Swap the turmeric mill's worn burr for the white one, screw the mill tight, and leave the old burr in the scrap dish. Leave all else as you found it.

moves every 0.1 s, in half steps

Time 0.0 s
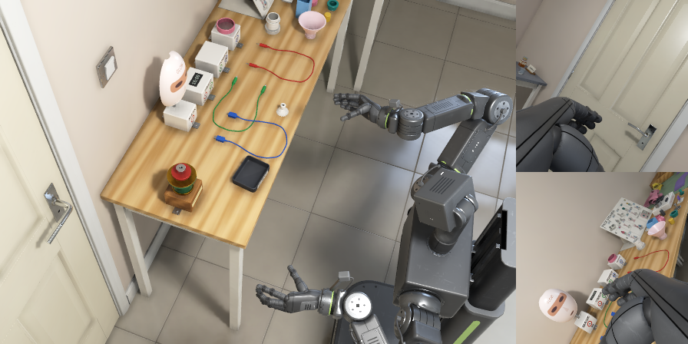C556 R568839531401511489491520597081t513490603i518589604m503590605r489590602l476588586e680844539 L519843400436520574577517562080t513510603i518411604m503411605r489410602l476412586e598858317

R502500500 L502500500
R502498500 L502498500
R502492500e500492500 L502492500e500492500
R502482500e500484500 L502482500e500484500
R502472500e500472500 L502472500e500474500
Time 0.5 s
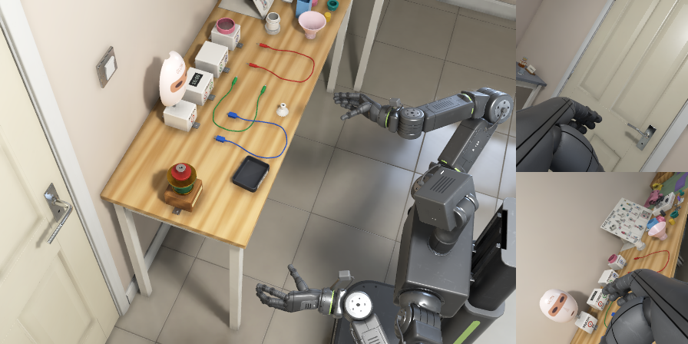C556 R568837531401511489491520597081t513490603i518589604m503590605r489590602l476588586e680843539 L519841400436520574577517562080t513510603i518411604m503411605r489410602l476412586e598857317

R502464500e500464500 L502464500e500464500
R500456500e500454500 L500456500e500456500
R500446500e500448500 L500446500e500448500
R502438500e500444498 L502438500e502440502
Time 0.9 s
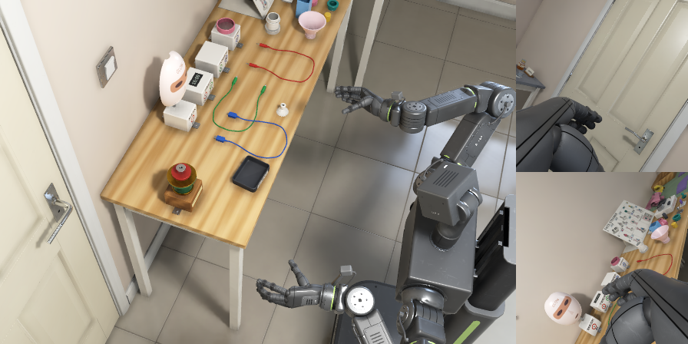C556 R567830531401511489491520597081t513490603i518589604m503590605r489590602l476588586e680837539 L519834400436520574577517562080t513510603i518411604m503411605r489410602l476412586e598850317

R502432500e500442498 L502432500e504436502
R502434500e500442498 L502434500e504436502
R502440500e500444498 L502438500e502442502
R502448500e500446500 L500446500e500448500
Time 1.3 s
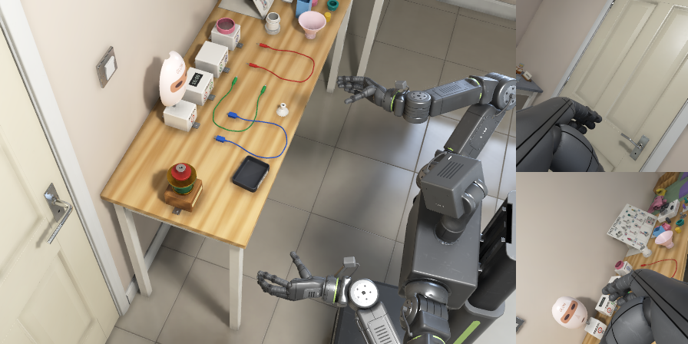C556 R568819531401511489491520597081t513490603i518589604m503590605r489590602l476588586e680827539 L519823400436520574577517562080t513510603i518411604m503411605r489410602l476412586e598840318

R502448500e500448500 L500448500e498448500
R502446500e500446500 L502446500e500448500
R502446500e500446500 L502446500e500448500
R502444500e500446500 L502444500e500446500
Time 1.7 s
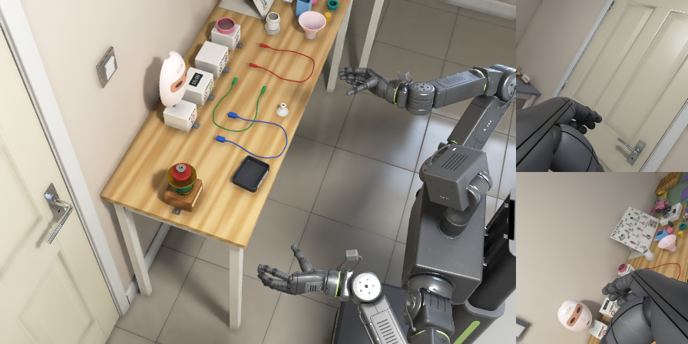C556 R568811531401511489491520597081t513490603i518589604m503590605r489590602l476588586e680819539 L519815400436520574577517562080t513510603i518411604m503411605r489410602l476412586e598831318

R502446500e500446502 L502446500e500446500
R500444500e498444500 L502444500e500444500
R500444500e500444500 L502444500e500446500
R502446500e500446500 L502446500e500446500
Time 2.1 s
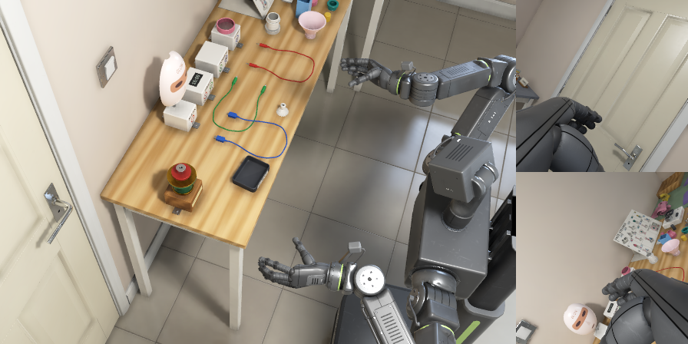C556 R567802531401511489491520597081t513490603i518589604m503590605r489590602l476588586e680810539 L519806400436520574577517562080t513510603i518411604m503411605r489410602l476412586e598822318

R502446500e500446500 L502446500e500448500
R502448500e500448502 L502448500e500448500
R502448500e500446500 L502448500e500448500
R502444500e500446500 L500444500e500446500
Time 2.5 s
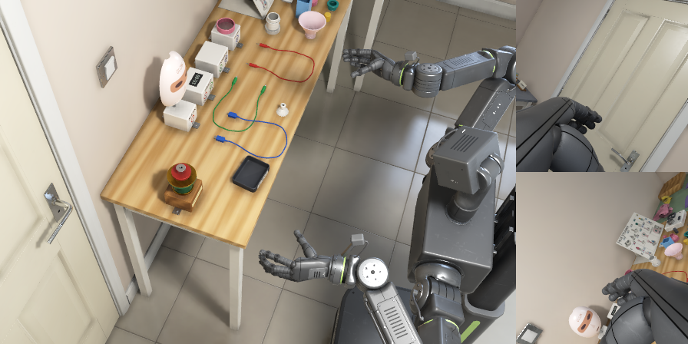C556 R568793531401511489491520597081t513490603i518589604m503590605r489590602l476588586e680801539 L519797400436520574577517562080t513510603i518411604m503411605r489410602l476412586e598814318

R502444500e500446500 L500444500e500446500
R502444500e500446500 L502444500e500446500
R502444500e500446500 L502444500e500446500
R502446500e500446500 L502446500e500446500
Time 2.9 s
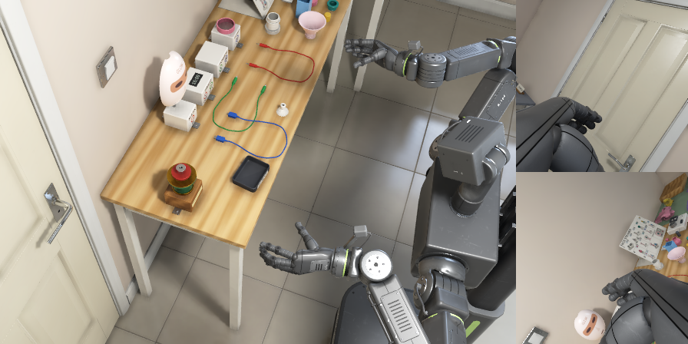C556 R568784531401511489491520597081t513490603i518589604m503590605r489590602l476588586e680792539 L519788400436520574577517562080t513510603i518411604m503411605r489410602l476412586e598805318

R502444498e500446500 L502444500e500446500
R502448498e500446500 L502448500e500448500
R502448500e500446500 L502446498e500448500
R502448500e500446502 L502446498e500448498
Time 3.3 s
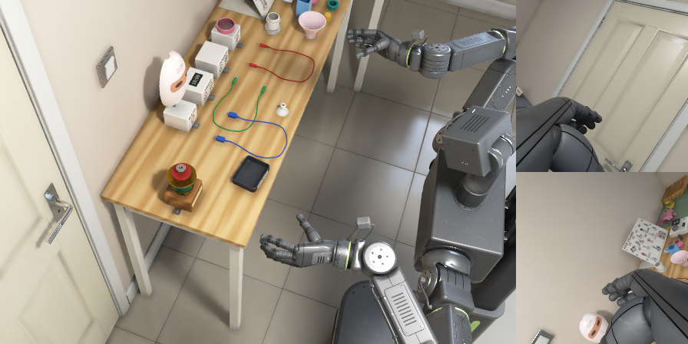C556 R568776531401511489491520597081t513490603i518589604m503590605r489590602l476588586e680783539 L519780400436520574577517562080t513510603i518411604m503411605r489410602l476412586e598796318

R502444500e500444502 L502444500e500446500
R502444500e500444500 L502444500e500444500
R500442500e500444500 L502442500e500442500
R500442500e500444500 L502442500e500444500
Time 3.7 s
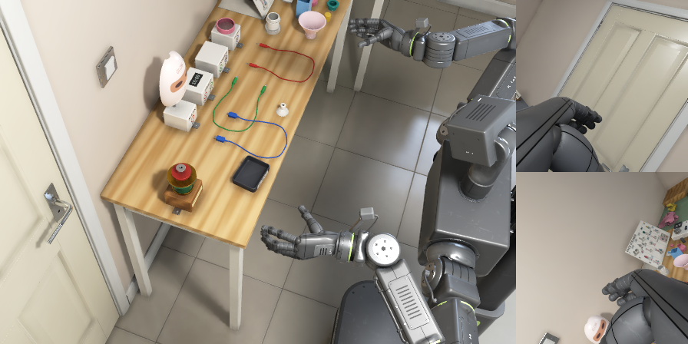C556 R568767531401511489491520597081t513490603i518589604m503590605r489590602l476588586e680774539 L519770400436520574577517562080t513510603i518411604m503411605r489410602l476412586e598787318

R502444500e500446500 L502444500e500446500
R502446500e500446500 L502446500e500446500
R502448500e500448502 L502450500e498448500
R502454500e500448502 L502454500e496452498
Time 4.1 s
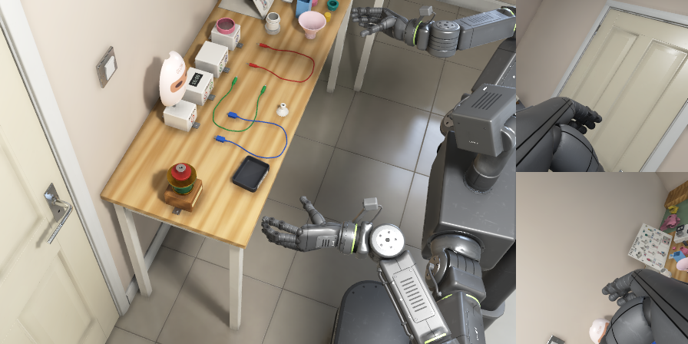C556 R568758531401511489491520597081t513490603i518589604m503590605r489590602l476588586e680765539 L519762400436520574577517562080t513510603i518411604m503411605r489410602l476412586e598778318

R502464500e500456504 L502462500e496460496
R502474500e500468502 L500472500e496470498
R502482500e500480502 Le498482500
L502492500
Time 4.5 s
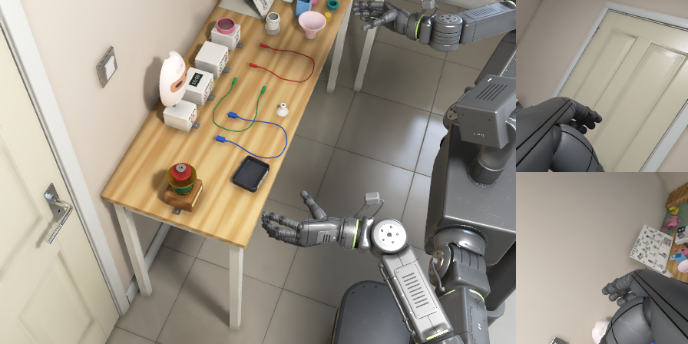C556 R568754531401511489491520597081t513490603i518589604m503590605r489590602l476588586e680759539 L519758400436520574577517562080t513510603i518411604m503411605r489410602l476412586e597773317

hold
hold
hold
hold
B506501500
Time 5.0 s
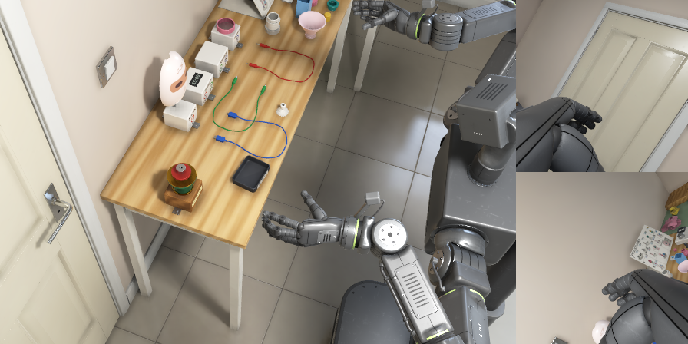C556 R568753531401511489491520597081t513490603i518589604m503590605r489590602l476588586e680759539 L519757400436520574577517562080t513510603i518411604m503411605r489410602l476412586e597773317

B517503500
B530506500
B542508500
B551510500
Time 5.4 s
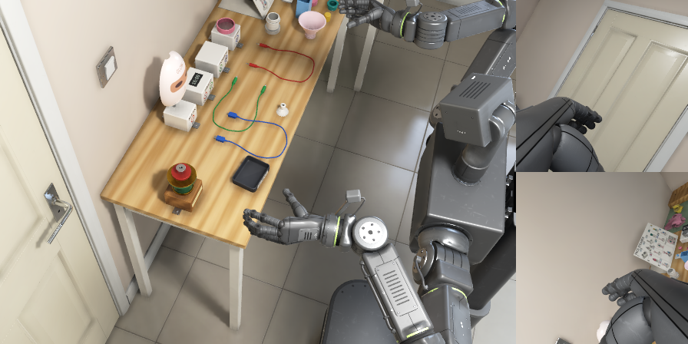C556 R555753532401510489491520597081t513490603i518589604m503590605r489590602l476588586e669759540 L507757400436520574577517562080t513510603i518411604m503411605r489410602l476412586e587772318

B557511501
B560512501
B560511500
B557511500
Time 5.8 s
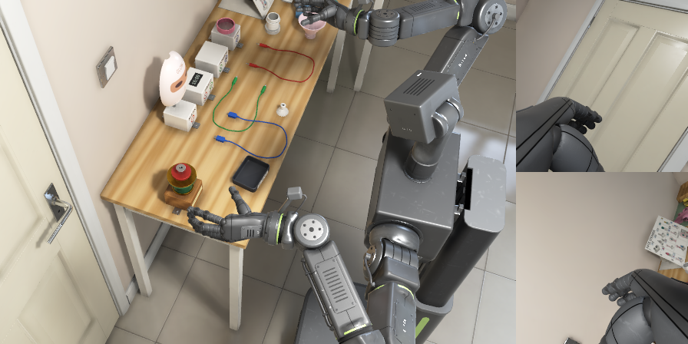C556 R529753533401511489491520597081t513490603i518589604m503590605r489590602l476588586e645759542 L481758402436520574577517562080t513510603i518411604m503411605r489410602l476412586e562772319

B551510500
B543508500
R508498498 B533506500
B521504500
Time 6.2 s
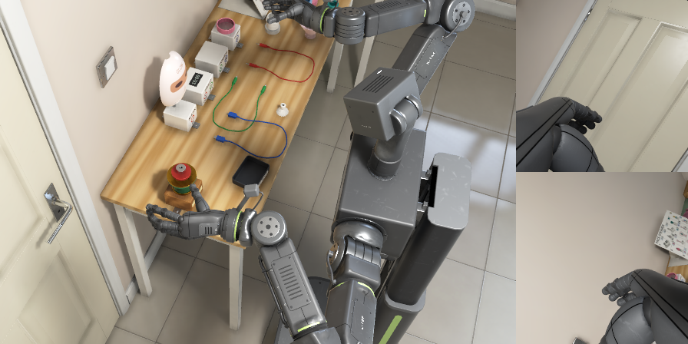C556 R511754534401511488491520597081t513490603i518589604m503590605r489590602l476588586e627759543 L463758403436521574577517562080t513510603i518411604m503411605r489410602l476412586e544773320

hold
hold
hold
hold
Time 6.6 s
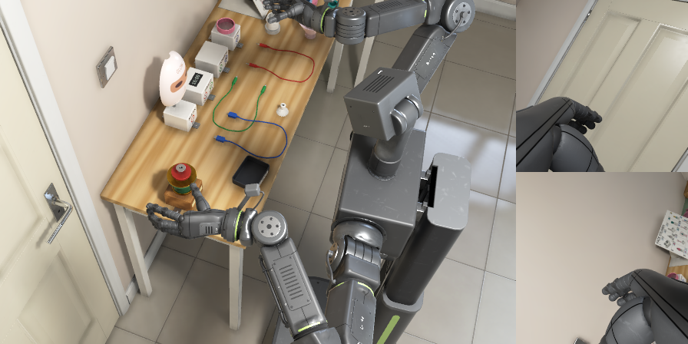C556 R513753534401510489491520597081t513490603i518589604m503590605r489590602l476588586e625759543 L465757403436520574577517562080t513510603i518411604m503411605r489410602l476412586e542773320

hold
hold
hold
hold
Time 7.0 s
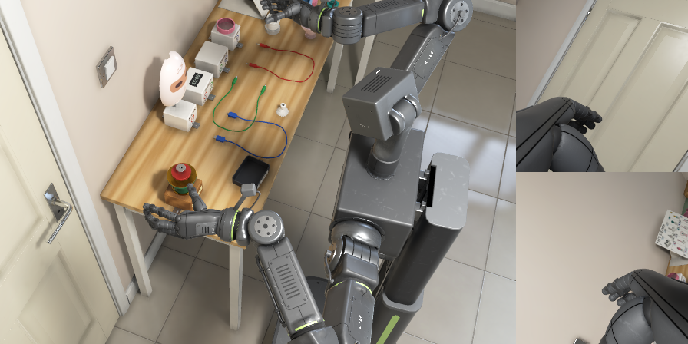C556 R511754534401511489491520597081t513490603i518589604m503590605r489590602l476588586e624759543 L463758403436521574577517562080t513510603i518411604m503411605r489410602l476412586e542772320

hold
hold
hold
hold
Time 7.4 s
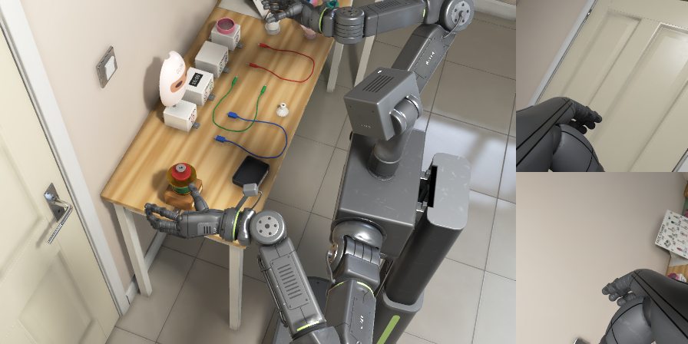C556 R511753534401511489491520597081t513490603i518589604m503590605r489590602l476588586e624759543 L463757403436520574577517562080t513510603i518411604m503411605r489410602l476412586e542772320

hold
hold
Ri501500500r500491501l500498501
Rm501500500r500464495l502480506
Ri502500500m502500500r502446473l505455497
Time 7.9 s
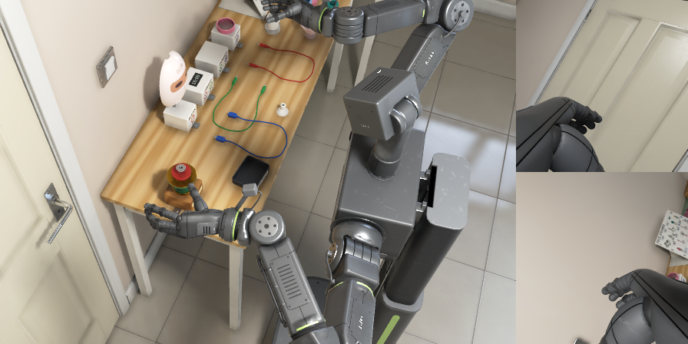C556 R511753534401511489491520597081t513490603i518589604m503590605r489578603l477583588e624759543 L463757403436520574577517562080t513510603i518411604m503411605r489410602l476412586e542772320

Rr502455456l506448474
Rl504466460
Rr501496480l502488467
Rl500499487
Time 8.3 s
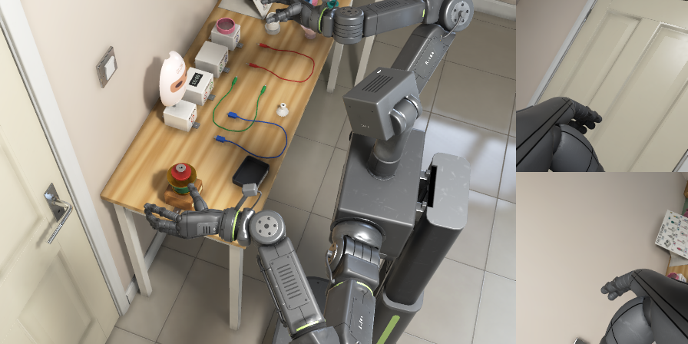C556 R511753534401511489491520597081t513489603i520589604m505590605r491533560l482532555e624759543 L463757403436520574577517562080t513510603i518411604m503411605r489410602l476412586e542772320

Rr500501496l500500496
R500502500498498500500r500501496l500501498
R496510498488494500500l500501498
R488524496468486501500e495518518
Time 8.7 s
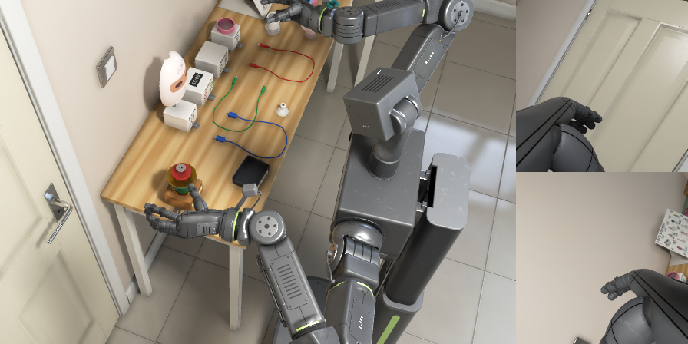C556 R511754534401510487490522597081t513489603i520589604m505590605r492534556l482533551e624759543 L463757403436520574577517562080t513510603i518411604m503411605r489410602l476412586e542772320

R478538491444476502500e489532532
R467552481418466503500e482548547
R459554468390454506500e470568561
R450548456364448511500e459584570
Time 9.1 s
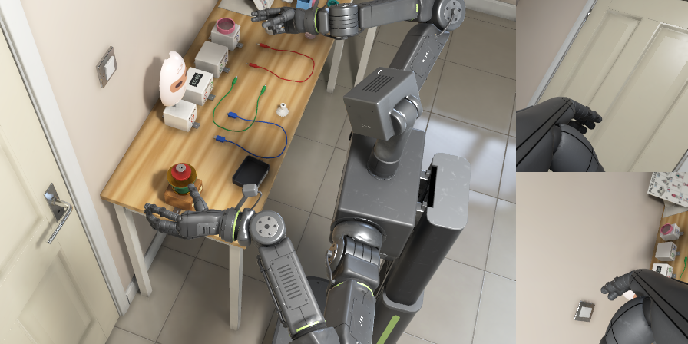C556 R506761530405500469474557578081t513489603i520589604m505590605r492534555l482533550e621766550 L463757403436520574577517562080t513510603i518411604m503411605r489410602l476412586e542772320

R444530450338442514500e443600576
R438508456317444517500e425614577
R427490475297450518500e405622574
R410490506280460513500
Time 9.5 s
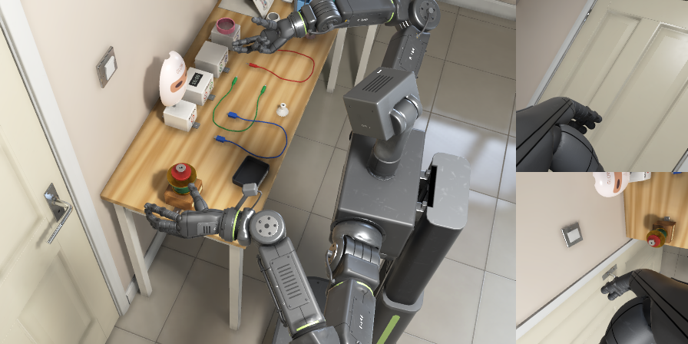C556 R497763523419455463456589488081t513489603i520589604m505590605r492534555l482533550e611783562 L463757403436520574577517562080t513510603i518411604m503411605r489410602l476412586e542773320

R385514539270474499500
R356562560265488481500
R330632555272502455500
R319710521287514428500
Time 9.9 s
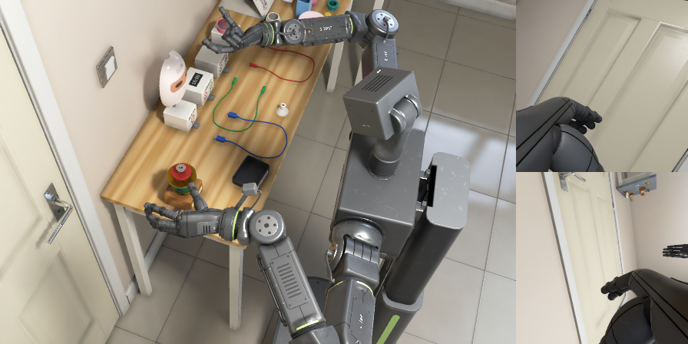C556 R476769533417451526465511407081t513489603i520589604m505590605r492534555l482533550e588804569 L463757403436521574577517562080t513510603i518411604m503411605r489410602l476412586e542772320

R331780467310522401500
R365810417337528384500e332582457
R412796391363532377500e348560448
R454746392383534382500e366530445
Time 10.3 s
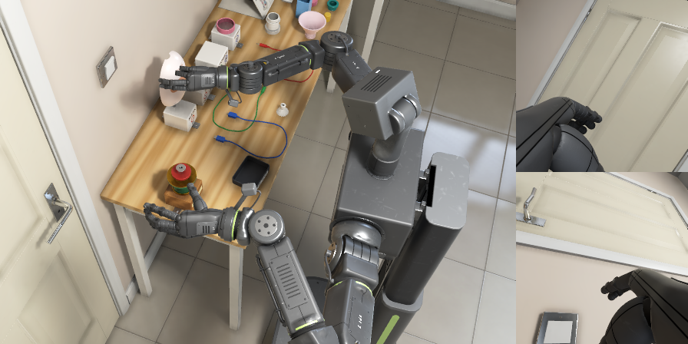C556 R450817526420542544440453435081t513489603i520589604m505590605r492534555l482533550e561819564 L463758403436521574577517562080t513510603i518411604m503411605r489410602l476412586e542772320

R486688406400538394500e388512448
R505634420414540405500e408502454
R517594429429538417500e422496457
R523566435443532428500e434494461
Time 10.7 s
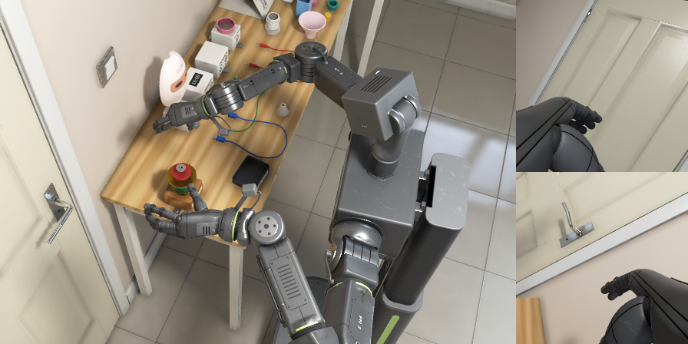C556 R450846511467592520408473473081t513489603i520589604m505590605r492534555l482533550e545821556 L463757403436520574577517562080t513510603i518411604m503411605r489410602l476412586e542773320

R524544445456526442500e451496468
R522528455468520455500e463494475
R517516469481512471500
R511506484491506484500
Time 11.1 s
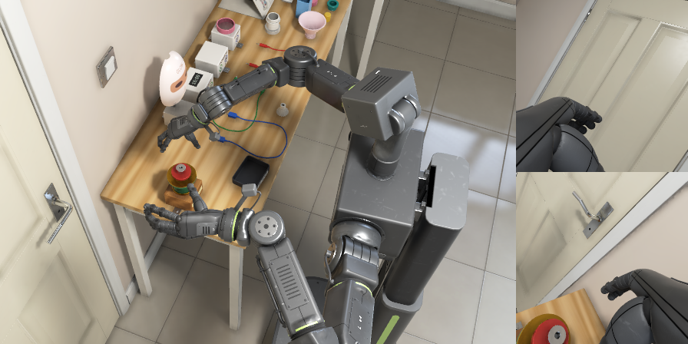C556 R455853502497600502401497489081t513489603i520589604m505590605r492534555l482533550e538820551 L463757403436520574577517562080t513510603i518411604m503411605r489410602l476412586e542773320

hold
R504498500498502498500
hold
hold
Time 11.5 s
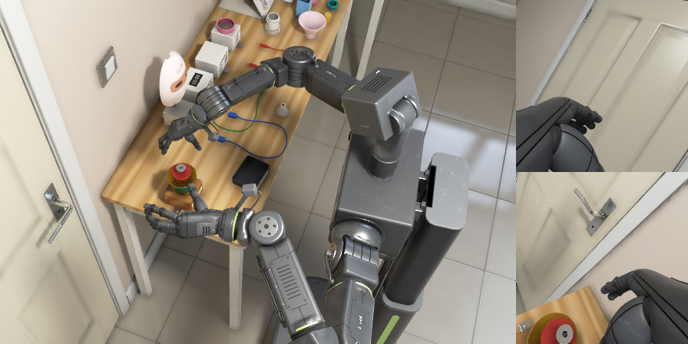C556 R455853501500600500400500490081t513489603i520589604m505590605r492534555l482533550e537819551 L463757403436520574577517562080t513510603i518411604m503411605r489410602l476412586e542773320

R502500500
R502506500t500504501i500493501m500496500
R500522498t500510501i500487501m500490500
R498542498500498500500t500511501i500486501m500488500
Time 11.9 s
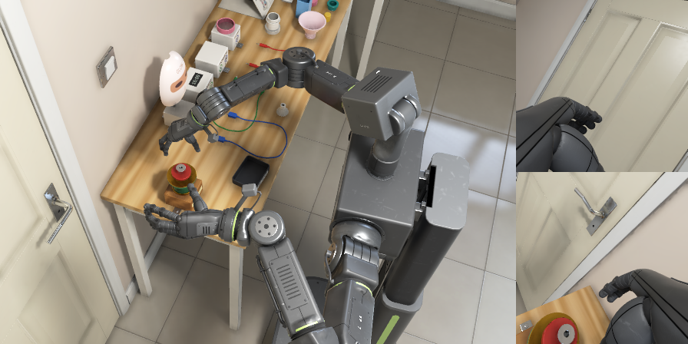C556 R455855501500600500400500490073t513496604i520579606m505583605r492534555l482533550e537820551 L463757403436520574577517562080t513510603i518411604m503411605r489410602l476412586e542773320

R496564498t500513500i500488500m500488500
R496574498502498500500t500512500i500489500m500488500
R496568498t500512500i500496500m500488500
R498552498t500506500i500495500m500495500
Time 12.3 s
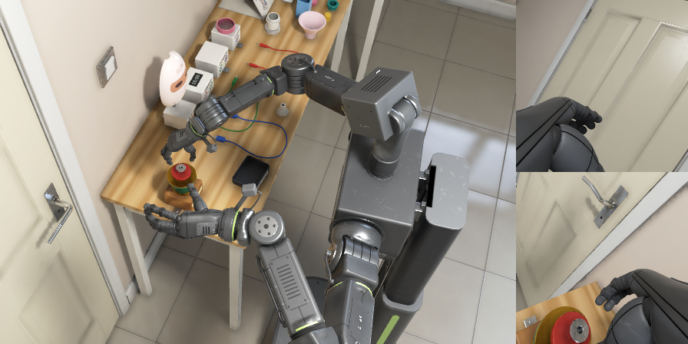C556 R454866501501600500401501489046t513510605i520569606m505569605r492534555l482533550e538825549 L463757403436520574577517562080t513510603i518411604m503411605r489410602l476412586e542773320

R500530498t500505500m500495500
Rt500508499i500495499m500497499l501500499
Rt500499500i500499500m500499500
Rt500499500m500499500
Rt500498500
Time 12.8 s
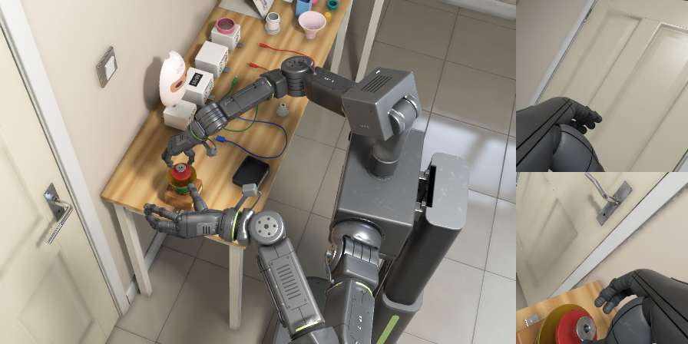C556 R454869500500600501401500489041t513513604i520566605m505566605r492534555l483533550e538827548 L463757403436520574577517562080t513510603i518411604m503411605r489410602l476412586e542773320

hold
Rl500500501
hold
R504496502
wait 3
R502516500t500501500i500498500m500498500
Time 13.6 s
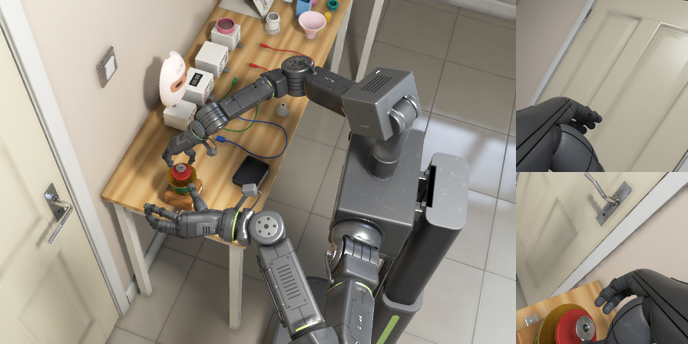C556 R454868500500600501401500489040t513513604i520566606m505565605r492534555l482533550e538826548 L463757403436520574577517562080t513510603i518411604m503411605r489410602l476412586e542773320

R502532500t500504500l500500499
R502542500t501513498i500493499m500494499r500500498l500500498
R504540500t500502500i500498500m500499500r500500501l500500499
R504528502t500498500r500500501l500500501
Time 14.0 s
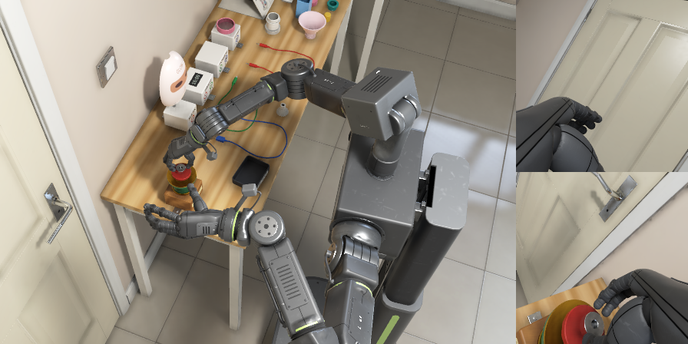C556 R454874500500600501401500489027t513521603i520561605m505561605r492534554l482533549e538829548 L463757403436520574577517562080t513510603i518411604m503411605r489410602l476412586e542773320

Rt499494501i500502500r500500501l500500501
hold
Rt500502500i500497500m500497500
Rt500505500i500495500m500495500
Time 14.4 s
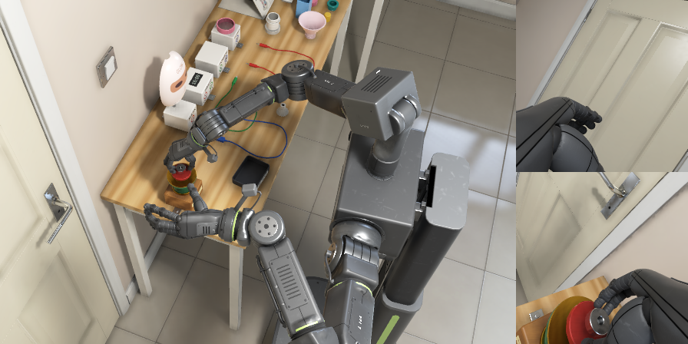C556 R454876501500600501401500489034t513516604i520562605m505562605r492534556l482533550e539830547 L463757403436520574577517562080t513510603i518411604m503411605r489410602l476412586e542773320

hold
Rt500504500i500495500m500495500
R502498500t500503500i500499500m500501500
Rt500503500i500501500m500501500
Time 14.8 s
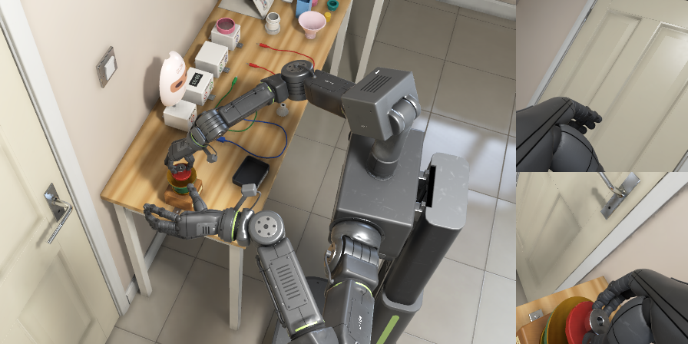C556 R454876501500600501401500489025t513521604i520558606m505559605r492534556l482533550e539830547 L463758403436520574577517562080t513510603i518411604m503411605r489410602l476412586e542773320

Rt500503500i500501500
Rt500499500i500499500m500499500
Rt501516495i499490498m500491497r500500499l500500499
Rt503530487i498482494m499484493r500500497l501500498
Rt503528489i498484495m499485494
Rt503531486i498483494m499485494l501500498
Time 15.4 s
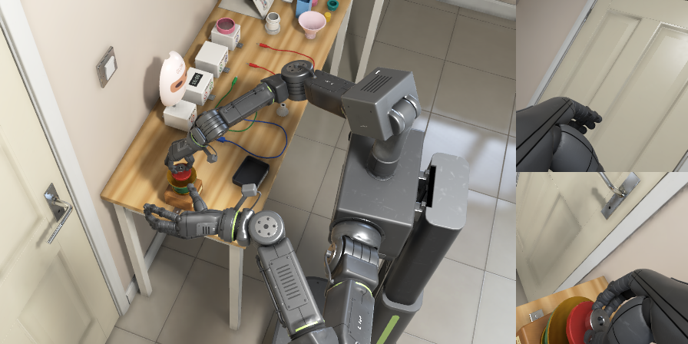C556 R454876500500600501401500489020t513524604i520556605m504557604r492534553l483533548e539830547 L463758403436520574577517562080t513510603i518411604m503411605r489410602l476412586e542773320

Rt503531485m500485494r500500498l501500498
Rt504533483i497481493m500483493r500500498
Rt504534483r500500498l500500498
R502498502500494500500i497480493m500482492r500500498l500500498
R502498502500490500500t503535482m501482492r500500498
R502498502500486500500t503535481i497479492r500500498l500500498
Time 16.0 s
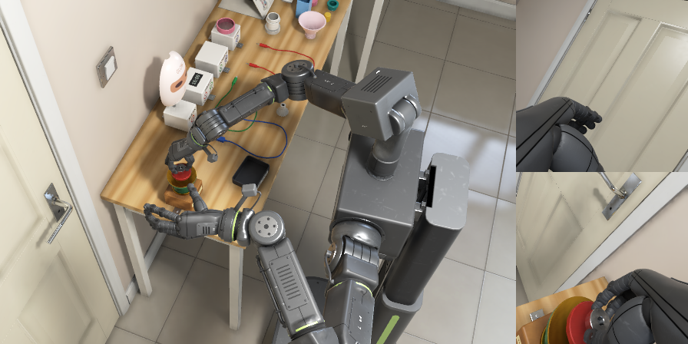C556 R454876500500600500401500487019t514525604i521556605m503556605r492534550l483533545e539830548 L463757403436520574577517562080t513510603i518411604m503411605r489410602l476412586e542773320

R502498502500484502500t503536481r500501498
R502498502500484502500t504538479i496479492m500480491l500501499
R502498502500484500500t505541475i497477490m500479490
R502498502500484500500t504542474i497476490m501478489r499501499
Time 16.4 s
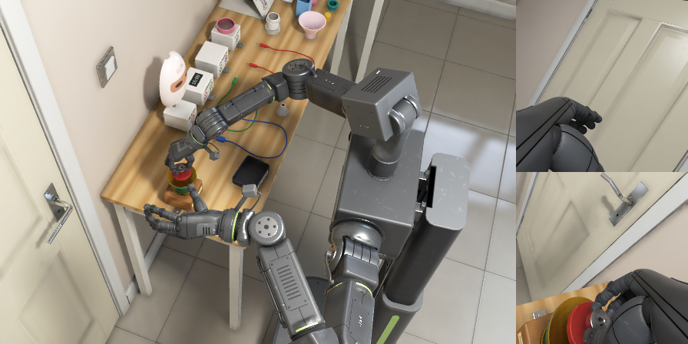C556 R454876500500600501402500478017t515526604i523554605m501555604r492534548l482534544e539829548 L463757402436520574577517562080t513510603i518411604m503411605r489410602l476412586e542773320

R500498502500484500500i494478490l500501499
R500498502500484500500
R500498506500484500500
R500498504498484500500t503541474r500501499
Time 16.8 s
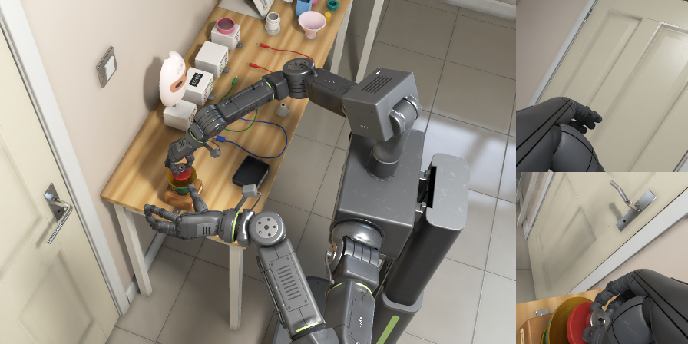C556 R454876500500600501405500470017t516526604i522554605m502556605r491535548l482535543e539829549 L463757402436520574577517562080t513510603i518411604m503411605r489410602l476412586e542773320

R500498504500484500500e498488504
R500498502500484500500
R500498502500484502500
Rt499541474
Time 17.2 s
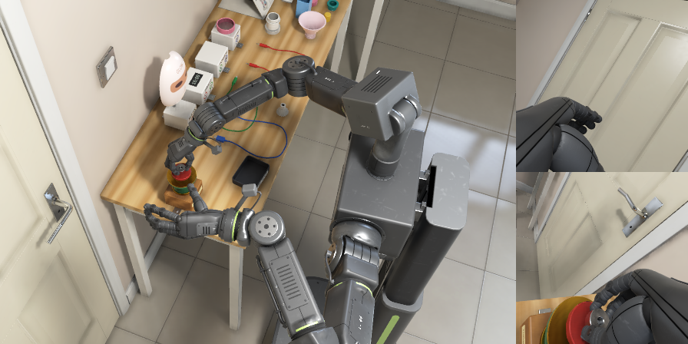C556 R454876501500600500408500462016t518526604i522554605m502555605r491536547l482535543e539827549 L463757402436520574577517562080t513510603i518411604m503411605r489410602l476412586e542773320

hold
hold
R502498502500498500500
Rt497541474
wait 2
R502498502500494500500
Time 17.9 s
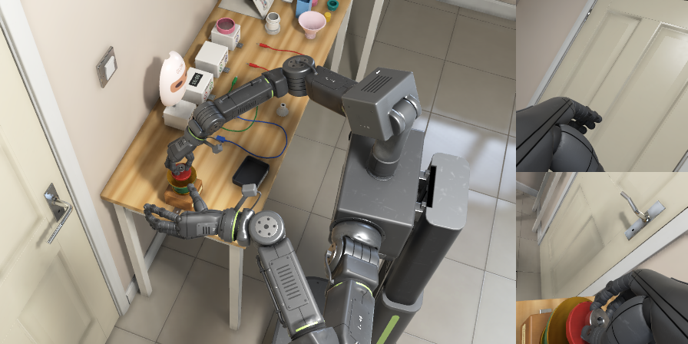C556 R454876501500600500409500459016t518526604i522554605m502555605r491536547l482535543e539827549 L463757402436520574577517562080t513510603i518411604m503411605r489410602l476412586e542773320

R502498502500488500500t496541474
R500498502500482500500
R500498502500482500500
R500498502500486500500t495541474i494477489
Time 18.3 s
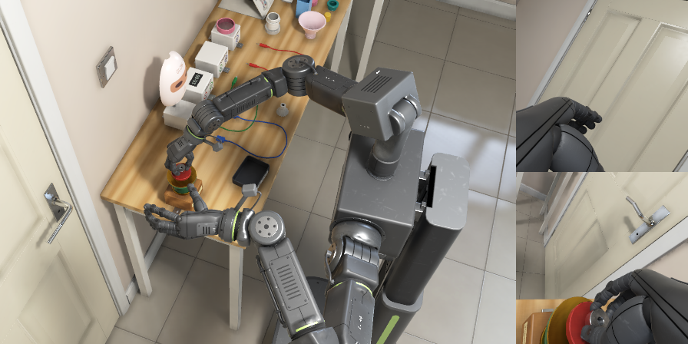C556 R454876501500600500412500453016t518526604i522554605m502555604r491536547l482535543e539827549 L463757402436520574577517562080t513510603i518411604m503411605r489410602l476412586e542773320

hold
hold
Rt495540474i493480490m502478488
hold
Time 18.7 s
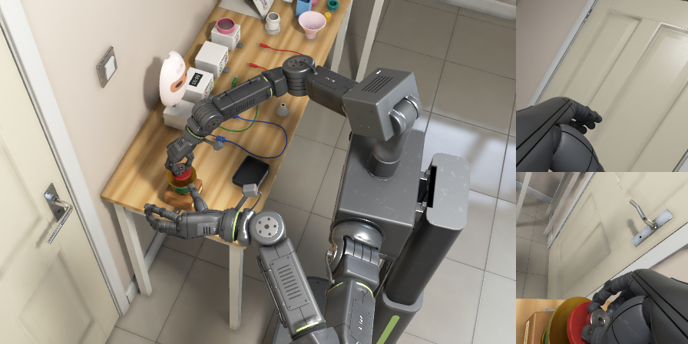C556 R454876500500600500413500450015t517526604i523552604m502555605r491536547l482535543e539827549 L463757402436520574577517562080t513510603i518411604m503411605r489410602l476412586e542773320

hold
R496498508500492502500t504540474i498480491m501478488
R495498514500488502500
R495498514500484500500
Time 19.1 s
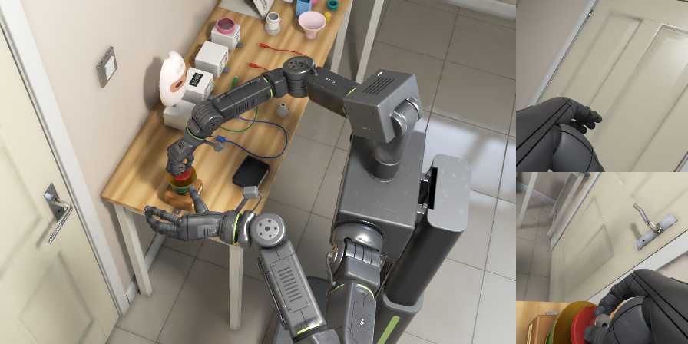C556 R455876499500600500415500447013t517528603i515551604m506556604r491536547l482535543e538827549 L463757401436520574577517562080t513510603i518411604m503411605r489410602l476412586e542772320

R497496514500484500500
Rt497516489m498482490
R507494516500494502500t496510494i502481492m498482491
R509496516i502481492
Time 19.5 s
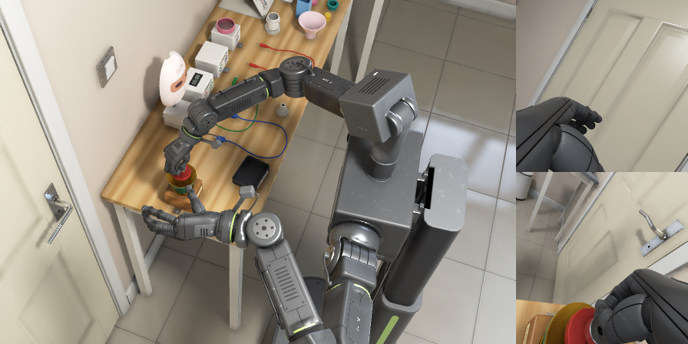C556 R453876499500600500420500441000t522553592i514549603m504550602r491536547l482535543e538827548 L462758402436520574577517562080t513510603i518411604m503411605r489410602l476412586e542772320

Rt497511493m500482491
Rt496512492i500478490m499480490
R504498504500500500500t495513491i499477489m499479489
Rt495513490i498477489
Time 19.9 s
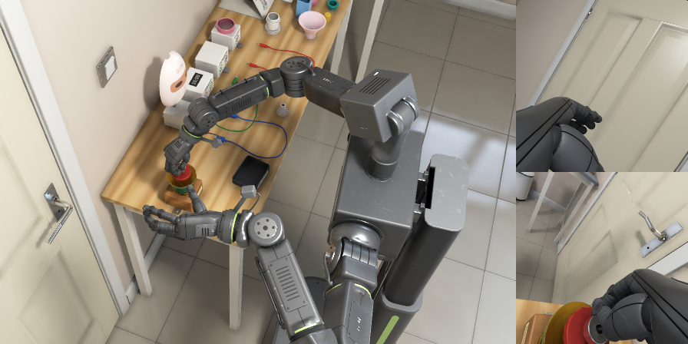C556 R453876499499600500420499440000t525553593i518549604m505549604r491536547l482535543e538827548 L463758402436520574577517562080t513510603i518411604m503411605r489410602l476412586e542772320

Rm499479488
Ri497479489
Rt495513489i497480488
Rt494511490i496481489m499481489l500501500
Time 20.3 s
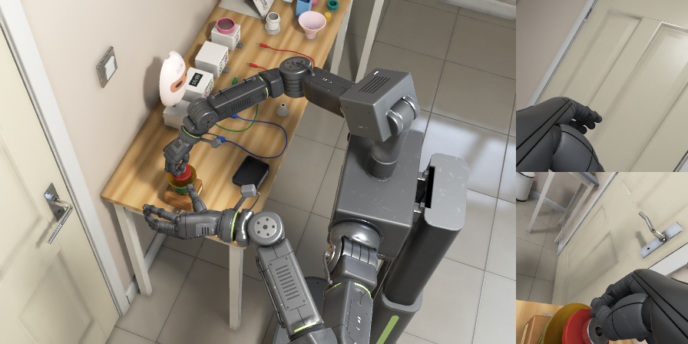C556 R452876499499600499420499440000t527552593i520547604m505548604r491536547l482535543e537827548 L463758402436520574577517562080t513510603i518411604m503411605r489410602l476412586e542772320

Rt492506496i496487492m499485492r500501498l500501499
Rt490500501i496492495m499488494l500501498
Rt490492505i498497497m500492496
Rt493484509i503501500m501496499r500501498l500501499
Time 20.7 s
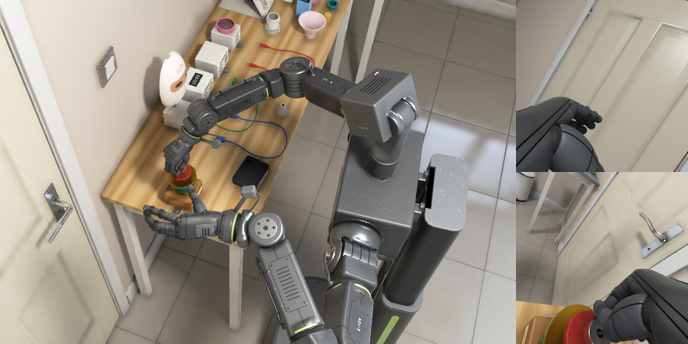C556 R453876498499600500420499440000t523552594i515547602m504548604r492537545l481536541e537827548 L463758402436520574577517562080t513510603i518411604m503411605r489410602l476412586e542772320

Rt492477511i503504502m501500500r500501499
Rr500500502l500499502
Rr500499503l501498503
R502498502500500500500t493495502i500493498m500491496r500498504l501498504
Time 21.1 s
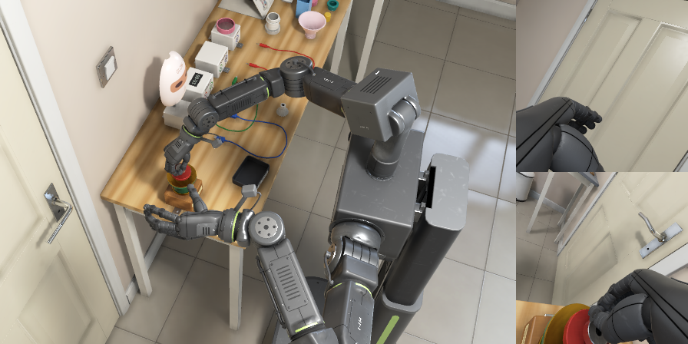C556 R453875499499600499420499440000t523546598i517551604m505551605r492536546l481535542e537827548 L463758402436520574577517562080t513510603i518411604m503411605r489410602l476412586e542772320

Rt496511492i498484493m499483491r500499503
R504500504t498522481i497477488m499478486r500500501l500500501
Rt498523481i499479489r500501499l500500499
Rt498520484i500481490m498481488l500501499
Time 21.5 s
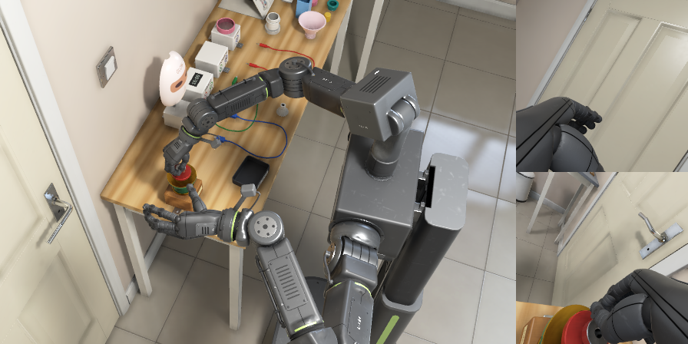C556 R452876498499600499420499440000t526549595i519546603m505546604r492536549l482534544e537827548 L462758402436521574577517562080t513510603i518411604m503411605r489410602l476412586e542772320

Rt494518487i496481491l500501499
Rt494518486i495483492r500500499
Rt494518485l500500499
Rt496513488i496486494m499486491l500499500
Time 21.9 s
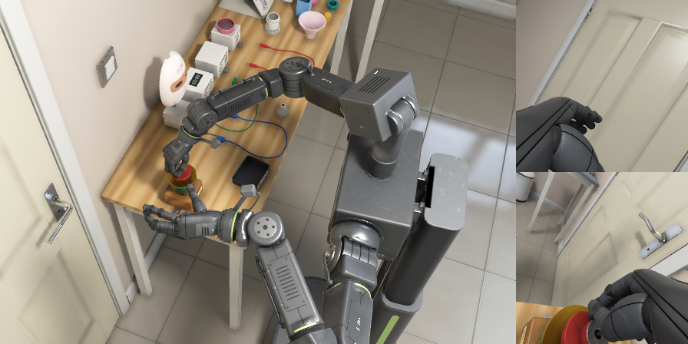C556 R452876498499600499420499440000t528549595i521545603m505546604r492536547l481535543e537827548 L463758402436520574577517562080t513510603i518411604m503411605r489410602l476412586e542773320

R510500510t493495500i496501501m499500498r500500501l500500501
Rt490469507i497520505m500517502r500498505l500499504
R508500510t488462506i496524505m501520501r500498507l501499504
Rt490465506i499524503m501521501 L504498504
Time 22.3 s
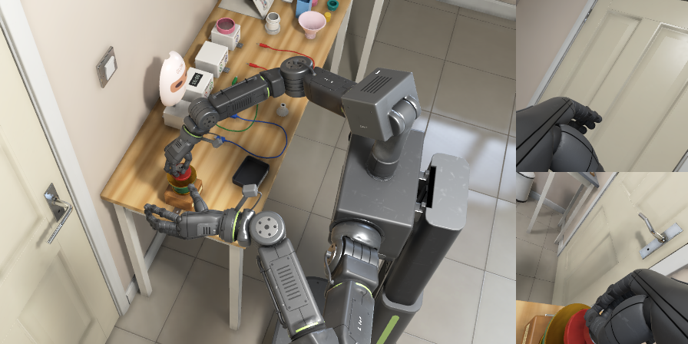C556 R453875499499600499420499440012t525534598i519559608m505559605r492534552l481534546e538827548 L464757402436520574577517562080t513510603i518411604m503411605r489410602l476412586e542773320

Rt488467504i500513500m501511500r500500504l500500502
Rt492486501i500505499m500504500r500500502
Rt496498501i501501499l500500501
Rt499504501i501499499m500499500l501499502
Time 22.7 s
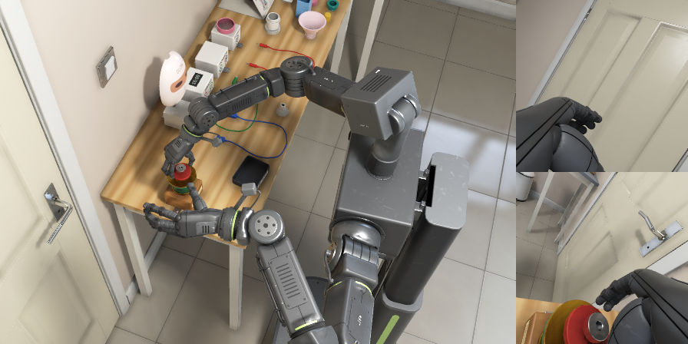C556 R453876500499600499420499440053t513504603i519570607m505569605r492534555l482534548e538827548 L463758403436521574577517562080t513510603i518411604m503411605r489410602l476412586e542773320

Ri501499499
hold
Rt500502500
Ri500500499
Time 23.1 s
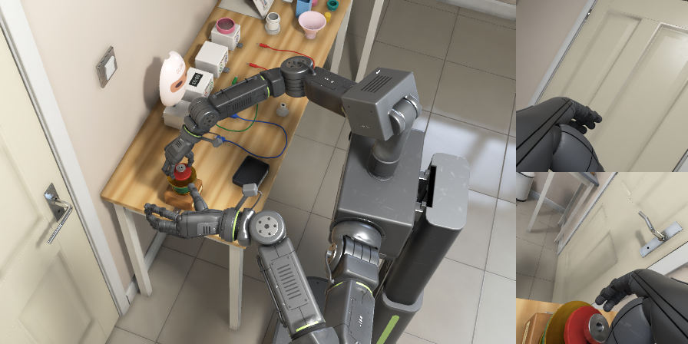C556 R453876500499600499420499440048t513509604i520569606m506569605r492534556l482533550e538827548 L463757403436520574577517562080t513510603i518411604m503411605r489410602l476412586e542773320

Rt499501501i500499499
hold
hold
Rt500501500
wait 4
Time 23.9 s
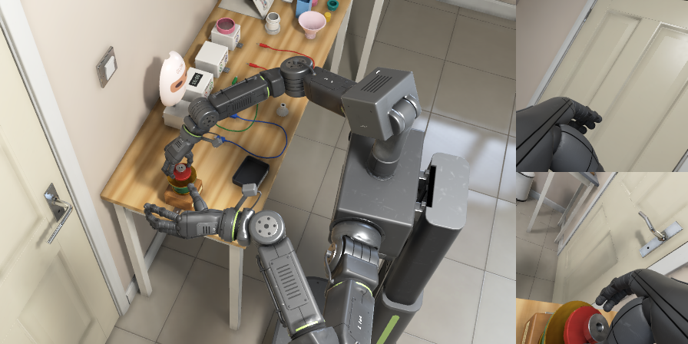C556 R453876499499600499420499440046t513510604i520568605m506569605r492534556l482533550e537827548 L463757403436520574577517562080t513510603i518411604m503411605r489410602l476412586e542773320

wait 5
R502490502500502500500
R504476502
R504468504500510500500
R504470502500522500500
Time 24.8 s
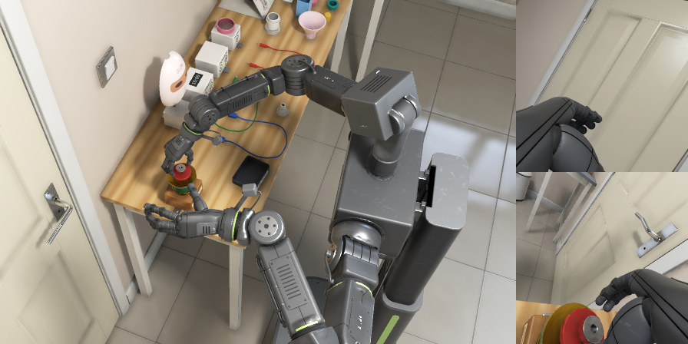C556 R453872500499600500418499442046t513510604i520568605m506569605r492534556l482533550e538826549 L463757403436520574577517562080t513510603i518411604m503411605r489410602l476412586e542773320

R504480504500534500500
R504486502500540500500
R506488504500544500500
R506490504500544500500
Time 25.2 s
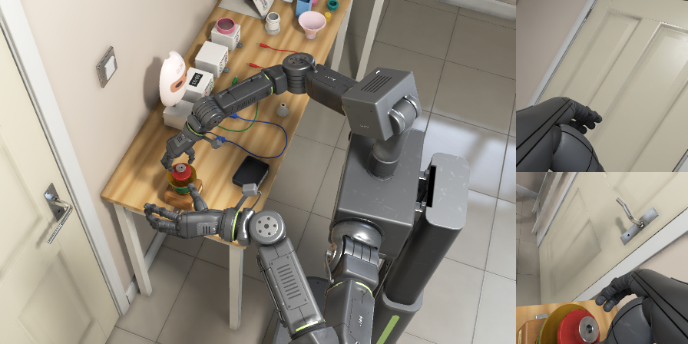C556 R454870500500600500408500462046t513510604i520568605m506569605r492534556l482533550e539825550 L463757403436520574577517562080t513510603i518411604m503411605r489410602l476412586e542773320

R506490506500544500500
R506490504500542500500
R504492504500536500500
R504492504502528500500
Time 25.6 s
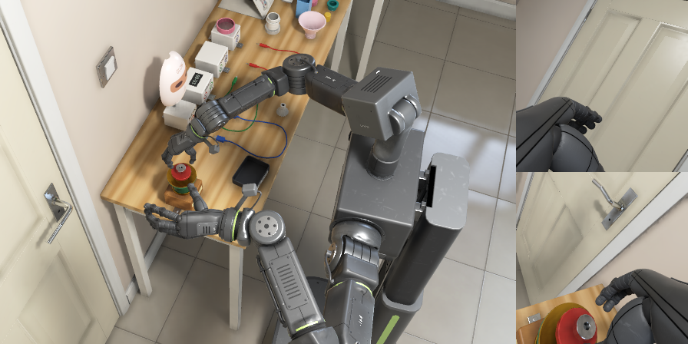C556 R454869501500600500401500484046t513510604i520568605m506569605r492534556l482533550e539826550 L463757403436520574577517562080t513510603i518411604m503411605r489410602l476412586e542773320

R504494502502518500500
R504496502500510500500
hold
R502500500500502500500
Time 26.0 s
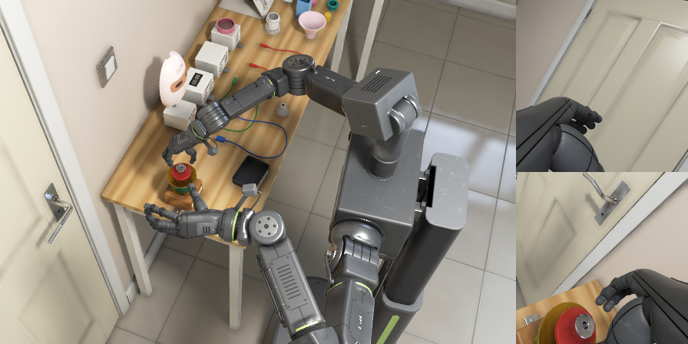C556 R454868501500600500400500490046t513510604i520568605m506569605r492534556l482533550e539826549 L463757403436520574577517562080t513510603i518411604m503411605r489410602l476412586e542773320

hold
hold
R500506500500492500500t500503500i500497500m500497500
R500512500500486500500t500505500i500495500m500495500
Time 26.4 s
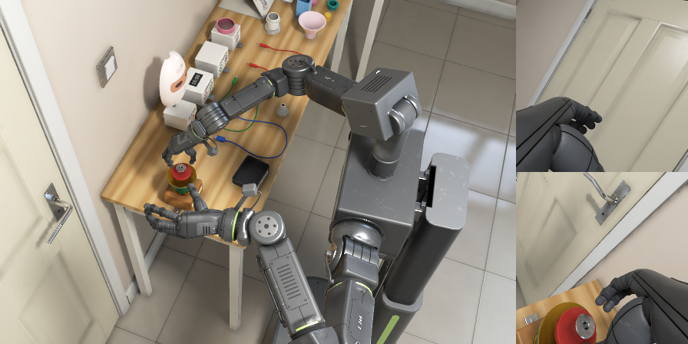C556 R454869501500600500401500488043t513511604i520567605m506568605r492534556l482533550e538826549 L463757403436520574577517562080t513510603i518411604m503411605r489410602l476412586e542773320

R500520500500480500500m500495500
R500524500500478500500t500506500
R500530498t501518497i500491499m500492498r500500498l500500499e500502498
R500534498500490500500t500502500i500498500m500498500r499500500l500500501
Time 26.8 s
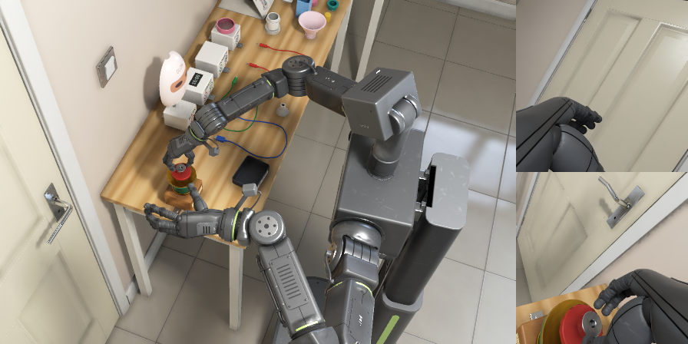C556 R454873501500600500402500478025t513523604i520560605m506560604r492534555l482533549e539827549 L463757403436520574577517562080t513510603i518411604m503411605r489410602l476412586e542773320

R502526498t500496500i500501500m500501500
Rr500500501l500500501
hold
Rt500502500i500497500m500497500
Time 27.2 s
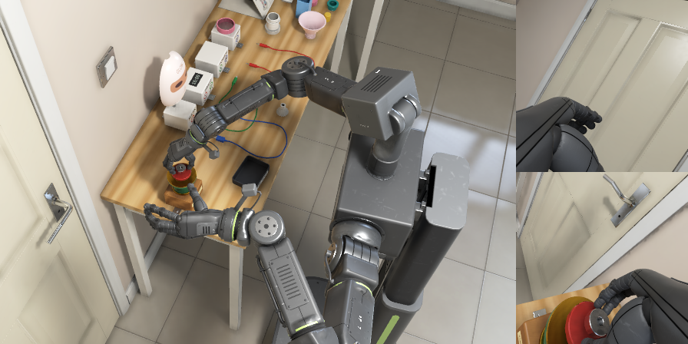C556 R454876501500600500403500477035t513516604i520563605m506563605r492534556l482533550e539827549 L463758403436520574577517562080t513510603i518411604m503411605r489410602l476412586e542772320

Rt500505500i500495500m500496500
Rm500496500
Rt500504500i500495500m500496500
Rt500503500i500495500m500496500
Rt500503500i501500500m500496500
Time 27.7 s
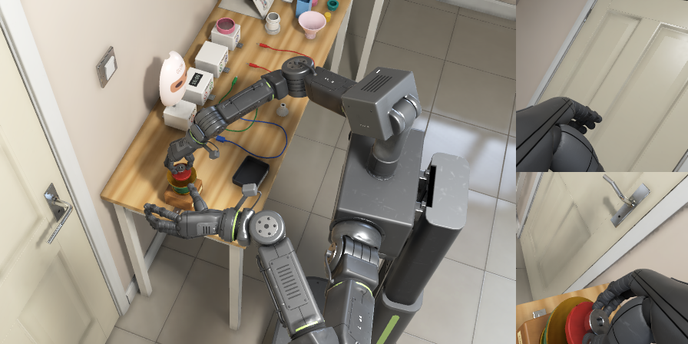C556 R454876501500600500403500477024t513521604i520557606m506557605r492534556l482533550e539827549 L463757403436520574577517562080t513510603i518411604m503411605r489410602l476412586e542773320

Rt500506499i500496499m500497499
Rt502525491i498487495m499489495r500500498l500500498
Rt505539480i497478492m499481491
Rt506542475i497476490m499479489r500500497l501500498
Rt505542475i497475490m499478489l501500498
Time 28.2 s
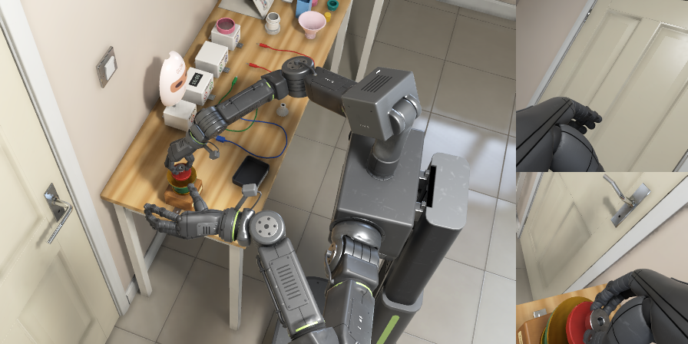C556 R454876501500600500403500477018t514524604i523553605m508557604r492534553l482533548e539827549 L463757403436520574577517562080t513510603i518411604m503411605r489410602l476412586e542773320

Ri495477490m498477489r500500498
Rr500500498l500500498
Rr500500498l500500498
hold
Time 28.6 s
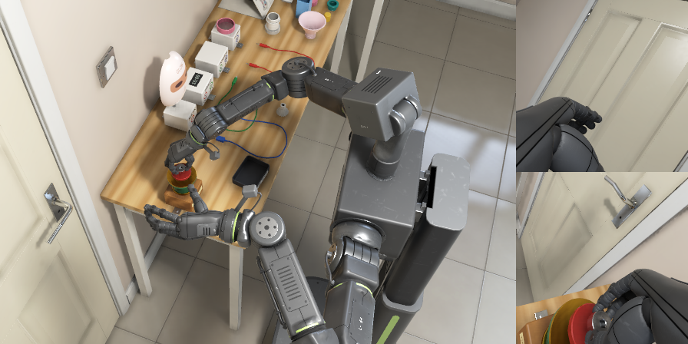C556 R454876500500600500403500476018t512524604i518554605m501556605r492533551l482533546e539828548 L463757402436520574577517562080t513510603i518411604m503411605r489410602l476412586e542772320

R500498508500496500500r500500498l500500498
R500498508500492500500
R500498508500488500500
R500498508500486500500t507542474m503478488r500501498l500501499
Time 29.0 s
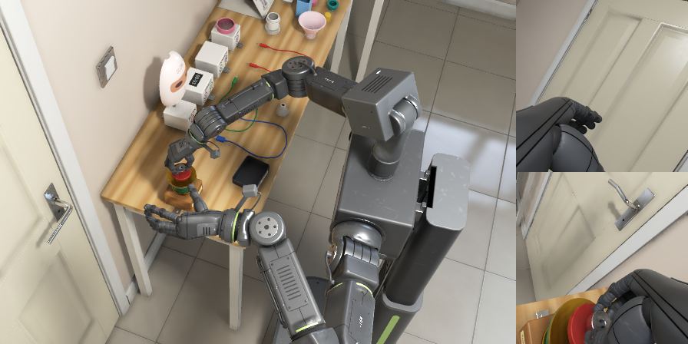C556 R454876500500600500404500472018t513524604i518554605m501555605r492533549l482533544e539827549 L463757402436520574577517562080t513510603i518411604m503411605r489410602l476412586e542772320

R500498508500486500500
R500498508500486500500
R500498506500486500500
R500498506500484500500t503541475r499501499l500501499
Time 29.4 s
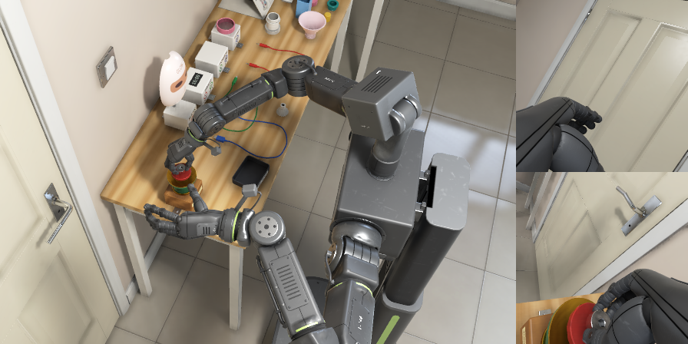C556 R454876500501600500407501464018t515524604i518555605m502555604r492534548l482534544e539827549 L463757402436520574577517562080t513510603i518411604m503411605r489410602l476412586e542772320

R500498506500484502500
R500498506500484502500
R500498506500484502500
R500498506500484500500
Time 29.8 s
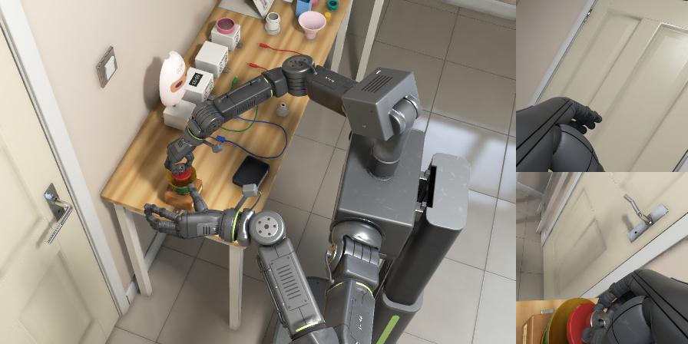C556 R454876500500600500411500455018t516524604i517555605m502554604r491535547l482535543e539826549 L463757402436520574577517562080t513510603i518411604m503411605r489410602l476412586e542772320

R500498506500484500500t500541475i499476489r500501500
R500498506500486500500
R500498504500490500500
R500498504t497541474
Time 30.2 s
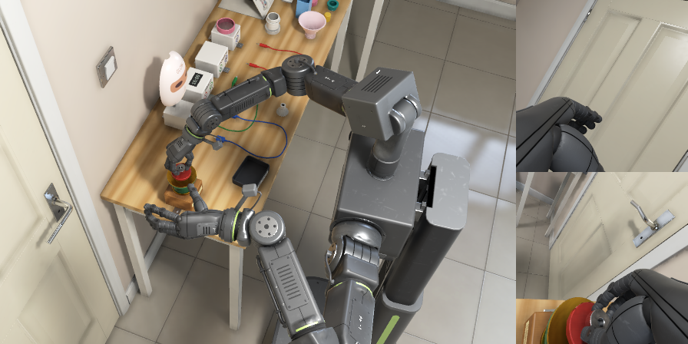C556 R454876500500600500414500449017t518525604i519554605m502554604r491536547l482535543e538826549 L463757402436520574577517562080t513510603i518411604m503411605r489410602l476412586e542772320

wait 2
Rt496541475
hold
R500498504500496502500
R500498504500490502500t495541475m502479489
R500498504500484502500
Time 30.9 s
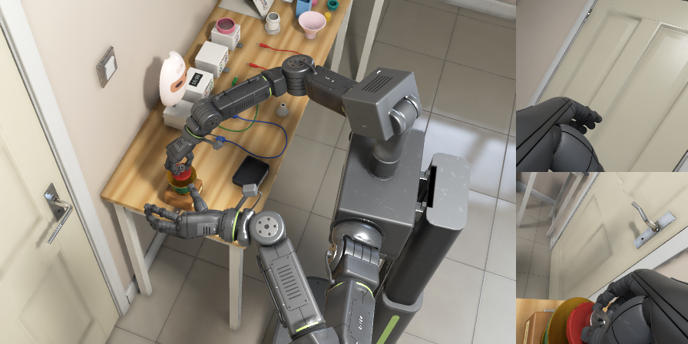C556 R454876500500600500415500447017t518525604i519554605m502554604r491536547l482535543e538826549 L463757402436520574577517562080t513510603i518411604m503411605r489410602l476412586e542772320

R500498504500480500500
R500498502500482500500i497477490m499480490
hold
hold
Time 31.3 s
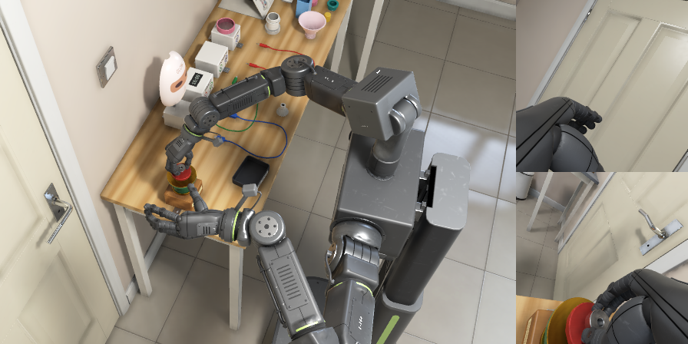C556 R454876500500600500420500440018t516524604i519554605m505555605r491536547l482535543e538826549 L463757402436520574577517562080t513510603i518411604m503411605r489410602l476412586e542772320

hold
Rt496541475m500479489
hold
Rt495540476i498478490
R498498506500494500500t495538479i499479491m502480489
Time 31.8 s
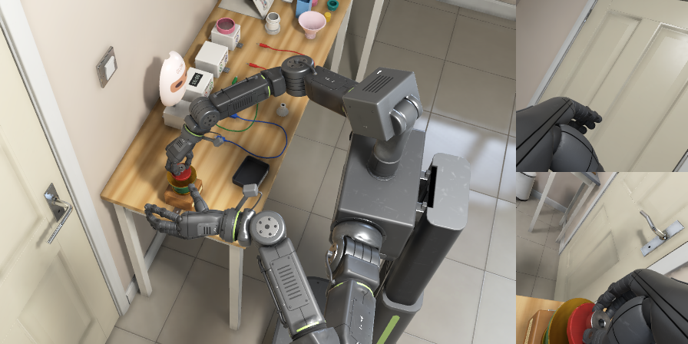C556 R454876500500600500420500440017t515524604i520553605m502555605r491536547l482535543e538826548 L463757402436520574577517562080t513510603i518411604m503411605r489410602l476412586e542772320

R498498504500490500500t494536481i497482493m502481490
R496498506500486500500t494534482i493493497m503479489
R494498508500486502500t495533483
R494498508500486502500t496532484i496490496m502480490
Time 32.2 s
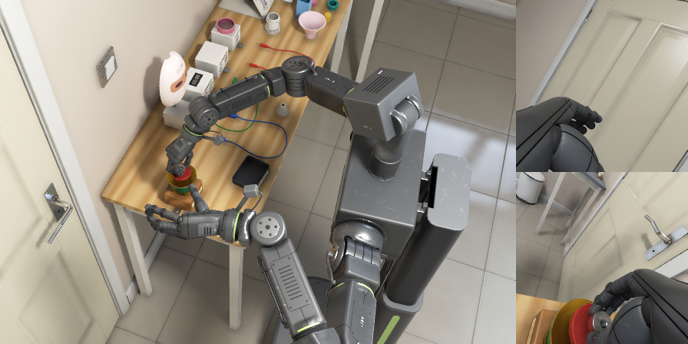C556 R455876500500600500424500435017t507524603i521550604m506557605r491536547l482535543e537826548 L464757402436520574577517562080t513510603i518411604m503411605r489410602l476412586e542772320

R492498508500486502500t510533485i496487495m498482492
Rt515533485i497488495
hold
R494498508502498500500
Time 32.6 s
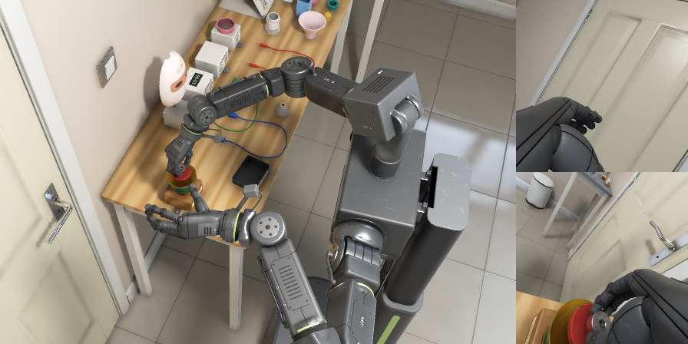C556 R454876500500600500428500430018t513523604i521552605m504556605r491536547l482535543e537826548 L464757402436520574577517562080t513510603i518411604m503411605r489410602l476412586e542772320

R496498506t504533484m500485493
Ri496484494
Rt500532485m500486494
R498498506500498500500
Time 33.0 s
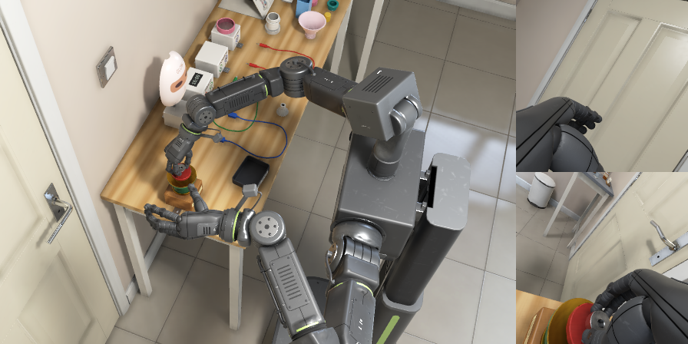C556 R454876500500600500429500430018t515523604i520553605m504555605r491536547l482535543e537826547 L463757402436520574577517562080t513510603i518411604m503411605r489410602l476412586e542772320

R498498506500494500500t499532485i498483493
R496498506500490502500
R496498506500488502500t498532485m501486494
R496498504500486502500t497532485i496485494
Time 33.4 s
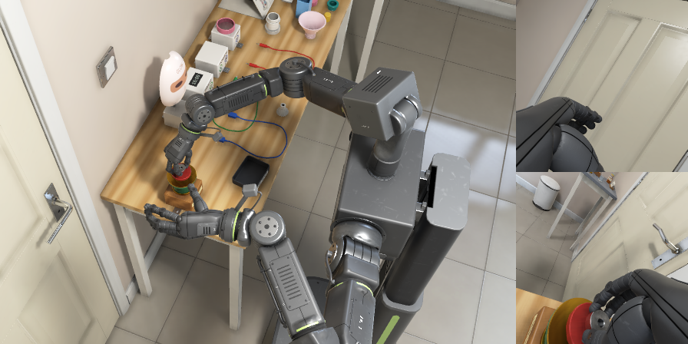C556 R454876500500600500432500427018t515523604i523552605m504556605r491536547l482535543e536826547 L463757402436520574577517562080t513510603i518411604m503411605r489410602l476412586e542772320

R496498504500486500500
R496498504500488500500t497532485i495486494
hold
hold
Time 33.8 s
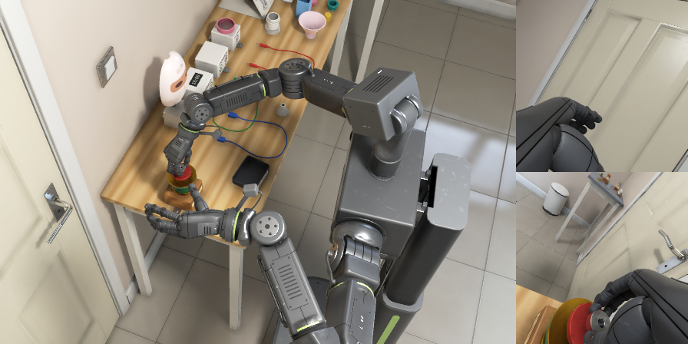C556 R454876500500600500437500422018t512523604i521552605m505556605r491536547l482535543e535827546 L464757402436520574577517562080t513510603i518411604m503411605r489410602l476412586e542772320

hold
hold
R496498504500486502500t498517494i498493497m500492497
R498498502500472502500t501500500i500500501m500499500
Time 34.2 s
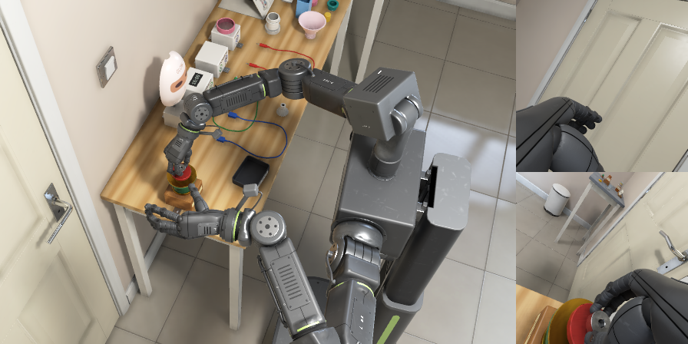C556 R454876500500600500438500421019t512523604i521552605m505556605r491536547l482535543e535827546 L464757402436520574577517562080t513510603i518411604m503411605r489410602l476412586e542772320

R498498502500460502500t500501500i500499500m500499500
R500498502500454500500i500499500m500499500
R500500502500454500500t499508499i498498499m500498499r500498508l501498507
R502498500500456500500m500498499r500500503l500499503
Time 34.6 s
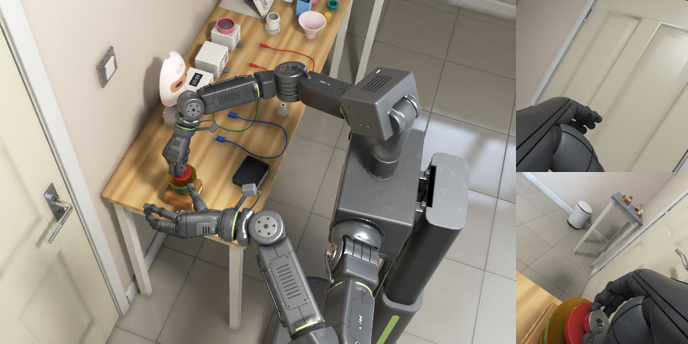C556 R454876500500600500458500409022t513521605i522554605m505556605r491535548l482534544e532827543 L463758403436521574577517562080t513510603i518411604m503411605r489410602l476412586e542772320

R502498500500468500500t500502500i499499500m500499500r500500501l500500501
Rt500498500i501499500m500501500r500501495l500502496
Rt500497500i501500500m500502500l500501497
Rt500497500i501501500m500503500r500500498
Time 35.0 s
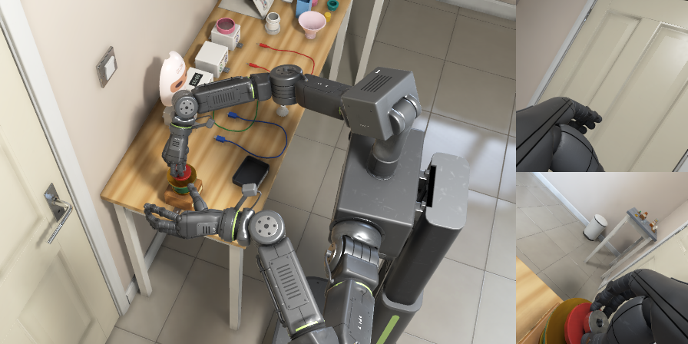C556 R454876500500600500471500404024t514519605i522555605m505557605r491535548l482535544e529827540 L463757403436520574577517562080t513510603i518411604m503411605r489410602l476412586e542772320

Rt500497500i500502500m500503500
Rt500495500i500507500m500506500r500500501l500500501
Rt499491500i499512500m500510500r500498502l501499503
Ri499511500r500499505l500499503
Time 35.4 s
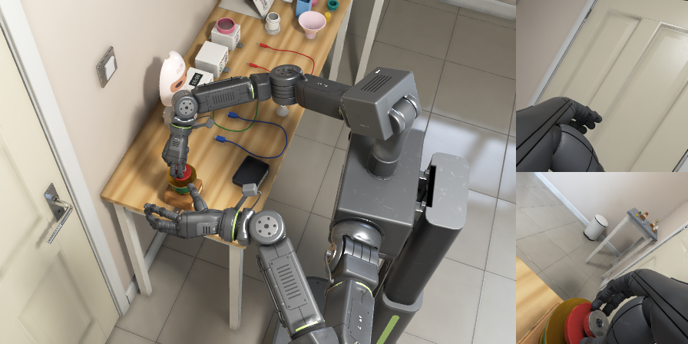C556 R454876500500600500471500404036t514514605i522561606m505564605r492535548l481535544e529827540 L463757403436520574577517562080t513510603i518411604m503411605r489410602l476412586e542773320

Rt499496500i498507500r500500504l501498504
Rr500500503
Rr500500502l501499503
Rr500500502
Rr500500502
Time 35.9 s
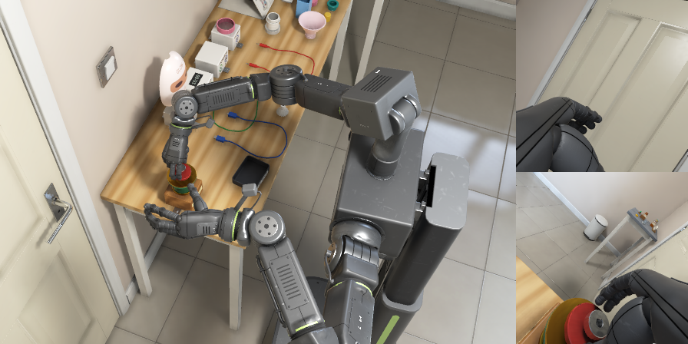C556 R454876500500600500471500404046t513510605i520568606m505569605r492534554l482533549e529827540 L463757403436520574577517562080t513510603i518411604m503411605r489410602l476412586e542773320

Rr500500502l500500501
hold
R502496502
R502482504e498486506
R502466506500502502500
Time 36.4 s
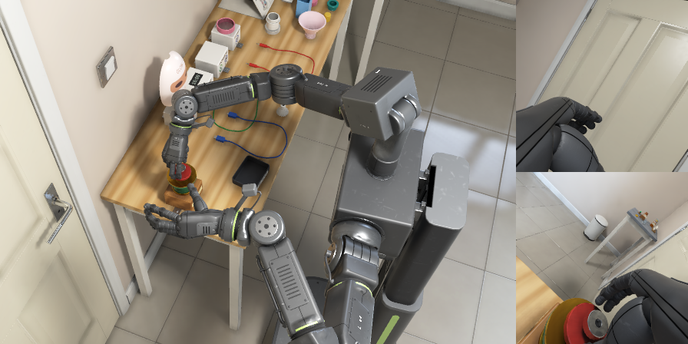C556 R454875501500600500471500404046t513510605i520568606m505569605r492534555l482533550e529826540 L463758403436520574577517562080t513510603i518411604m503411605r489410602l476412586e542773320

R504466506496516504500
R504476506492530506500
R504488506490542506500
R504492506488546508500
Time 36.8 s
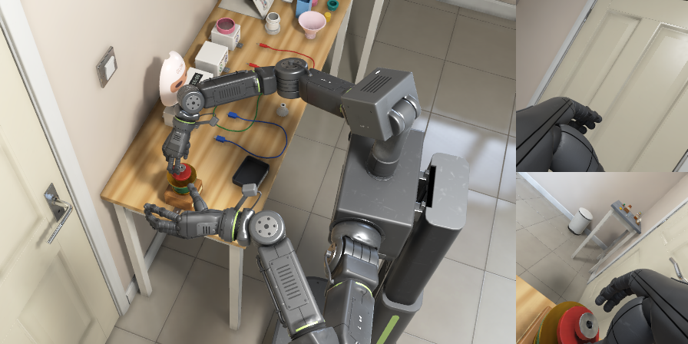C556 R454871501497600497456496410046t513510605i520568606m505569605r492534555l482533550e533825545 L463757403436520574577517562080t513510603i518411604m503411605r489410602l476412586e542773320

R504494506488546508500
R504494504488546508500
R504494504488546508500
R504494504488548510500
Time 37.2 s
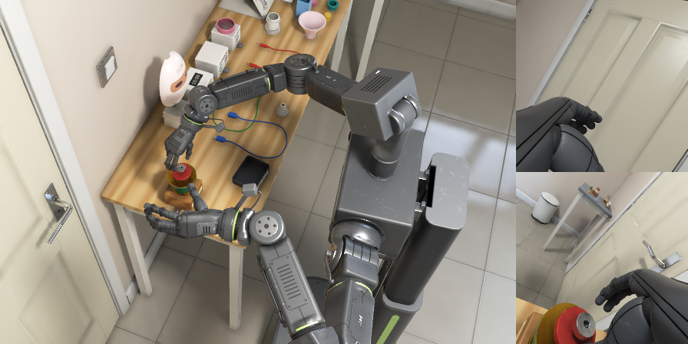C556 R454870502491599492434488425046t513510605i520568606m505569605r492534555l482533550e540826550 L463757403436520574577517562080t513510603i518411604m503411605r489410602l476412586e542773320

R506494506488548510500
R506494506488548510500e533496523
R506492506488546508500
R504494504488546508500
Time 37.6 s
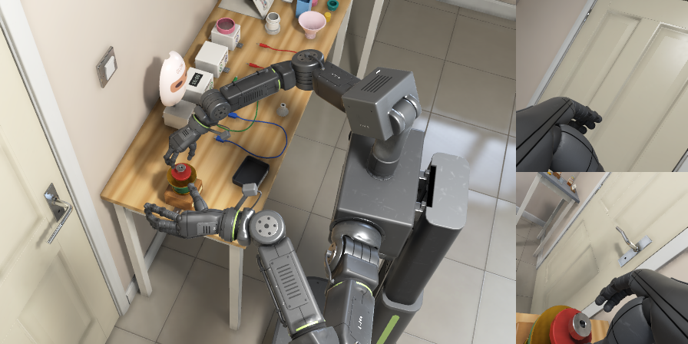C556 R454869503483598490418480446046t513510605i520568606m505569605r492534555l482533550e545826554 L463757403436520574577517562080t513510603i518411604m503411605r489410602l476412586e542773320

R504494504488546508500
R504494504488546508500
R504492504488548508500
R504494506488548508500
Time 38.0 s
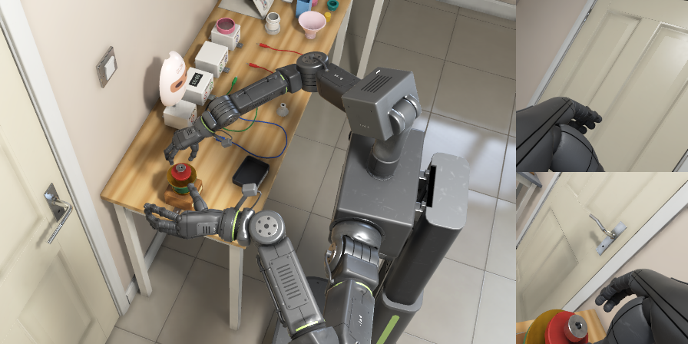C556 R454868504476596489408474471046t513510605i520568606m505569605r492534555l482533550e549829555 L463757403436520574577517562080t513510603i518411604m503411605r489410602l476412586e542773320

R504494504488546510500
R502494506490542510500
R502494504492536508500
R502496504494528506500
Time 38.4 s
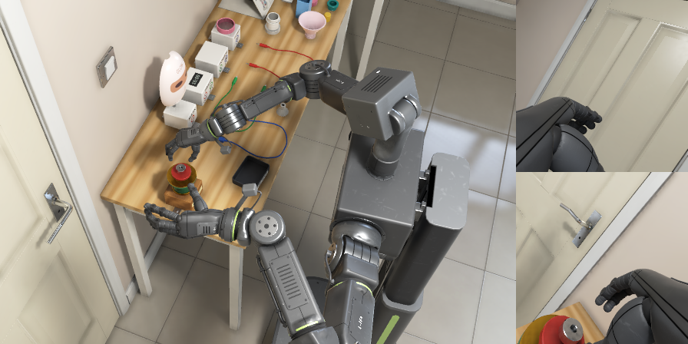C556 R454868504469595490405468494046t513510605i520568606m505569605r492534555l482533550e552835553 L463757403436520574577517562080t513510603i518411604m503411605r489410602l476412586e542773320

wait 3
R502498500
hold
hold
Rt504502500i500504500
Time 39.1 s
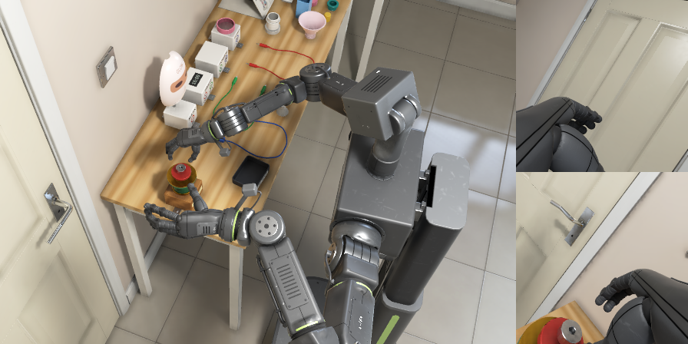C556 R454867504467594490406467499046t513510605i520568606m505569605r492534555l482533550e552837552 L463757403436520574577517562080t513510603i518411604m503411605r489410602l476412586e542773320

Rt525515498i501516498m500509501r500499506l500500501
Rt542534488i502534491m500529500r499506527l500500512
Rt542552473i502540483m499546490r495539545l494519534
Rt518559462i501535479m499548481r494577529l486555531
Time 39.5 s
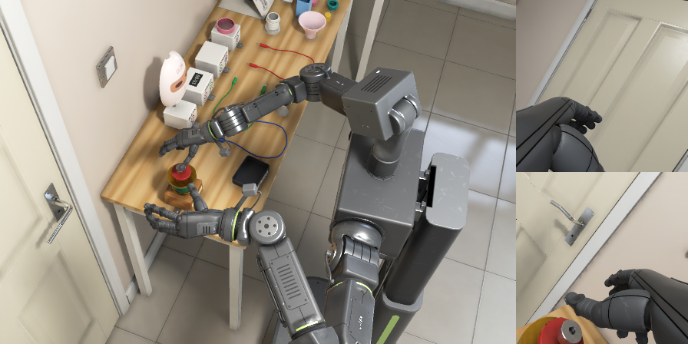C556 R454867504467594490406467499045t559548590i522605595m505605603r490550594l481538574e552837552 L463757403436520574577517562080t513510603i518411604m503411605r489410602l476412586e542773320

Rt491550466m499532481r495578503l484566512
Rt485530478r497550485l488553490
Rt491512490i499500501m500503497l496523487
Rt498497502i495481515m499483511r500497502
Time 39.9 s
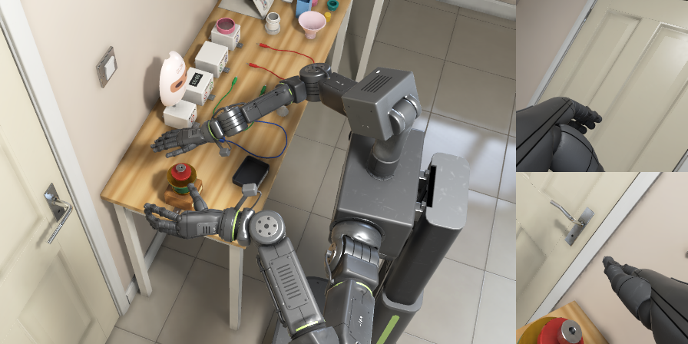C556 R454867504467594490406467499023t548587561i521618585m504626589r485616587l466600575e552837552 L463757403436520574577517562080t513510603i518411604m503411605r489410602l476412586e542773320

Rt497483510i492454524m499441514r502462514l502484510
Rt488470512i493432519m501416487r505427498l509449509
Rt477462504i498440507m502431463r506427467l514435485
Rt476466498i501462498m503467459r504456457l512450468
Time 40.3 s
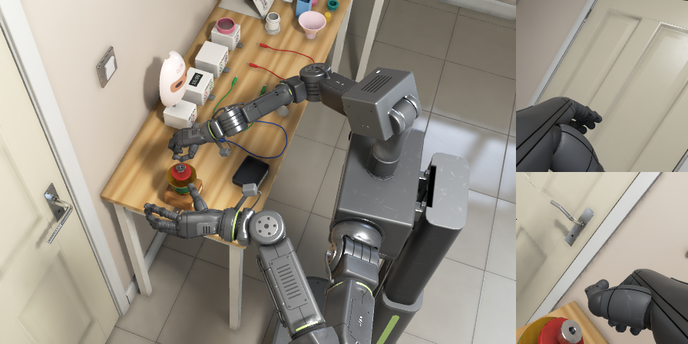C556 R454867504467594490406467499000t532555573i514549607m505540576r491538577l475541576e552837552 L463757403436520574577517562080t513510603i518411604m503411605r489410602l476412586e542773320

Rt482477495i501485497r502487468l508480466
Ri500496499
Rt495497497m500499498l501500494
R502508504t498499499r500500498
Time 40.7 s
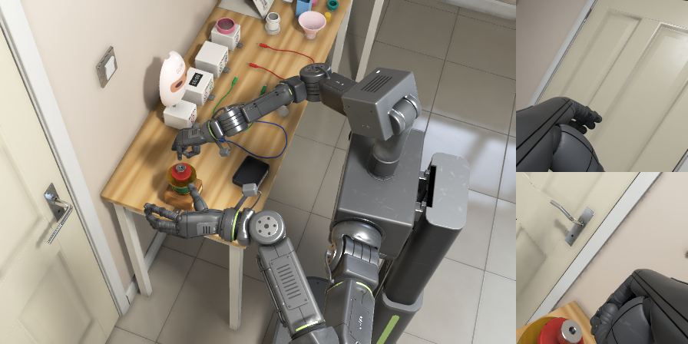C556 R454867504467594490406467499000t519538569i515541605m505537562r492534556l481532551e552837552 L463757403436520574577517562080t513510603i518411604m503411605r489410602l476412586e542773320

R500526512t499499499
R499540516t499499499
R501548514
R500540508t499500499
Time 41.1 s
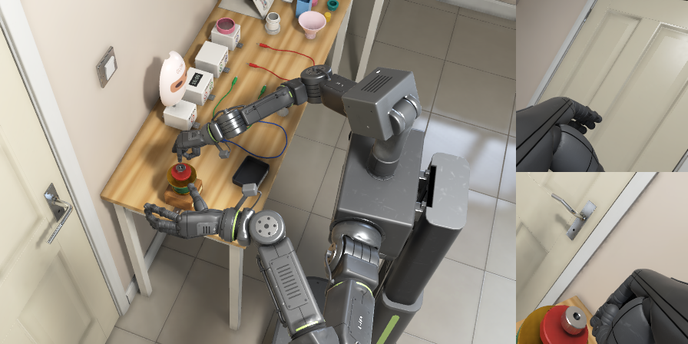C556 R453874507467594490406467499000t518537568i515541605m505536562r492534555l481532550e553839552 L463757403436520574577517562080t513510603i518411604m503411605r489410602l476412586e542773320

hold
hold
hold
hold
R496500492
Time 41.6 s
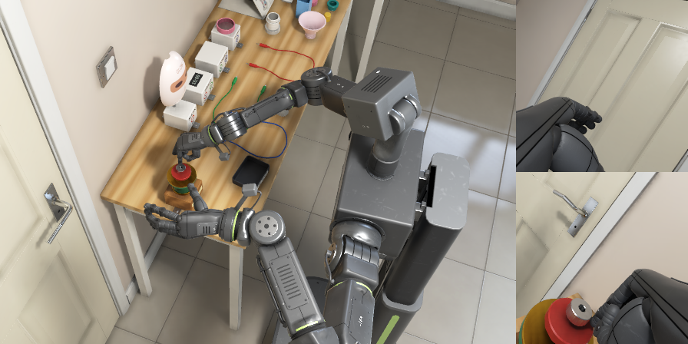C556 R453876507467594490406467499000t518537568i515541605m505536562r492534555l481532550e554840551 L463757403436520574577517562080t513510603i518411604m503411605r489410602l476412586e542773320

R493500478
R498498448e475512479
R503498426
R493498428
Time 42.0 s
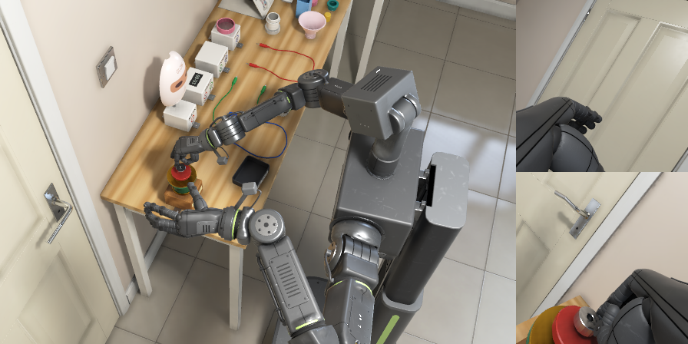C556 R452876502467594491406467500000t518537568i513549607m505536562r492534555l481532550e551841549 L463757404436521574577517562080t513510603i518411604m503411605r489410602l476412586e542773320

R480498455i502490497
R477496521i501491497
R487498573i500498499
R511500580
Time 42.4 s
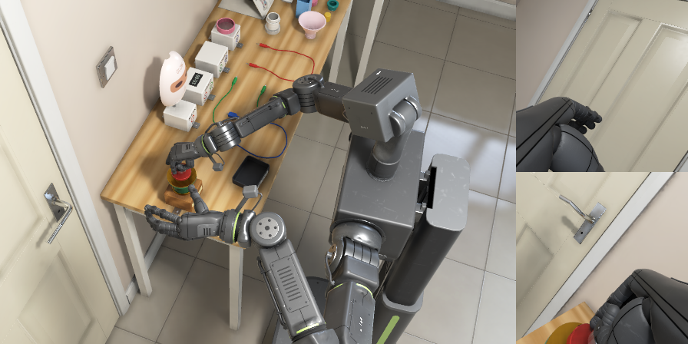C556 R449876500468594491405467499000t518537568i515539604m505536562r492534555l482532550e548842547 L463757402436520574577517562080t513510603i518411604m503411605r489410602l476412586e542773320

R532498545i500503501
R535498477i500501501
R521498425
R493498422i499502501
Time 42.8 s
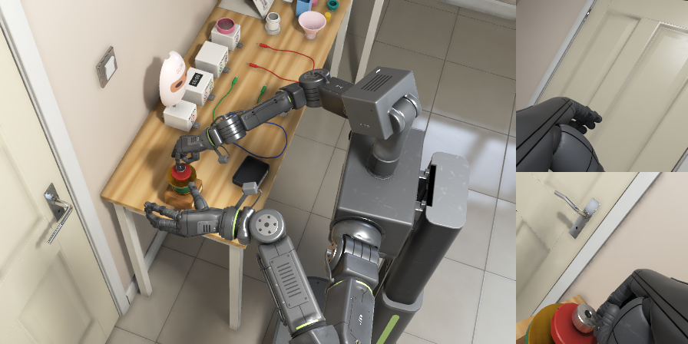C556 R453876503467594491406467500000t518537568i513550607m505536562r492534555l482532550e552842549 L463757404436521574577517562080t513510603i518411604m503411605r489410602l476412586e542773320

R472498447i501492498e459508468
R473496515i501491498e482486499
R487496571i501495498e507470526
R513500578i500498499
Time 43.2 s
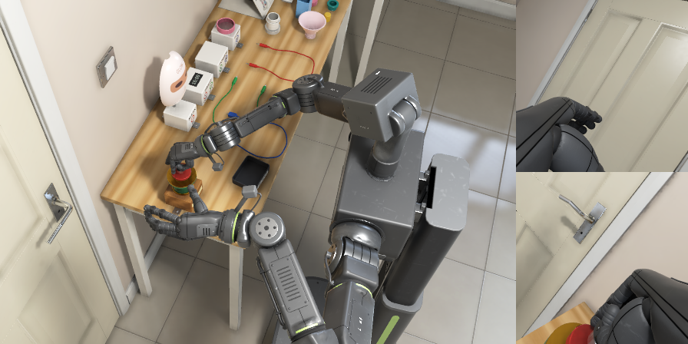C556 R449876500468594491405467499000t518537568i514541605m505536562r492534555l482532550e548841547 L463758402436520574577517562080t513510603i518411604m503411605r489410602l476412586e542773320

R534498545
R533498477i500499500
R519498425
R491498422i500499500
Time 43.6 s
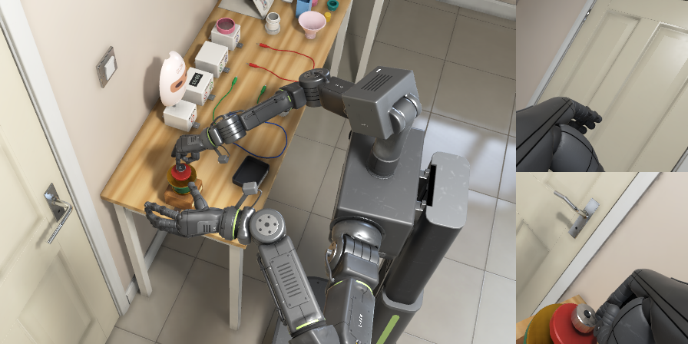C556 R453876503467594491406467500000t518537568i513549607m505536562r492534555l482532550e552841550 L463757404436521574577517562080t513510603i518411604m503411605r489410602l476412586e542773320

R474500445i501494499
R475498515i501492498
R489496568i501497499
R513498578i500499500
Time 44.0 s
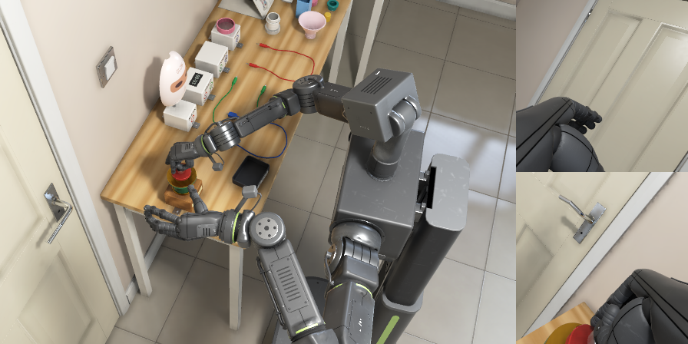C556 R449876500468594491405467499000t518537568i514541605m505536562r492534555l482532550e549842547 L463757402436520574577517562080t513510603i518411604m503411605r489410602l476412586e542773320

R534500545e533482533
R533500477
R519498425
R491498422
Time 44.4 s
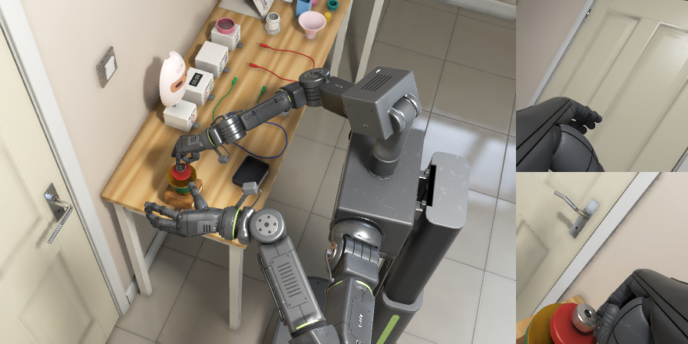C556 R453876503467594491406467500000t518537568i513549607m505536562r492534555l482532550e552841550 L463757404436521574577517562080t513510603i518411604m503411605r489410602l476412586e542773320

R474498445i502490498
R475496515i502488497
R487496571i501496499
R513498578i500501500
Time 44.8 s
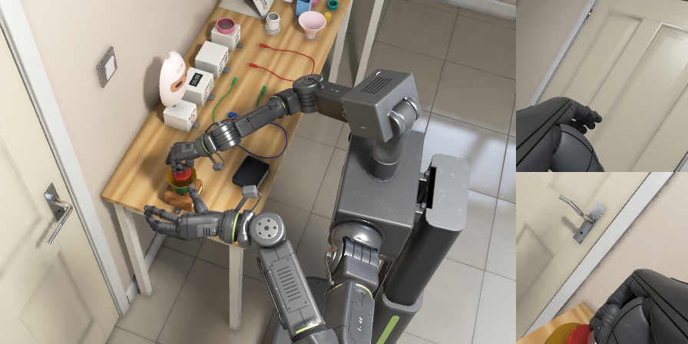C556 R449876500468594491405467499000t518537568i515539604m505536562r492534555l482532550e549842547 L463757402436520574577517562080t513510603i518411604m503411605r489410602l476412586e542773320

R532498545
R533500477
R519498425e485522475
R491498420i499500500e463520463
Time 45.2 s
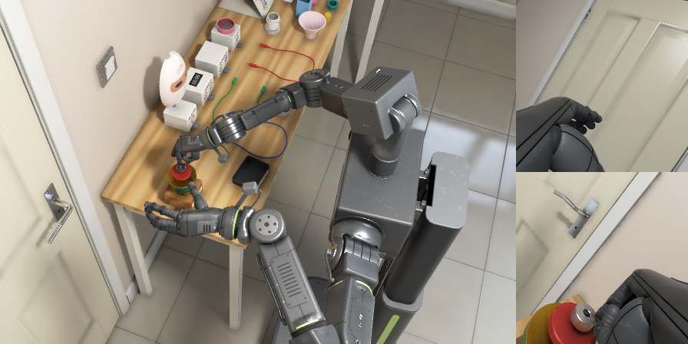C556 R453876504467594491406467500000t518537568i514546606m505536562r492534555l482532550e552841550 L463757404436521574577517562080t513510603i518411604m503411605r489410602l476412586e542773320

R474498439i501495499
R476498509i501492498
R489496566i500497499
R513498578i500499500
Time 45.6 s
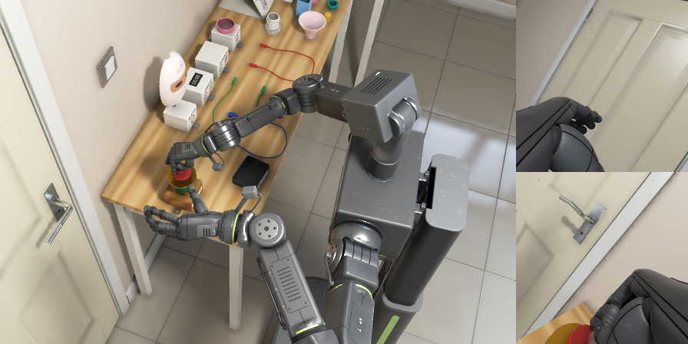C556 R449876500468594491405467499000t518537568i514540604m505536562r492534555l482532550e548842547 L463757401436520574577517562080t513510603i518411604m503411605r489410602l476412586e542773320

R532500547
R533500479
R519498425
R491496420
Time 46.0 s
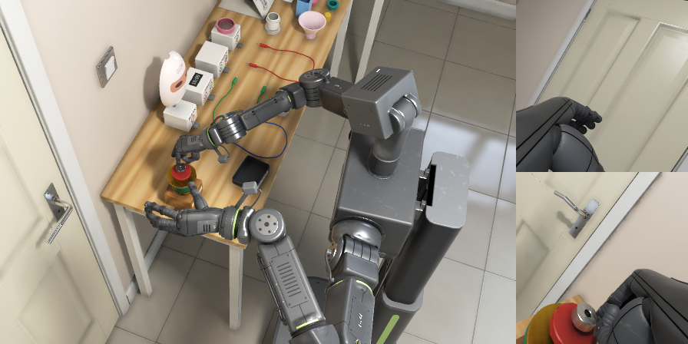C556 R453876504467594491406467500000t518537568i513549607m505536562r492534555l482532550e552841549 L463757404436521574577517562080t513510603i518411604m503411605r489410602l476412586e542773320

R474498443
R474496513i502488497e482486499
R487496571i501497499
R513498580
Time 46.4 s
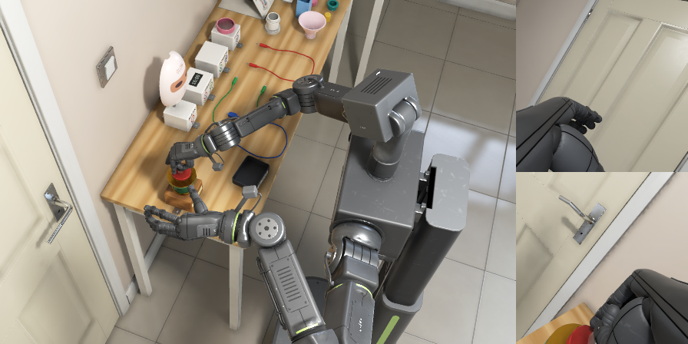C556 R449875500468594491405467499000t518537568i515539604m505536562r492534555l482532550e548841547 L463757402436520574577517562080t513510603i518411604m503411605r489410602l476412586e542773320

R534500545i500501500
R535500477
R519498425
R491498420
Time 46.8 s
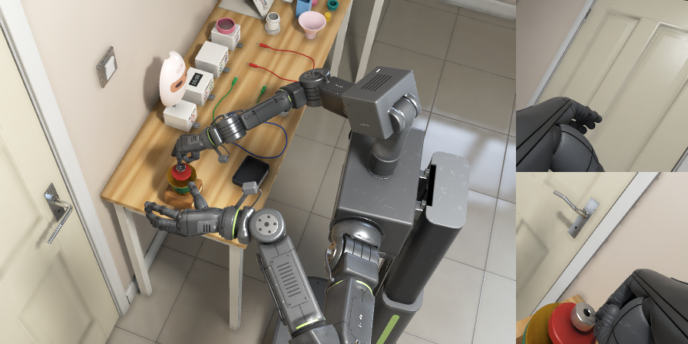C556 R453876504467594491406467500000t518537568i514546606m505536562r492534555l482532550e552841550 L463757404436521574577517562080t513510603i518411604m503411605r489410602l476412586e542773320

R474498437i501496499
R476498507i501492498
R489496566i500498499
R513498580i500501500
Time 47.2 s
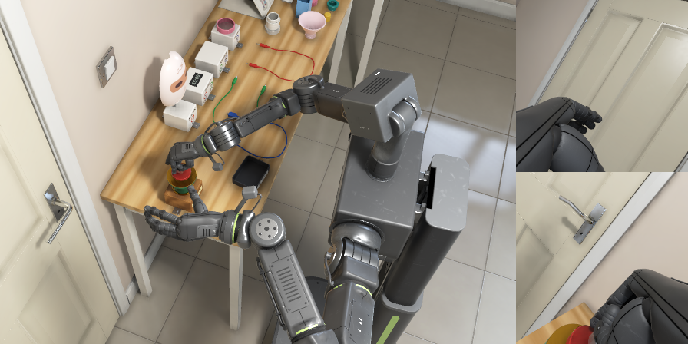C556 R449875500468594491405467499000t518537568i515539604m505536562r492534555l482532550e549842547 L463757401436520574577517562080t513510603i518411604m503411605r489410602l476412586e542773320

R532500555e535480535
R533500523i500501500
R522498503i500501500
Ri500501500
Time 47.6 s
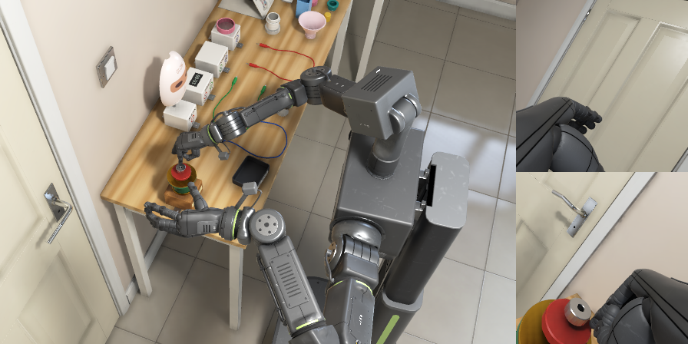C556 R453875507467594490406467499000t518537568i515538604m505536562r492534555l482532550e554840552 L463757403436521574577517562080t513510603i518411604m503411605r489410602l476412586e542773320

Ri500501500
Ri499502501
hold
Ri499503501
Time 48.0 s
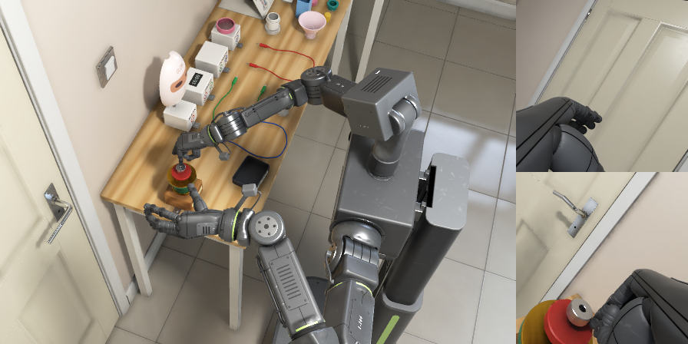C556 R453875507467594490406467499000t518537568i515539604m505536562r492534555l482532550e554839552 L463757403436520574577517562080t513510603i518411604m503411605r489410602l476412586e542773320

R502498498
R498498490
R493498478i500501500
R498500450
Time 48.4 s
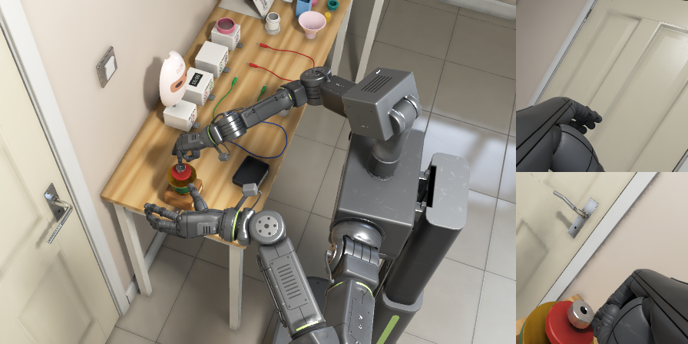C556 R453875506467594491406467499000t518537568i515539604m505536562r492534555l482532550e553840551 L463757403436520574577517562080t513510603i518411604m503411605r489410602l476412586e542773320

R503498426
R491498424i500501501
R480498449i501496499
R479496517i501495499
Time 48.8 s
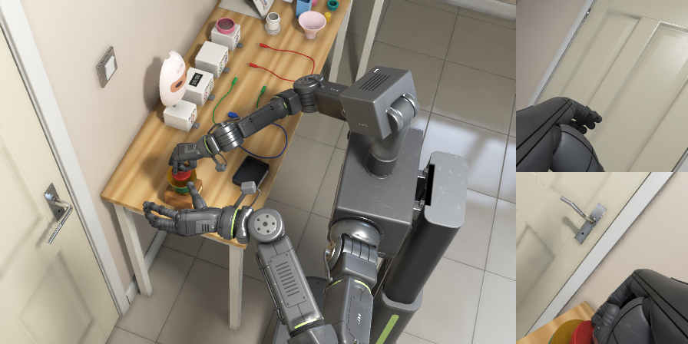C556 R451876496468594490405467499000t518537568i514543605m505536562r492534555l482532550e548843546 L463758403436521574577517562080t513510603i518411604m503411605r489410602l476412586e542773320

R489498570i500497499
R511500580
R532500547
R533498477e512504504
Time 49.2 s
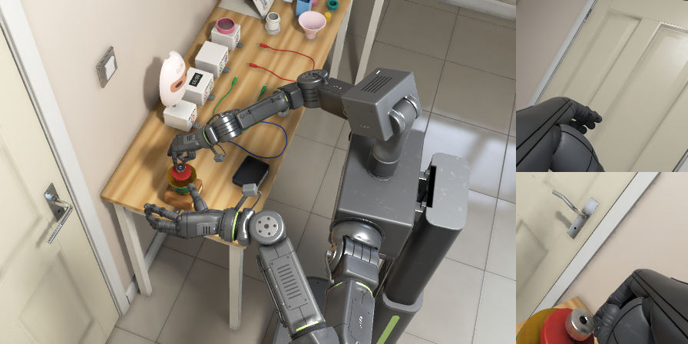C556 R451875506467594490406467499000t518537568i514540605m505536562r492534555l482532550e552840550 L463757403436521574577517562080t513510603i518411604m503411605r489410602l476412586e542772320

R521498425
R491496422
R472498445
R475496515i502488497
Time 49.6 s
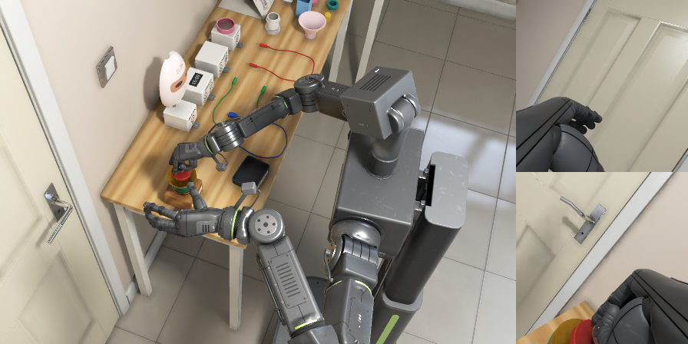C556 R451875497467594490406467499000t518537568i514543605m505536562r492534555l482532550e549843546 L463758403436521574577517562080t513510603i518411604m503411605r489410602l476412586e542773320

R487498569i501497499
R513498578
R534498545i500501500
R535498477
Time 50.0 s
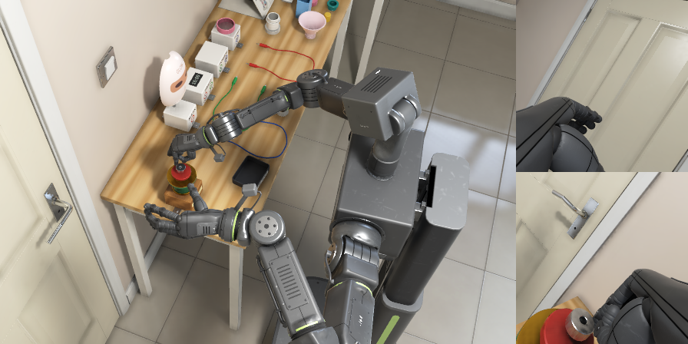C556 R451875506467594490406467499000t518537568i515538604m505536562r492534555l482532550e552840550 L463757403436521574577517562080t513510603i518411604m503411605r489410602l476412586e542773320

R519498425i499501500e485522475
R491498420e463520463
R474498437i501495499
R476498503i501492498
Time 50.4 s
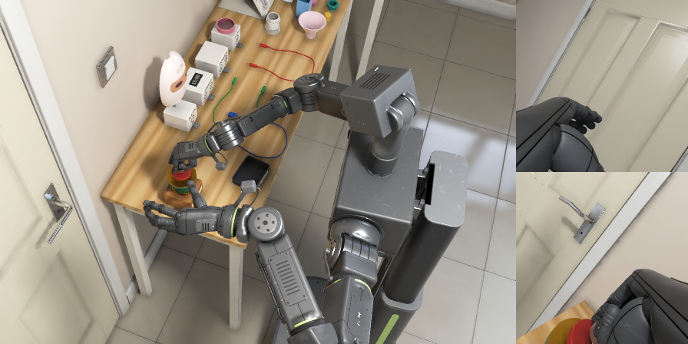C556 R451876497468594490405467499000t518537568i514541605m505536562r492534555l482532550e549843546 L463758404436521574577517562080t513510603i518411604m503411605r489410602l476412586e542773320

R486496559i500498499
R509498572i500501500
R526500543
R528500487
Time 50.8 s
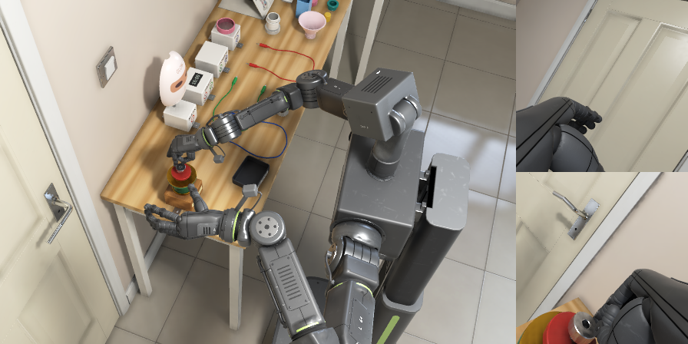C556 R450875505467594490406467499000t518537568i515539604m505536562r492534555l482532550e551840550 L463757403436520574577517562080t513510603i518411604m503411605r489410602l476412586e542772320

R516498439
R493498434i500502501
R480496447
R483480481i501493498
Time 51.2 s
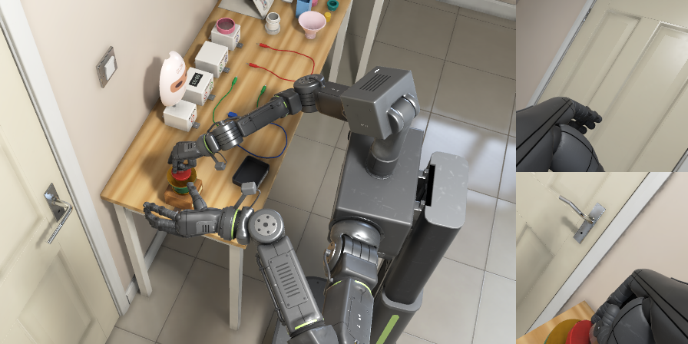C556 R450875497468594490405467499000t518537568i514543605m505536562r492534555l482532550e549843546 L463758403436521574577517562080t513510603i518411604m503411605r489410602l476412586e542773320

R492462504
R509452522e501470522
R523452529
R527462523
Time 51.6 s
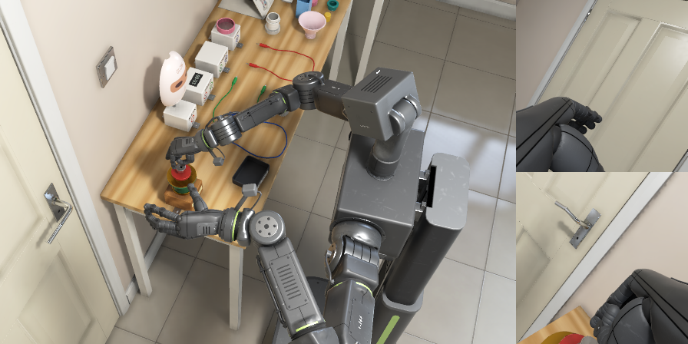C556 R450869499467594491406467499000t518537568i515540604m505536562r492534555l482532550e548840548 L463757403436520574577517562080t513510603i518411604m503411605r489410602l476412586e542773320

R523476515
hold
hold
hold
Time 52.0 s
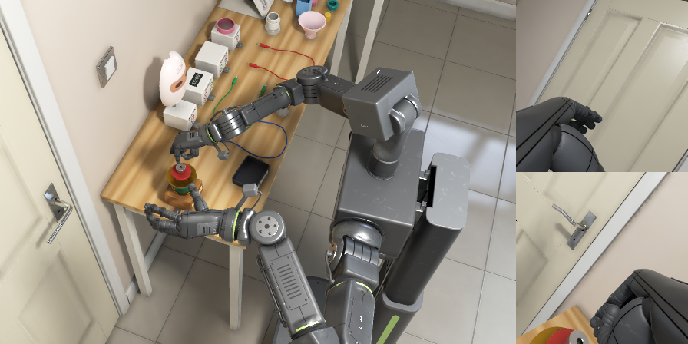C556 R453866501467594491406467499000t518537568i515540604m505536562r492534555l482532550e550838551 L463757403436520574577517562080t513510603i518411604m503411605r489410602l476412586e542773320

hold
hold
R504498500
Rt500500502i500503501
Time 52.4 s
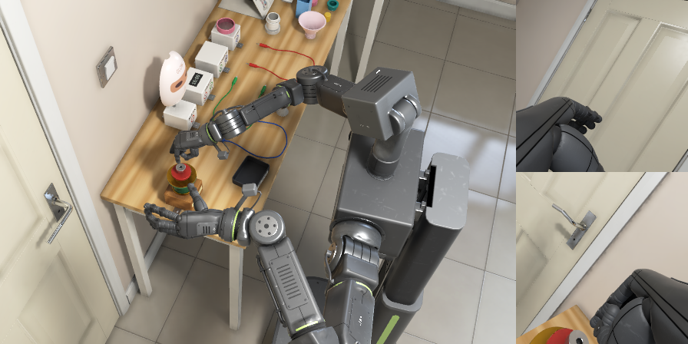C556 R453866501467594490406467499000t518537568i515540604m505536562r492534555l482532550e550838551 L463757403436520574577517562080t513510603i518411604m503411605r489410602l476412586e542773320

Rt499499515i498515504
Rt497484532i497532503
Rt496465534i498542499
Rt496455521i500535496l501500500
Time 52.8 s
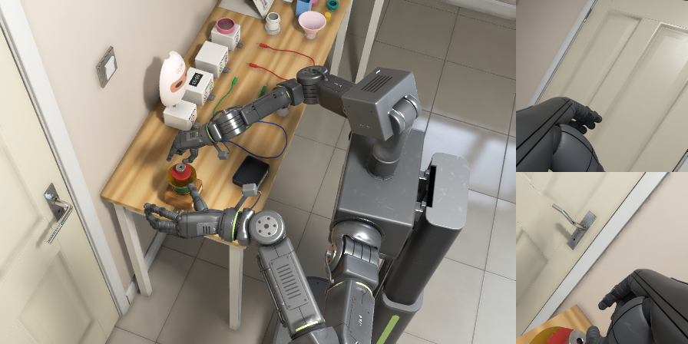C556 R453866501467594491406467499027t514517602i512575607m505536562r492534555l482532550e550838551 L463757403436520574577517562080t513510603i518411604m503411605r489410602l476412586e542773320

Rt498466507i501521496
hold
Rt499493498
Rt500497499
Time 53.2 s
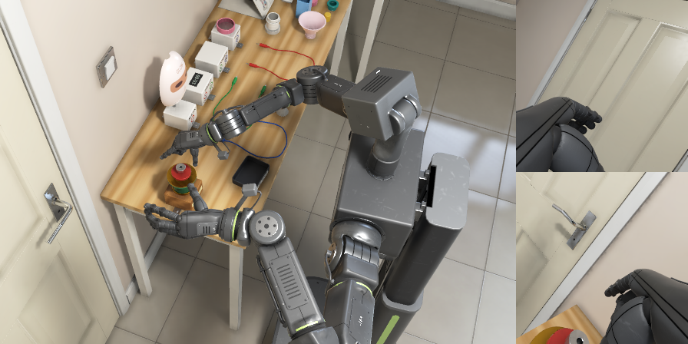C556 R453866501467594490406467499060t513491603i513589604m505536562r492534555l482532551e550838551 L463757403436520574577517562080t513510603i518411604m503411605r489410602l476412586e542773320

R502500500500504498500t500508501i500495502
R502502500500510492500t500514501i500489501
R502504500501516486500t500516501i500489501
R502508498501524478500t500512500i500489500
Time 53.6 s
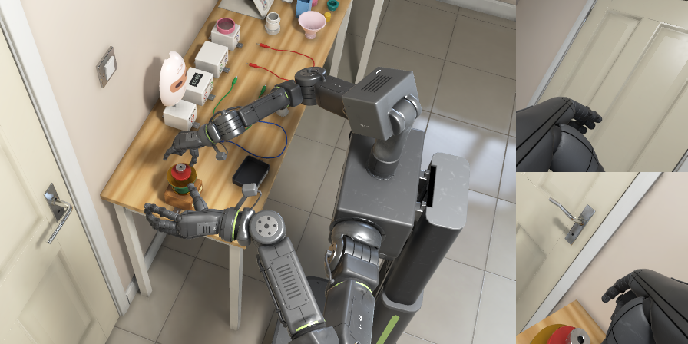C556 R453867501471596492404472504040t513504605i513578605m505536562r492534555l482532551e549838550 L463757403436520574577517562080t513510603i518411604m503411605r489410602l476412586e542773320

R502510498503530472500t500512500i500488500
R502512498503536470500t500507500i500487500
R502510498503536468500t500506500i500494500e447492466
R500512498503536468500i500495500e445482468
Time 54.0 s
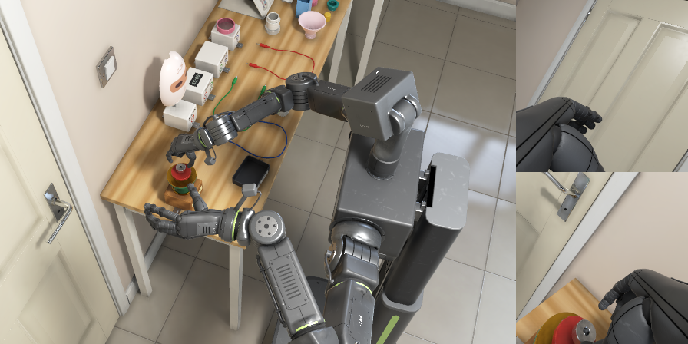C556 R453869501487599497403488523026t513513605i513566605m505536562r492534555l482532551e542838545 L463758403436520574577517562080t513510603i518411604m503411605r489410602l476412586e542772320

R500510496503530472500e447468476
R502512496503526478500t500500499i500497500e453454488
R502518500503518486500t500506499i500492499m500500499r500500499l500501498e464450497
R504528504502510492500t500501500i500498500m500500501r500500501l500500499e478458505
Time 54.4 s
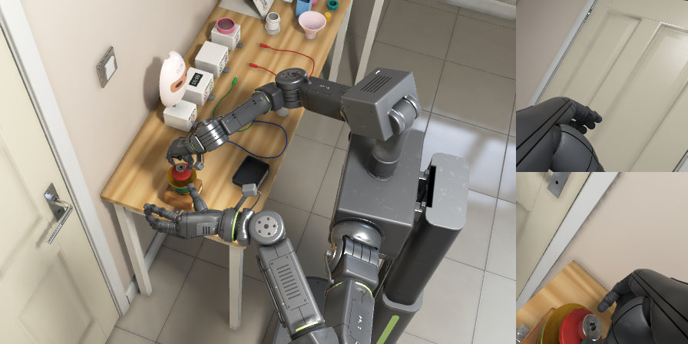C556 R454872500499600500407499536020t513516604i513560605m505536562r492534555l482533550e534832542 L463757403436520574577517562080t513510603i518411604m503411605r489410602l476412586e542773320

R504528504i500501500r500500501e488474504
Rm500500501r500500501l500500501
hold
R502502500
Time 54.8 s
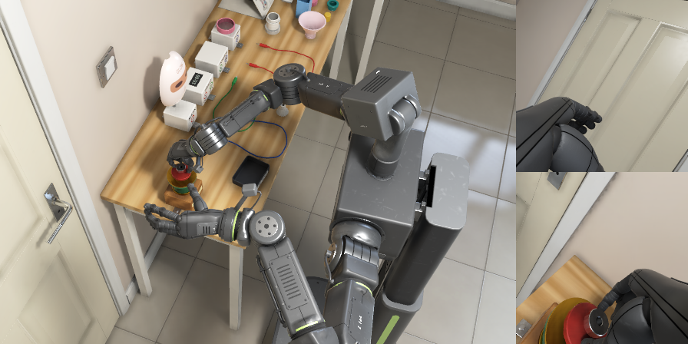C556 R454875501500600500407500537022t513515604i513563605m505536563r492534556l482533550e533829543 L463757403436520574577517562080t513510603i518411604m503411605r489410602l476412586e542773320

Rt500505500i500495500
hold
Rt500505500
Rt500504500i500495500
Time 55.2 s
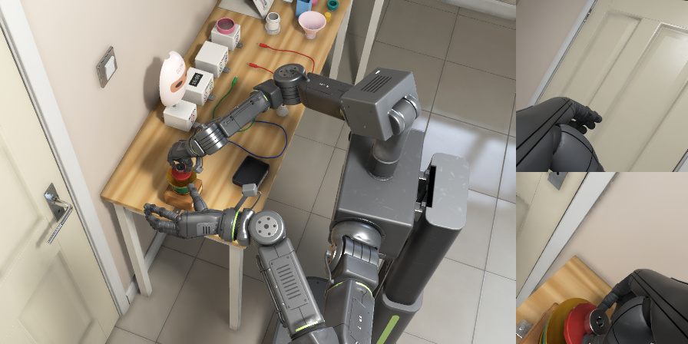C556 R454875500500600500407500537015t513521604i513559606m505536563r492534556l482533550e533829543 L463757403436520574577517562080t513510603i518411604m503411605r489410602l476412586e542773320

Rt500504500i499500500
Rt500502500i500501500
Rt500503499i500495499m500500499r500500499
Rt500507498i501489498m500500498r500500498l500500498
Rt501511497i502486496m500500497r500500497l501500498
Rm500500497
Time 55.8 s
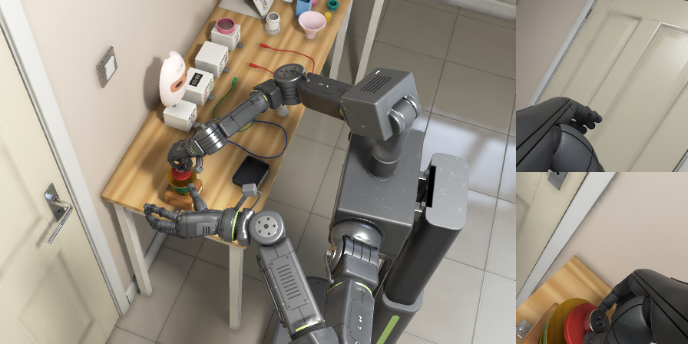C556 R454875500500600500407500537012t513522604i513557605m505536560r492534554l482533549e533829543 L463757403436520574577517562080t513510603i518411604m503411605r489410602l476412586e542773320

R504498502500490500500t501512497i502487497m500500497r500500498l501500498e500490506
R504498502500472500500i501488497m500500497r500500498e509482518
R504498500500446500500r500500498l500500498
R504498500500422500500m500500497r500500498l500500498
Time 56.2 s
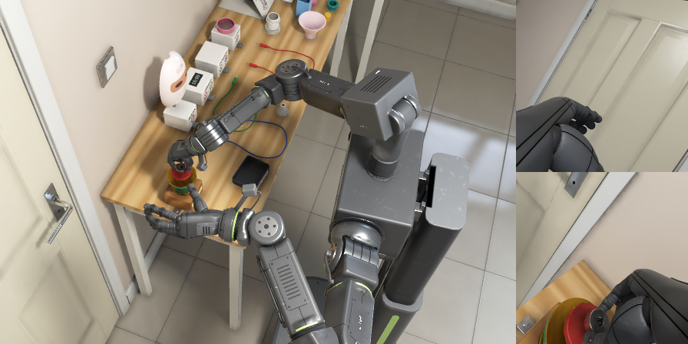C556 R454875500501600500402500520012t513523604i512557605m505536557r492534551l483533547e534827545 L463757403436520574577517562080t513510603i518411604m503411605r489410602l476412586e542773320

R502498500500406500500
R502498502498398500500t500511497m500500497r500500498l500500498
R502498502498396500500
R502498500498396500500
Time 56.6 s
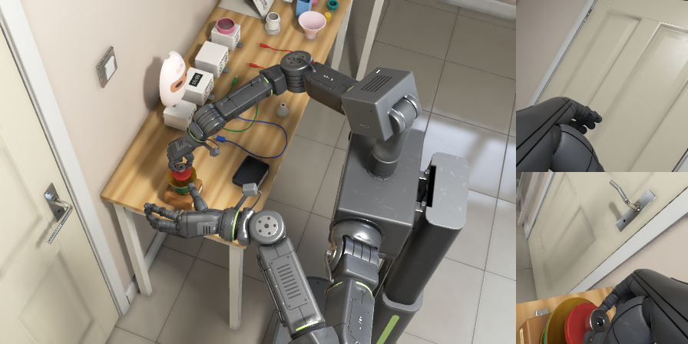C556 R454875500501600501407501464012t513523604i512558605m505536554r492534549l482533545e537823549 L463757403436520574577517562080t513510603i518411604m503411605r489410602l476412586e542773320

R502496500498396502500m500501499r500501498l500501499
R500496500498396502500
R500498500498396502500
R502498500498394500500
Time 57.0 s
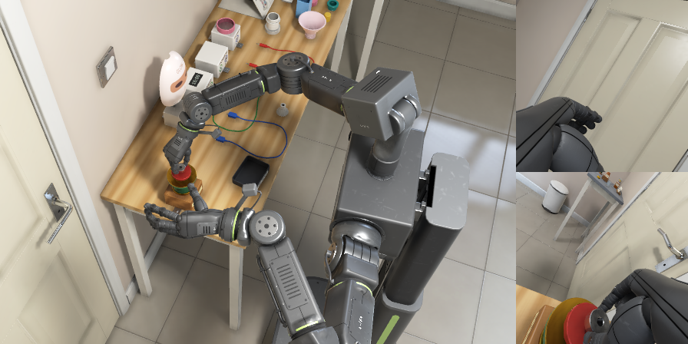C556 R454875501501600501442501419012t513523604i512557605m505537553r492535548l482534544e535823547 L463757403436520574577517562080t513510603i518411604m503411605r489410602l476412586e542773320

R502498498498400502500i502487497m500501499r499501499l500501499e446496448
R502496498498412502500
R502494498498436502500
R502490498500462500500
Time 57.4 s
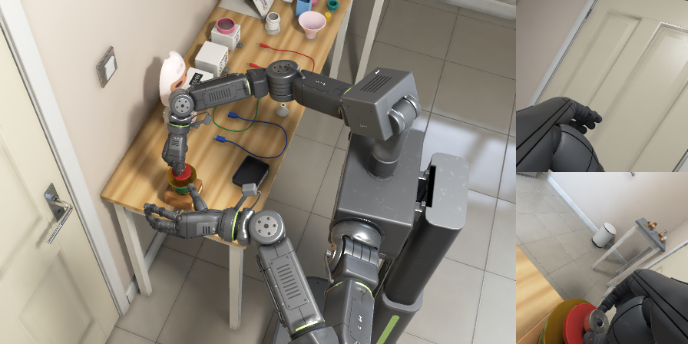C556 R454875501500600500484500401013t513522604i513557605m505538552r491535547l482535543e527822540 L463757403436520574577517562080t513510603i518411604m503411605r489410602l476412586e542773320

hold
R504492500
hold
hold
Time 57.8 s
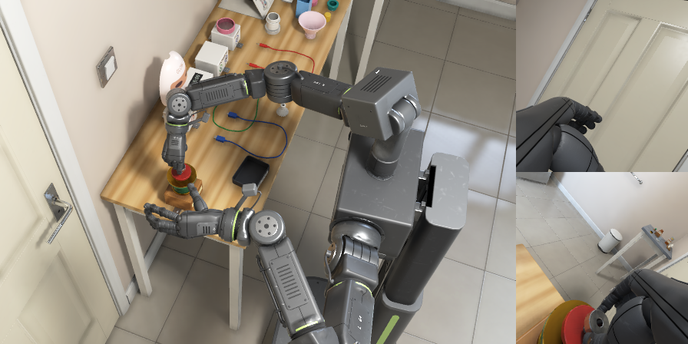C556 R454874500500600500489500401013t513522604i513557605m505538552r491535547l482535543e525822538 L463757403436520574577517562080t513510603i518411604m503411605r489410602l476412586e542773320

hold
hold
R502492500
R502484500
R502474500
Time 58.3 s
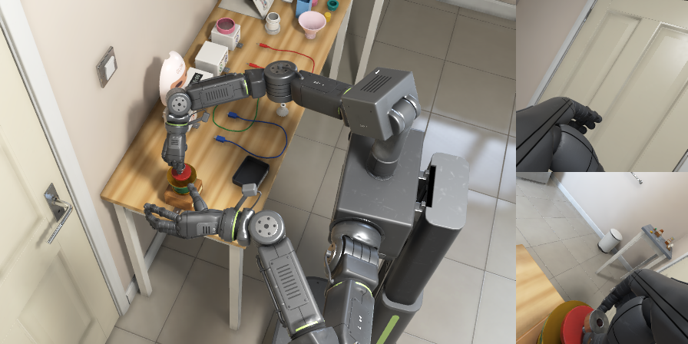C556 R454873500500600500489500401013t513522604i513557605m505538552r491535547l482535543e525821538 L463757403436520574577517562080t513510603i518411604m503411605r489410602l476412586e542773320

R504470502e498480506
R506468506500504500500e507478514
R512472512500510500500
R519480521500522500500
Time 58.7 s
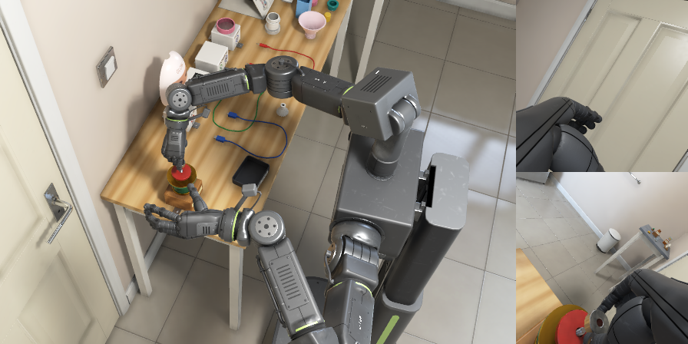C556 R454868501500600501487501401013t512522604i513557605m505538552r491535547l482535543e526818541 L463758403436520574577517562080t513510603i518411604m503411605r489410602l476412586e542773320

R525490531500532500500
R532496539500542500500
R536498545498546500500
R538498543498546500500
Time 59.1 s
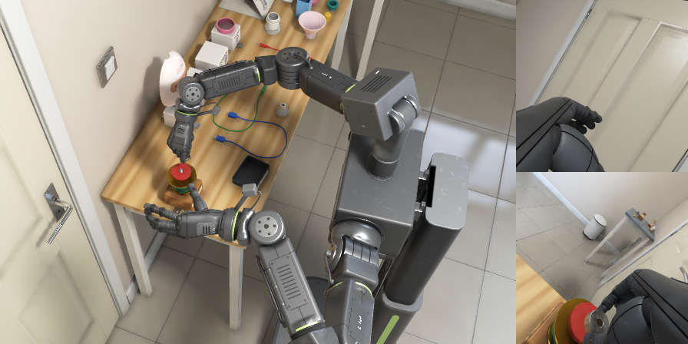C556 R458867507500600501467501406013t512522604i513557605m505538552r491535547l482535543e534818549 L463757403436520574577517562080t513510603i518411604m503411605r489410602l476412586e542773320

R536500541498548500500
R534506539498548500500
R534516539500548500500e558492538
R532530539500548500500e553494532
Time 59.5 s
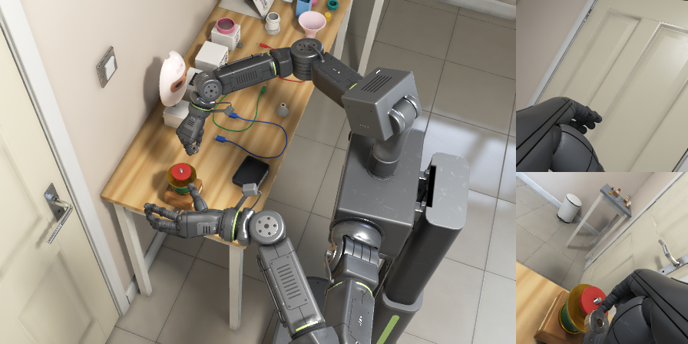C556 R463868513500600500442500418013t512522604i513557605m505538552r491535547l482535543e545817557 L463757403436520574577517562080t513510603i518411604m503411605r489410602l476412586e542773320

R531544537500546500500e549498526
R527552531500548500500
R523554523500548500500
R517550515500548500500
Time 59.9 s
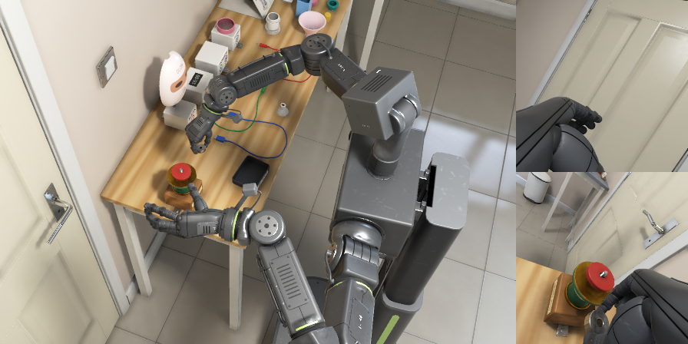C556 R468876519500600500423500437013t512522604i513557605m505538552r491535547l482535543e552817561 L463757403436520574577517562080t513510603i518411604m503411605r489410602l476412586e542773320

R510544512500548500500
R508544508500548500500
R508548508500548500500
R510552508500548500500
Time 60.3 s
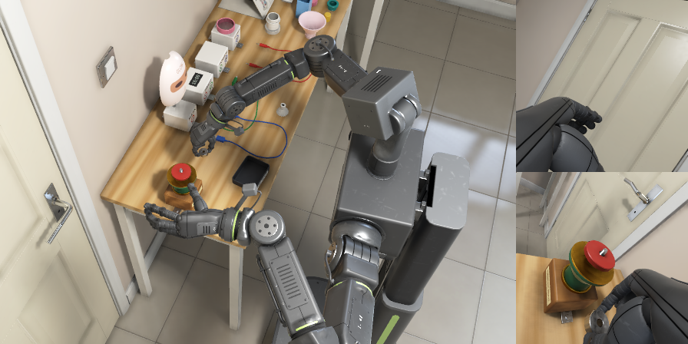C556 R469884521501600500408501460013t512522604i513557605m505538552r491535547l482535543e555820561 L463757403436520574577517562080t513510603i518411604m503411605r489410602l476412586e542772320

R510556508500548500500
R510554510500548502500
R508554510500548502500
R508554510500548502500
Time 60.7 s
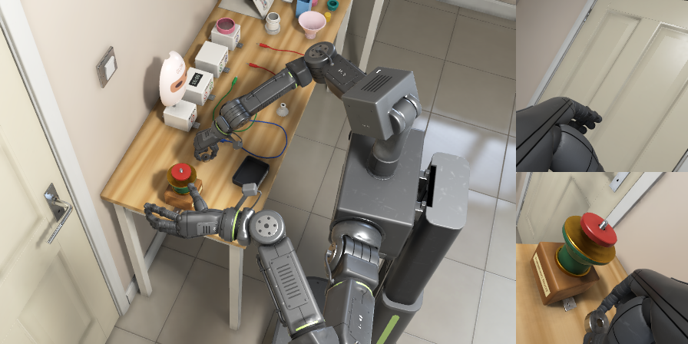C556 R470893522501600500401500486013t512522604i513557605m505538552r491535547l482535543e556825560 L463757403436520574577517562080t513510603i518411604m503411605r489410602l476412586e542772320

R510554510500548500500
R508544508502546500500e493536482
R506536506502544500500e493530484
R504528504502536502500
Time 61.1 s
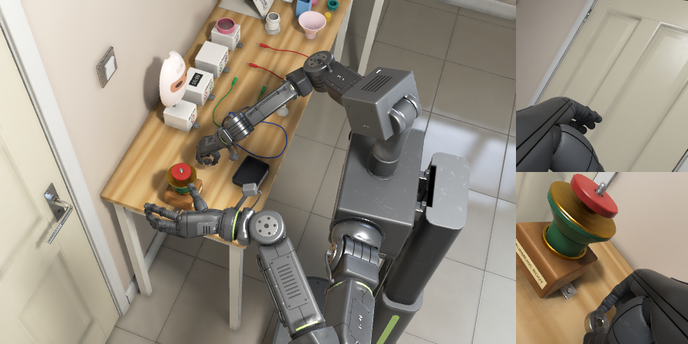C556 R471901524501600500401501512013t512522604i513557605m505538552r491535547l482535543e556832557 L463757403436520574577517562080t513510603i518411604m503411605r489410602l476412586e542773320

R504526502500528502500
R506532504
R506540504500508500500
R506546502
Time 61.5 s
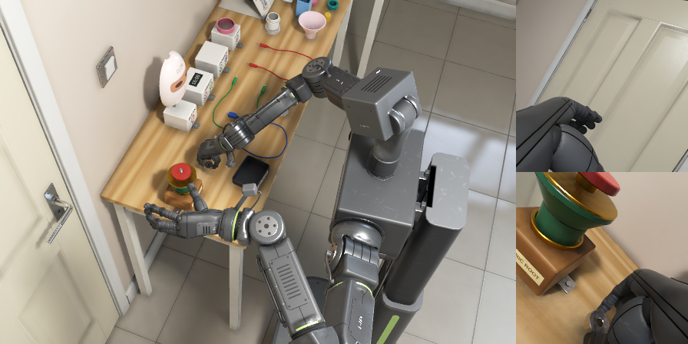C556 R472906524500600500403500524013t512522604i513557605m505538552r491535547l482535543e556835555 L463757403436520574577517562080t513510603i518411604m503411605r489410602l476412586e542773320

R504544502
R502530500
R502516500t500509498i501491498r500501500
Rt500503499i500497499r500501500
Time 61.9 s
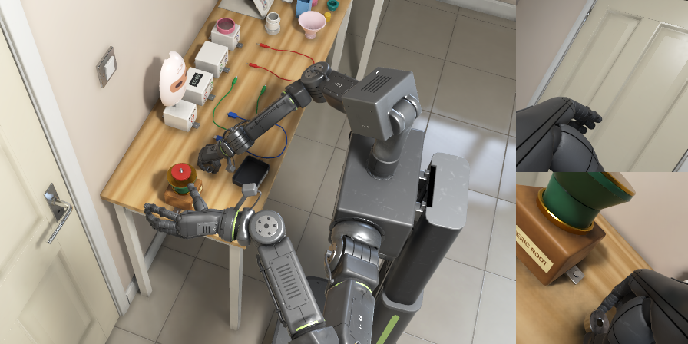C556 R472912524500600500403500524013t512522604i513557605m505538552r491535547l482535543e555838553 L463757403436520574577517562080t513510603i518411604m503411605r489410602l476412586e542773320

Rt500499500i500501500r500499500
R502498500t500499500i500501500r500499500
Rt500498500i500502500
Rt500498500i500502500
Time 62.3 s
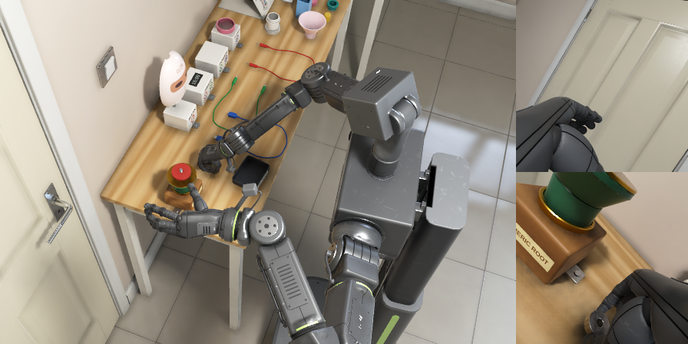C556 R472913524500600500403500524016t512520604i512559605m505538552r491535547l482535543e555838553 L463757403436520574577517562080t513510603i518411604m503411605r489410602l476412586e542773320

Rt500494500i500506500m500499502r500500501l500500501
Rt500493500i500507500m500499505r500498502
Rm500498506r500499505l500498504
Rm500499506l500499503
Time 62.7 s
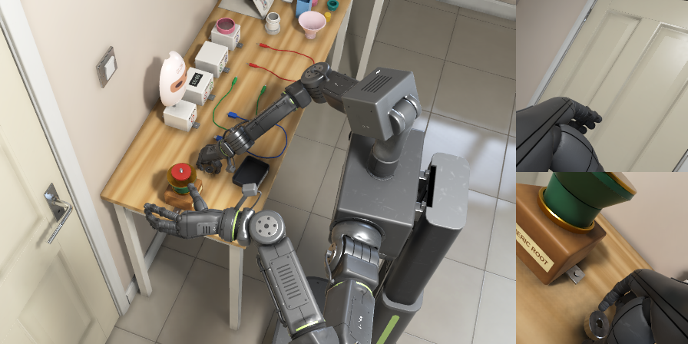C556 R472913524500600500403500524025t512514604i512565605m505537557r492533549l482534544e555838553 L463757403436520574577517562080t513510603i518411604m503411605r489410602l476412586e542773320

Rm500500505r500500503l501499505
Rr500500502
Rm500500502r500500502l501499502
Rl500500501
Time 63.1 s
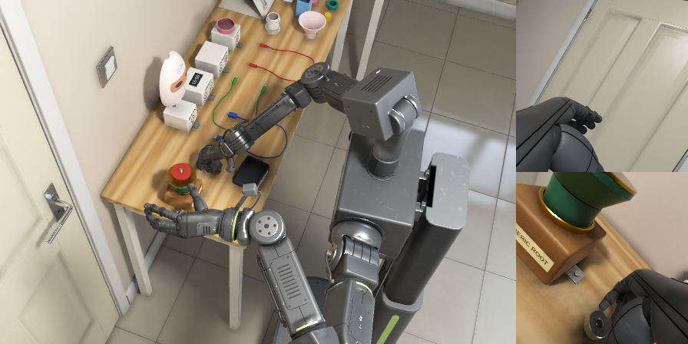C556 R472913524500600500403500524027t512512604i512566605m505536562r492534554l482533549e555838553 L463757403436520574577517562080t513510603i518411604m503411605r489410602l476412586e542773320

Rm500500501r500500502l500500501
Rl500500501
hold
Rr500500501
hold
R502488500
R502468500
R502452500t500495500i500505500
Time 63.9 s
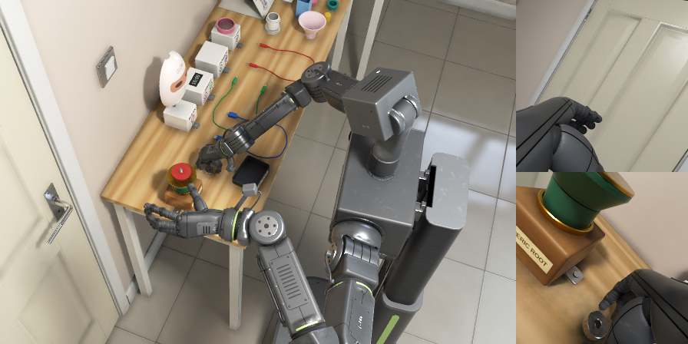C556 R472911524500600500403500524027t512512604i512566605m505537562r492533555l482533550e556838554 L463757403436520574577517562080t513510603i518411604m503411605r489410602l476412586e542773320

R500446498496502502500t500489500i500511500
R498436498490506504500t500486500i500514500
R496418496480514509500t501489500e515466523
R496398492472518513500e521460527
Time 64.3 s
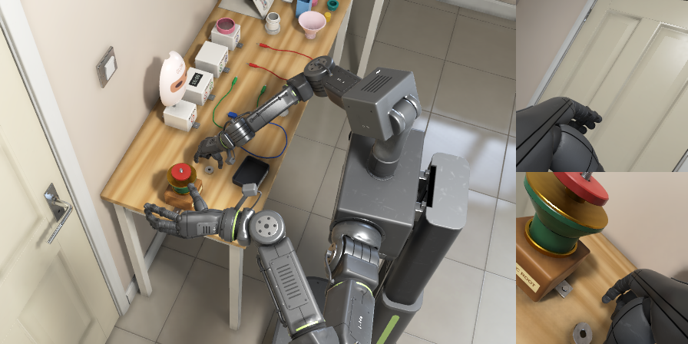C556 R472901524498600496404500527046t512500604i512580606m505537562r492533555l482533550e557834557 L463757403436520574577517562080t513510603i518411604m503411605r489410602l476412586e542773320

R494384492467522517500
R494384488463524517500
R492388488463524517500
R485396477463524517500
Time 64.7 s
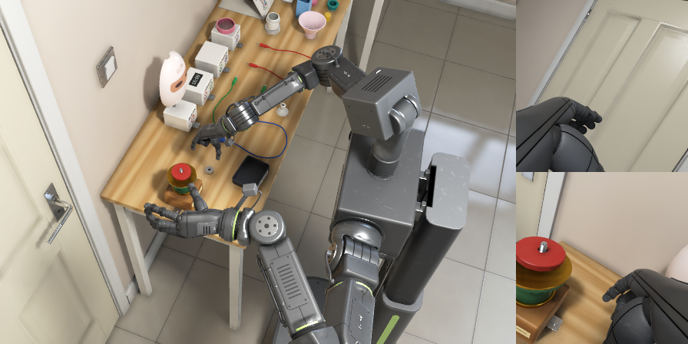C556 R470882522487597477408497540049t513497604i512581605m505537562r492533555l482533550e562828561 L463757403436520574577517562080t513510603i518411604m503411605r489410602l476412586e542773320

R472402461465522517500
R460420446467522515500
R449448434467522515500e457518478
R449474432470518513500
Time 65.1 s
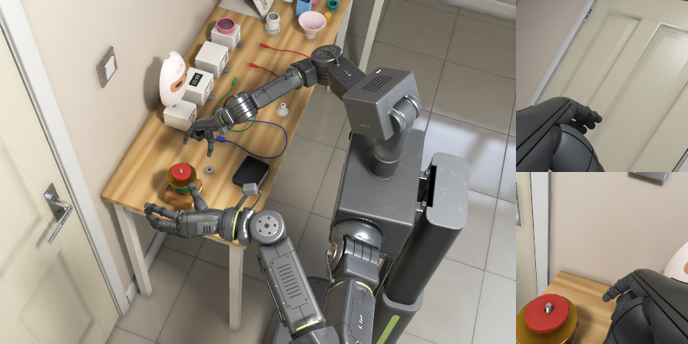C556 R464869514475589461415498552049t513497604i512581605m505537562r492533555l482533550e559828560 L463757403436520574577517562080t513510603i518411604m503411605r489410602l476412586e542772320

R458490442474516513500
R470496459482510509500
R485498477
hold
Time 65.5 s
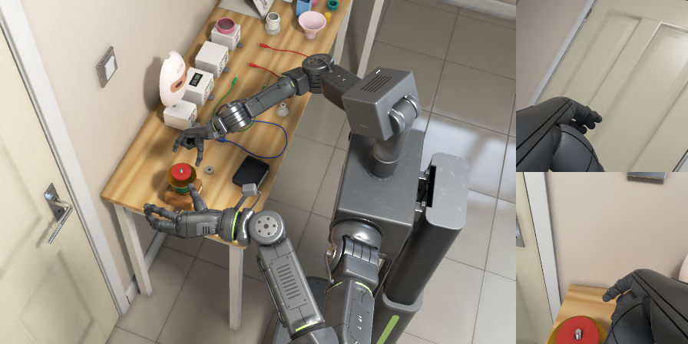C556 R457867505468582453418501558049t513497604i512581605m505537562r492533555l482533550e554832556 L463757403436520574577517562080t513510603i518411604m503411605r489410602l476412586e542772320

hold
hold
R496516492
R489532484
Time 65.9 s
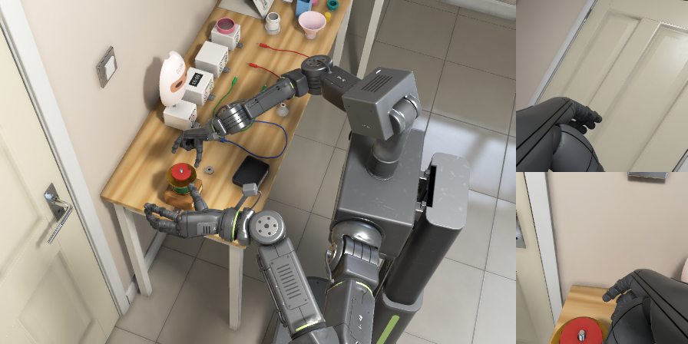C556 R457868504467582453418501558049t513497604i512581605m505537562r492533555l482533550e553832555 L463757403436520574577517562080t513510603i518411604m503411605r489410602l476412586e542772320

R485548479
R485552479
R491552484
R496546492
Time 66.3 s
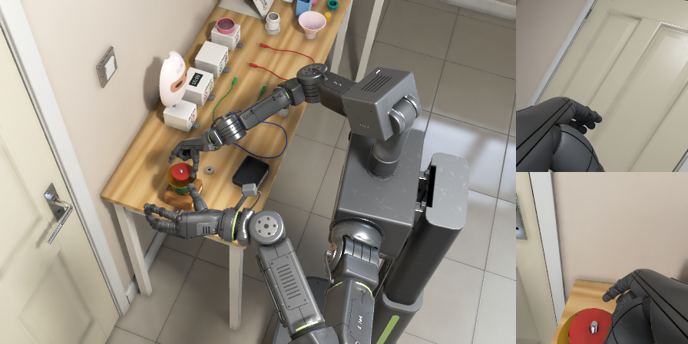C556 R454877501467582453418501558049t513497604i512581605m505537562r492533555l482533550e551837552 L463757403436520574577517562080t513510603i518411604m503411605r489410602l476412586e542772320

R500530496
R502516500
hold
Rt500504500i501498500
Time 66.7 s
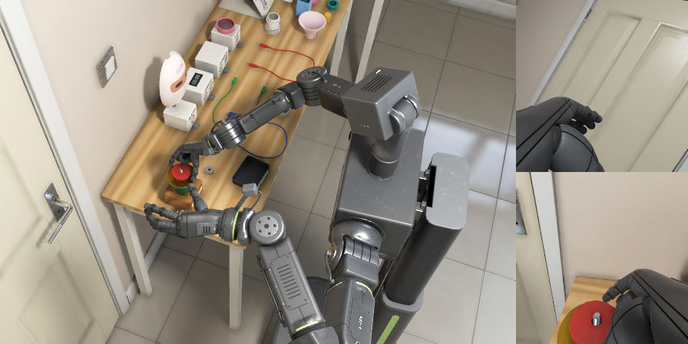C556 R454880501467582453418501558049t513497604i512581605m505537562r492533555l482533550e551839550 L463757403436520574577517562080t513510603i518411604m503411605r489410602l476412586e542772320

Rt500509500i501492500
Rt499512500i500489500
Rt500503500i500499500
Rt500507500i500495500m500500499r500500499l500500499
Rt501510500i501491500m500500497r500500497l500500498
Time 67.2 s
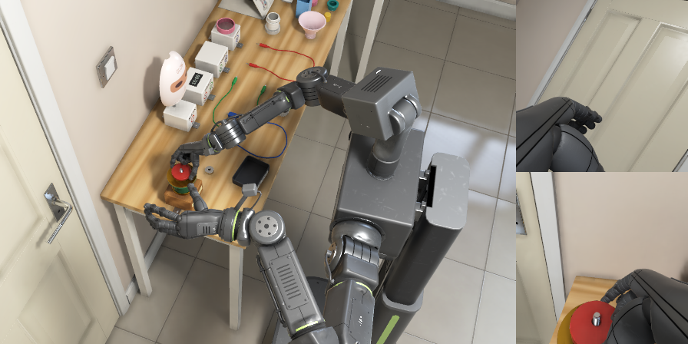C556 R454880501467582453419500558037t513506604i513574606m505537562r492533555l482533550e551839550 L463757403436520574577517562080t513510603i518411604m503411605r489410602l476412586e542772320

Rt500511500l501500498
Rt500511500i500489500m500500497l501500498
Rm500500497r500500498l501501498
Rr500500498
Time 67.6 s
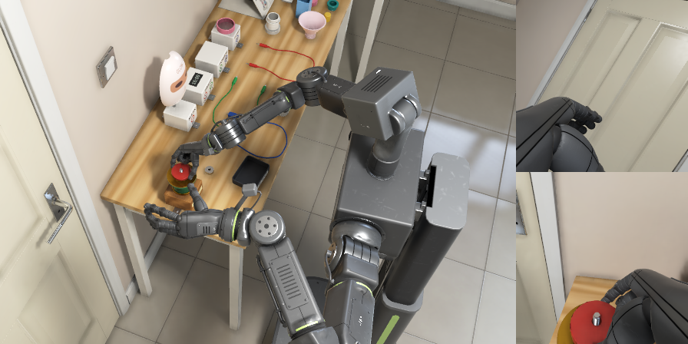C556 R454880501467582453419501558035t512508605i512573606m505537558r492533552l483534547e551839550 L463757403436520574577517562080t513510603i518411604m503411605r489410602l476412586e542772320

Rt501510499m500500497r500500498l500500498
hold
Rm500500498r500500498l500500498
R502494500t500510499m500500498r500500498
R502486500
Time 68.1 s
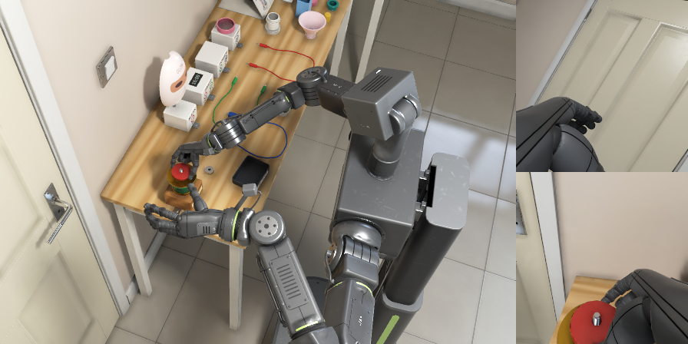C556 R454880501467582453419501558035t513508604i512573606m505537555r492533549l482534545e551839550 L463757403436520574577517562080t513510603i518411604m503411605r489410602l476412586e542772320

R502476500
R502466500m500501498r500501499l500501499e494482508
R502460500
R502456500
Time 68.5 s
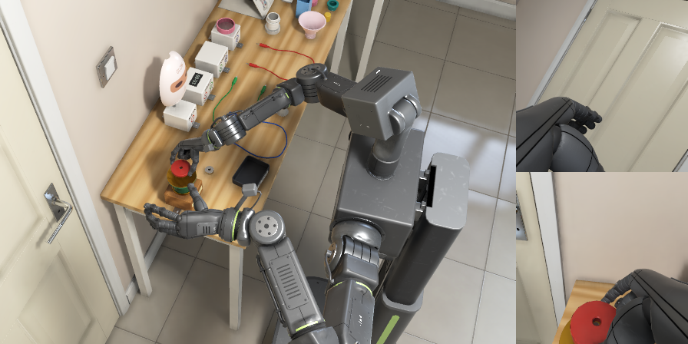C556 R454875501467582453419500558035t513508604i512573606m505538553r492534548l482535544e550837551 L463757403436520574577517562080t513510603i518411604m503411605r489410602l476412586e542772320

R500460510500502500500
R499464526r500501499l500501499
R496476554500506500500
R491488588500512500500
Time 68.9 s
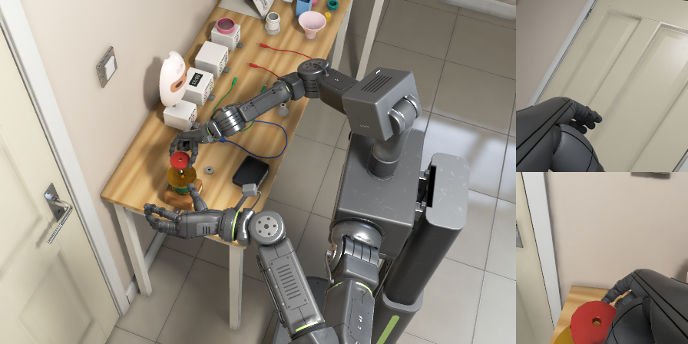C556 R453869506466582454420501560035t513508604i512573606m505538552r492535547l482536543e551834553 L463757403436520574577517562080t513510603i518411604m503411605r489410602l476412586e542773320

R488514607500514502500
R486550611500514502500i502489500r499501500e523498513
R490586594500514502500e516516499
R493612576500516500500e507534486
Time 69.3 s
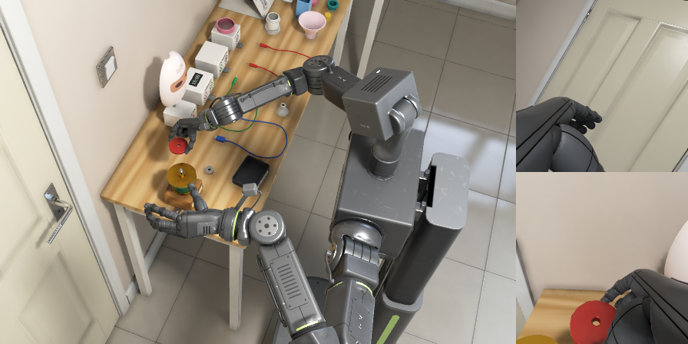C556 R451878523462582456425500566035t512508604i513572606m505538552r491536547l482536543e555833556 L463757403436520574577517562080t513510603i518411604m503411605r489410602l476412586e542773320

R496626558500518500500e501548472
R498632546500518500500e495556464
R499622538502518500500e492554460
R499604530502516500500
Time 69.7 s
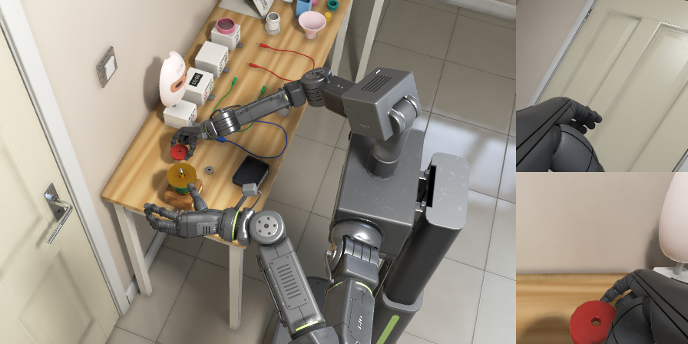C556 R450898531459582460431501573035t512507604i514572606m505538552r491536547l482536543e555841551 L463757403436521574577517562080t513510603i518411604m503411605r489410602l476412586e542773320

R501584522502512500500
R501568514
R502558508
R502550504
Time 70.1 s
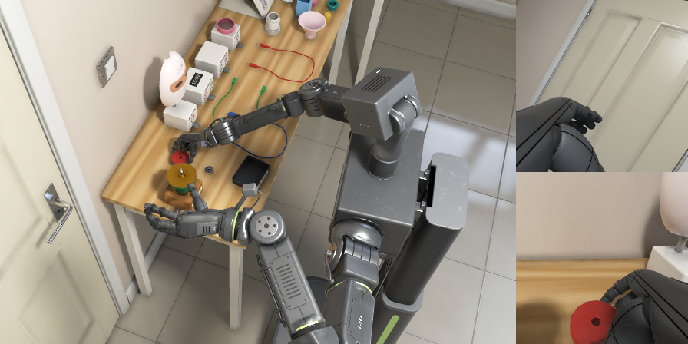C556 R449910534457582462434500575035t512507604i514572606m505538552r491536547l482536543e553847546 L463757403436520574577517562080t513510603i518411604m503411605r489410602l476412586e542773320

R502540502
R502524500
Rt501505500i500495500
Rt499500500i500501500
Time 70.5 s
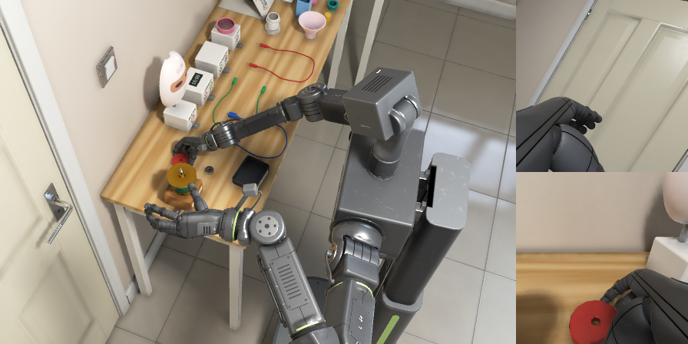C556 R449914534457582462434500575036t513507604i514573606m505538552r491536547l482536543e552849543 L463757403436520574577517562080t513510603i518411604m503411605r489410602l476412586e542772320

Rt499499500
Rt499498500i500502500
Rt499497500i500502500
Rt499496500i500503500
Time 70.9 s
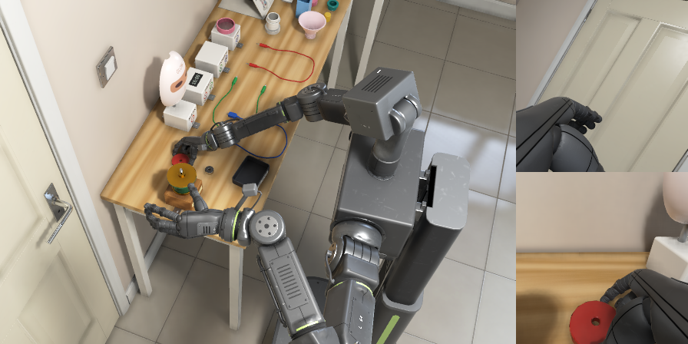C556 R449914534457582462434500575038t514506604i514575606m505538552r491536547l482536543e552849543 L463757403436520574577517562080t513510603i518411604m503411605r489410602l476412586e542772320

Rt498489500i499508500m500499504r500500501l500498502
Rt498488499i499509499m500498506r500498505l500499502
Rt498489499i499508498m500498506r500499504l500499504
Rt497493499i499501500m500500505l500499502
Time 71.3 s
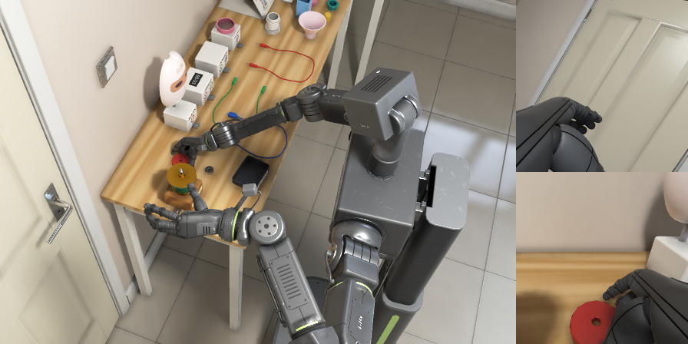C556 R449914534457582462434500575052t514495604i513584605m505536558r491534551l481534546e552849543 L463757403436520574577517562080t513510603i518411604m503411605r489410602l476412586e542772320

Rt498501500i499499500m500501505r500500505l501498505
Rt499509502i500492502m500501503r500499503l501499503
Rt499515502i500488502m500500498r501500500l501500500
Rt499515502i500488502m500500497
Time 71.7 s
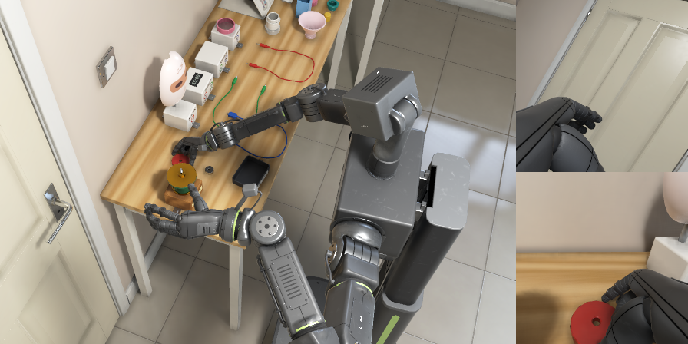C556 R449914534457582462434500575044t514501605i513578607m505537560r492534553l482533548e552849543 L463757403436520574577517562080t513510603i518411604m503411605r489410602l476412586e542772320

hold
Rt499507500m500500497r500500498l501500498
Rr499500498
Rt499506499i500494500r499500498l500500498
R502494500m500500497r500500498l500500498
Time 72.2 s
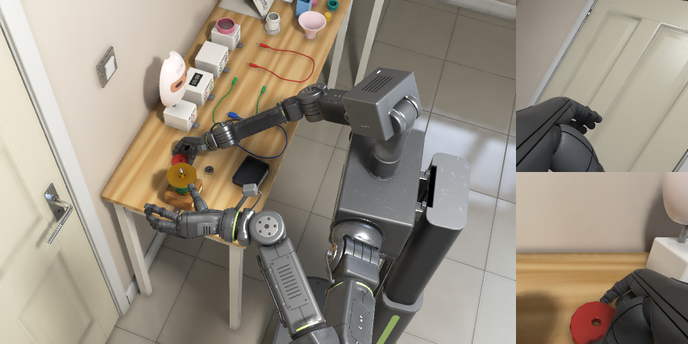C556 R449914534457582463434500575036t515507606i513575607m505537557r492534550l482533545e552849543 L463757403436520574577517562080t513510603i518411604m503411605r489410602l476412586e542772320

R502484500t499504500i500496500r500500498
R502468500t499501500i500497500r500501498l500501499
R502454498t500503500i500496500m500501499
R502446498t500509499i500491499
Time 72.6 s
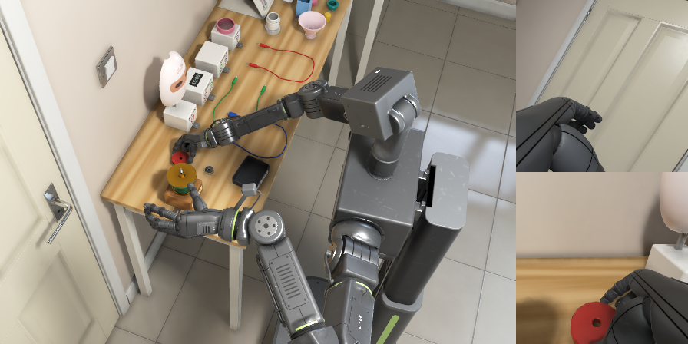C556 R449909534457582463434500575036t513507605i513573607m505537554r492535549l482534544e553847545 L463757403436521574577517562080t513510603i518411604m503411605r489410602l476412586e542773320

R504438492500498500500t501512499i500489499m500501499r500501499l500501499e503470528
R504422488500494500500t501512499
R505404480500490500500t501514498i501488499r500501499
R505386474498486500500t501514498i501487499
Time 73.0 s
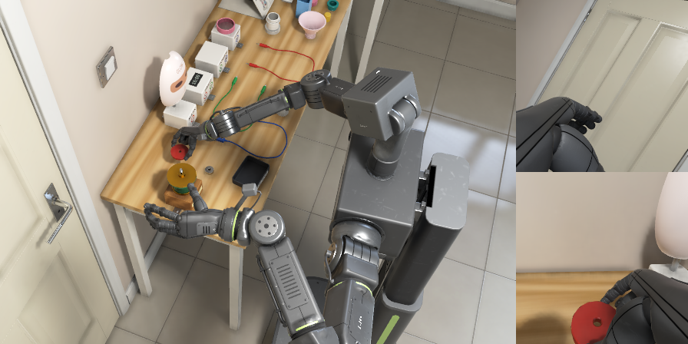C556 R450896532458582461432500573034t514509605i512573606m505538553r492536548l482535543e554842550 L463757403436520574577517562080t513510603i518411604m503411605r489410602l476412586e542773320

R505378468498484500500i501486499
R506376460500484500500e501444532
R510384448500484500500
R513406423500482500500
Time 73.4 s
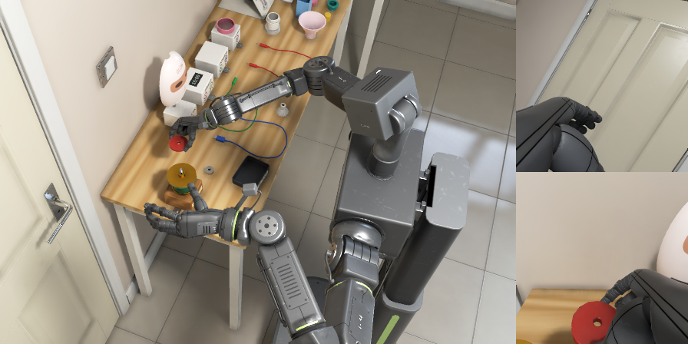C556 R451877525462582458426500567034t514508605i512573606m505538553r492536548l482535543e555834556 L463757403436520574577517562080t513510603i518411604m503411605r489410602l476412586e542773320

R516436403500482500500
R516464391498484500500
R516484393498486500500
R513504411500488500500
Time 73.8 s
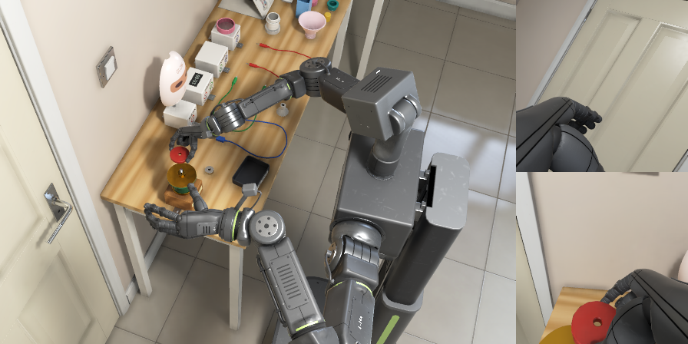C556 R453871508465582454420500561034t514508605i512573606m505538553r492536548l482535543e552833554 L463757403436520574577517562080t513510603i518411604m503411605r489410602l476412586e542772320

R511520434e481518481
R509536462
R505546482498498500500
R504550494
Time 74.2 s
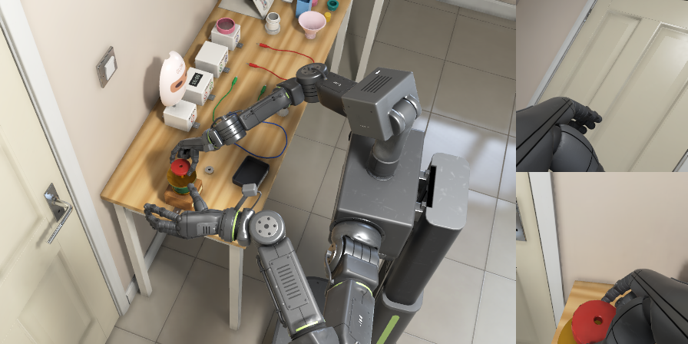C556 R454876501467582454419500558033t515509604i512573606m505538553r492536548l482535543e550837552 L463757403436520574577517562080t513510603i518411604m503411605r489410602l476412586e542773320

R504550498
R502534498t499514498i501484498m500500499r500500499
R502516500t499511499i501489498
Rt499504500i500496499
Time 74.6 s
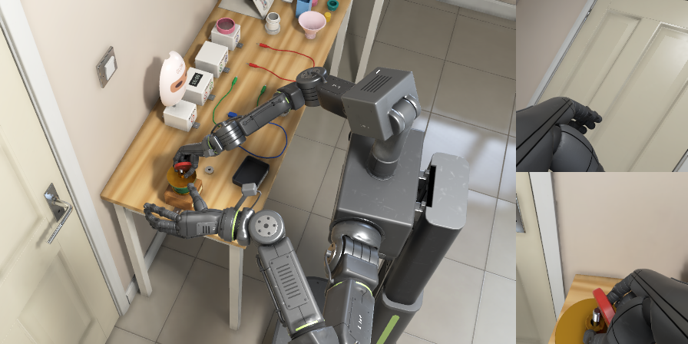C556 R454882501467582453419501558013t514524603i513559605m505538552r492536547l482535543e551839550 L463757403436521574577517562080t513510603i518411604m503411605r489410602l476412586e542773320

Rt499503500i500496499m500499501r500500501
Rt500507499i501491498
Rt500505499i501492499r499500500
Rt500506499
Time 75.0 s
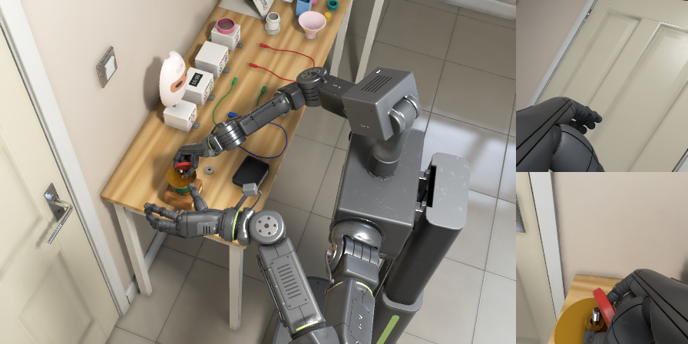C556 R454882501467582453419501558012t514524603i513559605m505538553r491536548l482535543e551839550 L463757403436520574577517562080t513510603i518411604m503411605r489410602l476412586e542773320

Rt500507498i501491498r500500499
Rt500508498i501489497
Rt500509498i501488497m500499500
hold
hold
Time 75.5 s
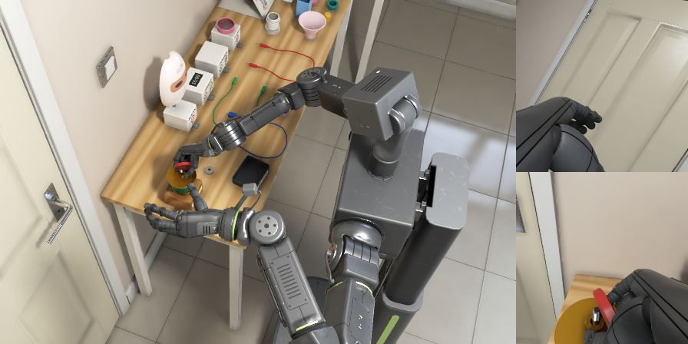C556 R454882501467582453419501558011t514524603i513558605m505538552r492536547l482535543e551839550 L463757403436520574577517562080t513510603i518411604m503411605r489410602l476412586e542773320

R502490500
R502480500
R500466498
R500458500t501506499i501492498
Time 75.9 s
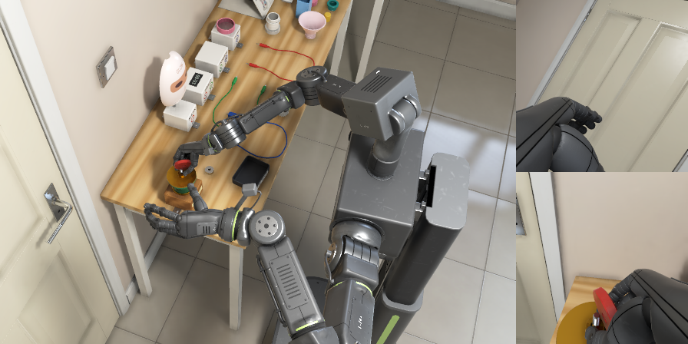C556 R454879501467582453419501558008t514527602i513558605m505538553r492536547l482535543e551839551 L463757403436520574577517562080t513510603i518411604m503411605r489410602l476412586e542773320

R502454500t500501500i501494499
R502454504
R501458514502498500500
R497464532506498498500t500503500e497468516
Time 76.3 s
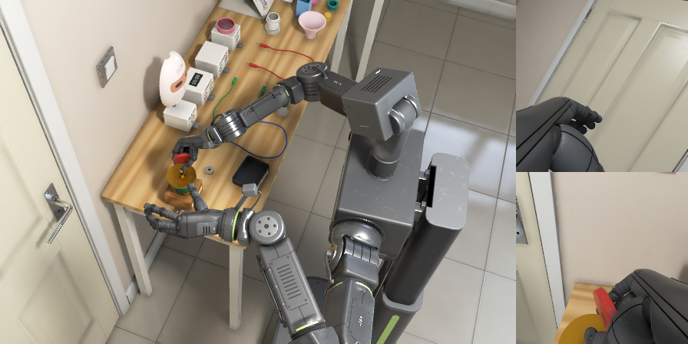C556 R454872502467582453419500558010t514526603i513558605m505538553r492536547l482535543e550836552 L463757403436520574577517562080t513510603i518411604m503411605r489410602l476412586e542773320

R493476564510496494500t500505499i501491498
R488490595516494491500t500506499i501490498
R484510615518494489500t501507498i501489497
R485532621520494487500t500506499
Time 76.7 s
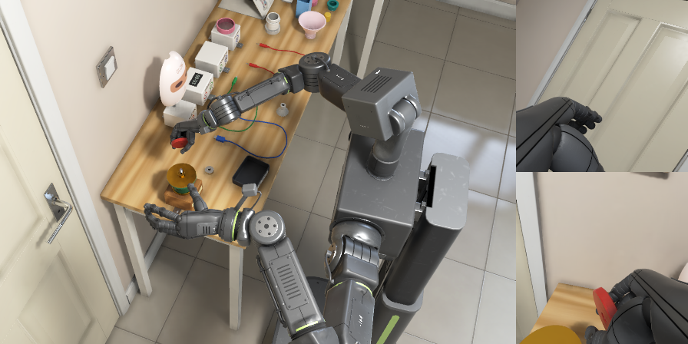C556 R452871517473587459417500555007t515528602i514557605m505538553r492536547l482535543e551830556 L463757403436520574577517562080t513510603i518411604m503411605r489410602l476412586e542773320

R486562603520492487500
R489590582522492487500
R490612562522492487500e477520479
R494622552522494487500e471526471
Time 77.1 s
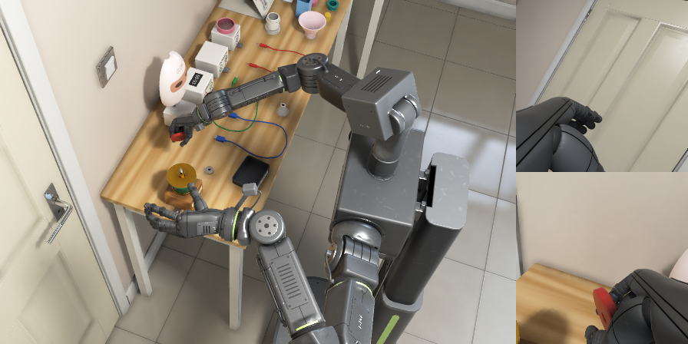C556 R450886531481593468414500552007t515528602i514557605m505538553r492536547l482535543e550830555 L463757403436521574577517562080t513510603i518411604m503411605r489410602l476412586e542773320

R496616542522494487500
R497602536520494489500
R499580526516494491500
R499562518
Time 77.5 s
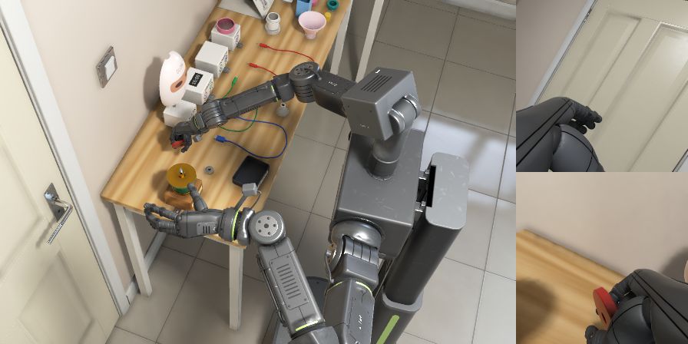C556 R449902537488597477412501548007t515528602i514557605m505538553r492536547l482535543e546834550 L463757403436521574577517562080t513510603i518411604m503411605r489410602l476412586e542773320

R500550510
R500546506
R502544502
R502540500t500500501i500494498
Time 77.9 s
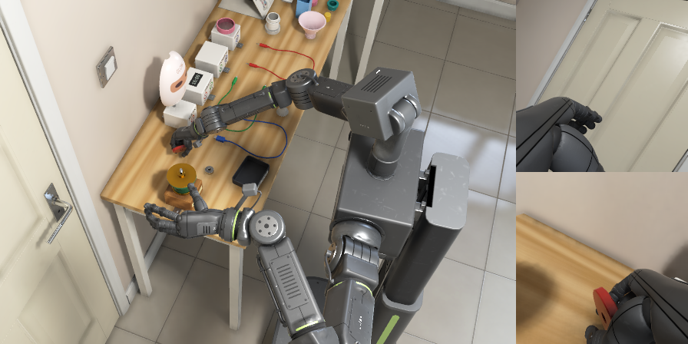C556 R449910538489597478412500548007t515528602i514557605m505538553r492536547l482535543e544838546 L463757403436520574577517562080t513510603i518411604m503411605r489410602l476412586e542773320

R502526500
R502514500
Rt500503499i500494498
hold
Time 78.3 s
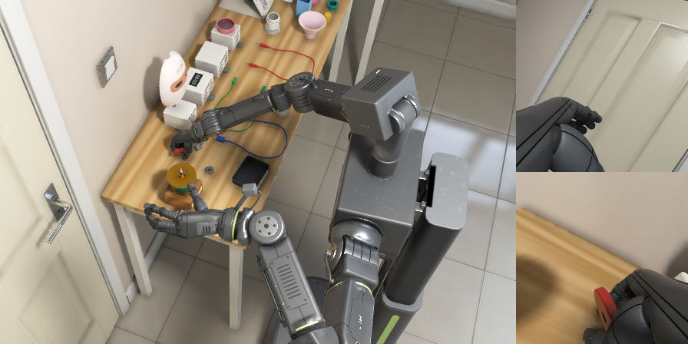C556 R449913538489597478412500548010t515525603i513558604m505538553r492536547l482535543e543840545 L463757403436520574577517562080t513510603i518411604m503411605r489410602l476412586e542773320

hold
hold
Rt500501500i501497500
Rt500499500i500500501
Ri500501500
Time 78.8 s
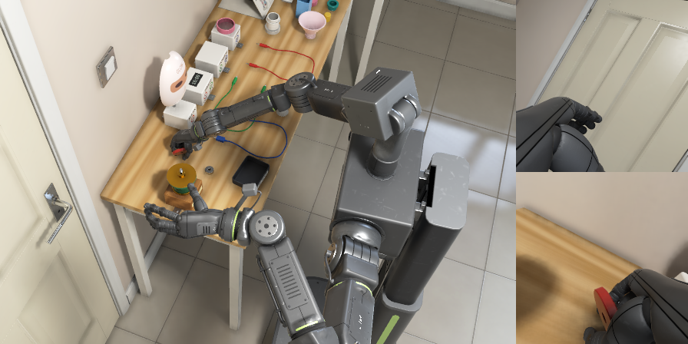C556 R449913538489597478412500548011t515525603i513559605m505537553r492536547l482535543e543840545 L463757403436520574577517562080t513510603i518411604m503411605r489410602l476412586e542773320

Rt500498500i500501499
Rt500493501i500505500m500500502r500500501l500500501
Rt499490501i500508500m500500503r500499502l500499502
Rt499485501i500513501m500500505r500498505l500498504
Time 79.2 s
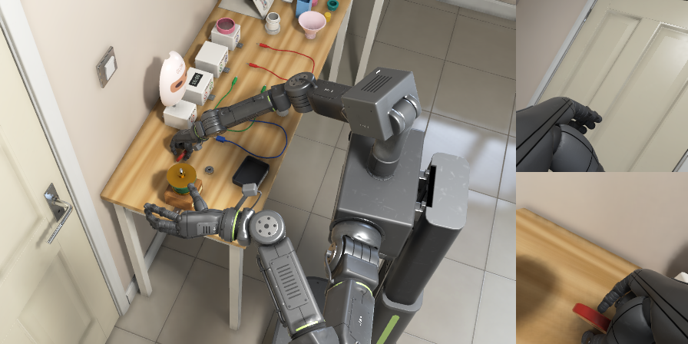C556 R449913538488597479412500548018t515520604i513563605m505537554r492536548l482535544e543840545 L463757403436520574577517562080t513510603i518411604m503411605r489410602l476412586e542773320

Rt498482501i499516501m500499506r500499504l500499503
Rt499480501i500518500m500500505
Rt499480499i500516498m500500504r500500502l501500501
Rm500500503l501500501
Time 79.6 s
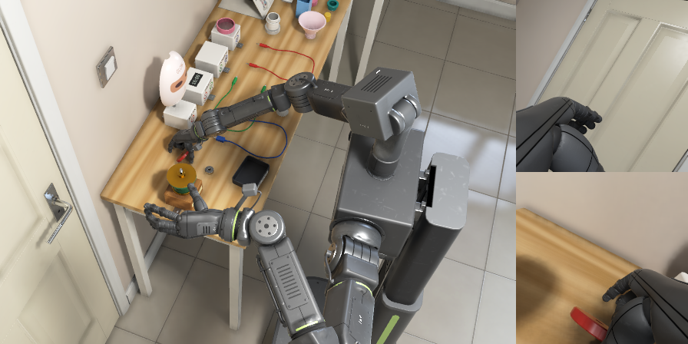C556 R449913538488597478412500548051t513497605i512583605m505537560r492534552l482533547e543840545 L463757403436520574577517562080t513510603i518411604m503411605r489410602l476412586e542773320

Rr500500502l500500501
Ri500502500r500500502l500500501
Rt500499500i500501500l500500501
Rl500500501
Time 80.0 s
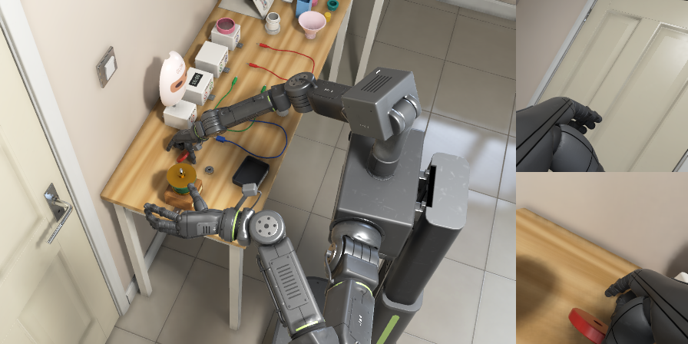C556 R449913538489597478412500548061t513490603i512589604m505536562r492534554l482533548e543840545 L463757403436520574577517562080t513510603i518411604m503411605r489410602l476412586e542773320

Rr500500501l500500501
Rl500500501
hold
hold
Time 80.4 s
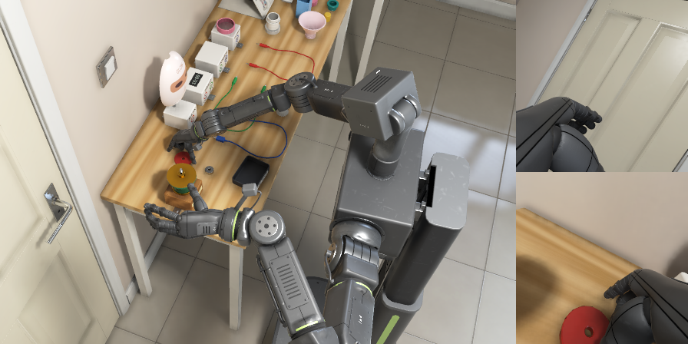C556 R449913538489597478412500548059t513490603i513587605m505536562r492534555l482533550e543840545 L463757403436520574577517562080t513510603i518411604m503411605r489410602l476412586e542773320

Rl501500501
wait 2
R502476500
R502454500t500502501i500497501
R502440496t500508501i500491501
R506436490496502502500t500512501i500488500
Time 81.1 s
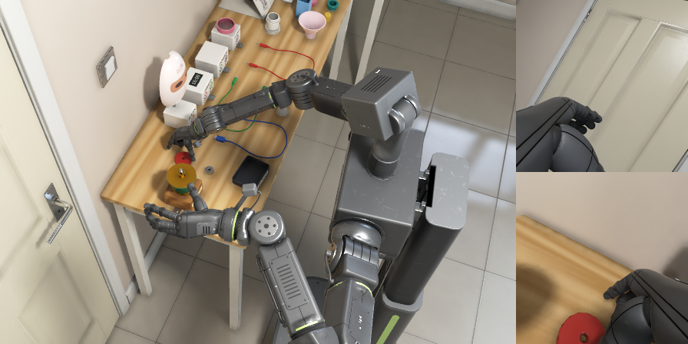C556 R448908538488597479412500548056t513491604i513583606m505536562r492534555l482533550e544838547 L463757403436520574577517562080t513510603i518411604m503411605r489410602l476412586e542773320

R507424478492504504500t500512501i500490500e517470529
R509406468486506509500i500491499e523466535
R508390458482506511500t500504499i500489500
R512384451480506513500t500503498i500490500
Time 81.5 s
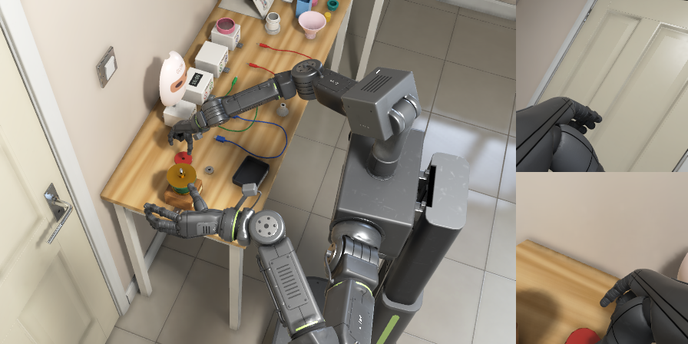C556 R449894534484595474414500551036t513504605i513569605m505536562r492534555l482533550e548833552 L463757403436520574577517562080t513510603i518411604m503411605r489410602l476412586e542773320

R512382447478506513500t500507499i500495500
R514388439478506513500t500510500i500498500
R515408421478508513500t500501500i500497500
R518432401478508513500t500504500i501492499m500500499r500500499l500500499
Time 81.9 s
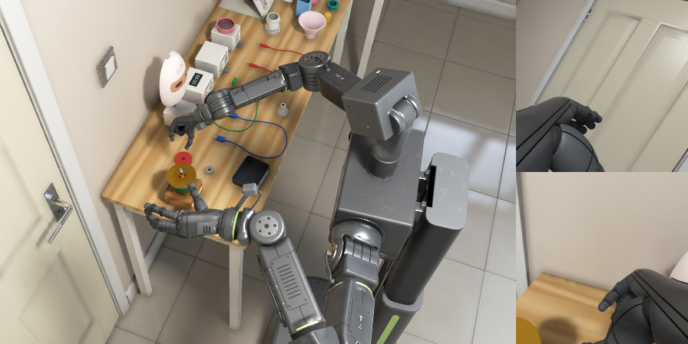C556 R451876524476590464416499554026t513512605i513563605m505536562r492534555l482533550e551829556 L463757403436520574577517562080t513510603i518411604m503411605r489410602l476412586e542773320

R518462391480508513500i500499500m500501500r500499500l500499500e496518488
R518484391480506513500t500505500i500502500e491526482
R516504409484504511500m500500501l500500501
R513522431488502506500
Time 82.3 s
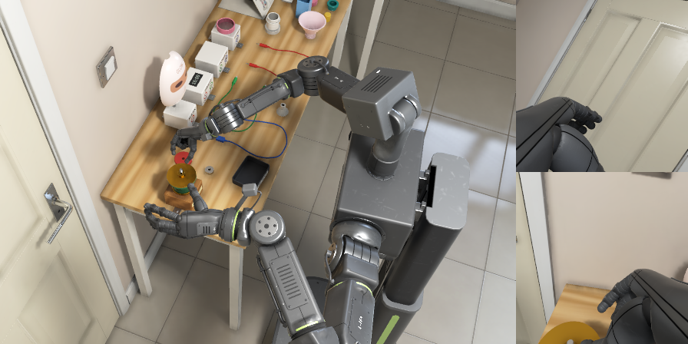C556 R453871506468584456418500558023t513514605i513562605m505537562r492533555l482532550e550833554 L463757403436520574577517562080t513510603i518411604m503411605r489410602l476412586e542773320

R508536460
R505546478
R504550492
R504546498
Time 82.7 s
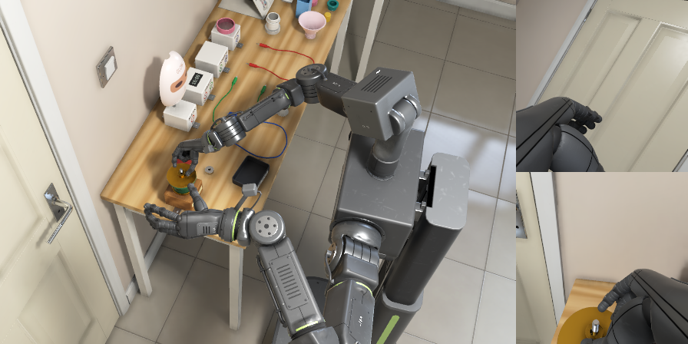C556 R454878501467582454418500558022t513515605i513563605m505537563r492533555l482533550e550838551 L463757403436520574577517562080t513510603i518411604m503411605r489410602l476412586e542773320

R504532500
hold
hold
Rt500503500i500498500
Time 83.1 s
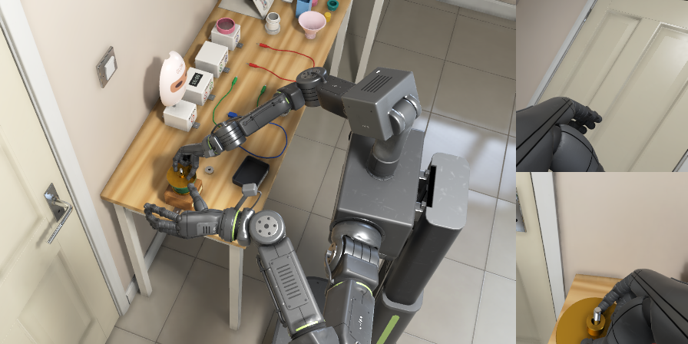C556 R454882501467582453418500558022t513515605i513563605m505537563r492533555l482533550e551839550 L463757403436520574577517562080t513510603i518411604m503411605r489410602l476412586e542773320

Rt500509500i500492500
Rt500512500i500489500
Rt500503500i500498500
Rt500507498i501494498m500500498r500501499l500500499
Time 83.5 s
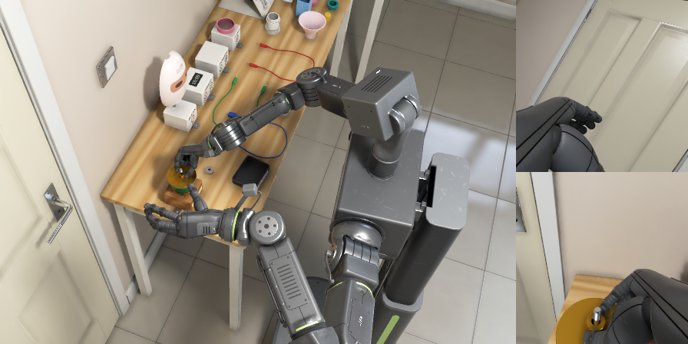C556 R454882501467582453418500558010t513524605i513556606m505536563r492533555l482533550e551839550 L463757403436520574577517562080t513510603i518411604m503411605r489410602l476412586e542773320

Rt500509497i501491497m500500497r500500497l500500498
Rt500511497i501489497l501500498
Rt500506499i500494499m500500497l501500498
Rm500500497r500500498l501500498
Ri501494499r500500498l500500498
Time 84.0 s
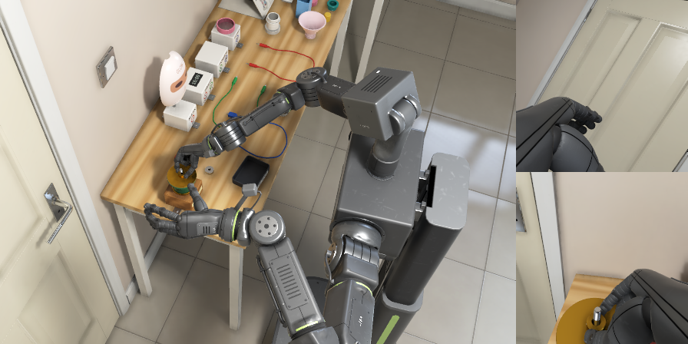C556 R454882501467582453418500558008t513525604i513555605m505537559r492533552l483533548e551839550 L463757403436520574577517562080t513510603i518411604m503411605r489410602l476412586e542773320

Rm500500497r500500498l500500498
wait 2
R502494500m500501499r500501499l500501499
R502490500
R500482500
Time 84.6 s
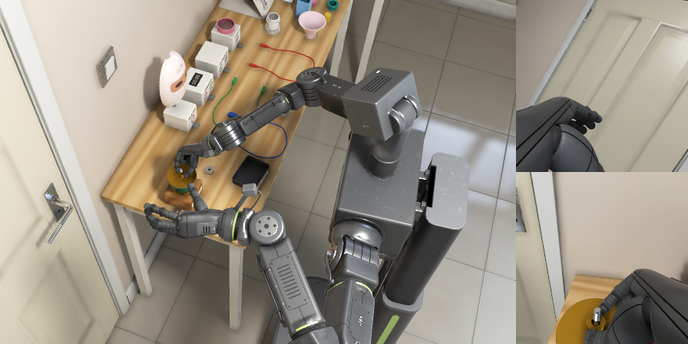C556 R454881501467582454418500558009t513525604i513555605m506537555r492534550l482534545e551839550 L463757403436520574577517562080t513510603i518411604m503411605r489410602l476412586e542773320

R502478500
R502482500r499501499l500500499
R502488502
Rt501507498i501492498m500500499
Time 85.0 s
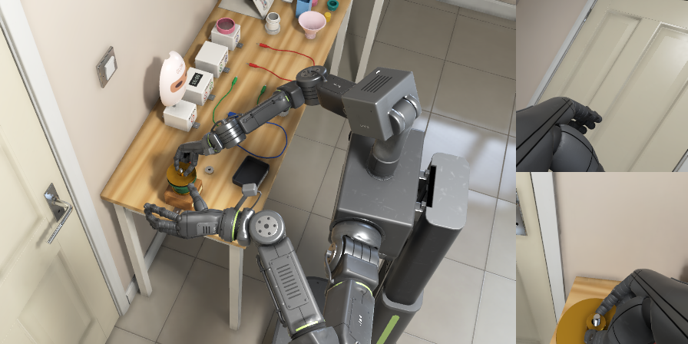C556 R454879501467582453418500558009t513525604i513555605m506538555r492535549l482534545e551838551 L463757403436520574577517562080t513510603i518411604m503411605r489410602l476412586e542773320

Rt501509497i501491497r500501499l500501499
Rt502510497i502489497m500500498
Rt502512497i502488497r500501498l500501499
R504492500t502514496i502486496
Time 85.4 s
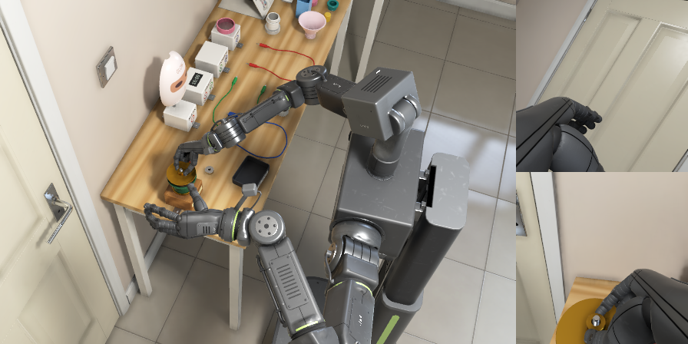C556 R454879501467582453418500558008t513525604i513554605m506538553r492536548l482535544e551838551 L463757403436520574577517562080t513510603i518411604m503411605r489410602l476412586e542773320

R504484500
R502470500t501514495i502485495
R502460500
R502452500e492478508
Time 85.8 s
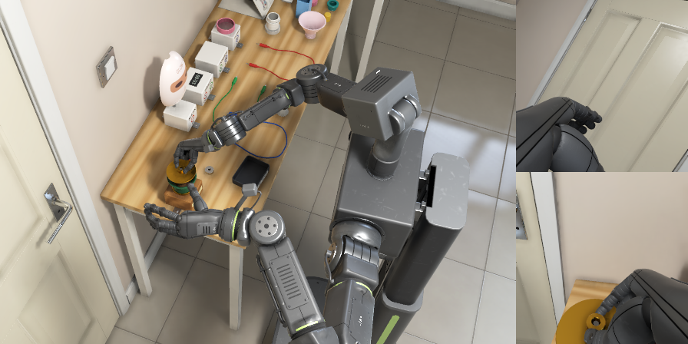C556 R454875501467582454419500558008t513526604i513554605m506538553r491536547l482535543e550837551 L463757403436520574577517562080t513510603i518411604m503411605r489410602l476412586e542773320

R502448500e492476510
R510452498e496478510
R524460493e504484512
R547472482498498500500e521490515
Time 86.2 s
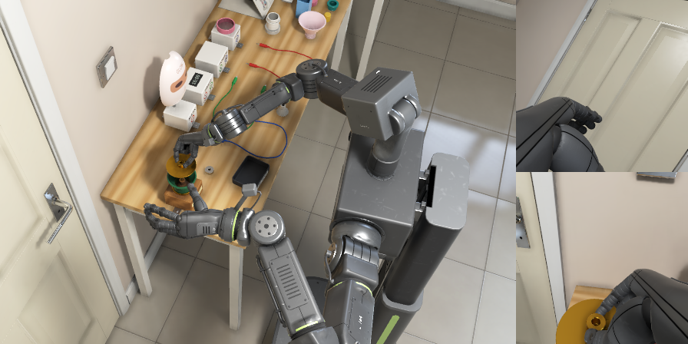C556 R455868501467582454419500558008t513526604i513554605m506538553r491536547l482535543e550834553 L463757403436520574577517562080t513510603i518411604m503411605r489410602l476412586e542773320

R575484473e535496519
R597500464500494500500e547504520
R609518460500494500500e555512518
R603546462500492500500e555520512
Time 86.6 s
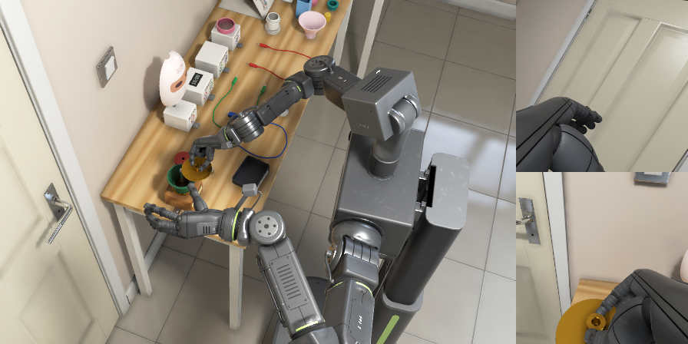C556 R468867496468582453417500556008t513526604i513554605m506538553r491536547l482535543e557834556 L463757403436520574577517562080t513510603i518411604m503411605r489410602l476412586e542773320

R585578469e552528504
R565604475500492500500
R547618482
R540622486500492500500t501512497i502487496
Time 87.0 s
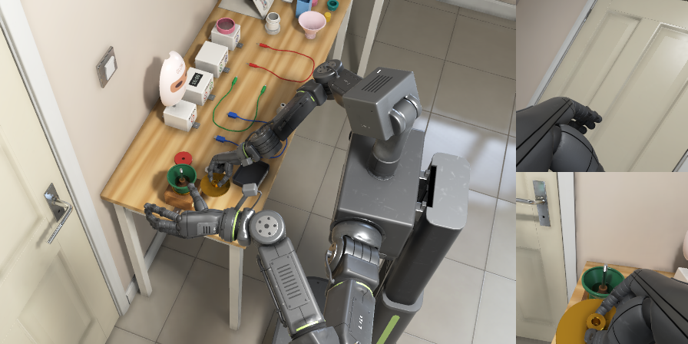C556 R480881491469582452415500553008t513526604i513554605m506538553r491536547l482535543e565839556 L463757403436520574577517562080t513510603i518411604m503411605r489410602l476412586e542772320

R534618489t501510498i502489497
R530604491500494500500t501512497i502487496
R524584493t502514496i502486496e513530481
R516566495500496500500t502515495i502486495
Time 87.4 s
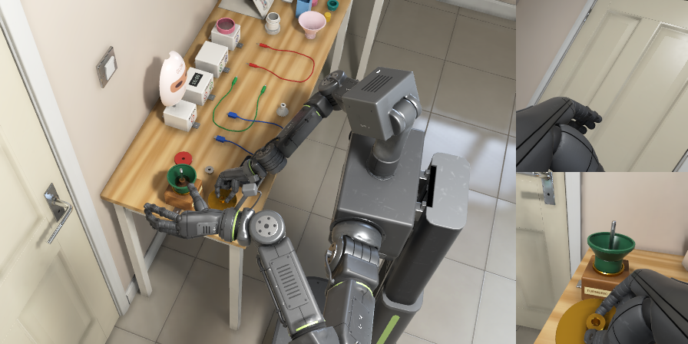C556 R485899490471582451414500551008t513525604i513554605m506538553r491536547l482535543e569846552 L463757403436520574577517562080t513510603i518411604m503411605r489410602l476412586e542772320

R510556496
R508550498
R506546500t501512496i502488496
R504534500t501513496i502486496
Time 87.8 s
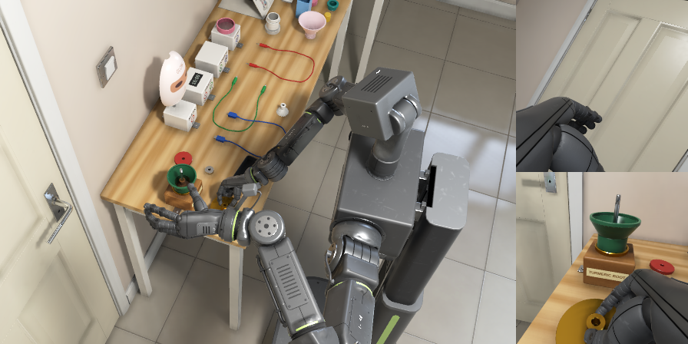C556 R486908489472582450413500549008t513525604i513554605m506538553r491536547l482535543e570849550 L463757403436520574577517562080t513510603i518411604m503411605r489410602l476412586e542772320

R504520500t501512496i502488496
Rt501506498i501494498
Rt500501500i500500499
Rt500499500i500501500
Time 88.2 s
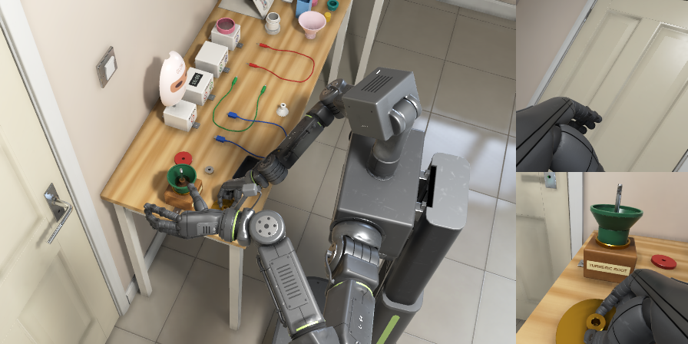C556 R486911489472582450413500549009t513525604i513555605m506538553r491536547l482535543e570851549 L463757403436520574577517562080t513510603i518411604m503411605r489410602l476412586e542772320

Rt500499500i500501500
Rt500498500i500502500
Rt500497500i500502500
Rt500493500i500507500m500499503r500500502l500499502
Rt500493500i500506500m500499506r500499503l500499503
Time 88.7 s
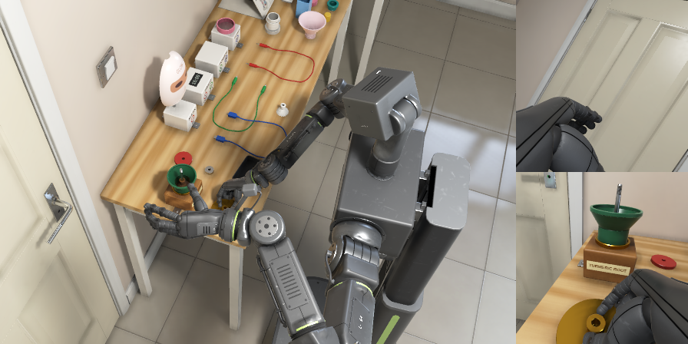C556 R486911489472582450413500550015t513521604i512559605m506537553r491536547l481535543e570851549 L463757403436520574577517562080t513510603i518411604m503411605r489410602l476412586e542772320

Rm500499507r500498506l501498504
Rl500499502
Rm500500504r500500503l501498503
Rr500500502
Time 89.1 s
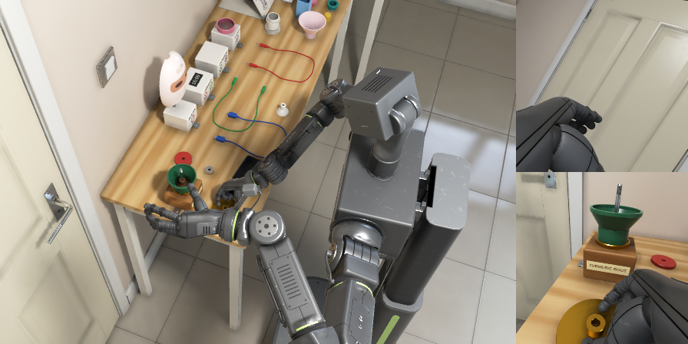C556 R486911489472582450413500550022t513516604i512563605m506536562r492534553l482532548e570851549 L463757403436520574577517562080t513510603i518411604m503411605r489410602l476412586e542772320

Rr500500502
Rl500500501
hold
Rr500500501
R500496500l500501501
R502482500
R500466500t500503500i500498500
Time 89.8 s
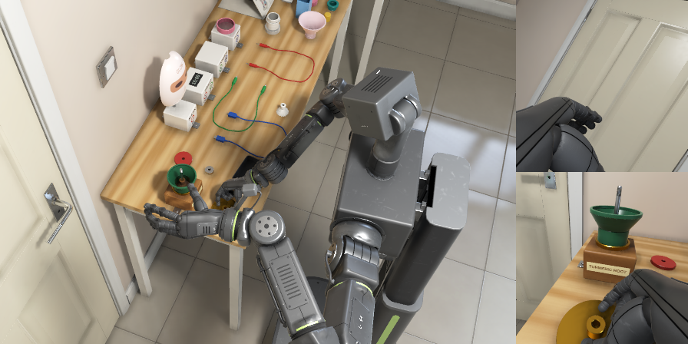C556 R486910489472582450413500550022t513516604i512563605m506536562r492534555l482533550e570851549 L463757403436520574577517562080t513510603i518411604m503411605r489410602l476412586e542772320

R500454500502498500500t500505500i500496500
R496448502504494500500
R490436502512486500500t500504500i500496500e475460525
R482422507518476499500t500503500i500496500e465446529
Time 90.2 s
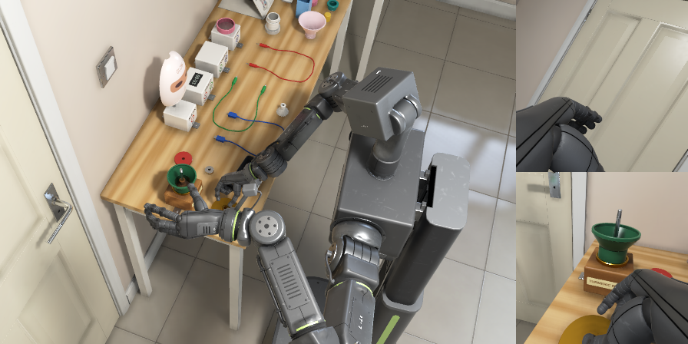C556 R485901490474584452411498546015t513521604i513559605m506536562r492534555l482533550e569847552 L463757403436520574577517562080t513510603i518411604m503411605r489410602l476412586e542772320

R474408507524470501500t500501500i500499500e455434532
R472400509528464499500t500507499i501494499m500500499r500500499l501500499e455430530
R472400507528464499500t499500500i500500501m499500500r500499500l501500500e455430526
R470402507530462499500t500505499i500495499r500500499l500500499
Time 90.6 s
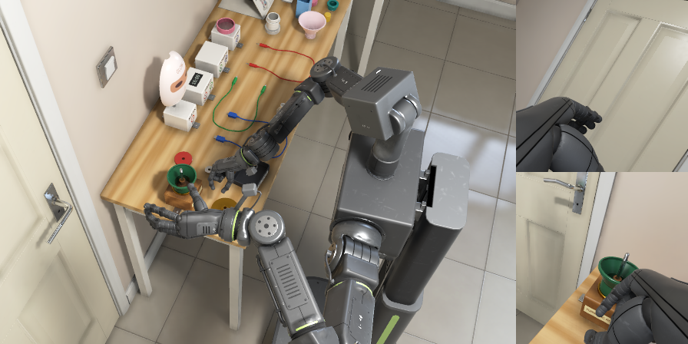C556 R481885491482591462404493528010t513524604i513556605m505536562r492534555l482533550e562836557 L463757403436520574577517562080t513510603i518411604m503411605r489410602l476412586e542772320

R460406512528464501500t500498501i500501501m500500501r500500501l500500501
R445410516528464501500
R431430523526466499500
R421454527528464499500t500499500
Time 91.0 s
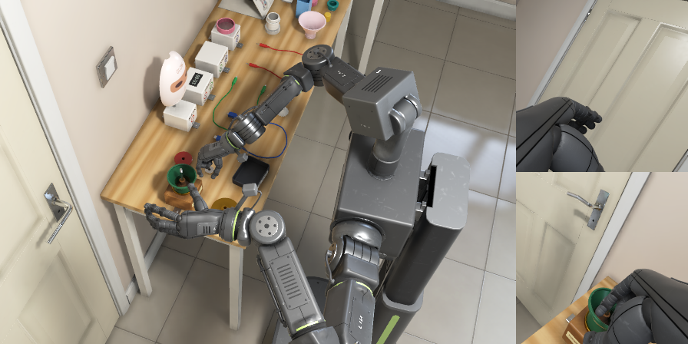C556 R472872494489596473401491506011t513523605i513556606m505536562r492534556l482533551e554826559 L463757403436520574577517562080t513510603i518411604m503411605r489410602l476412586e542772320

R413476529528464501500
R409492532528464501500
R419508527524470501500e441478472
R437526522520478501500e453488474
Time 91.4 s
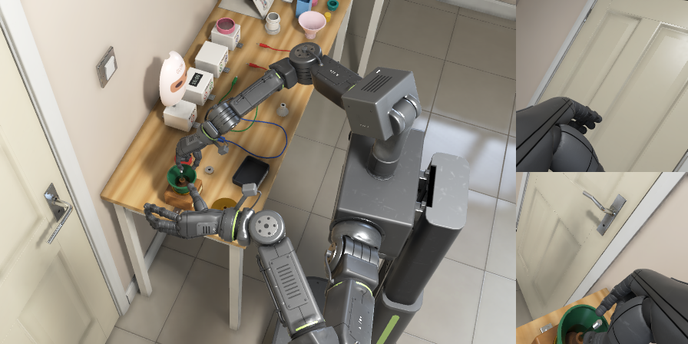C556 R457872499493599486401491486011t513523605i513556606m505536562r492534556l482533551e544821555 L463757403436520574577517562080t513510603i518411604m503411605r489410602l476412586e542772320

R462546513512486502500
R484564509
R498574504
R502576502
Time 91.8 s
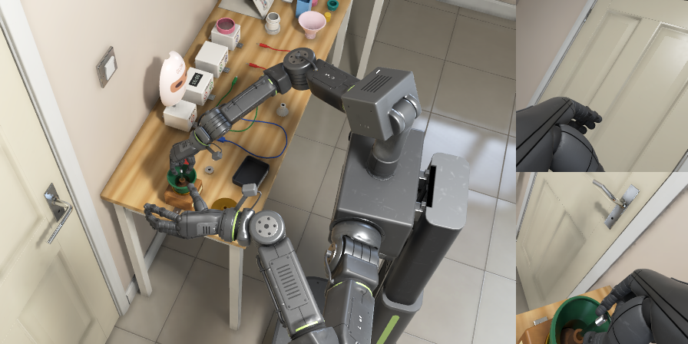C556 R454882501494599490402492481011t513523605i513556606m505536562r492534556l482533551e540823552 L463757403436520574577517562080t513510603i518411604m503411605r489410602l476412586e542773320

R502570500
R502560500
R502540500
hold
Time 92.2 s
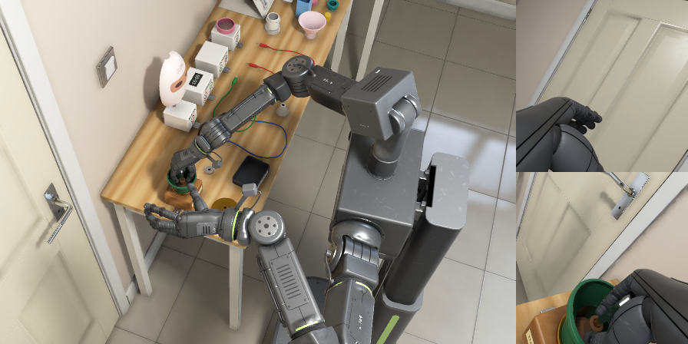C556 R454891501494599490402492481011t513523604i513556606m505536562r492534556l482533551e540828549 L463757403436520574577517562080t513510603i518411604m503411605r489410602l476412586e542773320

R504506500
Rt500503500i500496500
Rt500505500i500494500
Ri500493500
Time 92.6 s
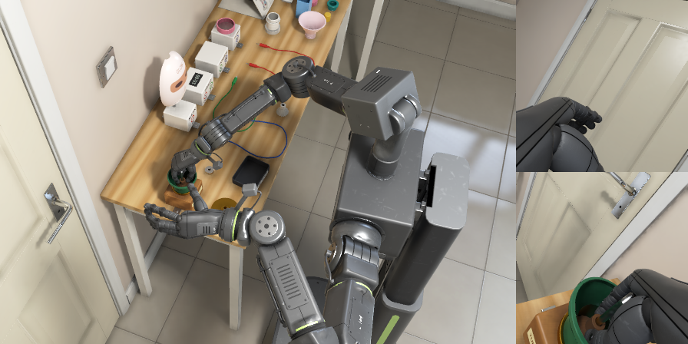C556 R454892501493599490402492481007t513526605i513554606m505536562r492534556l482533551e540829549 L463757403436520574577517562080t513510603i518411604m503411605r489410602l476412586e542773320

Rt500502500i500498499
Rt500505498i501492497r500500499l500500499
Rt501511497i502488496m500500498r500500497l500500498
Rm500500497l501500498
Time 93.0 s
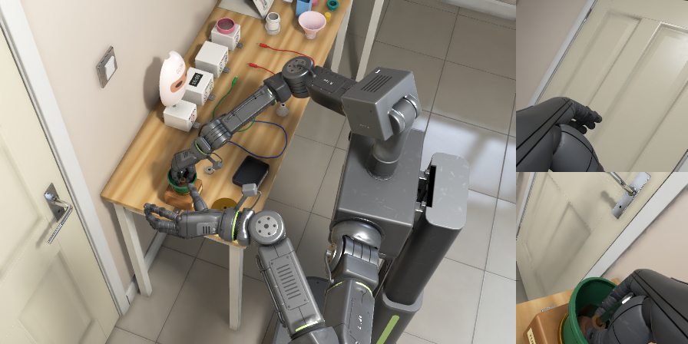C556 R454892501493599490402492481005t513527604i513552606m505536562r492534554l482533549e540829549 L463757403436520574577517562080t513510603i518411604m503411605r489410602l476412586e542773320

Rl501500498
Rm500500497r500500498l501500498
R502498500m500500497r500500498
Rr500500498l500500498
hold
Rm500500497r500500498l500500498
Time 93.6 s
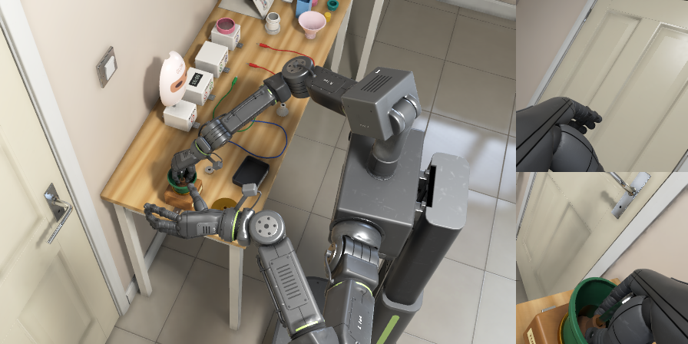C556 R454892501493599490402492481005t513527605i513552606m506537557r492534551l482533546e540829549 L463757403436520574577517562080t513510603i518411604m503411605r489410602l476412586e542773320

R502490500
R502478500
R502460500m500500498r500501498l500501498
R502442500
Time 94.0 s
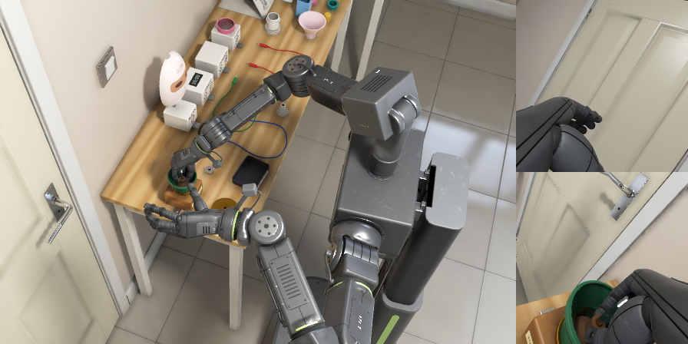C556 R454889501493599490402492481005t513527605i513552606m506537555r492534549l482533545e540827550 L463757403436520574577517562080t513510603i518411604m503411605r489410602l476412586e542773320

R502430500
R504424500t501511496i502488496m500501499r500501499l500501499e497460514
R504424500t501513495i502486495m500501499
R502424500t501514495i502485494
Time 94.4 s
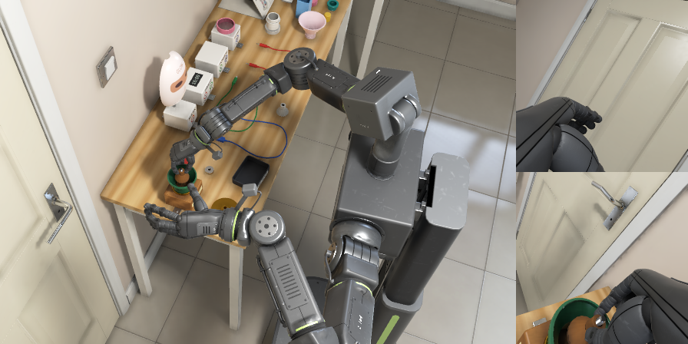C556 R454878501493599490402491481005t513527604i514552606m506537553r492535548l482535543e540822552 L463757403436520574577517562080t513510603i518411604m503411605r489410602l476412586e542773320

R502424500r499501499
R502424502
R508432504i502486495
R520448507500502500500
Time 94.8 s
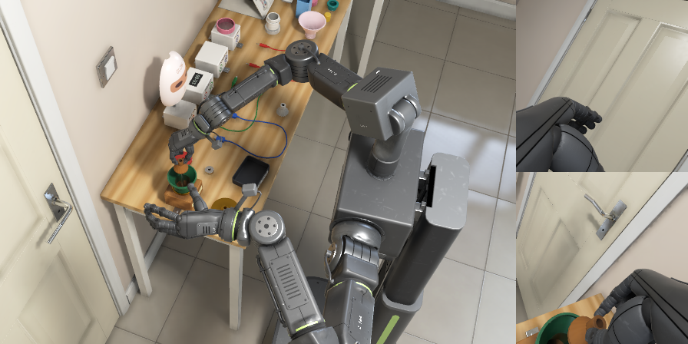C556 R454866501493599490402491481005t512527604i513551605m506538553r491536547l482535543e541817554 L463757403436520574577517562080t513510603i518411604m503411605r489410602l476412586e542773320

R545468516500504500500
R571486527500508500500
R593504536500512500500
R608526540500514500500
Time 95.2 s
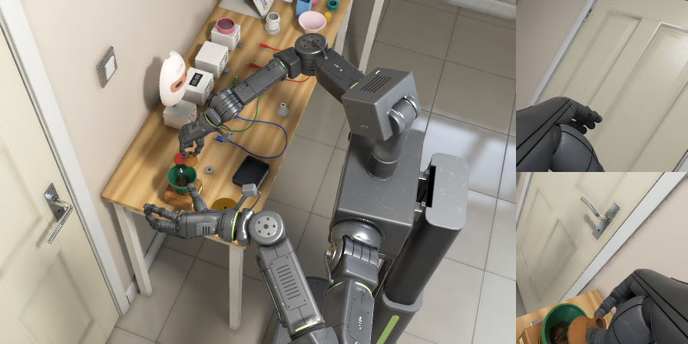C556 R463862504493599490402491485005t512527604i513551605m506538553r491536547l482535543e549815559 L463757403436520574577517562080t513510603i518411604m503411605r489410602l476412586e542773320

R608548542500516498500e589504537
R604566540500518498500
R597578536500518498500
R595584534500518500500t502512496i502488496
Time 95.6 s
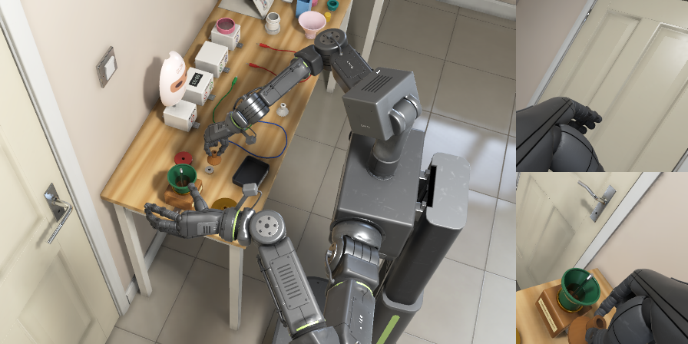C556 R480871511492599491401491495005t512527604i513551605m506538553r491536547l482535543e563816565 L463757403436520574577517562080t513510603i518411604m503411605r489410602l476412586e542773320

R595584534500516500500t502508498i501493498
R595584534500516500500t502506498i501494498
R591582534500514498500t501506498m500500501r500500501l500500501
R585578533500514498500
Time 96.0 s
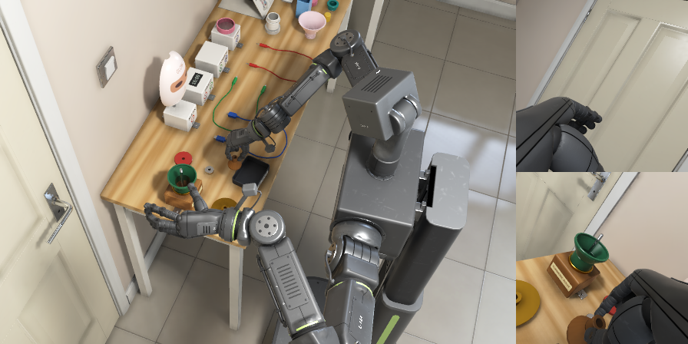C556 R495885517491599492400491504006t513526604i513552605m506538553r491536547l482535543e576819567 L463757403436520574577517562080t513510603i518411604m503411605r489410602l476412586e542773320

R575566527500512498500
R561552522500510500500
R541534512500506500500
R522518507
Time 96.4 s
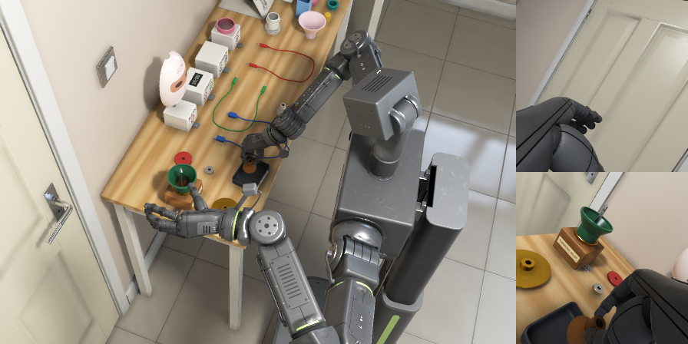C556 R505895521491599492401491510006t513526604i513552605m506538554r491536548l481535544e583819567 L463757403436520574577517562080t513510603i518411604m503411605r489410602l476412586e542772320

hold
hold
R502500500
hold
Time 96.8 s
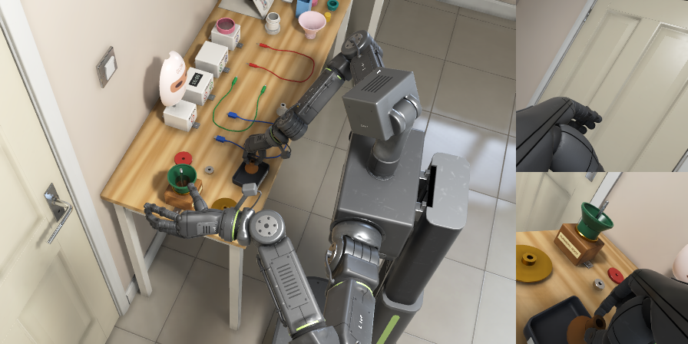C556 R506896521491599492401492510006t513526604i513552605m506538554r491536548l481535544e584819567 L463757403436520574577517562080t513510603i518411604m503411605r489410602l476412586e542772320

R502502500
R502512500
R502524498
R502534498
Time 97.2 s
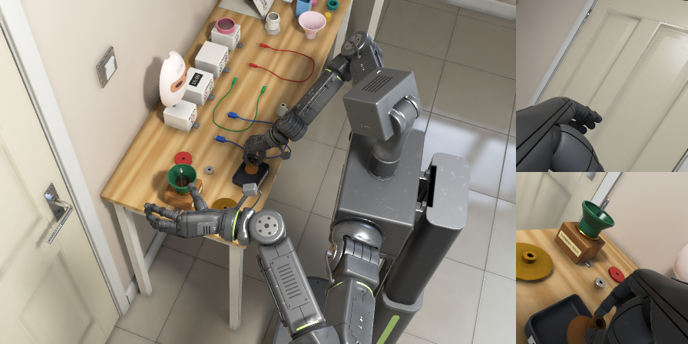C556 R506898521491599492401492510006t513526604i513552605m506538554r491536548l481535544e583820567 L463757403436520574577517562080t513510603i518411604m503411605r489410602l476412586e542772320

R502540498
R502540500
R502536500
R502524500
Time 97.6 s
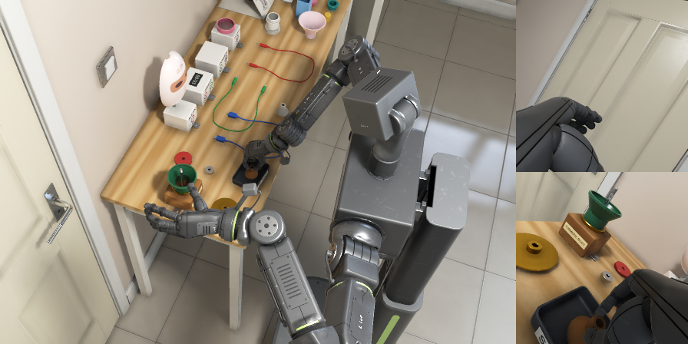C556 R506904521491599492401492510006t513526604i513552605m506538554r491536548l481535544e582824566 L463757403436521574577517562080t513510603i518411604m503411605r489410602l476412586e542772320

Rt500505499i501495499m500500501
Rt500502500i500498500
Rt500499500i500501500m500500499
Rt500499500i500501500m500500499
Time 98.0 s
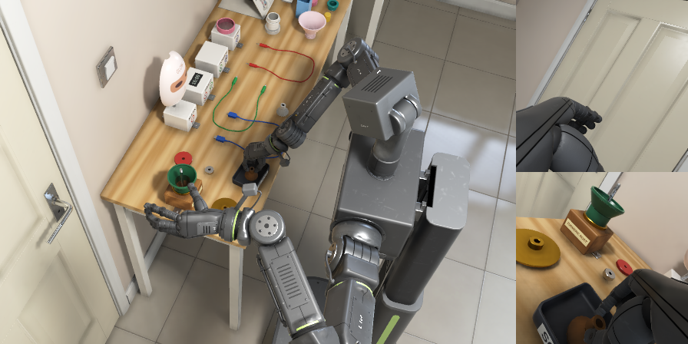C556 R506906521491599492401492510007t513525604i513553606m506538554r491536548l481535544e581825565 L463757403436520574577517562080t513510603i518411604m503411605r489410602l476412586e542772320

Rt500498500i500502500
Rt500498500i500502500
Rt500494500i500506500m500500502r500500501l500500501
Ri500507500m500499505r500499504l500499503
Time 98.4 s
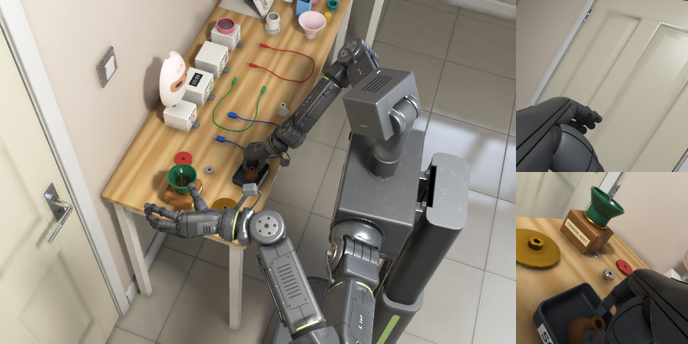C556 R506906521491599492401492510012t513522604i513555606m506538554r491536548l481535544e581825565 L463757403436520574577517562080t513510603i518411604m503411605r489410602l476412586e542772320

Rm500499506
Rt500498500i499503500m500499506r500500503l501498504
Rr500500503
Rt500499500m500500503r500500502l501499502
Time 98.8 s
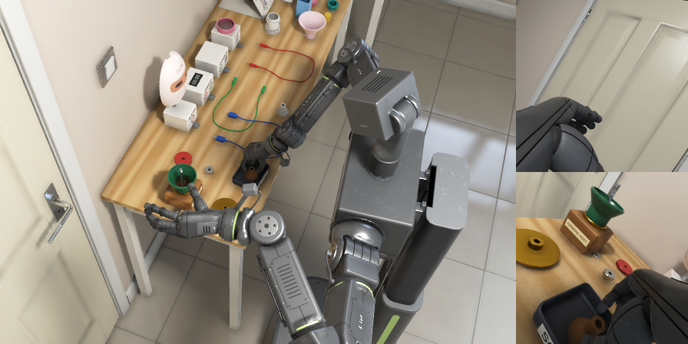C556 R506906521491599492401492510018t513518604i513561606m506536561r491535553l482533548e581825565 L463757403436520574577517562080t513510603i518411604m503411605r489410602l476412586e542772320

Rl500500501
Rr500500501l500500501
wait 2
R502482500r500499501
R502466500
R504458506500504500500
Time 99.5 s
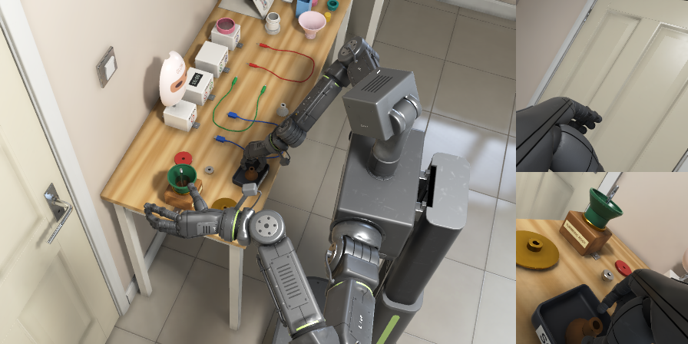C556 R506904521491599492401492510018t513518604i513561606m506536562r491534555l482533550e582824566 L463757403436520574577517562080t513510603i518411604m503411605r489410602l476412586e542772320

R511464518500508500500
R522474545500518500500
R533484573500528500500
R544490594500538500500
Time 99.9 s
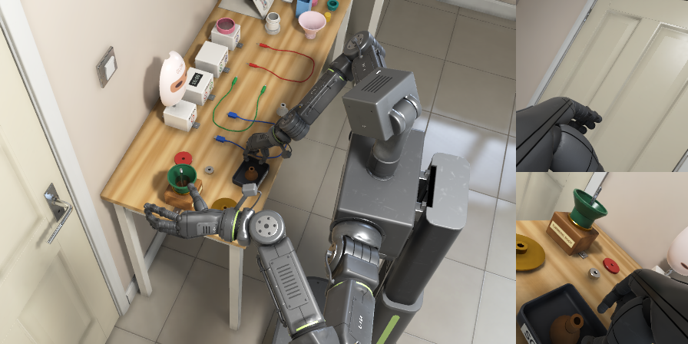C556 R509899527491599493402492518018t513518604i513561606m506536562r491534555l482533550e586819567 L463757403436520574577517562080t513510603i518411604m503411605r489410602l476412586e542772320

R548492606500544500500
R550492610500546502500
R550492612502546500500
R550490612502546500500
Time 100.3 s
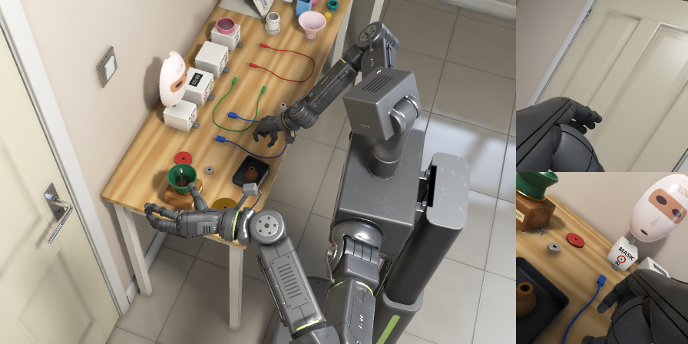C556 R516898545489599495410492542018t513518604i512561606m506536562r491534555l482533550e594811568 L463757403436520574577517562080t513510603i518411604m503411605r489410602l476412586e542772320

R550490612502546500500
R552490614500546500500
R552492612500546500500
R552492612500546500500
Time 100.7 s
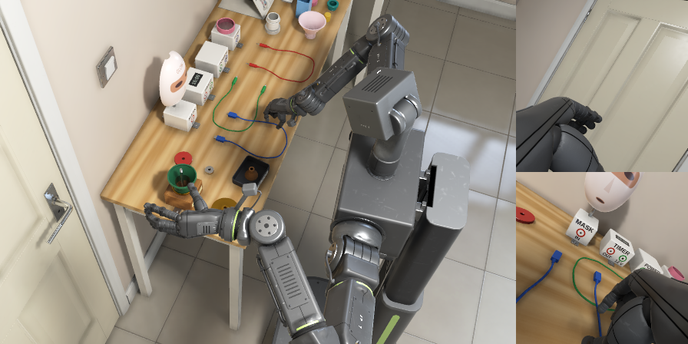C556 R524896564488599498424492564018t513518604i512561606m506536562r491534555l482533550e600803568 L463757403436520574577517562080t513510603i518411604m503411605r489410602l476412586e542772320

R550490610502546500500
R548490606502544500500
R546490598502540500500
R537492581502532500500
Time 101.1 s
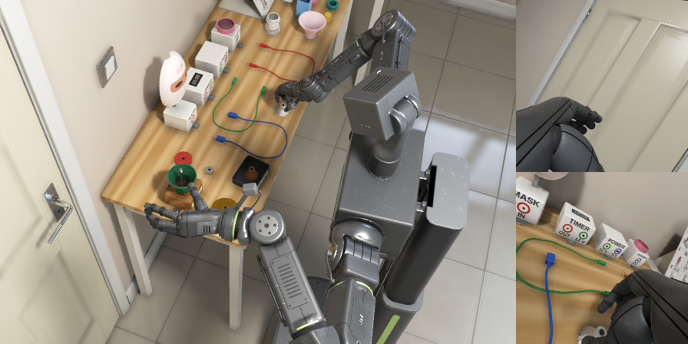C556 R532895582488599501442492581018t513518604i512561606m506536562r491534555l482533550e602799567 L463757403436520574577517562080t513510603i518411604m503411605r489410602l476412586e542772320

R528494561502524500500
R517496535500516500500
R509498516500508500500e506504500
hold
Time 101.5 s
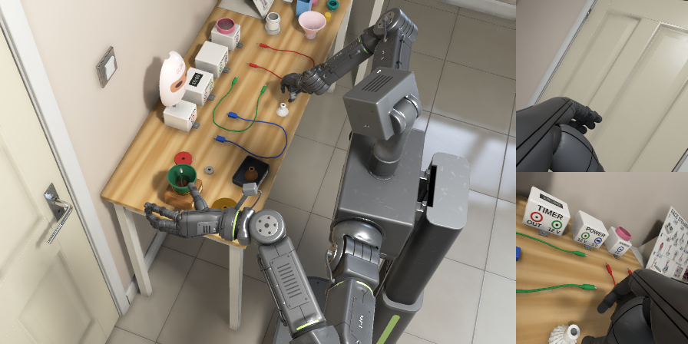C556 R535895590488599503451492587018t513518604i512561606m506536562r491534555l482533550e603798567 L463757403436521574577517562080t513510603i518411604m503411605r489410602l476412586e542772320

hold
hold
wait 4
R502500496
hold
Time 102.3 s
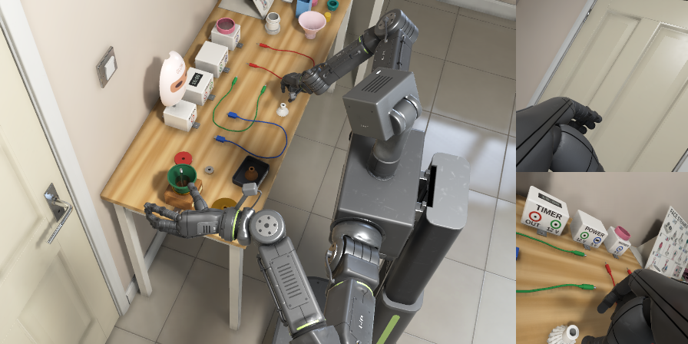C556 R535895590488599503451492587018t513518604i512561606m506536562r491534555l482533550e604799567 L463757403436521574577517562080t513510603i518411604m503411605r489410602l476412586e542772321

hold
hold
R498514496
R494532494
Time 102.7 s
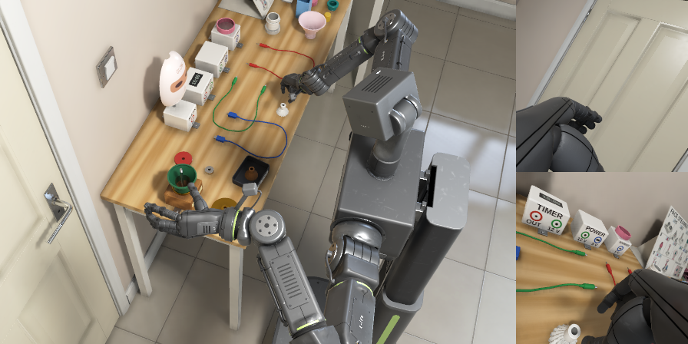C556 R535896589488599503451492587018t513518604i512561606m506536562r491534555l482533550e604799567 L463757403436520574577517562080t513510603i518411604m503411605r489410602l476412586e542772321

R490546494
R490552494
R494548496
R498542496
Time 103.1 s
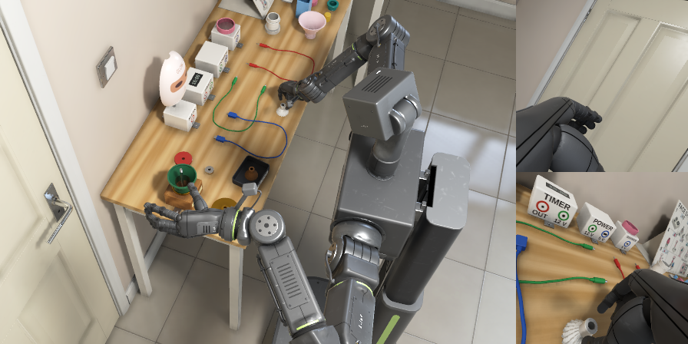C556 R533904589488599503451492587018t513518604i512561606m506536562r491534555l482533550e599805568 L463757403436521574577517562080t513510603i518411604m503411605r489410602l476412586e542772321

R500528498
hold
hold
Rt500502500i500496500
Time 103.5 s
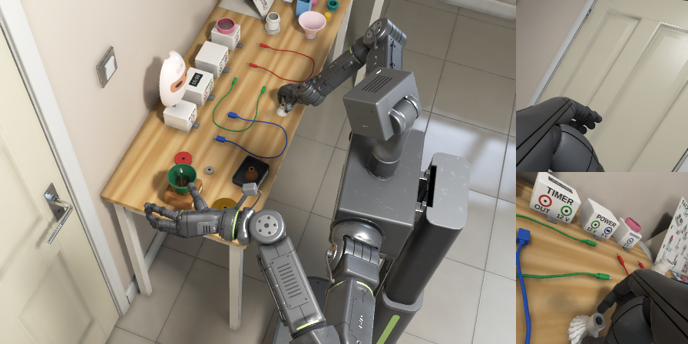C556 R533907589488599503451492587018t513518604i512561606m506536562r491534555l482533550e598807568 L463757403436521574577517562080t513510603i518411604m503411605r489410602l476412586e542772321

Rt500508500i501490500
Rt500511500i501488500
Rt500510500i501493499
Rt500503500i500495499
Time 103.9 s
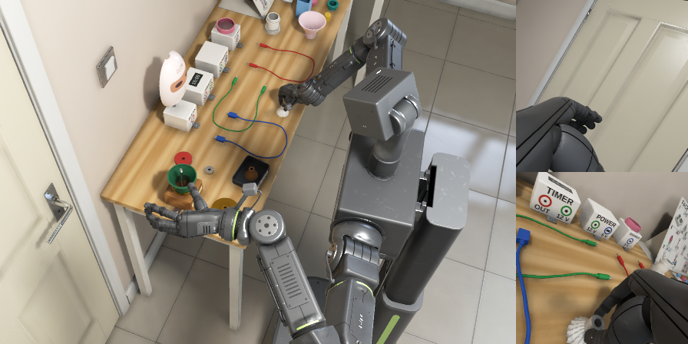C556 R533907589488599503451492587007t513526605i513553606m506536562r491534555l482533550e598807568 L463757403436521574577517562080t513510603i518411604m503411605r489410602l476412586e542772321

Rt500502499i500493498
Rt501507497i502487496m500500498r500500498l501500499
Rt501514495i503483494m500500497l501500498
Rt502515495r500500497
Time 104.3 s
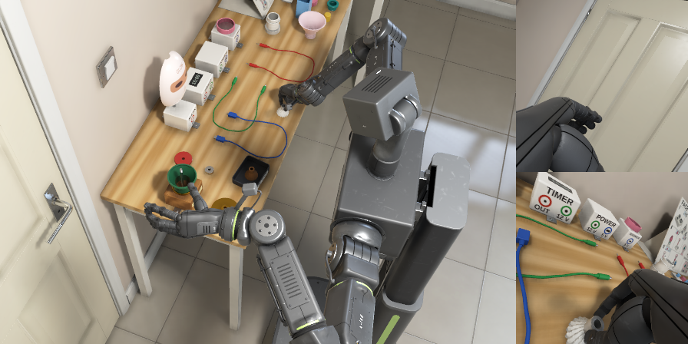C556 R533907589488599503451492587006t513525604i514550605m506537560r491534554l482533548e598807568 L463757403436521574577517562080t513510603i518411604m503411605r489410602l476412586e542772321

Rt501516495i502486495m500500497l501500498
Rm500500497r500500498l501500498
Rr500500498
hold
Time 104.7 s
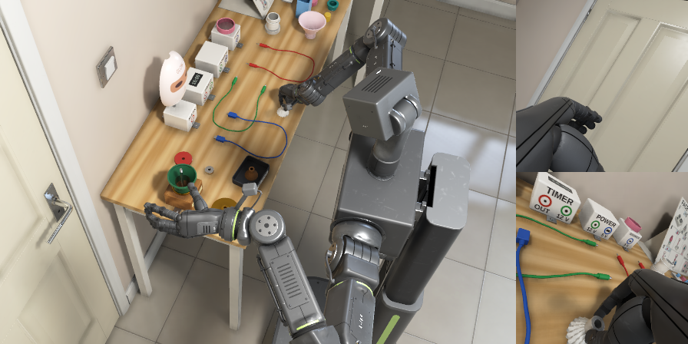C556 R533907589488599503451492587006t512525604i513550605m506537557r492534551l483533546e598807568 L463757403436521574577517562080t513510603i518411604m503411605r489410602l476412586e542772321

Rt503515495m500500497r500500498l500500498
hold
R502490498
R502476498t502515495m500500498r500501498l500501499
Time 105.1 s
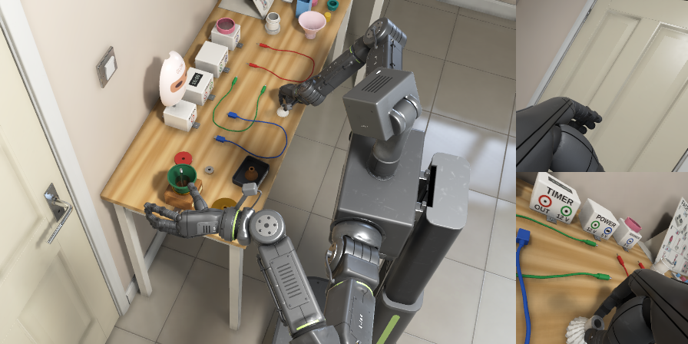C556 R533906589488599503451492587005t513526604i513550606m506537555r492533550l482533545e598807568 L463757403436521574577517562080t513510603i518411604m503411605r489410602l476412586e542772321

R498464494500498500500
R491460486500494500500
R475458469500488500500i503485494m500501499r500501499l500501499
R452458444500478500500
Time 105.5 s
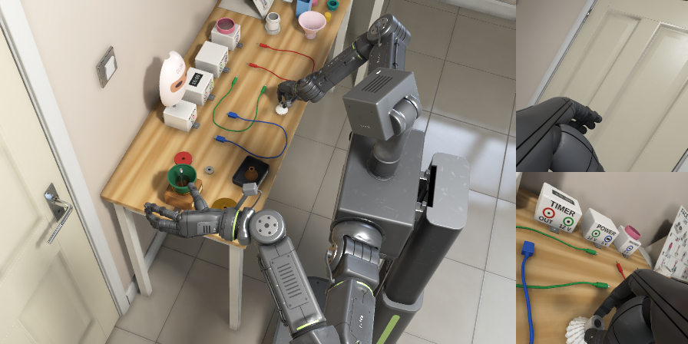C556 R531900586488599503448492585006t513526604i514550606m506537553r492535548l482534543e600804567 L463757403436520574577517562080t513510603i518411604m503411605r489410602l476412586e542772321

R431454423500468500500
R418452407500462500500t501514496r500501499l500501499
R412450401500460500500
R410450399500458500500
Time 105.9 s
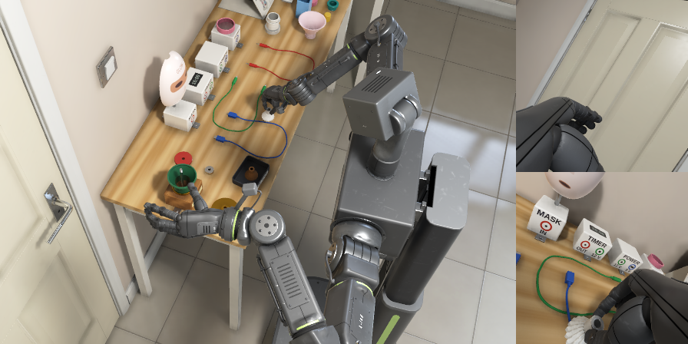C556 R518893571488599500432492572006t512525604i514550605m506538553r492536547l482535542e598805568 L463757403436521574577517562080t513510603i518411604m503411605r489410602l476412586e542772321

R410450399500458502500
R412450399500458502500t502516495i501486495
R412450399500458502500e452524504
R412448399500458500500
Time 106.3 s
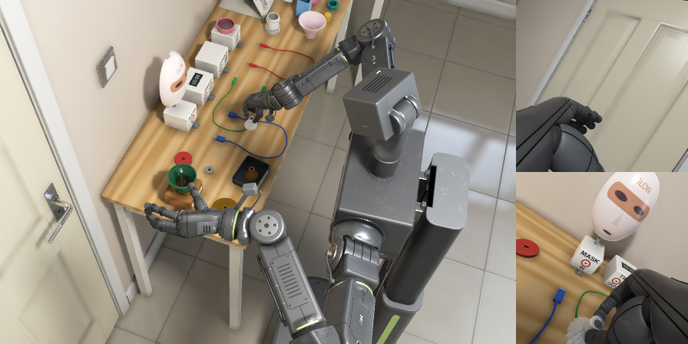C556 R503885555488599498417491554006t512525604i513550605m506538553r492536547l482535542e592809568 L463757403436521574577517562080t513510603i518411604m503411605r489410602l476412586e542772321

R410448399498458500500
R410450399498458500500
R410450399498458500500
R412450399500458502500
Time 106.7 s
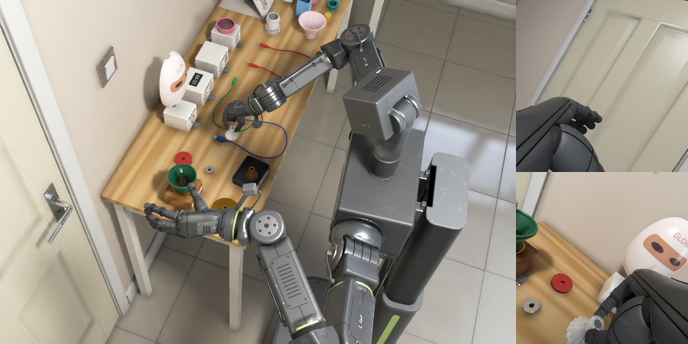C556 R488877538490599495406492533006t512525604i513550606m506538553r492536547l482535542e581814568 L463757403436521574577517562080t513510603i518411604m503411605r489410602l476412586e542772320

R412448399500460502500
R412448399500460502500
R416452405500458500500
R423456413500456500500e409502476
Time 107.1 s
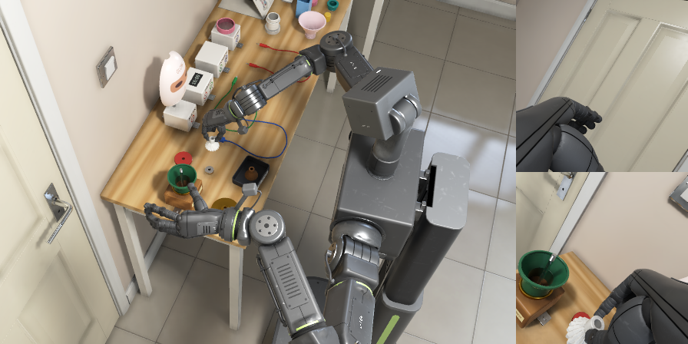C556 R474869522491599493401492511006t512525604i513550606m506538553r492536547l482535542e566818565 L463757403436521574577517562080t513510603i518411604m503411605r489410602l476412586e542772320

R427462419500458502500e415498473
R425466415498464502500e409498466
R425474413498470502500
R427484415498472500500
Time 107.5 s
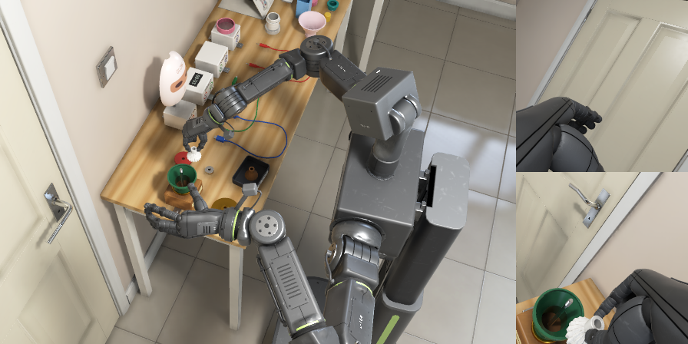C556 R461864508493599491401492490006t512525604i513550606m506538553r492536547l482535542e551818560 L463757403436520574577517562080t513510603i518411604m503411605r489410602l476412586e542772320

R439498430500476500500
R458512452
R479518475500492502500
R494514488
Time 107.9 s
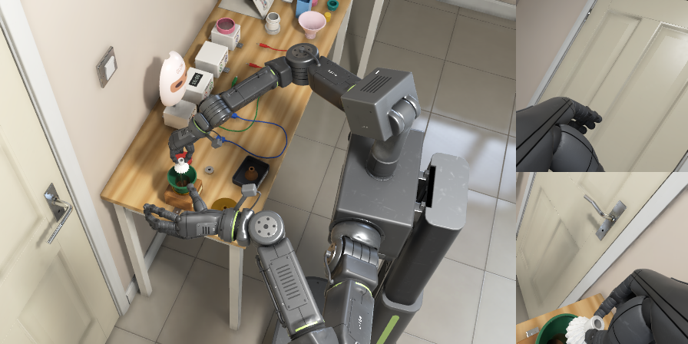C556 R454866500494599490402492481006t512525604i513550606m506538553r492536547l482535542e541820554 L463758403436520574577517562080t513510603i518411604m503411605r489410602l476412586e542773320

hold
R502500500
hold
hold
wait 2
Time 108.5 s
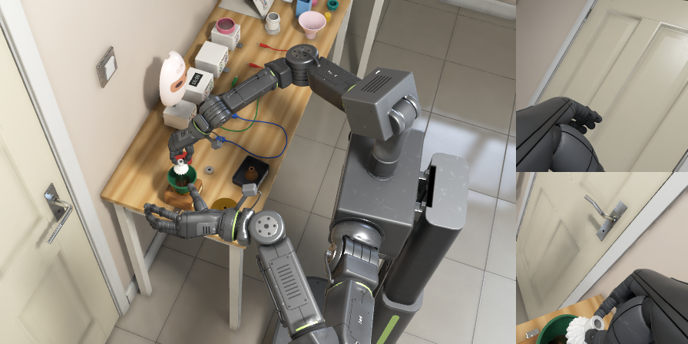C556 R454867500493599490402492481006t512525604i513550606m506538553r492536547l482535542e541820553 L463757403436520574577517562080t513510603i518411604m503411605r489410602l476412586e542773320

R504498502
hold
R502498502t503515495
R502498502
hold
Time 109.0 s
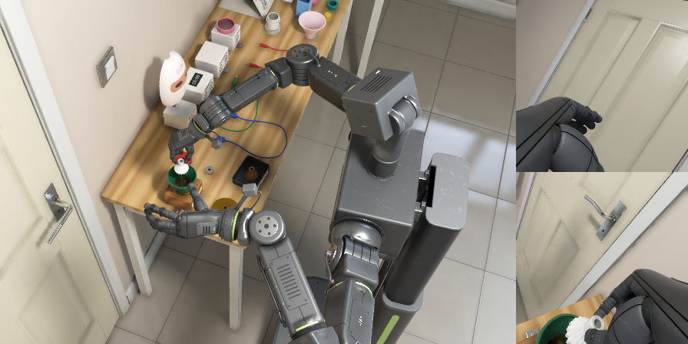C556 R454866500493599490402492481006t513526604i513550606m506538553r492536547l482535542e541820553 L463757403436520574577517562080t513510603i518411604m503411605r489410602l476412586e542773320

hold
R502500500
R500504502
R498510502
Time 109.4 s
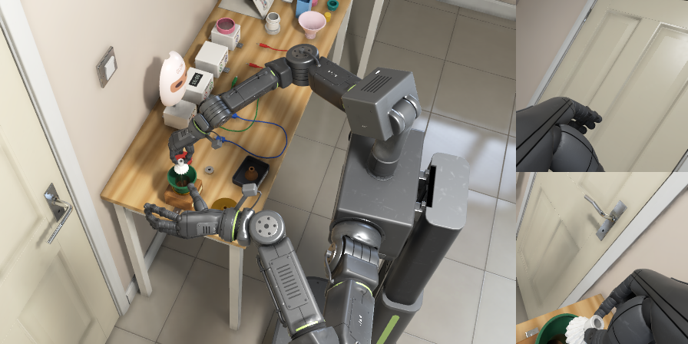C556 R454867501493599490402492481006t514526604i513550606m506538553r492536547l482535542e541820553 L463757403436520574577517562080t513510603i518411604m503411605r489410602l476412586e542773320

R500512502
R500514502
R502514502
R502514500
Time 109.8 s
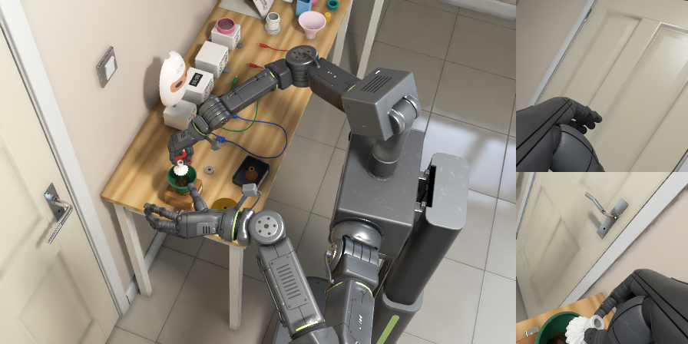C556 R453869501493599490402492481006t514526604i513550606m506538553r492536547l482535542e541821553 L463757403436520574577517562080t513510603i518411604m503411605r489410602l476412586e542773320

hold
hold
hold
hold
R502518500
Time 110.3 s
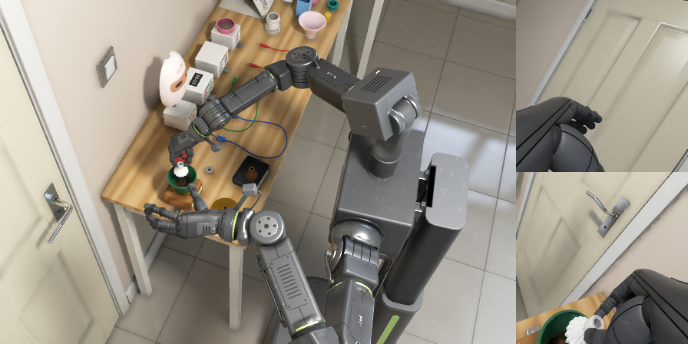C556 R453870501493599490402492481006t514526604i513550606m506538553r492536547l482535542e541822553 L463757403436520574577517562080t513510603i518411604m503411605r489410602l476412586e542773320

R502540502
R502560500
R502568500
R502570500t500515495
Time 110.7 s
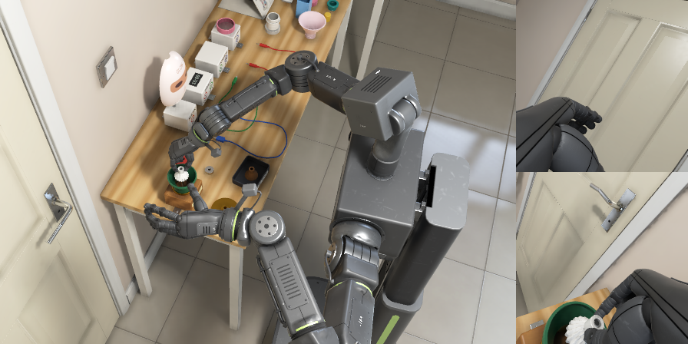C556 R453878501494599490402492481006t514526604i513550606m506538553r492536547l482535542e541826551 L463757403436520574577517562080t513510603i518411604m503411605r489410602l476412586e542773320

R502568500e497526486
R502562500e495522486
R502554500
R502536500
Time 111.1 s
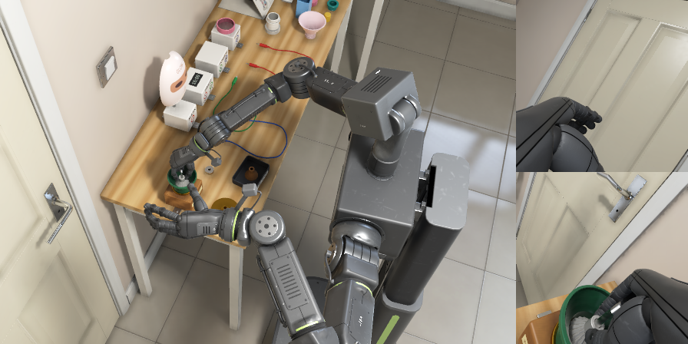C556 R453889501494599490402492481006t513526604i513550606m506538553r492536547l482535542e541830549 L463757403436520574577517562080t513510603i518411604m503411605r489410602l476412586e542773320

Rt501511497i502488496
R502506502t501504499i501496499
Rt500499500i500501500
Rt500499500
Rt500498500i499502500
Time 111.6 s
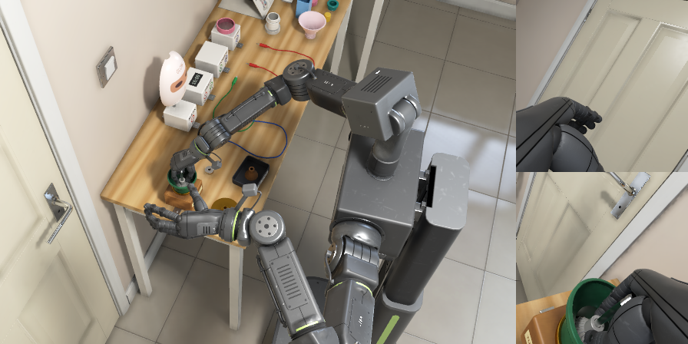C556 R453892501493599490402492481009t512523604i513553606m506538553r492536547l482535542e541831549 L463757403436520574577517562080t513510603i518411604m503411605r489410602l476412586e542773320

Rt500498500i499502500
Rt500497500i499503500
Rt500498500i500503500m500500501r500500501l500500501
Rt501500500m500499504r500500503l500499503
Rt500501500i500503499
Rl501499502
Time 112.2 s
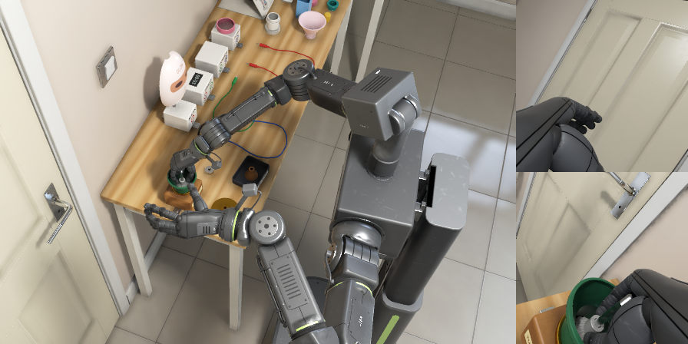C556 R453891501493599490402492481011t513522604i513556605m506537556r492536550l481534545e541831549 L463757403436520574577517562080t513510603i518411604m503411605r489410602l476412586e542773320

Rr500499501
hold
Rt500504500i500498500m499500506r500498505l500499504
Rt501509498i501492498m499500504r500499503l500499503
Rt501514496i502487497m499500500r499500500l500500501
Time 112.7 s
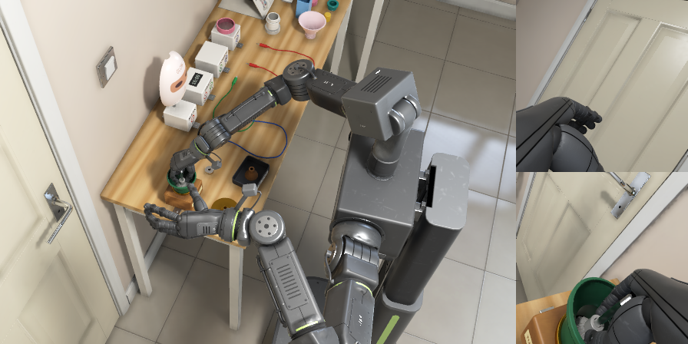C556 R453892501493599490402492481007t513525604i513553604m505536561r492534553l482533548e541831549 L463757403436520574577517562080t513510603i518411604m503411605r489410602l476412586e542773320

Rt500497500i500502501m500500502r500500502l500500501
Rm500500502r500500502
Rt500495501i499505501r500500502
R504498500r500500501l500500501
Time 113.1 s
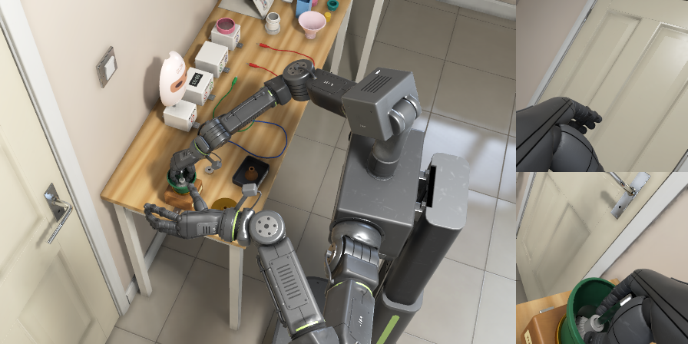C556 R453891501493599490402492481011t513522604i513556605m505536562r492534555l482533549e541831549 L463757403436520574577517562080t513510603i518411604m503411605r489410602l476412586e542773320

R506498500t500499500i499500500m500500501r500500501
R508488500
R506472500
R504450500
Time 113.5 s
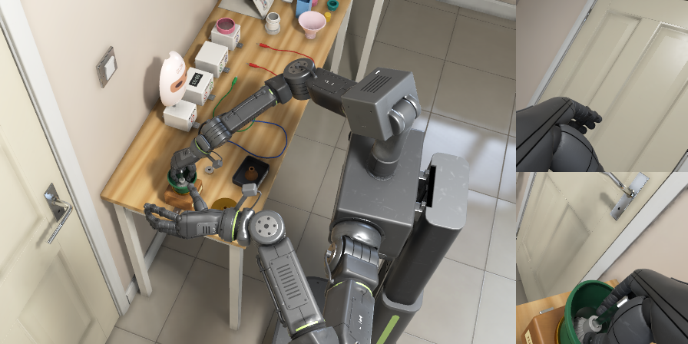C556 R454889501493599490402491481012t512522604i512557605m505536562r492534556l482533549e541831549 L463757403436520574577517562080t513510603i518411604m503411605r489410602l476412586e542773320

R502430498
R502416498t500501500
R502408500
R508418500t500495500i500506500
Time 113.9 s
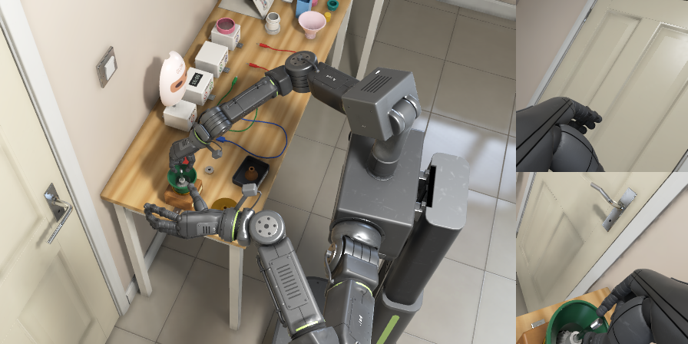C556 R454876501493599490402491481012t513522604i512557605m505536562r492534556l482533550e541826552 L463757403436520574577517562080t513510603i518411604m503411605r489410602l476412586e542773320

R514438497496504500500t500493500i500507500
R534462495492510500500
R558482490484520499500e541502524
R580494487476528499500e557508530
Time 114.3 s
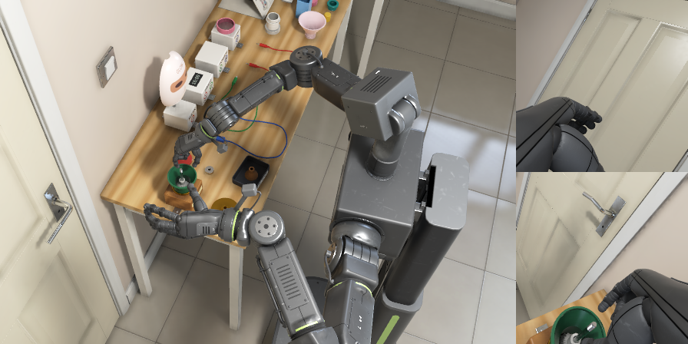C556 R459870499492599485401491488022t512516604i512563605m505536563r492534556l482533550e544823555 L463757403436520574577517562080t513510603i518411604m503411605r489410602l476412586e542773320

R590500486472534499500e565514529
R594516486470536501500e571524525
R595540484470536501500e573532519
R585560485470536501500e570544509
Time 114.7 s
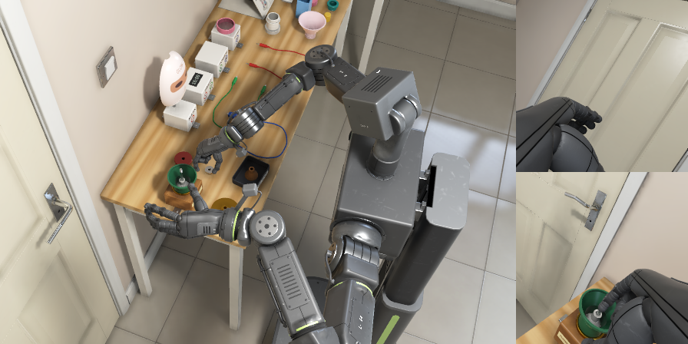C556 R474873497487595471401490510022t512516604i512563605m505536563r492534556l482533550e556826559 L463757403436520574577517562080t513510603i518411604m503411605r489410602l476412586e542773320

R570572487470536499500e560548500
R554580490470536499500
R546586492470536499500
R542592494472536499500
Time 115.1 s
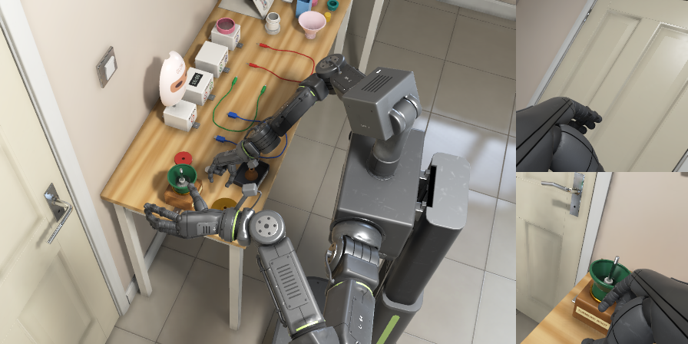C556 R483886495481589459405494531022t512515604i512563605m505536563r492534556l482533550e566835559 L463757403436520574577517562080t513510603i518411604m503411605r489410602l476412586e542772320

R540590494472534501500
R536580495476530501500
R530564495480524501500
R520544497488518500500
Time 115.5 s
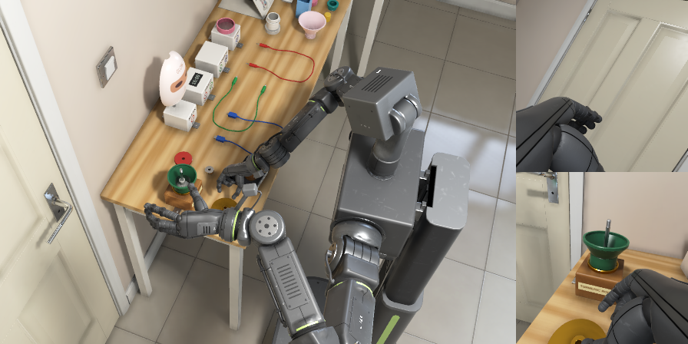C556 R488899494473583451412499547022t512515604i512563605m505536563r492534556l482533550e573844555 L463757403436520574577517562080t513510603i518411604m503411605r489410602l476412586e542772320

R512524500
hold
hold
hold
R498510490
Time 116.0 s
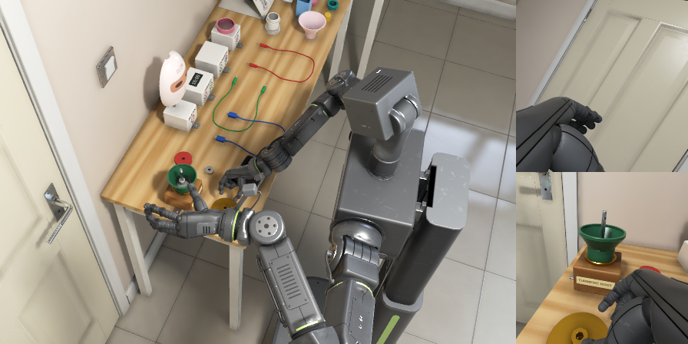C556 R489901494471582451413500550022t512515604i512563605m505536563r492534556l482533550e575846554 L463757403436520574577517562080t513510603i518411604m503411605r489410602l476412586e542772320

R493524480e483518485
R491538474
R491542474
R495542482
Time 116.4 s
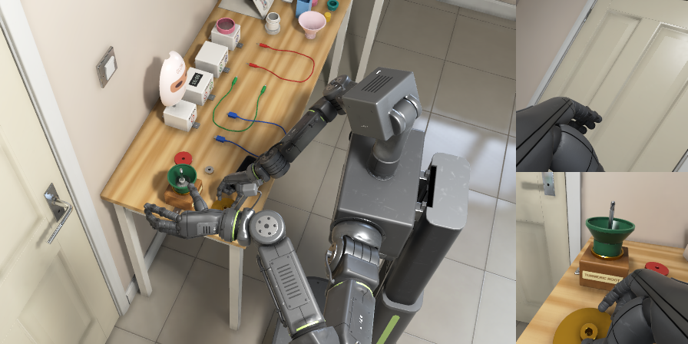C556 R487906490471582451413500550022t512515604i512563605m505536563r492534556l482533550e573850551 L463757403436520574577517562080t513510603i518411604m503411605r489410602l476412586e542772320

R498538490498500500500
R500526496
R502514500
hold
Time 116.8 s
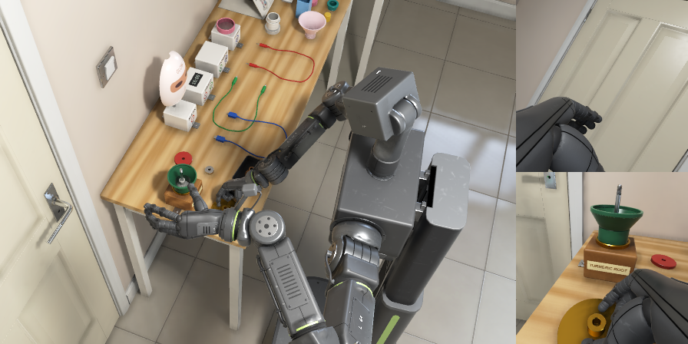C556 R487911489472582450413500550022t512515604i512563605m505536563r492534556l482533550e572852548 L463757403436520574577517562080t513510603i518411604m503411605r489410602l476412586e542772320

Rt500503500i500497500
Rt500509500i500491500
Rt500508500
Ri501494499m500500499r500500499
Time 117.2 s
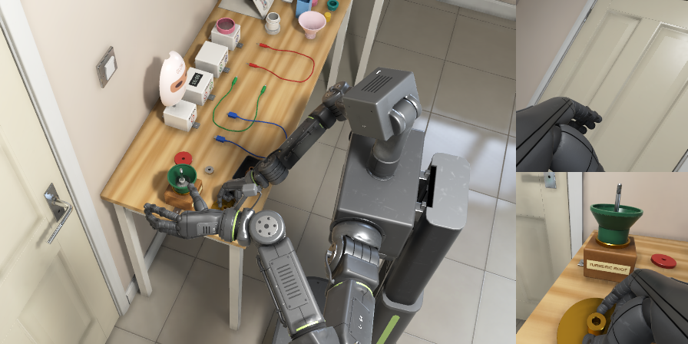C556 R487911489472582450413500550013t512522604i512557606m505536563r492534556l482533550e572852548 L463757403436520574577517562080t513510603i518411604m503411605r489410602l476412586e542772320

Rt501510498i502490497m500500497r500500498l501500498
Rt501515496i502485495
Rm500500497r500500497
Rm500500497l500500498
Rr500500498
Rm500500497r500500498l500500498
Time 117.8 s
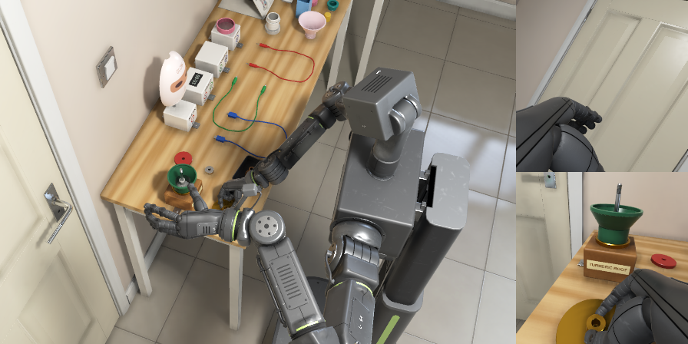C556 R487911489472582450413500550008t512525604i513554605m505536557r492534551l482533546e572852548 L463757403436520574577517562080t513510603i518411604m503411605r489410602l476412586e542772320

Rr500500498l500500498
hold
Rm500500498r500500498l500501498
R502490500
R502476500
R500460500m500501498r500501499l500501499
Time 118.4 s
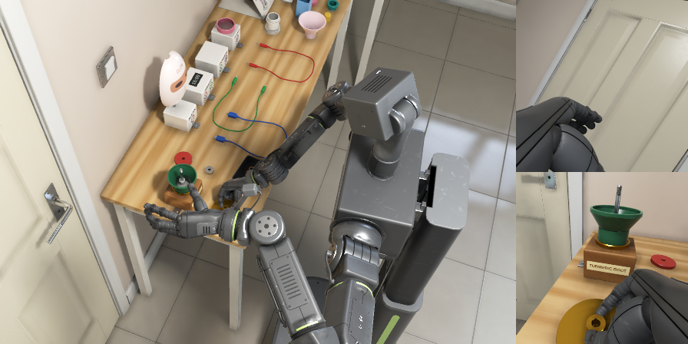C556 R487910489472582450413500550008t512525604i513554605m505537554r492534549l482534544e572852548 L463757403436520574577517562080t513510603i518411604m503411605r489410602l476412586e542772320

R496444502500502500500
R490424504
R482402507500504500500e477460527
R476380509500504500500t502514496r499501499
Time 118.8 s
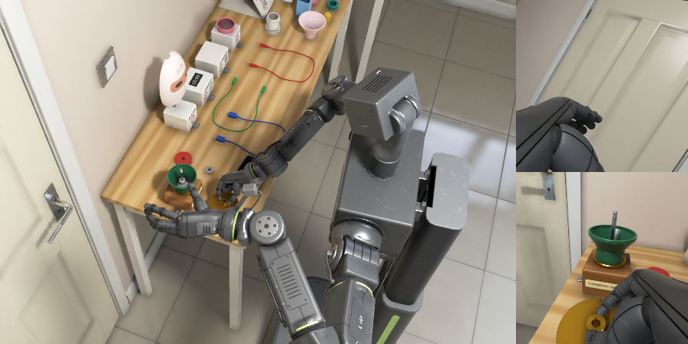C556 R485899489471582450414500551008t512525604i513554605m505537553r492534548l482535543e571848551 L463757403436520574577517562080t513510603i518411604m503411605r489410602l476412586e542772320

R472368511500506500500
R464364513500506500500
R455368520500506500500
R433390527500506500500e444458508
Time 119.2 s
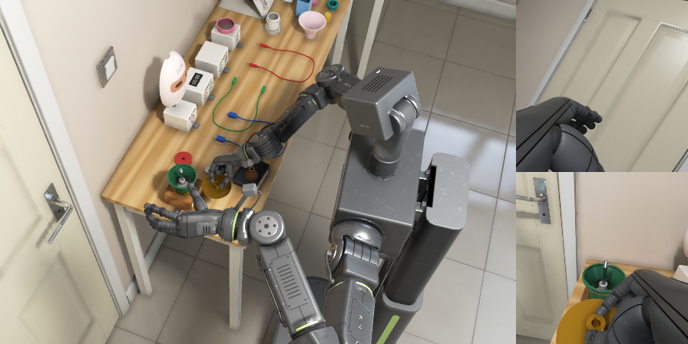C556 R479878492469582452416500554008t512525604i513554605m505537553r491535547l482535543e565841555 L463757403436520574577517562080t513510603i518411604m503411605r489410602l476412586e542772320

R407422536500506500500e436468497
R391456540500506500500e433480487
R392480542500506500500e437490478
R409496536500506502500e451496480
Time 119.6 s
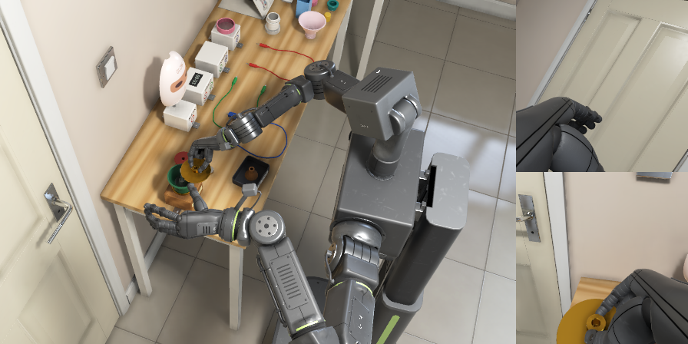C556 R463868498468582453417501556008t512525604i513554605m505537553r491535547l482535543e555836554 L463758403436520574577517562080t513510603i518411604m503411605r489410602l476412586e542772320

R437512524
R465518515
hold
hold
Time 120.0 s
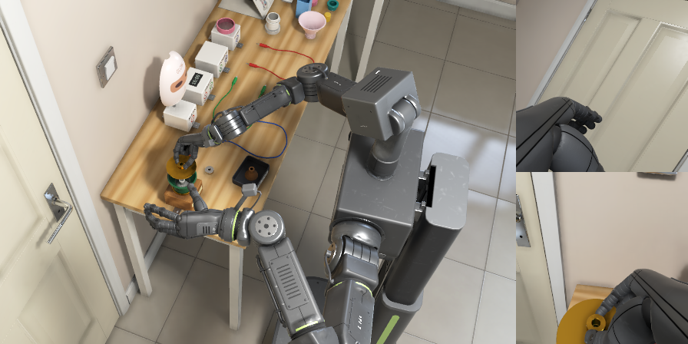C556 R454870501467582453418500558008t512525604i513554605m505537553r491535547l482535543e551837552 L463757403436520574577517562080t513510603i518411604m503411605r489410602l476412586e542773320

hold
R502500500
hold
R502500500
hold
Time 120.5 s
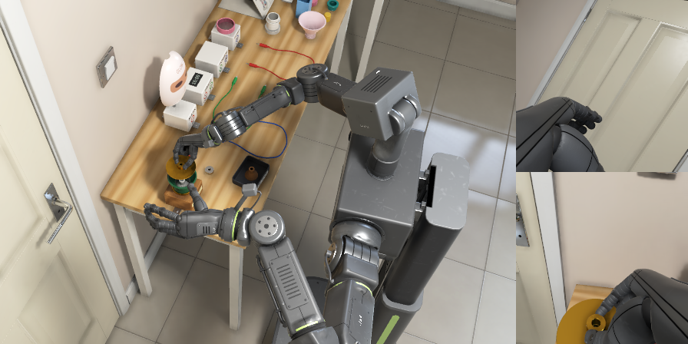C556 R454870501467582453419500558008t512525604i513554605m505537553r491535547l482535543e550837552 L463757403436520574577517562080t513510603i518411604m503411605r489410602l476412586e542773320

hold
R502500500
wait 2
R502500500
R500504500
R500510500
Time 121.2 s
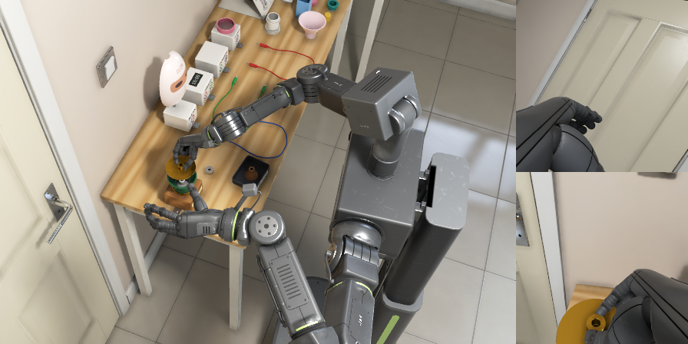C556 R454871501467582453419500558008t512525604i513554605m505537553r491535547l482535543e550837551 L463757403436520574577517562080t513510603i518411604m503411605r489410602l476412586e542773320

R500512500
R500514502
R502514502
R502514502
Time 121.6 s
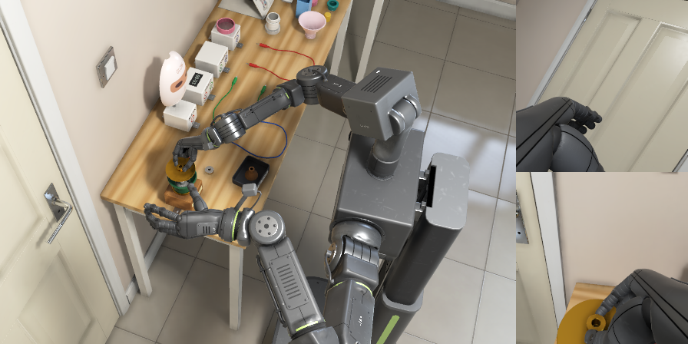C556 R454873501467582453419500558008t512525604i513554605m505537553r491535547l482535543e550838551 L463757403436520574577517562080t513510603i518411604m503411605r489410602l476412586e542773320

R502512500
R502512500
R502512500
R502514500
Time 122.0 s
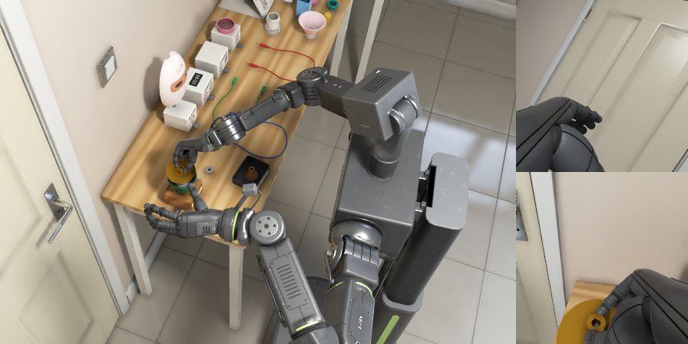C556 R454876501467582453419500558008t512525604i513554605m505537553r491535547l482535543e551839550 L463757403436520574577517562080t513510603i518411604m503411605r489410602l476412586e542773320

R502514500
R502514500
R502514500
R502514500
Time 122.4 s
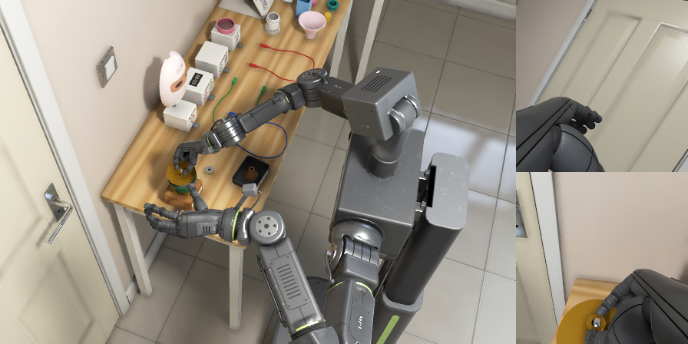C556 R454878501467582453419500558008t512525604i513554605m505537553r491535547l482535543e551840550 L463757403436520574577517562080t513510603i518411604m503411605r489410602l476412586e542773320

R502514500
R502514500
R502514500
R502512500
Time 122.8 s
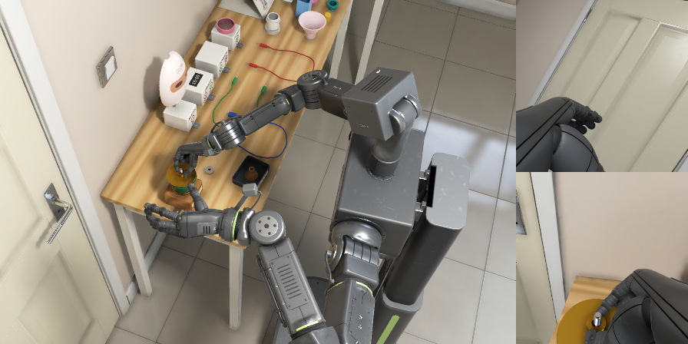C556 R454881501467582453419500558008t512525604i513554605m505537553r491535547l482535543e551841549 L463757403436520574577517562080t513510603i518411604m503411605r489410602l476412586e542773320

hold
Rt501508498i501493499
R502500502t500501500i500499500
Rt500499500i500501500
Rt500498500i500501500
Rt500498500i500502500
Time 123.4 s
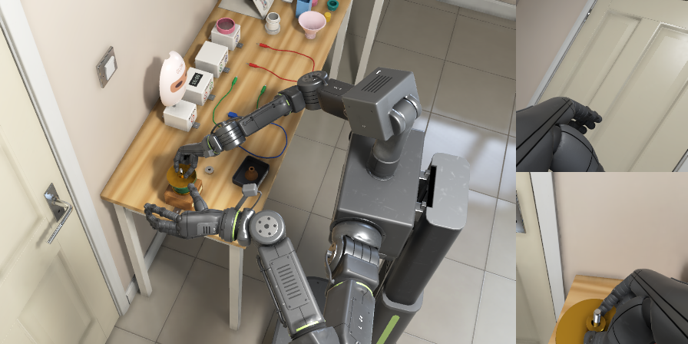C556 R454882501467582453419500558011t512523604i513555605m505537553r491535547l482535543e552842549 L463757403436520574577517562080t513510603i518411604m503411605r489410602l476412586e542772320

Rt500498500i500503500
Rt500492500i500507500m500499503r500500501l500500501
Rt500491500m500500505r500499503l500498504
Rt500491500m500500505l500499503
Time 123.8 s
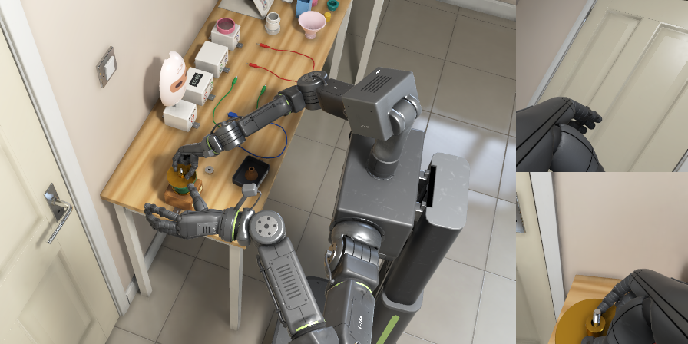C556 R454882501467582453419500558021t513516604i513562605m505537556r491535549l482534545e552842549 L463757403436520574577517562080t513510603i518411604m503411605r489410602l476412586e542773320

Rt500494500m500500505r500499505l501498505
Rt500499500m500500505
Rt500502500r500500504l501499503
Rm500500502r500500502
Rr500500502l500500501
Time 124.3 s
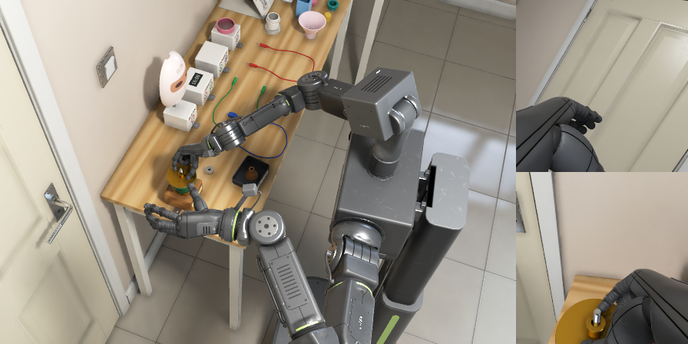C556 R454882501467582453419500558023t513515604i513563605m505537562r491534555l482533550e552842549 L463757403436520574577517562080t513510603i518411604m503411605r489410602l476412586e542773320

hold
hold
R502484500
R502470500
R502450500
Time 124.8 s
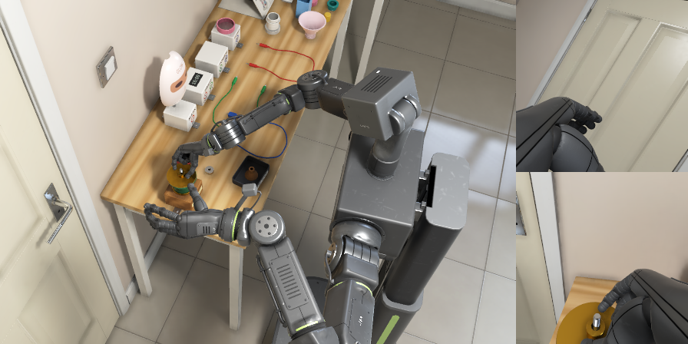C556 R454879501467582453419500558022t513515604i513563605m505537562r491534555l482533550e551841549 L463757403436520574577517562080t513510603i518411604m503411605r489410602l476412586e542773320

R502442502t500497500i500504500e491472514
R502446512500502500500t500492500i500509500
R503458528500504500500t500486500i500514500
R506476558500508500500t500485500i500515500
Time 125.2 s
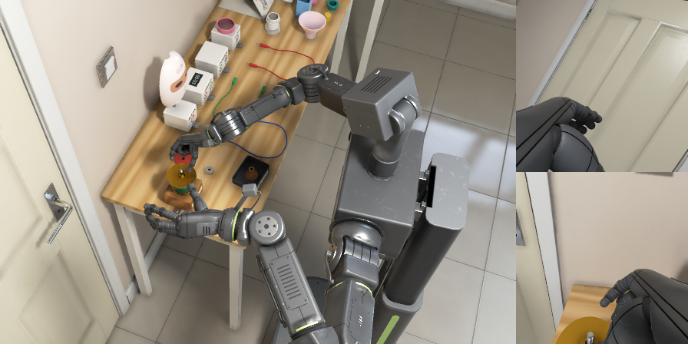C556 R454871504466582454419500559037t513506605i512574605m505537562r491534555l482533550e551837552 L463757403436520574577517562080t513510603i518411604m503411605r489410602l476412586e542773320

R507492584500510500500
R508514604500514500500
R508536608500514500500
R508564596500516500500
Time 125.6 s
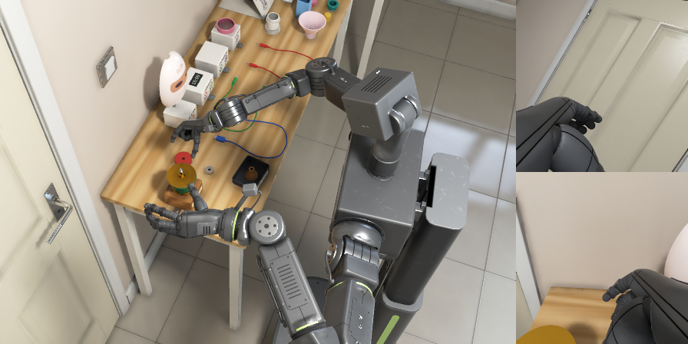C556 R454874520463582456424500565049t513497604i513581605m505537562r491534555l482533550e556835556 L463757403436520574577517562080t513510603i518411604m503411605r489410602l476412586e542773320

R507586582500518500500e522516499
R507600570500518500500
R506606564500518500500
R506604558500516500500
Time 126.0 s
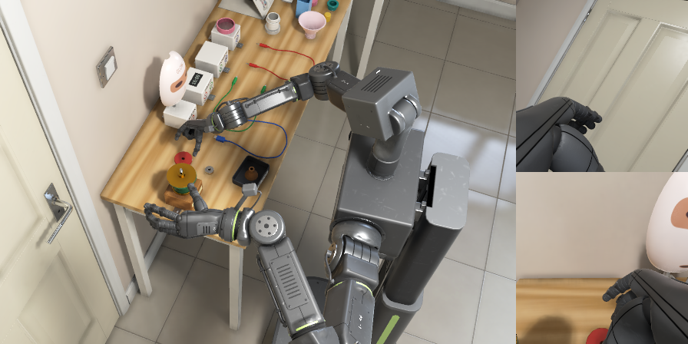C556 R455890532459582460430501572049t513497604i513581605m505537562r491534555l482533550e560838555 L463757403436520574577517562080t513510603i518411604m503411605r489410602l476412586e542772320

R506594552500514500500
R506576544502512500500
R505556532502510500500
R505534520
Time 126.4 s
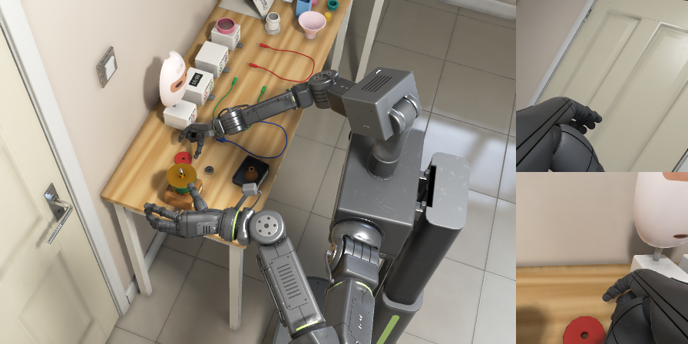C556 R455902539457582463435501576049t513497604i513581605m505537562r491534555l482533550e560844552 L463757403436521574577517562080t513510603i518411604m503411605r489410602l476412586e542773320

hold
hold
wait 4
R500496498
hold
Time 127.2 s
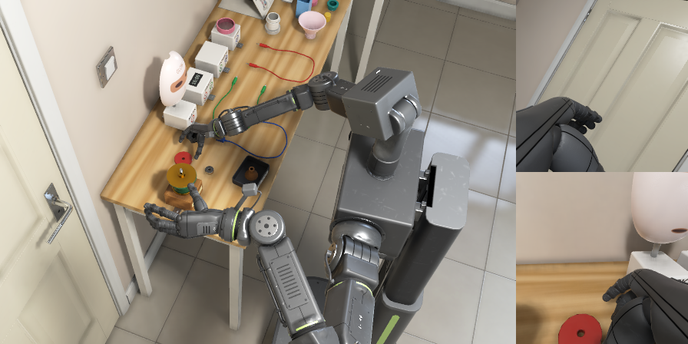C556 R455904539456582463436500577049t513497604i513581605m505537562r491534555l482533550e560845551 L463757403436520574577517562080t513510603i518411604m503411605r489410602l476412586e542773320

hold
hold
hold
R494512494
R488526488
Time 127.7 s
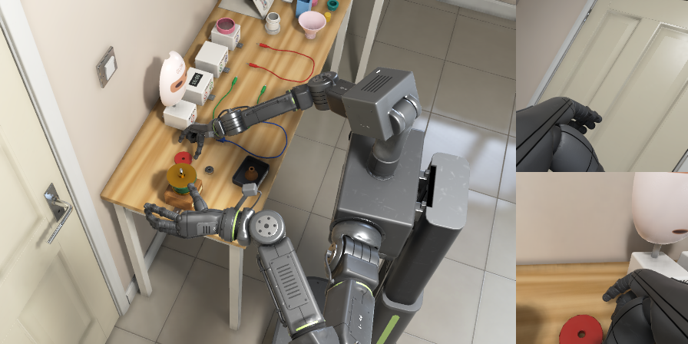C556 R455904539456582463436500577049t513497604i513581605m505537562r491534555l482533550e560845551 L463757403436520574577517562080t513510603i518411604m503411605r489410602l476412586e542773320

R481538483
R481542483
R488542488
R494538494
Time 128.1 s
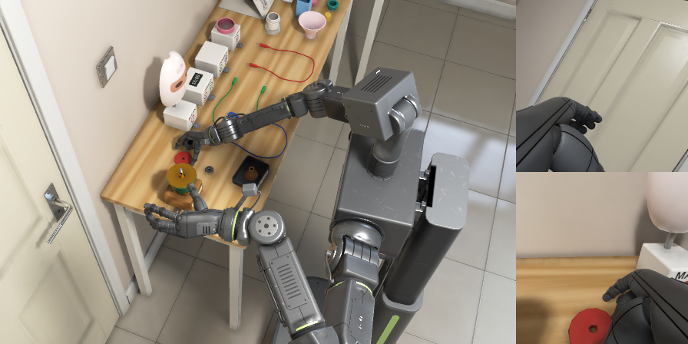C556 R452910537457582463436500577049t513497604i513581605m505537562r491534555l482533550e556849546 L463757403436521574577517562080t513510603i518411604m503411605r489410602l476412586e542772320

R500526498
hold
hold
R502500500t500503500i500497500
Rt500509500i500491500
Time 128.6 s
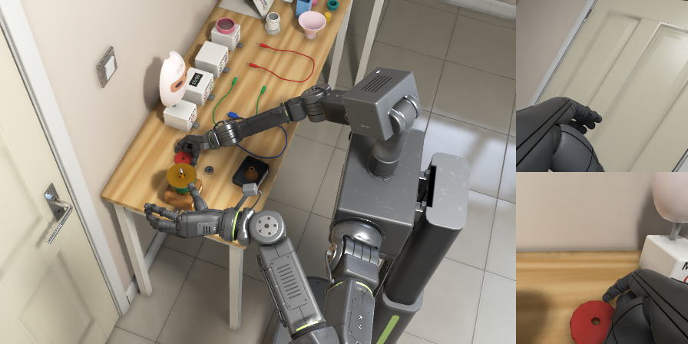C556 R451914536456582463436500577049t513498604i513581605m505537562r491534555l482533550e555850544 L463757403436520574577517562080t513510603i518411604m503411605r489410602l476412586e542773320

Rt500512500i500488500
Rt499505501i500495501
Rt499510500i500490500m500500498r500500498l500500498
Rt499511500i500489500m500500497l501500498
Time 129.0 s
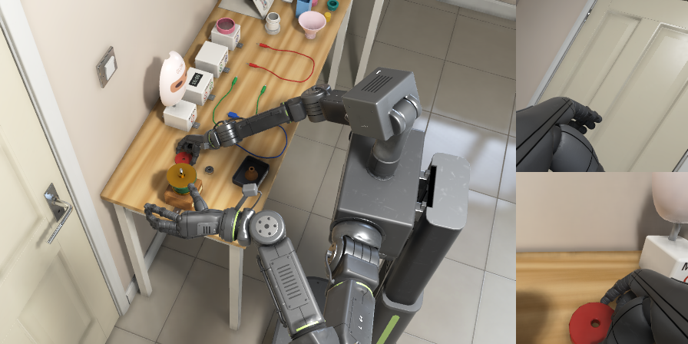C556 R452914536456582463436500577036t514506605i513572606m505537561r491534555l482533549e555850544 L463757403436520574577517562080t513510603i518411604m503411605r489410602l476412586e542772320

Rr500500497
Rm500500497l501501498
Rr500500498
Rm500500497r500500498l500500498
hold
Rm500500497r500500498l500500498
hold
R502494500m500500498r500500498l500501498e496492506
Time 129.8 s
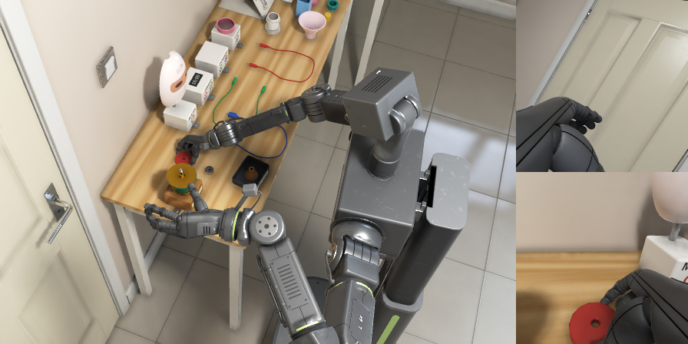C556 R451914536456582463436500577035t514507605i513572606m505537555r492534550l482533545e555850544 L463757403436520574577517562080t513510603i518411604m503411605r489410602l476412586e542772320

R502480500
R502462498
R502446492500498500500t501509499m500501499r500501499l500501499
R503428482500494502500
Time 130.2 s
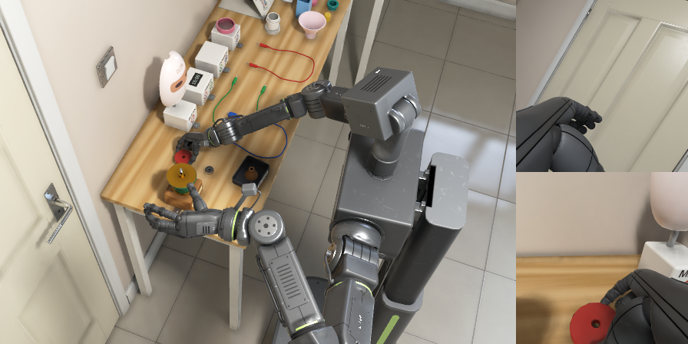C556 R451909536457582463436500577035t512507605i512572606m505537554r492534549l482534544e556848546 L463757403436521574577517562080t513510603i518411604m503411605r489410602l476412586e542773320

R503406470500490502500
R504388460500486500500
R504376452498484500500r500501499e501446538
R504372448498482500500e493444534
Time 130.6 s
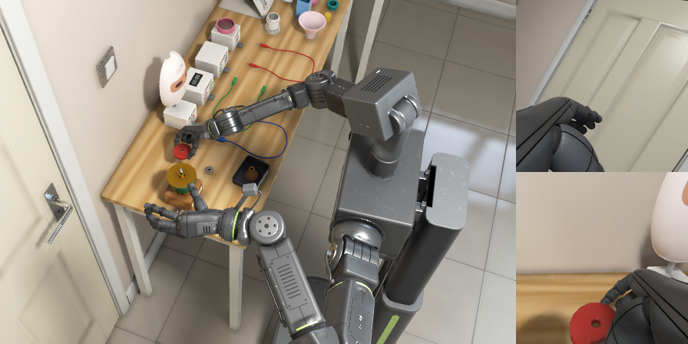C556 R452893530458582461431500573036t513507605i512572606m505538553r492535548l482535543e557842552 L463757403436520574577517562080t513510603i518411604m503411605r489410602l476412586e542773320

R506372442498480500500e491444530
R507386428500480500500
R508408406500480500500
R510438392500482500500
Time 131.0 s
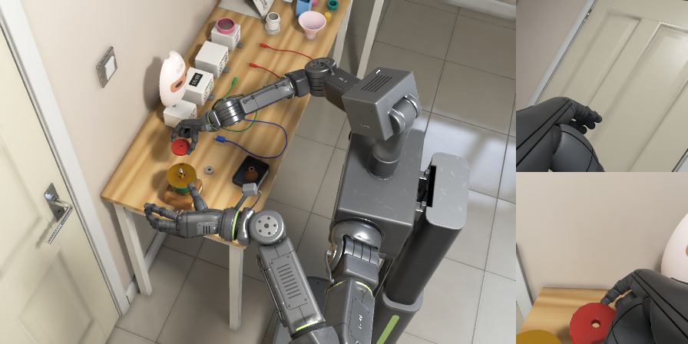C556 R453874519463582457424500565036t513507605i512572606m505538553r492535547l482535543e556835555 L463757403436520574577517562080t513510603i518411604m503411605r489410602l476412586e542773320

R508466390500484500500
R508492408500488500500
R505512434498492500500
R505520462498494500500
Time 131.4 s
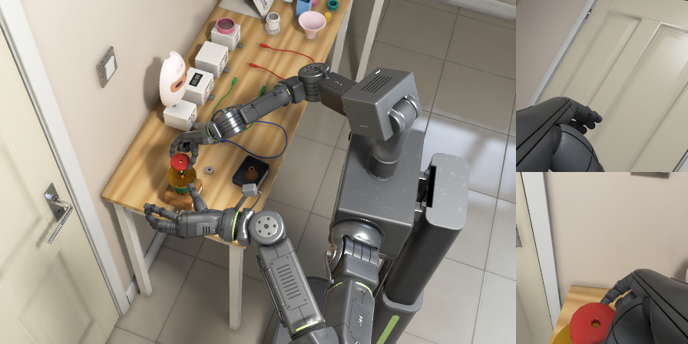C556 R454871503466582454420500559036t513507605i512572606m505538553r492535547l482535543e551837552 L463757403436520574577517562080t513510603i518411604m503411605r489410602l476412586e542772320

R503514482
hold
hold
hold
hold
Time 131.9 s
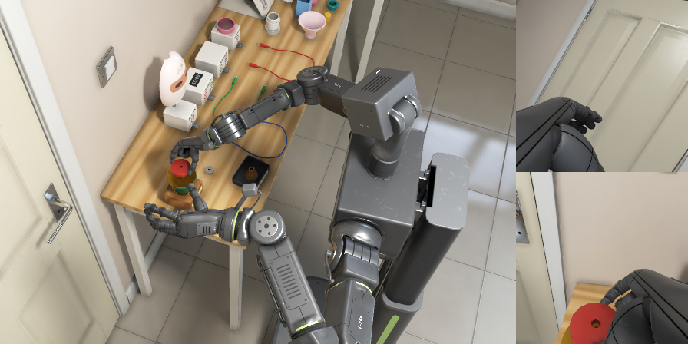C556 R454873501467582453419500558036t513507605i512572606m505538553r492535547l482535543e551838551 L463757403436520574577517562080t513510603i518411604m503411605r489410602l476412586e542773320

hold
hold
R504500502
hold
hold
R502498502
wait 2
R502500500
R500504502
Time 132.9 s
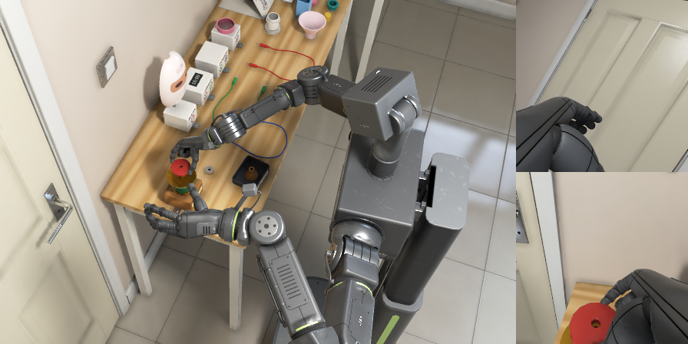C556 R454873501467582453419500558036t513507605i512572606m505538553r492535547l482535543e551838551 L463757403436520574577517562080t513510603i518411604m503411605r489410602l476412586e542773320

R500510502
R500512502
R500514502
R502514500
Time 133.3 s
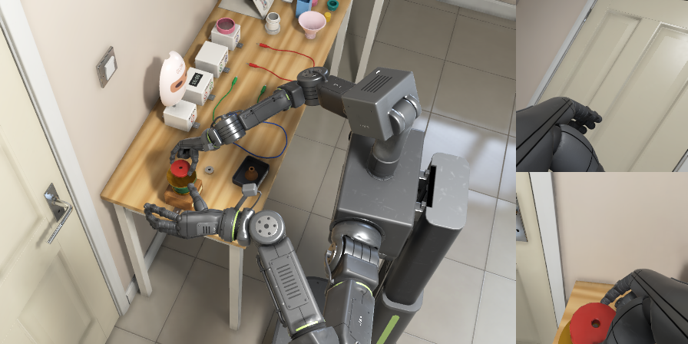C556 R454875501467582453419500558036t513507605i512572606m505538553r492535547l482535543e551839550 L463757403436520574577517562080t513510603i518411604m503411605r489410602l476412586e542773320

R502514500e498500498
R502514500
R502512502
R502512502
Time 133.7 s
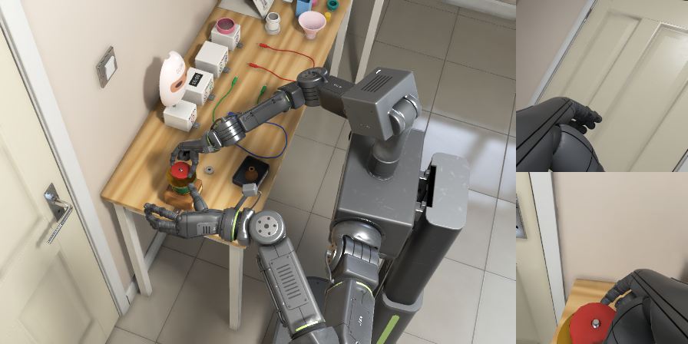C556 R454878501467582453419500558036t513507604i512572606m505538553r492535547l482535543e551839550 L463757403436520574577517562080t513510603i518411604m503411605r489410602l476412586e542772320

R502510500
hold
Rt500505500i501495500
R502500500t501500500i500499500
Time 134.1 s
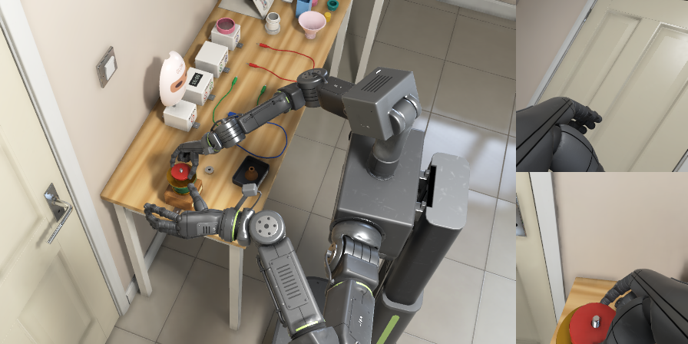C556 R454879501467582453419500558036t513506604i512572606m505538553r492535547l482535543e551840550 L463757403436520574577517562080t513510603i518411604m503411605r489410602l476412586e542772320

Rt500499500i500501500
Rt500498500i500502500
Rt500498500i500502500
Rt500497500i500503500
Rt500493500i500507500m500499503r500500501l500500501
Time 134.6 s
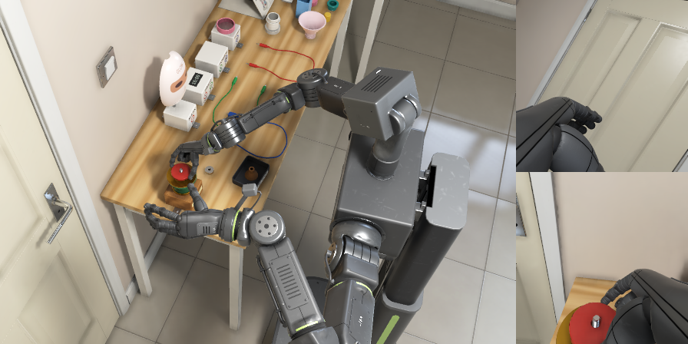C556 R454879501467582453419500558040t514504604i512575606m505538553r492535547l482535543e551840550 L463757403436520574577517562080t513510603i518411604m503411605r489410602l476412586e542772320

Rt499494500m500500505r500499505l501498504
Rm500500505l500499503
Rm500500505r500499503
Rm500499504r500500502l500500501
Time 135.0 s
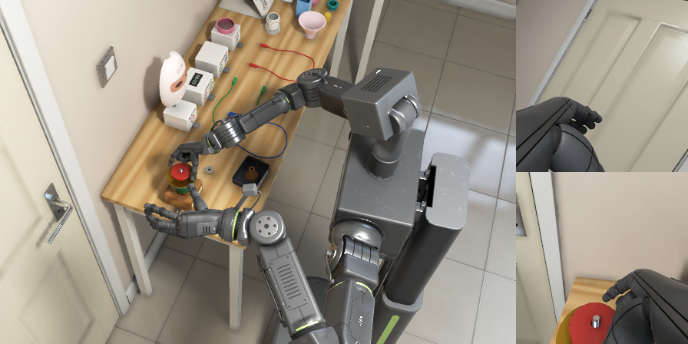C556 R454879501467582453419500558049t513498604i512581606m505537558r492534552l482534546e551840550 L463757403436520574577517562080t513510603i518411604m503411605r489410602l476412586e542772320

Rm500499504r500500502l500500502
hold
Rr500500502
Rl500500501
hold
Rr500500501l501499502
R502488500
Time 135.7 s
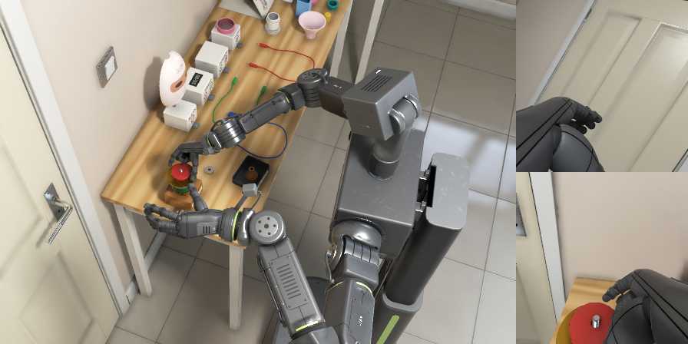C556 R454879501467582453419500558049t513497604i512581606m505536562r492534555l482533549e551840550 L463757403436520574577517562080t513510603i518411604m503411605r489410602l476412586e542772320

R502478500
R502462502
R504454502
R508456508504498498500
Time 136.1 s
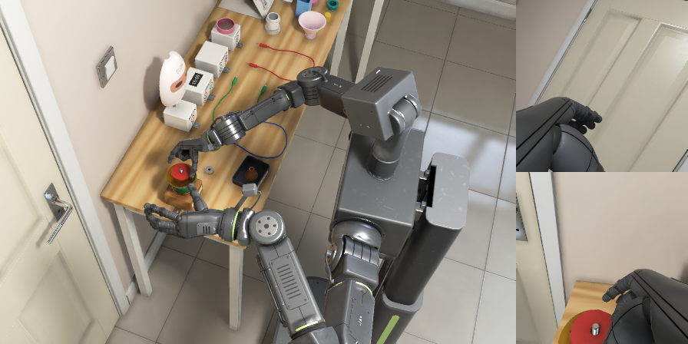C556 R454875501467582453419500558049t513497604i512581606m505536562r492534555l482533550e551838551 L463757403436520574577517562080t513510603i518411604m503411605r489410602l476412586e542772320

R517466517508496496500
R532478539516490493500
R548488558524484489500
R561498574531480485500
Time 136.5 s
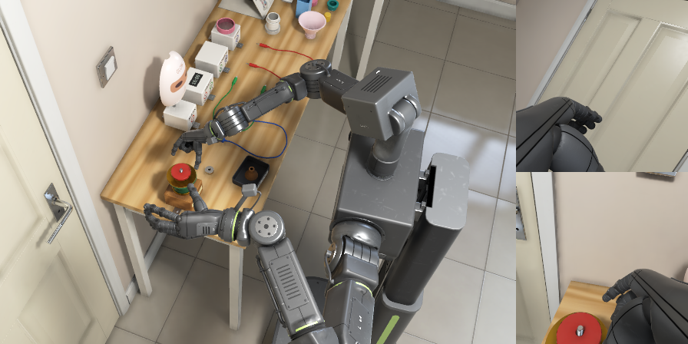C556 R458870506471586458416499555049t513497604i512581606m505536562r492534555l482533550e554834555 L463757403436520574577517562080t513510603i518411604m503411605r489410602l476412586e542773320

R563508576535478483500t500503500i500498500e544450542
R559534570535476483500t500508500i500493500
R550562560533476483500t500512500i500489500
R538586543533478483500t500511500i500490500
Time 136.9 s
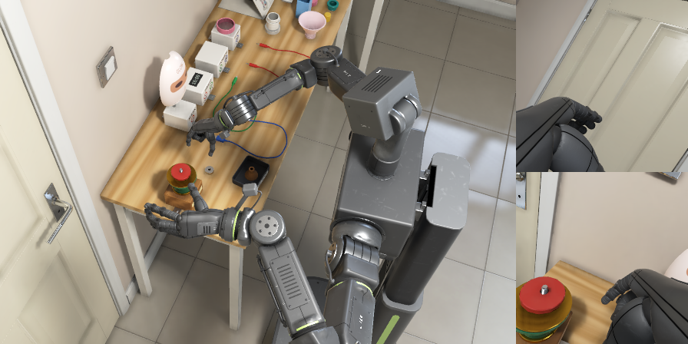C556 R467875519484595473410497543039t513504605i512574606m505536562r492534555l482533550e560828560 L463757403436520574577517562080t513510603i518411604m503411605r489410602l476412586e542773320

R525598527535478483500t500501500i501500500
R517600515535478483500t501505500i501496500m500500499r500500499l500500499
R512598512533478485500t500502500i500496500m499500500r500499500l500501500
R510584508528482487500i500497500l500501500
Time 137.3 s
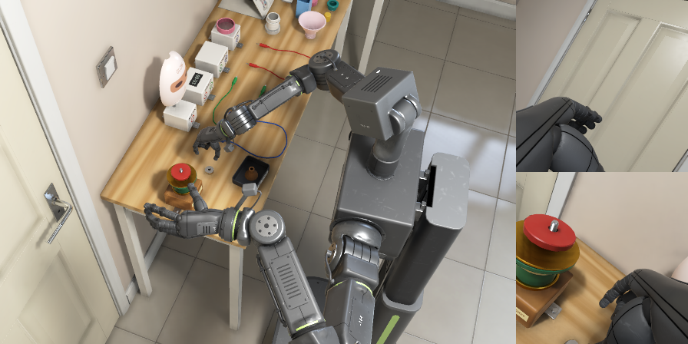C556 R471891523496599491405499531029t513510605i513568606m505536562r492534555l482533550e559831558 L463757403436521574577517562080t513510603i518411604m503411605r489410602l476412586e542772320

R508564506522486491500i500499500l500500501
R506536504t500507499i500494499m500500499r500500499l500500499
R504518502506496498500t500501500i500498500m501500500r500501500l500499500
Rt500505499i500494499m501500499r500501499l500500499
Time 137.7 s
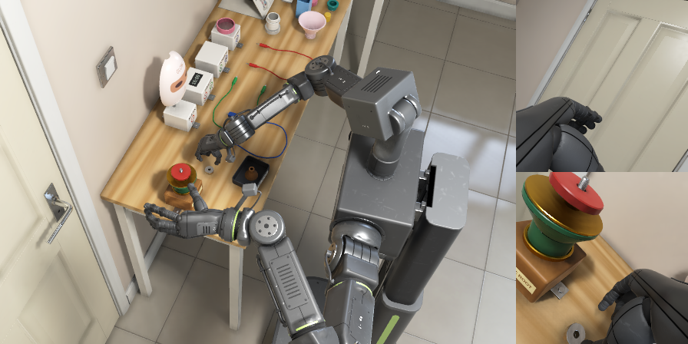C556 R472900524500600500403500525023t513515604i513564605m505536562r492534555l482533550e557834556 L463757403436520574577517562080t513510603i518411604m503411605r489410602l476412586e542773320

R502500500t500498500i500502500m500500501r500500501l500500501
hold
Rm500500501
hold
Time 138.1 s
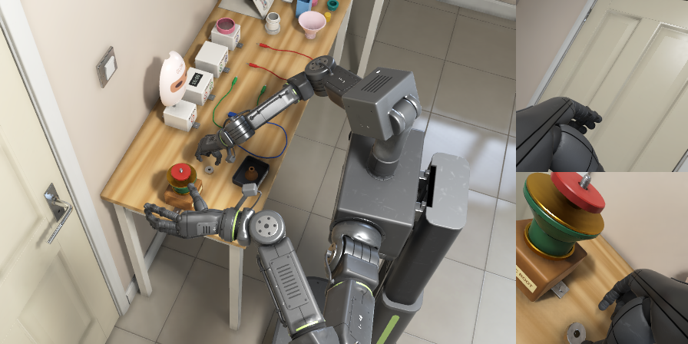C556 R472900524500600500403500524026t513513604i513566605m505536562r492534556l482533550e557834556 L463757403436520574577517562080t513510603i518411604m503411605r489410602l476412586e542773320

Re508520492
Re517536485
Re523550479
Re525556475
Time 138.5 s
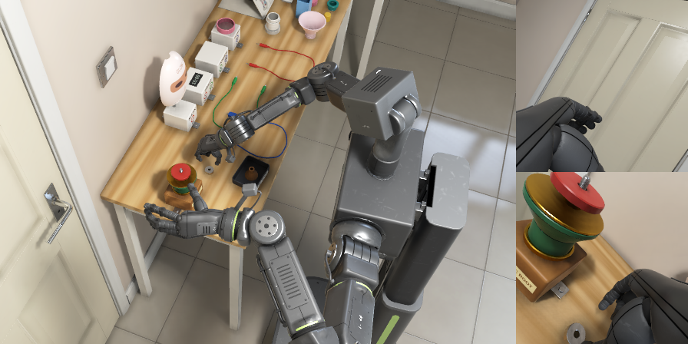C556 R472900524500600500403500524026t513513604i513566605m505536563r492534556l482533550e560839555 L463757403436520574577517562080t513510603i518411604m503411605r489410602l476412586e542772320

Re521550475
hold
hold
hold
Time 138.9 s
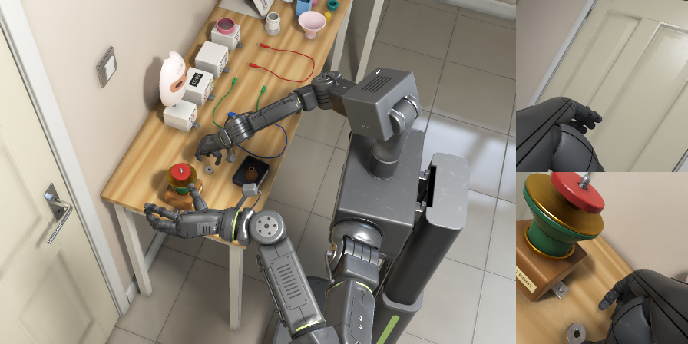C556 R472900524500600500403500525026t513513604i513566605m505536563r492534556l482533550e562845552 L463757403436520574577517562080t513510603i518411604m503411605r489410602l476412586e542772320

hold
R504516500
R504534500
R506550500
R504554500
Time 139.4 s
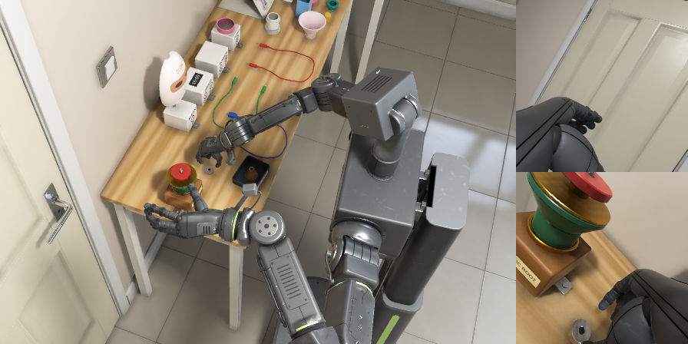C556 R472904524500600500403500524026t513513604i513566605m505536563r492534556l482533550e563846551 L463757403436520574577517562080t513510603i518411604m503411605r489410602l476412586e542773320

R504550500
R502544500
R502528500
R502514500
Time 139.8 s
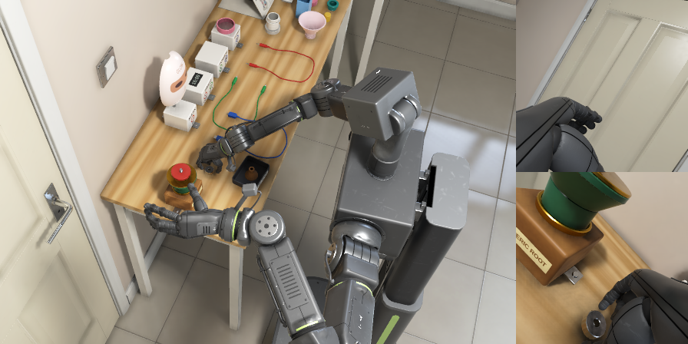C556 R472912524500600500403500524026t513513604i513566605m505536563r492534556l482533550e563849548 L463757403436520574577517562080t513510603i518411604m503411605r489410602l476412586e542772320

hold
Rt500503500i500497500
Rt500509500i500492500
Rt500509500i500490500
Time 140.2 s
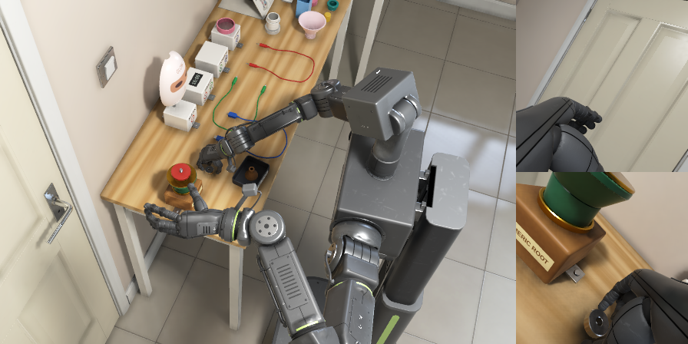C556 R473912524500600500403500524022t513515604i513563605m505536563r492534556l482533550e563850548 L463757403436520574577517562080t513510603i518411604m503411605r489410602l476412586e542773320

Rt500505500i500496500m500500499r500500499l500500499
Rt501509498i501492498m500500497r500500498l500500498
Rt501511497i501489497r500500497l501500498
Rm500500497l501500498
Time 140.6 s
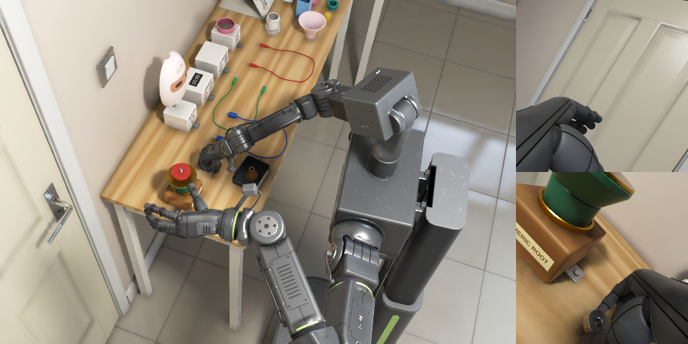C556 R473912524500600500403500524013t513522604i513557605m505536560r492534554l482533549e563850548 L463757403436520574577517562080t513510603i518411604m503411605r489410602l476412586e542773320

Rt500510498m500500497r500500498l501500498
Rr500500498
Rm500500497r500500498l500500498
Rr500500498l500500498
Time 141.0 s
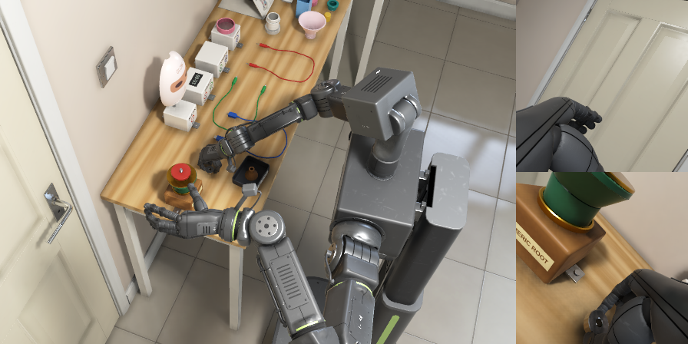C556 R473912524500600500403500524012t513522604i512557605m505537557r492533551l482533546e563850548 L463757403436520574577517562080t513510603i518411604m503411605r489410602l476412586e542773320

hold
Rm500500498r500500498l500500498
R502492500
R502478500
R500464500500498500500m500501498r500501498l500501499
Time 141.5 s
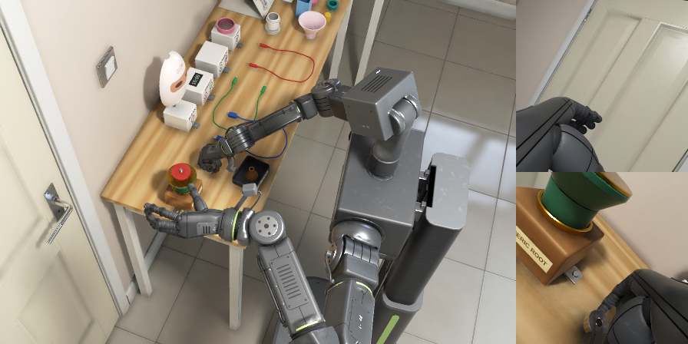C556 R473911524500600500403500525012t513522604i512557605m506537554r492533549l482533544e563849548 L463757403436520574577517562080t513510603i518411604m503411605r489410602l476412586e542773320

R500456498500496500500
R498450496500488500500
R498446494500476500500
R496440492500464500500r499501499l500501499
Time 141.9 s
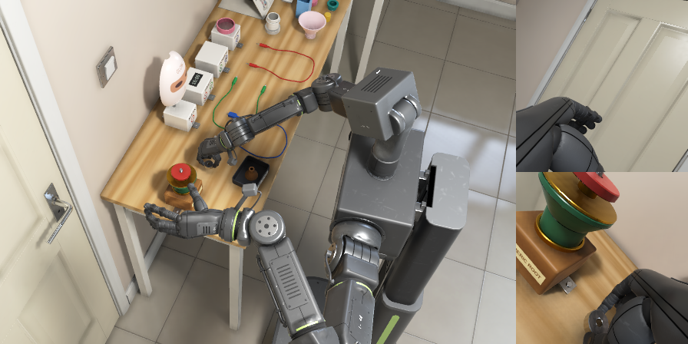C556 R472903524500600500401500517013t513522604i512557605m505538553r492534548l482534544e563846551 L463757403436520574577517562080t513510603i518411604m503411605r489410602l476412586e542773320

R494436488500456500500
R494430490500454500500
R492428488500454500500
R492428488498454500500
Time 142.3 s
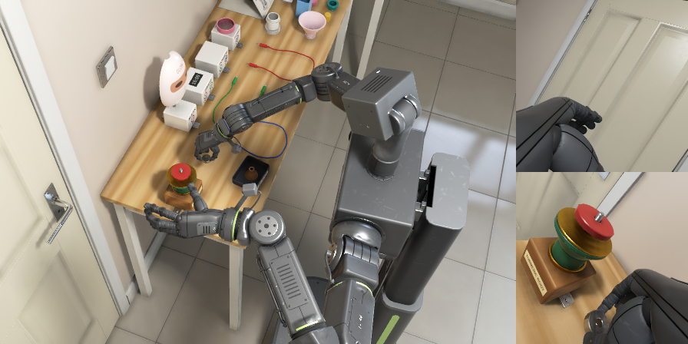C556 R471892522500600501400500491013t513522604i512557605m506538553r491535547l482535543e562839555 L463757403436520574577517562080t513510603i518411604m503411605r489410602l476412586e542773320

R491428486498452500500
R492430488498452502500
R494434488500452502500
R491436486500452500500
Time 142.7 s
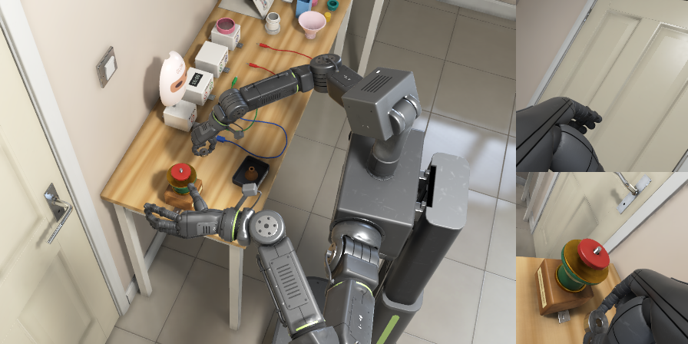C556 R469881520500600500406500465013t513522604i512557605m506538553r491535547l482535543e560833558 L463757403436520574577517562080t513510603i518411604m503411605r489410602l476412586e542773320

R487436480500452500500
R477438469500452500500
R468444457500454500500
R462456449500454500500
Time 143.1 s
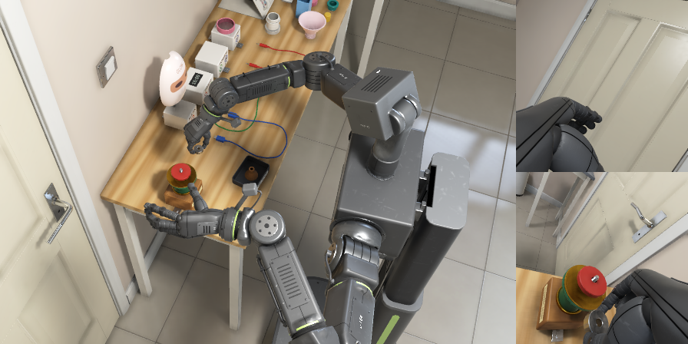C556 R465872515500600500419500441013t513522604i512557605m506538553r491535547l482535543e553830557 L463757403436520574577517562080t513510603i518411604m503411605r489410602l476412586e542772320

R462472447498454500500e433492467
R462486449498452500500
R462494449500452500500
R464496451500456502500
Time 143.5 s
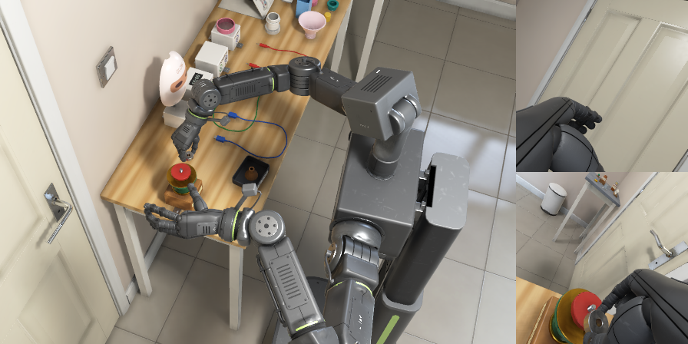C556 R458869507500600500438500422013t513522604i512557605m505538553r491535547l482535543e543829551 L463757403436520574577517562080t513510603i518411604m503411605r489410602l476412586e542772320

R470498459500460502500
R479504469500470502500
R483514477
R489518484500492500500
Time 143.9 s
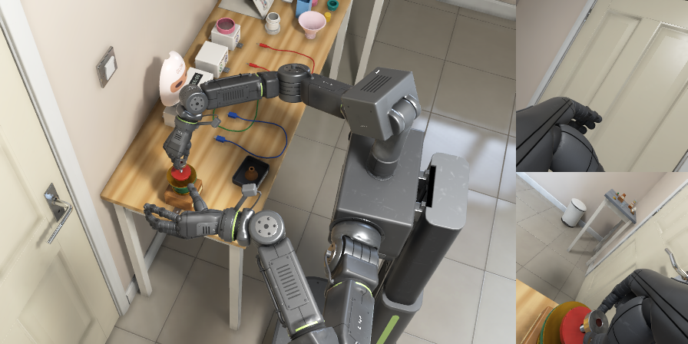C556 R454870501500600500451500413013t513522604i512557605m506538553r491535547l482535543e535829544 L463757403436520574577517562080t513510603i518411604m503411605r489410602l476412586e542773320

R496514492
hold
hold
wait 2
R502502500
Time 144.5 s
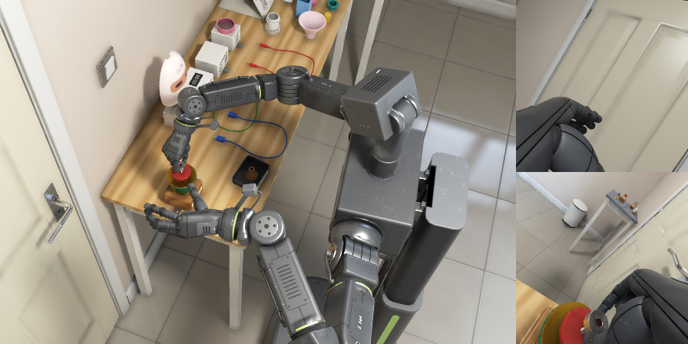C556 R454872500500600500452500412013t513522604i512557605m506538553r491535547l482535543e534830543 L463757403436520574577517562080t513510603i518411604m503411605r489410602l476412586e542773320

R502506500
R502510500
R502512502
R502512502
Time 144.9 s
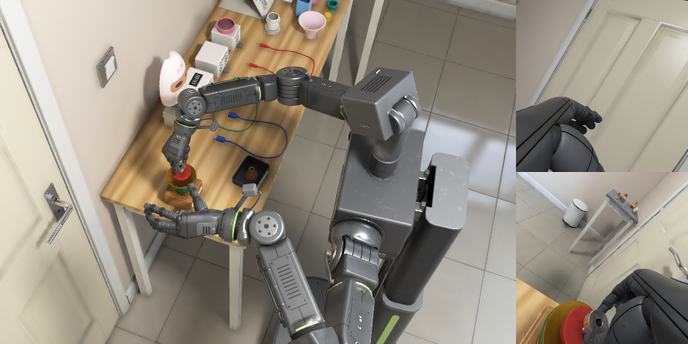C556 R454873500500600500452500412013t513522604i512557605m505538553r491535547l482535543e534831543 L463757403436520574577517562080t513510603i518411604m503411605r489410602l476412586e542773320

R502510502
hold
hold
Rt499511497i502490498r500501500
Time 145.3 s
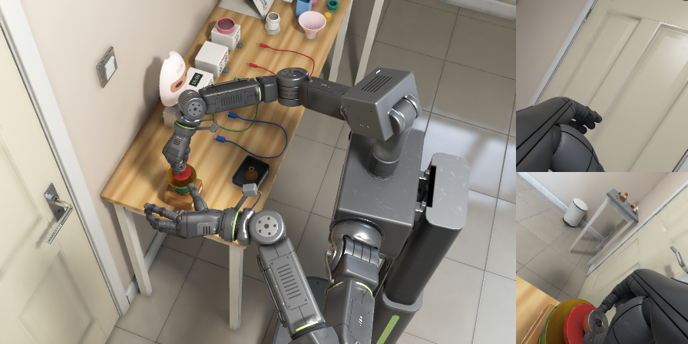C556 R454875501500600500452500413013t512522604i513557605m506538553r491536547l482535543e534831542 L463757403436520574577517562080t513510603i518411604m503411605r489410602l476412586e542773320

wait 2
R502498500500514500500
R502500500500532500500
R502500500500554500500
R504500500500572500500
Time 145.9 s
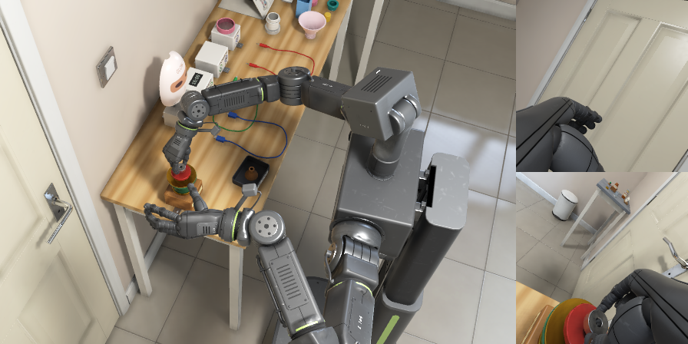C556 R454875501500600500440500420013t511522604i514557605m506538553r491536547l482535543e536832544 L463757403436520574577517562080t513510603i518411604m503411605r489410602l476412586e542773320

R502500500500584502500
R502498500500592502500t503510497
R502498500500590502500
R502498500498580502500t502508498i500493498
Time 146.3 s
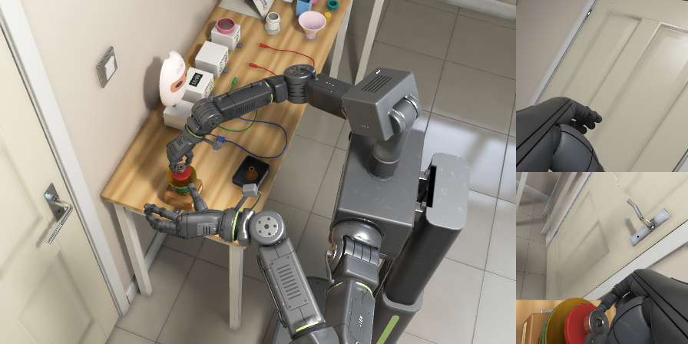C556 R454875500500600501410500457013t511522604i514557605m506538553r491536547l482535543e540833547 L463757403436520574577517562080t513510603i518411604m503411605r489410602l476412586e542773320

R502498500498556502500t500502500i500497500
Rt499499500i500501500
Rt499499500
Rt500498500i500502500
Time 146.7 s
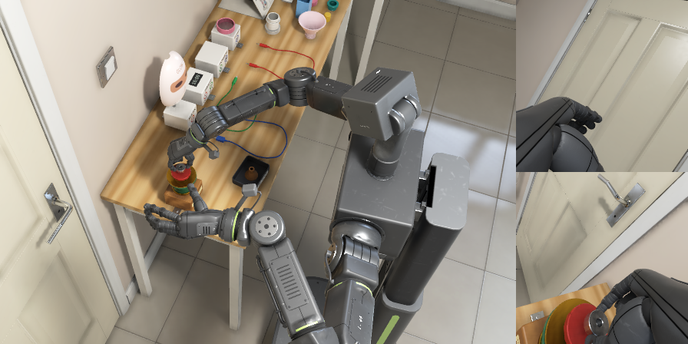C556 R454875500499600500402499481015t510521604i513559605m506538553r491536547l482535543e540835546 L463757403436520574577517562080t513510603i518411604m503411605r489410602l476412586e542773320

R502500502t500498500i500502500
Rt501494500i500506500m500500501r500499501l500499501
Rt502491501i500509500m500499505r500498503
Rm500500505r500499505l500498504
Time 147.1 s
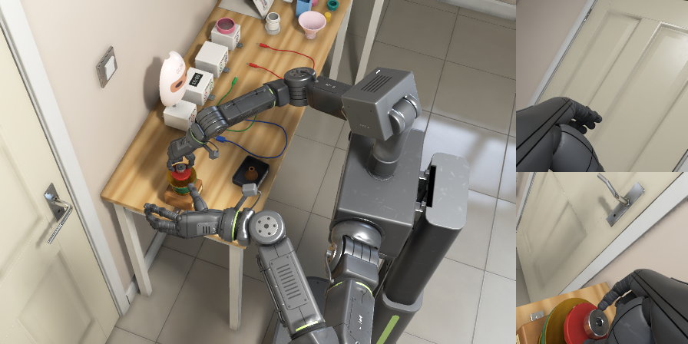C556 R454875501499600500402499481025t511514604i513566606m506537555r492534549l482534544e540835546 L463757403436520574577517562080t513510603i518411604m503411605r489410602l476412586e542773320

Ri499504500m500500505r500499504
Rt501497500m500500505
Rr500500502l501499502
Rm500500503r500500502l501499502
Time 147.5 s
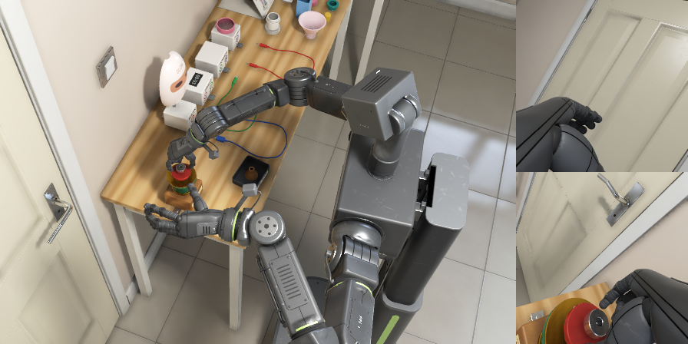C556 R454875501499600500402499481030t512510605i512568606m505537561r492534553l482532548e540835546 L463757403436520574577517562080t513510603i518411604m503411605r489410602l476412586e542773320

R502498500
Rr500500502
Rr500500502l500500501
R502496500
R502484502
R504470502498500504500l500501501
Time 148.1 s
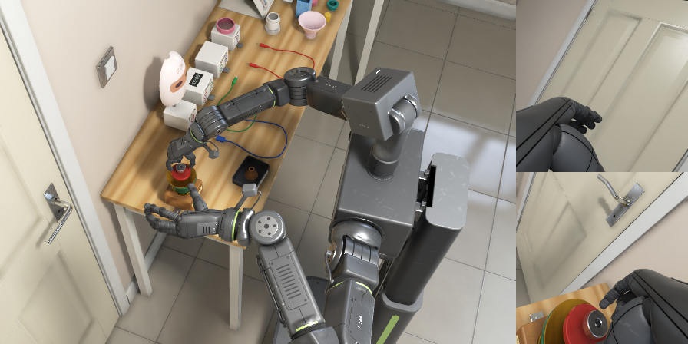C556 R454874501499600500402499481030t512510605i512568606m505537562r492534555l482532549e540835546 L463757403436520574577517562080t513510603i518411604m503411605r489410602l476412586e542773320

R504468506494500512500e515490517
R506474506489500522500
R506480510485500533500
R508484512481500537500
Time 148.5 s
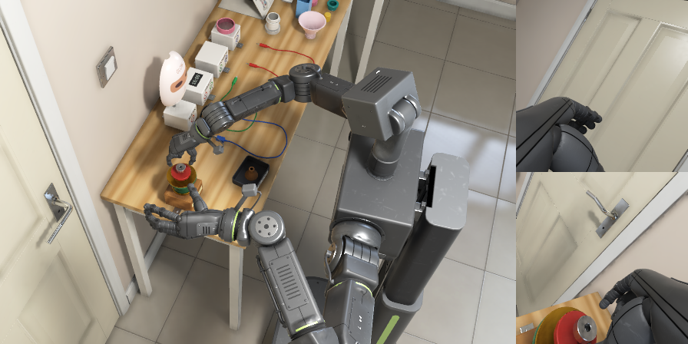C556 R454869501487599494403486481030t512510605i512568606m505537562r492534555l482533550e544834549 L463757403436520574577517562080t513510603i518411604m503411605r489410602l476412586e542773320

R508486512481502537500
R508488512483506533500
R506490512489516524500
R504492512495524514500
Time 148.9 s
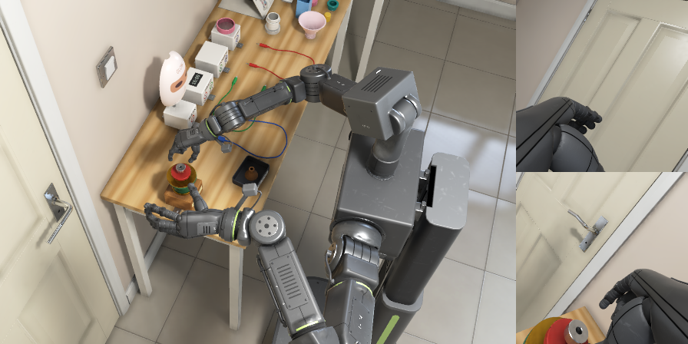C556 R454867503470594487406468488030t512510605i512568606m505537562r492534555l482533550e552838552 L463757403436520574577517562080t513510603i518411604m503411605r489410602l476412586e542773320

R502494510498526506500
R502494508500522502500
R502496506500516500500
hold
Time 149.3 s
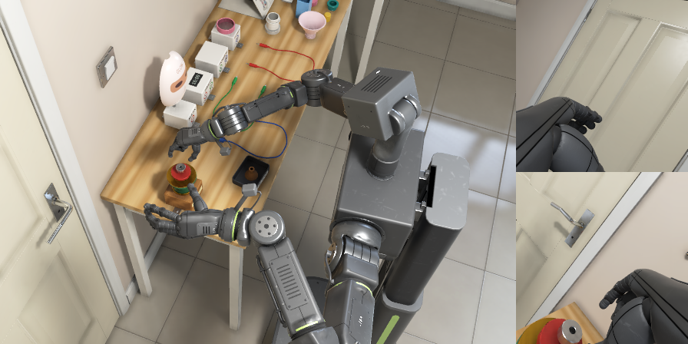C556 R454867504467594490406467499030t512510605i512568606m505537562r492534555l482533550e554841551 L463757403436520574577517562080t513510603i518411604m503411605r489410602l476412586e542772320

hold
R502498500
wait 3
Ri500501500
Rt513505501i501508499m499499506r500500501
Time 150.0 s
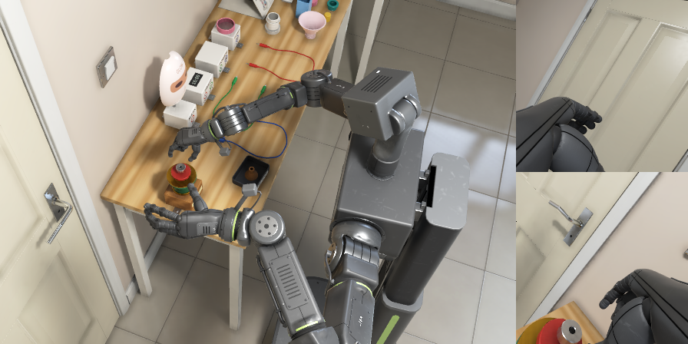C556 R454867504467594491406467500030t512510605i512568606m505537562r492534555l482533550e553841550 L463757403436520574577517562080t513510603i518411604m503411605r489410602l476412586e542772320

Rt536525494i503523496m498509527r500500514l500499505
Rt545545481i505541485m497545543r497522541l497507525
Rt533559466i507539481m498582525r494566539l489536537
Rt505557461i508529480m500583497r494583515l482562522
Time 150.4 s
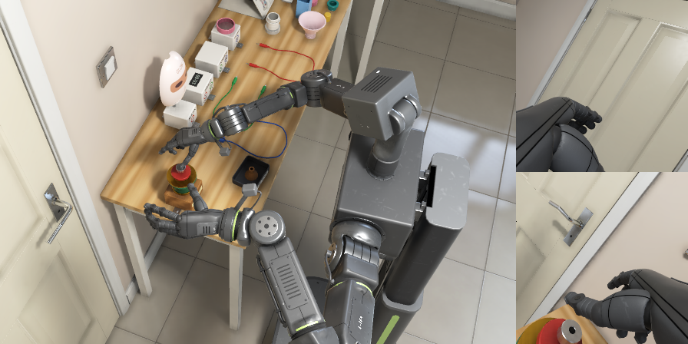C556 R454867504467594491406467500030t560548590i517606594m502575606r489552596l480539575e553841550 L463757403436520574577517562080t513510603i518411604m503411605r489410602l476412586e542773320

Rt488538473i505514488r497565490l485563498
Rt491516488i502504497m501512492r499529485l494534489
Rt496501500i498491509m500495504r500508493l499513491
Rt498488509i493466522m499463517r500485509l501497502
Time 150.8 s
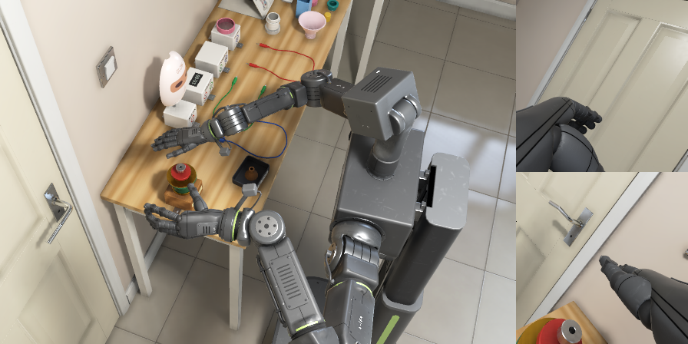C556 R454867504467594491406467500023t553584563i521617586m503622592r485617586l465598577e553841550 L463757403436520574577517562080t513510603i518411604m503411605r489410602l476412586e542773320

Rt489477512i492440522m500427501r503441511l506468511
Rt478467508i495433512m502423471r506420483l514439496
Rt472465497i500449500m503449459r506436462l514441473
Rt478473492i501476497r504472459l506465466
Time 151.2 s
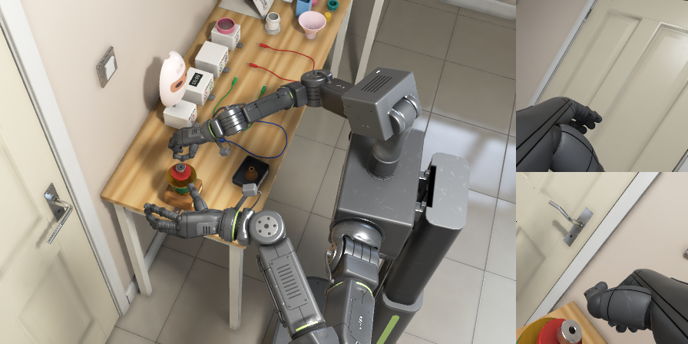C556 R454867504467594491406467500000t532554574i514548607m505540576r491538578l477542576e553841550 L463757403436520574577517562080t513510603i518411604m503411605r489410602l476412586e542773320

Rt486485494i500494498l503491476
Rt494496496i500499500m500499495l503500491
R502502502t498499499r500500497l501500496
R500518508t499499499
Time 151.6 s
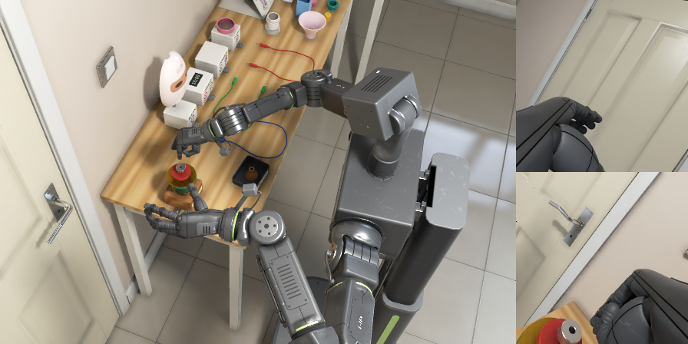C556 R454867505467594491406467500000t519539568i514541605m505537563r492534556l481532551e553841550 L463757403436520574577517562080t513510603i518411604m503411605r489410602l476412586e542772320

R499534514i500499500
R499546514
R500546510
R502534506
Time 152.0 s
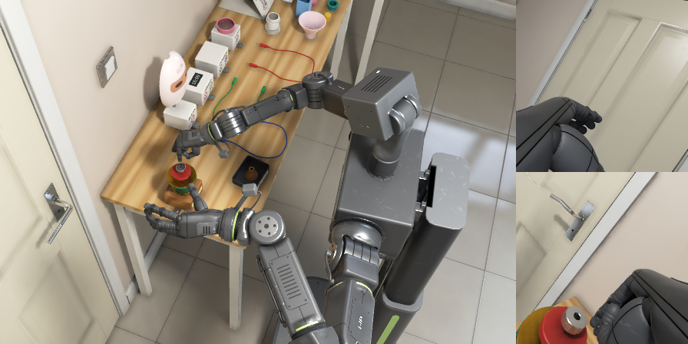C556 R453873506467594491406467500000t518538567i514540605m505537562r492534555l481532550e555843550 L463757403436520574577517562080t513510603i518411604m503411605r489410602l476412586e542773320

hold
hold
hold
hold
R484498499
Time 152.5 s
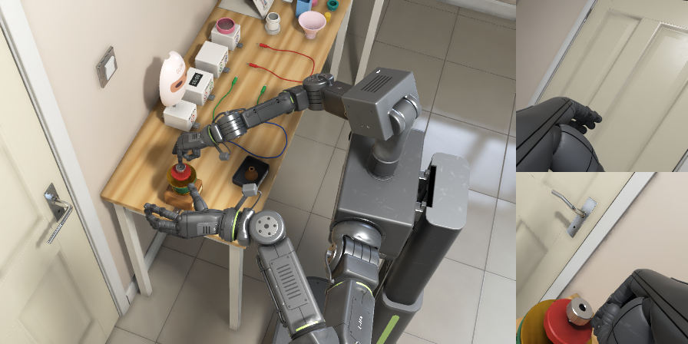C556 R453875507467594491406467500000t518538567i514540605m505537562r492534555l481532550e555844549 L463757403436520574577517562080t513510603i518411604m503411605r489410602l476412586e542772320

R468498491
R468498455
R483498421e458520460
R513498423
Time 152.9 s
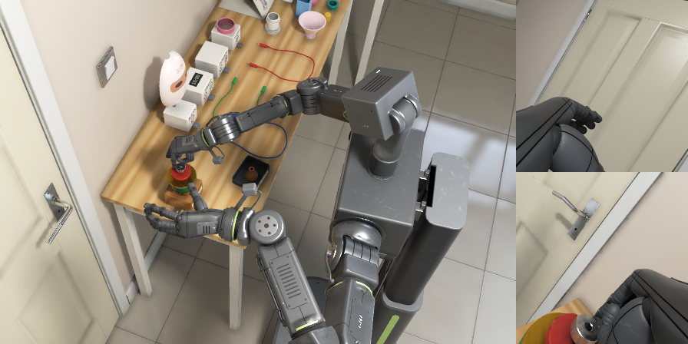C556 R449875501467594491406467500000t518538567i514540605m505537562r492534555l481532550e550845545 L463757403436521574577517562080t513510603i518411604m503411605r489410602l476412586e542772320

R534498459
R537498525
R521498575
R491498576
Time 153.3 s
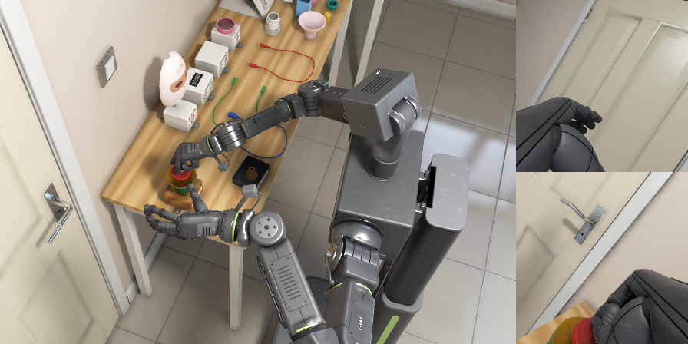C556 R453875498467594490406467499000t518538567i515545606m505537562r492534555l481532550e552846546 L463757402436520574577517562080t513510603i518411604m503411605r489410602l476412586e542773320

R470500559i500497499
R476500491i501489497
R487498434i500496499
R513498423
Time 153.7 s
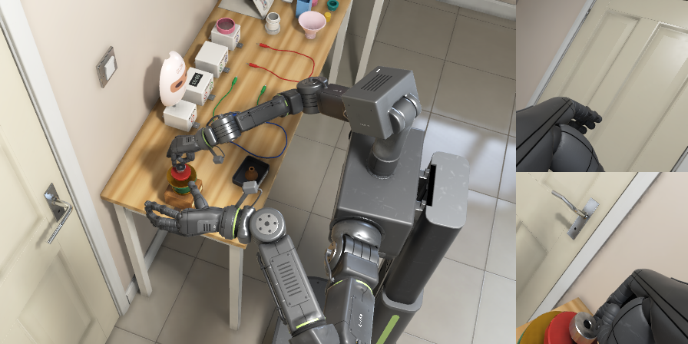C556 R449876502467594490406467500000t518538567i514540605m505537562r492534555l481532550e550845545 L463757404436521574577517562080t513510603i518411604m503411605r489410602l476412586e542772320

R532498455
R533498523i500501500
R519498575i500501500e534470545
R493500578
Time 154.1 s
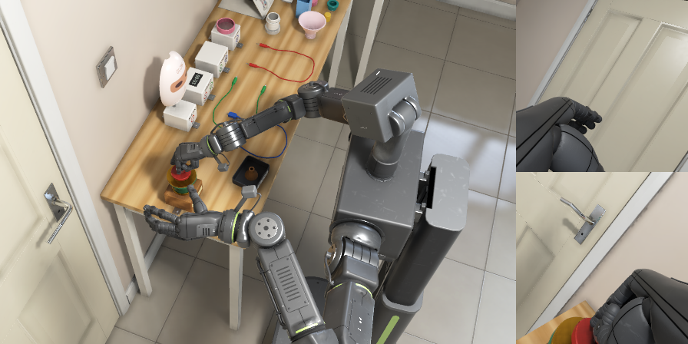C556 R453875498467594489406467499000t518537567i515541605m505537562r492534555l481532550e552847546 L463758402436520574577517562080t513510603i518411604m503411605r489410602l476412586e542773320

R472500561
R478500499i500494499
R490498438i500496499
R513498421i500501500
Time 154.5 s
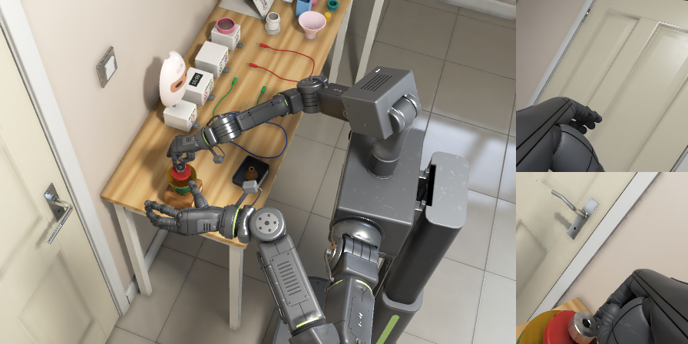C556 R449876503467594490406467500000t518537567i515541605m505537562r492534555l481532550e550845546 L463757404436521574577518562080t513510603i518411604m503411605r489410602l476412586e542772321

R530498451
R533498519
R519498575i500499500
R493500580i500498500
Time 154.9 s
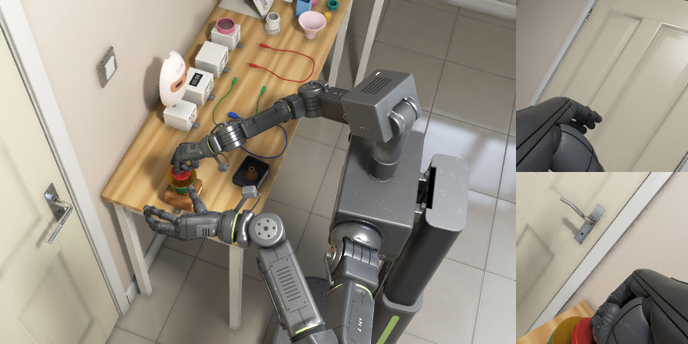C556 R453875498467594490406467499000t518537567i515545606m505537562r492534555l481532550e552846546 L463758401436520574577517562080t513510603i518411604m503411605r489410602l476412586e542773320

R472500559i500495499
R475500487
R485498431i500497499e460516462
R511498422i499500500e481520471
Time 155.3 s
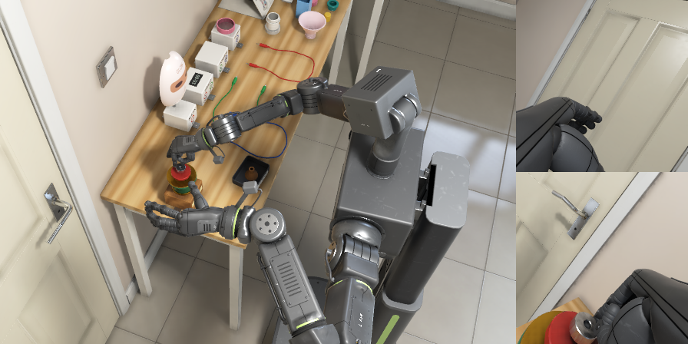C556 R449876502467594490406467500000t518537567i515540604m505537562r492534555l481532550e550846545 L463757404436521574577517562080t513510603i518411604m503411605r489410602l476412586e542773320

R532498455
R535498523i500501500
R521498575
R493500578
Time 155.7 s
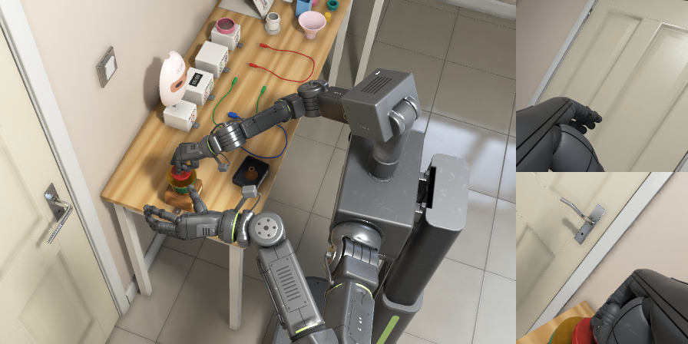C556 R453875498467594490406467499000t518537567i515542605m505537562r492534555l481532550e552846546 L463758402436520574577517562080t513510603i518411604m503411605r489410602l476412586e542773320

R470500561
R476502499i500494499
R490498438i500496499
R513498423
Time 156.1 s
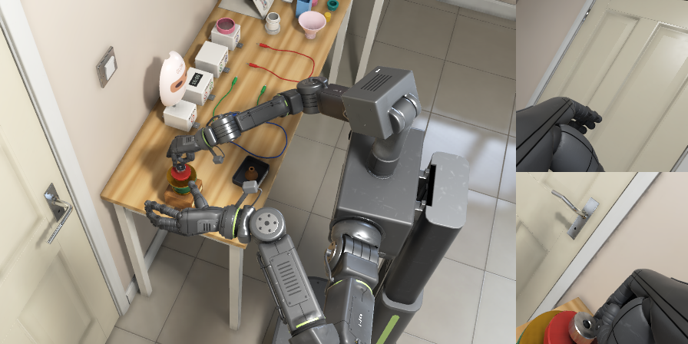C556 R449876503467594490406467500000t518537567i515540604m505537562r492534555l481532550e550845545 L463757404436521574577518562080t513510603i518411604m503411605r489410602l476412586e542772321

R532498453i500501500
R533498521
R519498575i500501500e534470545
R493498578
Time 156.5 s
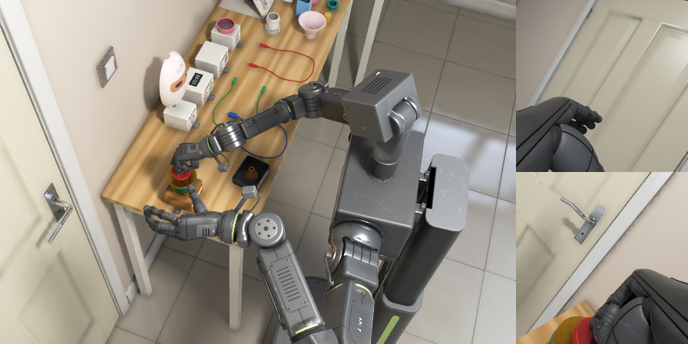C556 R453875498467594490406467499000t518537567i515541605m505537562r492534555l481532550e553847546 L463758401436520574577517562080t513510603i518411604m503411605r489410602l476412586e542773320

R470500561i499501500
R476502501i499496499
R490500438i500498499
R513498423
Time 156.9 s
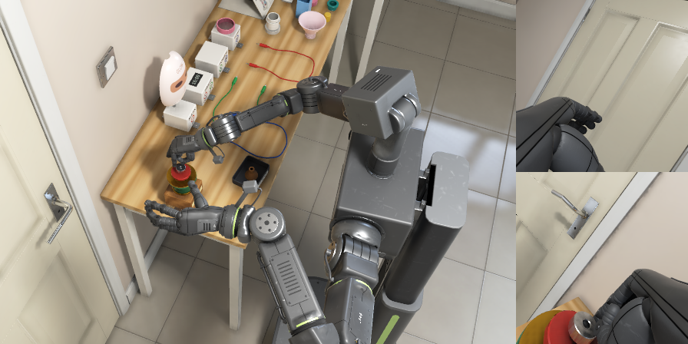C556 R449876503467594490406467500000t518537567i514541605m505537562r492534555l481532550e550845546 L463757405436521574577518562080t513510603i518411604m503411605r489410602l476412586e542772321

R532496451i500499500
R533498521i500501501
R519498575
R493500580i500501500
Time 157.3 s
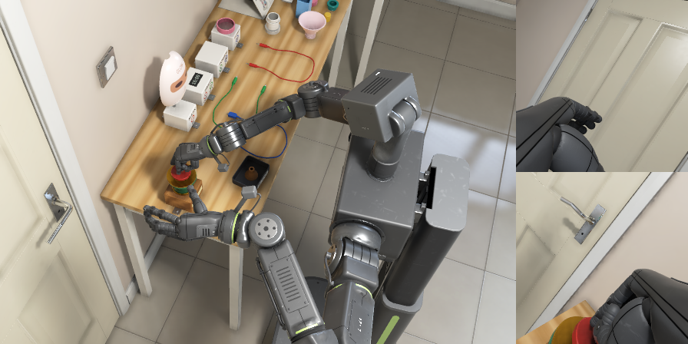C556 R453875498467594490406467499000t518537567i515543605m505537562r492534555l481532550e552846546 L463758401436520574577517562080t513510603i518411604m503411605r489410602l476412586e542773320

R472500561
R478502493i500492498e469498483
R487498432i500497499
R511498422i500501500
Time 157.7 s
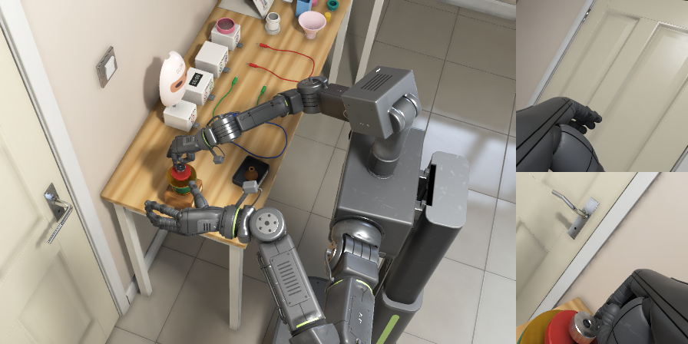C556 R449876502467594490406467500000t518537567i515540605m505537562r492534555l481532550e550845546 L463757404436521574577518562080t513510603i518411604m503411605r489410602l476412586e542772320

R530498453
R533498523
R523498575
R511498580
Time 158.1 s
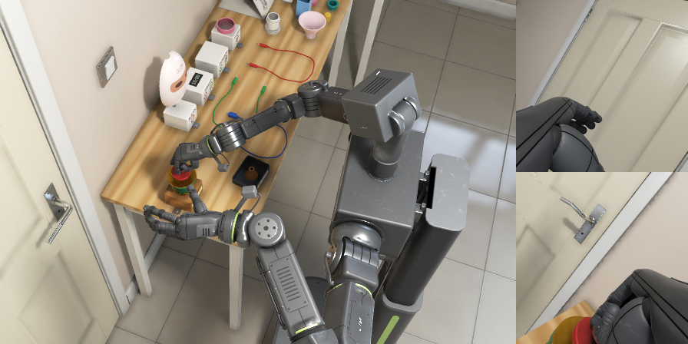C556 R453876498467594490406467499000t518537567i515545606m505537562r492534555l481532550e552846546 L463758402436520574577517562080t513510603i518411604m503411605r489410602l476412586e542773320

Ri499499500
R509498530i500492498
Ri500495499
Ri501495499
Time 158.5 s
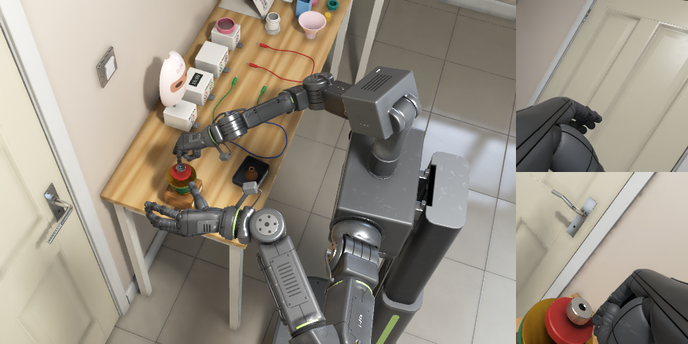C556 R454876507467594490406467500000t518537567i514543605m505537562r492534555l481532550e555844549 L464757404436521574577517562080t513510603i518411604m503411605r489410602l476412586e542773320

Ri500497499
hold
hold
R500500500
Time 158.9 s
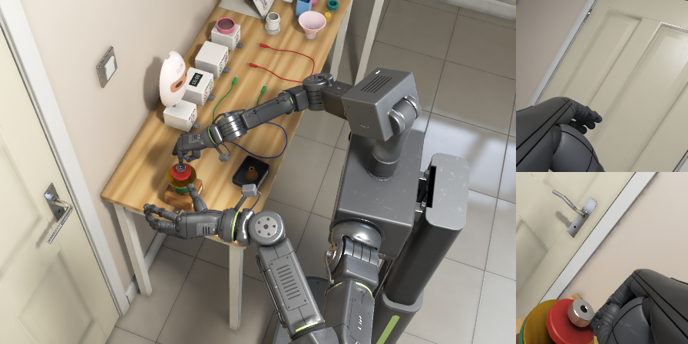C556 R453876506467594491406467500000t518537567i515539604m505537562r492534555l481532550e555844549 L463758403436520574577517562080t513510603i518411604m503411605r489410602l476412586e542773320

hold
hold
hold
hold
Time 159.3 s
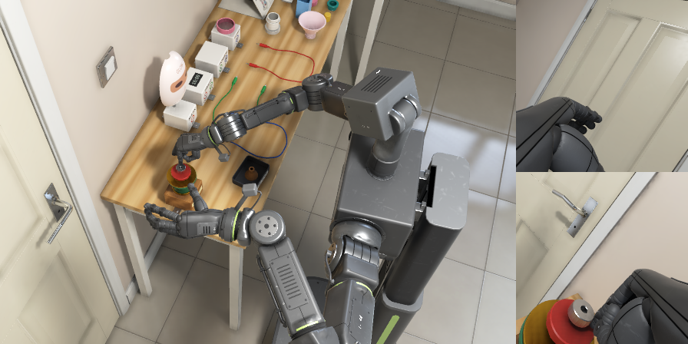C556 R453876506467594491406467500000t518537567i515539604m505537562r492534555l481532550e555844549 L463757403436520574577517562080t513510603i518411604m503411605r489410602l476412586e542773320

hold
hold
R484498501
R468498493
R468498457
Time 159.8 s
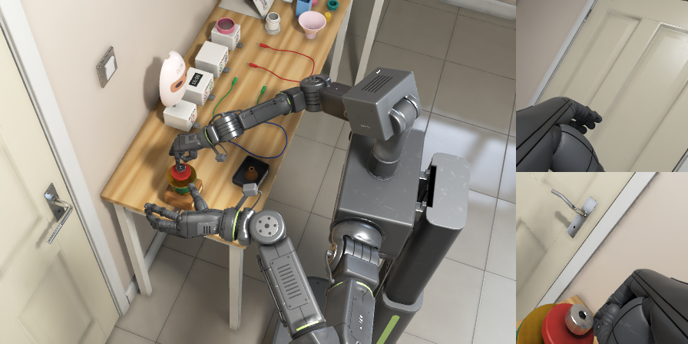C556 R450876506467594491406467500000t518537567i515539604m505537562r492534555l481532550e553844548 L463757403436520574577517562080t513510603i518411604m503411605r489410602l476412586e542773320

R483500423
R513500425
R534498461
R537498527e531488529
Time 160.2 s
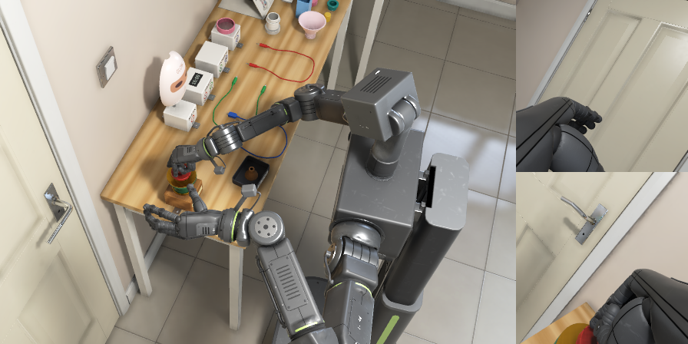C556 R451876496467594491406467500000t518537567i515539604m505537562r492534555l481532550e550848543 L463758402436520574577517562080t513510603i518411604m503411605r489410602l476412586e542773320

R521498575
R493500576
R470500559i500499500
R478502495
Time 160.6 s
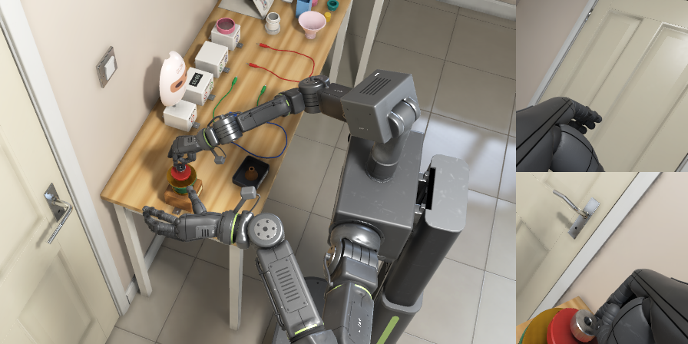C556 R450876505467594491406467500000t518537567i514541605m505537562r492534555l481532550e553844548 L463758402436520574577517562080t513510603i518411604m503411605r489410602l476412586e542772320

R490498436i500497499
R513498423i500499500
R532498453
R533498521
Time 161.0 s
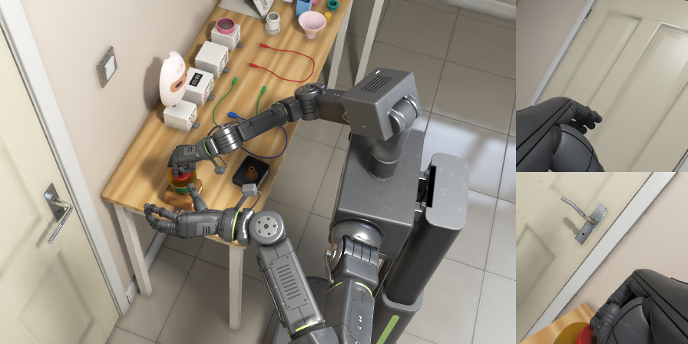C556 R452876495467594491406467500000t518537567i515539604m505537562r492534555l481532550e550847543 L463758402436520574577517562080t513510603i518411604m503411605r489410602l476412586e542772320

R519498575
R491500580
R470500559i500499500
R476500495e469498485
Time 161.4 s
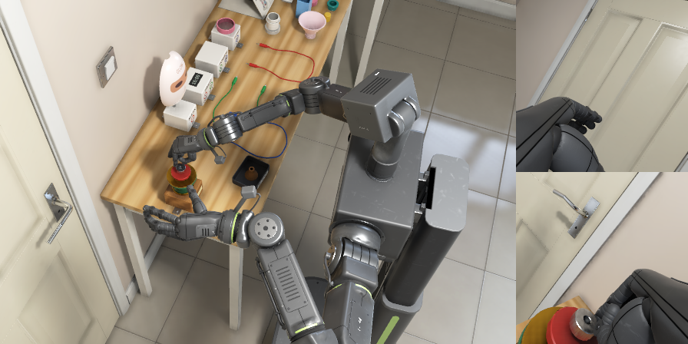C556 R450876505467594491406467500000t518537567i514541605m505537562r492534555l481532550e553845547 L463757403436520574577517562080t513510603i518411604m503411605r489410602l476412586e542772320

R487498434i500497499
R513498423i500499500
R532498453
R533498521
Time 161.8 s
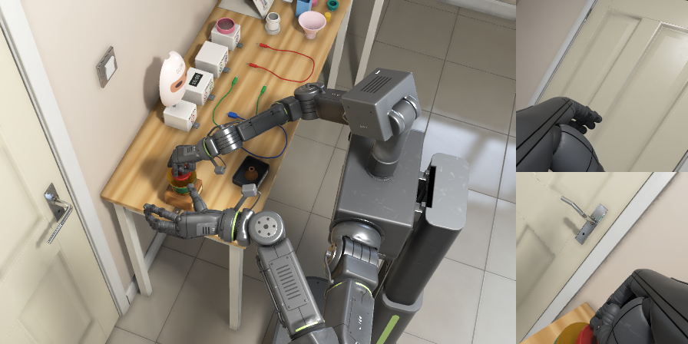C556 R452876496467594491406467500000t518537567i515539604m505537562r492534555l481532550e550847543 L463758402436520574577517562080t513510603i518411604m503411605r489410602l476412586e542773320

R521498575
R493500578
R472500559
R476500495i500494499
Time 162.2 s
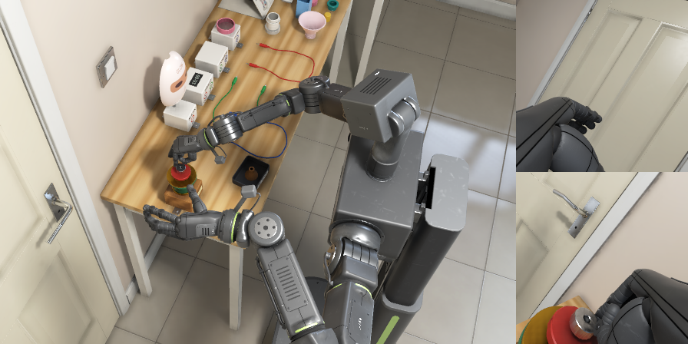C556 R450876505467594491406467500000t518537567i515541605m505537562r492534555l481532550e553844548 L463757403436520574577517562080t513510603i518411604m503411605r489410602l476412586e542772320

R486496441i500497499
R507498430i500499500e479518471
R524498457i500499500
R527500517
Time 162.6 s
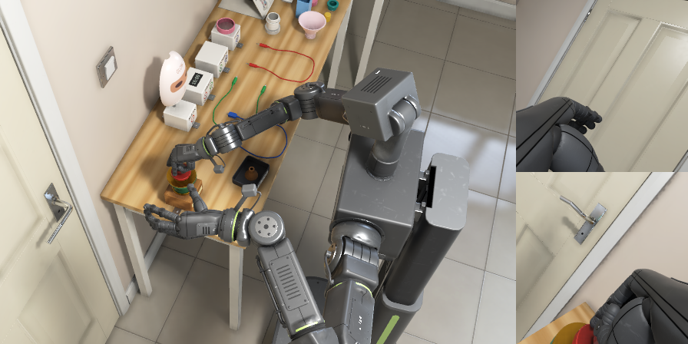C556 R451876496467594491406467500000t518537567i514540605m505537562r492534555l481532550e549847544 L463758402436520574577517562080t513510603i518411604m503411605r489410602l476412586e542773320

R516500563
R495498564
R478500545500500500500i500497499
R479498487i501493498
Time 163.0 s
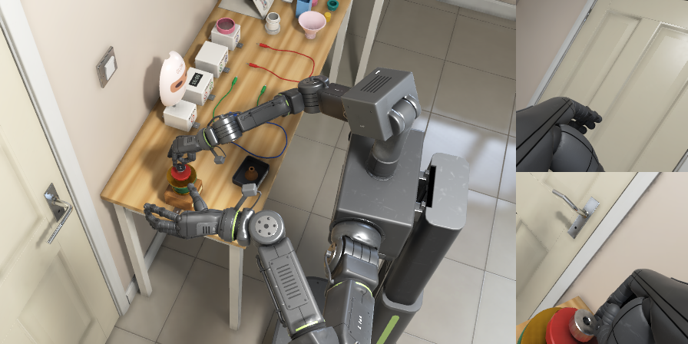C556 R450876505467594490406467500000t518537567i514542605m505537562r492534555l481532550e552844547 L463757403436521574577517562080t513510603i518411604m503411605r489410602l476412586e542772320

R488498442i500497499
R510498438i500499500
R527498465
R529498521
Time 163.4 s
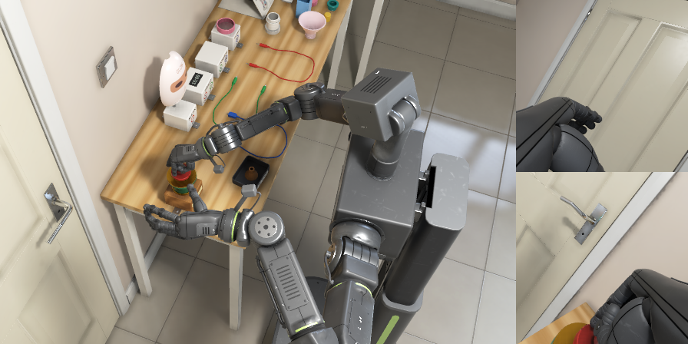C556 R451876496467594491406467500000t518537567i514540605m505537562r492534555l481532550e550847543 L463758402436520574577517562080t513510603i518411604m503411605r489410602l476412586e542773320

R520498563
R507494568
R498490556i500496499
R497478530i501492498e497476516
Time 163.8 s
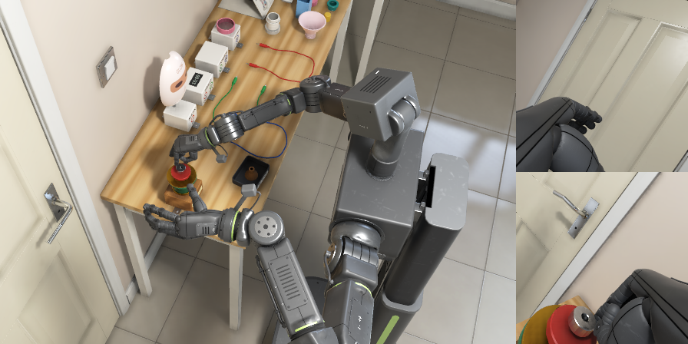C556 R451875506467594490406467499000t518537567i514542605m505537562r492534555l481532550e553844548 L463757403436520574577517562080t513510603i518411604m503411605r489410602l476412586e542772320

R496468510
R496472500i500498499
hold
R500494498i500501500
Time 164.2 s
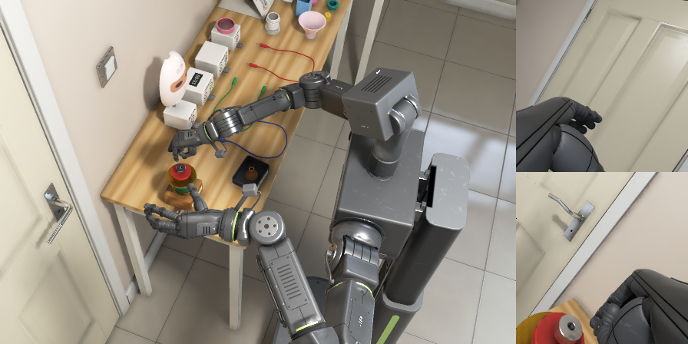C556 R451872506467594491406467500000t518537567i515539604m505537562r492534555l481532550e552842549 L463757403436520574577517562080t513510603i518411604m503411605r489410602l476412586e542773320

Ri500501500
Ri500499500
hold
hold
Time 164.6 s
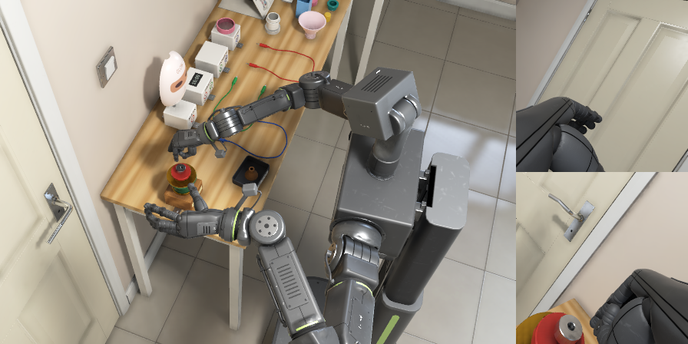C556 R451872506467594490406467500000t518537567i515539604m505537562r492534555l481532550e552842549 L463757403436520574577517562080t513510603i518411604m503411605r489410602l476412586e542773320

Ri500501500
R504498500
hold
hold
Ri500501500
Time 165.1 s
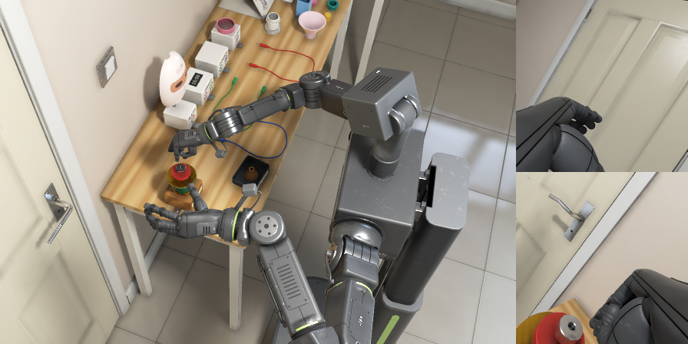C556 R451872506467594490406467500000t518537567i515538604m505537562r492534555l481532550e552842549 L463757403436520574577517562080t513510603i518411604m503411605r489410602l476412586e542773320

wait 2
R502496496502500494500i500501500
R504492492503500486500
R505488484507500476500
R507486480511500468500i500501500
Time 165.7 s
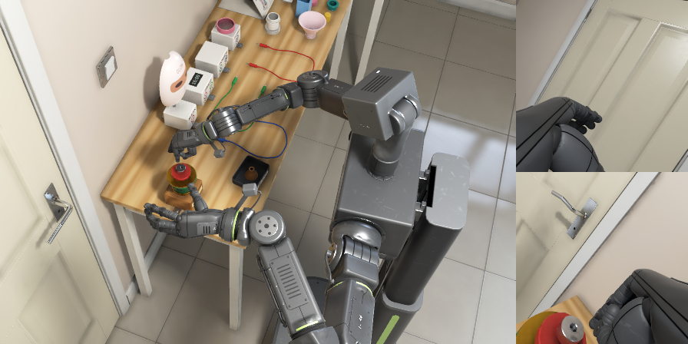C556 R451871505473596492404473499000t518537567i515538604m505537562r492534555l481532550e550840549 L463757403436520574577517562080t513510603i518411604m503411605r489410602l476412586e542772320

R509484476513500461500
R511484474511500462500
R509486478509500468500
R507488484507496476500i499500500
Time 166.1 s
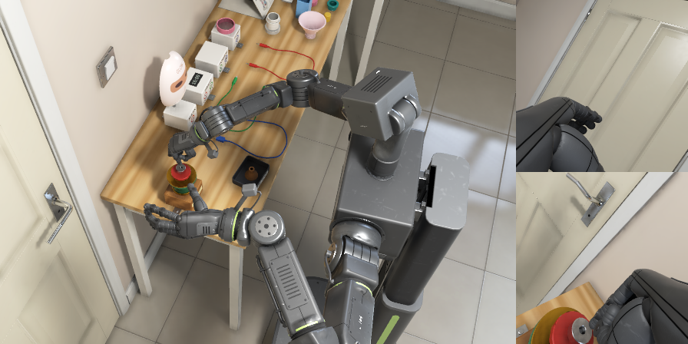C556 R453869501493600498400493498000t518537567i515538604m505537562r492534555l481532550e541836546 L463757403436520574577517562080t513510603i518411604m503411605r489410602l476412586e542772320

R506492490505474484500
R504496498504448492500i500501501
R504496500502418498500i500502501
R502498502500398500500
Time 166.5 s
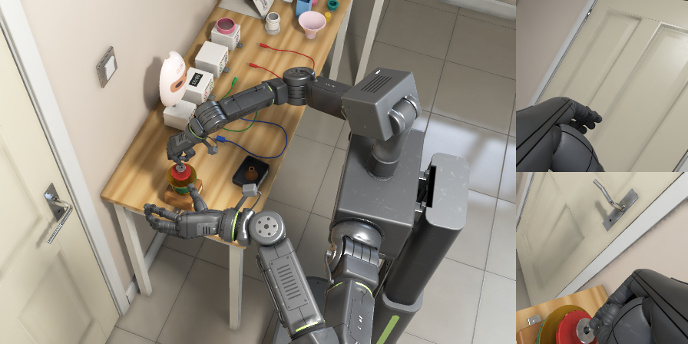C556 R454868500501600501403501475000t518537567i515538604m505537562r492534555l481532550e539833546 L463757403436520574577517562080t513510603i518411604m503411605r489410602l476412586e542773320

R502498502498390502500
R500496502498392502500
R500496500498406502500
R500496500498426502500
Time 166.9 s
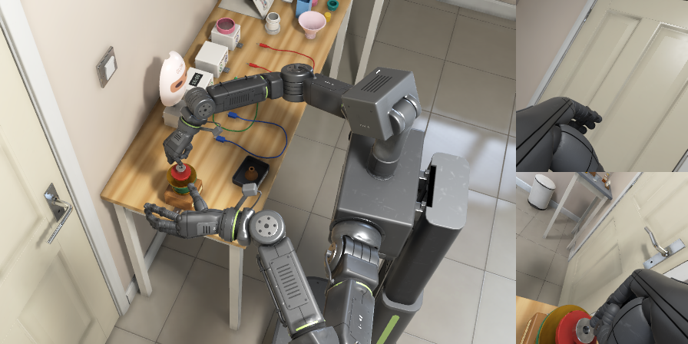C556 R454868500500600501434501425000t518537567i515540605m505537562r492534555l481532550e536830545 L463757403436520574577517562080t513510603i518411604m503411605r489410602l476412586e542773320

R502498498498454502500
hold
R504498500500492500500
hold
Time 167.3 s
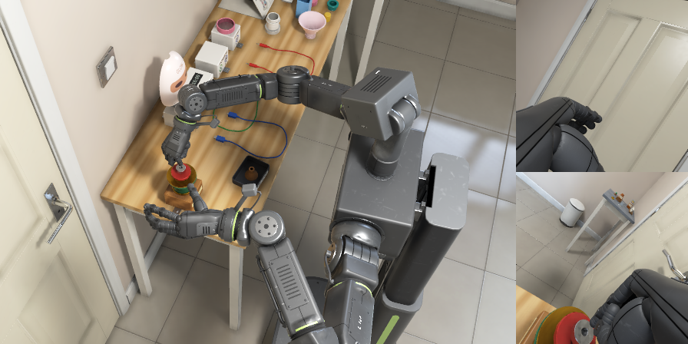C556 R454868500499600500450499413000t518537567i515540605m505537562r492534555l481532550e534830543 L463757403436520574577517562080t513510603i518411604m503411605r489410602l476412586e542773320

R502498502
hold
hold
Rt500500502i499503501m500500501
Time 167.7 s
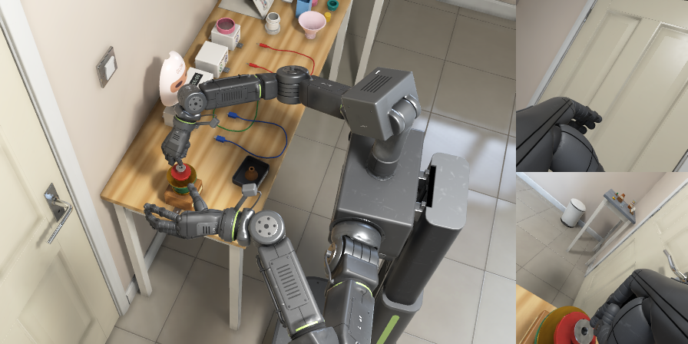C556 R454868500500600500450500413000t518537567i515540605m505537562r492534555l481532550e534830543 L463757403436520574577517562080t513510603i518411604m503411605r489410602l476412586e542773320

Rt499498515i499515503m499501510
Rt497484532i501528504m499509527
Rt496464534i502541500m499533539l501500500
Rt496456522i505534498m501550532
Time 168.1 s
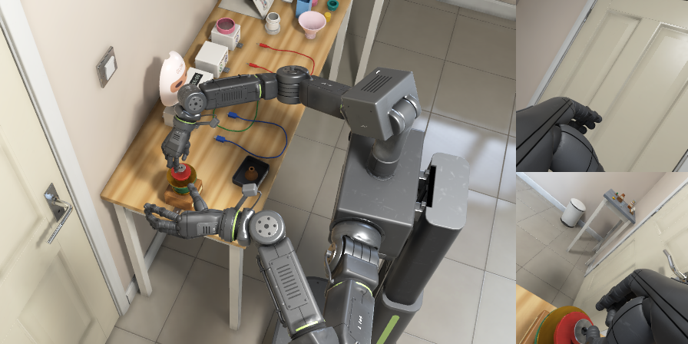C556 R454868500500600500450500413034t515516602i515572608m504553597r492534555l481532550e534830543 L463757403436520574577517562080t513510603i518411604m503411605r489410602l476412586e542773320

Ri505524496m501540516
Rt499482500i504512497m501525503
Rt499493499m500510500
hold
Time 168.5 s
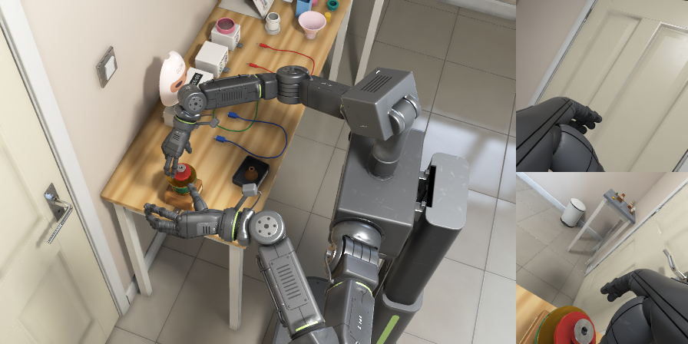C556 R454868500500600500450500413081t513491604i520589604m505588606r492534555l482532550e534830543 L463757403436520574577517562080t513510603i518411604m503411605r489410602l476412586e542773320

hold
R504516502t500505501i500494501m500494500
R504534502t500511501i500488501m500489500
R504546502t500515501i500487501m500489500
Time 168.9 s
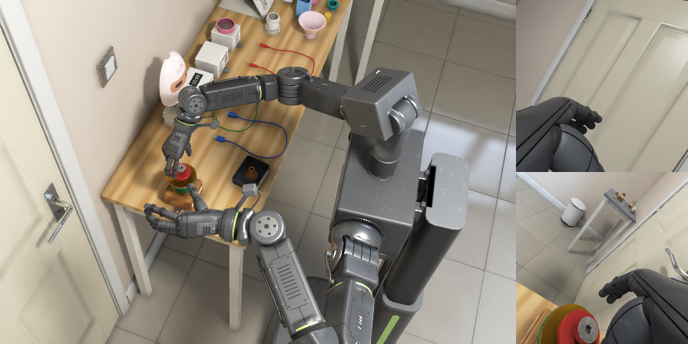C556 R454871500500600500450500413071t513497605i520580606m505581606r492534555l482532550e534831543 L463757403436520574577517562080t513510603i518411604m503411605r489410602l476412586e542773320

R504544502t500512500i500489500m500489500
R504530500t500511500i500489500m500489500
R502514500t500511500i500490500m500488500
Rt500506500i500494500m500490500
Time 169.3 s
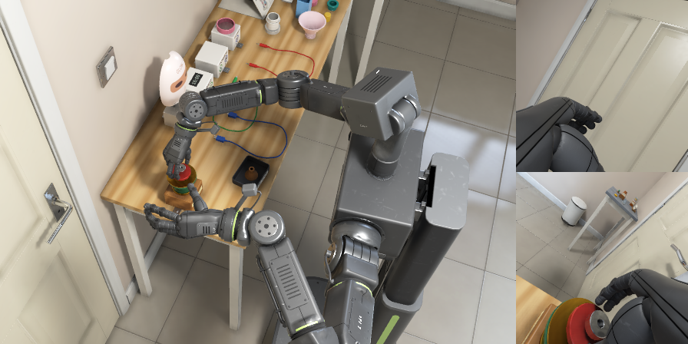C556 R454876500500600500450500413044t513511605i520567606m505568606r492534555l482532550e535833542 L463757403436520574577517562080t513510603i518411604m503411605r489410602l476412586e542773320

Rt500504500i500495500m500494500
Rt500503500i500495500m500494500
Rt500503500i500494500m500494500
Rt500504500i500494500m500494500
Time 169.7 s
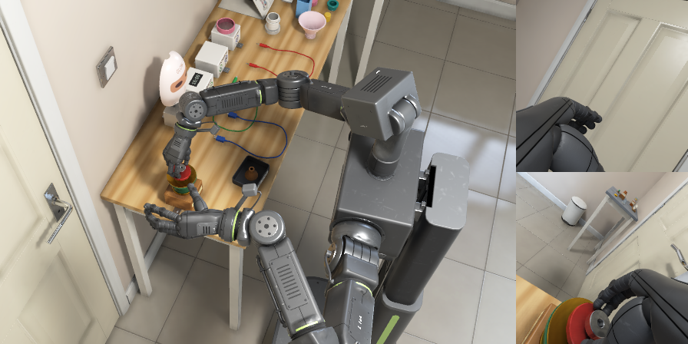C556 R454876500500600500450500413033t513515605i520561606m505560606r492534555l482532550e535833542 L463757403436520574577517562080t513510603i518411604m503411605r489410602l476412586e542773320

Rt500504500i500494500m500494500
Rt500505500i500493500m500494500
Rt500505500i500493500m500494500
Rt500505500i500493500m500499499
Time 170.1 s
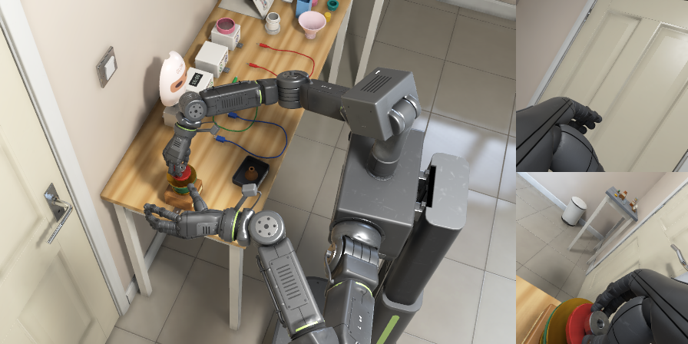C556 R454876500500600500450500413023t513519605i520554606m505556606r492534555l482532550e535833542 L463757403436520574577517562080t513510603i518411604m503411605r489410602l476412586e542773320

Rt500501500i500498500m500497499
Rt502519494i498490496m500489495r500500499l500501499
Rt504535485i497482492m500481491r500500497l501500498
Rt504534485
Rt504534485i497481492m499481491l501500498
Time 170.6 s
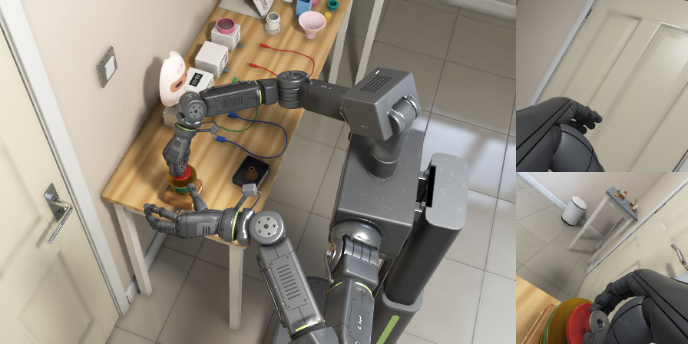C556 R454876500500600500450500413019t513522604i521552605m508555605r492534553l483532548e535833542 L463757403436520574577517562080t513510603i518411604m503411605r489410602l476412586e542773320

Rt504536483i496481492m496480490r500500498l501500498
Rt504539479i495479490m495478488r500500498
Rt506543475i494478489m495476487r500500498l500500498
Rt507544473i494476488m495475486r500500498l500500498
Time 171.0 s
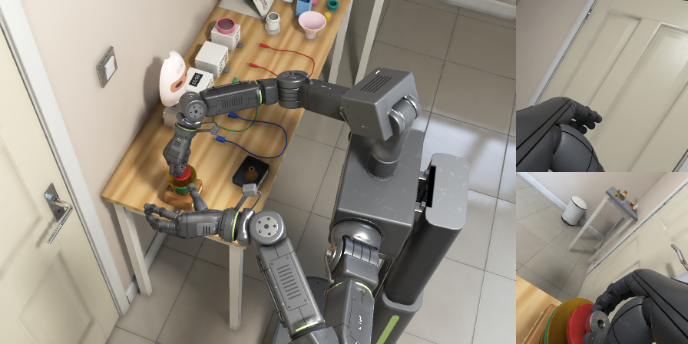C556 R454876500500600500450500413019t512522604i519552605m506555606r492534551l483533546e535833542 L463757403436520574577517562080t513510603i518411604m503411605r489410602l476412586e542773320

R502498502500508500500t507541477i497478490m497476488r500500498
R502498502500516500500t507543474i496475488m499474486r500500498l500500498
R502498500500522500500t506541476i495477489m500477487r500501498l500501498
R502498502500524500500t507542476i496476489
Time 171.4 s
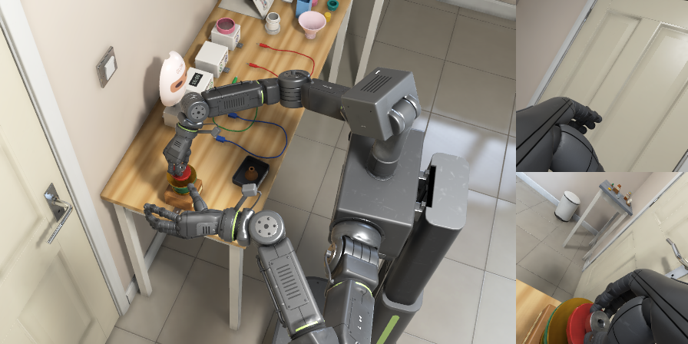C556 R454876500500600500443500418018t512522604i521552605m504554605r492534548l482533544e536834543 L463757403436520574577517562080t513510603i518411604m503411605r489410602l476412586e542773320

R502498502500526500500t508544473i495476488m500476486
R502498500500526500500r499501499l500501499
R504498500500522502500
R504498500500520502500
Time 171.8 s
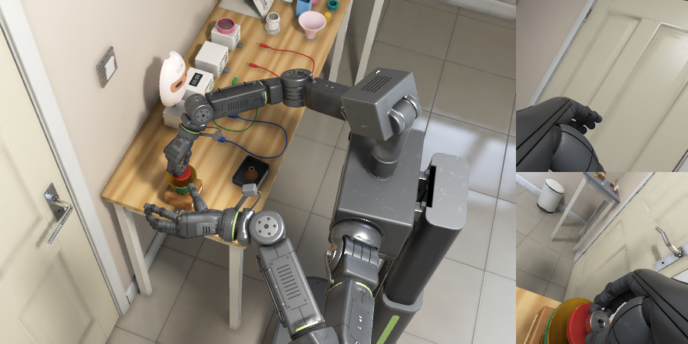C556 R454876500500600500433500426018t510523604i522551605m505555606r491535547l482534543e537834544 L463757403436520574577517562080t513510603i518411604m503411605r489410602l476412586e542773320

R504498500500518500500e506496508
R502498502500518500500
R502498502500516500500
R502498502500516500500
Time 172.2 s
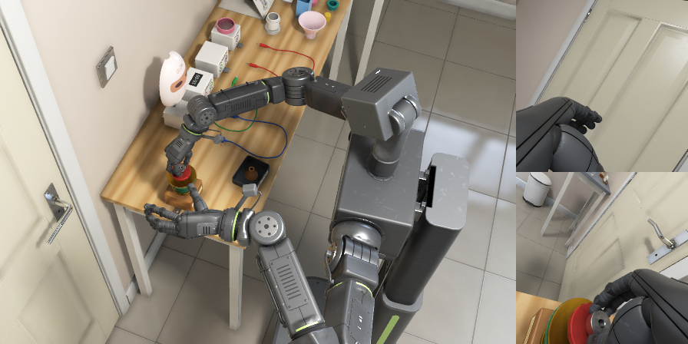C556 R454876500500600500426500433017t508523604i522551605m505555606r491535547l482534543e539834545 L463757403436520574577517562080t513510603i518411604m503411605r489410602l476412586e542773320

R502498502500516500500t513543473m499474486r500501500l500501500
R502498502500518500500
R502498502500518500500
R502498500500518500500
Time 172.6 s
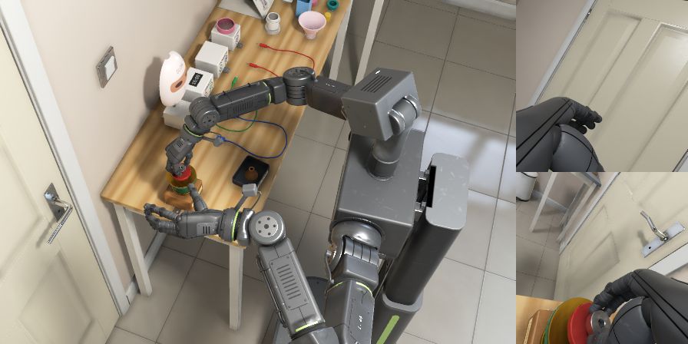C556 R454876500500600500420500440017t508523604i522551605m505555606r491536547l482535543e539834546 L463757403436520574577517562080t513510603i518411604m503411605r489410602l476412586e542773320

R502498500500516500500t514543473i494476488m499474485
R502498500500516500500
R502498500500516500500
R502498502500518500500t515544472
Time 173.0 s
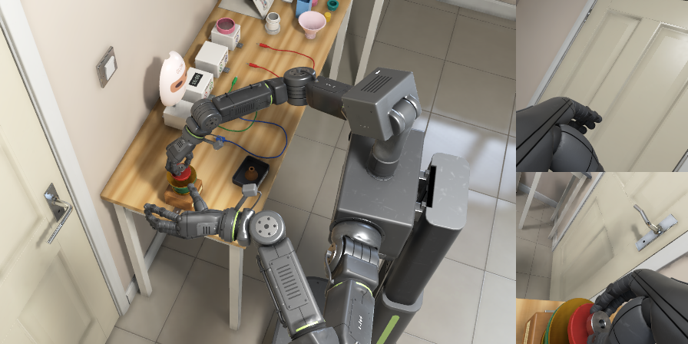C556 R454876500500600500415500447018t508523604i520551605m505555606r491536547l482535543e540834546 L463757403436520574577517562080t513510603i518411604m503411605r489410602l476412586e542773320

R502498502500518500500
R502498502500518500500
R502498502500518500500
R502498502500518500500
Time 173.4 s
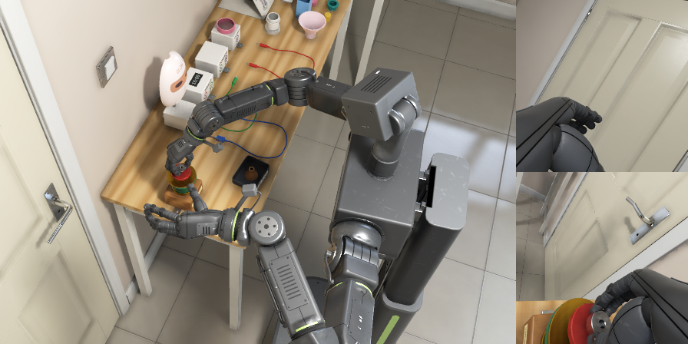C556 R454876500500600500411500455018t509523604i520552605m505555606r491536547l482535543e541835546 L463757402436520574577517562080t513510603i518411604m503411605r489410602l476412586e542773320

R502498502500518500500t516544472i496475487
R502498502500518500500
R504498500500518500500
R504498500500516500500
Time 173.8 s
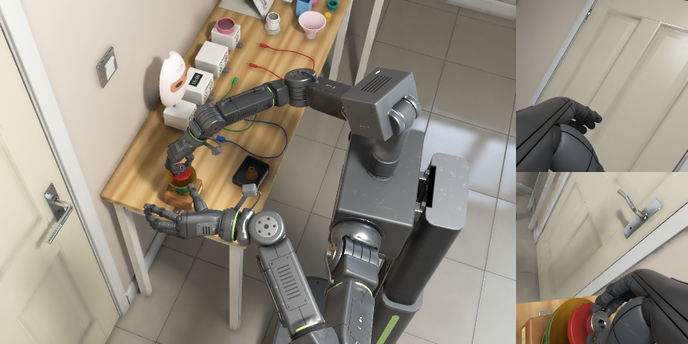C556 R454876500500600500407500463018t509523604i520552605m505555606r491536547l482535543e541836546 L463757403436520574577517562080t513510603i518411604m503411605r489410602l476412586e542773320

R504498500500512500500
Rt516544471
hold
hold
R504498502500508500500
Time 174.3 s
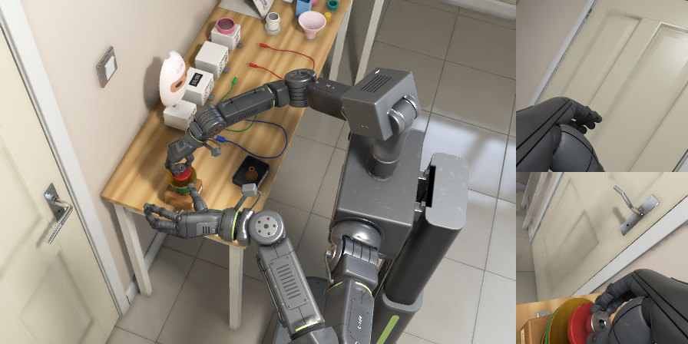C556 R454876500500600500406499466018t509523604i520552605m505555606r491536547l482535543e541836546 L463757403436520574577517562080t513510603i518411604m503411605r489410602l476412586e542773320

R504498500500512500500
R504498500500516500500
R504498500500516500500
R506498506502514498500t495523484i497480489m499476486
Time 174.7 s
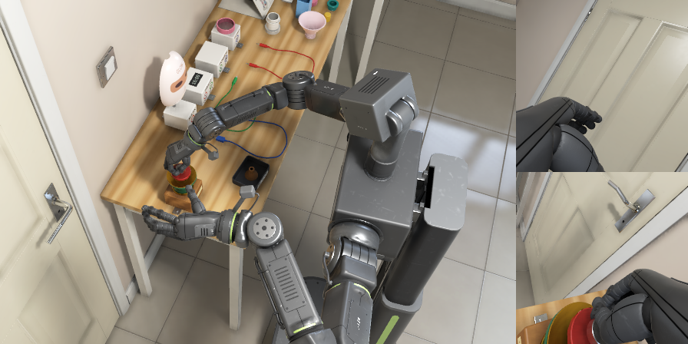C556 R452877499500600500404500473000t527553589i518545603m504549604r491536547l482535543e540837545 L462758402436521574577517562080t513510603i518411604m503411605r489410602l476412586e542773320

Rt492509496i497480490m499477487
R514494509m499478488
Rt493509495
R512496508500500500500t493510493i497480489
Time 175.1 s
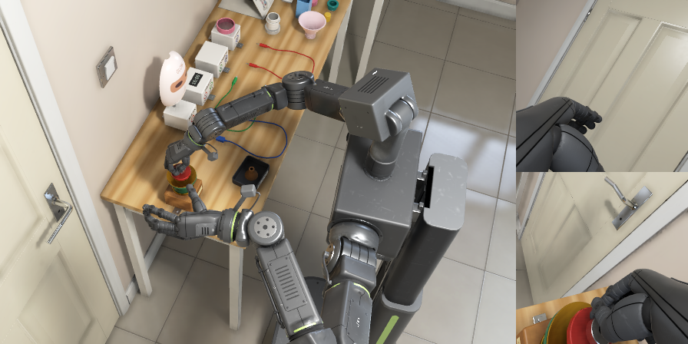C556 R453876499500600500403500476000t527552592i519546604m505550605r491536547l482535543e540837545 L463758402436520574577517562080t513510603i518411604m503411605r489410602l476412586e542773320

hold
Rt492509494r500500499
R506496504t492502499i497485492m499481489r500501498l500501498
R506496504500500500500t491496503i498489494m499484492
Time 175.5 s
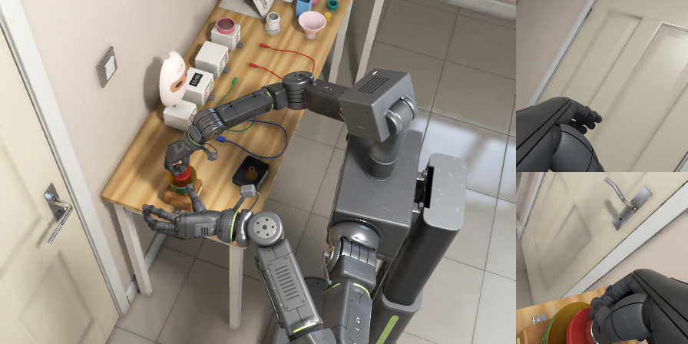C556 R452876499500600500403500476000t529550593i521544603m505550605r492536546l481536542e540837545 L462758402436520574577517562080t513510603i518411604m503411605r489410602l476412586e542772320

Rt489489507i498494497m500488495r500501498
Rt487484509i497501499m499493497r500501498l500501499
Rt489476511i501504500m498497499
Rr500500501l500499501
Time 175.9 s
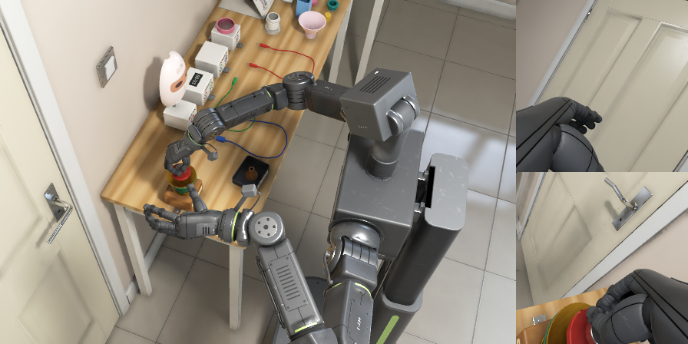C556 R453876499499600500403499475000t524541599i518548604m505551606r492537544l481537541e540837544 L463758402436520574577517562080t513510603i518411604m503411605r489410602l476412586e542773320

Rt490486506i500499500m499494498r500499504l501498503
R506496506t493506496i498489496m499485492l501498504
R506490506t496521484i497481491m499477486
R506478508t497525480i497479489m499475484l500500501
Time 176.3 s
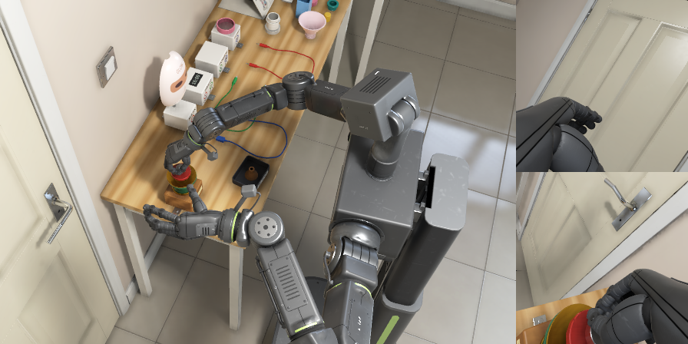C556 R452875499500600500403500476000t523542598i520546603m505550606r492536549l482535544e540837544 L463758402436520574577517562080t513510603i518411604m503411605r489410602l476412586e542772320

R508468506t497523483m499476485r500500499l500500499
R512460506i494480490
R518462505t498523483i494479490m499478486
R518466509t498516489i496485493m499485490
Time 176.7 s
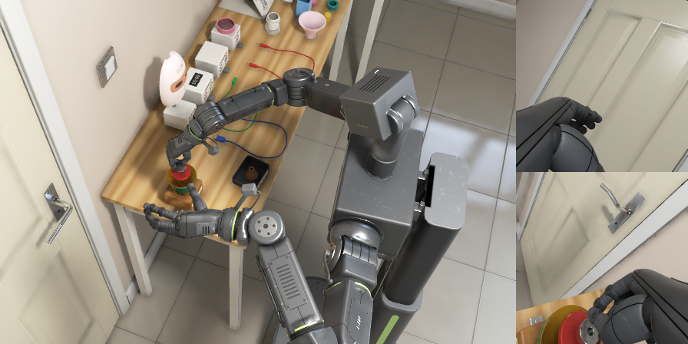C556 R454870500499600500403499476000t523543598i520546604m504528593r492536548l482535543e540835546 L463757403436520574577517562080t513510603i518411604m503411605r489410602l476412586e542773320

R512476512t495505499i498493498m501510506r500498502l500500502
R504486510t492485506i500506501m502523512r500499504l501498504
Rt490476506i501514501m501524510r500499504l500499504
R502496502t491471505i502518501m500525506
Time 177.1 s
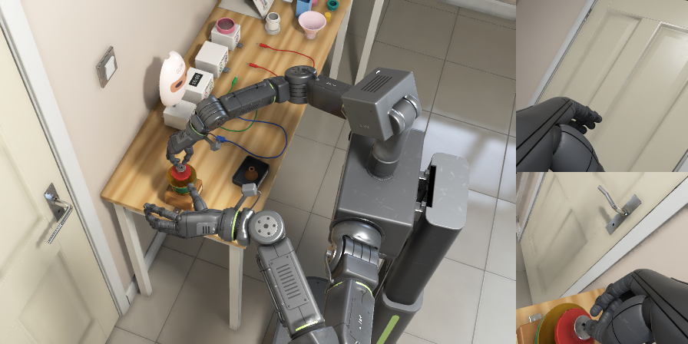C556 R454868501500600500403500475012t516527604i520554605m505551604r492534551l482533547e540834547 L463758403436521574577517562080t513510603i518411604m503411605r489410602l476412586e542773320

Rt495475502i500521500m500524502r500500502l500500501
Rt498480501i499518500m500522501l500500501
Rt499488500m500514500r500500502l500500501
Rl500500501
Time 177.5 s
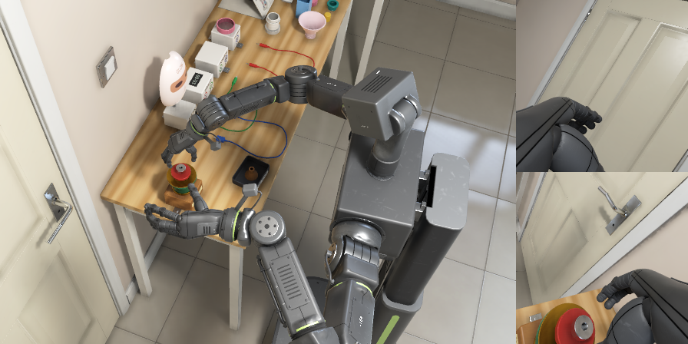C556 R455867501500600500403500475058t513504605i520575606m505575606r492534553l481533548e540834547 L463757403436520574577517562080t513510603i518411604m503411605r489410602l476412586e542773320

Rr500500502l501500501
R502496502498502502500t500496500i500504500m500504500l501499502
R504492506496506502500t500494500i500505500m500505500l501500501
R507488514492514502500l500500501
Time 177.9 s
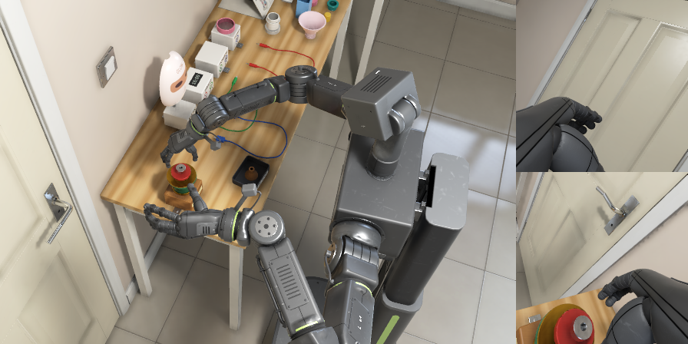C556 R455867501499600499403499477067t512499605i520579606m505579606r492534555l482533550e541834547 L463757403436520574577517562080t513510603i518411604m503411605r489410602l476412586e542773320

R509482522486522503500
R509476528482528505500
R511472532480532507500
R511470534478534507500
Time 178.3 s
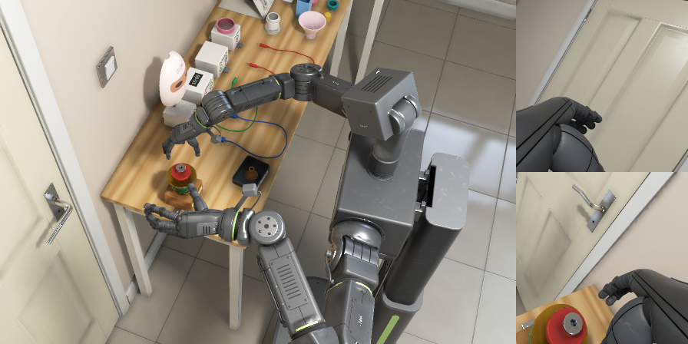C556 R456863505496599490400495493070t512498605i520580606m505580605r492534555l482533550e544834549 L463757403436520574577517562080t513510603i518411604m503411605r489410602l476412586e542773320

R511470536476536507500
R511470536476536505500
R511470536476536505500
R511472536478536505500
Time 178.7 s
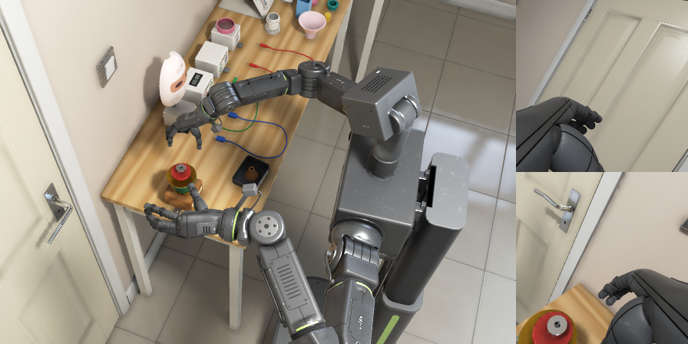C556 R457858511489597478401492514070t512498605i520580606m505580605r492534555l482533550e549834552 L463757403436520574577517562080t513510603i518411604m503411605r489410602l476412586e542773320

R511474532478534507500
R511476528480530507500
R511480522484524505500
R509484516488518502500
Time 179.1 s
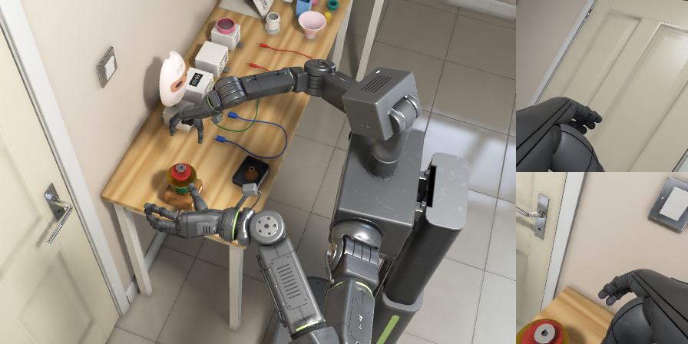C556 R458855515482594470405492531070t512498605i520580606m505580605r492534555l482533550e554835555 L463757403436520574577517562080t513510603i518411604m503411605r489410602l476412586e542773320

hold
hold
R502498502
hold
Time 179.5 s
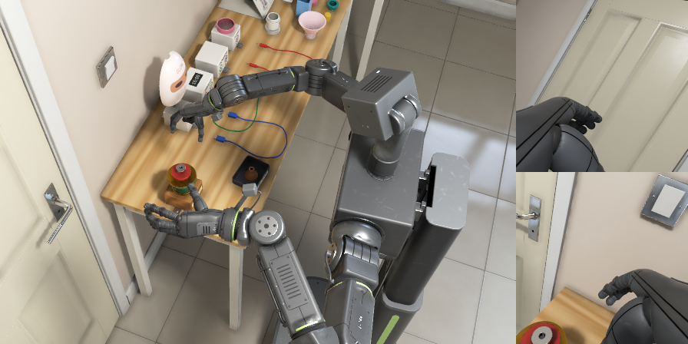C556 R458854516481593469406492534070t512498605i520580606m505580605r492534555l482533550e555835555 L463757403436520574577517562080t513510603i518411604m503411605r489410602l476412586e542773320

hold
hold
hold
hold
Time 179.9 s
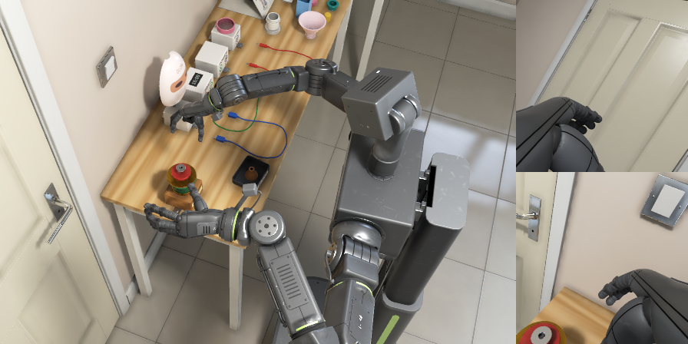C556 R458854516481593469406492534070t512498605i520580606m505580605r492534555l482533550e555834555 L463757403436520574577517562080t513510603i518411604m503411605r489410602l476412586e542773320

hold
hold
hold
hold
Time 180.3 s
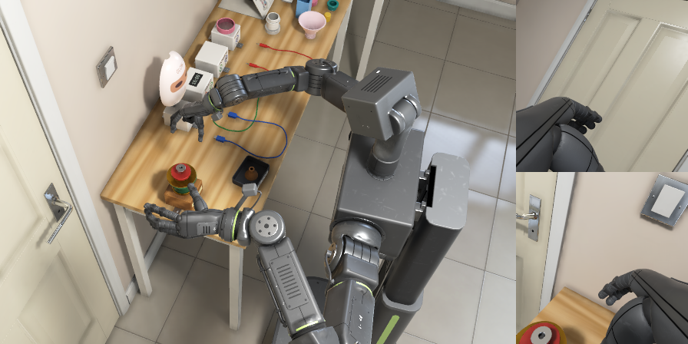C556 R458854516481593469406492534070t512498605i520580606m505580605r492534555l482533550e555834555 L463757403436520574577517562080t513510603i518411604m503411605r489410602l476412586e542773320

done
